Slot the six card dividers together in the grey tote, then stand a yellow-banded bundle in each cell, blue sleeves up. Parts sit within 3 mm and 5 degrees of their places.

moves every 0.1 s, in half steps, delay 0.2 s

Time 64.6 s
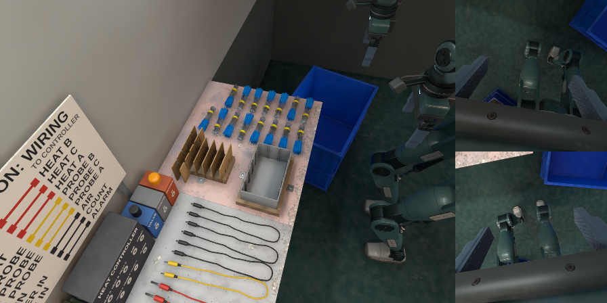C555 R600648446499600499527501596110e642606508 L605647368500600500528499596110e622570297

hold
B501501500
B503503500
B506507499
B508511499
B511514499
B514517499
B517520498
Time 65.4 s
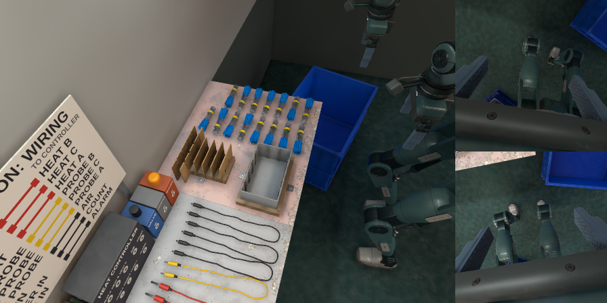C555 R598648445499600499527501596110e640606506 L603647367500600500528500596110e619570296

B520524498
B522527498
B524529498
B526531497
B528534497
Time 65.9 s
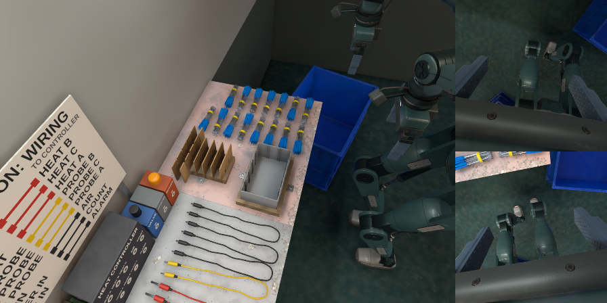C555 R586648437499600499528501596110e628606498 L590647358500600500529499596110e607570288

B530536497
B530537497
B532538497
B533540497
B534541497
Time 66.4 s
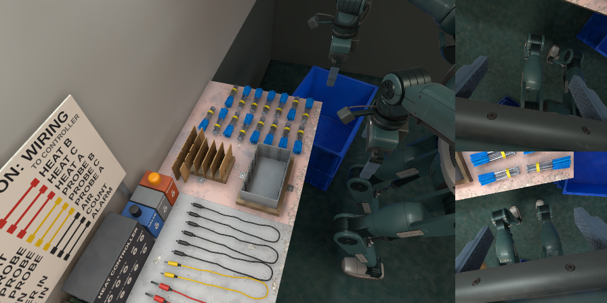C555 R567648425499600499529501596110e611606486 L571647346501600501530499596110e587570276

B533541497
B534541496
B534540496
B534540497
B532540497
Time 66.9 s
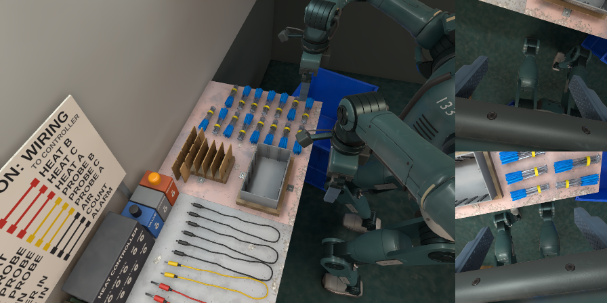C555 R545648411499600499530501595110e589606471 L548647332501600500531499595110e563570262

B531539497
B530537497
B529535497
B528533497
B526531497
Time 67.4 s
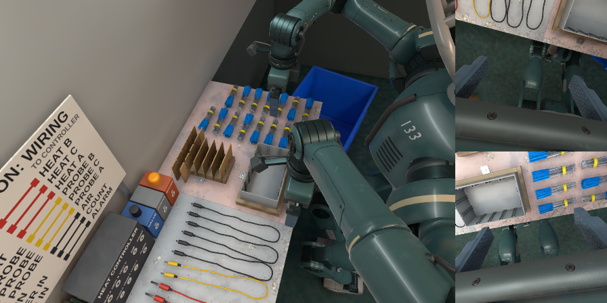C555 R526648399499600499531501595110e569606458 L528647320501600501532499595110e540570248

B524529498
B521526498
B519523498
B516520498
B514516499
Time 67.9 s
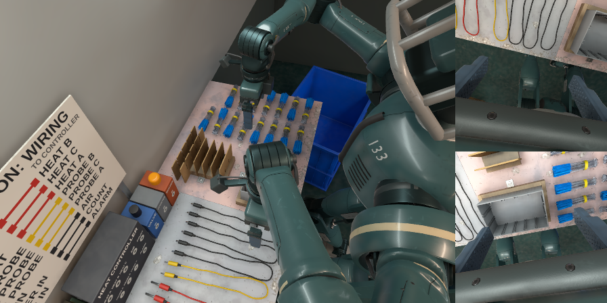C555 R507648388499600499532501595110e552606447 L508647309501600501533499595110e521570238

B511513499
B508510499
B505507500
hold
hold
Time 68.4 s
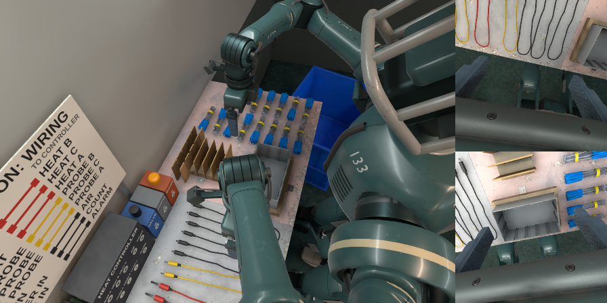C555 R498648383500600499532501595110e544606442 L499647304501600500533499594110e512570233

hold
hold
hold
hold
R501500497
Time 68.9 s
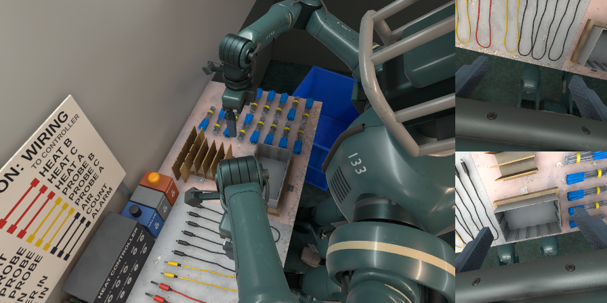C555 R498648382499600499532501595110e543606441 L498647304501600500533499594110e511570232

R502502492495502499500
R506502483489504497500
R509504472483508494500e505500504
R512502461477510493500e504498502
R513500451471514490500e501506502
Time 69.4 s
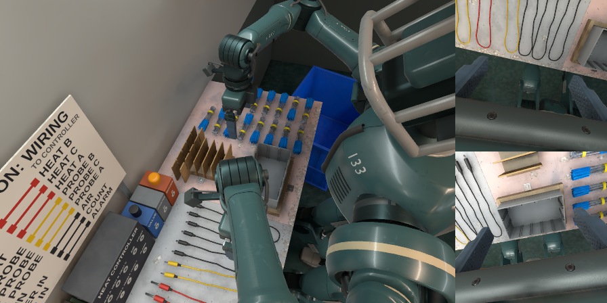C555 R498648380501600494534505594110e543607442 L498647303501600500533499594110e511570232

R517496441466516485500e503508505
R517490434460520484500e506506506
R517482427456526480500e506508506
R518472420450532474500e507512508
R514458417447536469500e507510508
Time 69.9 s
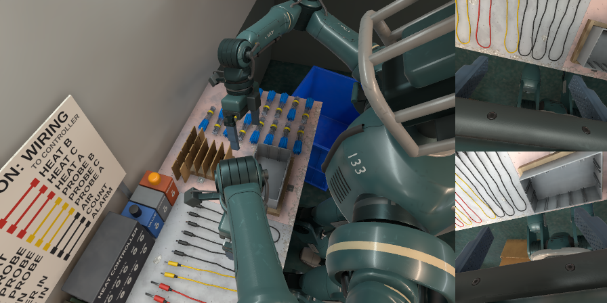C555 R502647365509593465549527583110e544607442 L498647303501600500533499594110e511570232

R508446419444540464500e507512508
R498432422441546456500e507514508
R484422433440550450500e507518508
R468412442439554443500e512516512
R450408458436558435500e511516510
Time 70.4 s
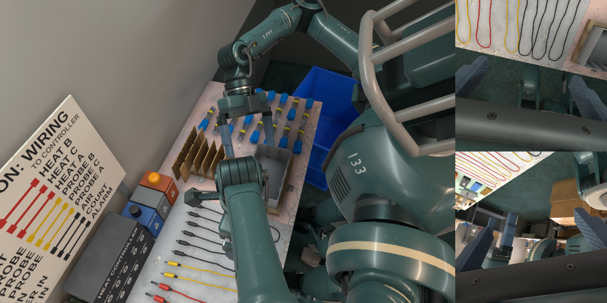C555 R504634345514561422583536542110e545610444 L498647303501600500533499594110e511570232

R433410477435560429500e510516508
R414418500435562422500e514516512
R399432522437564414500e513518511
R387454544437564409500e513518511
R381478561439564408500e509518507
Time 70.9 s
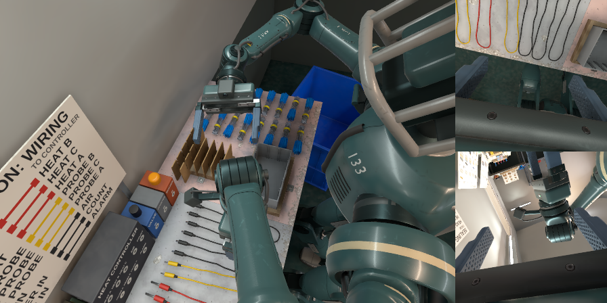C555 R490613338490512401599490489110e548613446 L498647304500600500533499594110e511570232

R380506576442566406500e509516507
R390532581449564409500
R408552580455562415500
R425564574463558422500e496504498
R446576567472554426500e492502495
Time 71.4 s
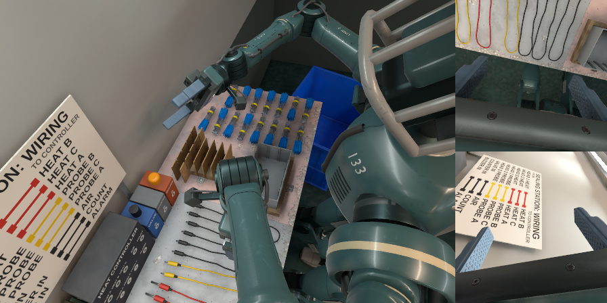C555 R458611356432497426534410473110e550616448 L498647304500600500533499594110e511570232

R467586562478552427500e489504493
R490590554483550429500e489500493
R511596549486546429500e492496495
R528594544492540431500e492494495
R546592538494538431500e488498491
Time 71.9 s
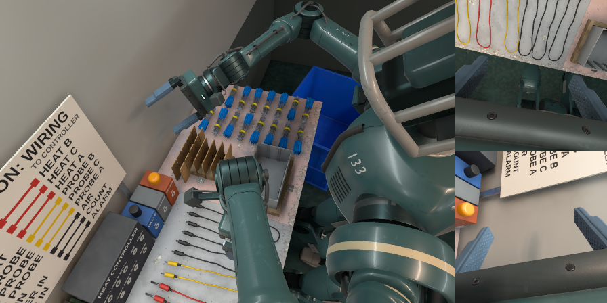C555 R449632372416536461462408496110e548617447 L498647304500600500533499594110e511570232

R559582533498534434500
R569574527500530437500
R574562523502526441500e491494493
R579552520506524443500e492496495
R580540518507520449500e491498493
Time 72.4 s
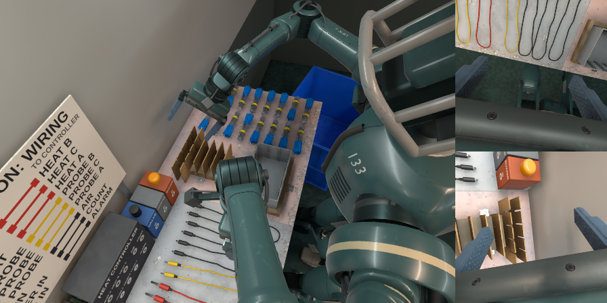C555 R463654380442579482419444519110e546616445 L498647303501600500533499594110e511570232

R578530514509516453500e492500495
R574522515510512457500
R564514513508510463500
R557508510507508468500
R547504509507506473500
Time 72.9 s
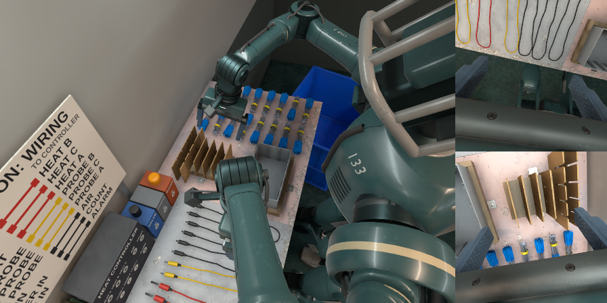C555 R483663384478597494406481530110e545615444 L498647303501600500533499594110e511570232

R540502509507504477500
R529500506504504484500
R519500505503502489500
R511500503
hold
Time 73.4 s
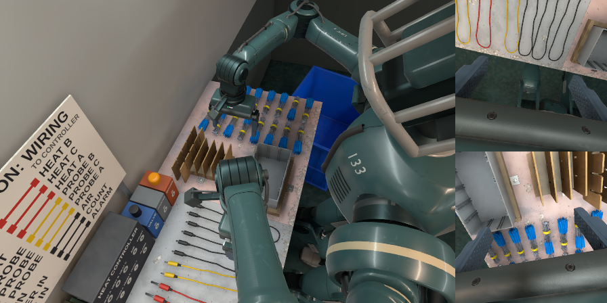C555 R494664386498600499406499534110e544614444 L498647303501600500533499594110e511570232

hold
hold
R487502501500500500460
R469506502500500500460
R442516504500500500460
R416528508500500500460
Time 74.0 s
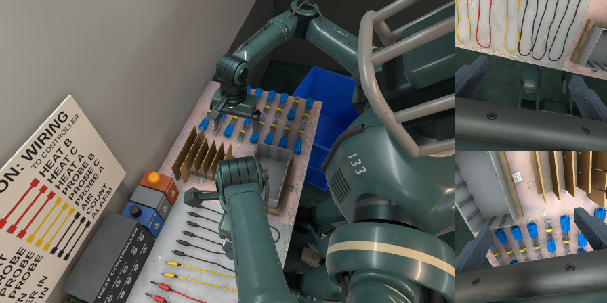C555 R494664387500600500406500534110e543614443 L498647304500600500533499594110e511570232

R397540510500500500460
R389550510500500500460
R393560508500500500460
R403562509501500502460
R428552508501500502462
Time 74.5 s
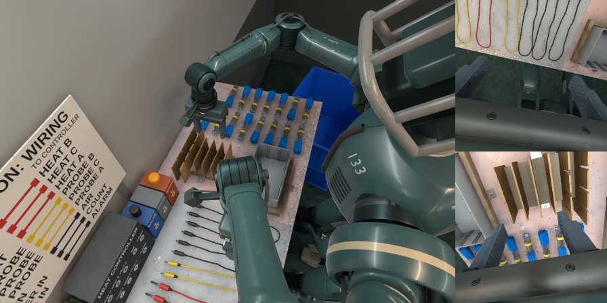C555 R472672389501600499406501534065e532619433 L498647304500600500533499594110e511570232

R454536504
R478520502
hold
R498500501499500503500
hold
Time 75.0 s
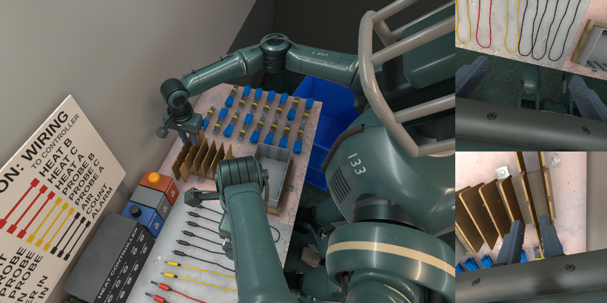C555 R456683390501600500406501534024e524625421 L498647303500600500533499594110e511570232

R500500500
R500506500
R500512500
R500524500
R499534498
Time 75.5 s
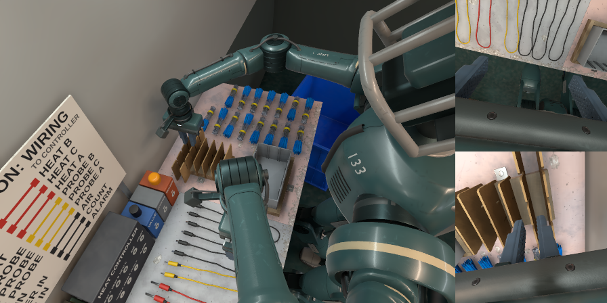C555 R456683390500600499406500534018e524625422 L498647303501600500533499594110e511570232

R502540499
R500538500e501514497
R501530502501500502500e500506500
R500518500
R500508500
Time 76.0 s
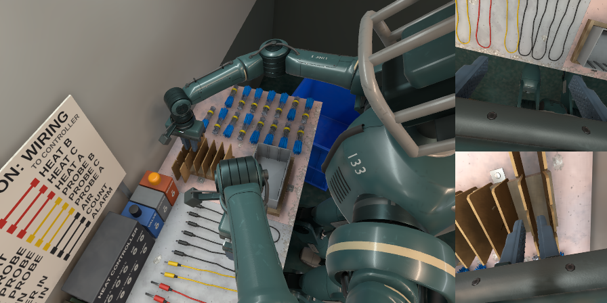C555 R456692390500600499406500534018e524629421 L498647303501600500533499594110e511570232

R500504500500500500483
hold
hold
hold
R500498500
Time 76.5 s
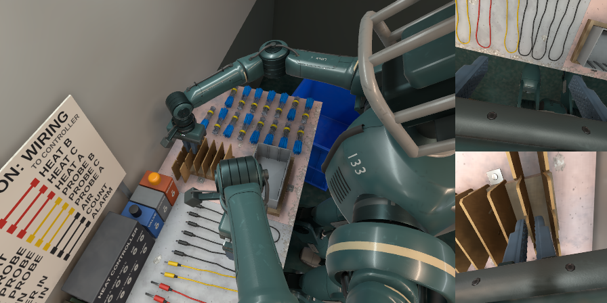C555 R456694390499600500406500534008e524630421 L498647304501600500533499594110e511571232

R500490500
R500478500
R500454500
R500434500
R502412499
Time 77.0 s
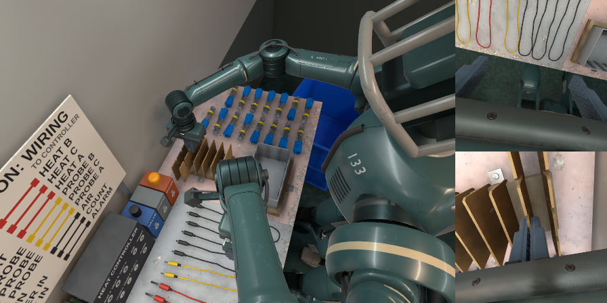C555 R456692390500600500406500534002e524629421 L498647304501600500533499594110e511571232

R510404497
R529410490
R553430483e524462532
R579454472e532470542
R600476464e536486546
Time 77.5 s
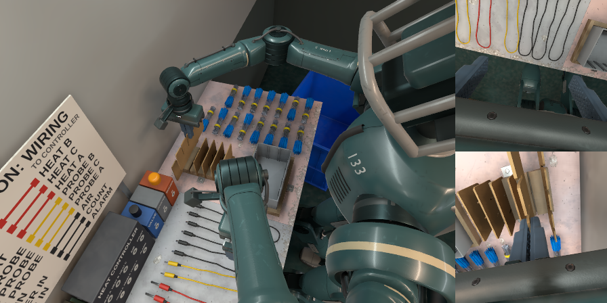C555 R458671389499600500406499534002e525619424 L498647303501600500533499594110e511571232

R612492462e538496545
R616496460e539494542
R616500460
R614506458
R614510458
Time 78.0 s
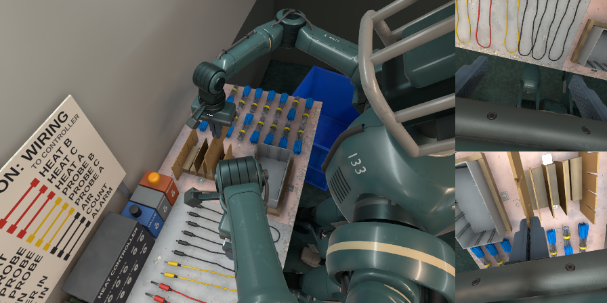C555 R483664380498600500406498533002e535615436 L498647304501600500533499594110e511570232

R611514460
R606518463
R592522467e503504505
R567522476e499500498
R539516484e497502499
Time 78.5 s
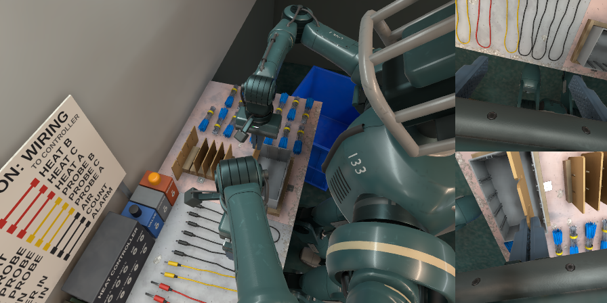C555 R512667370498600500406498533002e540616440 L498647303501600500533499594110e511570232

R518510492
hold
hold
R500500500
hold
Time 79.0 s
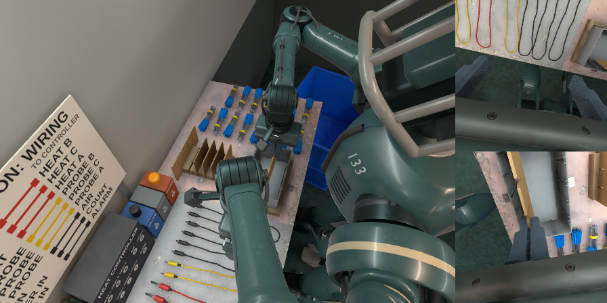C555 R522670367499600500406499533002e539616440 L498647304501600500533499594110e511570232

R500504500
R500508500
R499516498
R499522498
R501530497
R500534500
R500542500
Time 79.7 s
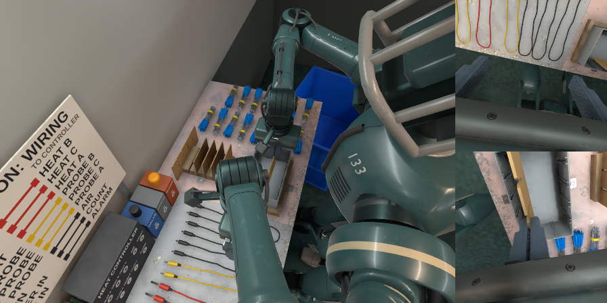C555 R522672367499600500406499533002e539618440 L498647304500600500533499594110e511570232

R500548500
R500556500
R500558500
R500554500
R500544500
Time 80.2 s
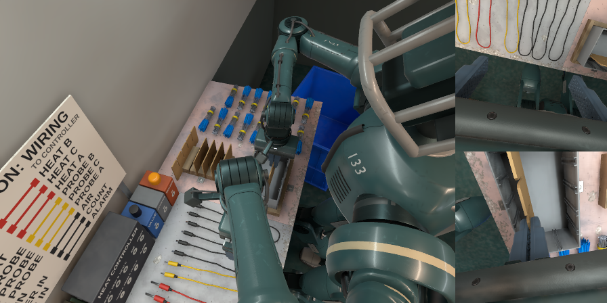C555 R522685366499600500406499534002e539625440 L498647303501600500533499594110e511570232

R502530499
R500518500
R500508500
hold
hold
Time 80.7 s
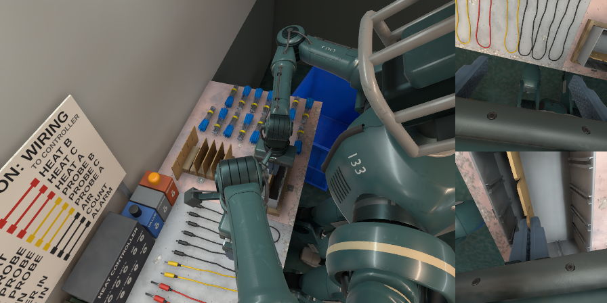C555 R522695366499600500406499534002e539631439 L498647303501600500533499594110e511570232

R500502500500498500515
hold
hold
hold
hold
hold
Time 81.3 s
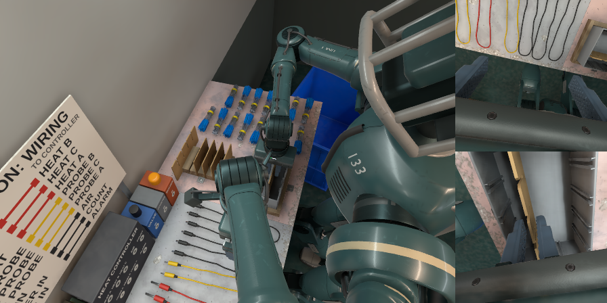C555 R522695366499600500406499533017e539631439 L498647303501600500533499594110e511570232

R500492500
R500482500
R495466503500502500500
R485448506
R465440511
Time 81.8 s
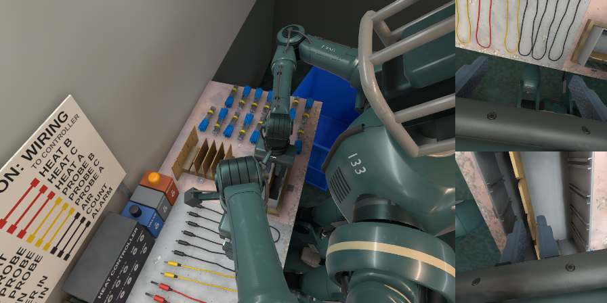C555 R522693366499600500406499533017e539630439 L498647303501600500533499594110e511570232

R439446522e500460504
R414460532
R397476538
R389490540
R384498540
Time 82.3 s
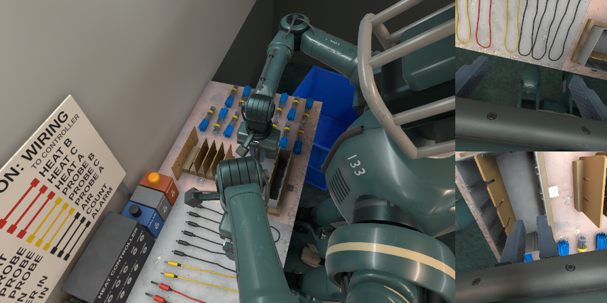C555 R507680372500600500406500534017e539622440 L498647303501600500533499594110e512571232

R384502540e471496475
R387504541
R387508541
R384512540
R388512538
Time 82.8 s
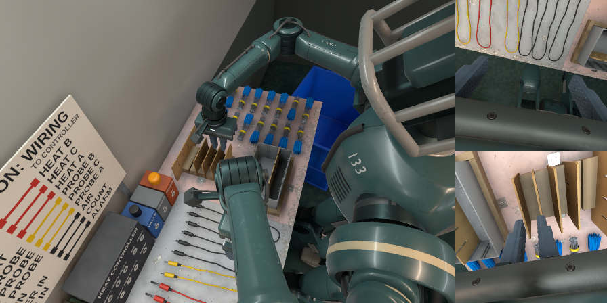C555 R478679382500600499406500533017e534621435 L498647303500600500533500594110e511570232

R394512537
R412514531
R437512523
R463508512
R484504505501500502500
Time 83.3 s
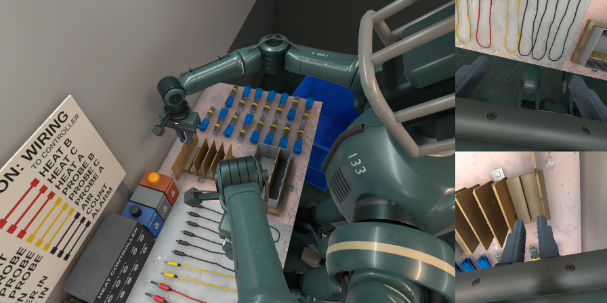C555 R452682391501600499406501534017e523624420 L498647303500600500533499594110e511570232

hold
hold
R500506500
R500514500
R500526500e499504498
R500536500
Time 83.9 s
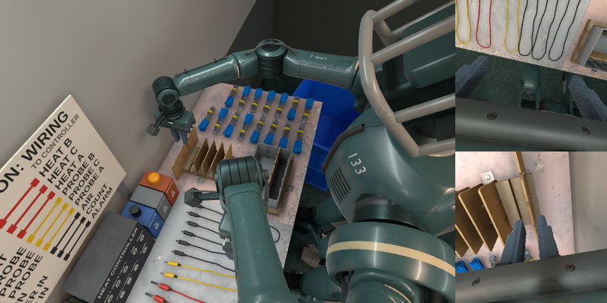C555 R449683392500600499406500534017e521625416 L498647303500600500533499594110e511570232

R500538500
R499538498
R500530500
R500518500
R500508500
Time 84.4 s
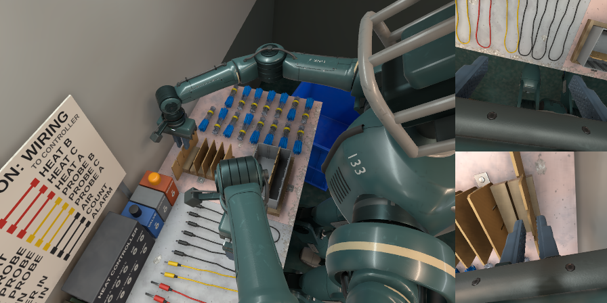C555 R449692392500600499406500534017e520628415 L498647304501600500533499594110e511571232

hold
hold
R500500500500500500483
hold
hold
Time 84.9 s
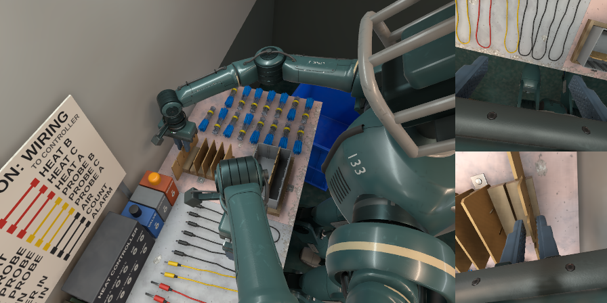C555 R449694392500600499406500534017e520630414 L498647303501600500533499594110e511571232

hold
hold
R500492500
R501478502
R500456500
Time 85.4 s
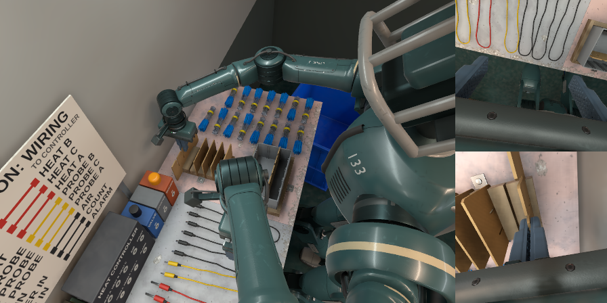C555 R449694392500600499406500534002e520630414 L498647303501600500533499594110e511571232

R500436500
R502416499
R508404498
R525412492e514448524
R548428483e523456540
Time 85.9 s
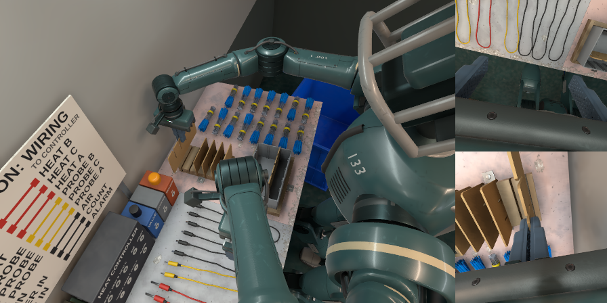C555 R449679392499600499406500534002e521624416 L498647303501600500533499594110e511571232

R577452473
R596472466
R610490463
R612496462e541496550
R613502459e539492542
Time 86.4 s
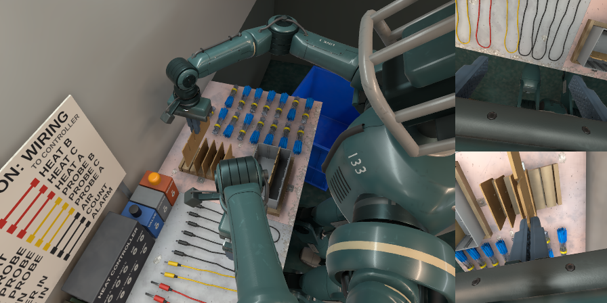C555 R467665386499600500406499533002e528615427 L498647303501600500533499594110e511570232

R613504459e531500533
R613510459e529502529
R611514460
R602520465
R590522468
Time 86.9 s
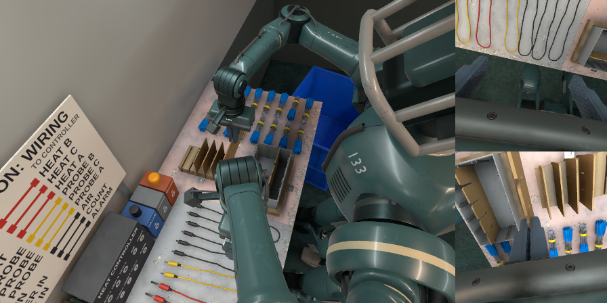C555 R496665376499600500406499533002e537614438 L498647303501600500533499594110e511570232

R565520476
R539516487
R517510493
R505504497
hold
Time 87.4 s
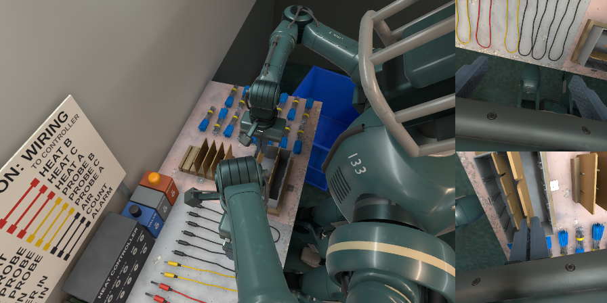C555 R513670370499600500406499533002e540616441 L498647303501600500533499594110e511570232

hold
R500504500
R499508498
R499516498
R498522497
R499530498
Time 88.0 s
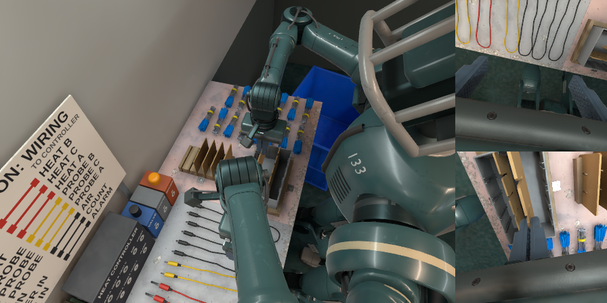C555 R513671370500600500406500533002e540617441 L498647304501600500533499594110e511570232

R499534498
R500542500
R500548500
R500558500
R500560500e499524498
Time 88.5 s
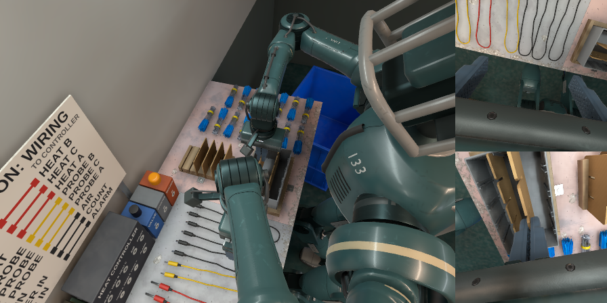C555 R513680369500600500406500533002e539621440 L498647303501600500533499594110e511570232

R500556500
R500544500
R500530500
R500518500
R500508500
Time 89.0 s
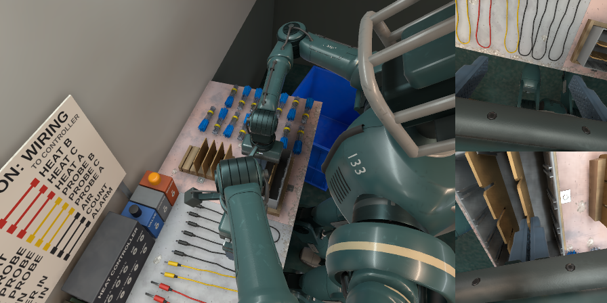C555 R513693369500600500406500534002e539628440 L498647304501600500533499594110e511571232

hold
hold
R500504500500500500515
hold
hold
hold
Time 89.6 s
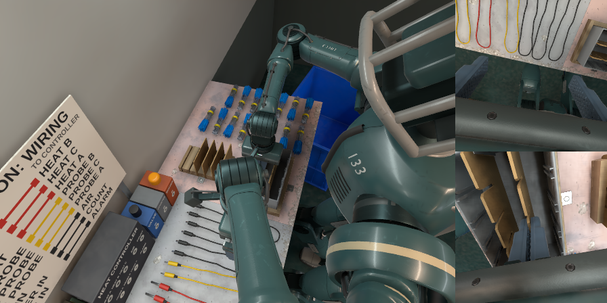C555 R513695369500600500406500534007e539629439 L498647303500600500533499594110e511571232

R500498500
hold
R500494500
R500486500
R498470501
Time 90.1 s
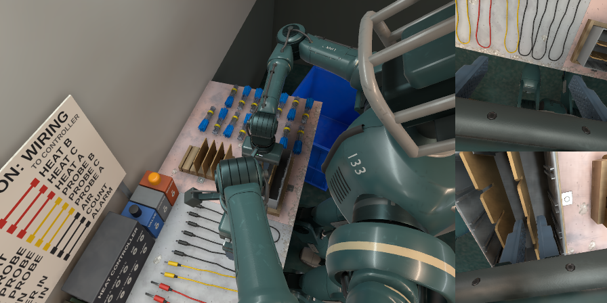C555 R513695369500600500406500534017e539629439 L498647303501600500533499594110e511571232

R495452503
R481444507
R463444515
R441456521
R420474529
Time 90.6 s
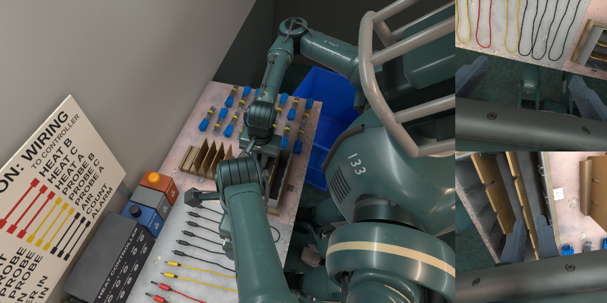C555 R510685370499600500406499533017e539625440 L498647303500600500533499594110e511571232

R411494534
R411510534e485500486
R426516528
R448514519
R471510510
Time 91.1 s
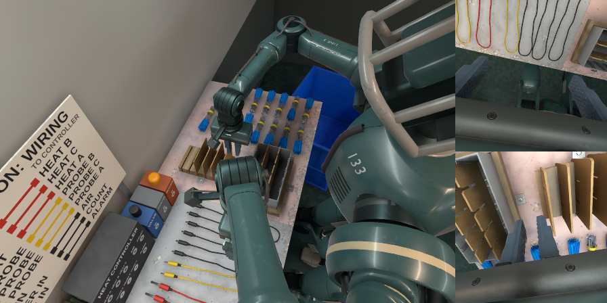C555 R490681378500600499406500534017e537622438 L498647304500600500533499594110e511570232

hold
R498502501
hold
hold
R500506500
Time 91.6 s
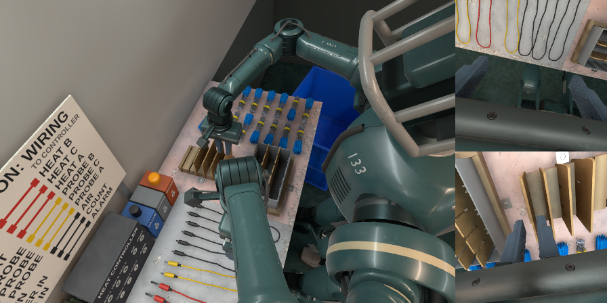C555 R484683380500600500406500533017e535623436 L498647303501600500533499594110e511570232

R500514500
R500526500
R500534500
R500540500
R502538499
R500528500
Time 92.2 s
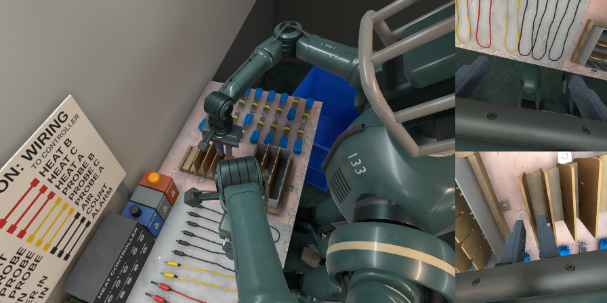C555 R484688380500600500406500534017e535625436 L498647303501600500533499594110e511570232

R499518498
R500510500
R500504500500500500483
hold
hold
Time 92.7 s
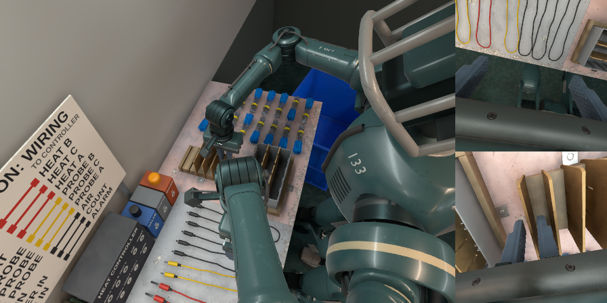C555 R484694380500600499406500533017e535629435 L498647303501600500533499594110e511570232

hold
R500498500
R500490500
R500480500
R500460500
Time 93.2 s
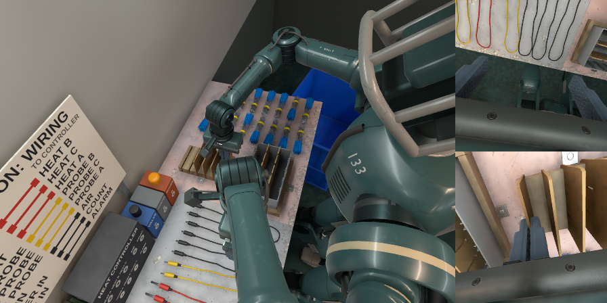C555 R484694380500600499406500533002e535629435 L498647303501600500533499594110e511570232

R500440500e499462503
R500418500
R503408498500504500500
R511410491500516500500
R520426483500532500500
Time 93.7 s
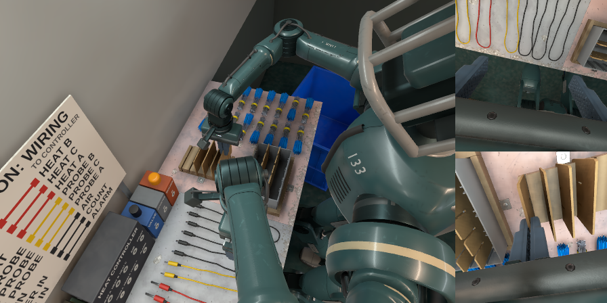C555 R484682380499600500406500533002e535622436 L498647303501600500533499594110e511571232

R532448472499552498500
R542470461499566498500
R548486455500576500500e496478493
R550494454500580500500
R549498457499580498500
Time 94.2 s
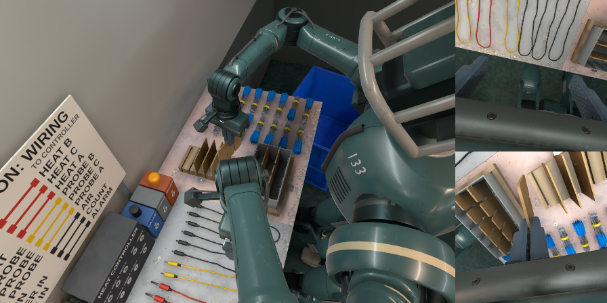C555 R489666376499600499419500558002e535614436 L498647303501600500533499594110e511571232

R551504456499580498500
R550508454499582498500
R548512455500580500500
R546518459500574500500
R540522465500564500500e486494485
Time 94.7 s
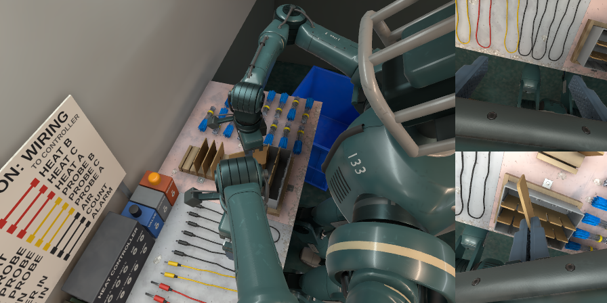C555 R504665363499600500483500599002e532611433 L498647304501600500533499594110e511570232

R528518477497546499500
R517512485499528498500
R508508493499514498500
hold
hold
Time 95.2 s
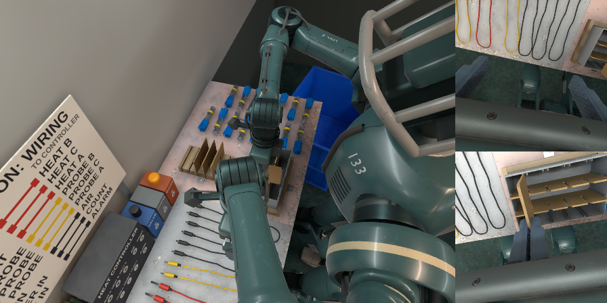C555 R512669355500600500531501595002e529611429 L498647303501600500533499594110e511570232

hold
R500504500
R500510500
R500518500
R500526500501500502500
R500532500
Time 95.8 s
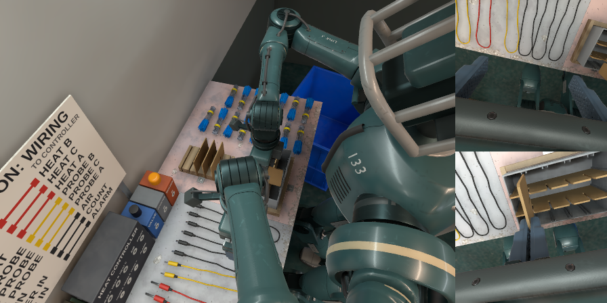C555 R513671355500600499534501594002e529611429 L498647303501600500533499594110e511570232

R500536500
R500542500
R500550500
R500556500
R500558500
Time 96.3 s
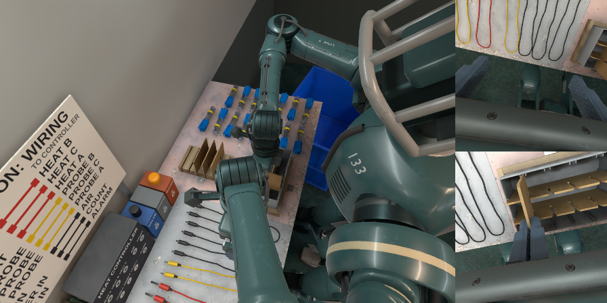C555 R513679355499600500534500594002e528616428 L498647303501600500533499594110e511570232

R500552500
R499542498
R500530500
R500518500
hold
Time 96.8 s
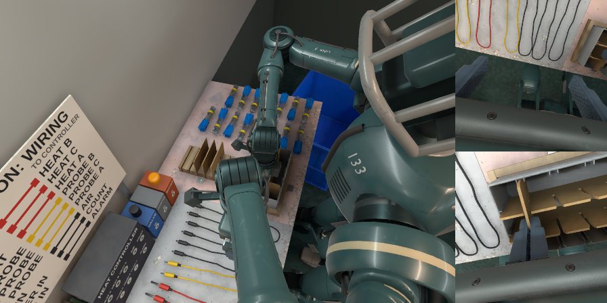C555 R513693355499600500534500594002e527624427 L498647304501600500533499594110e511570232

hold
R500502500500500500515
hold
R500502500
hold
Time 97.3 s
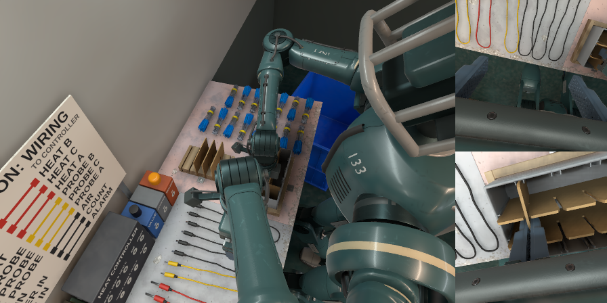C555 R513695355500600500534500594005e527625427 L498647303501600500533499594110e511570232

R500498500
R500488500e499488498
R498474501500498500500e500480500
R497454502500492500500e501470506
R494438506500482500500e506464506
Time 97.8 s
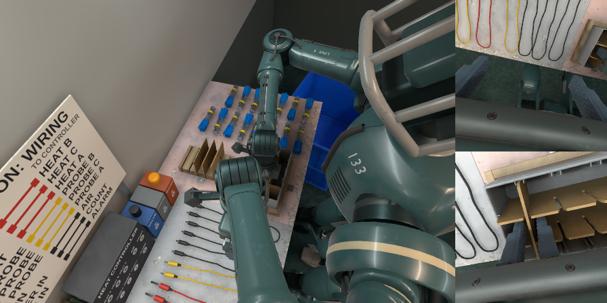C555 R513694355500600500534500594017e527625427 L498647304501600500533499594110e511570232

R483428515500462500500e512458516
R469432526500444500500e517462520
R449450539500430500500e518470519
R438472548500420500500e519490521
R429488553500416500500
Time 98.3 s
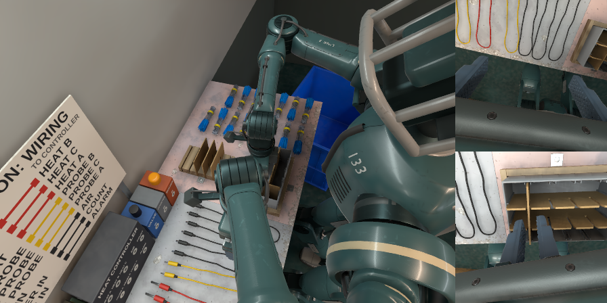C555 R509679358499600499509501600017e530615430 L498646303500600501533499594110e511570232

R429502556500416500500
R430516558502416499500
R427522557501416502500
R431526552501420502500
R440528547501426502500e494510494
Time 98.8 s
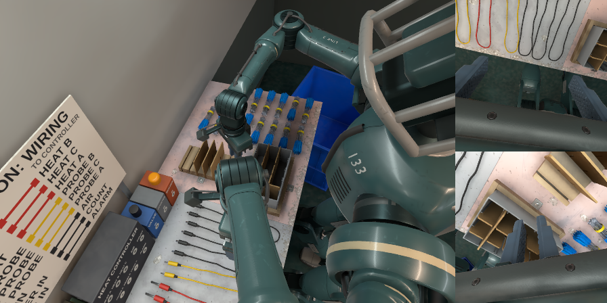C555 R491677371500600499440501580017e533616434 L498647304500600500533499594110e511570232

R456524535501442502500
R471516522501462502500
R486508511
R495504503500494500500
hold
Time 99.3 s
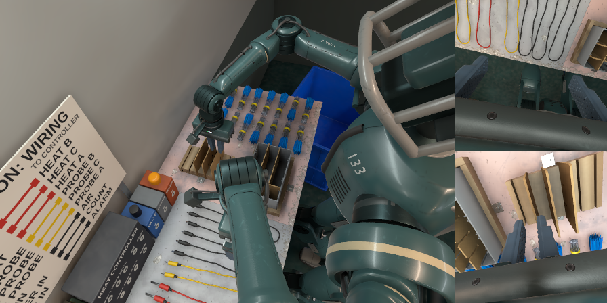C555 R478682382500600499407500536017e533620434 L498647304501600500533499594110e511571232

hold
R500506500
R500512500
R500524500
R500534500
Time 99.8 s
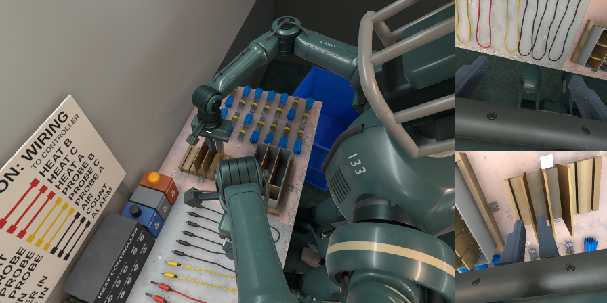C555 R477683382500600499406500533017e532620433 L498647303500600500533499594110e511571232

R500540500
R500538500
R500528500
R500520500
R500510500
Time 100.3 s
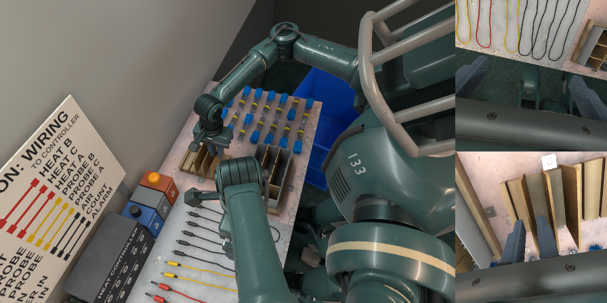C555 R477691382500600499406500533017e532624433 L498647304501600500533499594110e511571232

R500502500501500502483
hold
hold
hold
hold
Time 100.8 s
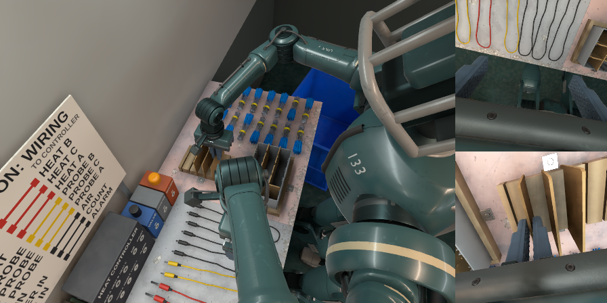C555 R477694382499600500406499533003e532626433 L498647303501600500533499594110e511571232

R500492500
R500480500
R500458500
R500438500
R500418500e505456504
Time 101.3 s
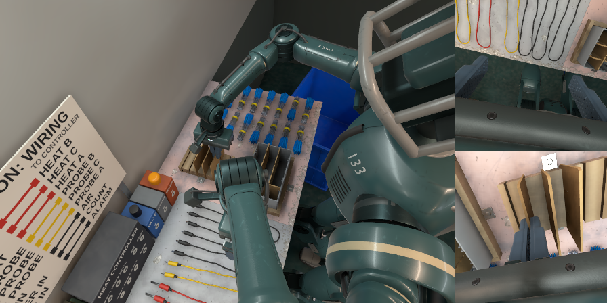C555 R477691382499600500406499533002e532625433 L498647304501600500533499594110e511571232

R503408498499504498500e503448501
R515410494499516498500
R529426485500532500500
R545452478502552499500
R555470472500566500500
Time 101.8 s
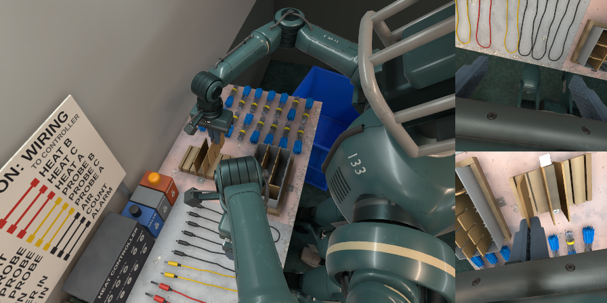C555 R479670382499600499409500541002e533614434 L498647303501600500533499594110e511570232

R565484469499576498500
R568494469499580498500e512482509
R567500468499582498500e511480507
R568504466500582500500
R570508465499582498500
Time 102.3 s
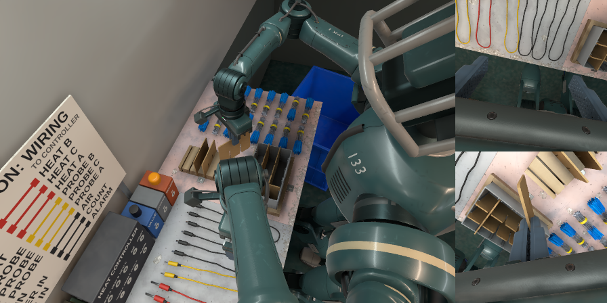C555 R495664374499600500449500586002e537609437 L498647304501600500533499594110e511570232

R567512468499580498500
R562518471499574498500
R554522473500566500500
R538518482500546500500
R522514490500526500500
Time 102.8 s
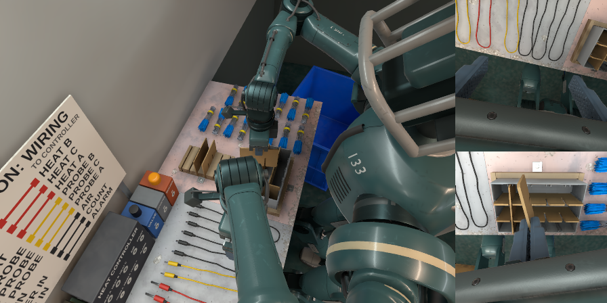C555 R512667366500600500516500599002e537607437 L498647304501600500533499594110e511570232

R511508496497512499500
hold
R500500500500502500500
hold
hold
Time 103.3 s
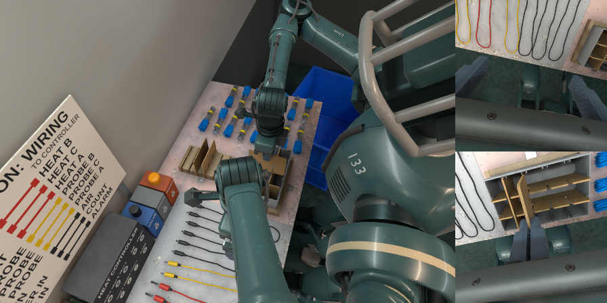C555 R516670364500600499533501594002e537607436 L498647304501600500533499594110e511570232

R498504501
R497508499
R499518498e497502499
R500526500
R500532500
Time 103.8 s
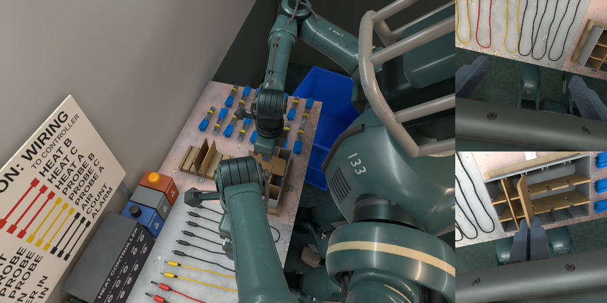C555 R516671364499600500534500594002e536608436 L498647304501600500533499594110e511570232

R500536500
R500542500
R500550500
R500556500
R500556500
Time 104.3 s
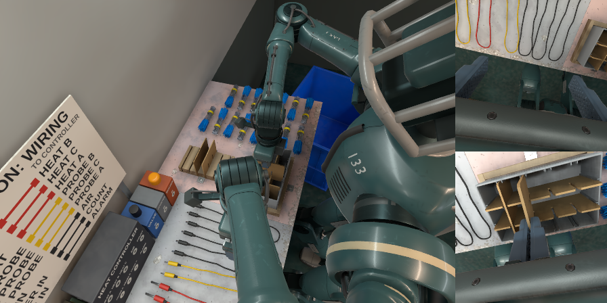C555 R516681364500600500534500594002e535612436 L498647303501600500533499594110e511570232

R500550500
R500544500
R500530500
R500518500
hold
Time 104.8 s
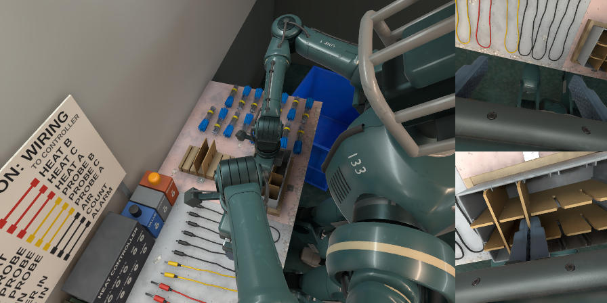C555 R515694364500600500534500594002e533620435 L498647303501600500533499594110e511570232

hold
hold
R500504500500500500515
hold
hold
hold
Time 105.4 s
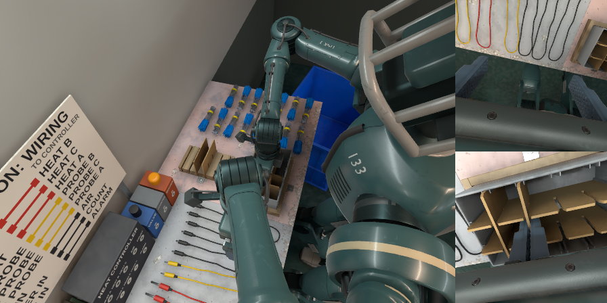C555 R515695364500600500534500594006e533621434 L498647303500600500533499594110e511570232

R500492500
R500482500e502482503
R498464501500494500500
R497444502500488500500
R483430507500472500500
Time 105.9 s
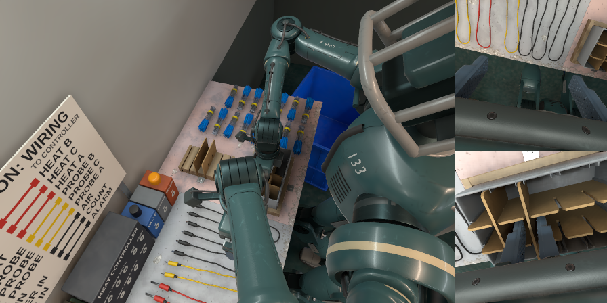C555 R515694364500600500534500594017e533620435 L498647304501600500533499594110e511570232

R465428516500452500500
R445440525500436500500
R427462534500426500500
R413482542500418500500e503494501
R409498542500416500500
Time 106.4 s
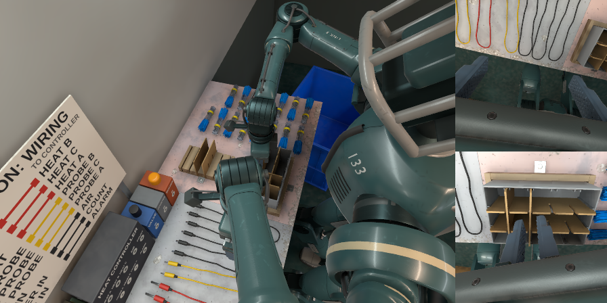C555 R509678367499600500503500600017e536611436 L498647303500600500533499594110e511571232

R409510542501414502500
R409518542501414502500
R411526541503418501500
R416528538501422502500
R432526531501434502500e482514481
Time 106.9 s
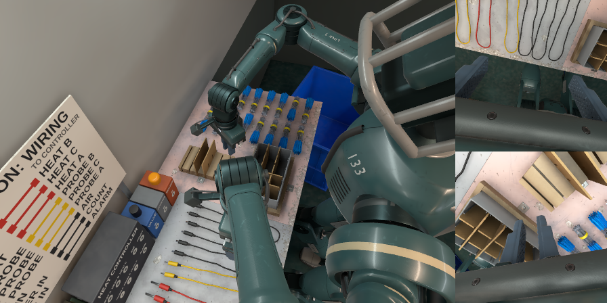C555 R488676376500600499440500580017e534614435 L498647303500600501533499594110e511571232

R450522522501452502500
R472514512501472502500
hold
R497500502501496502500
hold
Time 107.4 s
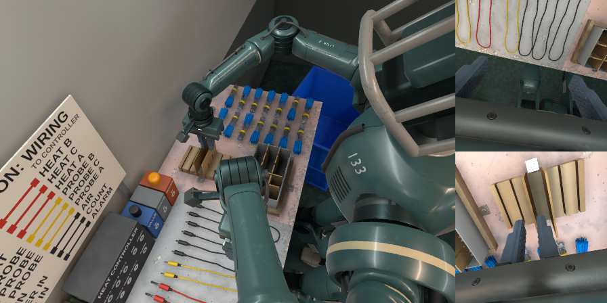C555 R471682384500600499407500536017e530618430 L498647303500600500533499594110e511570232

R500500500500500500500
hold
R501504497
R499508498
R500518500
R500530500
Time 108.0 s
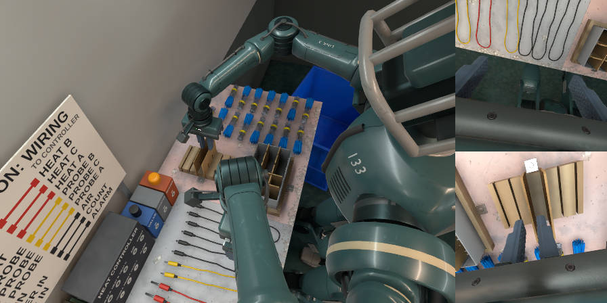C555 R470683385499600499406500533017e530618430 L498647303501600500533499594110e511570232

R500538500
R500540500
R500534500
R500526500
R500514500
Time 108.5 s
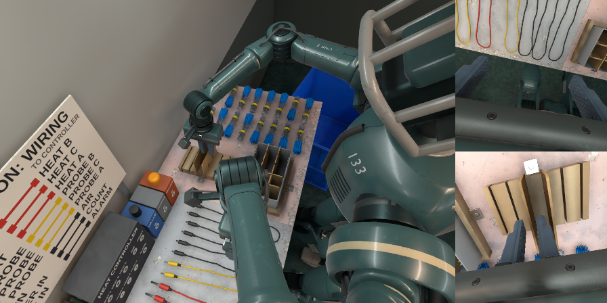C555 R470690385499600499406500533017e529622430 L498647303501600500533499594110e511570232

hold
R500502500500500500483
hold
hold
hold
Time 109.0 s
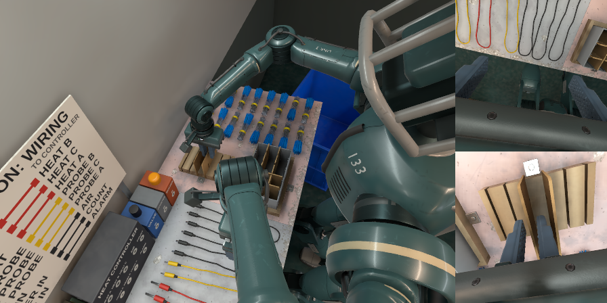C555 R470694385499600500406500533015e529624429 L498647303501600500533499594110e511570232

hold
hold
R500494500
R500486500
R500470500
R500450500e502470503 Le500500500
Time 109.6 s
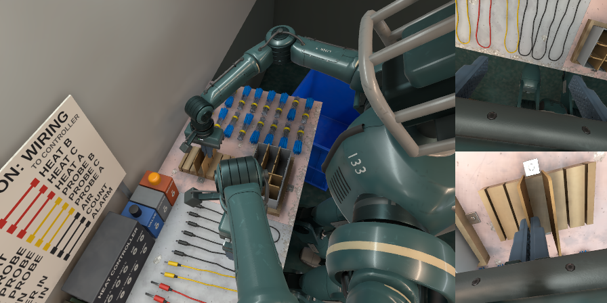C555 R470694385499600500406500533002e529624429 L498647304501600500533499594110e511570232

R500428500e505456504
R503410501500502500500
R512408497500510500500
R526416494499524498500
R545436490499542498500
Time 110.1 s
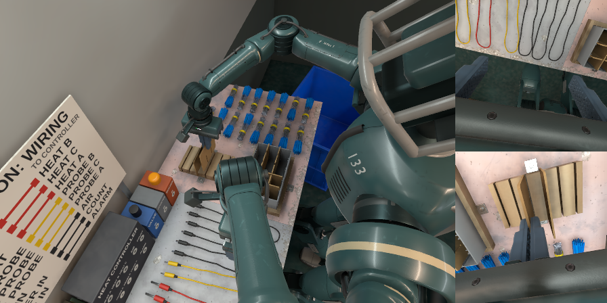C555 R470679385499600499406499534002e530616431 L498647303501600500533499594110e511571232

R565460485499560498500
R578478479500572500500e529476525
R585490478502578499500e531474526
R585498478499580498500e529480522
R586502480499582498500
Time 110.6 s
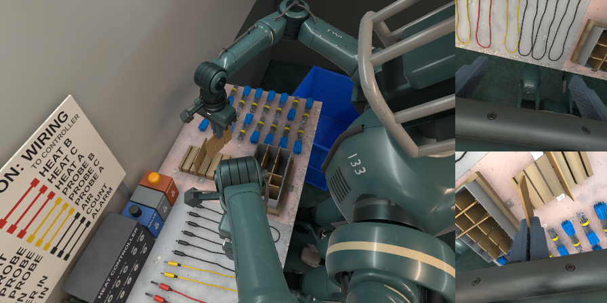C555 R483665382499600500427499569002e536608436 L498647304501600500533499594110e511571232

R587506479499582498500
R587510479499580498500
R583516479499576498500
R573520482499570498500e514492508
R558522484499556498500
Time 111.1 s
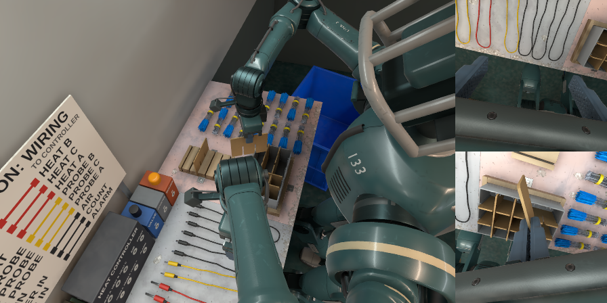C555 R506665376499600500491500600002e543604441 L498647303501600500533499594110e511571232

R538518489500538500500
R520510495500520500500
hold
hold
hold
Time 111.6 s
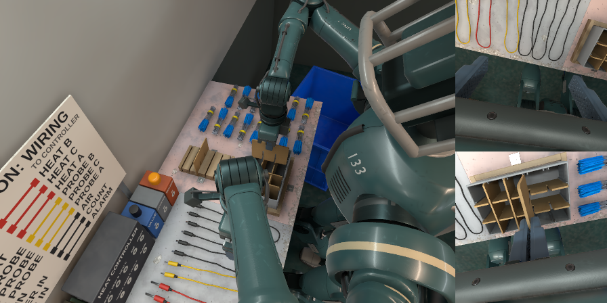C555 R519670373499600500533500594002e545604442 L498647303501600500533499594110e511571232

R500506500
R498510501
R500518500
R499524498
R499532498
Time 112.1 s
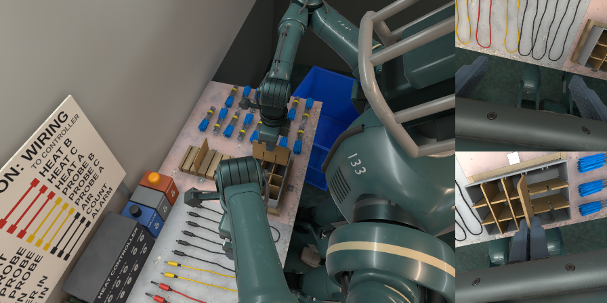C555 R519671373499600500534500594002e545604442 L498647303501600500533499594110e511571232

R498536501
R500544500
R500550500
R500556500
R500556500e490526494
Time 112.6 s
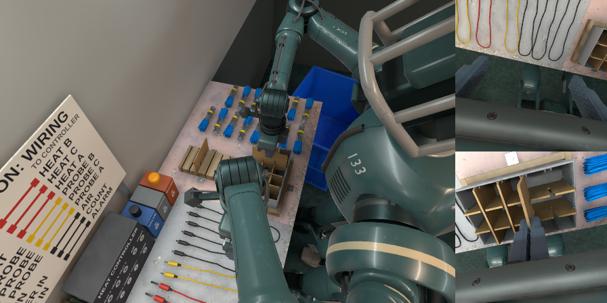C555 R519681373500600500533500594002e543609442 L498647304500600500533499594110e511571232

R500552500e491522496
R500542500
R500530500
R500518500
hold
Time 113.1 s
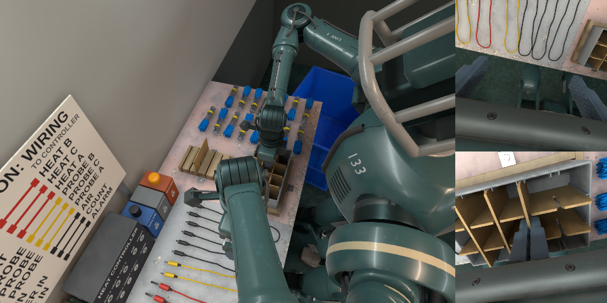C555 R519694373500600500534500594002e541616441 L498647303500600500533499594110e511570232

hold
R500502500498500501515
hold
R500502500500500500500
hold
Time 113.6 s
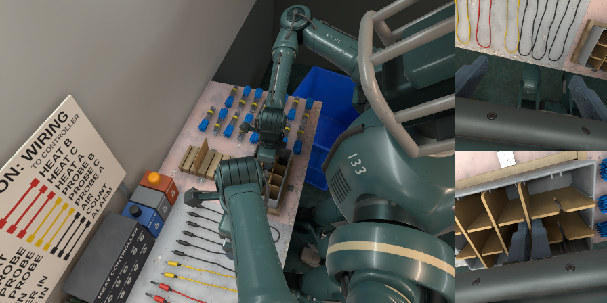C555 R518695373499600499534501594010e540617441 L498647303501600500533499594110e511570232

R500498500
R500488500
R500474500
R496452500500492500500
R488434503500482500500
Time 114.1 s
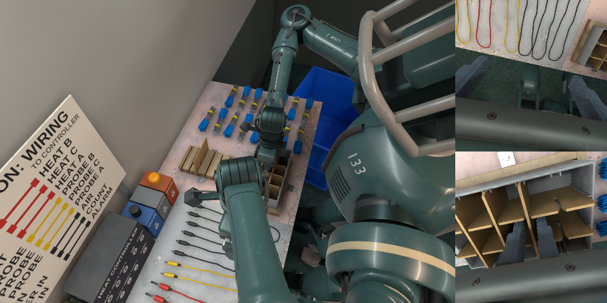C555 R519694373500600500534500594017e541617441 L498647304501600500533499594110e511570232

R466426509500464500500
R445432516500444500500
R420452522500428500500e495478491
R401474526500420500500e484490484
R391492527500418500500
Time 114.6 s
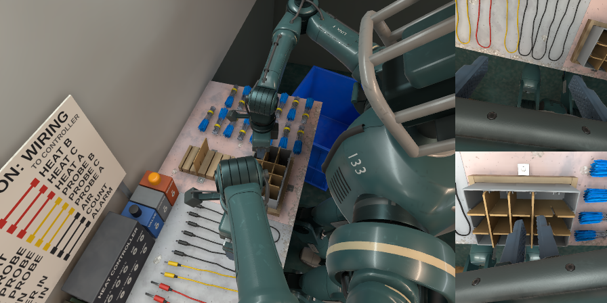C555 R512679374499600500509500600017e543609442 L498647303500600500533499594110e511570232

R387506529500416500500
R389516528501414502500
R392524529501414502500
R395526527501420502500e459520459
R403528525501426502500
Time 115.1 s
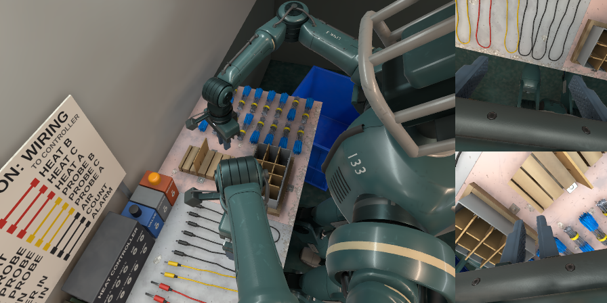C555 R482677382500600499435501576017e536611436 L498647304500600500533499594110e511570232

R428524519501442502500
R453520511501462502500
R476510507501480502500
R492504502
hold
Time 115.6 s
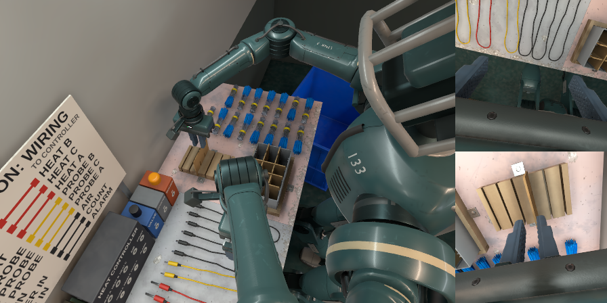C555 R463683387501600499406501534017e527617427 L498647304500600500533499594110e511570232

hold
R500506500
R500514500
R500526500
R500534500
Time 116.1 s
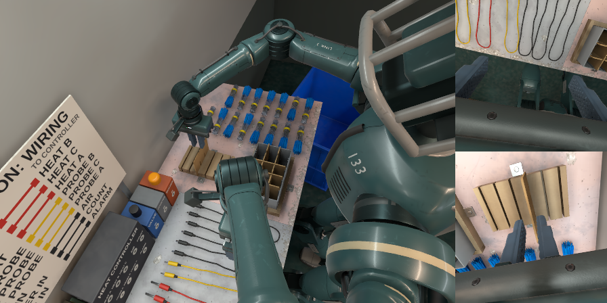C555 R463684387500600500406500533017e527617426 L498647303501600500533499594110e511570232

R500540500
R500538500
R500530500
R500520500
hold
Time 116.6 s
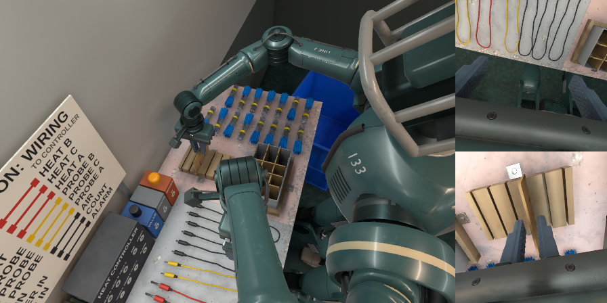C555 R463692387500600500406500533017e526622426 L498647303501600500533499594110e511570232

R500502500501500502483
hold
hold
hold
hold
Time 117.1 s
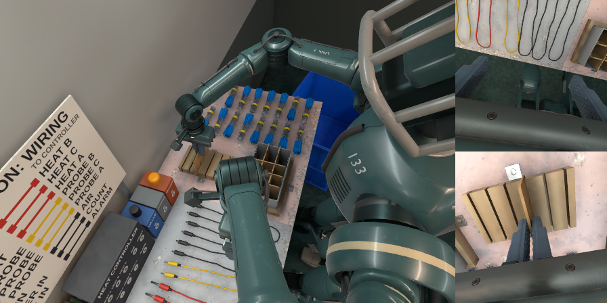C555 R463694387499600500406499533003e526623425 L498647303501600500533499594110e511570232

R500492500
R500480500
R500458500e504474502
R500438500e506464506
R500418500499502498500e508454505
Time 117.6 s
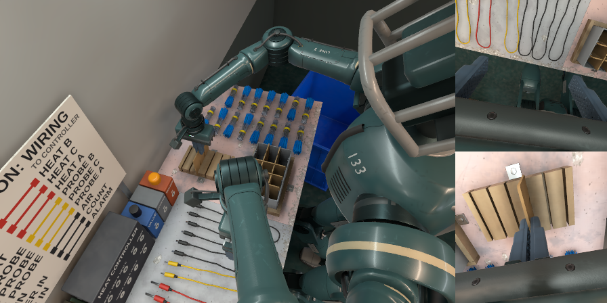C555 R463691387499600500406499533002e526623426 L498647304501600500533499594110e511570232

R504408500499504498500
R522412498500516500500
R544426495500532500500
R569450494499552498500
R588470492499566498500e543470542
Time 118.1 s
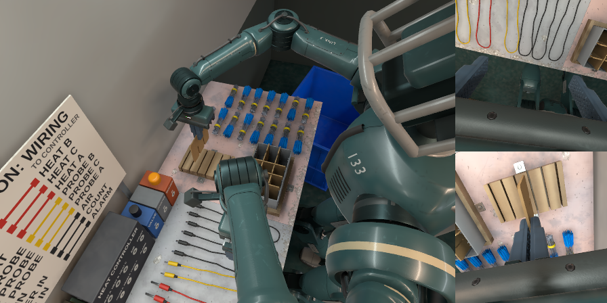C555 R466670387499600500409499541002e528612428 L498647303501600500533499594110e511570232

R599486490500576500500e550474545
R605494489499580498500e550480542
R605500489499582498500e551484539
R605504489499582498500e549486536
R607510488499582498500e547492533
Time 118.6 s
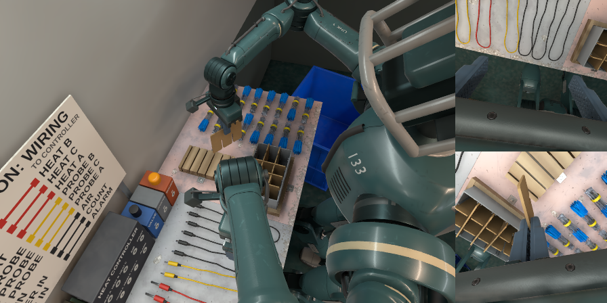C555 R490664385499600500449500586002e540604439 L498647303501600500533499594110e511570232

R605514489499580498500e545494529
R597520491499574498500e540498525
R584522492499564498500e533500520
R559520493499546498500
R535514496499528498500
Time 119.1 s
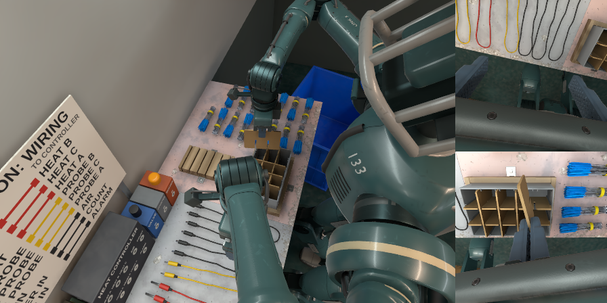C555 R513667383499600500511500599002e552602447 L498647303501600500533499594110e511570232

R513508499
R504504500
R500500500500500500500
hold
R500500500
R499504498
R499510498
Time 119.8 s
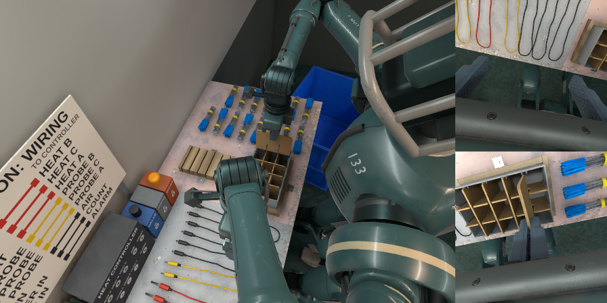C555 R522670382500600500534500594002e555603449 L498647303501600500533499594110e511570232

R498518501
R498526501
R498530501
R500536500
R500542500
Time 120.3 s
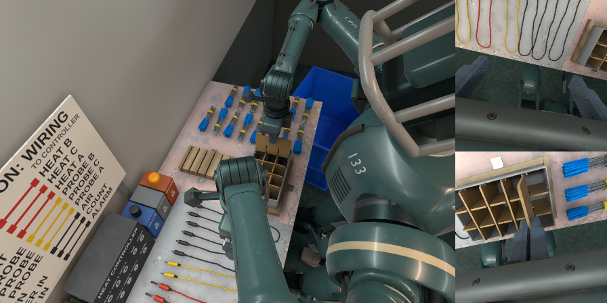C555 R522674382500600500534500594002e554605448 L498647304500600500533499594110e511570232

R500550500
R500554500e485522495
R500556500
R500552500
R500544500
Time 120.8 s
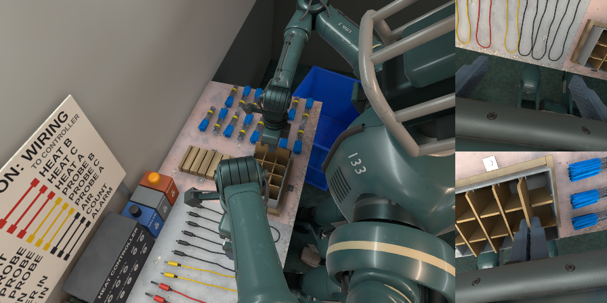C555 R522687382500600500534500594002e551610448 L498647304500600500533499594110e511570232

R500530500
R500516500
hold
R500504500
hold
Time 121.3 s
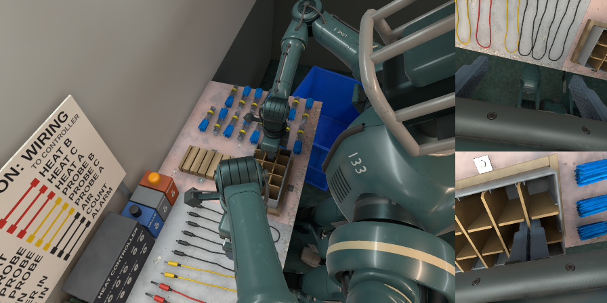C555 R522695382500600500534500594002e549615447 L498647303501600500533499594110e511570232

hold
R500504500501500502515
hold
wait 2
R500492500
R500482500
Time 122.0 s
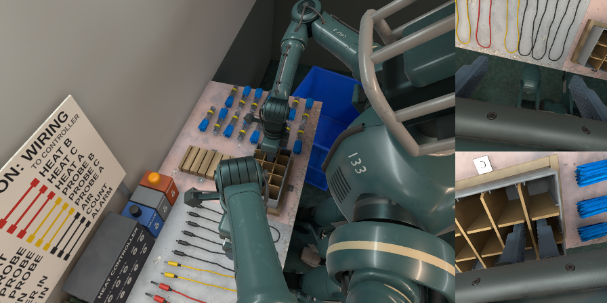C555 R522695382499600500534500594017e549616447 L498647303501600500533499594110e511570232

R496466505500504500500
R487450510503510501500
R466448520506524503500
R441460537513540506500e494468490
R418480553518554508500e481476483
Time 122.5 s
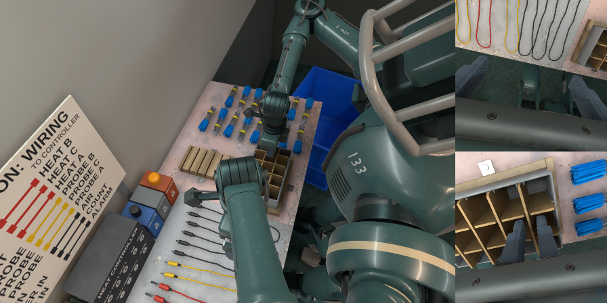C555 R521689383499600501537500593017e551612448 L498647304501600500533499594110e511570232

R406498560521562508500e468488477
R401512565522568510500e461500474
R399522569522570510500e456506468
R400526566522570510526
R401528565523568512500
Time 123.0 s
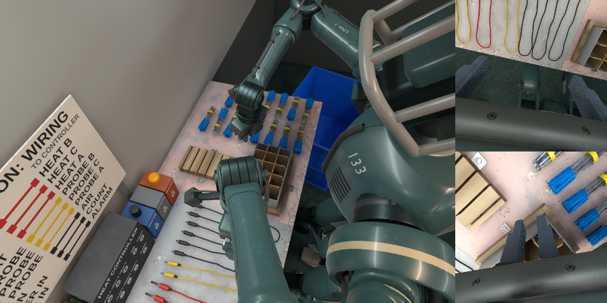C555 R503684394497599515571492570017e545608444 L498647304500600501533499594110e511570232

R403530564523568512500
R404532566523570512500
R410532560522564510500e440536431
R420530554519558509500
R430528546518550510500
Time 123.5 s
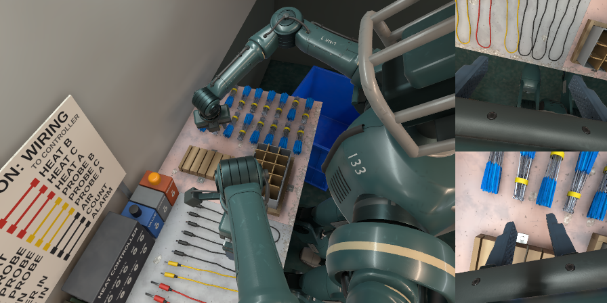C555 R475692413506593536600492505043e531615431 L498647304500600500533499594110e511570232

R450524534514538508500
R467516522510526506500
R484508512
hold
hold
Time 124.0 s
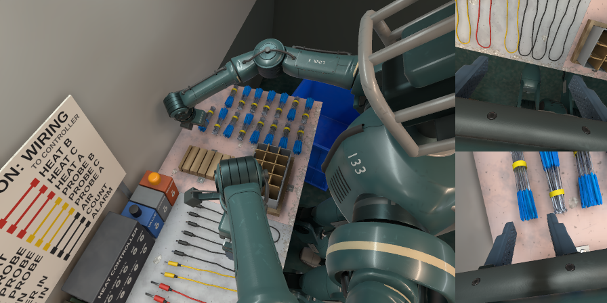C555 R459698423517589543593499464043e520625414 L498647303500600500533499594110e511570232

hold
R501508502
R501518506
R505532513500498500500
R507540517500496500500
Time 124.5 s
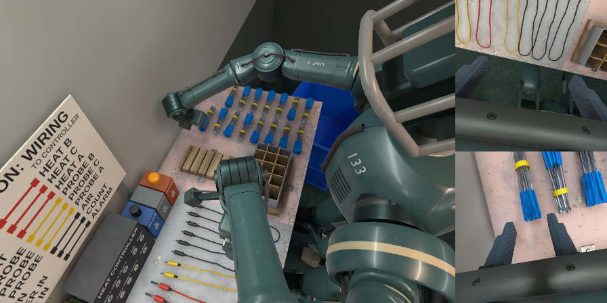C555 R459699424517588544593500464043e519626413 L498647303501600500533499594110e511570232

R509544520
R508540518
R505528513
R502516508
R500508504
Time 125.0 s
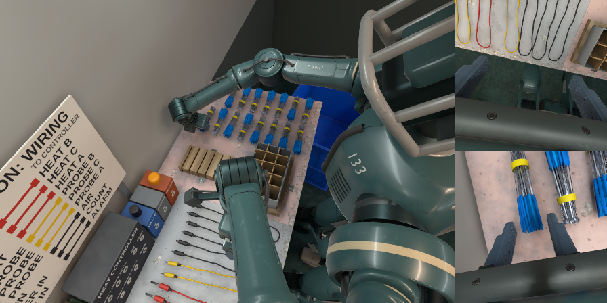C555 R460708428516588544594500465043e521632414 L498647304501600500533499594110e511570232

R500504500500500500460
R499500498500500500460
R500500500500500500461
R500500500
R500498500
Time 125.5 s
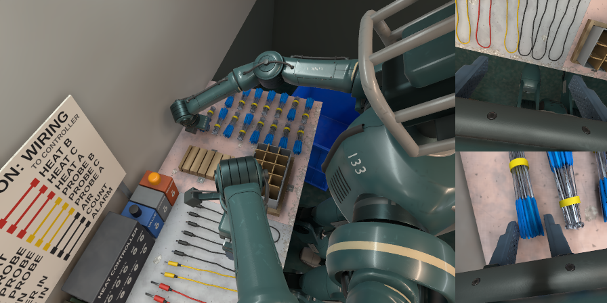C555 R461710429516588544594500465032e521633414 L498647304501600500533499594110e511570232

R500490500
R501478497
R508458490498498501500e504460523
R517440481495498499500e509444532
R530426461485494497500
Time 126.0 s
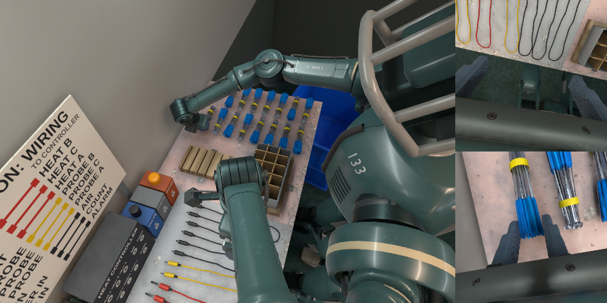C555 R461709429516588544594500465030e521632415 L498647304501600500533499594110e511570232

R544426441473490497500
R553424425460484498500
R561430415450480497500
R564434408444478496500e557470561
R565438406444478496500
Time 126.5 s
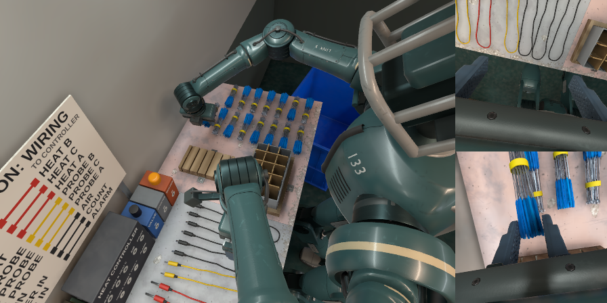C555 R469691417513595529596495473030e529617429 L498647304501600501533499594110e511571232

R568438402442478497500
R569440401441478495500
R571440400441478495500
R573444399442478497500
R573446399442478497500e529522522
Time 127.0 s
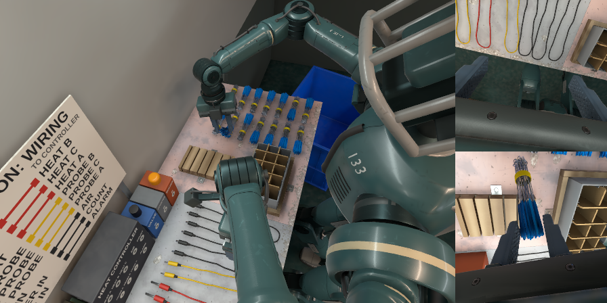C555 R487674393514598484599486499033e542614442 L498647303501600500533499594110e511570232

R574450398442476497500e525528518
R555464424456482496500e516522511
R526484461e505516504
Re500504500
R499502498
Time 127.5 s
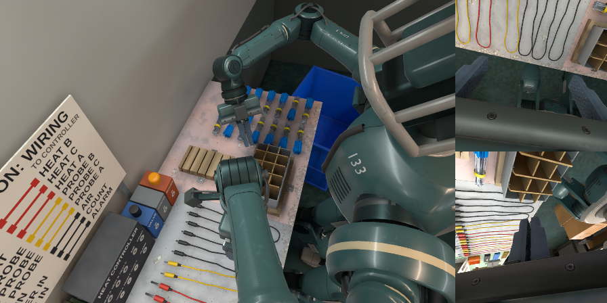C555 R504662369523580445596489524000e549619448 L498647303501600500533499594110e511570232

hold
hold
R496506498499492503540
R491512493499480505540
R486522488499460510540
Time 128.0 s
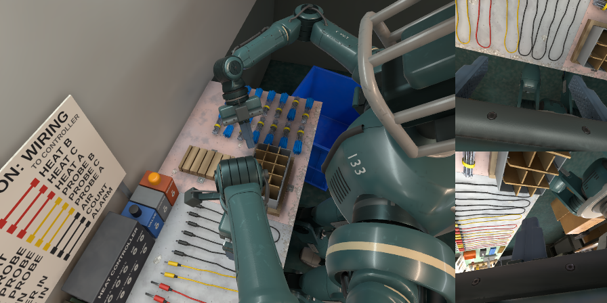C555 R505661368524579443596488525000e549619448 L498647304501600500533499594110e511571232

R481528483498442513536
R477534481499428517500
R475536482497422518500
R475536485496420521500e438506434
R476538486496418521500
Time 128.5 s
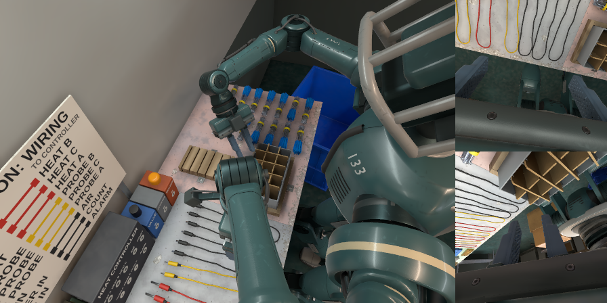C555 R502666365535580452583496555029e538623439 L498647304500600500533499594110e511571232

R474538487496418521500
R473540486496418521500 L500500500
R471542487496418521500
R472542489496418521500e470500446
R473544490496418521500
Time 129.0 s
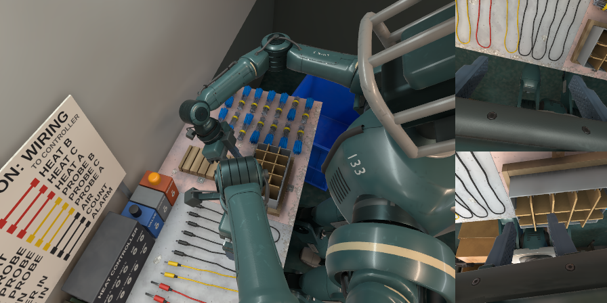C555 R494677361545588483518510598043e524626422 L498647304500600500533499594110e511571232

R473544490496418521500
R473546490496418521500
R473546490496418521500
R479544492498422520500
R482542492497428518500e498504492
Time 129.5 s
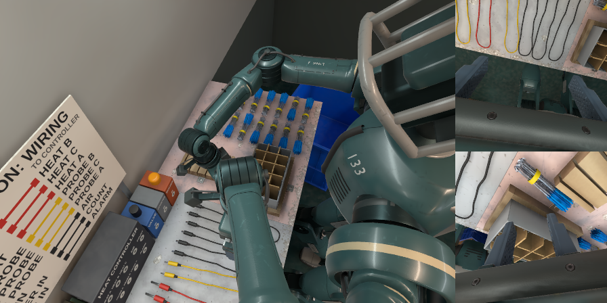C555 R487688358531595509446510583043e518628410 L498647303501600500533499594110e511571232

R486534496496444514500e500498500
R492522498499464510500
R497510499499482505500
hold
hold
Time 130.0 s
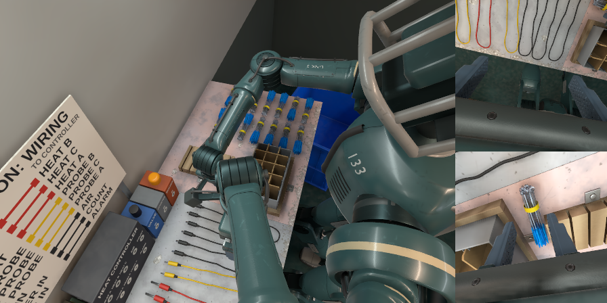C555 R483698356509598518409501542043e518629408 L498647303501600500533499594110e511571232

hold
R501510502
R502520503
R502534508
R503544510
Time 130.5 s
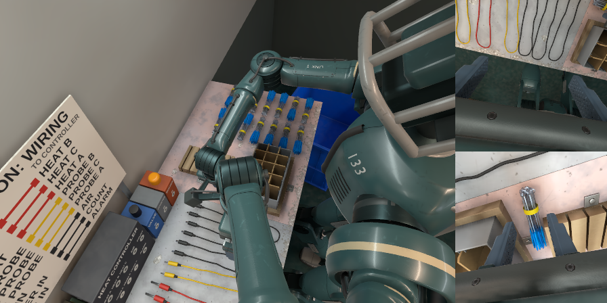C555 R483699357508598518408500539043e518629409 L498647303501600500533499594110e511571232

R503546510
R505542509
R503532505
R502520503
R501510502
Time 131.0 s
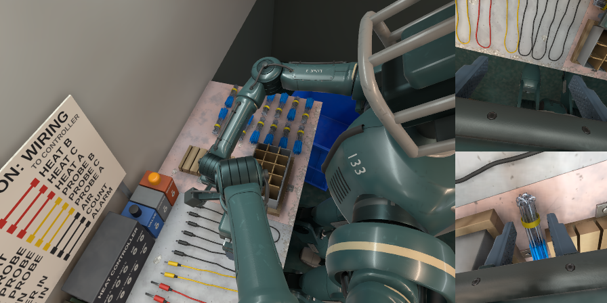C555 R484710359508598518408500540043e519635409 L498647304501600500533499594110e511571232

R500502500500500500460
R500500500500500500460
R500500500500500500460
R500500500
hold
R500500500500500500460
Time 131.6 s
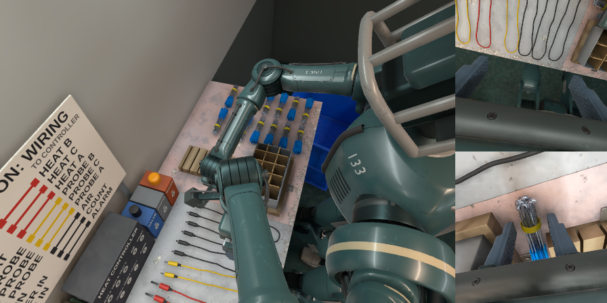C555 R484712359508598518408500540043e519636409 L498647304501600500533499594110e511571232

hold
hold
R500498500
R500492500
R498482501500502500500
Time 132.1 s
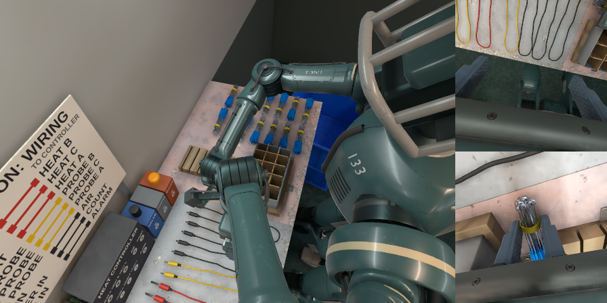C555 R484712359508598518408500540026e519636409 L498647304501600500533499594110e511571232

R499464505500510500500
R497450511500522500500
R493442527500544500500e504468523
R490446543502564499500
R486456562502576499500
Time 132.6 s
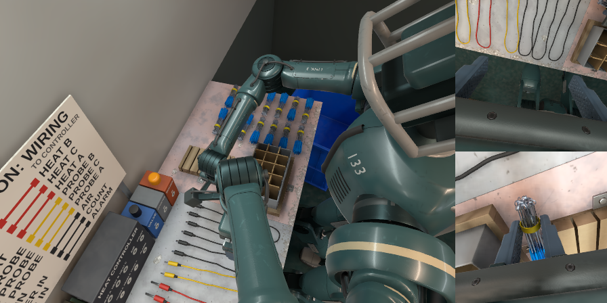C555 R484705360509598517411500546026e519633411 L498647303501600500533499594110e511571232

R483470573500582500500
R478480580500586500500
R478490580500584500500e529496545
R479496582500584500500e527494542
R477500583500586500500
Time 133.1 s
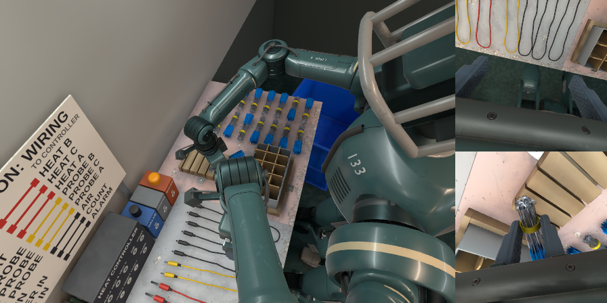C555 R480695376518598508459500591026e524629422 L498647304501600500533499594110e511571232

R474506582500586500500
R474508582500584500500
R476512581500584500500
R474514582501586502500
R473518581501584502500e518506519
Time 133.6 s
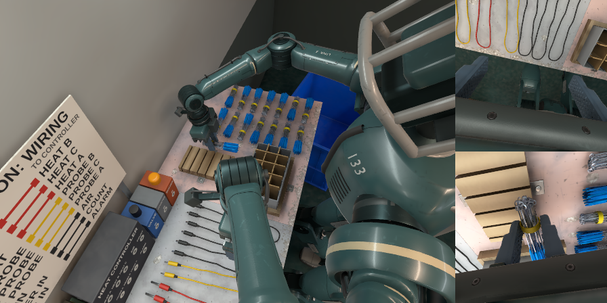C555 R474695397519598492534501594026e531630431 L498647304501600500533499594110e511571232

R473520581501584502500e511506514
R472522579500584500500e510510508
R474530578500584500500e508516505
R477536567501578502500
R480540556503568501500
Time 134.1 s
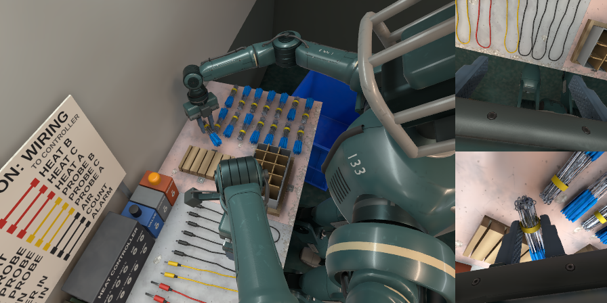C555 R467700418509598481590500544026e535633436 L498647303500600501533499594110e511571232

R486538539501548502500
R493534520500526500500
R498524508500510500500
R498514501
hold
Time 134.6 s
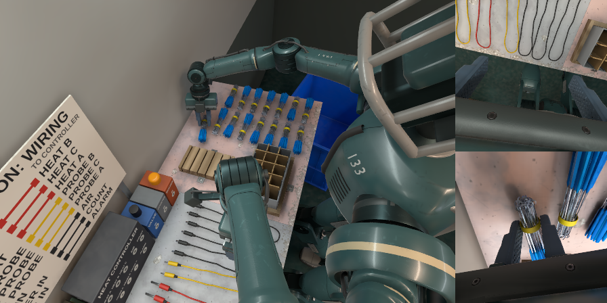C555 R462710431498598479600500493026e536638435 L498647304501600500533499594110e511571232

R502502499500500500500
R502500499
hold
R500500500500500500517
hold
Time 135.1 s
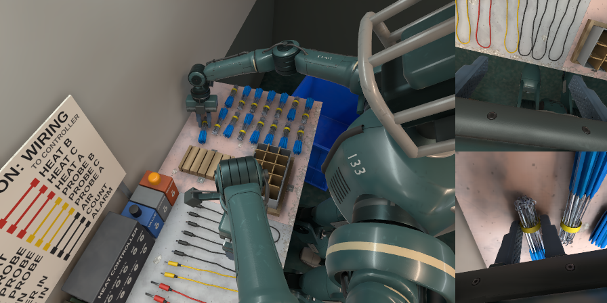C555 R462712431498598479600500492026e536639434 L498647304501600500533499594110e511571232

hold
hold
R500498500
R500488500
R499474498502500499500
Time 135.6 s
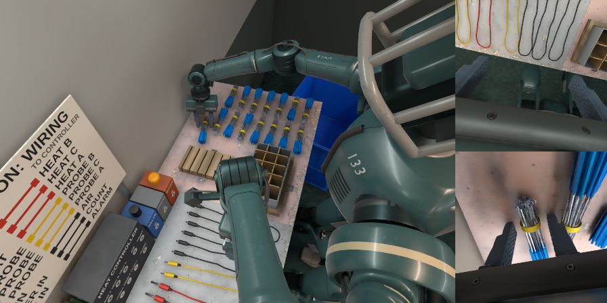C555 R462712431498598479600500492043e536639434 L498647304501600500533499594110e511571232

R499454494509500499500
R497440483518500499500
R497440460540500497500e489444502
R495454436557500494500e466444474
R491476415570500493500e442458437
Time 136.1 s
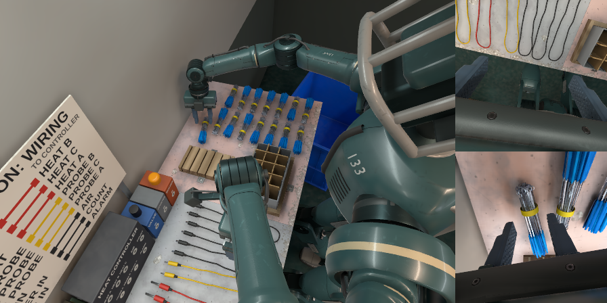C555 R462703430498599485600500492043e537634437 L498647304501600500533499594110e511571232

R491494410570500493500e427480408
R493504425558500496500e436494408
R496506454538500498500e456502429
R498504478520500498500
hold
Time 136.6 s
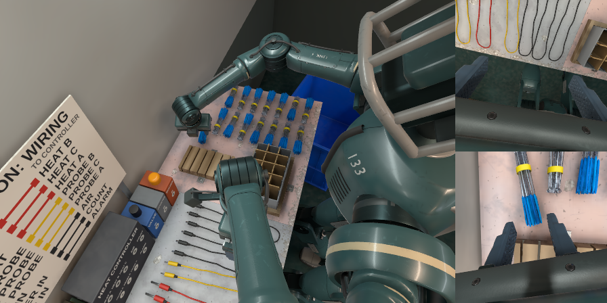C555 R460697412503594535600500492043e523625421 L498647303500600500533499594110e511571232

R500502500500500500500
hold
R500502500
R501508502
R502518508
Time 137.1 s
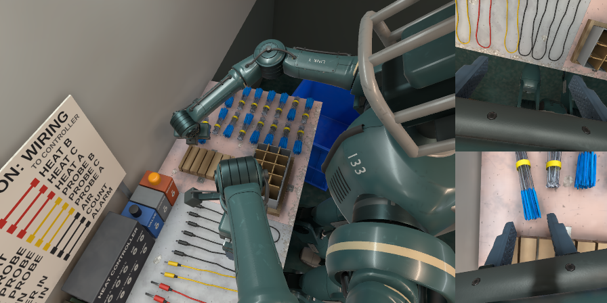C555 R460698408504588547600500492043e521626416 L498647304501600500533499594110e511571232

R503530517500502500500
R502540522
R503542524
R501538521
R502530515
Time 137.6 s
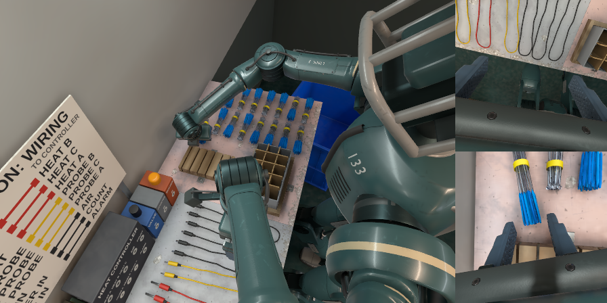C555 R461704411504588547600500491043e521629417 L498647303501600500533499594110e511571232

R501518509
R501508506
R499502503500500500460
R500500500500500500460
R500500500500500500461
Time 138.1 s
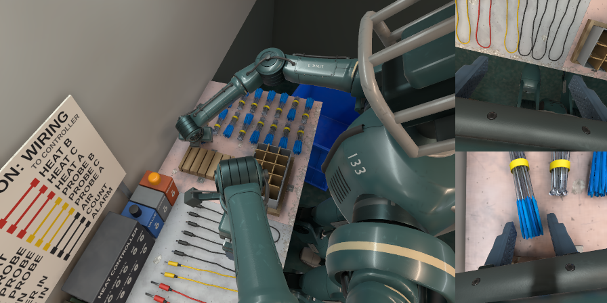C555 R461710414504588547600500491043e522633417 L498647303501600500533499594110e511571232

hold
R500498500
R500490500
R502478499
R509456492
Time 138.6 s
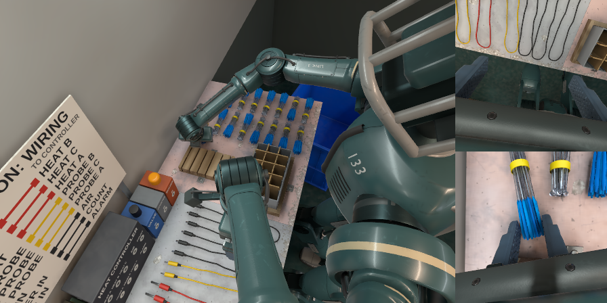C555 R461710414504588547600500491030e522633417 L498647304501600500533499594110e511571232

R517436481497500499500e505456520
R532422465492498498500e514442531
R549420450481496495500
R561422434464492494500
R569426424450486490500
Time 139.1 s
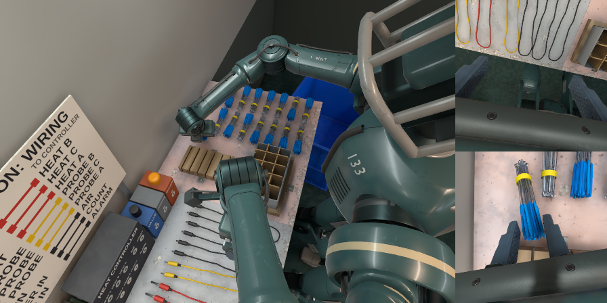C555 R465698410504589545600500492032e524624422 L498647303501600500533499594110e511571232

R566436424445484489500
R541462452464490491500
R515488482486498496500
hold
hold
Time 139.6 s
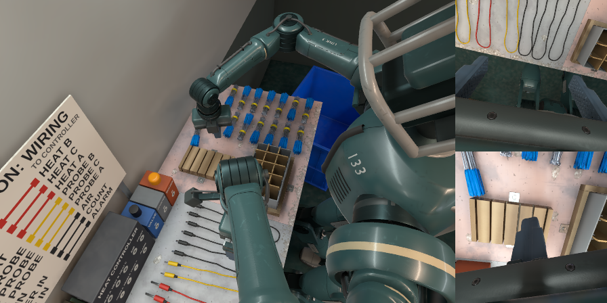C555 R480681394507599512600493503000e534618435 L499647304501600500533499594110e511571232

R493496504503500501540
R480494509505502501540
R459500517510504501540
R441512526514508504500
R427534534519510505500
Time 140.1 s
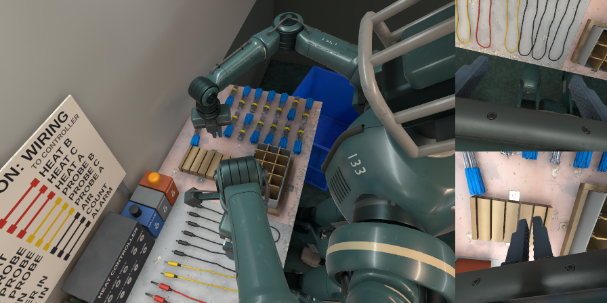C555 R478680395506599512600493503012e533618434 L498647304501600500533499594110e511571232

R422554537525512506500
R428566536525510506500
R437568530525510506500
R455556522519508505500e473528442
R473538514512506505500
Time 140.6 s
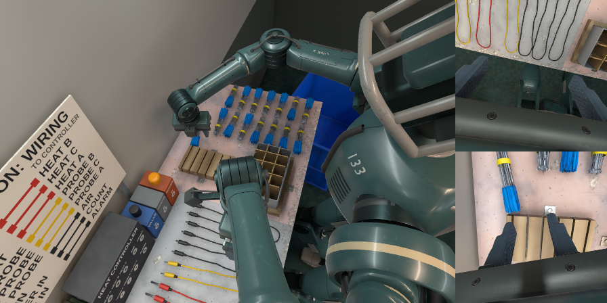C555 R461689403505596528600497493043e523623421 L498647303500600500533499594110e511571232

R486518508
hold
hold
hold
R499508503
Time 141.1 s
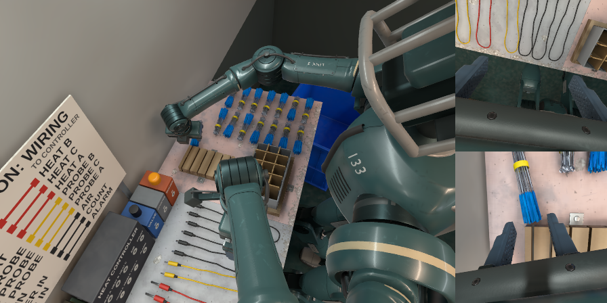C555 R454698406505593537599500488043e519628412 L498647304500600500533499594110e511570232

R500518507
R502532511
R502540515503500501500
R501546518
R500542516
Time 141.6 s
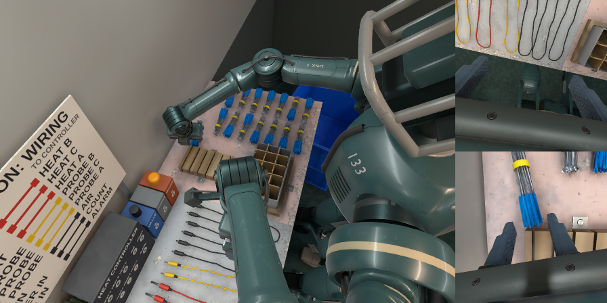C555 R454703408504593537599500488043e519630412 L498647303501600500533499594110e511570232

R501530513
R501518506
hold
R500502500
hold
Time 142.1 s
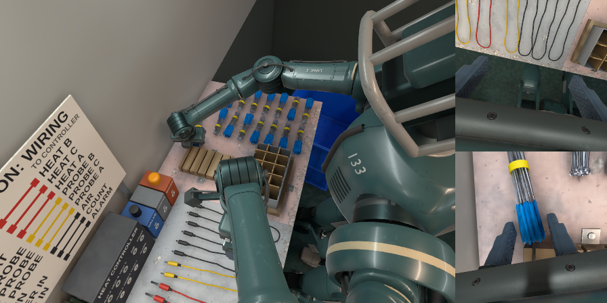C555 R454711411504593538599500488043e520635411 L498647304501600500533499594110e511570232

R498500501500500500460
R500500500500500500460
R500500500500500500462
hold
R500500500
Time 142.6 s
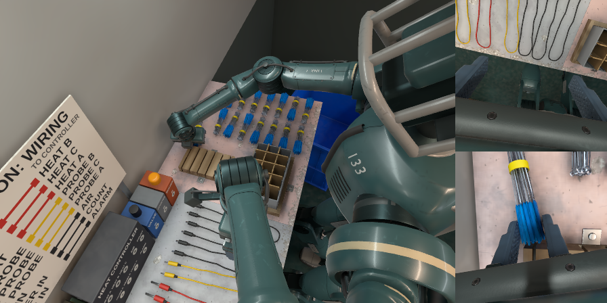C555 R454711411504593538599500488031e520636411 L498647303501600500533499594110e511570232

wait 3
R500496500
R501490502
R500482504
R501474506
R501472506
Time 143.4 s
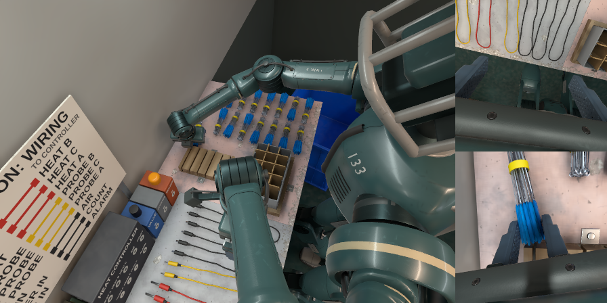C555 R454710411504593538599501488030e520635412 L498647304501600500533499594110e511570232

R501478506
R500486504
hold
hold
hold
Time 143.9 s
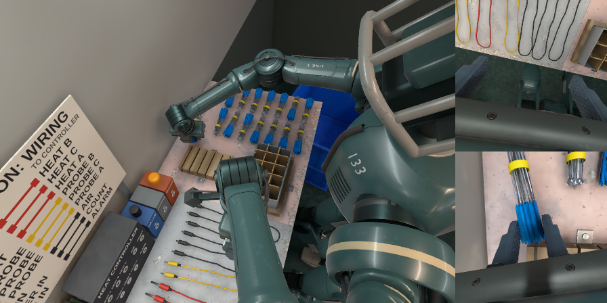C555 R454704412504593538599501488030e521632414 L498647304501600500533499594110e511570232

R504490495495498499500
R512478488489496497500e508476521
R525456476477494497500e520468546
R540442458467490496500e531466561
R555430444456488493500e543466570
R567428433450486490500
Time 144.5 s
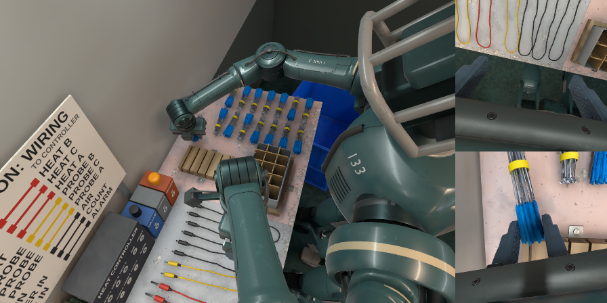C555 R457700410504595530600498491030e522628419 L498647303501600500533499594110e511571232

R576430427447486489500
R578434424447484489500
R579436421446484490500
R582438419446484490500
R584440418446484490500e542516536
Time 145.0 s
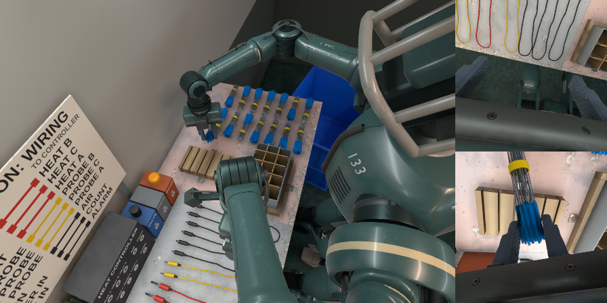C555 R472684395508599494600492504030e534623436 L498647303501600500533499594110e511570232

R586440417447484489500e539516530
R586444414446484488500e532524523
R586448414445484489500e533536520
R586456414446484490500e530542515
R586462414446484490500e527548510
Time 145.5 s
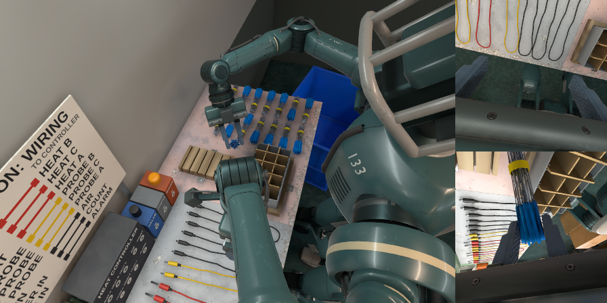C555 R496667372521583449597491524030e545627444 L498647303501600500533499594110e511571232

R580478415448486491500e519554500
R572492421451486492500e516560495
R552504439463490492500
R532508460474494495500
R514506480
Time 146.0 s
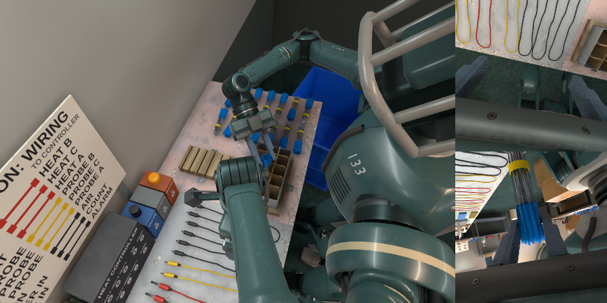C555 R516659351535551422592498540030e551639446 L498647303501600501533499594110e511571232

hold
hold
hold
R498506501
R498512501
R498524501
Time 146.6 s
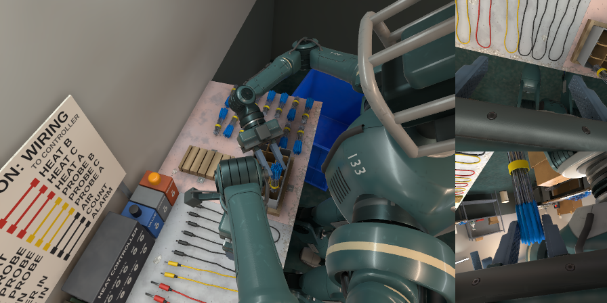C555 R521660346538541417590501543030e552645445 L498647303501600500533499594110e511571232

R498538501
R500552500
R501560502
R501566502
R500568500500500500500
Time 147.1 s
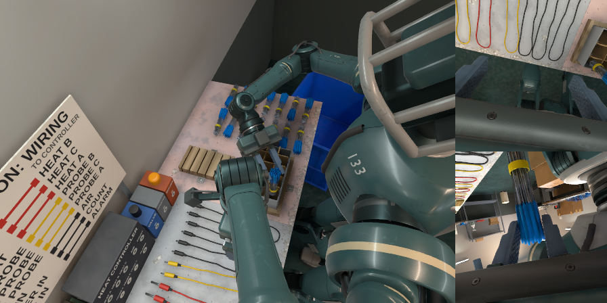C555 R520668346539541417590501543030e553648444 L498647304501600500533499594110e511571232

R500562500
R500550500
R500532500
R500520500
hold
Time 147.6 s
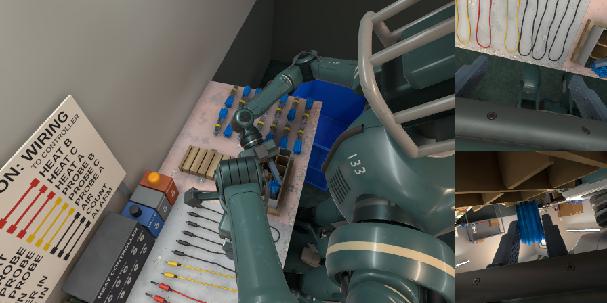C555 R520684346539541417591501543030e555655442 L498647304501600500533499594110e511571232

hold
R500504500500500500510
R500504500500500500509
hold
hold
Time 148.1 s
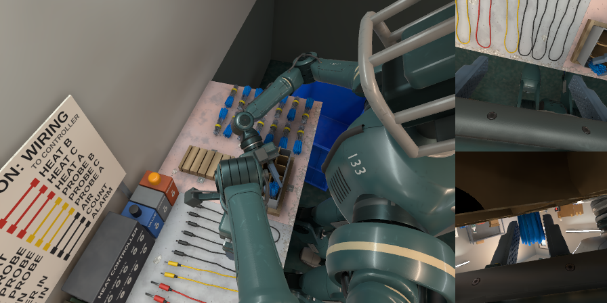C555 R520686346538541417591501543033e555656442 L498647303500600500533499594110e511571232

R500498500
R497492506
R493482516500498500500
R485470534500494507500e498474513
R479460554499486514500
R473462576498472529500
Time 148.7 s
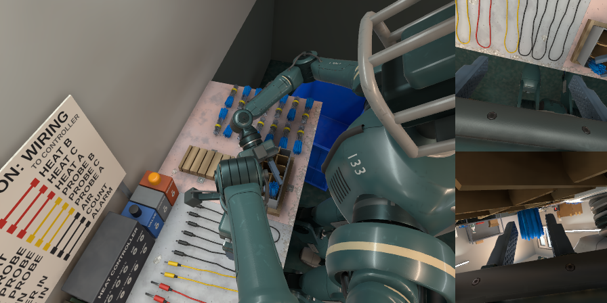C555 R519684348539541418590501543039e555655442 L498647304501600500533499594110e511571232

R468470595498458543500
R464486607497448553500
R463500617496442560500
R464512619497438562500
R462520620498438564504e491474505
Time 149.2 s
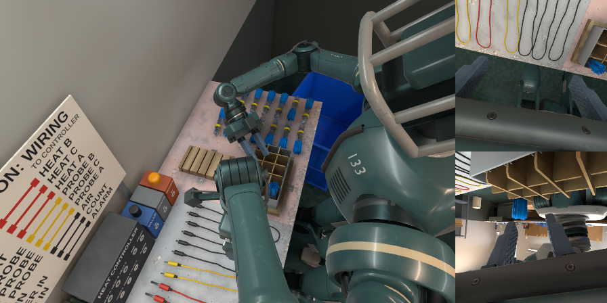C555 R511677371547555431566530569039e552647445 L498647303500600500533499594110e511571232

R459524619498438564500e498474508
R460528621498438564500
R459532619497438562500
R457534620498438564500
R455534617498440564500
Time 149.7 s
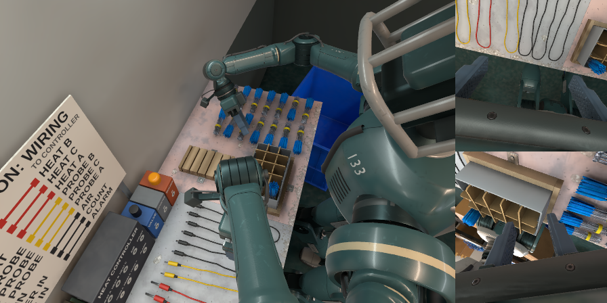C555 R501682402540579453497552585043e552641446 L498647303501600500533499594110e511571232

R455536617498438564500
R454538615498438564500
R453538614496440565500
R456538610498442564500e528502511
R461536600500446558500
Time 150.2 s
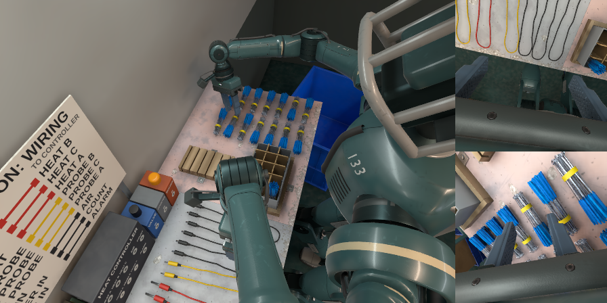C555 R491690428516592465436537567043e558641450 L498647303500600500533499594110e511571232

R470530576501458546500
R480522549501472530500
R489512525500486516500
hold
hold
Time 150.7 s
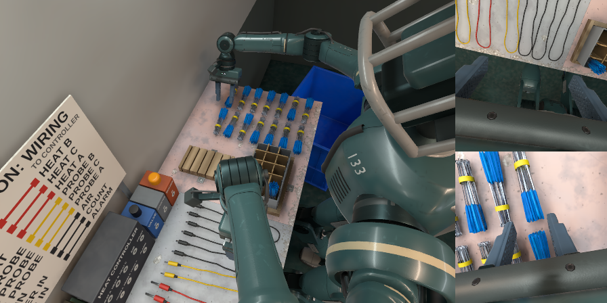C555 R482698451488593464405501532043e561642451 L498647304501600500533499594110e511571232

hold
R498508497500498500500
R497518490
R494532485500496500500
R493542481500496500500
R493546481
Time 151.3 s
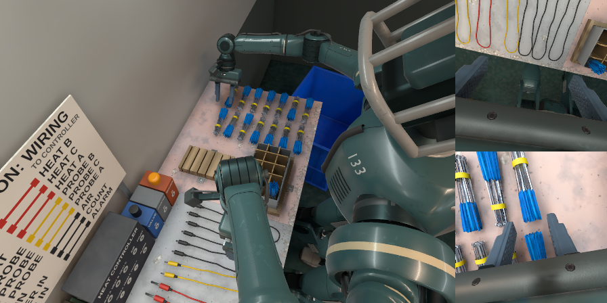C555 R482699451488592464405499531043e561643450 L498647304501600500533499594110e511571232

R494542482500498500500
R497530488
R498518492
R498508497
R499504498500500500460
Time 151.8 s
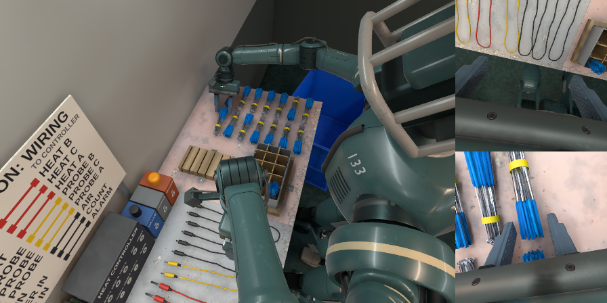C555 R480710446489592463404500528043e558648448 L498647304501600500533499594110e511571232

R500500500500500500460
R500500500500500500460
hold
hold
hold
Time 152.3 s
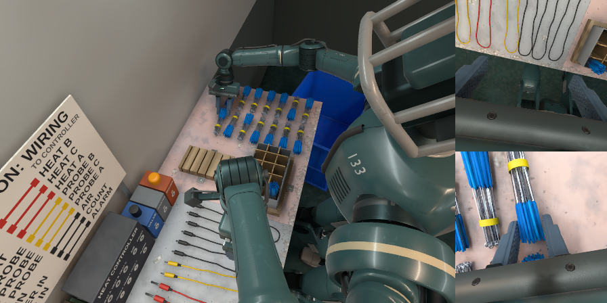C555 R480711446489592463404500528030e558648447 L498647304501600500533499594110e511571232

R500498500
R500490500
R502478499501502497500
R504456491501510490500
R509436481502520480500
R517420462503532466500e491462508
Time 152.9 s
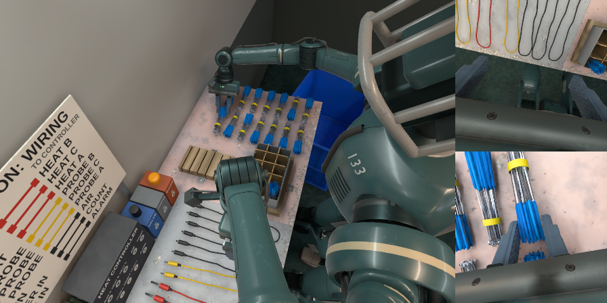C555 R480708445490593464404501529030e558647448 L498647304501600500533499594110e511571232

R525418441502546452500e479460503
R531420419503554442500
R537426401503558438500
R540434395505558437500
R540440390503560438500e466478485
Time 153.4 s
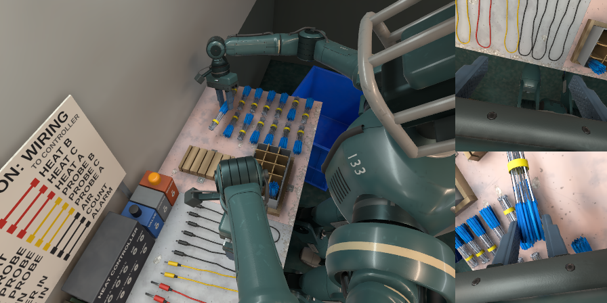C555 R486688431512593466428532561030e555639449 L498647304501600500533499594110e511571232

R540442386503560438500
R538446384503560438500
R538450380502560436500
R537452378502560436500
R537454378503560438500
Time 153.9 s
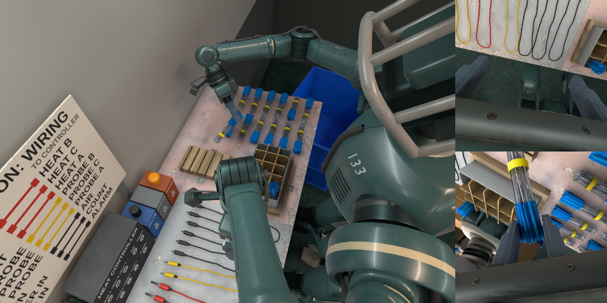C555 R496673403540580455493551586030e548636445 L498647303501600500533499594110e511571232

R536456376502562436500e498508497
R535460375502562436500
R533466376503560438500
R531476379502558441500
R529486388501556443500
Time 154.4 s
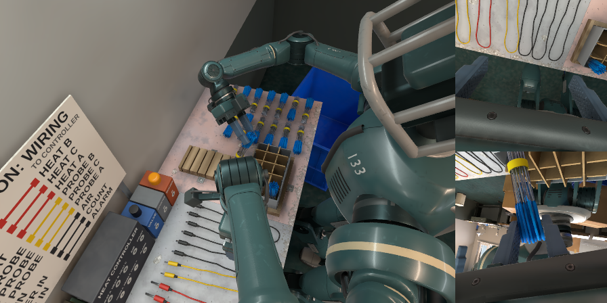C555 R505663375549559435556536575030e545638443 L498647303501600500533499594110e511571232

R520494416500544456500
R512500446500528472500
R504502472501516486500
R500502488499506494500
R499500498
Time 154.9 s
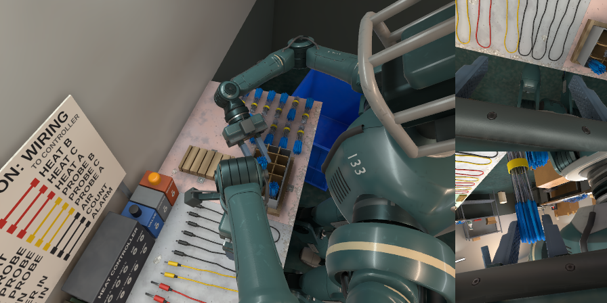C555 R512660350540541418590502544030e547642443 L498647304501600500533499594110e511571232

hold
R500500500
R500506500e502494503
R500512500
R500524500
R499538498
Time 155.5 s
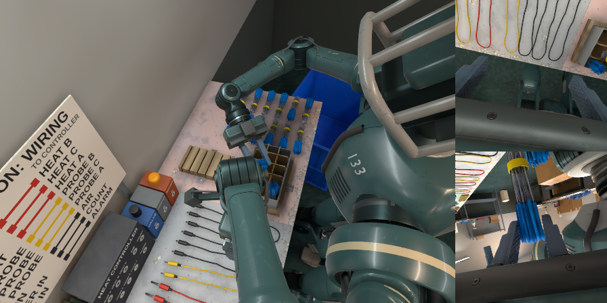C555 R512660349539540417590501543030e547642443 L498647303501600500533499594110e511571232

R500552500
R500560500
R500568500
R500566500
R500560500
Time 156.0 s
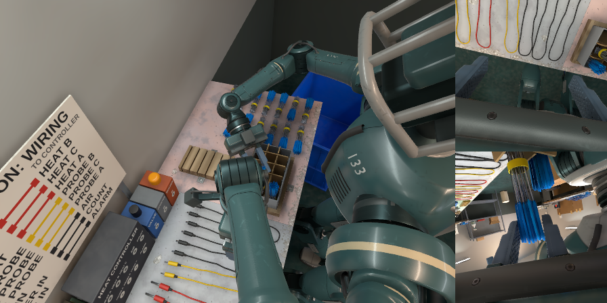C555 R511671349539540417590501543030e548646442 L498647303501600500533499594110e511571232

R500550500
R500534500
R500518500
hold
R500502500
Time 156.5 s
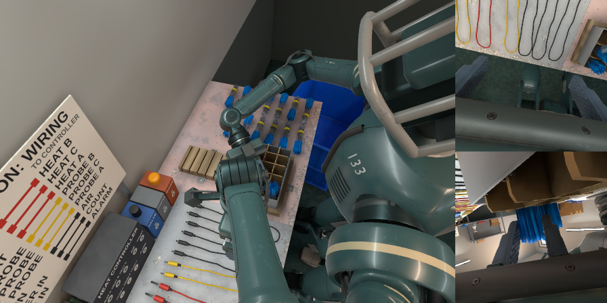C555 R511685349539540417590501543030e549653440 L498647304501600500533499594110e511571232

hold
hold
R500502500502500499510
R500502500502500499509
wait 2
R499494503
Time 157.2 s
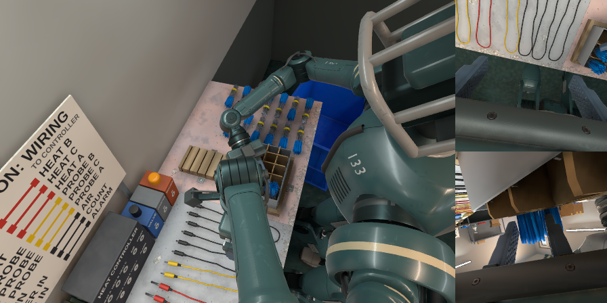C555 R511686349539540417590500543039e549653440 L498647303501600500533499594110e511571232

R498490508
R491480519503502501500
R484470532507504500500
R476464549519508500500e503450524
R467468566535514500500
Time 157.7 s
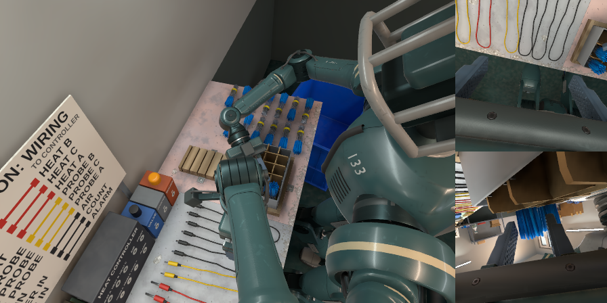C555 R511684351539541418591500543039e549652441 L498647303501600500533499594110e511571232

R459482580550522503500
R456498591564526502500
R455514601570530500500
R454526604573532501500
R457536604573532501504
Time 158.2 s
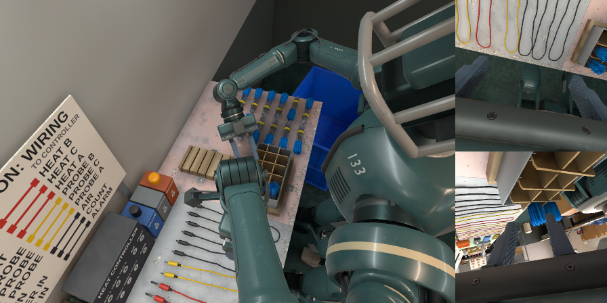C555 R502678369527568432596489527039e550636447 L498647304501600500533499594110e511571232

R459540603574530500500
R459544603574530500500e468458482
R460546601575530502500
R464546596571530502500
R469546588568528501500
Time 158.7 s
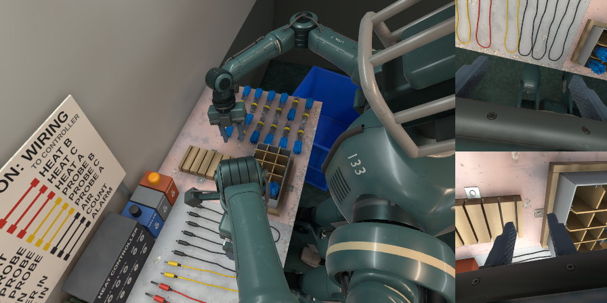C555 R491687396514597482598484488043e546623446 L498647304501600500533499594110e511571232

R476540573557522501500
R485528549539516500500
R491518528523508500500
hold
R500502500503500501500
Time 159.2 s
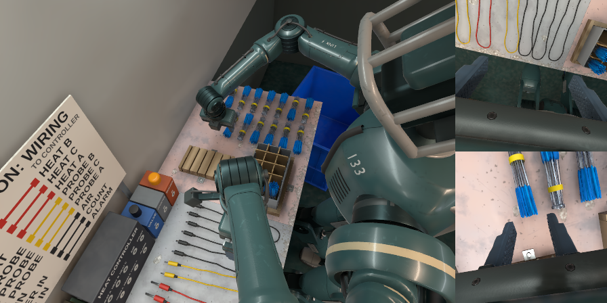C555 R483697416514594530592498461043e536622437 L498647303500600500533499594110e511571232

R501500497
hold
R501506502
R502514503500498500500
R504526507500496500500
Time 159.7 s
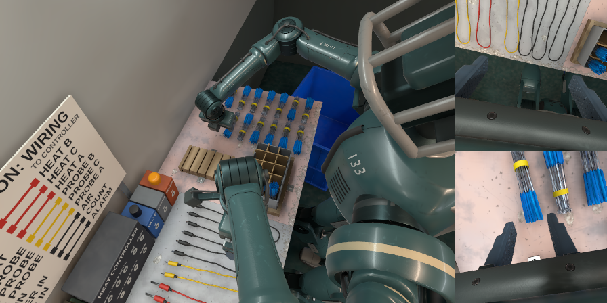C555 R483698417515593534592500460043e535622436 L498647303501600500533499594110e511571232

R508538509500494500500
R510544513500494500500
R508542514500494500500e500514500
R505536513
R503524510
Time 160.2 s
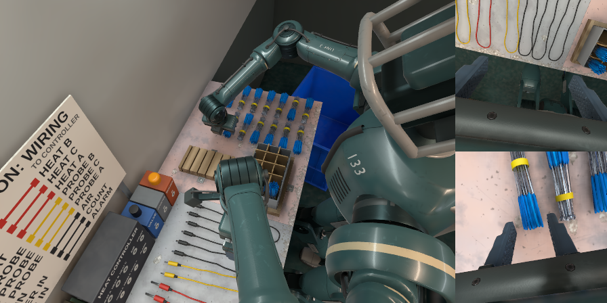C555 R484705419513593535593500463043e536626437 L498647304501600500533499594110e511571232

R503514505
hold
R500500500500500500460
R500500500500500500460
R500500500500500500461
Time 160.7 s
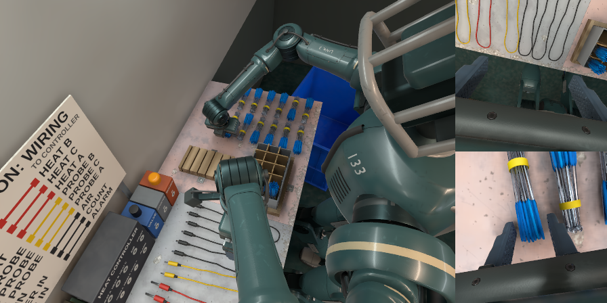C555 R485711421513593535594501465043e536628437 L498647304501600500533499594110e511571232

hold
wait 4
R500496500
R500486500
R500468496495498499500
R501448486486494499500
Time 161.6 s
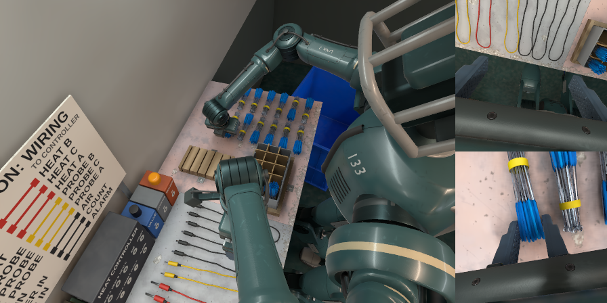C555 R485711421513593535594500465030e536628437 L498647304501600500533499594110e511571232

R504430467471490498500
R508418447457482498500
R513412427445478498500e537472527
R517412411435474496500
R518412401431472497500
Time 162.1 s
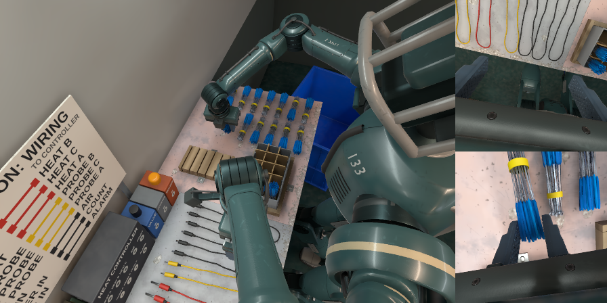C555 R486699417512597522595495470030e542622442 L498647304501600500533499594110e511571232

R521416397431472497500
R523418393431472497500
R525422390431472497500
R530428385430472495500
R530432382430472495500e483536487
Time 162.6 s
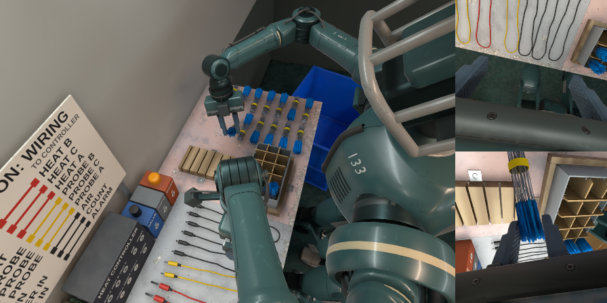C555 R491674390516592464599485504030e548622447 L498647303501600500533499594110e511570232

R533448383432472496500e481542483
R533468387435474496500
R530488406444478496500
R521502437459486497500
R513506467476492498500
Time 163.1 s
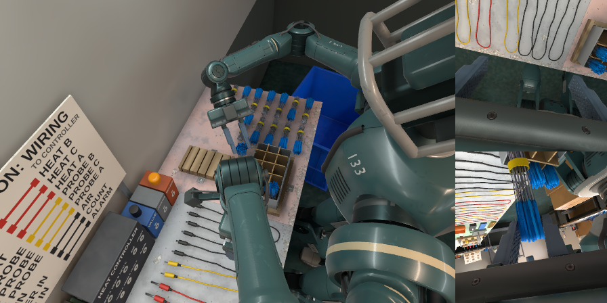C555 R499659361533557425593494536030e544632444 L498647303501600500533499594110e511571232

R506506487
R502502496
hold
R500500500
R498502501
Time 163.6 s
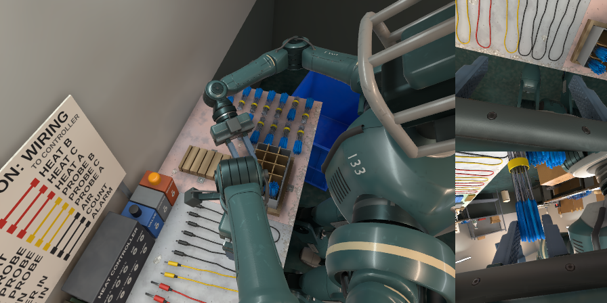C555 R503660352539540417590501543030e543640441 L498647304500600500533499594110e511571232

R498508501
R501518502
R501532502
R499544503
R500556500
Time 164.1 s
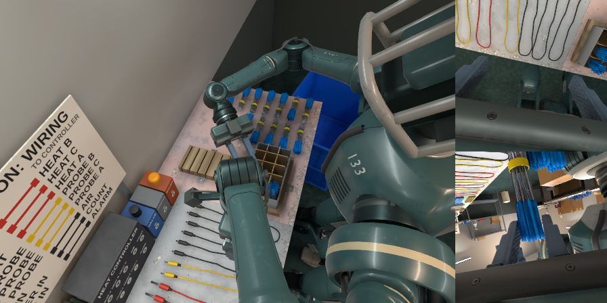C555 R503661352539541417590501543030e543641440 L498647303501600500533499594110e511571232

R500564500
R500568500
R500564500e502522492
R500556500e503518494
R500542500e500514493
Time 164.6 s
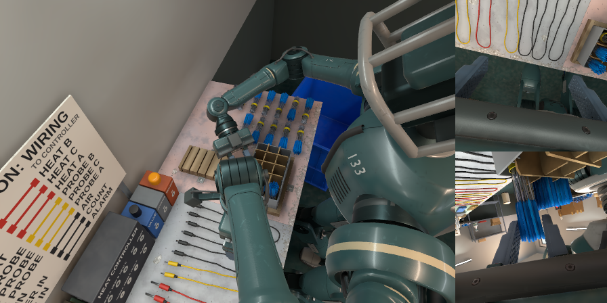C555 R502678353539540417590501543030e544648439 L498647304501600500533499594110e511571232

R500526500
R500512500
hold
hold
R500504500501500502510
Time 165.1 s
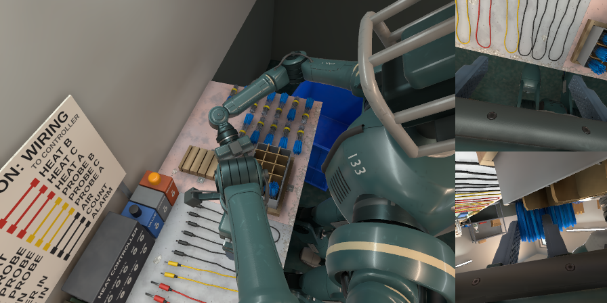C555 R502685353539540417590501543030e544651437 L498647303500600500533499594110e511571232

R500504500501500502509
hold
hold
R498494504
R494488510
R491476524499498503500
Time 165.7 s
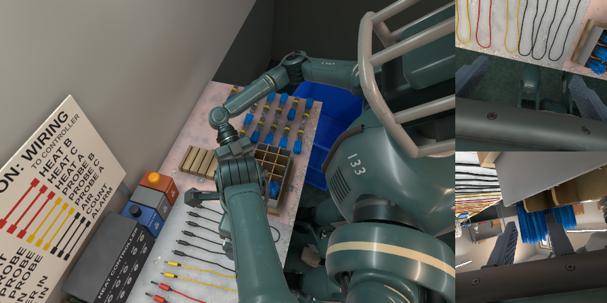C555 R502686353539541417590501543039e544651437 L498647303501600500533499594110e511571232

R487464540498492508500
R486460559499480522500
R489466576499466538500
R495480589499454549500
R501492599499444557500
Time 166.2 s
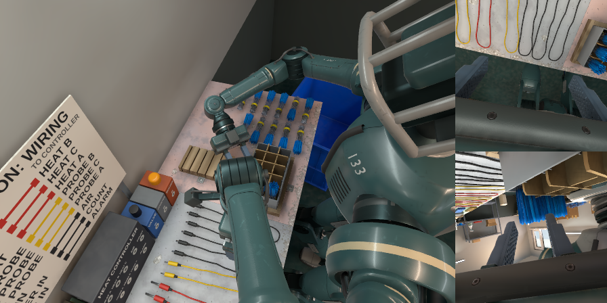C555 R500679361541543420587508549039e544647439 L498647304501600500533499594110e511571232

R507506603499440561500e507472517
R510516603500440563500e521472524
R513522604500440563504
R512526602499440561500
R511530598499440561500
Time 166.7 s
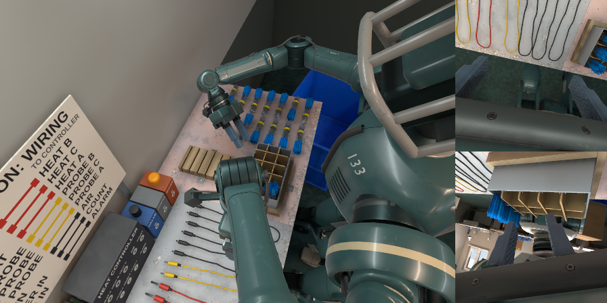C555 R500678386546566441542543580039e546640443 L498647303501600500533499594110e511571232

R511532598500440563500
R513534597499440561500
R512534595499440561500
R511536593500440563500e587490532
R512536591498440564500e591488528
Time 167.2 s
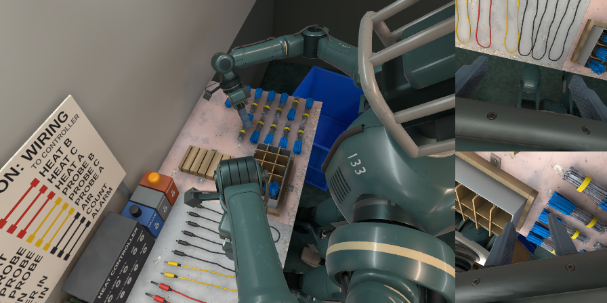C555 R503685409531586459478548585043e560638452 L498647303501600500533499594110e511571232

R511534586498442559500
R511534582500444558500
R510530568499454549500
R508522549500466535500
R504512526501480521500
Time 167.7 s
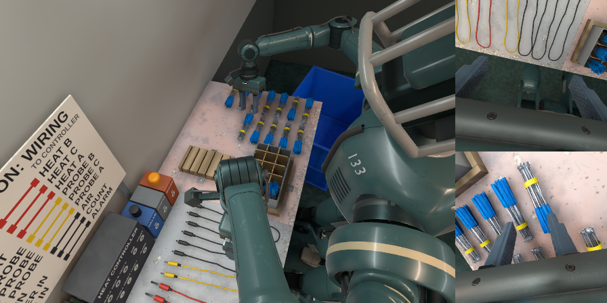C555 R506695434496594467416515552043e583636458 L498647304501600501533499594110e511571232

R499506510
hold
R500500500500500500500
hold
hold
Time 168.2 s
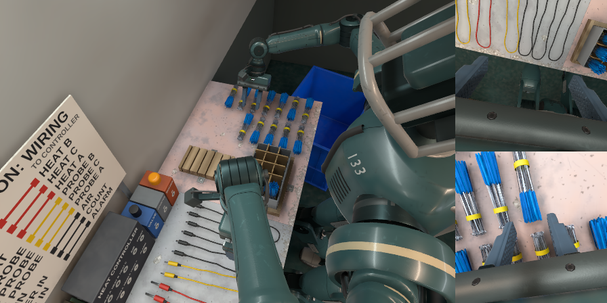C555 R507698441485593465407499537043e589635458 L498647303501600500533499594110e511571232

R498508497
R496518493
R495532487
R494542485500498500500
R494546485
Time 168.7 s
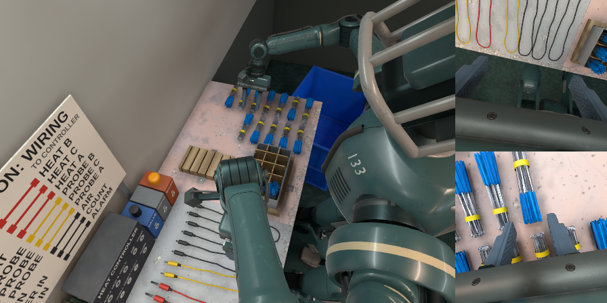C555 R507700441485593465407499537043e589636458 L498647303501600500533499594110e511571232

R494540485
R496530489
R496520493
R499508498
R500502500500500500460
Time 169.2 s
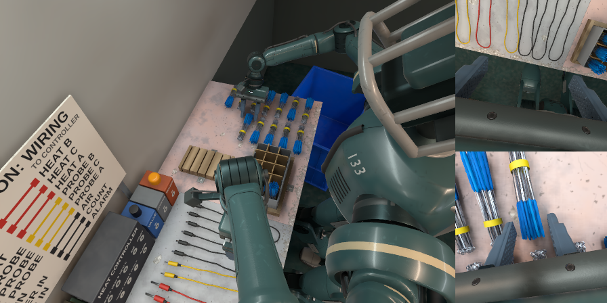C555 R505709437486593465407499536043e586640457 L498647304501600500533499594110e511571232

R500500500500500500460
R500500500500500500460
R500500500500500500467
hold
hold
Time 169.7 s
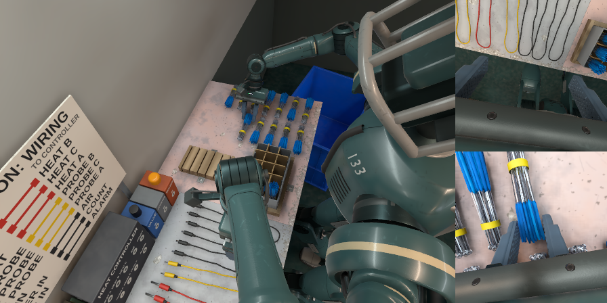C555 R505711437486593465407499536031e586641457 L498647304501600500533499594110e511571232

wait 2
R500498500
R500490500
R500478500499502498500
R502458496499508491500
R504436491500518481500
R508418479501532467500e474474504
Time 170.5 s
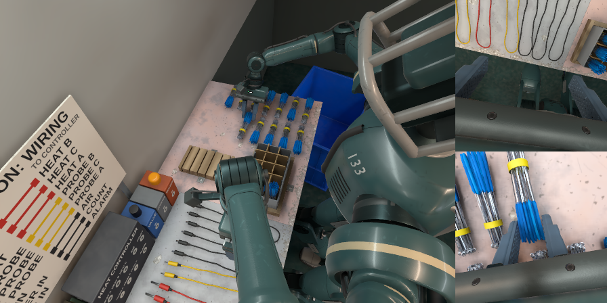C555 R505709437486593465407500537030e586640457 L498647304501600500533499594110e511571232

R512410465500544453500
R518412448501552443500
R520416432501556439500
R523422417501558439500
R524428407500558437500
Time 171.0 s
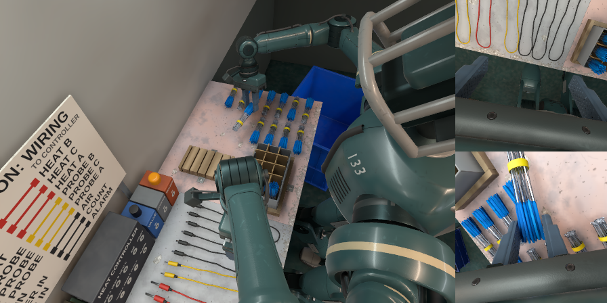C555 R508687428509594467432530566030e579635458 L498647304501600500533499594110e511571232

R524438402500558437500
R523444398500558437500e450492486
R524448395501558439500e457492486
R524452391502558436500e461496486
R523460389500558437500
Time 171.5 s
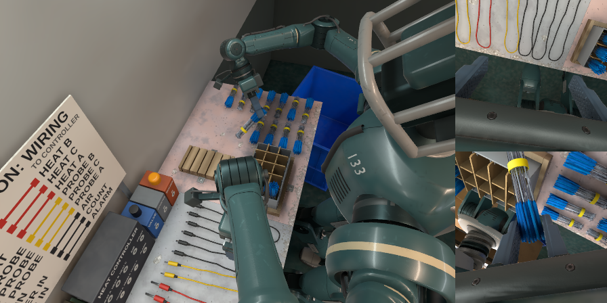C555 R515670404538581455496550587030e565633454 L498647304501600500533499594110e511571232

R519464387501560439500
R518470385501560439500
R520476384501560439500
R518486389500558442500
R515496400499552447500e502510499
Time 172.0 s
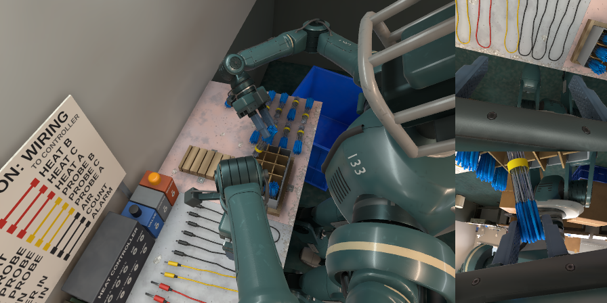C555 R520660375548557433563531572030e558633451 L498647303501600500533499594110e511571232

R512502426499542459500
R506506452500528472500
R502506476499516487500
hold
hold
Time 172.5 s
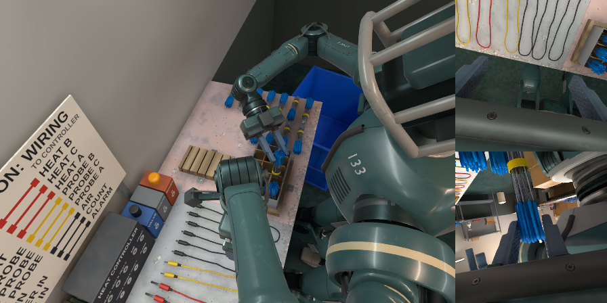C555 R524659355540541418590501544030e558636451 L498647303501600500533499594110e511571232

hold
R500506500
R500514500
R500526500
R500536500
R500550500
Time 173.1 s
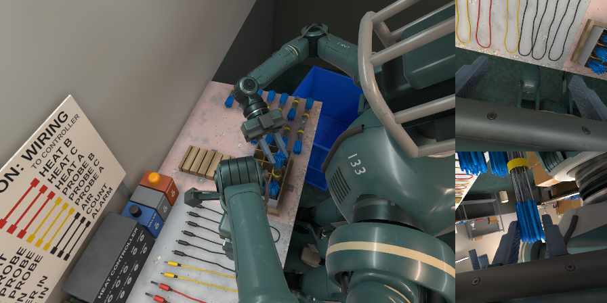C555 R524661355539541417590501543030e558637451 L498647303501600500533499594110e511571232

R500562500502500499500
R500566500
R500568500
R501560502
R501550502
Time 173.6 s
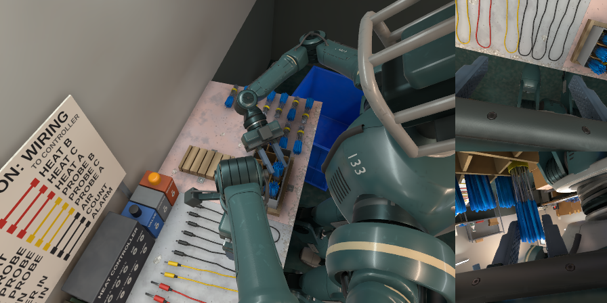C555 R523674355539541417590500543030e558643449 L498647304501600500533499594110e511571232

R500534500
R500520500
R500508500
hold
hold
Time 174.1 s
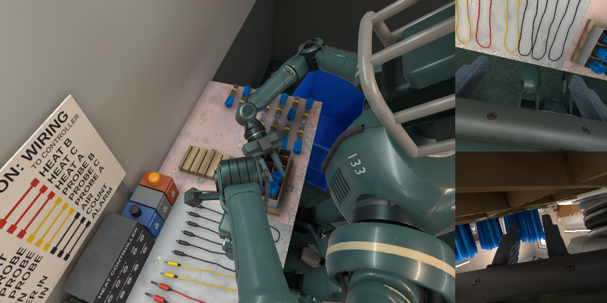C555 R523685355539541417590500543030e559648448 L498647304501600500533499594110e511571232

R500502500500500500510
R500502500500500500509
hold
hold
R498496504
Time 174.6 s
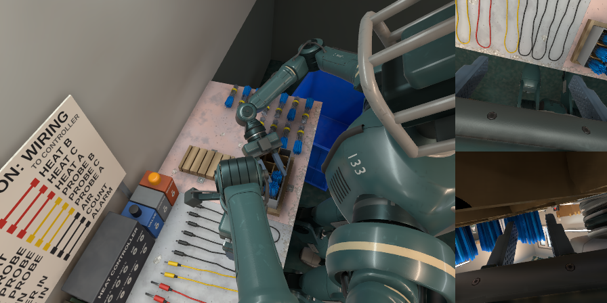C555 R523686355539540417590500543039e559648448 L498647304501600500533499594110e511571232

R494488510
R489478525499498503500e501478509
R487468545500492507500e503470512
R483470570500482519500
R483476594499468533500
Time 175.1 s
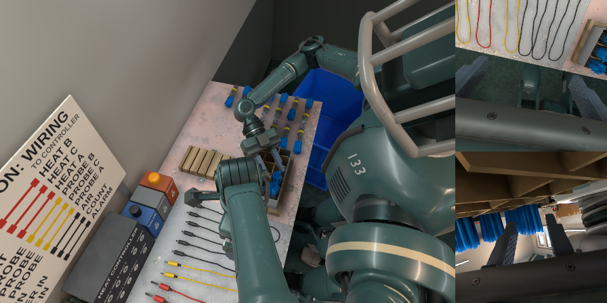C555 R522683357539541417590501543039e559646448 L498647303501600500533499594110e511571232

R486490610499456545500
R488502621497450553500
R488514628496446556500
R489518630498444555500
R489520630499444557504e515482510
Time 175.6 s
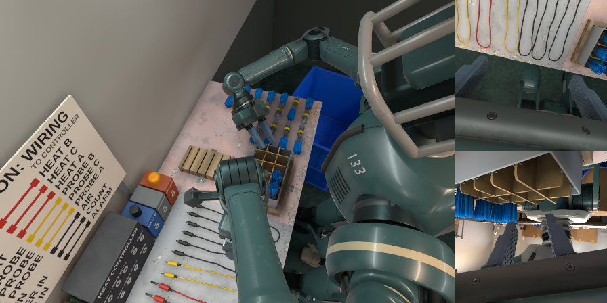C555 R518679385547555431565531569039e561640451 L498647303501600500533499594110e511571232

R489524630499444557500e519478512
R488526628498444555500
R488526628499446557500
R486526626499446557500
R486526626499446557500
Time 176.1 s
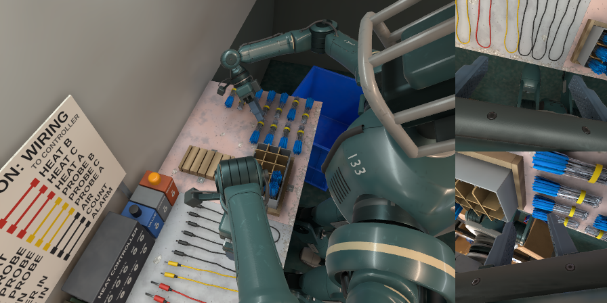C555 R515685418542577452504551586043e565636454 L498647303501600500533499594110e511571232

R484526626499444557500
R482526627499444557500
R483526624499444557500
R483528624497446558500e524496505
R484528619499446557500
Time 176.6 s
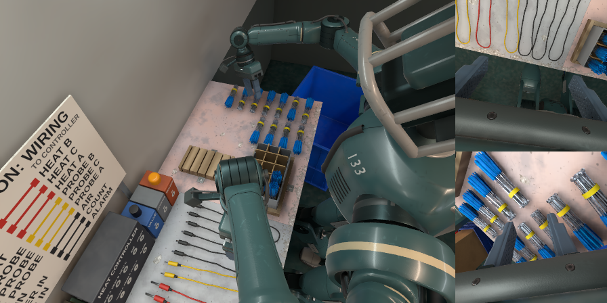C555 R511691451519592465441539571043e574635457 L498647303501600501533499594110e511571232

R482526615499450554500
R486522594500456547500
R489518567500468535500
R493512539501482521500
R496506516
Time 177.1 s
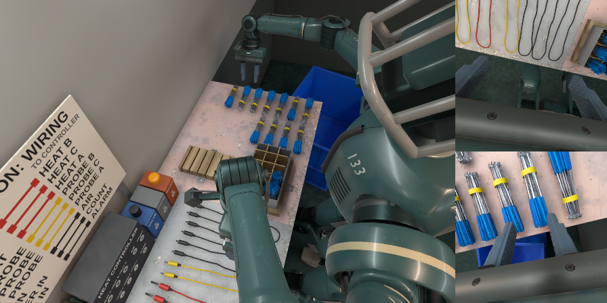C555 R508696476493593465408508539043e575636457 L498647304500600500533499594110e512571232

hold
hold
hold
R498508497
R497518490
R494532485
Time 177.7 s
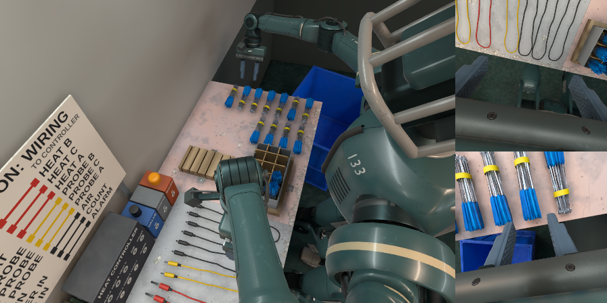C555 R507698481487592464405499532043e573637456 L498647304501600500533499594110e511571232

R493542481
R491544480
R494542482
R496530489
R498520492
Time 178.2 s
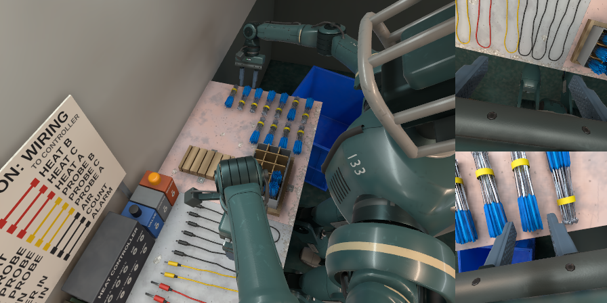C555 R505706478488592464405500532043e572641455 L498647304501600500533499594110e511571232

hold
R500502500500500500460
R500500500500500500460
R500500500500500500460
R500500500500500500467
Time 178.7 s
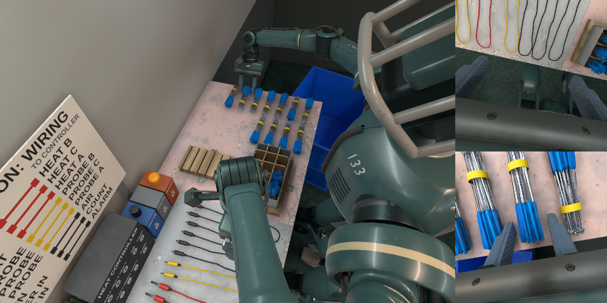C555 R504711476487592464405499532043e572642454 L498647303501600500533499594110e511571232

hold
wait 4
R500490500
R501478497501502497500
R503454489502510492500
R504434475501518483500e519464512
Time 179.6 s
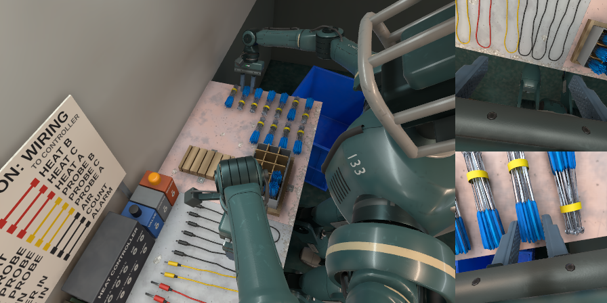C555 R505710476487592464405500532030e572642454 L498647304501600500533499594110e511571232

R506420452501530469500
R508420428500542456500
R511428408502548448500
R511432393502552445500
R513440385502552445500
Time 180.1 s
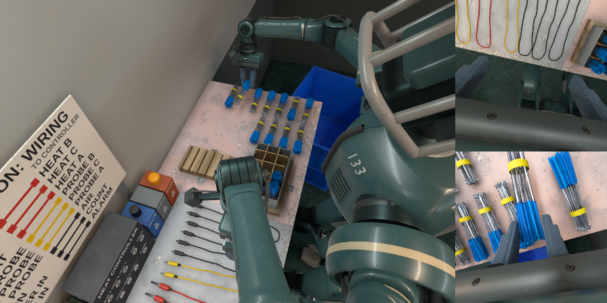C555 R506696469497594467413514547030e575635457 L498647304501600500533499594110e511571232

R513444381500552444500
R512450379500552444500e457490490
R510452376500554444500
R511452373501554443500
R511454373500552444500
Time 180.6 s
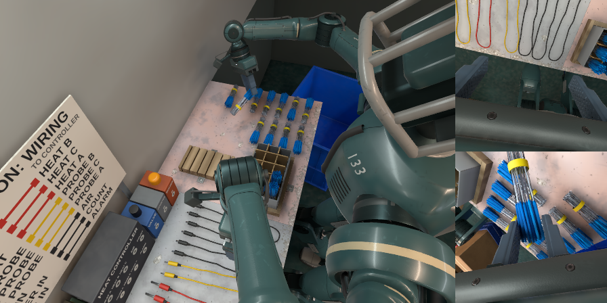C555 R509679438528588462463546581030e569632456 L498647304501600500533499594110e511571232

R508458372501552446500
R506460369500554444500e466504485
R506464369500554444500e472498489
R506464369500554444500e478502490
R505468367501554446500
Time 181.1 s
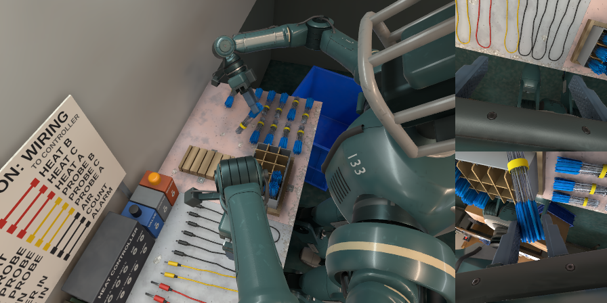C555 R512667406546571446527547584030e560632452 L498647304500600500533499594110e511571232

R505470367501554446500
R506480373501550446500
R505488383501548451500
R503498407500538461500e491508493
R501502439499528475500
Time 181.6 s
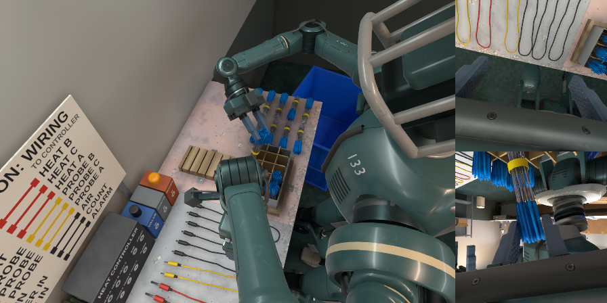C555 R514660372545550426578519560030e555633450 L498647303501600500533499594110e511571232

R501502469499514487500
hold
hold
R497500499
hold
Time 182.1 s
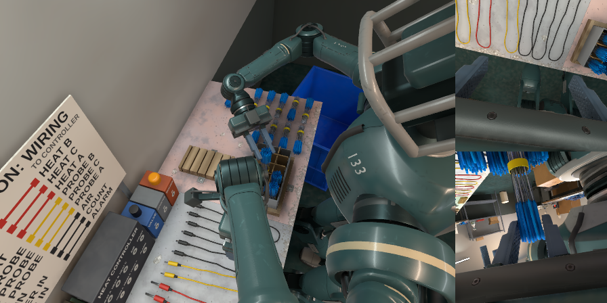C555 R515660358539541418590500543030e553635449 L498647303501600500533499594110e511571232

R500506500
R500512500
R500524500
R500536500
R500552500
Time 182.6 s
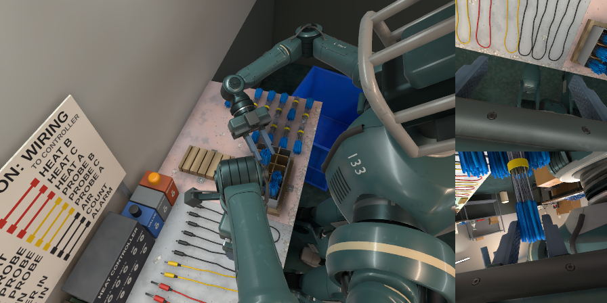C555 R515661358539541418590501543030e553635449 L498647303501600500533499594110e511571232

R498562501
R498568501
R500568500500502500500
R500560500
R500548500e497512495
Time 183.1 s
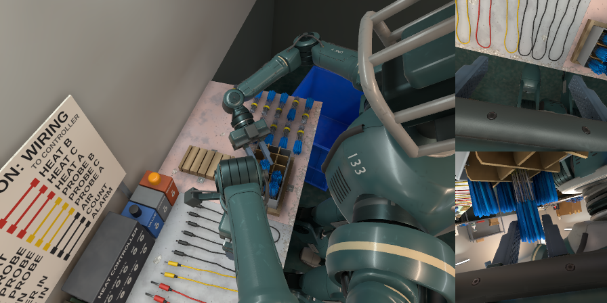C555 R514676358539541417590501543030e553642447 L498647304501600500533499594110e511571232

R500532500e495506496
R500518500
R500508500
hold
R500502500
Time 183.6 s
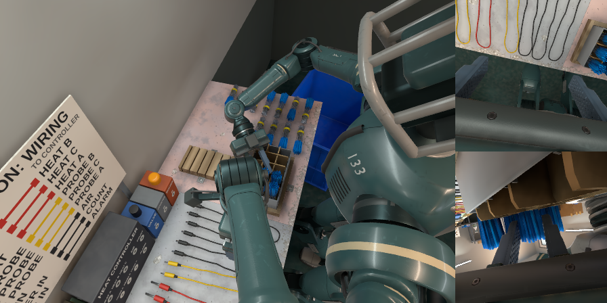C555 R514685358538541417591501542030e553646446 L498647304501600500533499594110e511571232

hold
R500502500500500500510
R500502500500500500509
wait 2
R500498500
R497492506
R495484515
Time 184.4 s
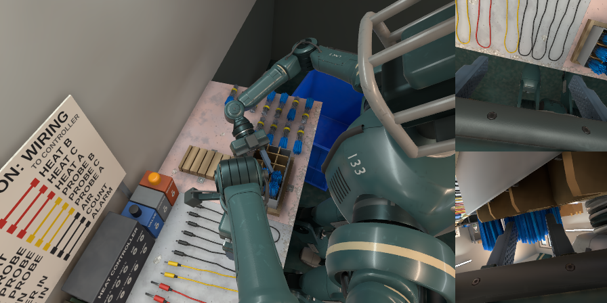C555 R514686358538540417591501542039e553646446 L498647303501600500533499594110e511571232

R489472532500496504500
R485462549501492509500
R485462574498480520500
R492470593498468532500
R498482610496456544500
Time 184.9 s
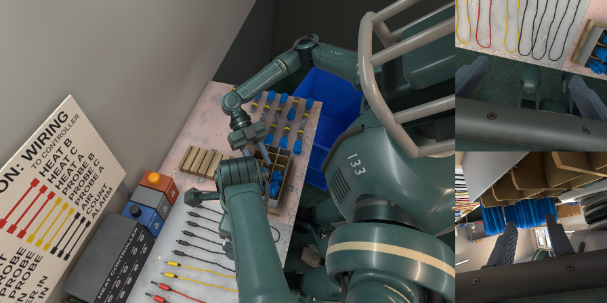C555 R513681363539541418590502544039e554643447 L498647304501600500533499594110e511571232

R503496619497448553500e512476512
R506508624497444558500e514478512
R510516627498442559500e521478516
R511522624497442558500
R511524624497442558504
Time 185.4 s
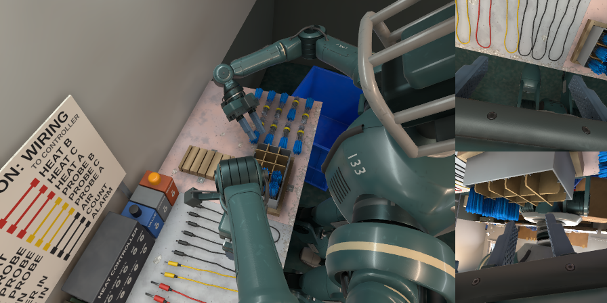C555 R512677392548558434558536573039e557637450 L498647304500600500533499594110e511571232

R512526623497442558500
R512528623497442558500
R511532621498442559500
R510532619498444559500e560484518
R509532618497444558500
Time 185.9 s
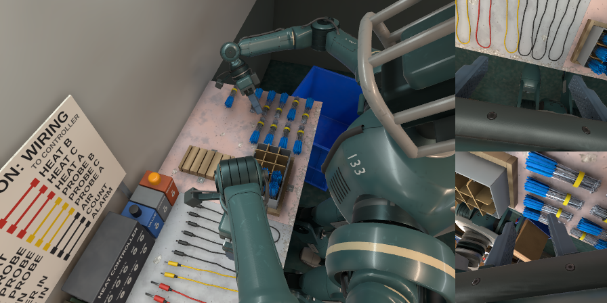C555 R514683424540580454493552585043e567634455 L498647304501600501533499594110e511571232

R507532619496442560500
R508534616496442560500
R510534615498442559500
R510532608499446557500
R508530595497450550500
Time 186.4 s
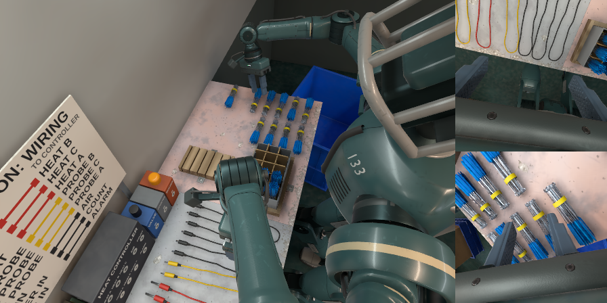C555 R517691455513593465430534563043e583632458 L498647303501600501533499594110e511571232

R506524573498462540500
R504518546499474526500
R502508522501488513500
hold
hold
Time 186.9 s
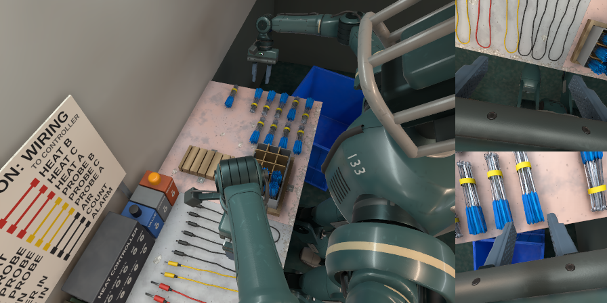C555 R519698476489593464405501531043e588634459 L498647304501600500533499594110e511571232

hold
R500508496
R498518492
R494532485
R492542482
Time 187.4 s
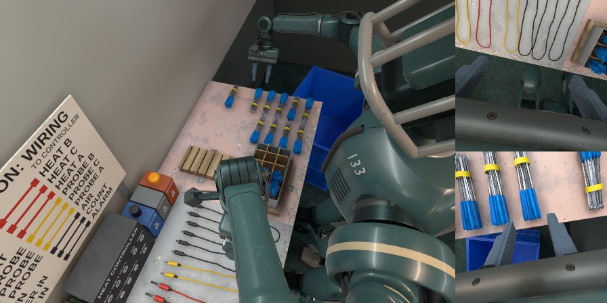C555 R519698477488593464404499529043e588634458 L498647304501600500533499594110e511571232

R492546479
R494540482500502500500
R496530486
R498518492
hold
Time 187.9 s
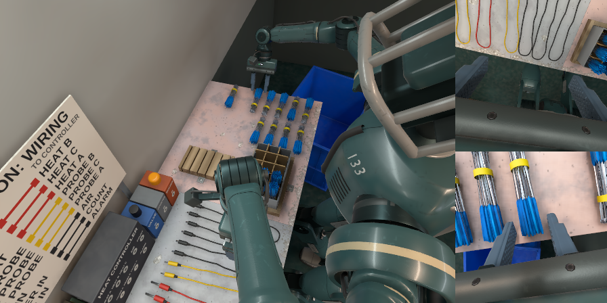C555 R517708473488593464405499530043e587637458 L498647304501600500533499594110e511571232

R500502500500500500460
R500500500500500500460
R500500500500500500460
hold
hold
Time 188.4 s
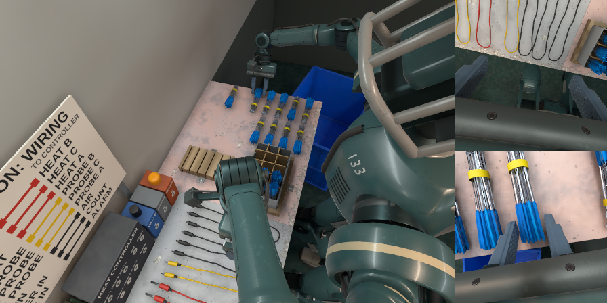C555 R517711472488593464405499530032e587638458 L498647304501600500533499594110e511571232

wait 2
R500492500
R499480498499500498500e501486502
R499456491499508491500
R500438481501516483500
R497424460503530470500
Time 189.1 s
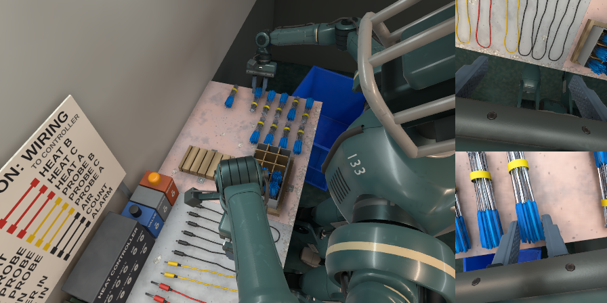C555 R516709471488593464405500530030e587637458 L498647304501600500533499594110e511571232

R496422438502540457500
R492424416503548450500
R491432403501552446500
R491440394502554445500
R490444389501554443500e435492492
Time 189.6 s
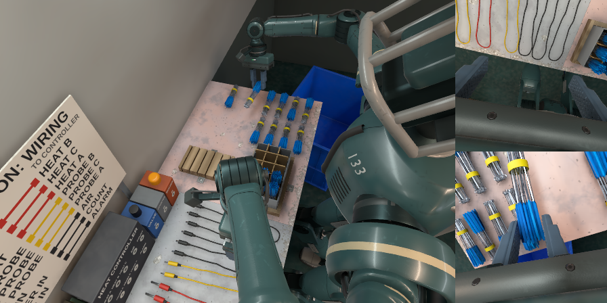C555 R516691459506594467421524556030e585632459 L498647303501600500533499594110e511571232

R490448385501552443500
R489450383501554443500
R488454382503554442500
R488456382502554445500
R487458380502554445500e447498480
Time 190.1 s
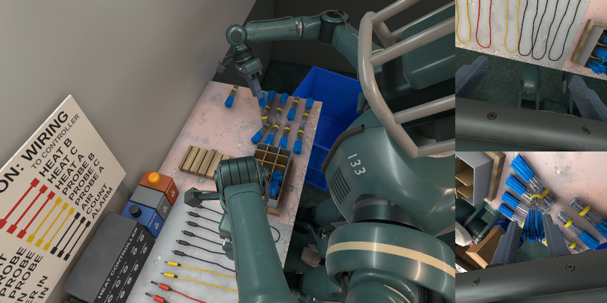C555 R513676431534585459474550583032e570631456 L498647303501600500533499594110e511571232

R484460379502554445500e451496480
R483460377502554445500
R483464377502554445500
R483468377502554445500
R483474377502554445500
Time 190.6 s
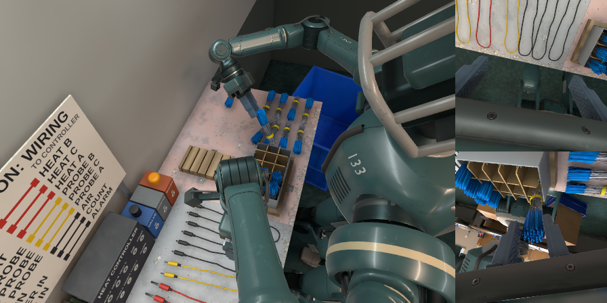C555 R510666400548566442538544581032e556631451 L498647303501600500533499594110e511571232

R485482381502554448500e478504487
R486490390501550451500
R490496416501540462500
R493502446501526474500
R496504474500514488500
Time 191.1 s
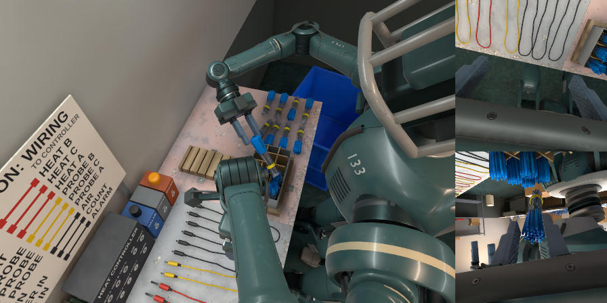C555 R507659369543545422584512553032e549632447 L498647303501600500533499594110e511571232

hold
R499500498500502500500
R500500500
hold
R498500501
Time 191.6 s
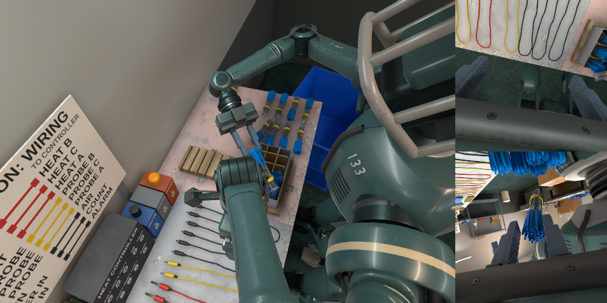C555 R506660361539541417590501543032e549634446 L498647304501600500533499594110e511571232

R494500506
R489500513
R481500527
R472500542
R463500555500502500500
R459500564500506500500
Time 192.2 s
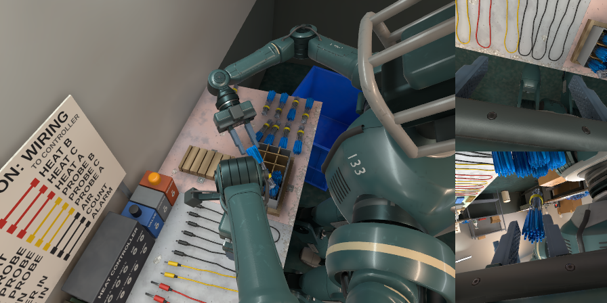C555 R504660363539541417590501543032e548634446 L498647303501600500533499594110e511571232

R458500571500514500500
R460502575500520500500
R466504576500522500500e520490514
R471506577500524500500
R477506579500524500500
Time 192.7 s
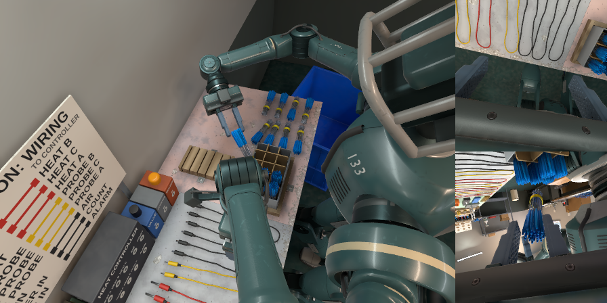C555 R494660379533540415593501536032e549634447 L498647303501600500533499594110e511571232

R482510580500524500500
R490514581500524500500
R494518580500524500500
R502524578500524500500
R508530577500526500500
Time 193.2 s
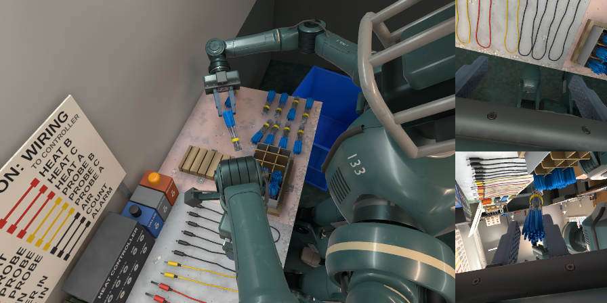C555 R488662402512540409599501514032e556633451 L498647304501600500533499594110e511571232

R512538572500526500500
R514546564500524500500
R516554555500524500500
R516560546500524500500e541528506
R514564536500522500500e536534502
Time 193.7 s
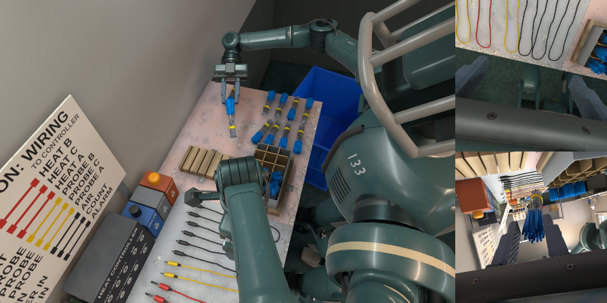C555 R490671421491540409600501491032e567636454 L498647304501600501533499594110e511571232

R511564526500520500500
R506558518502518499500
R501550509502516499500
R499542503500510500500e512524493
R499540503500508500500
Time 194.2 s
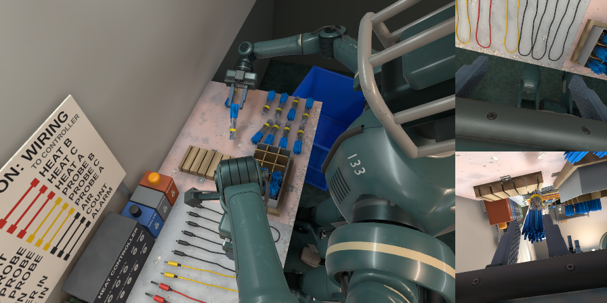C555 R493686430474540412596501472032e575643455 L498647304501600500533499594110e511571232

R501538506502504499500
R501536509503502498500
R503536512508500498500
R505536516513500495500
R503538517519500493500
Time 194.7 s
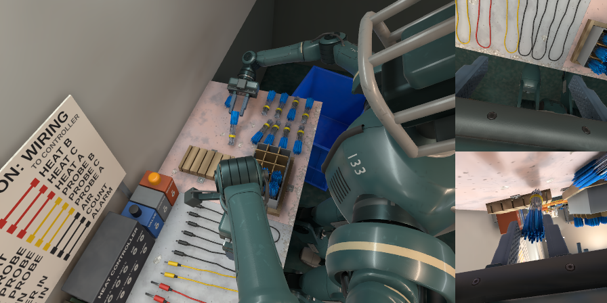C555 R493697431469541414594501466032e576648454 L498647304501600500533499594110e511571232

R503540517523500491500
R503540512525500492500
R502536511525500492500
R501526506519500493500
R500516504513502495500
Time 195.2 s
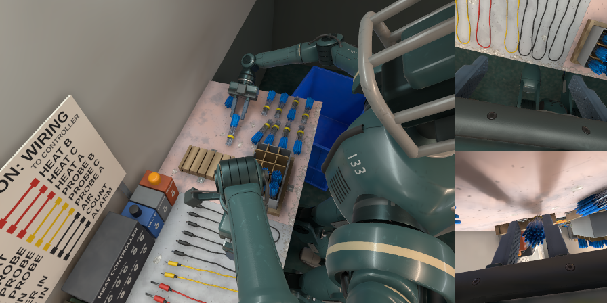C555 R494706435472556422594501466031e574648453 L498647303501600500533499594110e511571232

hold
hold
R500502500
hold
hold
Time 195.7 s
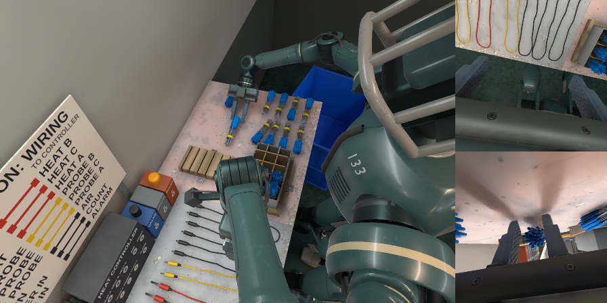C555 R494710436473564428594500466031e574647454 L498647303501600500533499594110e511571232

R500500500
R500500500500498500513
hold
hold
hold
R501494502
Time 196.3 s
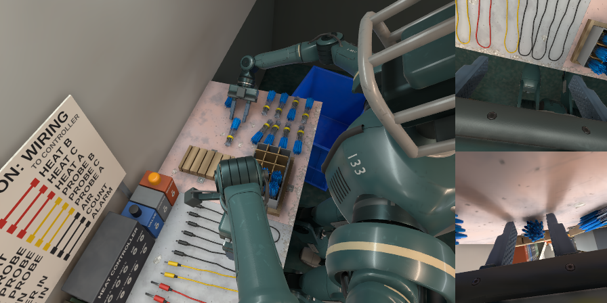C555 R494710436474564428594500466041e574647453 L498647304501600500533499594110e511571232

R503486505
R504474511503498501500
R507464517504492502500
R510462517509476504500
R512468516517458509500
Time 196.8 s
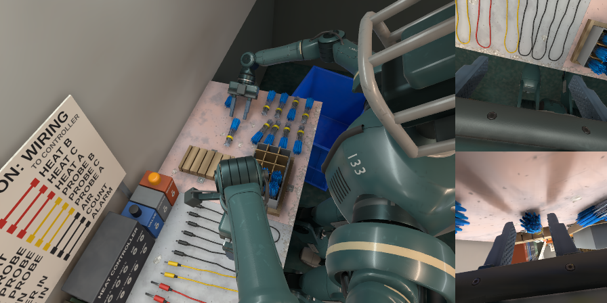C555 R494707438474565428595501468044e575646454 L498647304501600500533499594110e511571232

R511480510523442512500
R511488510529430513500e451478492
R510494508531424514500e450476490
R510494508531424514500
R508494509531424514500
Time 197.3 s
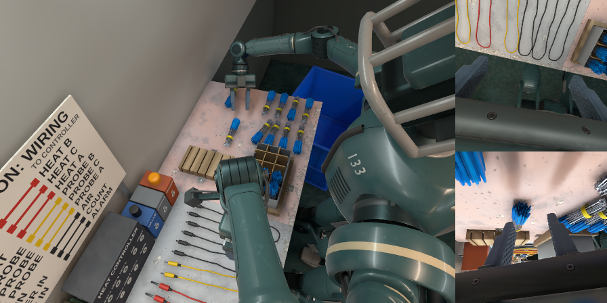C555 R497701441500577436598512514044e568641454 L498647304501600500533499594110e511571232

R506492510531424514500
R503492510531424514500
R501492509532424516500
R499492505526426517500e500478504
R497494502519426521500e507480508
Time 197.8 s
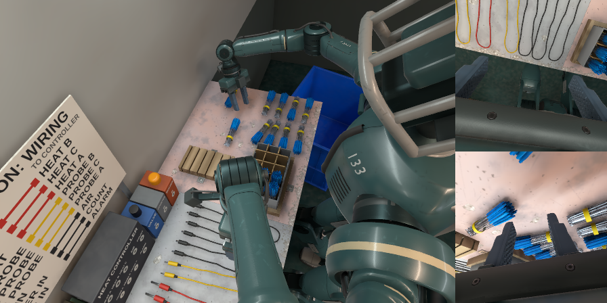C555 R499699443522593469564510576044e561636452 L498647303501600500533499594110e511571232

R493494500508426525500
R491496493498426529500
R489498490490426529500
R490498487485424530500
R490498487483424531500
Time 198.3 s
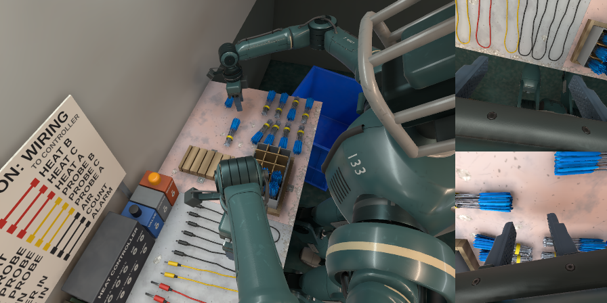C555 R497697443512599492501508600044e564633454 L498647304501600500533499594110e511571232

R491502485483424531500
R489502486484424532500e527500507
R491502485486424531500
R491500485485426530500
R494502485484430528500
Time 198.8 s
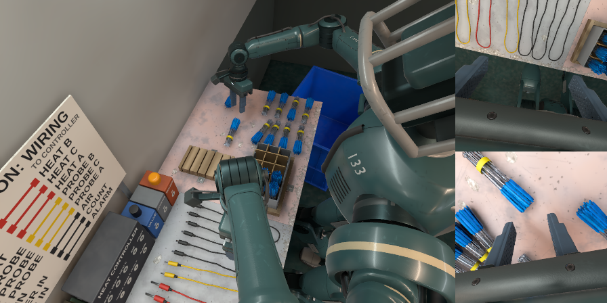C555 R495697440493598480435511575044e572634456 L498647304501600500533499594110e511571232

R496504489486440524500
R498502492492456518500
R500502496495474512500
hold
hold
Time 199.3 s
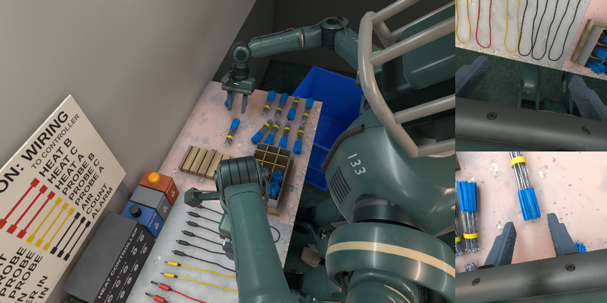C555 R493698437488593465405500533044e574636456 L498647304501600500533499594110e511571232

hold
R498508497
R498518492
R496532486
R494540482500502500500
R495544480
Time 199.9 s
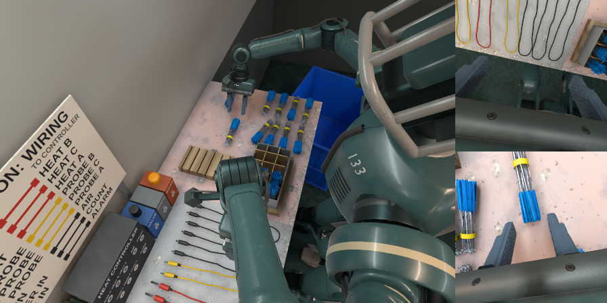C555 R493700436487592464405499531044e574637456 L498647303501600500533499594110e511571232

R494542482
R496530489
R499520494
R500508496
hold
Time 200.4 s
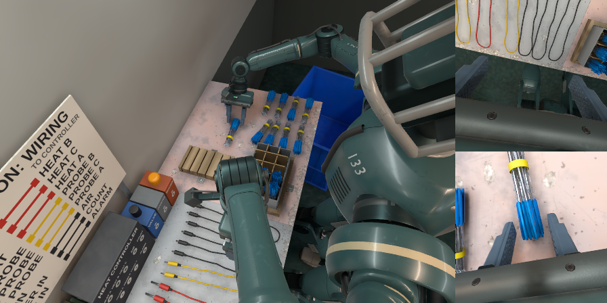C555 R492710432487592464405499531044e572641455 L498647304501600500533499594110e511571232

hold
R500500500500500500460
R500500500500500500460
R500500500500500500463
hold
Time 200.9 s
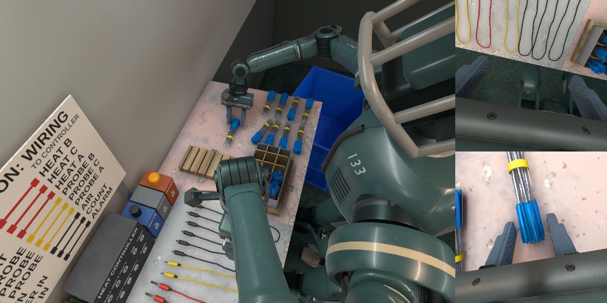C555 R492711431487592464405499531038e572642455 L498647303501600500533499594110e511571232

hold
hold
R500490500e497490502
R500478500501502497500
R501458497501510490500
R506442490501520478500
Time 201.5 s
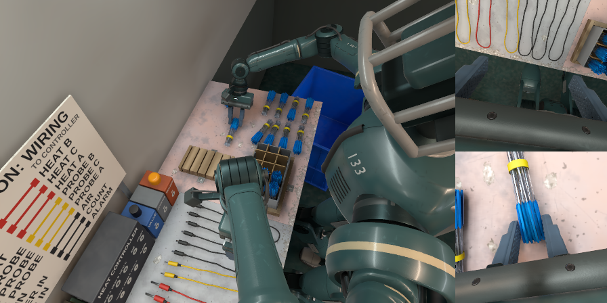C555 R492710431487592464405499531030e572641455 L498647304501600500533499594110e511571232

R507428477502534464500
R511422463502546452500
R514424450503554442500
R517428439504556440500e443474482
R518434429503558438500e441476479
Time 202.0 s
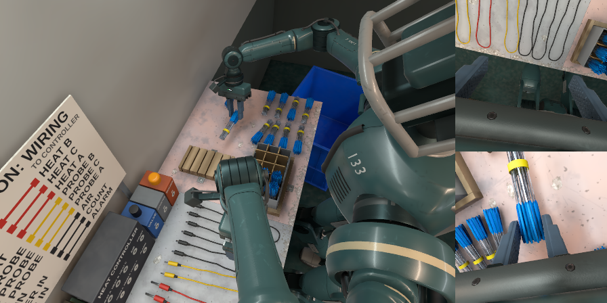C555 R494693425504594467421523556030e567635455 L498647303501600500533499594110e511571232

R518436424503560438500e445480477
R518442420503560438500e449482477
R517444418503560438500
R517448415503558438500
R515448412503560438500
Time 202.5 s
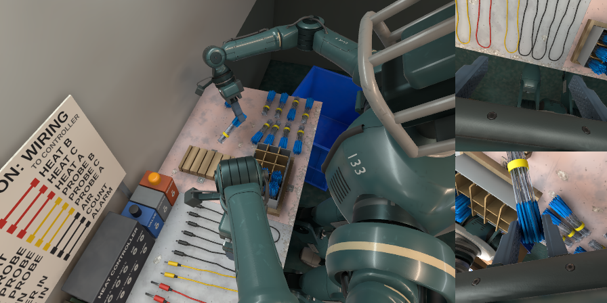C555 R498678408533586460474549583030e553629449 L498647303501600500533499594110e511571232

R514452410503560438500
R513456409502560441500
R514460406502560441500
R511466405504560440500e500500500
R512476410502556441500e504500502
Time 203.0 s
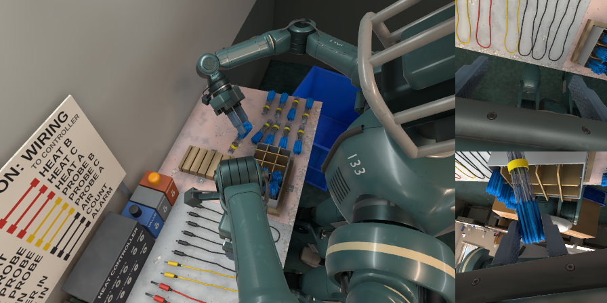C555 R503664383548561437551539577030e546629445 L498647304501600500533499594110e511571232

R511486417501552446500
R509496437501542458500
R506502459503528473500
R501504483502514487500e506510503
R501502495500506496500e503510501
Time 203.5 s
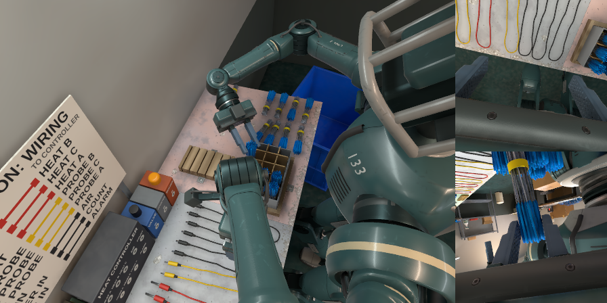C555 R505659363541542419588504547030e547630446 L498647303501600500533499594110e511571232

hold
R500500500
hold
R500506500
R500512500
R500526500
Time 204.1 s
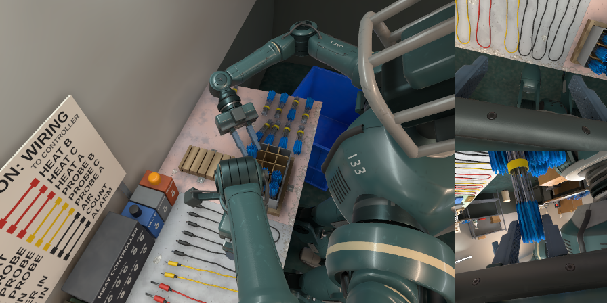C555 R506660361539540417591501543030e548631446 L498647304500600500533499594110e511571232

R500538500
R500552500
R500560500
R500566500
R500566500
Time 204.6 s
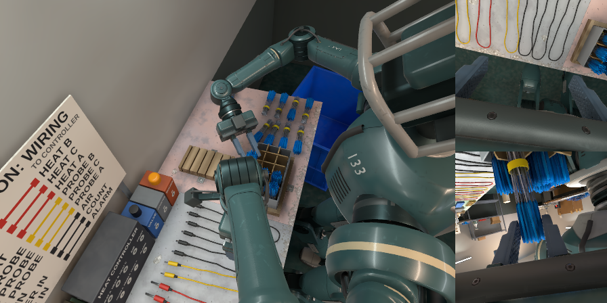C555 R506669361539540417590501543030e548635446 L498647304501600500533499594110e511571232

R500560500
R500550500
R500532500e494506494
R501518502e496500498
R500508500
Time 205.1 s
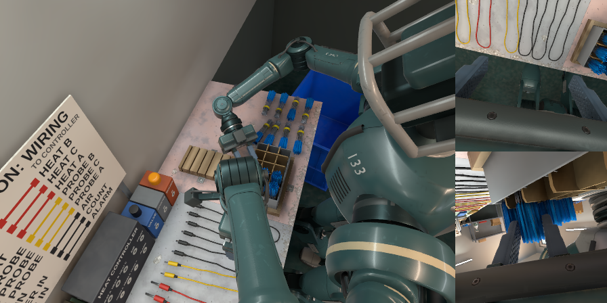C555 R505684361539540417591501543030e548643443 L498647304501600500533499594110e511571232

R500502500
hold
hold
R500500500500500500510
R500500500500500500509
hold
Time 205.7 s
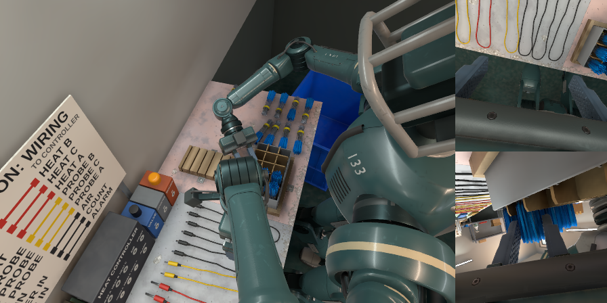C555 R505685361539540417591501543030e547643443 L498647303501600500533499594110e511571232

hold
R498496504
R494488510
R487478526504502500500
R481470546512504500500
R475472571524508502500
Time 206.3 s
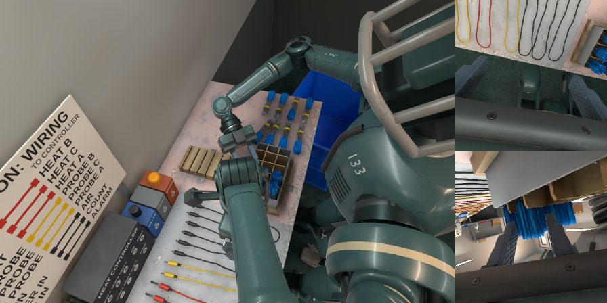C555 R505684363539540417590501543039e547642443 L498647303501600500533499594110e511571232

R470484594541514503500
R469502613554520505500
R468518626563522505500e521440520
R469528632568524504500e518442515
R470532634569524506500e513448511
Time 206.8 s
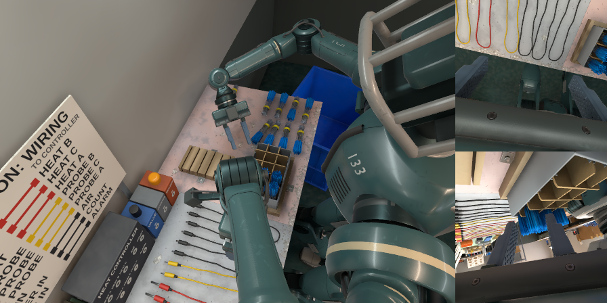C555 R498681386528567431595491530039e551631448 L498647303501600500533499594110e511571232

R473534635570524508504
R474534636571524507500
R474534636570526505500
R475536638570526505500
R477536634569524506500e478484487
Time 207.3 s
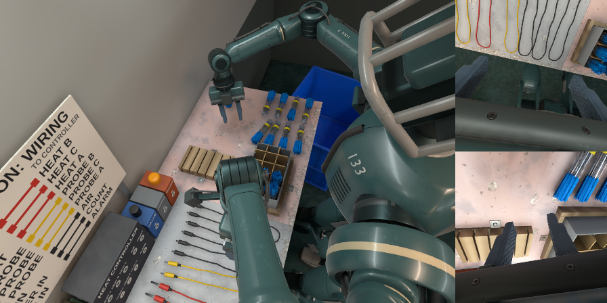C555 R491688417514595472599486503043e554620451 L498647304501600500533499594110e511571232

R480534628566522505500
R482528608556518504500
R487520577541514503500
R493514544524508502500
R497506515512502500500
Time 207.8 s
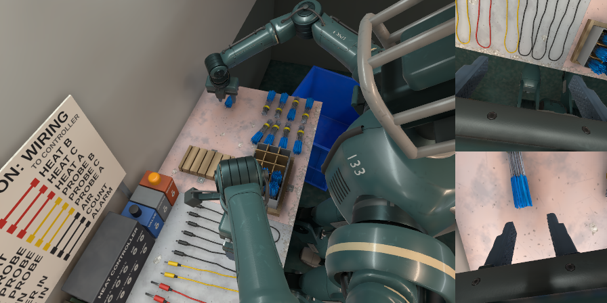C555 R485697452510595529597498475043e549617448 L498647304500600500533499594110e512571232

R499502503
hold
hold
R501510502
R503520505500502500500
R503534510
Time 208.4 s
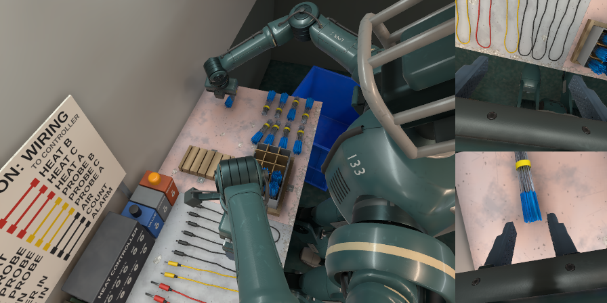C555 R484698455510593536596500473043e547618446 L498647304501600500533499594110e512571232

R504542514498502501500
R505544516
R505542516
R503530510e492508495
R501518506e496506498
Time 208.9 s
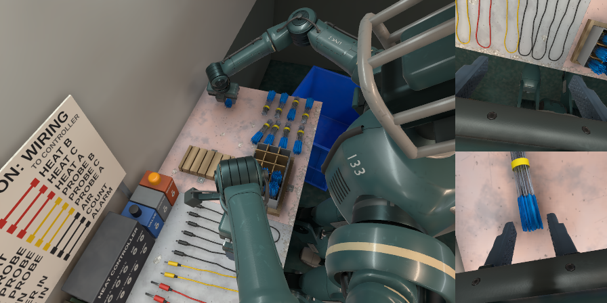C555 R485706458511593536596500471043e547623446 L498647304501600500533499594110e512571232

R499508503e496500498
Re500506500
hold
R503500501
hold
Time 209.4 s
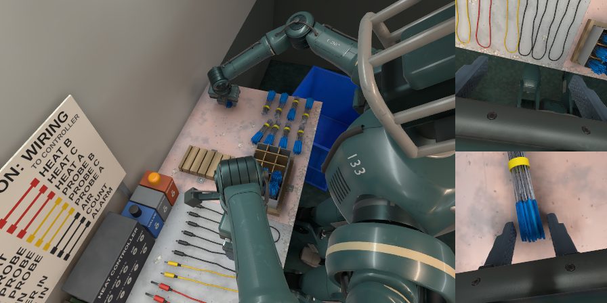C555 R486711460510593536596500471043e546624446 L498647304500600501533499594110e511571232

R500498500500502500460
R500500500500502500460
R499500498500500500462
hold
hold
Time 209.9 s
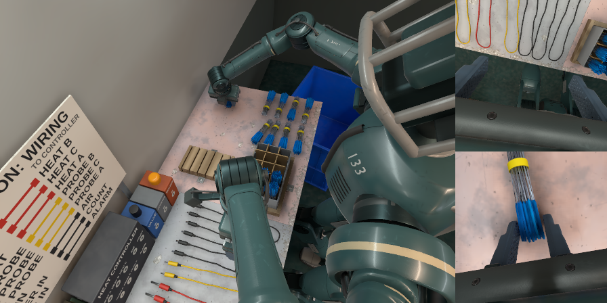C555 R486711460511593535596500470031e546625446 L498647303501600500533499594110e511571232

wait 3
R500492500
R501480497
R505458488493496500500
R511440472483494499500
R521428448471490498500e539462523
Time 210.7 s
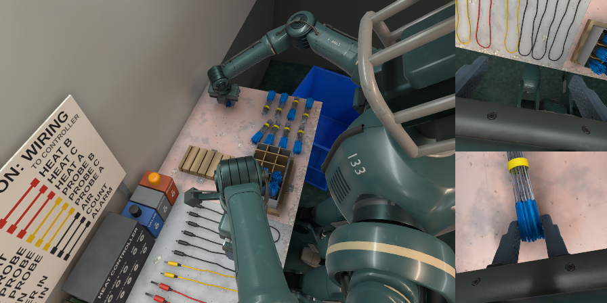C555 R486709460511593535596500471030e547624446 L498647304501600500533499594110e511571232

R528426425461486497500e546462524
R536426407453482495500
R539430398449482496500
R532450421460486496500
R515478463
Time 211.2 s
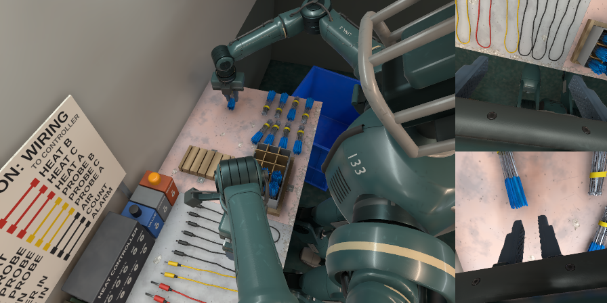C555 R491691445509599511598493483016e557616452 L498647303501600500533499594110e511571232

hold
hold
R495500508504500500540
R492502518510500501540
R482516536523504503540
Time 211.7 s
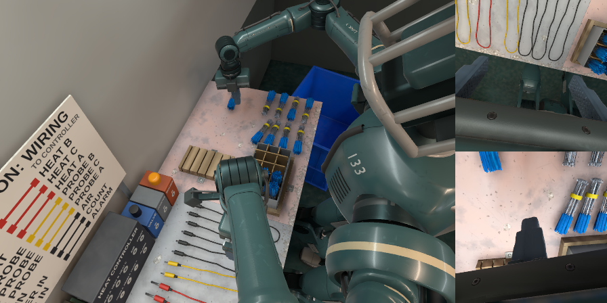C555 R496685435511599494599489491000e561615454 L498647304501600500533499594110e511571232

R473532553534506506500
R469548562545506506500
R471556561548506506500
R478548545540506504500
R487532529527504503500
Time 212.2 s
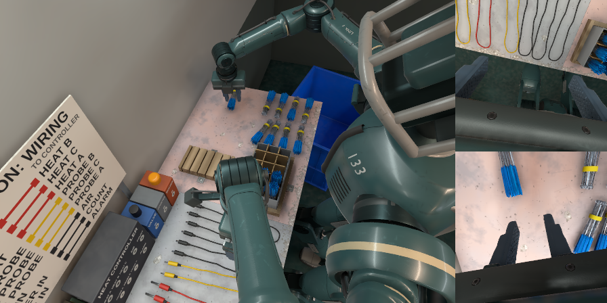C555 R490691445508598517599494485039e556615451 L498647304500600500533499594110e511571232

R495516515515502503500
R499506505
hold
hold
R501508502
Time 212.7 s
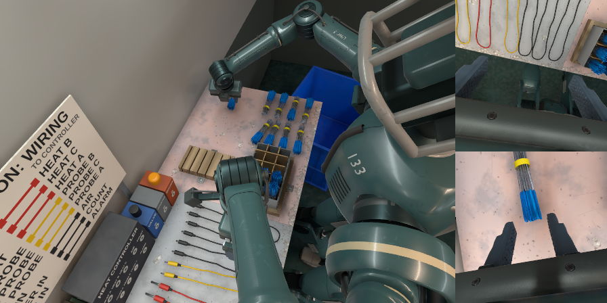C555 R487698452507593537598500481043e551618449 L498647303501600500533499594110e511571232

R503518505
R505532513e497510499
R503542517e496514498
R504546519e496518498
R505542516
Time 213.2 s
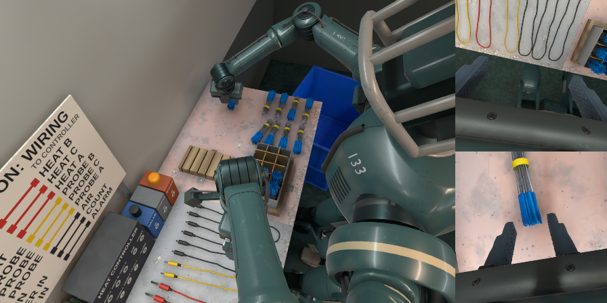C555 R488703454507593537598500481043e551620449 L498647303501600500533499594110e511570232

R503528512
R501518506
R499508503
hold
hold
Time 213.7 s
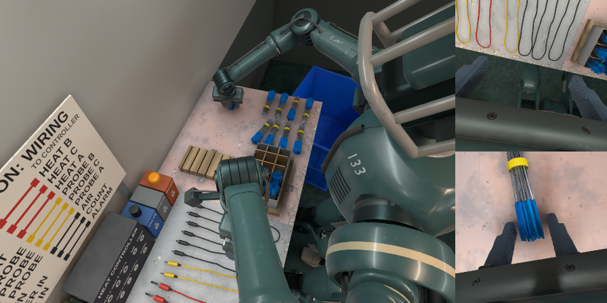C555 R488711457507593537598500481043e550624448 L498647304500600500533499594110e511571232

R500500500500500500460
R500500500500500500460
R500500500500500500460
hold
hold
hold
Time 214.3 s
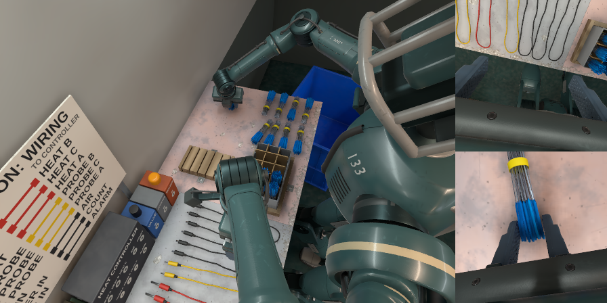C555 R488711457507593537598500481031e550624448 L498647303501600500533499594110e511571232

R501496502
R501490502
R500478500
R499468498
R499464498
R500472500
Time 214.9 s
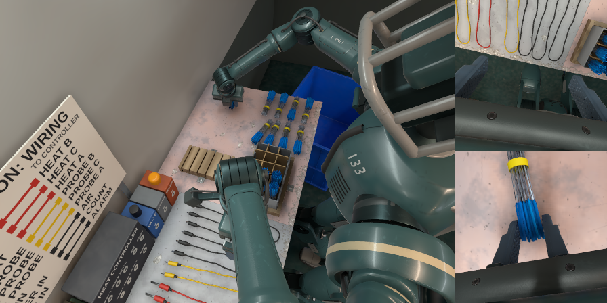C555 R489709457507593537598500481030e550623448 L498647304501600500533499594110e511571232

R499484503
R501494502
R500498500
hold
hold
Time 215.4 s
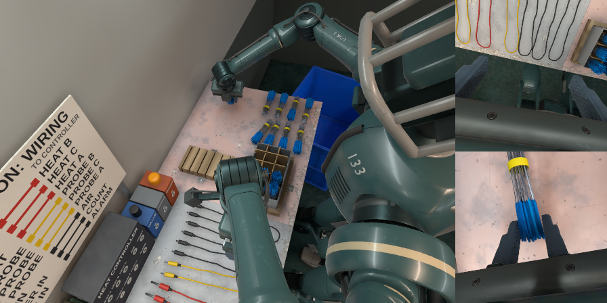C555 R488703457507593537598500481030e552620449 L498647304501600500533499594110e511571232

R502490492495498499500
R508476482487496498500
R515454459476492498500e526472513
R523440437466488497500e535470516
R532430416456486493500
R536430404451484492500
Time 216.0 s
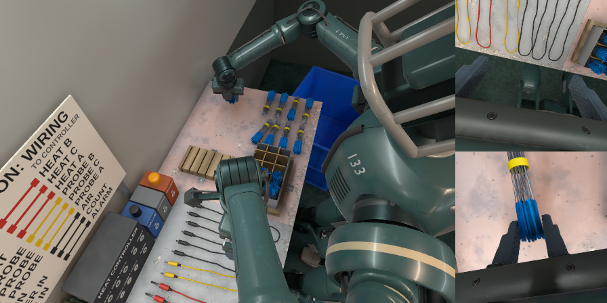C555 R490698453506596529599498484030e555618451 L498647304501600500533499594110e511571232

R539432393447484492500
R542434389447484492500
R545436387447482492500
R547438386445482493500e523500507
R546442385445484493500e517504506
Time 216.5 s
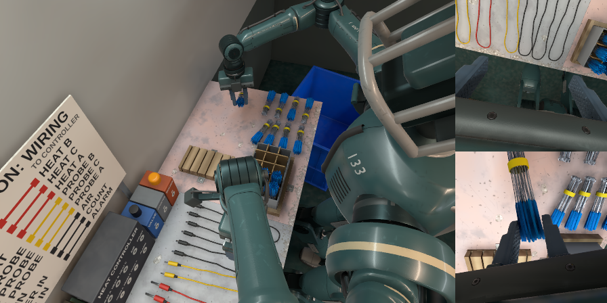C555 R499680428510599489599490501030e565614455 L498647303501600500533499594110e511571232

R546444385447484492500e512508505
R549448383446482490500e506512503
R549450383447482492500e501516502
R549456383447484492500e498520501
R550464384447484492500e493526500
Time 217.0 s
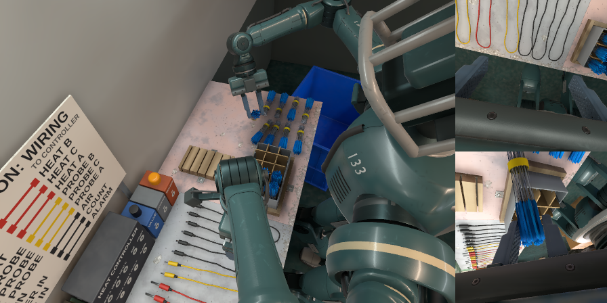C555 R510667402520585451597489520030e569615456 L498647304501600500533499594110e511571232

R548480388447484492500e485534497
R544492397452486494500
R536504423462488495500
R523510452475492496500
R511508475
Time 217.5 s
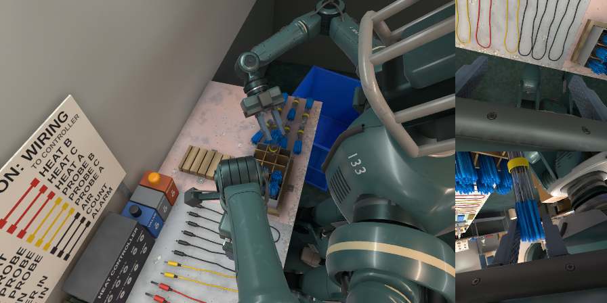C555 R524658370535551421592498540030e566622456 L498647304500600500533499594110e511570232

R504504491495500499500
hold
hold
R498506501
R498512501
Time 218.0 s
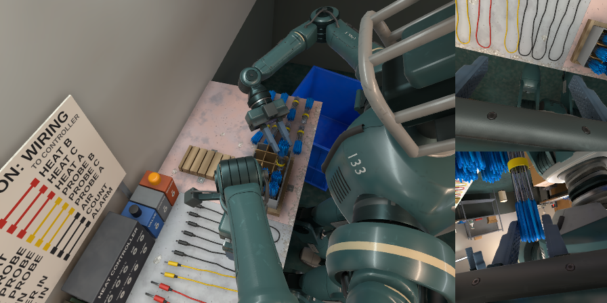C555 R527660364539540417590501543030e565627455 L498647303501600500533499594110e511570232

R500524500
R500538500
R500552500
R500560500
R500566500
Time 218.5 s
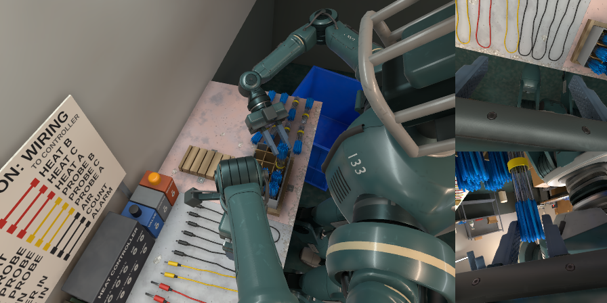C555 R527664364539540417590501543030e564629455 L498647303501600500533499594110e511570232

R500568500e489520493
R500560500
R500550500
R500532500
R500518500
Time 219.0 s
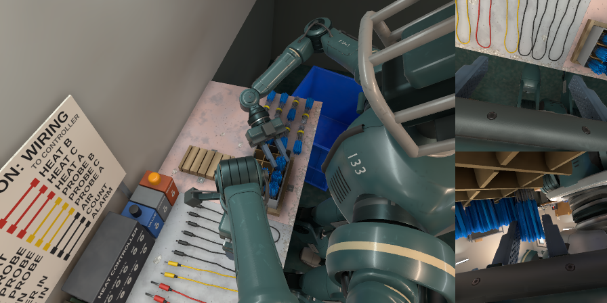C555 R527681364539540417590501543030e562635453 L498647304501600500533499594110e511570232

R500508500
hold
R500502500
hold
R500502500502500499510
R500502500502500499509
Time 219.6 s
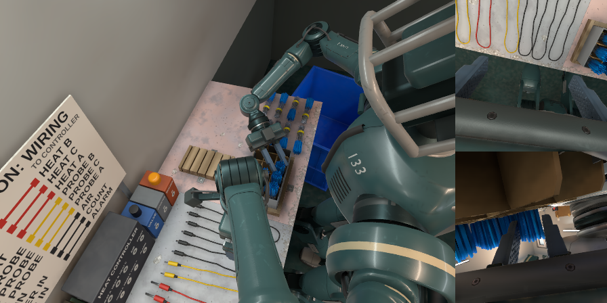C555 R527685364539540417590501543030e561637452 L498647303500600500533499594110e511570232

R500502500500500500500
hold
R500498500
R499492505
R494484513
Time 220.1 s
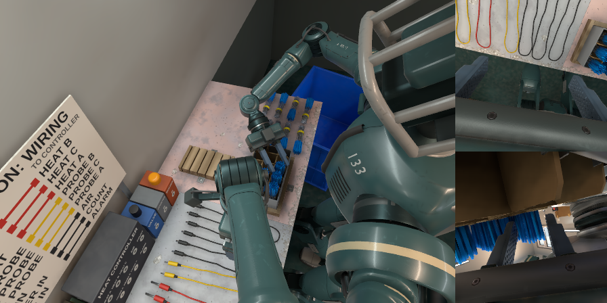C555 R527686364539540417590501543039e561637452 L498647304501600500533499594110e511570232

R487470526
R482456536
R482442541
R483434538
R487444529
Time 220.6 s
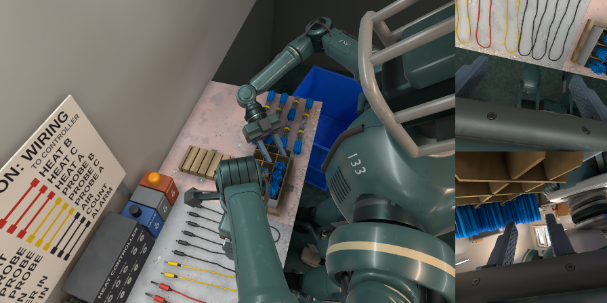C555 R524678370539540417590501543039e563634453 L498647304501600500533499594110e511570232

R491460517
R497482506
R499492503
hold
hold
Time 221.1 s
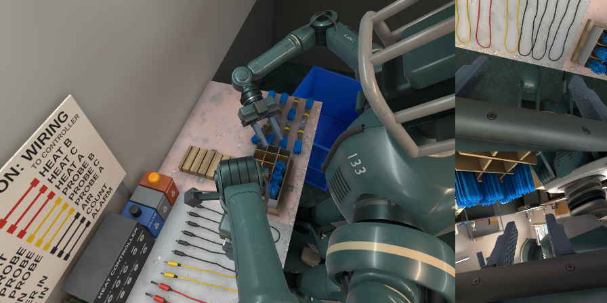C555 R522668375539541417590501543039e565630455 L498647303501600500533499594110e511570232

B499500500
B491503500
B477508500
B465513500
R504498495 B463513500
B472510500
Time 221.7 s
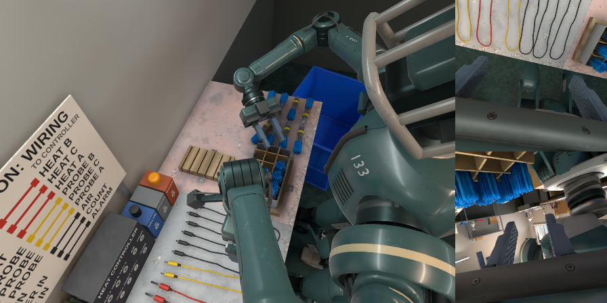C555 R524668373539540417590501543039e568630452 L501647302501600500533500594110e514570230

B487505499
hold
hold
hold
hold
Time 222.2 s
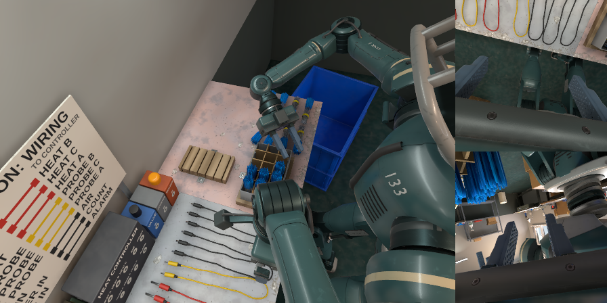C555 R534668365539540417590501543039e578630444 L511647293500600501533499594110e524570222

hold
hold
R493494509507504500504
R484490521518510499500
R470492543536522497500
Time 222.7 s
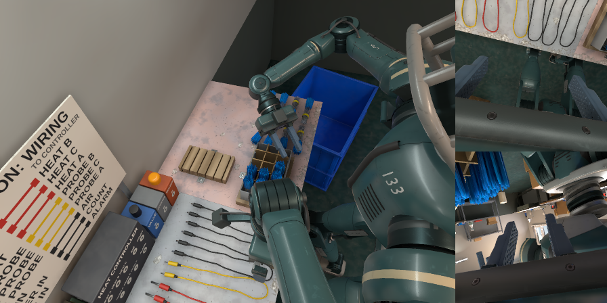C555 R534668365539540417590501543039e578630445 L511647294501600500533499594110e524570222

R458500562553532495500
R450520576564540495500
R448540584573544494500
R449558586575546493500e491460496
R451568582578546494500e470464488
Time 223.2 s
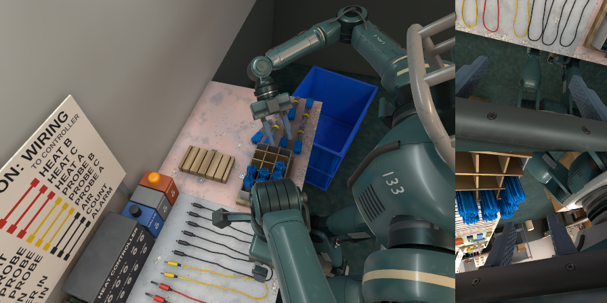C555 R526668377524567430597487520043e581621446 L511647294501600500533499594110e524570222

R456576579578546494500e458470483
R461578576576546495500e444476475
R466576571573544494500
R472572563569540494500
R479556547554532496500
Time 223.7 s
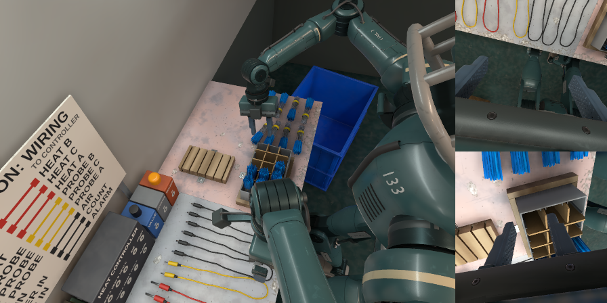C555 R514685398509598480593485468043e573613443 L511647294500600500533499594110e524570222

R488538530536520497500
R495520515518510499500
hold
hold
R502500499
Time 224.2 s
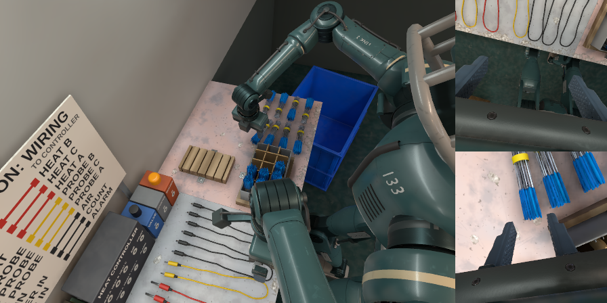C555 R509698409513598518582500443043e560613436 L511647294500600500533499594110e524570222

R502502499
R501508502
R502520503
R504534507502498499500
R507544508
R505546509
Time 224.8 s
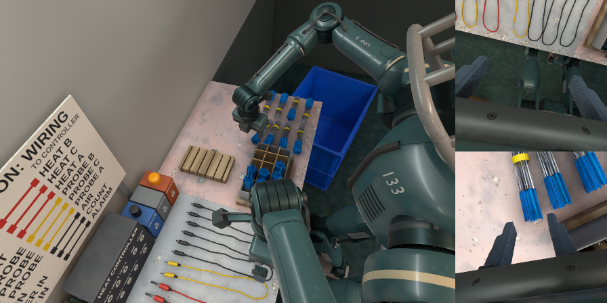C555 R509699409512598518582500443043e560614436 L511647294501600500533499594110e524570222

R505544509
R504532507
R504520502e496506498
R501508502e496500498
Re500500500
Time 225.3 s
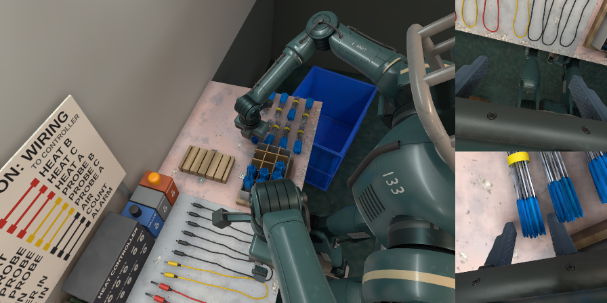C555 R510710411513597519582500443043e559620436 L511647294501600500533499594110e524570222

hold
hold
hold
R500500500500500500460
R500500500500500500460
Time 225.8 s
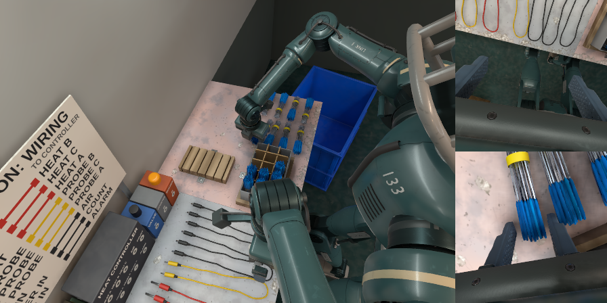C555 R511711412513597519582500443043e559620436 L511647294501600500533499594110e524570222

R500500500500500500460
hold
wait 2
R500496500
R500490500
R500478500
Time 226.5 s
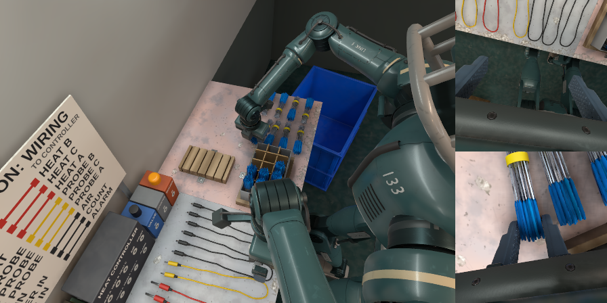C555 R510711412513597519582500443030e559620436 L511647294501600500533499594110e524570222

R500468500
R500464500
R500472500
R500484500
hold
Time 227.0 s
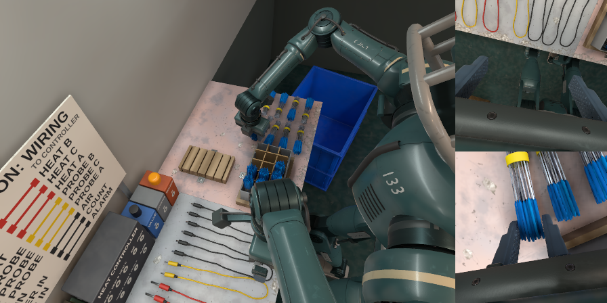C555 R511705412512597519582500443030e560617436 L511647294501600500533499594110e524570222

R500498500
hold
hold
R499490498494496501500
R499476494485492502500e521484511
R499452487469484502500
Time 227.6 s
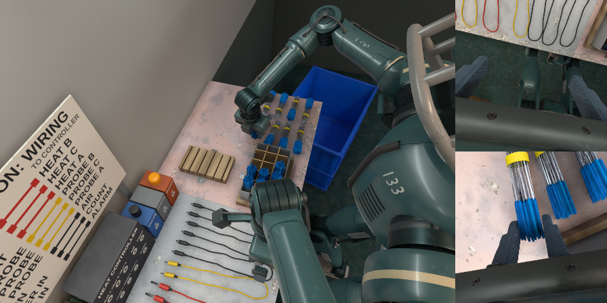C555 R511703412513597519582500443030e561616437 L511647294501600500533499594110e524570222

R500432477453476502500
R500418465439470503500
R502410457433466505500
R504408444429464505500
R508410435427462506500
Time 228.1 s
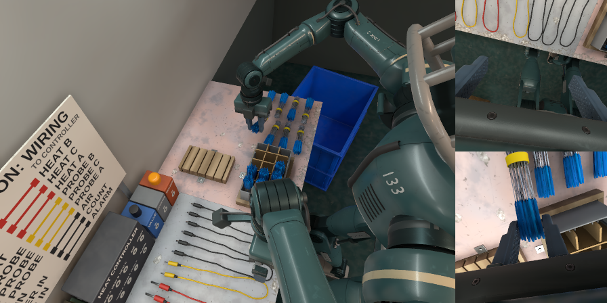C555 R511687406509598483592485464030e571614442 L511647294501600500533499594110e524571222

R509418425427462506500
R512424418427462506500e489524497
R514434410429462505500e477530493
R517444406429462505500e467534487
R520462409430464504500e461556481
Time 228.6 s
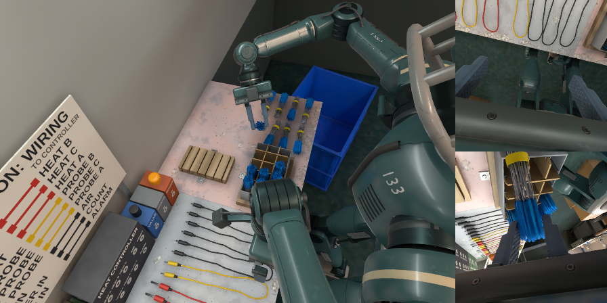C555 R513665388519571432598482509030e575618444 L511647294500600500533499594110e524570222

R519478419437468503500e466580478
R517494439451476503500e475582478
R512504461469486502500e484564481
R507502480485494502500
hold
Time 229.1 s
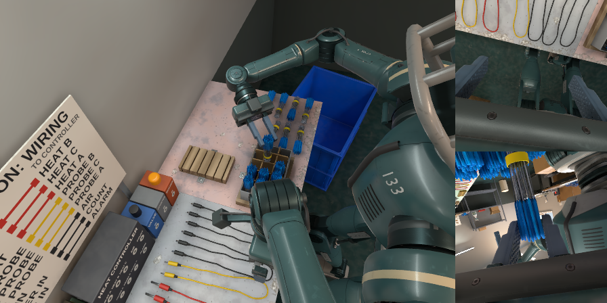C555 R518658368539529413591499541030e567634440 L511647294501600500533499594110e524571222

hold
hold
R499506503
R499512503
R501526502
R500538500
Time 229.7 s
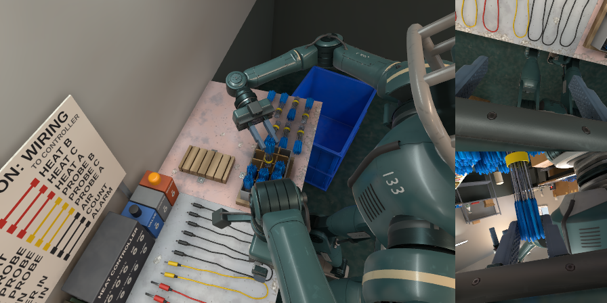C555 R518659367541526412591501542030e567638438 L511647294501600500533499594110e524570222

R500552500
R498560501
R500566500
R500568500
R500560500
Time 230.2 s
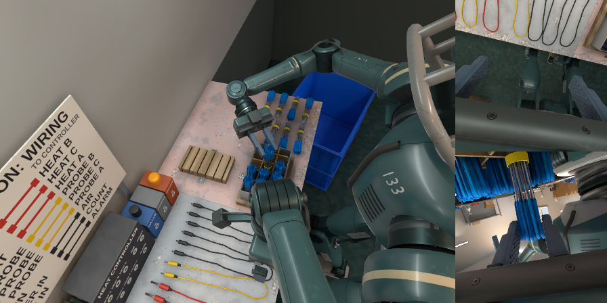C555 R518670367541526412591501542030e566642437 L511647294501600500533499594110e524570222

R501550502e489514490
R500532500
R500518500500500500500
R500508500
hold
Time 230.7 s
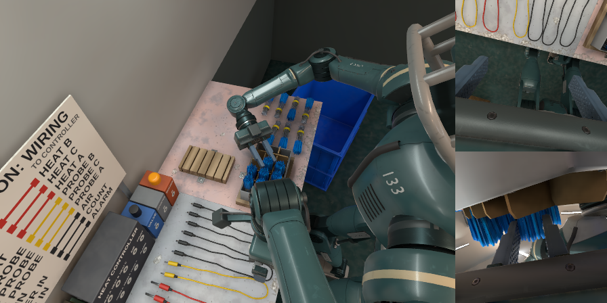C555 R518683367541526412591501542030e565648434 L511647294501600500533499594110e524570222

R500502500
hold
R500502500500500500510
R500502500500500500508
hold
hold
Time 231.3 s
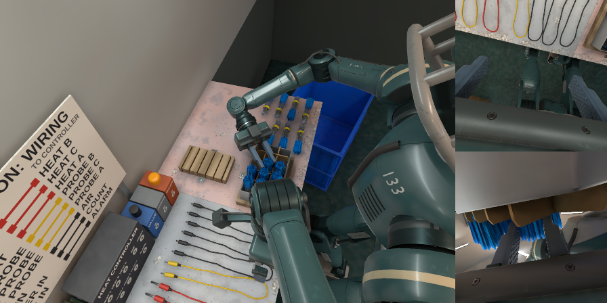C555 R518685367541526412591501543031e565648434 L511647294500600500533499594110e524570222

hold
R497492506
R493482516502500499500
R488470530507502500500
R488462542517506501500
R498464555537514504500
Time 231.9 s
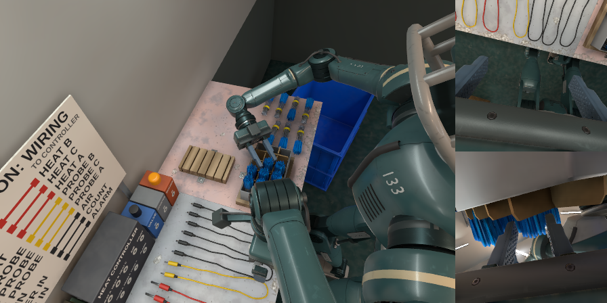C555 R517683368541526413590501543038e565647434 L511647294501600500533499594110e524570222

R512474560556522504500
R537494562570528505500
R558514554576530506505
R570532547579530507500
R573542541580530506500
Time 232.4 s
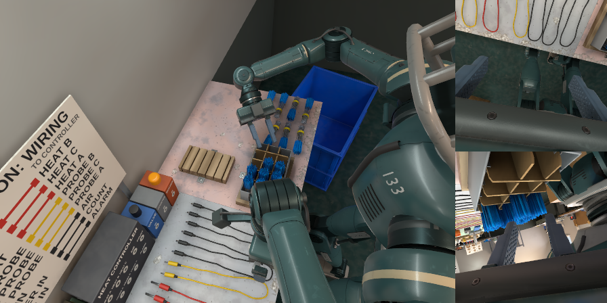C555 R519676382528558423596490527038e576633443 L511647294501600500533499594110e524570222

R574550535579530504500
R572554532579530504500
R564558530577528505500e498494501
R553556527571528507500e469502495
R535544519554522505500
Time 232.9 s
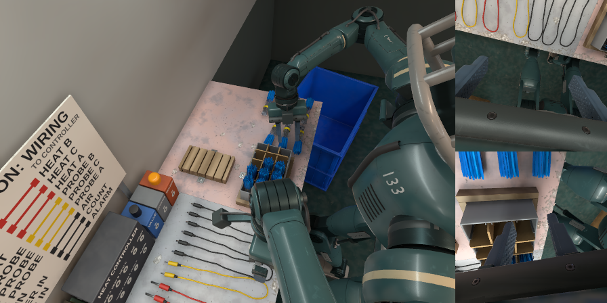C555 R538688392509597476599489491043e593625449 L511647294501600500533499594110e524570222

R519530512535514505500
R509516507519508500500
hold
hold
hold
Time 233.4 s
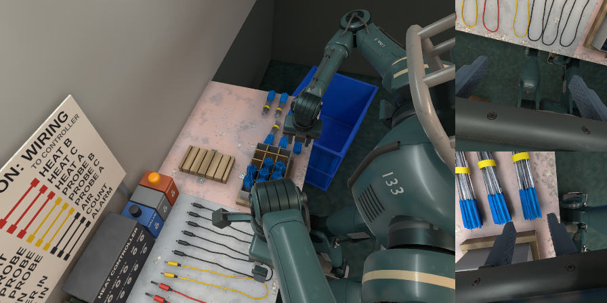C555 R546698396504599517596501472043e586627447 L511647294501600500533499594110e524571222

R501508502
R502520503
R504534507
R502544508
R502548508
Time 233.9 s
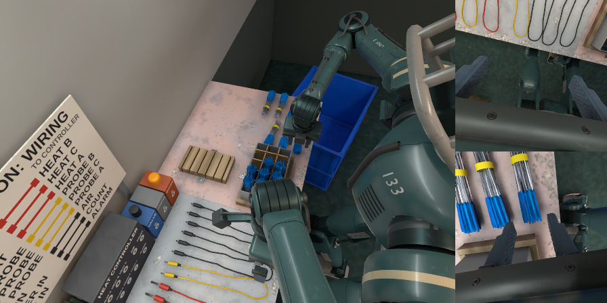C555 R546700397505598517596500472043e586628447 L511647294501600500533499594110e524571222

R504542507
R503530505
R501520502
R498510501
hold
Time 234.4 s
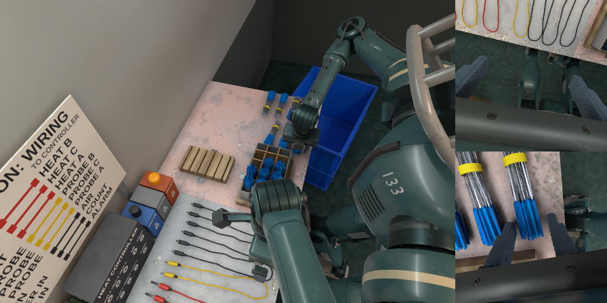C555 R547711399505598517596500472043e586632447 L511647294501600500533499594110e524571222

hold
R501500502500498500460
R500500500500498500460
R500500500500500500460
R500498500500500500466
hold
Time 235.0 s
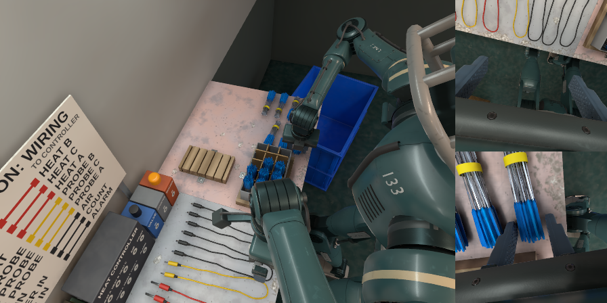C555 R547711399505598517596500472035e586632447 L511647294501600500533499594110e524571222

R500500500
R500500500
R500494500
R500484500
R500472500
R500464500
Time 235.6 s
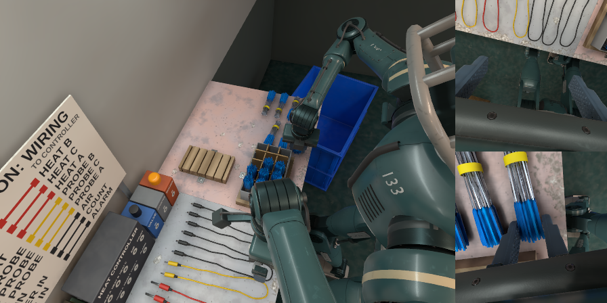C555 R547711399505598517596500472030e586632447 L511647294501600500533499594110e524571222

R499468498e502480503
R500478500
hold
R500496500
hold
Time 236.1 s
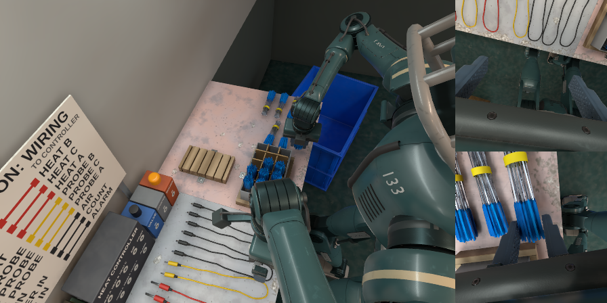C555 R547704399505598517596500472030e587629447 L511647294501600500533499594110e524570222

hold
R497488499497500499500
R494476497493498500500
R486454492478492499500
R476434484463486496500
R462416476446480495500
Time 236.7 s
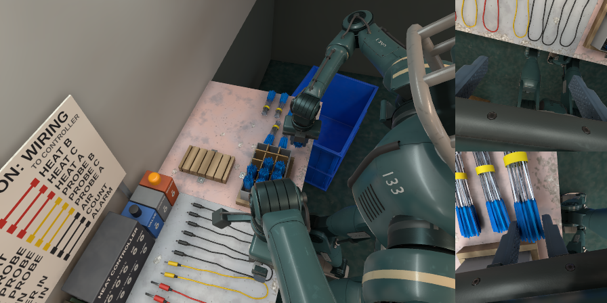C555 R546701399505599515596499473030e589627448 L511647294501600500533499594110e524571222

R451410468434476495500
R439410464427474494500
R430410460424474494500
R426414458424472494500
R424420454424472494500
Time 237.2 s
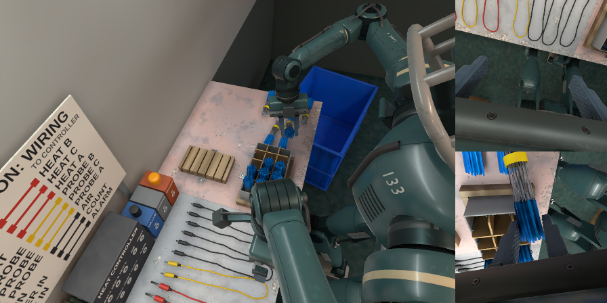C555 R536680392510594469599487494030e594623449 L511647294500600500533499594110e524571222

R423428448424472494500e408524473
R424440445425474495500e399534462
R433460442430474495500e400548452
R449484442436476494500e413560447
R470500450451482496500e440562454
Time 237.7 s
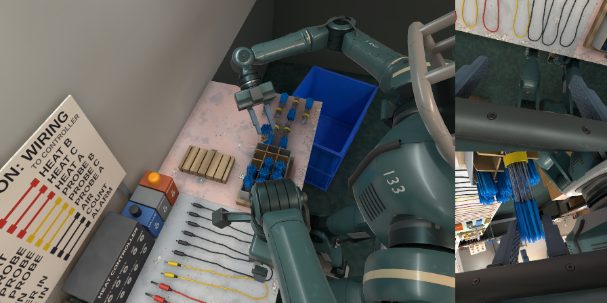C555 R515659379531549418595492531030e573627443 L511647294500600500533499594110e523570223

R487508466468490498500e470550469
R497508483485496497500e488532484
hold
R500502500500500500500
hold
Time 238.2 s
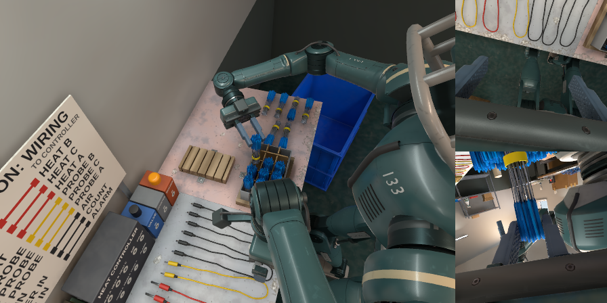C555 R509659370542520411590501543030e560640433 L511647294501600500533499594110e524571222

hold
R500504500
R500512500
R501526502
R501538502
R500550500
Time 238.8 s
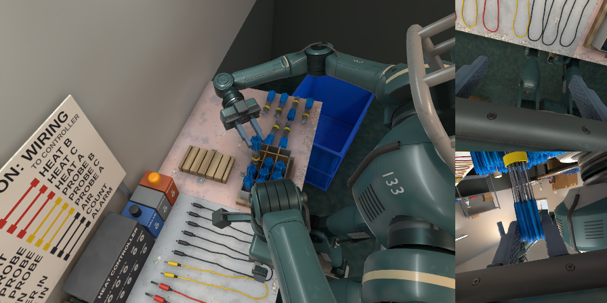C555 R509661370542521411590501543030e560641433 L511647294501600500533499594110e524571222

R500560500
R500568500
R500568500
R500560500
R500548500e493512488
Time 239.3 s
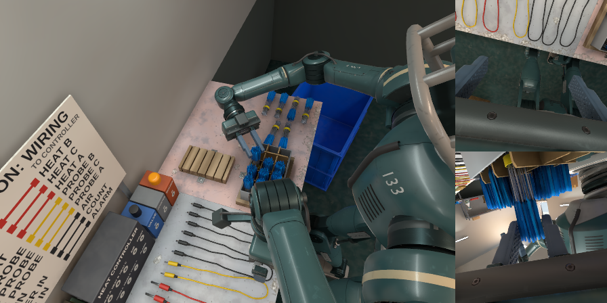C555 R509675370542520411590501543030e559647430 L511647294501600500533499594110e524571222

R500532500
R500518500
hold
hold
R500502500500500500510
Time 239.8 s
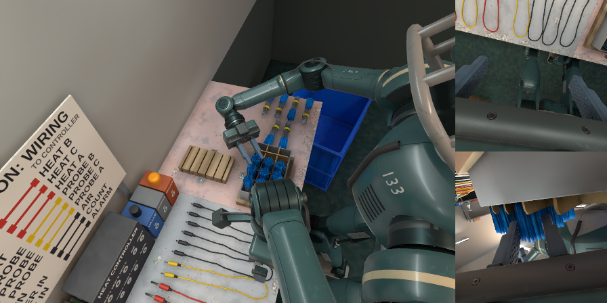C555 R509685370541520411590501543030e557651427 L511647294500600500533499594110e524571222

R500502500500500500509
hold
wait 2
R497492506
R493484516503500501500
R488470530510502501500
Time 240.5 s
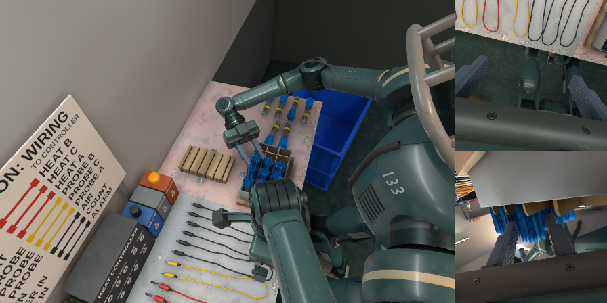C555 R509685370541520411590501543039e557651427 L511647294501600500533499594110e524571222

R486462543519508500500
R493468555539516503500
R508484560558522503500
R528504560570526505500
R545524557579528507504
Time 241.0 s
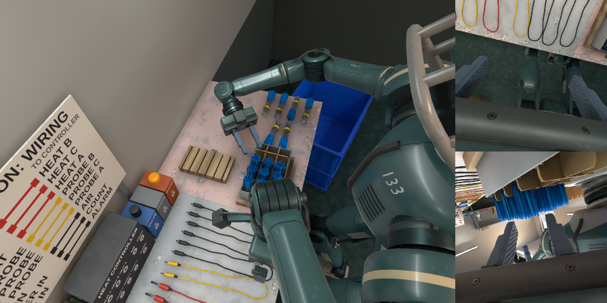C555 R507678379536534413593496537039e560644433 L511647294501600500533499594110e524571222

R556540551581530508500
R559546544580530506500e569448531
R562550538582530505500
R563550535582530505500
R561550532577528505500
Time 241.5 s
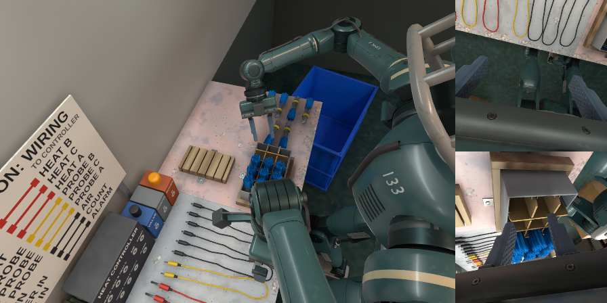C555 R518685392515585449599486505043e580628446 L511647294501600500533499594110e524570222

R554544528573526506500
R540532520556522504500
R527520514537516504500
R514510508520508502500
R504504502
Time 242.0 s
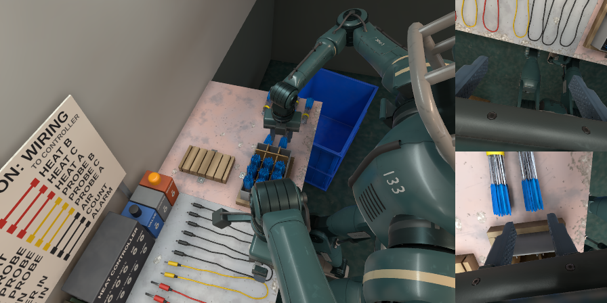C555 R532696400505600509597498475043e582625446 L511647294501600500533499594110e523570223

hold
hold
R501510502
R502520503499500498500
R503534505
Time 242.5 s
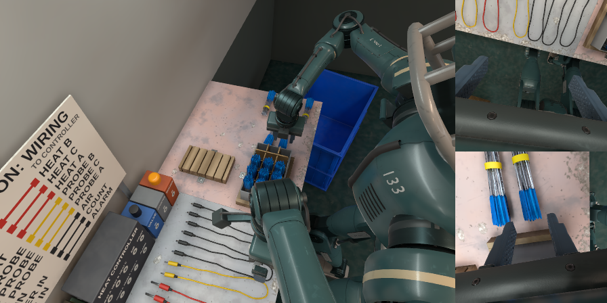C555 R534698401504598517596501471043e580626446 L511647294501600500533499594110e523570223

R502544508e496512498
R501548509
R502542508
R503530505
R502520503
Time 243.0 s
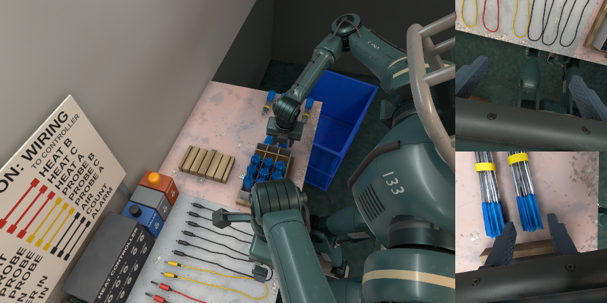C555 R534707402505598517596500471043e580629445 L511647294501600500533499594110e524571222

hold
R500504500
hold
R500500500500500500460
R500498500500500500460
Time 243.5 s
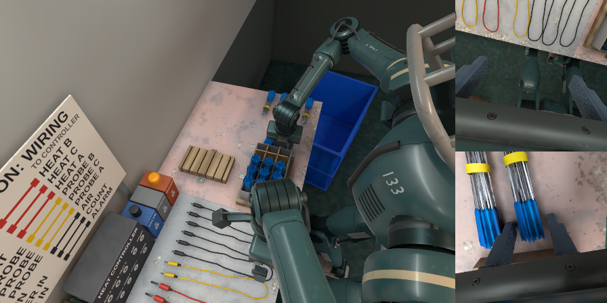C555 R534711403505598517596500471043e580631445 L511647294501600500533499594110e524570222

R500498500500500500460
R500500500500500500467
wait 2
R500496500
R500490500
R500478500
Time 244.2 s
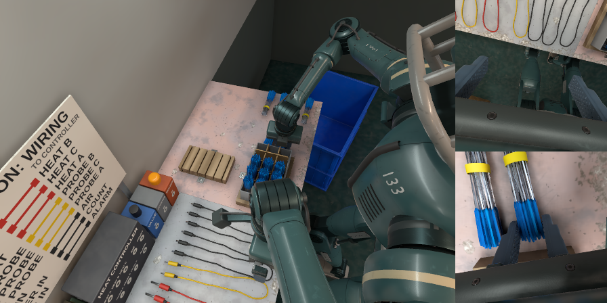C555 R535711403505598517596500471030e580631445 L511647294501600500533499594110e524570222

R500468500
R500464500
R500472500
R500484500
R500494500
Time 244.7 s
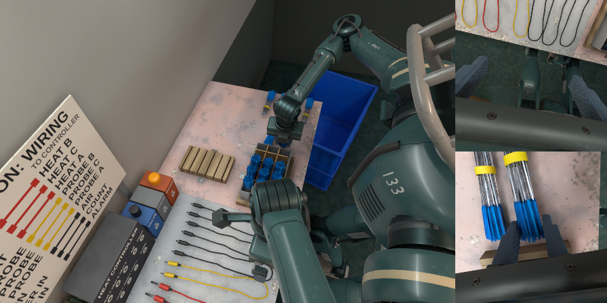C555 R535705403505598517596500471030e581629446 L511647294501600500533499594110e524570222

hold
hold
hold
R499488498493498500500
R500472496483494499500
R498444489461486497500
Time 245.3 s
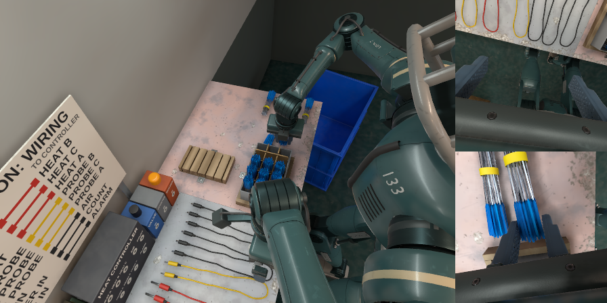C555 R535703403505598517596500471030e582628446 L511647294501600500533499594110e524570222

R500422481444480496500
R498404473430474495500
R497394467420470494500e541482506
R491388461415470494500
R489388453415470494500
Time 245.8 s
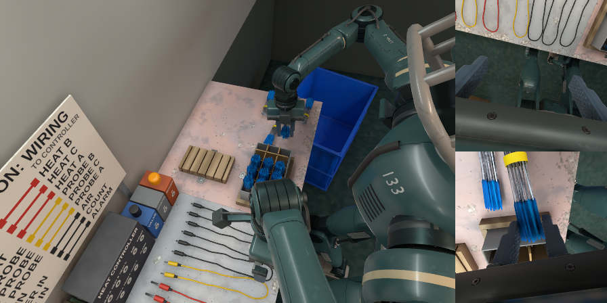C555 R535690400507599487598491484030e594624449 L511647294501600500533499594110e524570222

R485400439417468493500
R483416429417468493500
R483444417419470492500
R487474419424472494500e430544481
R495498436441478495500e444546480
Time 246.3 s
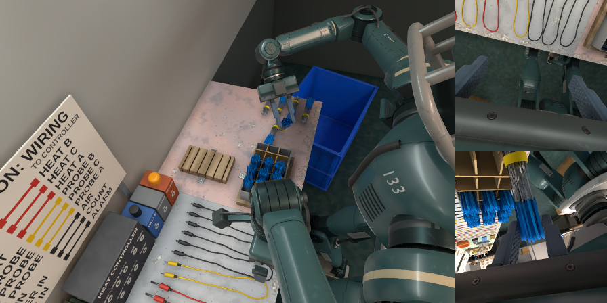C555 R532661386526560424596489524030e590625448 L511647294501600500533499594110e523570223

R499510459463486496500e465540484
R502508480483494499500e483522491
R502504492e494506497
R500500500500500500500
hold
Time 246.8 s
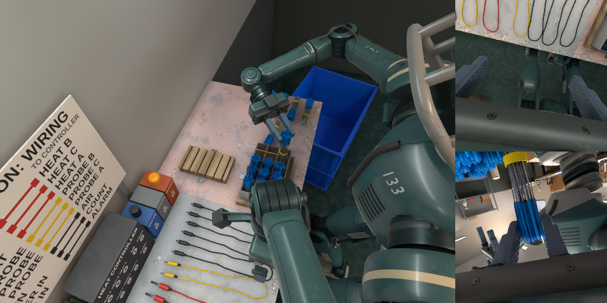C555 R530659373541522412591500543030e578634444 L511647294500600500533499594110e524570222

R500502500
R500506500
R500512500
R500524500
R500538500
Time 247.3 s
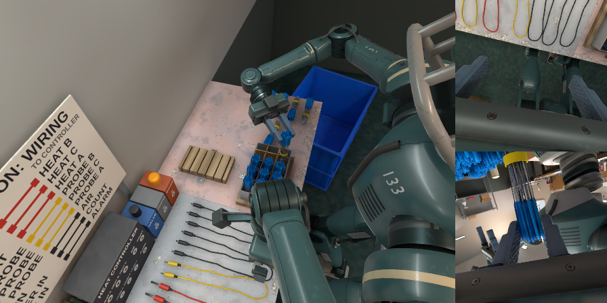C555 R530659372542521411590501543030e578634444 L511647294501600500533499594110e524570222

R500552500
R501562502
R501566502
R500568500
R501560497e487522489
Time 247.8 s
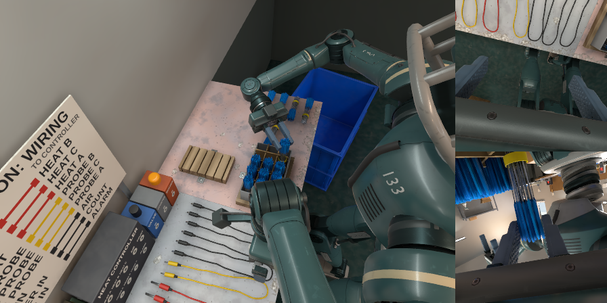C555 R530670373542521411590501543030e576639443 L511647294501600500533499594110e524570222

R502548499e490516492
R500532500e491512493
R500520500e495506496
R500510500
hold
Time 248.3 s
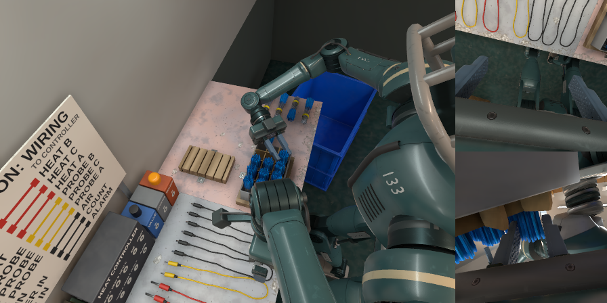C555 R530684372542521411590501543030e574644440 L511647294501600500533499594110e524570222

hold
R500504500
R500504500500500500510
R500504500500500500509
hold
hold
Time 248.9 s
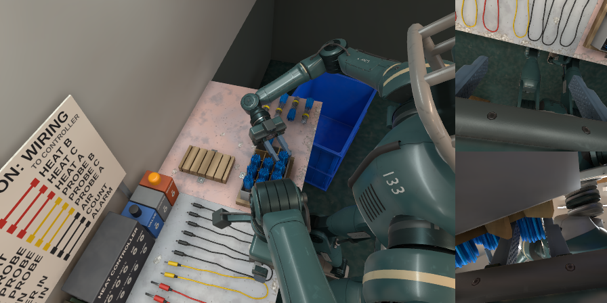C555 R530685373542520411590501543037e574644440 L511647294501600500533499594110e524570222

R500498500
R497492506
R494484513
R488474523507502500500
R483468534514506501500
R478470541531512501500
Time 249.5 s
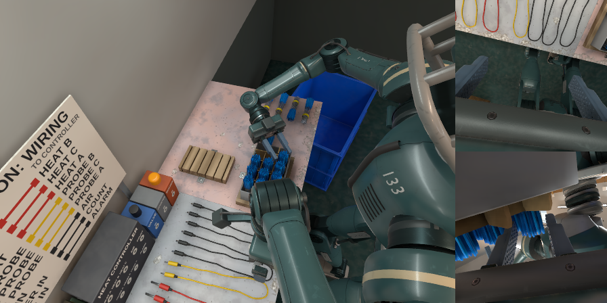C555 R529683374542521411590501543039e574644440 L511647294501600500533499594110e524570222

R479478543546520499500
R478490545560526499500
R480502549570530500500
R481518551573530498500e524444514
R483528550574532500504
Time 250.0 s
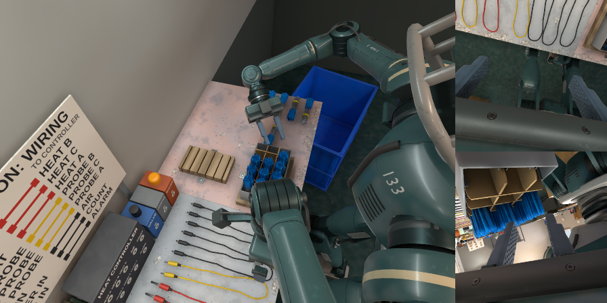C555 R524678385528553420596487525039e579633445 L511647294501600500533499594110e524570222

R486540548574532500500
R491546545574532500500
R496550540573530498500
R497548534573530498500
R498546532572530499500e448480482
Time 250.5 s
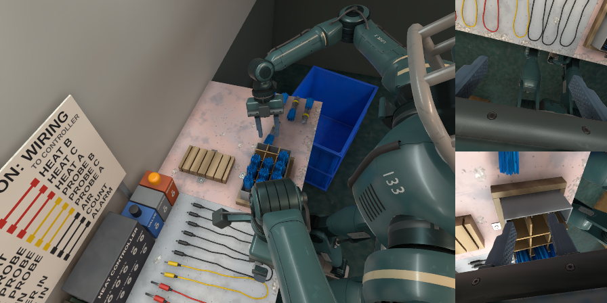C555 R520687397511593465598483486043e582622447 L511647294501600500533499594110e524570222

R500540528566528501500
R501530521549522501500
R501518513533514501500
R501510506
R501502502504502500500
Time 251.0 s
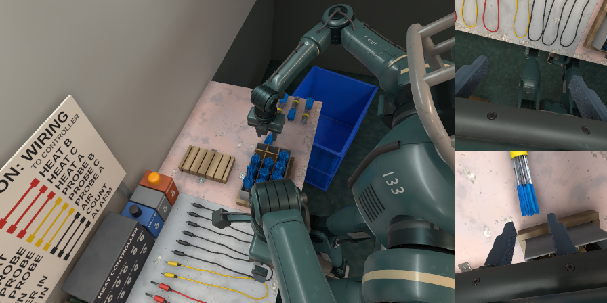C555 R520697404509598516591498458043e570619442 L511647294501600500533499594110e524570222

hold
R500500500
R500502500
R501510502
R502518503
R506532506
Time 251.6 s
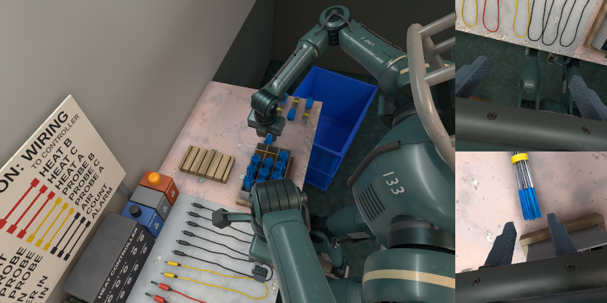C555 R520698404509597520590500456043e568619441 L511647294501600500533499594110e524570222

R506544510500498500500
R506548510
R506542510
R504532507e496508498
R502520503
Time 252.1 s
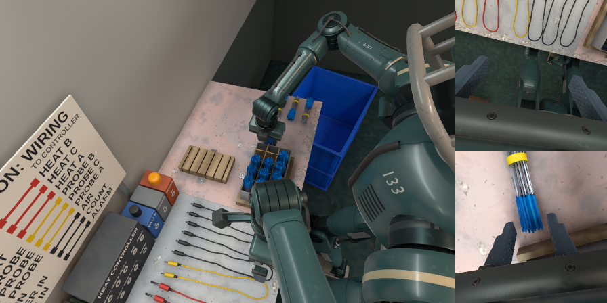C555 R522708406510597520590500457043e568623441 L511647294501600500533499594110e524570222

R498508501
hold
R500500500
R502500499500500500460
R500500500500500500460
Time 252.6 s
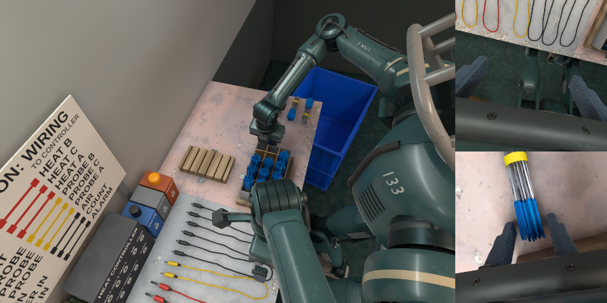C555 R522711407509598520590500457043e567625441 L511647294501600500533499594110e524570222

R500500500500500500460
hold
R500498500
R500492500
R500484500
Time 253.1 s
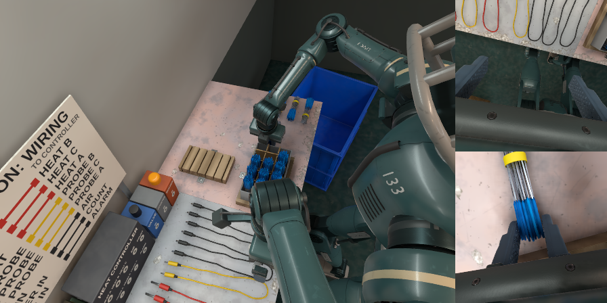C555 R522711407509598520590500457030e568625441 L511647294501600500533499594110e524570222

R500474500
R500466500
R500468500
R500476500
R500488500
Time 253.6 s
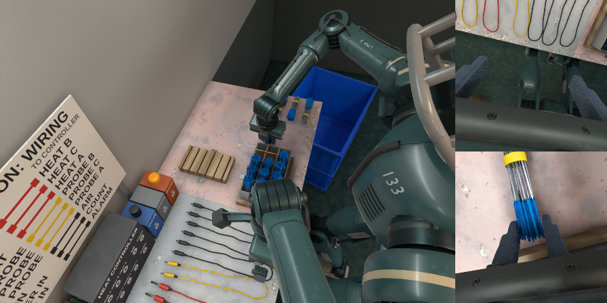C555 R522705407509598520590500457030e569623441 L511647294501600500533499594110e524570222

hold
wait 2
R499492498496498500500
R500478496487494501500
R499456491471486498500
R499436487455480499500
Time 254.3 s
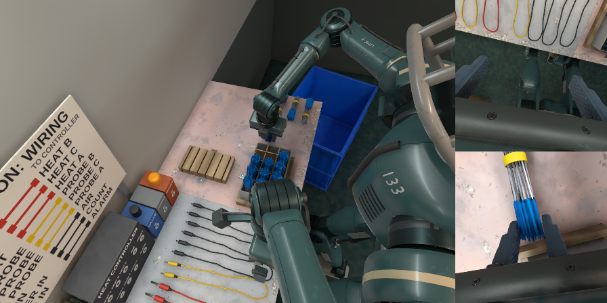C555 R522703407509598519591500458030e570621442 L511647294501600500533499594110e524570222

R498420480440474501500
R499410475431470501500
R498406469428470501500
R496404463427468499500e514500504
R495408456427468499500e492502498 Le498496501
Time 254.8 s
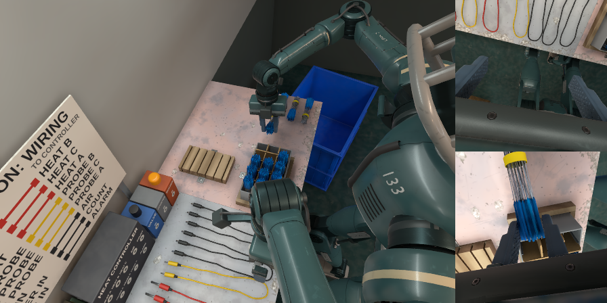C555 R522686403509597479597487479030e583619447 L511647294501600500533499594110e524570222

R495410447427466499500
R496424438428468501500
R495438429428468501500
R497464425430470500500
R499490428439472499500
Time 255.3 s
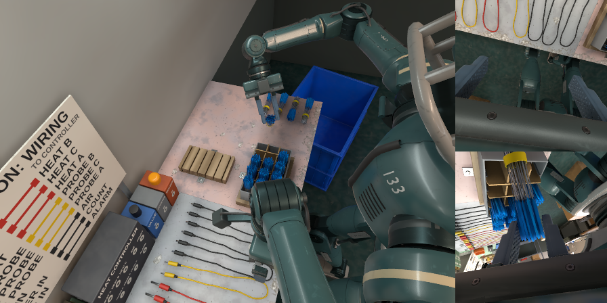C555 R521662391523567429597485518030e582621446 L511647294501600500533499594110e523570223

R502506445453480500500
R506510466469488499500
R505506485486494499500
hold
R500502500500500500500
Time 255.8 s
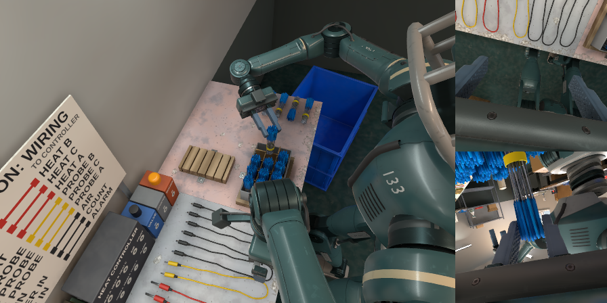C555 R521659376540528413591500542030e571632442 L511647294501600500533499594110e523570223

hold
hold
R500504500e496494500
R500512500
R500524500
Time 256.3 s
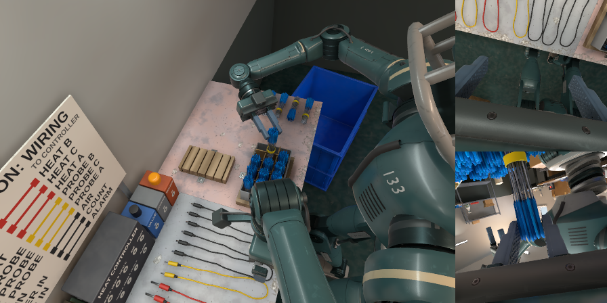C555 R521659376541526412591501542030e571633441 L511647294501600500533499594110e523570223

R498536501
R500550500
R500562500
R500568500
R500568500
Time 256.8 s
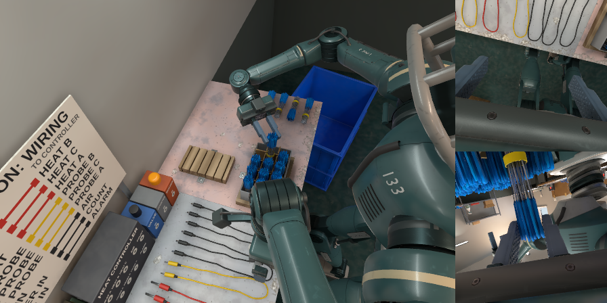C555 R521666376541526412591501542030e570635441 L511647294500600500533499594110e524571222

R500560500
R500548500e489514490
R500534500
R500518500
R501508502
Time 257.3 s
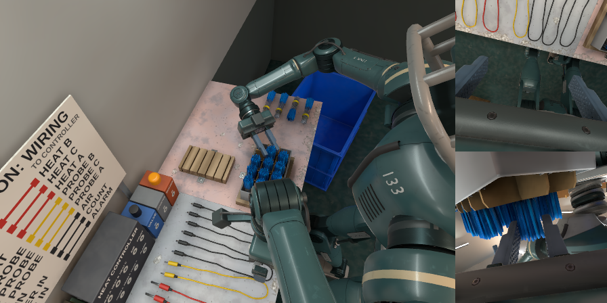C555 R521682376541526412591501542030e568642438 L511647294501600500533499594110e524570222

hold
hold
R500504500500500500510
R500504500500500500508
hold
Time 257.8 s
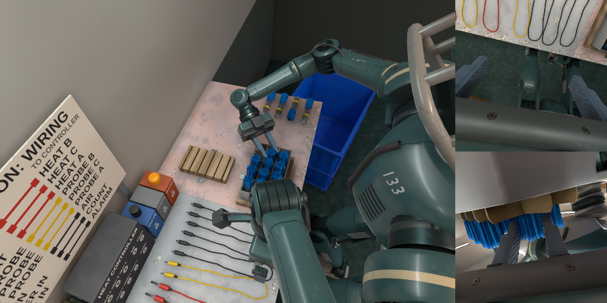C555 R521684376541525412591501542030e567643437 L511647294501600500533499594110e524570222

hold
R500498500
R497490506
R493482516501498502500
R488470535500494507500
R487462552500486516500
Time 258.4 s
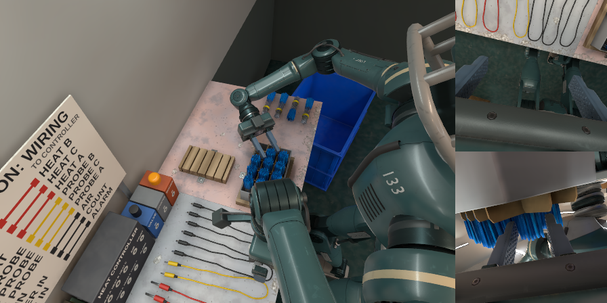C555 R521684376541525412591501542038e567643437 L511647294501600500533499594110e524570222

R490462573500474532500
R496472588498460548500
R506488604498450559500
R513502608498446564500e493464504
R518512613499444568500e505456513
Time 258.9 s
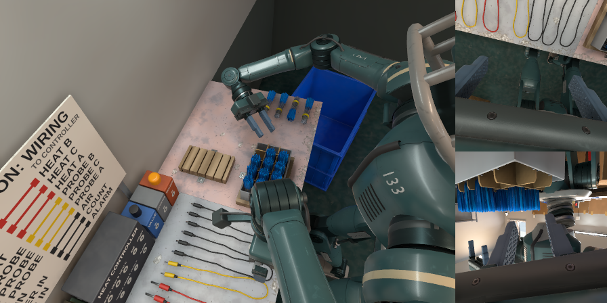C555 R519676394550538422576524561038e564638437 L511647294500600500533499594110e524570222

R520520612499444568505e520462518
R520528609499444568500e537476523
R519532607498444567500e546484524
R519532607499444568500
R519534607499444568500
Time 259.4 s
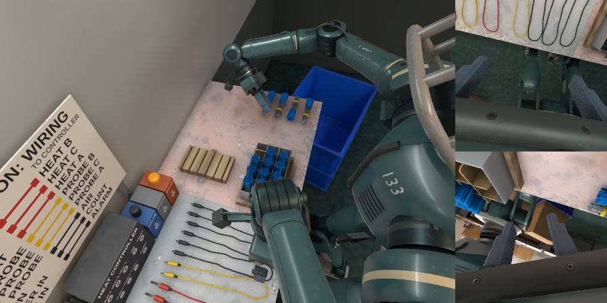C555 R523680422550568447514554583043e568629440 L511647294500600501533499594110e524571222

R518536605499444568500
R517536604499444568500
R518536601499444568500
R518536596499444568500
R516536590499446566500
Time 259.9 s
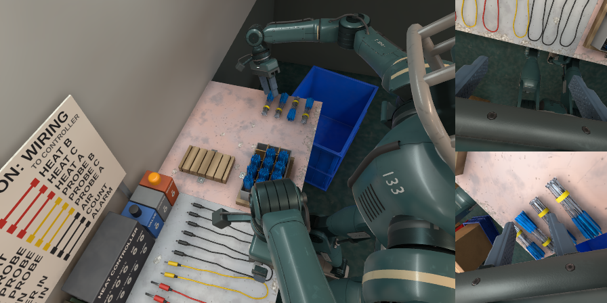C555 R527688447525589463450545574043e585628447 L511647294501600500533499594110e524570222

R517534583499450561500
R513526562500462547500
R508518542500476532500
R502508520500488516500
hold
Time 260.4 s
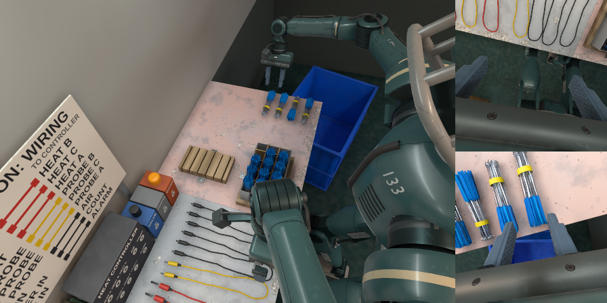C555 R531697470488593465408503539043e599631449 L511647294501600500533499594110e524570222

hold
hold
hold
R498508497e494494501
R496518493
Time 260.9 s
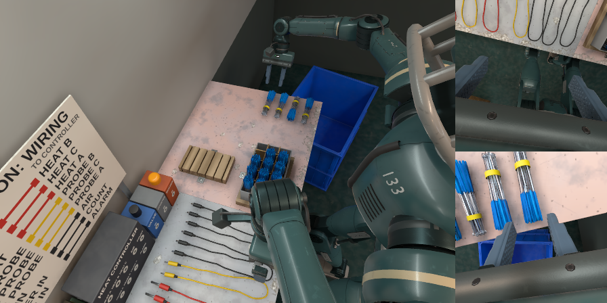C555 R532698471485592465407499536043e600631449 L511647294501600500533499594110e524570222

R494532490500498500500
R495542487
R492546486
R492540486
R496530489
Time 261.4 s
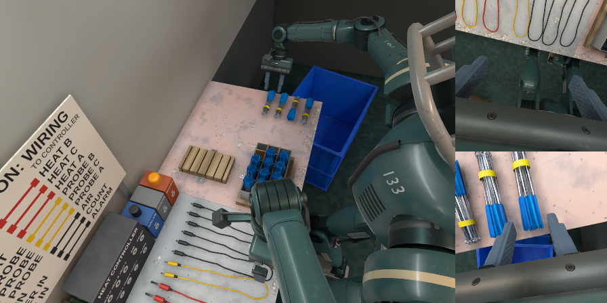C555 R530705469486592464406499535043e598632448 L511647294501600500533499594110e523570223

R498518492
R499508498
R500502500
hold
R500500500500500500460
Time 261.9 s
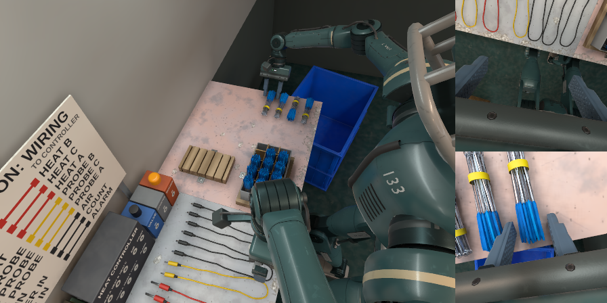C555 R529711467486592464407499536043e596635448 L511647294501600500533499594110e523570223

R500500500500500500460
R500500500500500500460
hold
hold
R500492500
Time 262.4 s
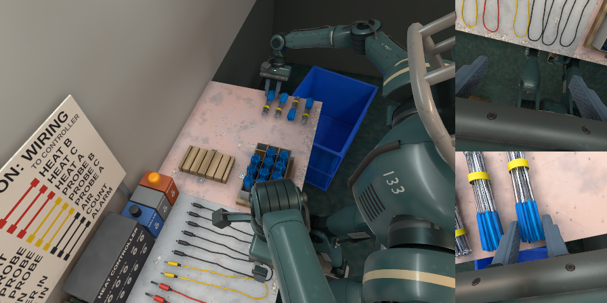C555 R529711467486592464407499536030e596635448 L511647294501600500533499594110e523570222

R500484500
R500472500
R500466500
R500468500
R500476500
hold
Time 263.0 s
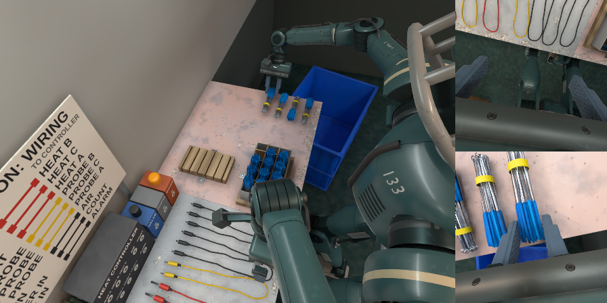C555 R529706467486592465407499536030e598633448 L511647294501600500533499594110e523570222

hold
hold
hold
hold
R500488496500506493500
R498472489501514486500
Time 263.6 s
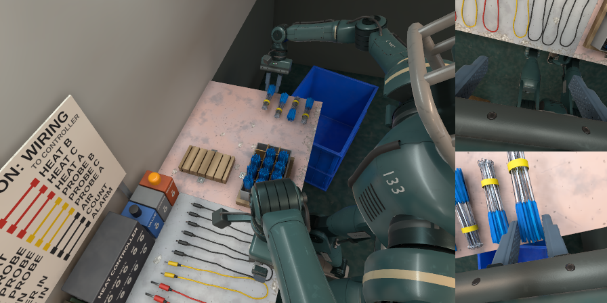C555 R529703467486592465407499536030e599632448 L511647294501600500533499594110e523570222

R495448473502528471500
R493432453501540458500
R488426433501550446500
R484428419501556439500e449474496
R483432408502560436500
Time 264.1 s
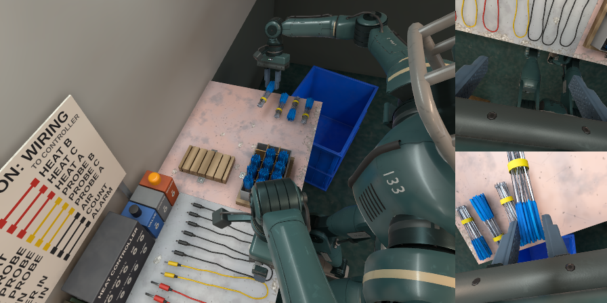C555 R529692460500594467419520556030e597629449 L511647294500600500533499594110e523570223

R481438402502560436500
R480442396502560436500
R478448392500560437500
R477450390500560437500
R476452389502560436500e437492477
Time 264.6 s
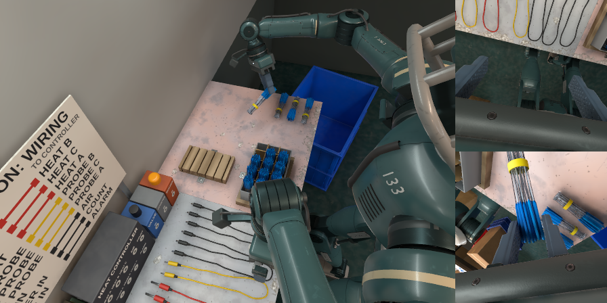C555 R524675435533586460478548585030e582624446 L511647294501600500533499594110e524570222

R473456388502560436500
R473458384502562436500
R473464384502562436500
R473468384501560439500
R475478387501560439500e486504492
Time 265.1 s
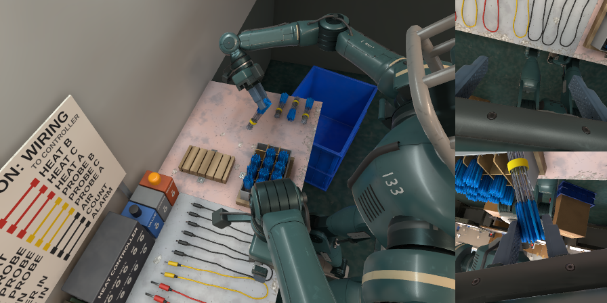C555 R518664406548562438549539578030e567624440 L511647294501600500533499594110e524571222

R477486395501556443500e491502496
R484496421501542458500
R490502448500528472500
R495504475501516486500
hold
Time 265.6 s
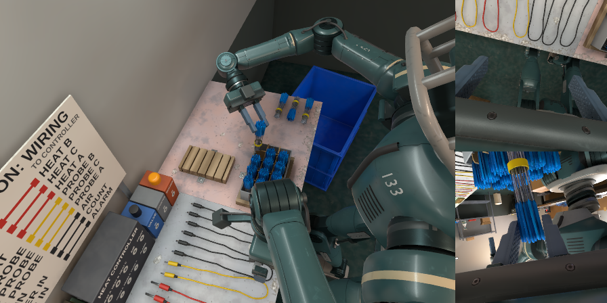C555 R512659381541542419588504547030e563625438 L511647294501600500533499594110e524571222

hold
hold
hold
R500506500
R502512499
R503526501
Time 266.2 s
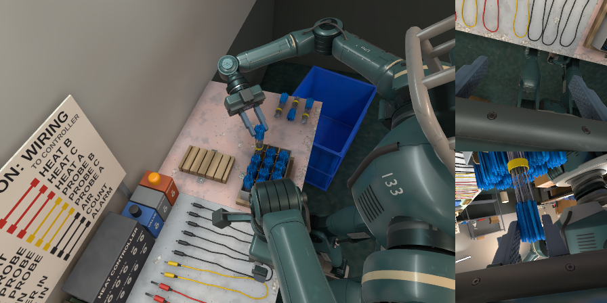C555 R512660379539540417590500543030e563626438 L511647294501600500533499594110e524571222

R501538502
R498552501
R500560500
R502566499
R500568500e491524489
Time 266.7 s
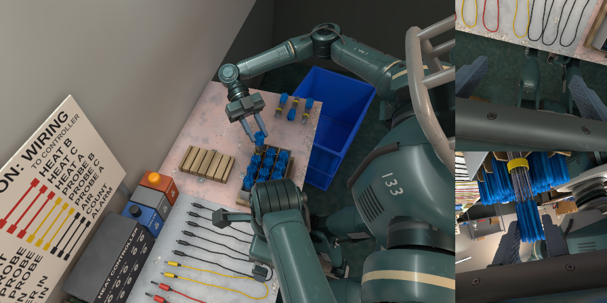C555 R512669379539540417590500543030e563630438 L511647294501600500533499594110e524571222

R500560500
R500550500
R500534500e500526493
R500518500e502520496
R500508500e503514498
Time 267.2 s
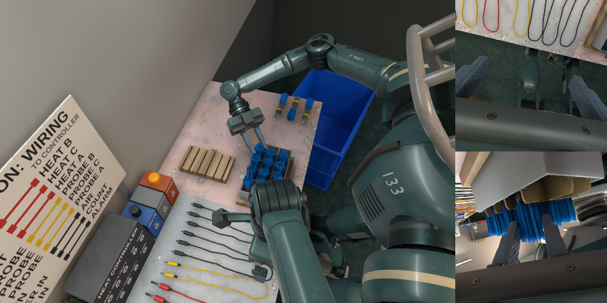C555 R512684379539540417590500543030e561636435 L511647294501600500533499594110e524571222

Re502506499
hold
hold
R500504500500500500510
R500504500500500500509
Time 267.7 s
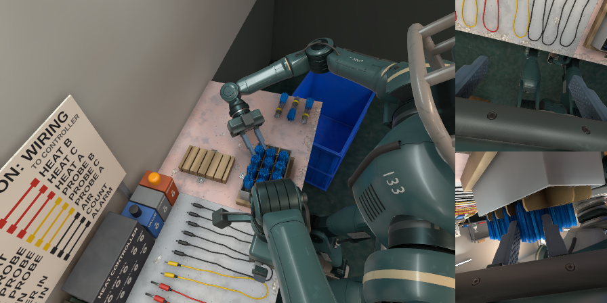C555 R512685379539540417590500543030e561639435 L511647294500600500533499594110e524570222

hold
hold
R498496501
R497490506
R492482514501500502500
R486468531501494506500
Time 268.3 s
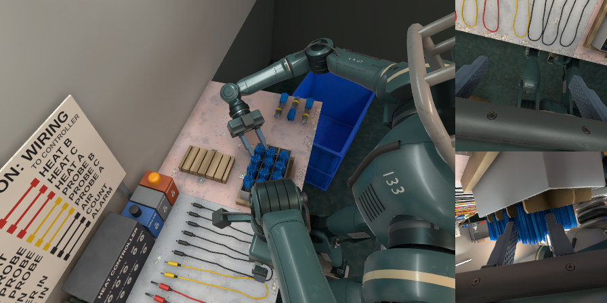C555 R512686379539540417590500543039e561639435 L511647294501600500533499594110e524570222

R483454550499486514500
R482446568498472529500
R489446583499460542500
R498454599499450554500e487458498
R510466611498442559500e498448504
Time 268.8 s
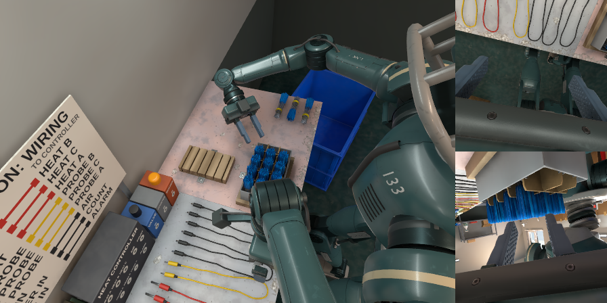C555 R509677389543545421585510552039e559635434 L511647294501600500533499594110e524570222

R523484617497440562500e514446515
R533500618498440564504e540460528
R544516613500440563500e560476539
R551528609500440563500
R555538605500438563500
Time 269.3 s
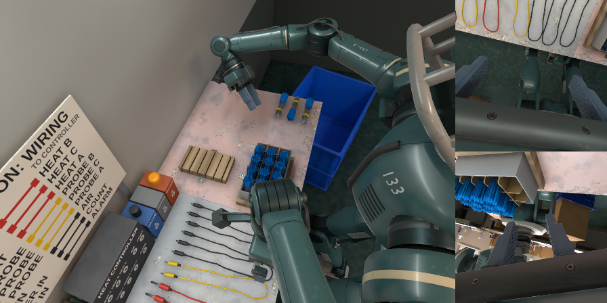C555 R512670417546568442536545582043e560624437 L511647294501600501533499594110e524570222

R556544599499438561500
R557548592497440562500
R556552587497442562500
R559556584498440564500
R560558578500440563500
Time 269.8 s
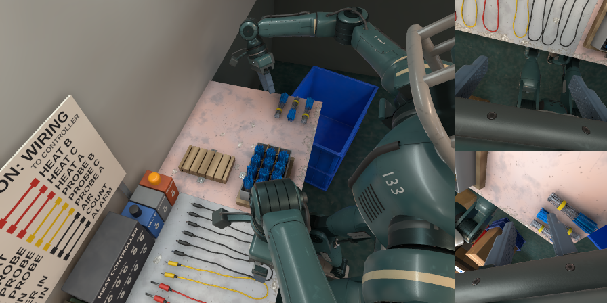C555 R525680443526589462464546581043e584624447 L511647294501600501533499594110e524571222

R559558572499442561500
R553554562500448556500
R541542546499460542500
R526528529500472528500
R511514514499486514500
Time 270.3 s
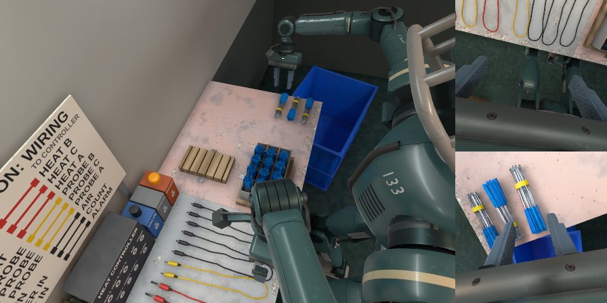C555 R540694463493594466413511549043e610626449 L511647294501600501533499594110e524571222

hold
hold
hold
R498508497
R496518493
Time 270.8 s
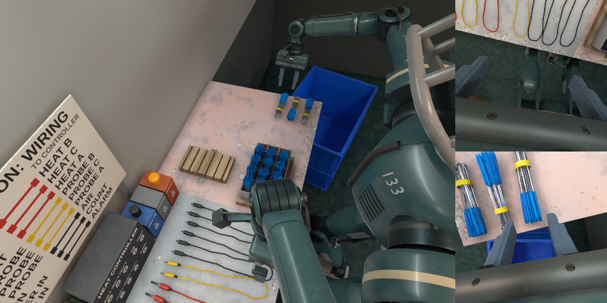C555 R544698467485592465407499537043e613626448 L511647294501600500533499594110e524571222

R496532489
R495542487
R494544485e485504502
R492540486
R495528491
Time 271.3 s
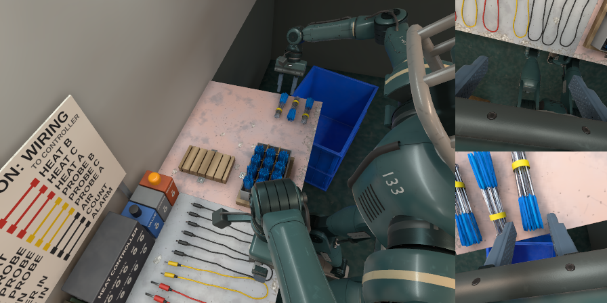C555 R543705465485592464407500537043e612628449 L511647294501600500533499594110e524571222

R499520494
R499508498
hold
hold
R500500500500500500460
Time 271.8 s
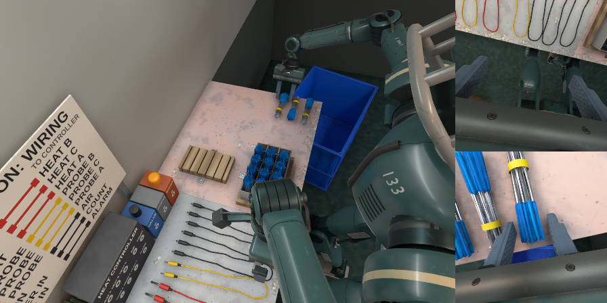C555 R542711463485592465407499537043e609629449 L511647294501600500533499594110e524570222

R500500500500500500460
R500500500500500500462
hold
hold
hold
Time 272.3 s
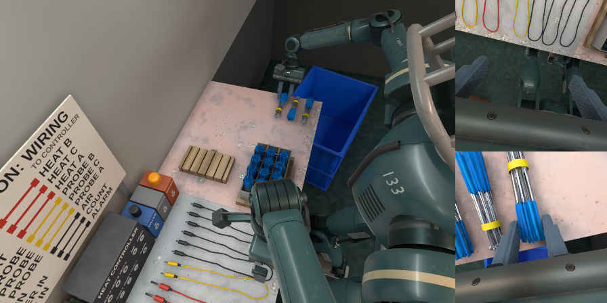C555 R542711463485592465407499537030e609629449 L511647294501600500533499594110e524570222

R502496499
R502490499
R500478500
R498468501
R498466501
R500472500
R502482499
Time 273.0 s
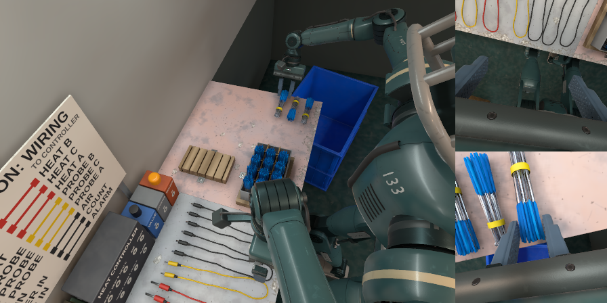C555 R542706463485592465407499537032e611628449 L511647294501600500533499594110e524570222

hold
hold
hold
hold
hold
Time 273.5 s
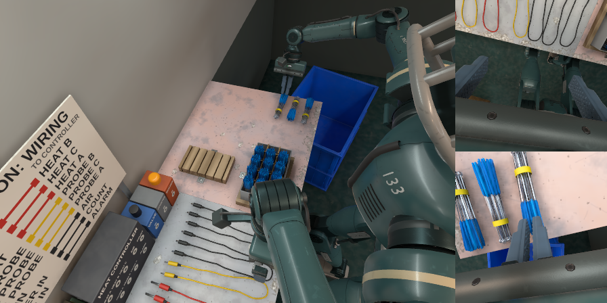C555 R542703463485592465407499537002e612627449 L511647294501600500533499594110e524570222

R500500500500500500540
R500500500500500500540
R500500500500500500540
R500500500500500500536
hold
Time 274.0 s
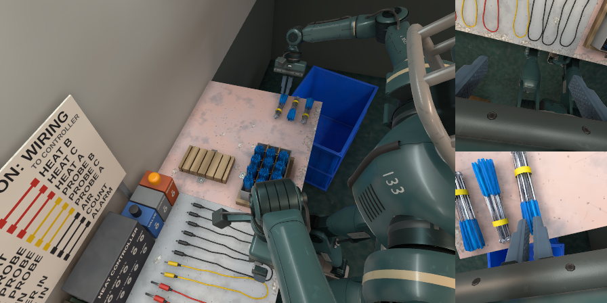C555 R542703463485592465407499537012e612627449 L511647294501600500533499594110e524570222

hold
hold
hold
R500502500
R499510498500498500500
R497520499500496500500
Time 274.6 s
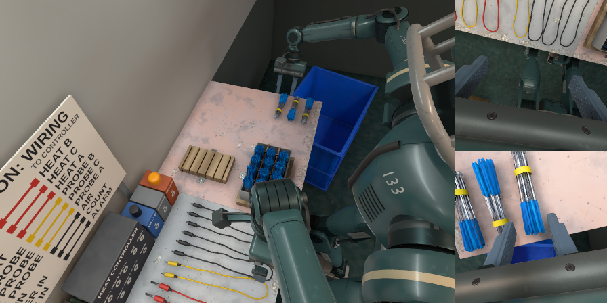C555 R542703463485592465407499537044e612627449 L511647294501600500533499594110e524570222

R497532499500496500500
R500534500500496500500
R500528500
R499518498
hold
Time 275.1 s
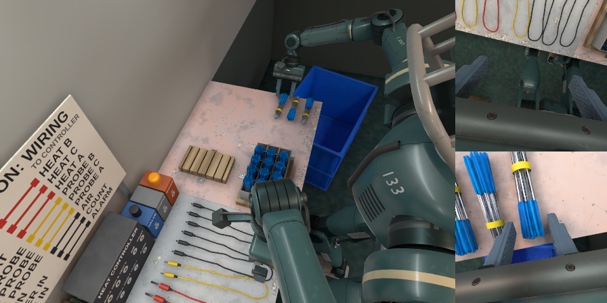C555 R542708463486592464406499535044e610628449 L511647294501600500533499594110e524570222

hold
R500500500500500500460
R501500502500500500460
R500500500500500500460
hold
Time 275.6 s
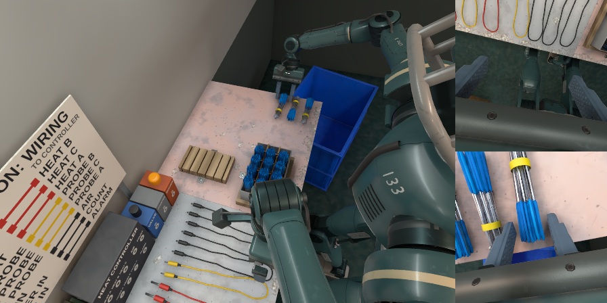C555 R541711462486592464406499534040e609629449 L511647294501600500533499594110e524570222

R500498500
R501492502
R500484500
R500474500
R500466500
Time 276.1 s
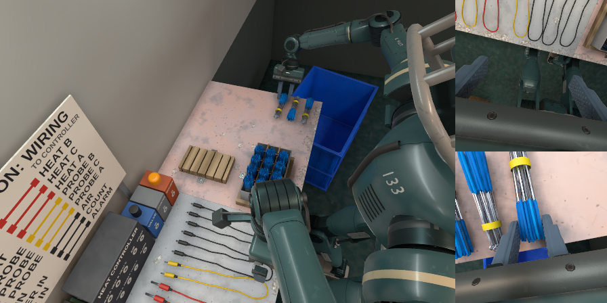C555 R542710462486592464406499534030e609629449 L511647294501600500533499594110e524570222

R500468500
R500476500
R500488500
R500496500
hold
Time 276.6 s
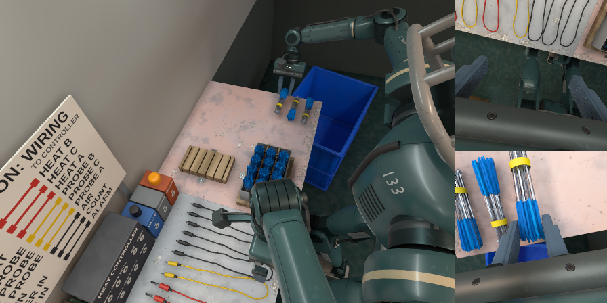C555 R542704462486592464406499534030e612627449 L511647294501600500533499594110e524570222

hold
R500488496501506495500
R498472489501514486500
R497450476502528471500
R497436460502542457500
R496428442502552445500
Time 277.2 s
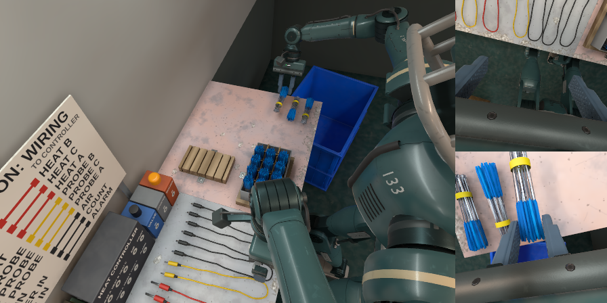C555 R542700462489593465408503539030e612626449 L511647294501600500533499594110e524570222

R495428429501556439500
R492432416500560437500e446488504
R493438409502560436500
R492442405502560436500
R489446402500560437500
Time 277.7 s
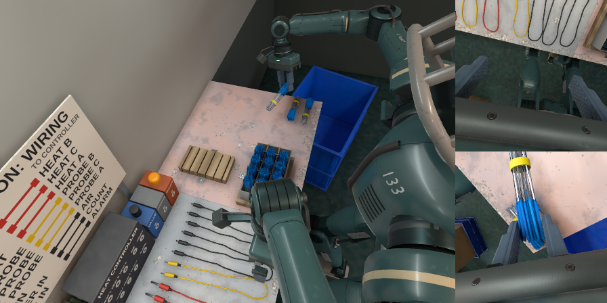C555 R541683446517592465444538573030e604624449 L511647294501600500533499594110e524570222

R488450400500560437500
R487452399502560436500
R486454394502560436500e456492493
R485458393503562438500e464492494
R484462391502562436500e474496495
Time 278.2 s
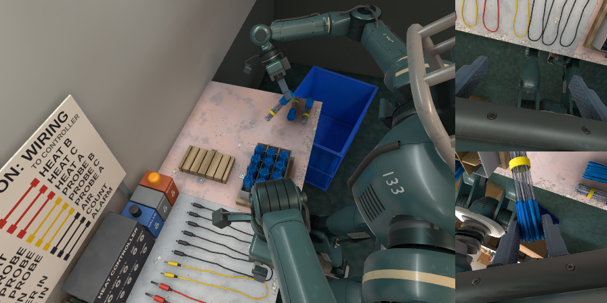C555 R538669421544575450515549586030e589623448 L511647294501600500533499594110e524570222

R484468391500562437500e479500496
R484478394500560442500
R486488401501554446500
R490496424501542458500
R493502453500530472500
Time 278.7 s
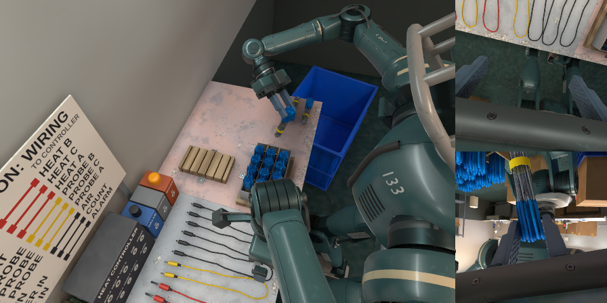C555 R534660393546551427576521562030e583622447 L511647294501600500533499594110e524570222

R497504479501516486500
hold
hold
hold
R500506500498500501500
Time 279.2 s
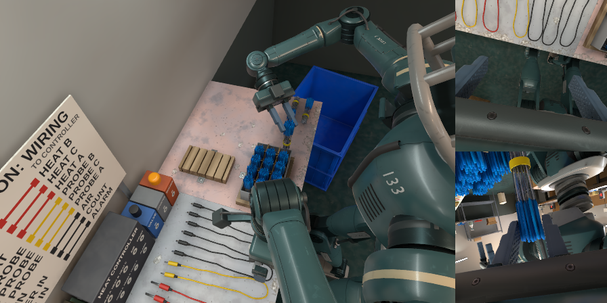C555 R533660382539541418590500543030e583623447 L511647294501600500533499594110e524570222

R500512500498502504500
R500526500
R502538499499500503500
R499550498
R499560498
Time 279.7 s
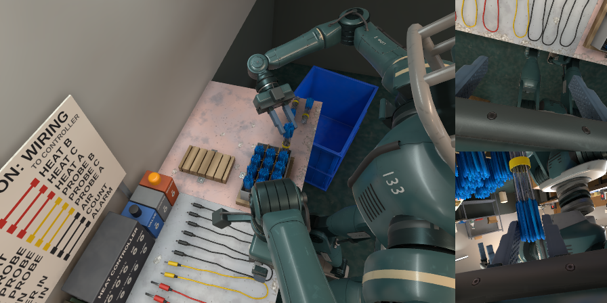C555 R533664382538541417591503542030e583624447 L511647294501600500533499594110e524570222

R500566500e485516495
R501568502
R498560501
R500550500
R500532500
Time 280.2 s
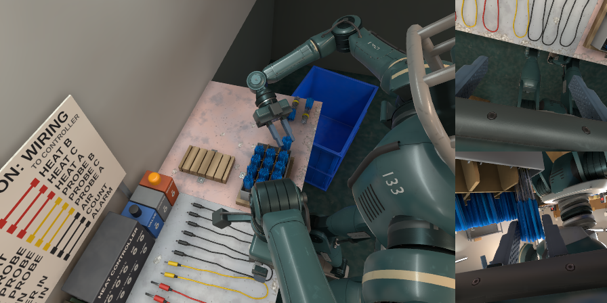C555 R533680382538541417590503543030e580629446 L511647294501600500533499594110e524571222

R500518500
R500508500
R500504500
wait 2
R500504500500500500510
R500504500500500500508
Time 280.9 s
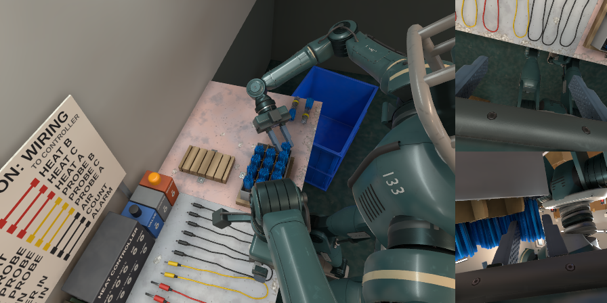C555 R533685382538540417590503543030e579633445 L511647294500600500533499594110e524571222

hold
hold
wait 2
R499494503
R494488510
R489476525505502501500
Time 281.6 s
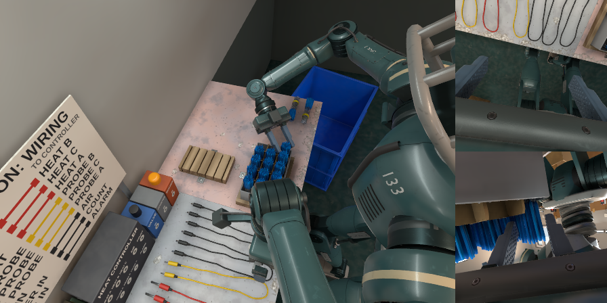C555 R533686381538540417590503543038e578633445 L511647294501600500533499594110e524571222

R484464540513506502500
R484464556529512502500
R488474570549520501500
R498492583567526502500
R511512589576530504500
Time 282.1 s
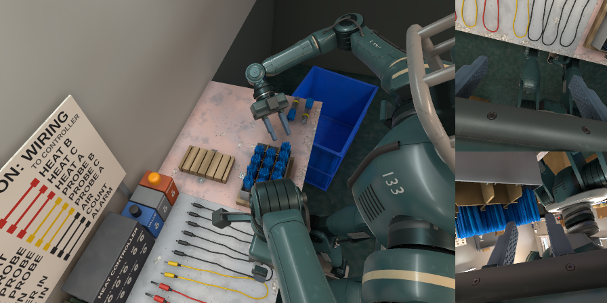C555 R530679391533553422593498537038e581628446 L511647294501600500533499594110e524571222

R522530592581532503505e563464509
R530540589581532503500
R535548586581532503500
R539552582581534503500
R541552578581534503500
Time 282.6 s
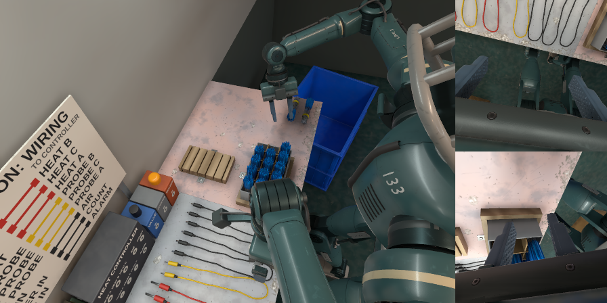C555 R534684414514593467599486503043e597618449 L511647294501600500533499594110e524570222

R540550572580532502500
R534542557567526502500
R523530540548518502500
R514516524529510502500
Re490498499
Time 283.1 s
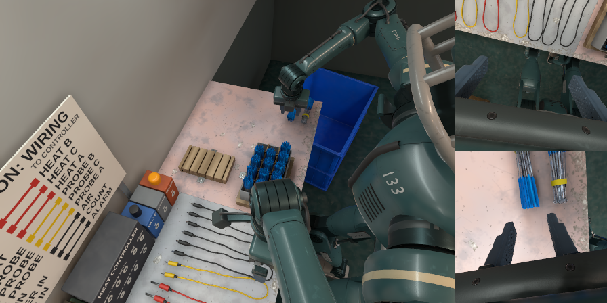C555 R544697431511595528595498470043e601620449 L511647294501600500533499594110e524570222

R501502502
hold
hold
hold
R502508503
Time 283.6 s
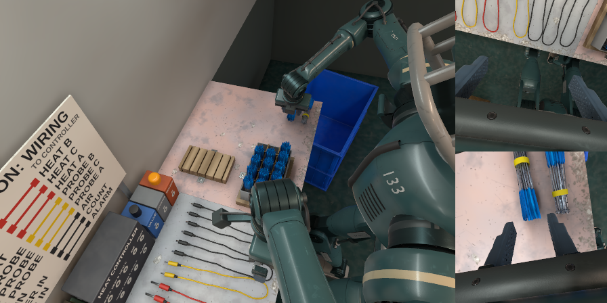C555 R545698433511593536595501467043e599620449 L511647294501600500533499594110e523570223

R502518508500502500500
R505532513
R506542518500502500500
R507544519
R505540516
R504530511500500500500
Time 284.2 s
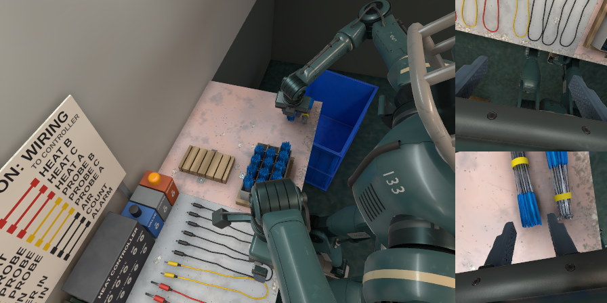C555 R546704436512593536594501466043e599622449 L511647294501600500533499594110e523570223

R502518508
R502508503
hold
hold
hold
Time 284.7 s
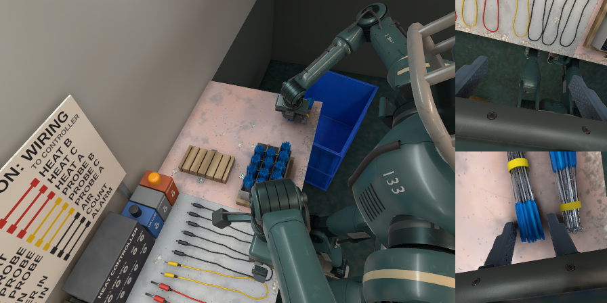C555 R547711439512593536594501466043e599624449 L511647294501600500533499594110e524570222

R500500500500500500460
R498500501500500500460
R498500501500500500461
hold
hold
hold
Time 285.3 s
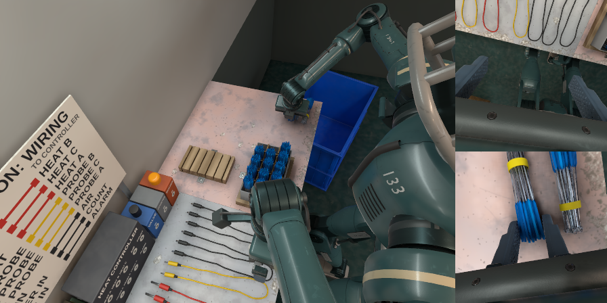C555 R547711439512593536594501466030e599624449 L511647294501600500533499594110e524570222

R500496500
R500490500
R500478500
R502468499
R500466500
R500472500
R500482500
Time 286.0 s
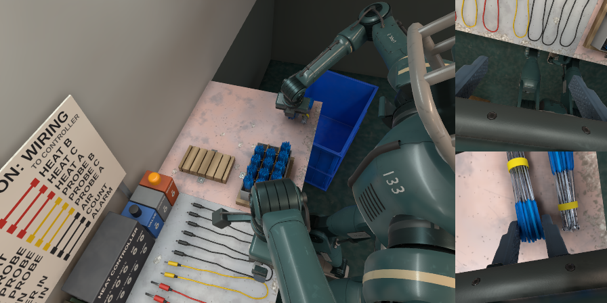C555 R547707439512593535594501466030e601623449 L511647294501600500533499594110e523570223

hold
hold
hold
R498492497495498499500
R496478493487496498500
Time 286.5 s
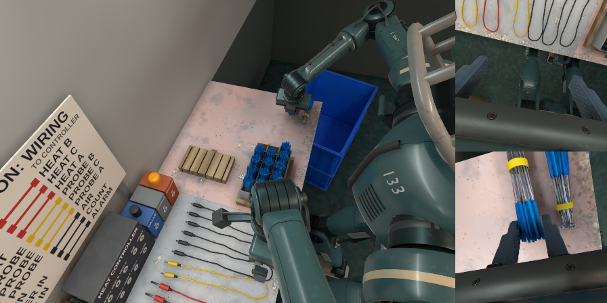C555 R547703439512593536594501466030e602622449 L511647294501600500533499594110e523570223

R492456482471490498500
R485438467457484498500
R475424450442478497500
R467418436433472498500
R461418423429470498500
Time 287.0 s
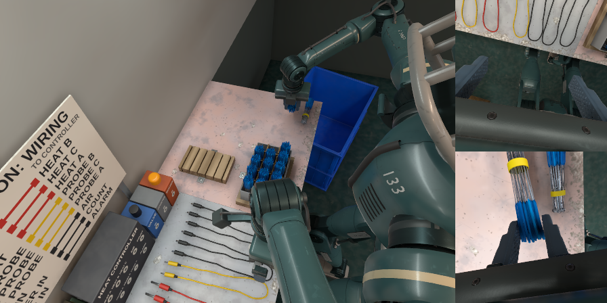C555 R544693434511598514597492475030e607620449 L511647294501600500533499594110e523570223

R458420413426470497500
R455426408428472496500
R456430405428472496500
R456436403428472496500
R457440400426472497500e416508487
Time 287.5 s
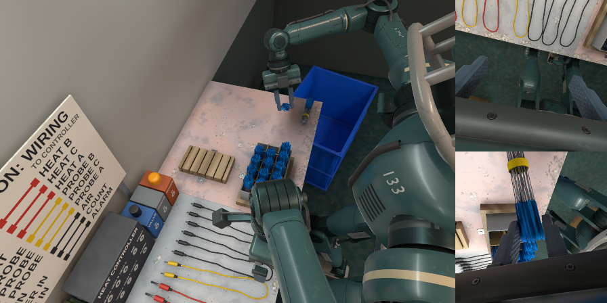C555 R534672413518588456598485510030e600618449 L511647294501600500533499594110e523570223

R462454404431474497500e421516484
R470468413438476497500e428526480
R482484434452482498500e449532484
R491494457468490498500e468522489
R498500480486496499500
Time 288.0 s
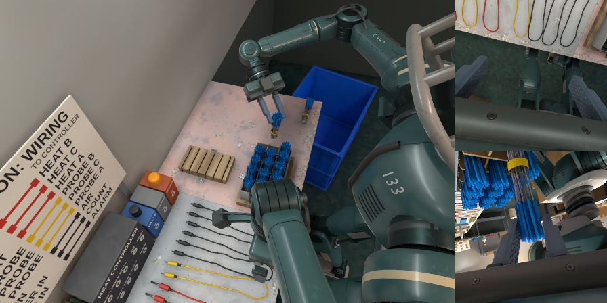C555 R525660389536549421592497540030e580621446 L511647294501600500533499594110e524570222

R499502494496498500500
R500500500
hold
hold
R500506500
R500512500
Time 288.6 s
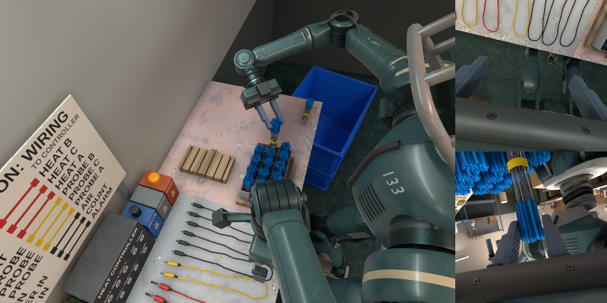C555 R524660385539541417590501543030e575624444 L511647294501600500533499594110e524570222

R502524499
R503538501
R501552502
R500560500
R500566500
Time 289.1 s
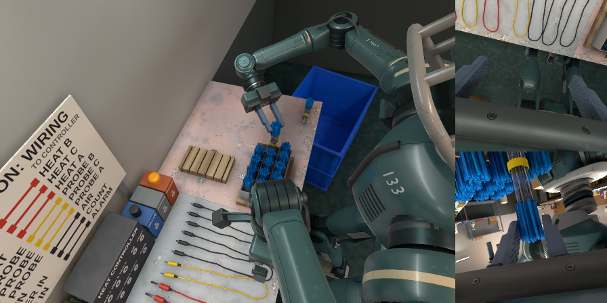C555 R524663385539541417590501543030e575626444 L511647294501600500533499594110e524570222

R500568500
R500560500e486520492
R500550500e489514493
R500532500
R500520500
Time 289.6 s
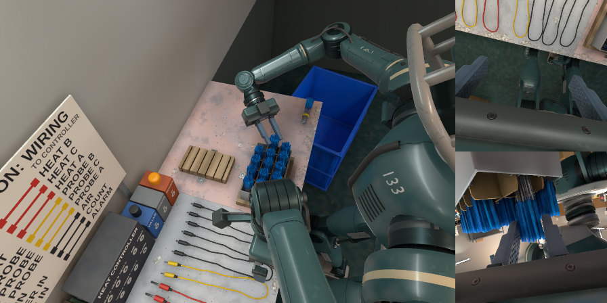C555 R524681385539540417590501543030e572633442 L511647294501600500533499594110e524570222

hold
hold
hold
R500504500500500500510
R500504500500500500509
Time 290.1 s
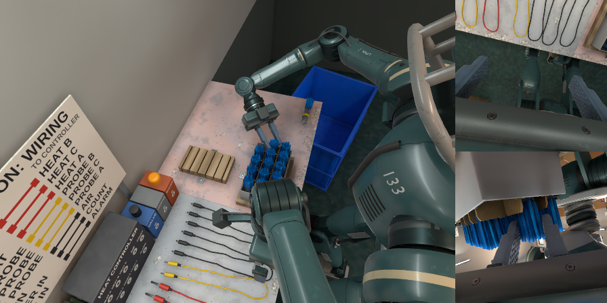C555 R524685385539540417590501543030e571634441 L511647294500600500533499594110e524570222

hold
R500498500
R499494503
R494488510
R491476524501498502500
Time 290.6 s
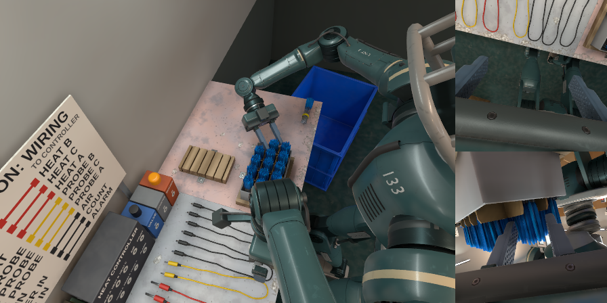C555 R524686385539540417590501543039e571635441 L511647294501600500533499594110e524570222

R487462540501492509500
R488454558499480522500
R497454574499464538500
R511464586499452549500
R528478595499446557500e516472511
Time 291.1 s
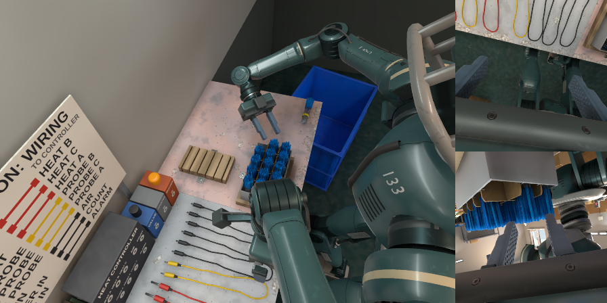C555 R522679393541543420587507549039e571632442 L511647294500600500533499594110e524570222

R545494599496442560500e539474519
R554508596497440562500
R561520592499438561504
R564528588500438563500
R564534581497440562500
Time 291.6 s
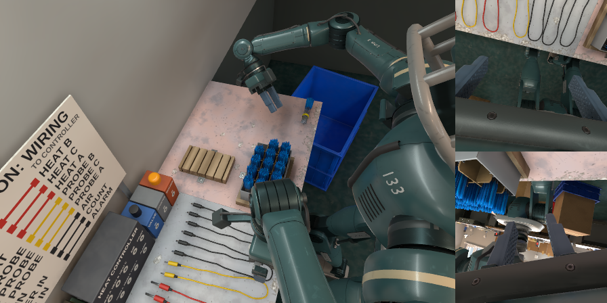C555 R528674414547563438549540577039e578626445 L511647294501600500533499594110e524571222

R566536580497440562500
R566540577497440562500
R565542571497440562500
R565542566497440562500
R566542565498440564500
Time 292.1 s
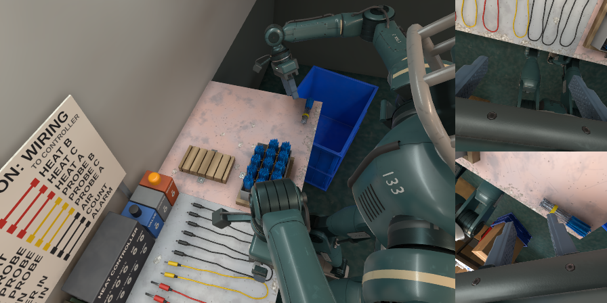C555 R546683438529587461470547583043e604625449 L511647294501600501533499594110e524570222

R563544560499442561500
R563544556500444558500
R552538544499452549500
R537526531500466535500
R520516518501480521500e521502492
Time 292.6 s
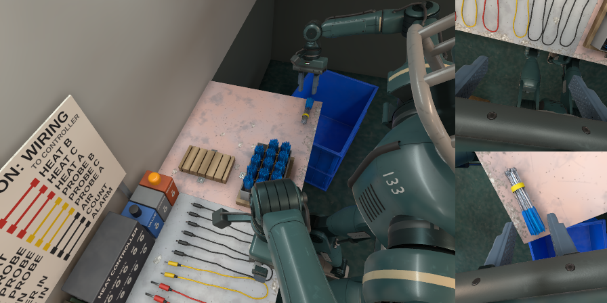C555 R563694455497594466415515551043e631621444 L511647294501600501533499594110e524571222

R509506507501492509500
hold
hold
hold
R498510497
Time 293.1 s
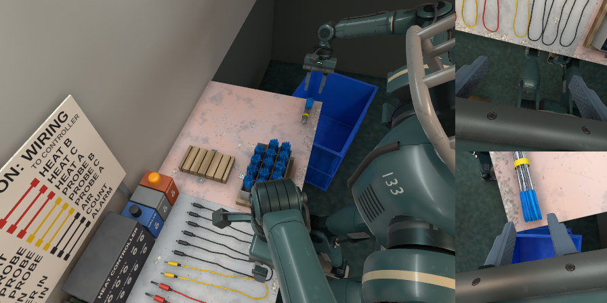C555 R568698459486593465407499536043e636621442 L511647294501600500533499594110e524571222

R496520493500498500500
R495532487
R493540483
R493544483
R494540485
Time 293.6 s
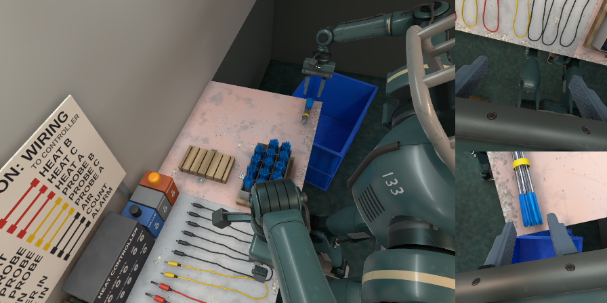C555 R567703457486593465406499535043e635621442 L511647294501600500533499594110e524571222

R496530489
R498518492
hold
hold
R500500500
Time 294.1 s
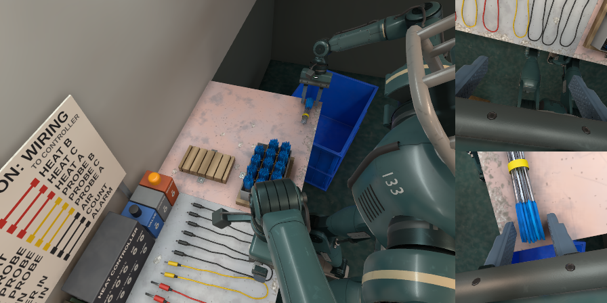C555 R566711454486593465406499535043e632622444 L511647294501600500533499594110e524571222

R500500500500500500460
R500500500500500500460
R500500500500500500461
hold
hold
hold
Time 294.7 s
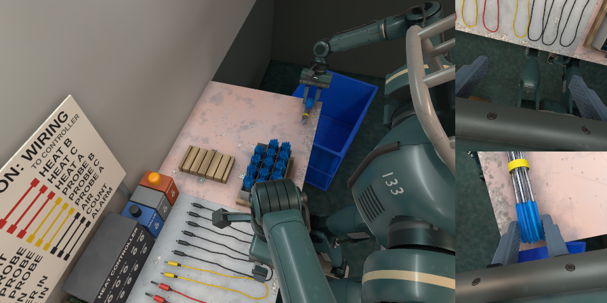C555 R566711454486593465406499535030e632622444 L511647294501600500533499594110e524571222

R500496500
R500490500
R500478500
R500468500
R500466500
R500472500
R500482500
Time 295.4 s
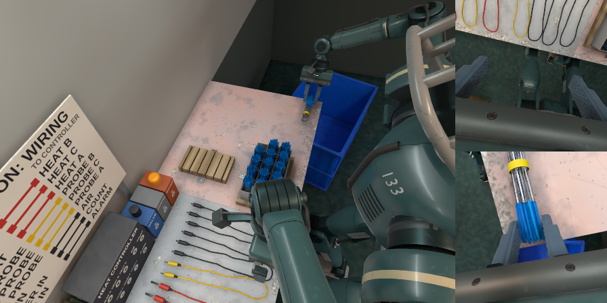C555 R566707454486593465406499535030e633621443 L511647294501600500533499594110e524571222

hold
hold
hold
R496488498499506494500
R493474492501514486500
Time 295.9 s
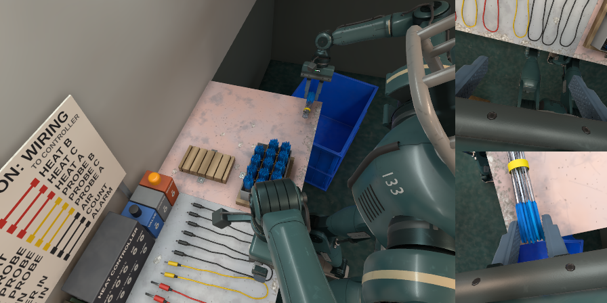C555 R566703454486593465406499535030e635621442 L511647294501600500533499594110e524571222

R483452480502526471500
R475438466501540458500
R464434451501550446500
R454436439501556439500
R448440431502560436500e403512529
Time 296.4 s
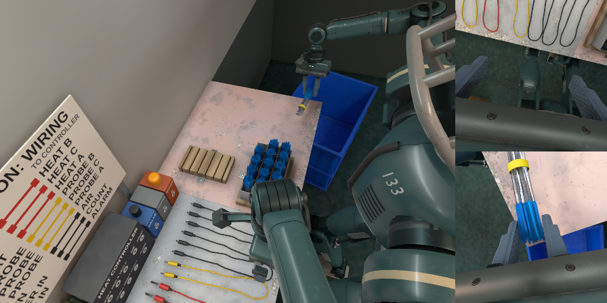C555 R562692449500594467419520555030e632621444 L511647294500600500533499594110e524571222

R445446426502560436500e395508523
R443450422502560436500e388506515
R441454419502560436500e390504507
R438456418503562438500e392500499
R437458417503560438500
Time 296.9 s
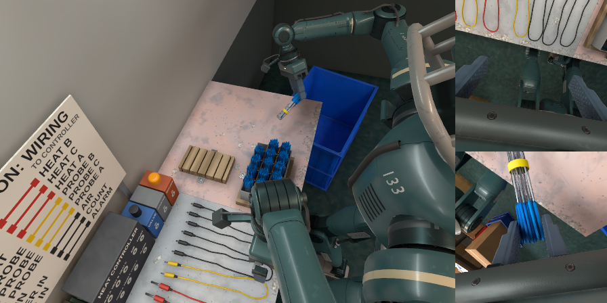C555 R549678430533585459478549584030e608624449 L511647294501600500533500594110e524570223

R436460415503560438500
R433462414502560436500
R431464415502562436500
R429464414503562438500
R430468416502558441500e443498478
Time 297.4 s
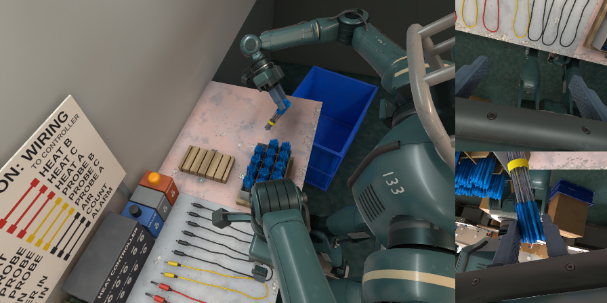C555 R534668411548565441543542580030e582625446 L511647294500600500533499594110e524570222

R435474422502554445500
R451482441503542459500
R468490461503528473500
R483494480499516487500
hold
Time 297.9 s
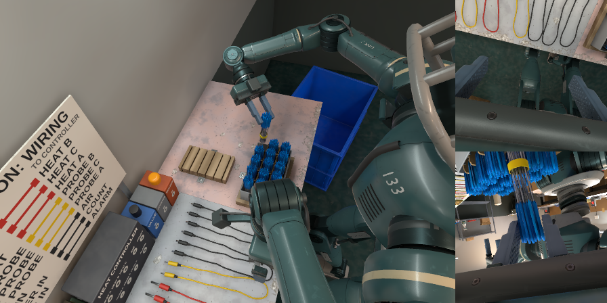C555 R517660390541542419588504547030e568625441 L511647294501600500533499594110e524570222

hold
hold
R501506502
R501514502
R499526503
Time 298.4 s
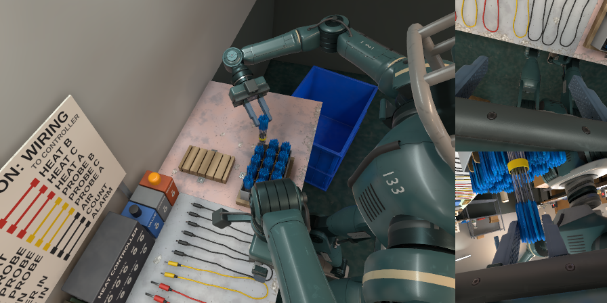C555 R515660388539540417590501543030e568625441 L511647294501600500533499594110e524570222

R498536501
R500550500502500499500
R500562500
R500568500e488524491
R500568500e489524490
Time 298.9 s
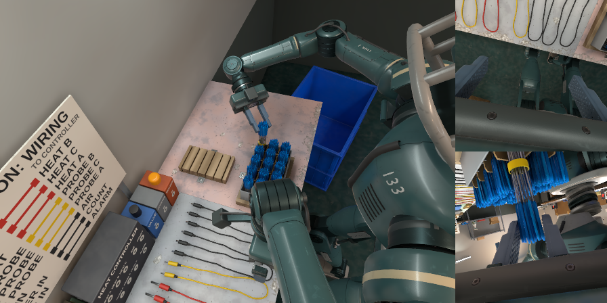C555 R515669388539541417590501543030e567629440 L511647294501600500533499594110e524570222

R500560500e489522490
R500550500
R500534500
R500518500
R500508500
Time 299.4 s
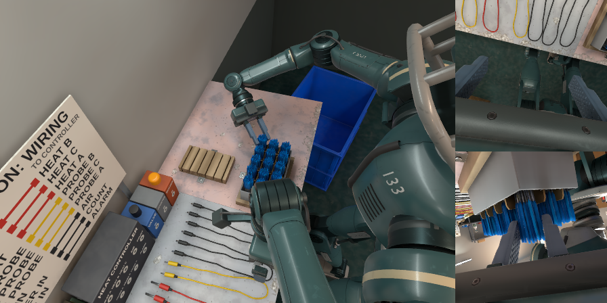C555 R515684388539540417590501543030e564635438 L511647294501600500533499594110e524570222

hold
hold
R500502500500500500510
R500502500500500500509
hold
hold
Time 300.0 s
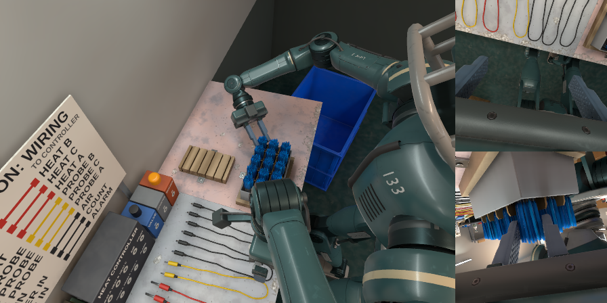C555 R515686388539540417590501543030e564636437 L511647294501600500533499594110e524570222

R499496503
R496488509
R490474522
R483458534
R479438543
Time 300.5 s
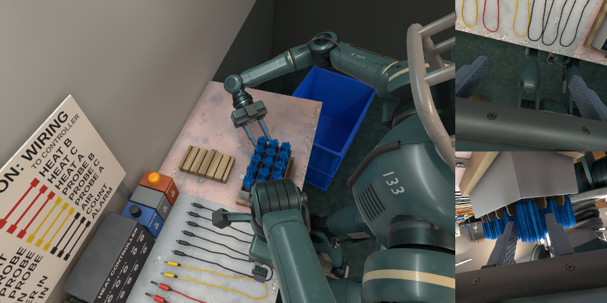C555 R515685389539540417590501543039e564636437 L511647294501600500533499594110e524570222

R479420543
R479408543e490458499
R481404539e486456496
R484416532500498500540e487466494
R490438522500500500540e491470496
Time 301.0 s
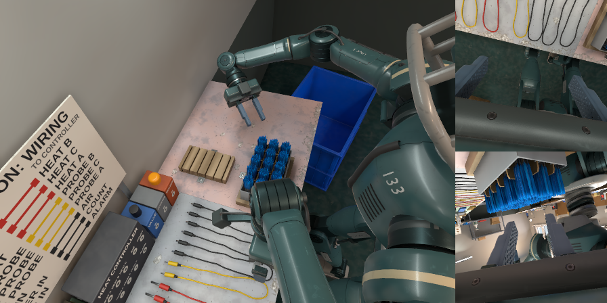C555 R510668399538540417591501542039e562629437 L511647294501600500533499594110e524570222

R495466512500500500540e492474498
R499484505500500500540
R499496503500500500540
R500502500499500498540
R500502500500500500533
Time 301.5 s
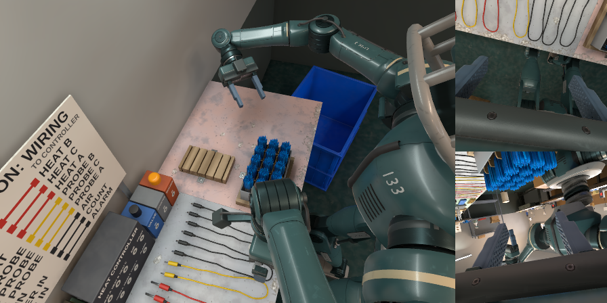C555 R508654404539541417590501543069e560622436 L511647294501600500533499594110e524570222

R500502500500500500500
hold
R500500500
hold
hold
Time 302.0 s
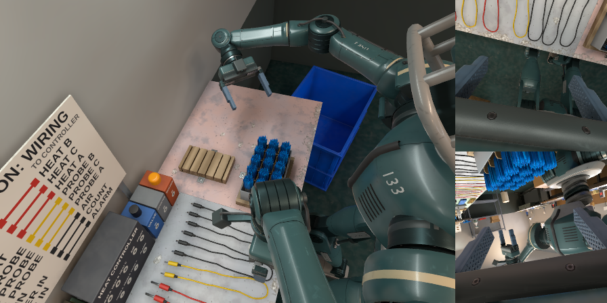C555 R508654405539541417590501543110e560622436 L511647294500600500533499594110e524570222

R502502492501500502460
R507506480504500502460
R513512460509500504460
R517520439513500506460
R522528424518500508460
R524536414521500508460
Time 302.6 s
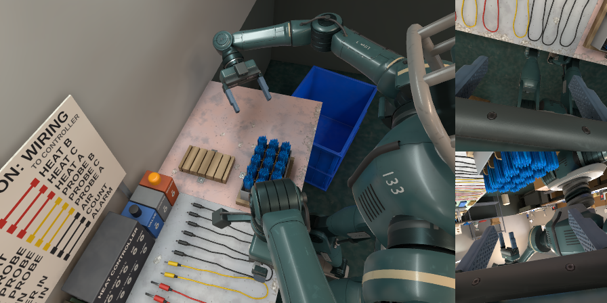C555 R509656400538544418590501543092e562621438 L511647294501600500533499594110e524570222

R526546410522500510465e517488509
R527552412523500512500e506490503
R523554421521500511500e496492498
R519554430519500509500
R513540451514500508500
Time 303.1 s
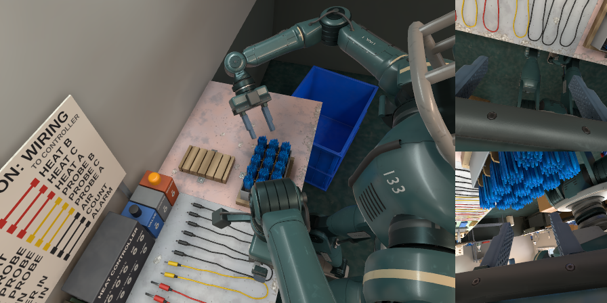C555 R515666379534561428590501543047e567619441 L511647294501600500533499594110e523570223

R508526470510500506500
R504516486
R501506495
hold
hold
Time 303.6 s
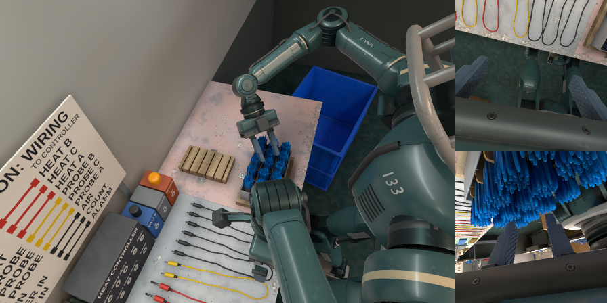C555 R518675367530571436590501543039e565619439 L511647294500600500533499594110e524571222

R500504500
R500508500
R500514500
R500516500
R500518500
R500514500
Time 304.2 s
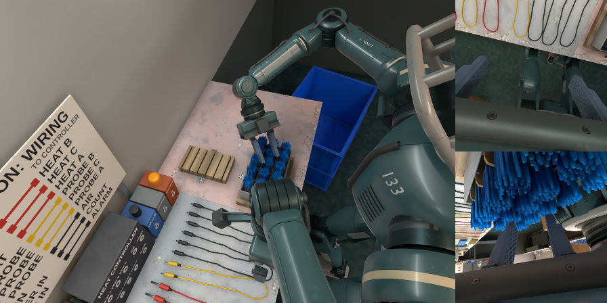C555 R518677367530571436590501543039e565620439 L511647294501600500533499594110e524571222

R500510500
R500506500
hold
hold
hold
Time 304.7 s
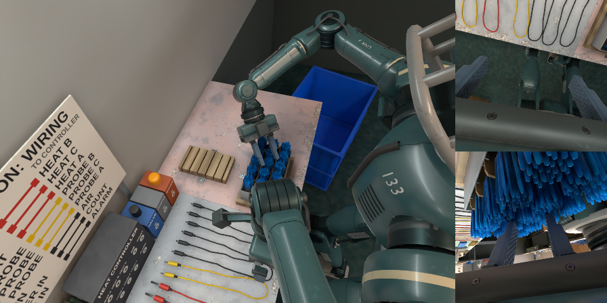C555 R518680367530571436590501543039e564621439 L511647294501600500533499594110e524571222

R500500500500500500462
hold
hold
hold
hold
R500498500
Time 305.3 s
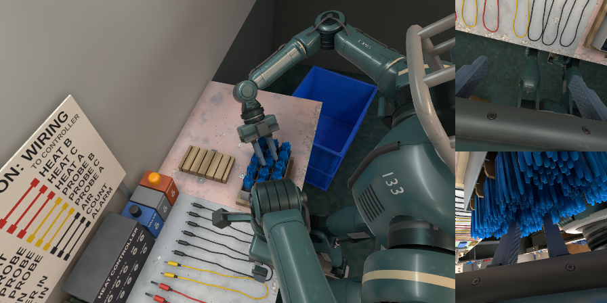C555 R518680367530571436590501543031e564621439 L511647294501600500533499594110e524571222

hold
R498496501
R497496499
R497500499
R497504499
hold
R500502500
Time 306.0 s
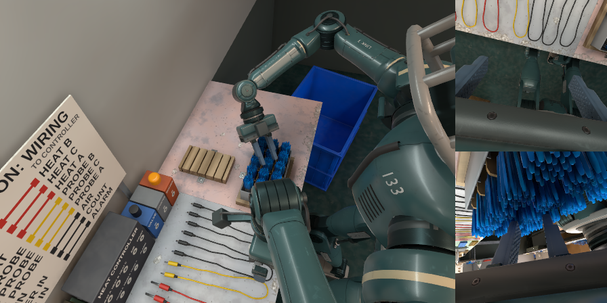C555 R518680367530571436590501543031e564621439 L511647294501600500533499594110e524571222

hold
hold
R500502500500500500510
R500502500500500500507
hold
hold
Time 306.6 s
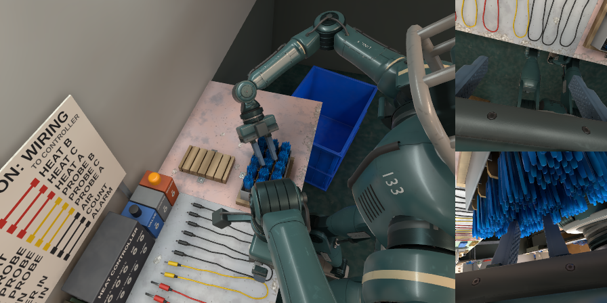C555 R518680367530571436590501543036e564621439 L511647294501600500533499594110e524571222

R500496500
R500490500
R498474504
R496456509
R490436522
R482422536e508462502
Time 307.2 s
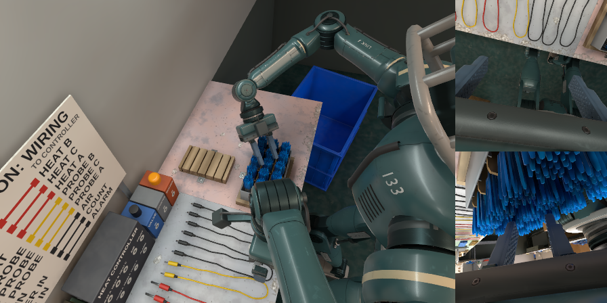C555 R518678367530571436590501543038e564621439 L511647294501600500533499594110e524571222

R476414549500500500540
R473416556500500500540
R477430551499500498540
R483448538500500500540
R491472519500500500540
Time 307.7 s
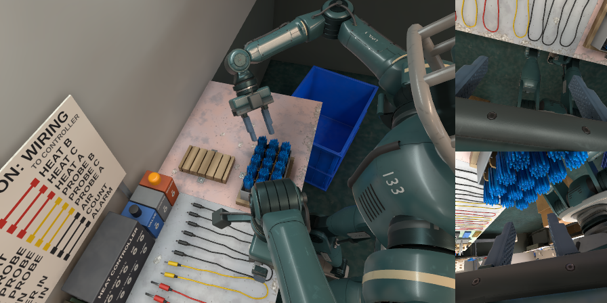C555 R513658377530571436590501543049e566613440 L511647294501600500533499594110e524570222

R495488508500500500540
R498498501500498500535
hold
R500502500500500500500
hold
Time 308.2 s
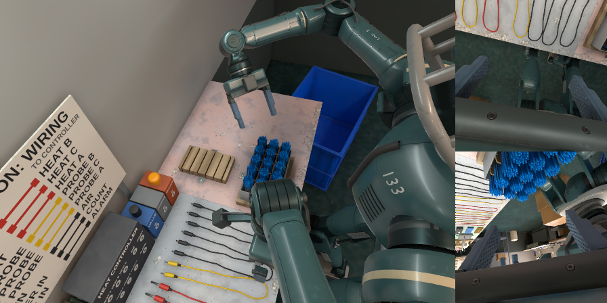C555 R511651382530570436590501543094e566611439 L511647294501600500533499594110e524570222

hold
hold
hold
hold
hold
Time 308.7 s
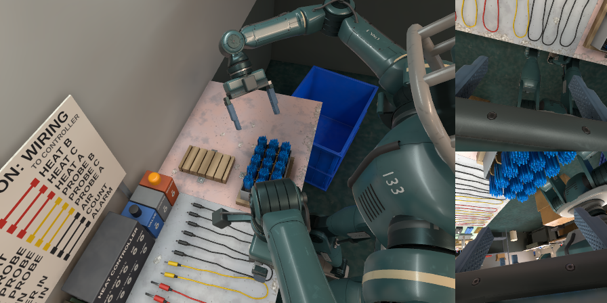C555 R511651382530570436590501543110e566611439 L511647294501600500533499594110e524570222

hold
hold
hold
hold
hold
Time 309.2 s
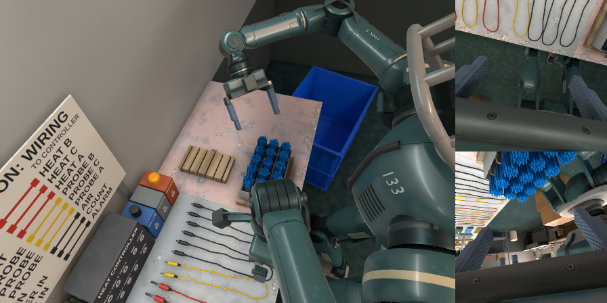C555 R511651382530570436590501543110e566611439 L511647294501600500533499594110e524570222

done
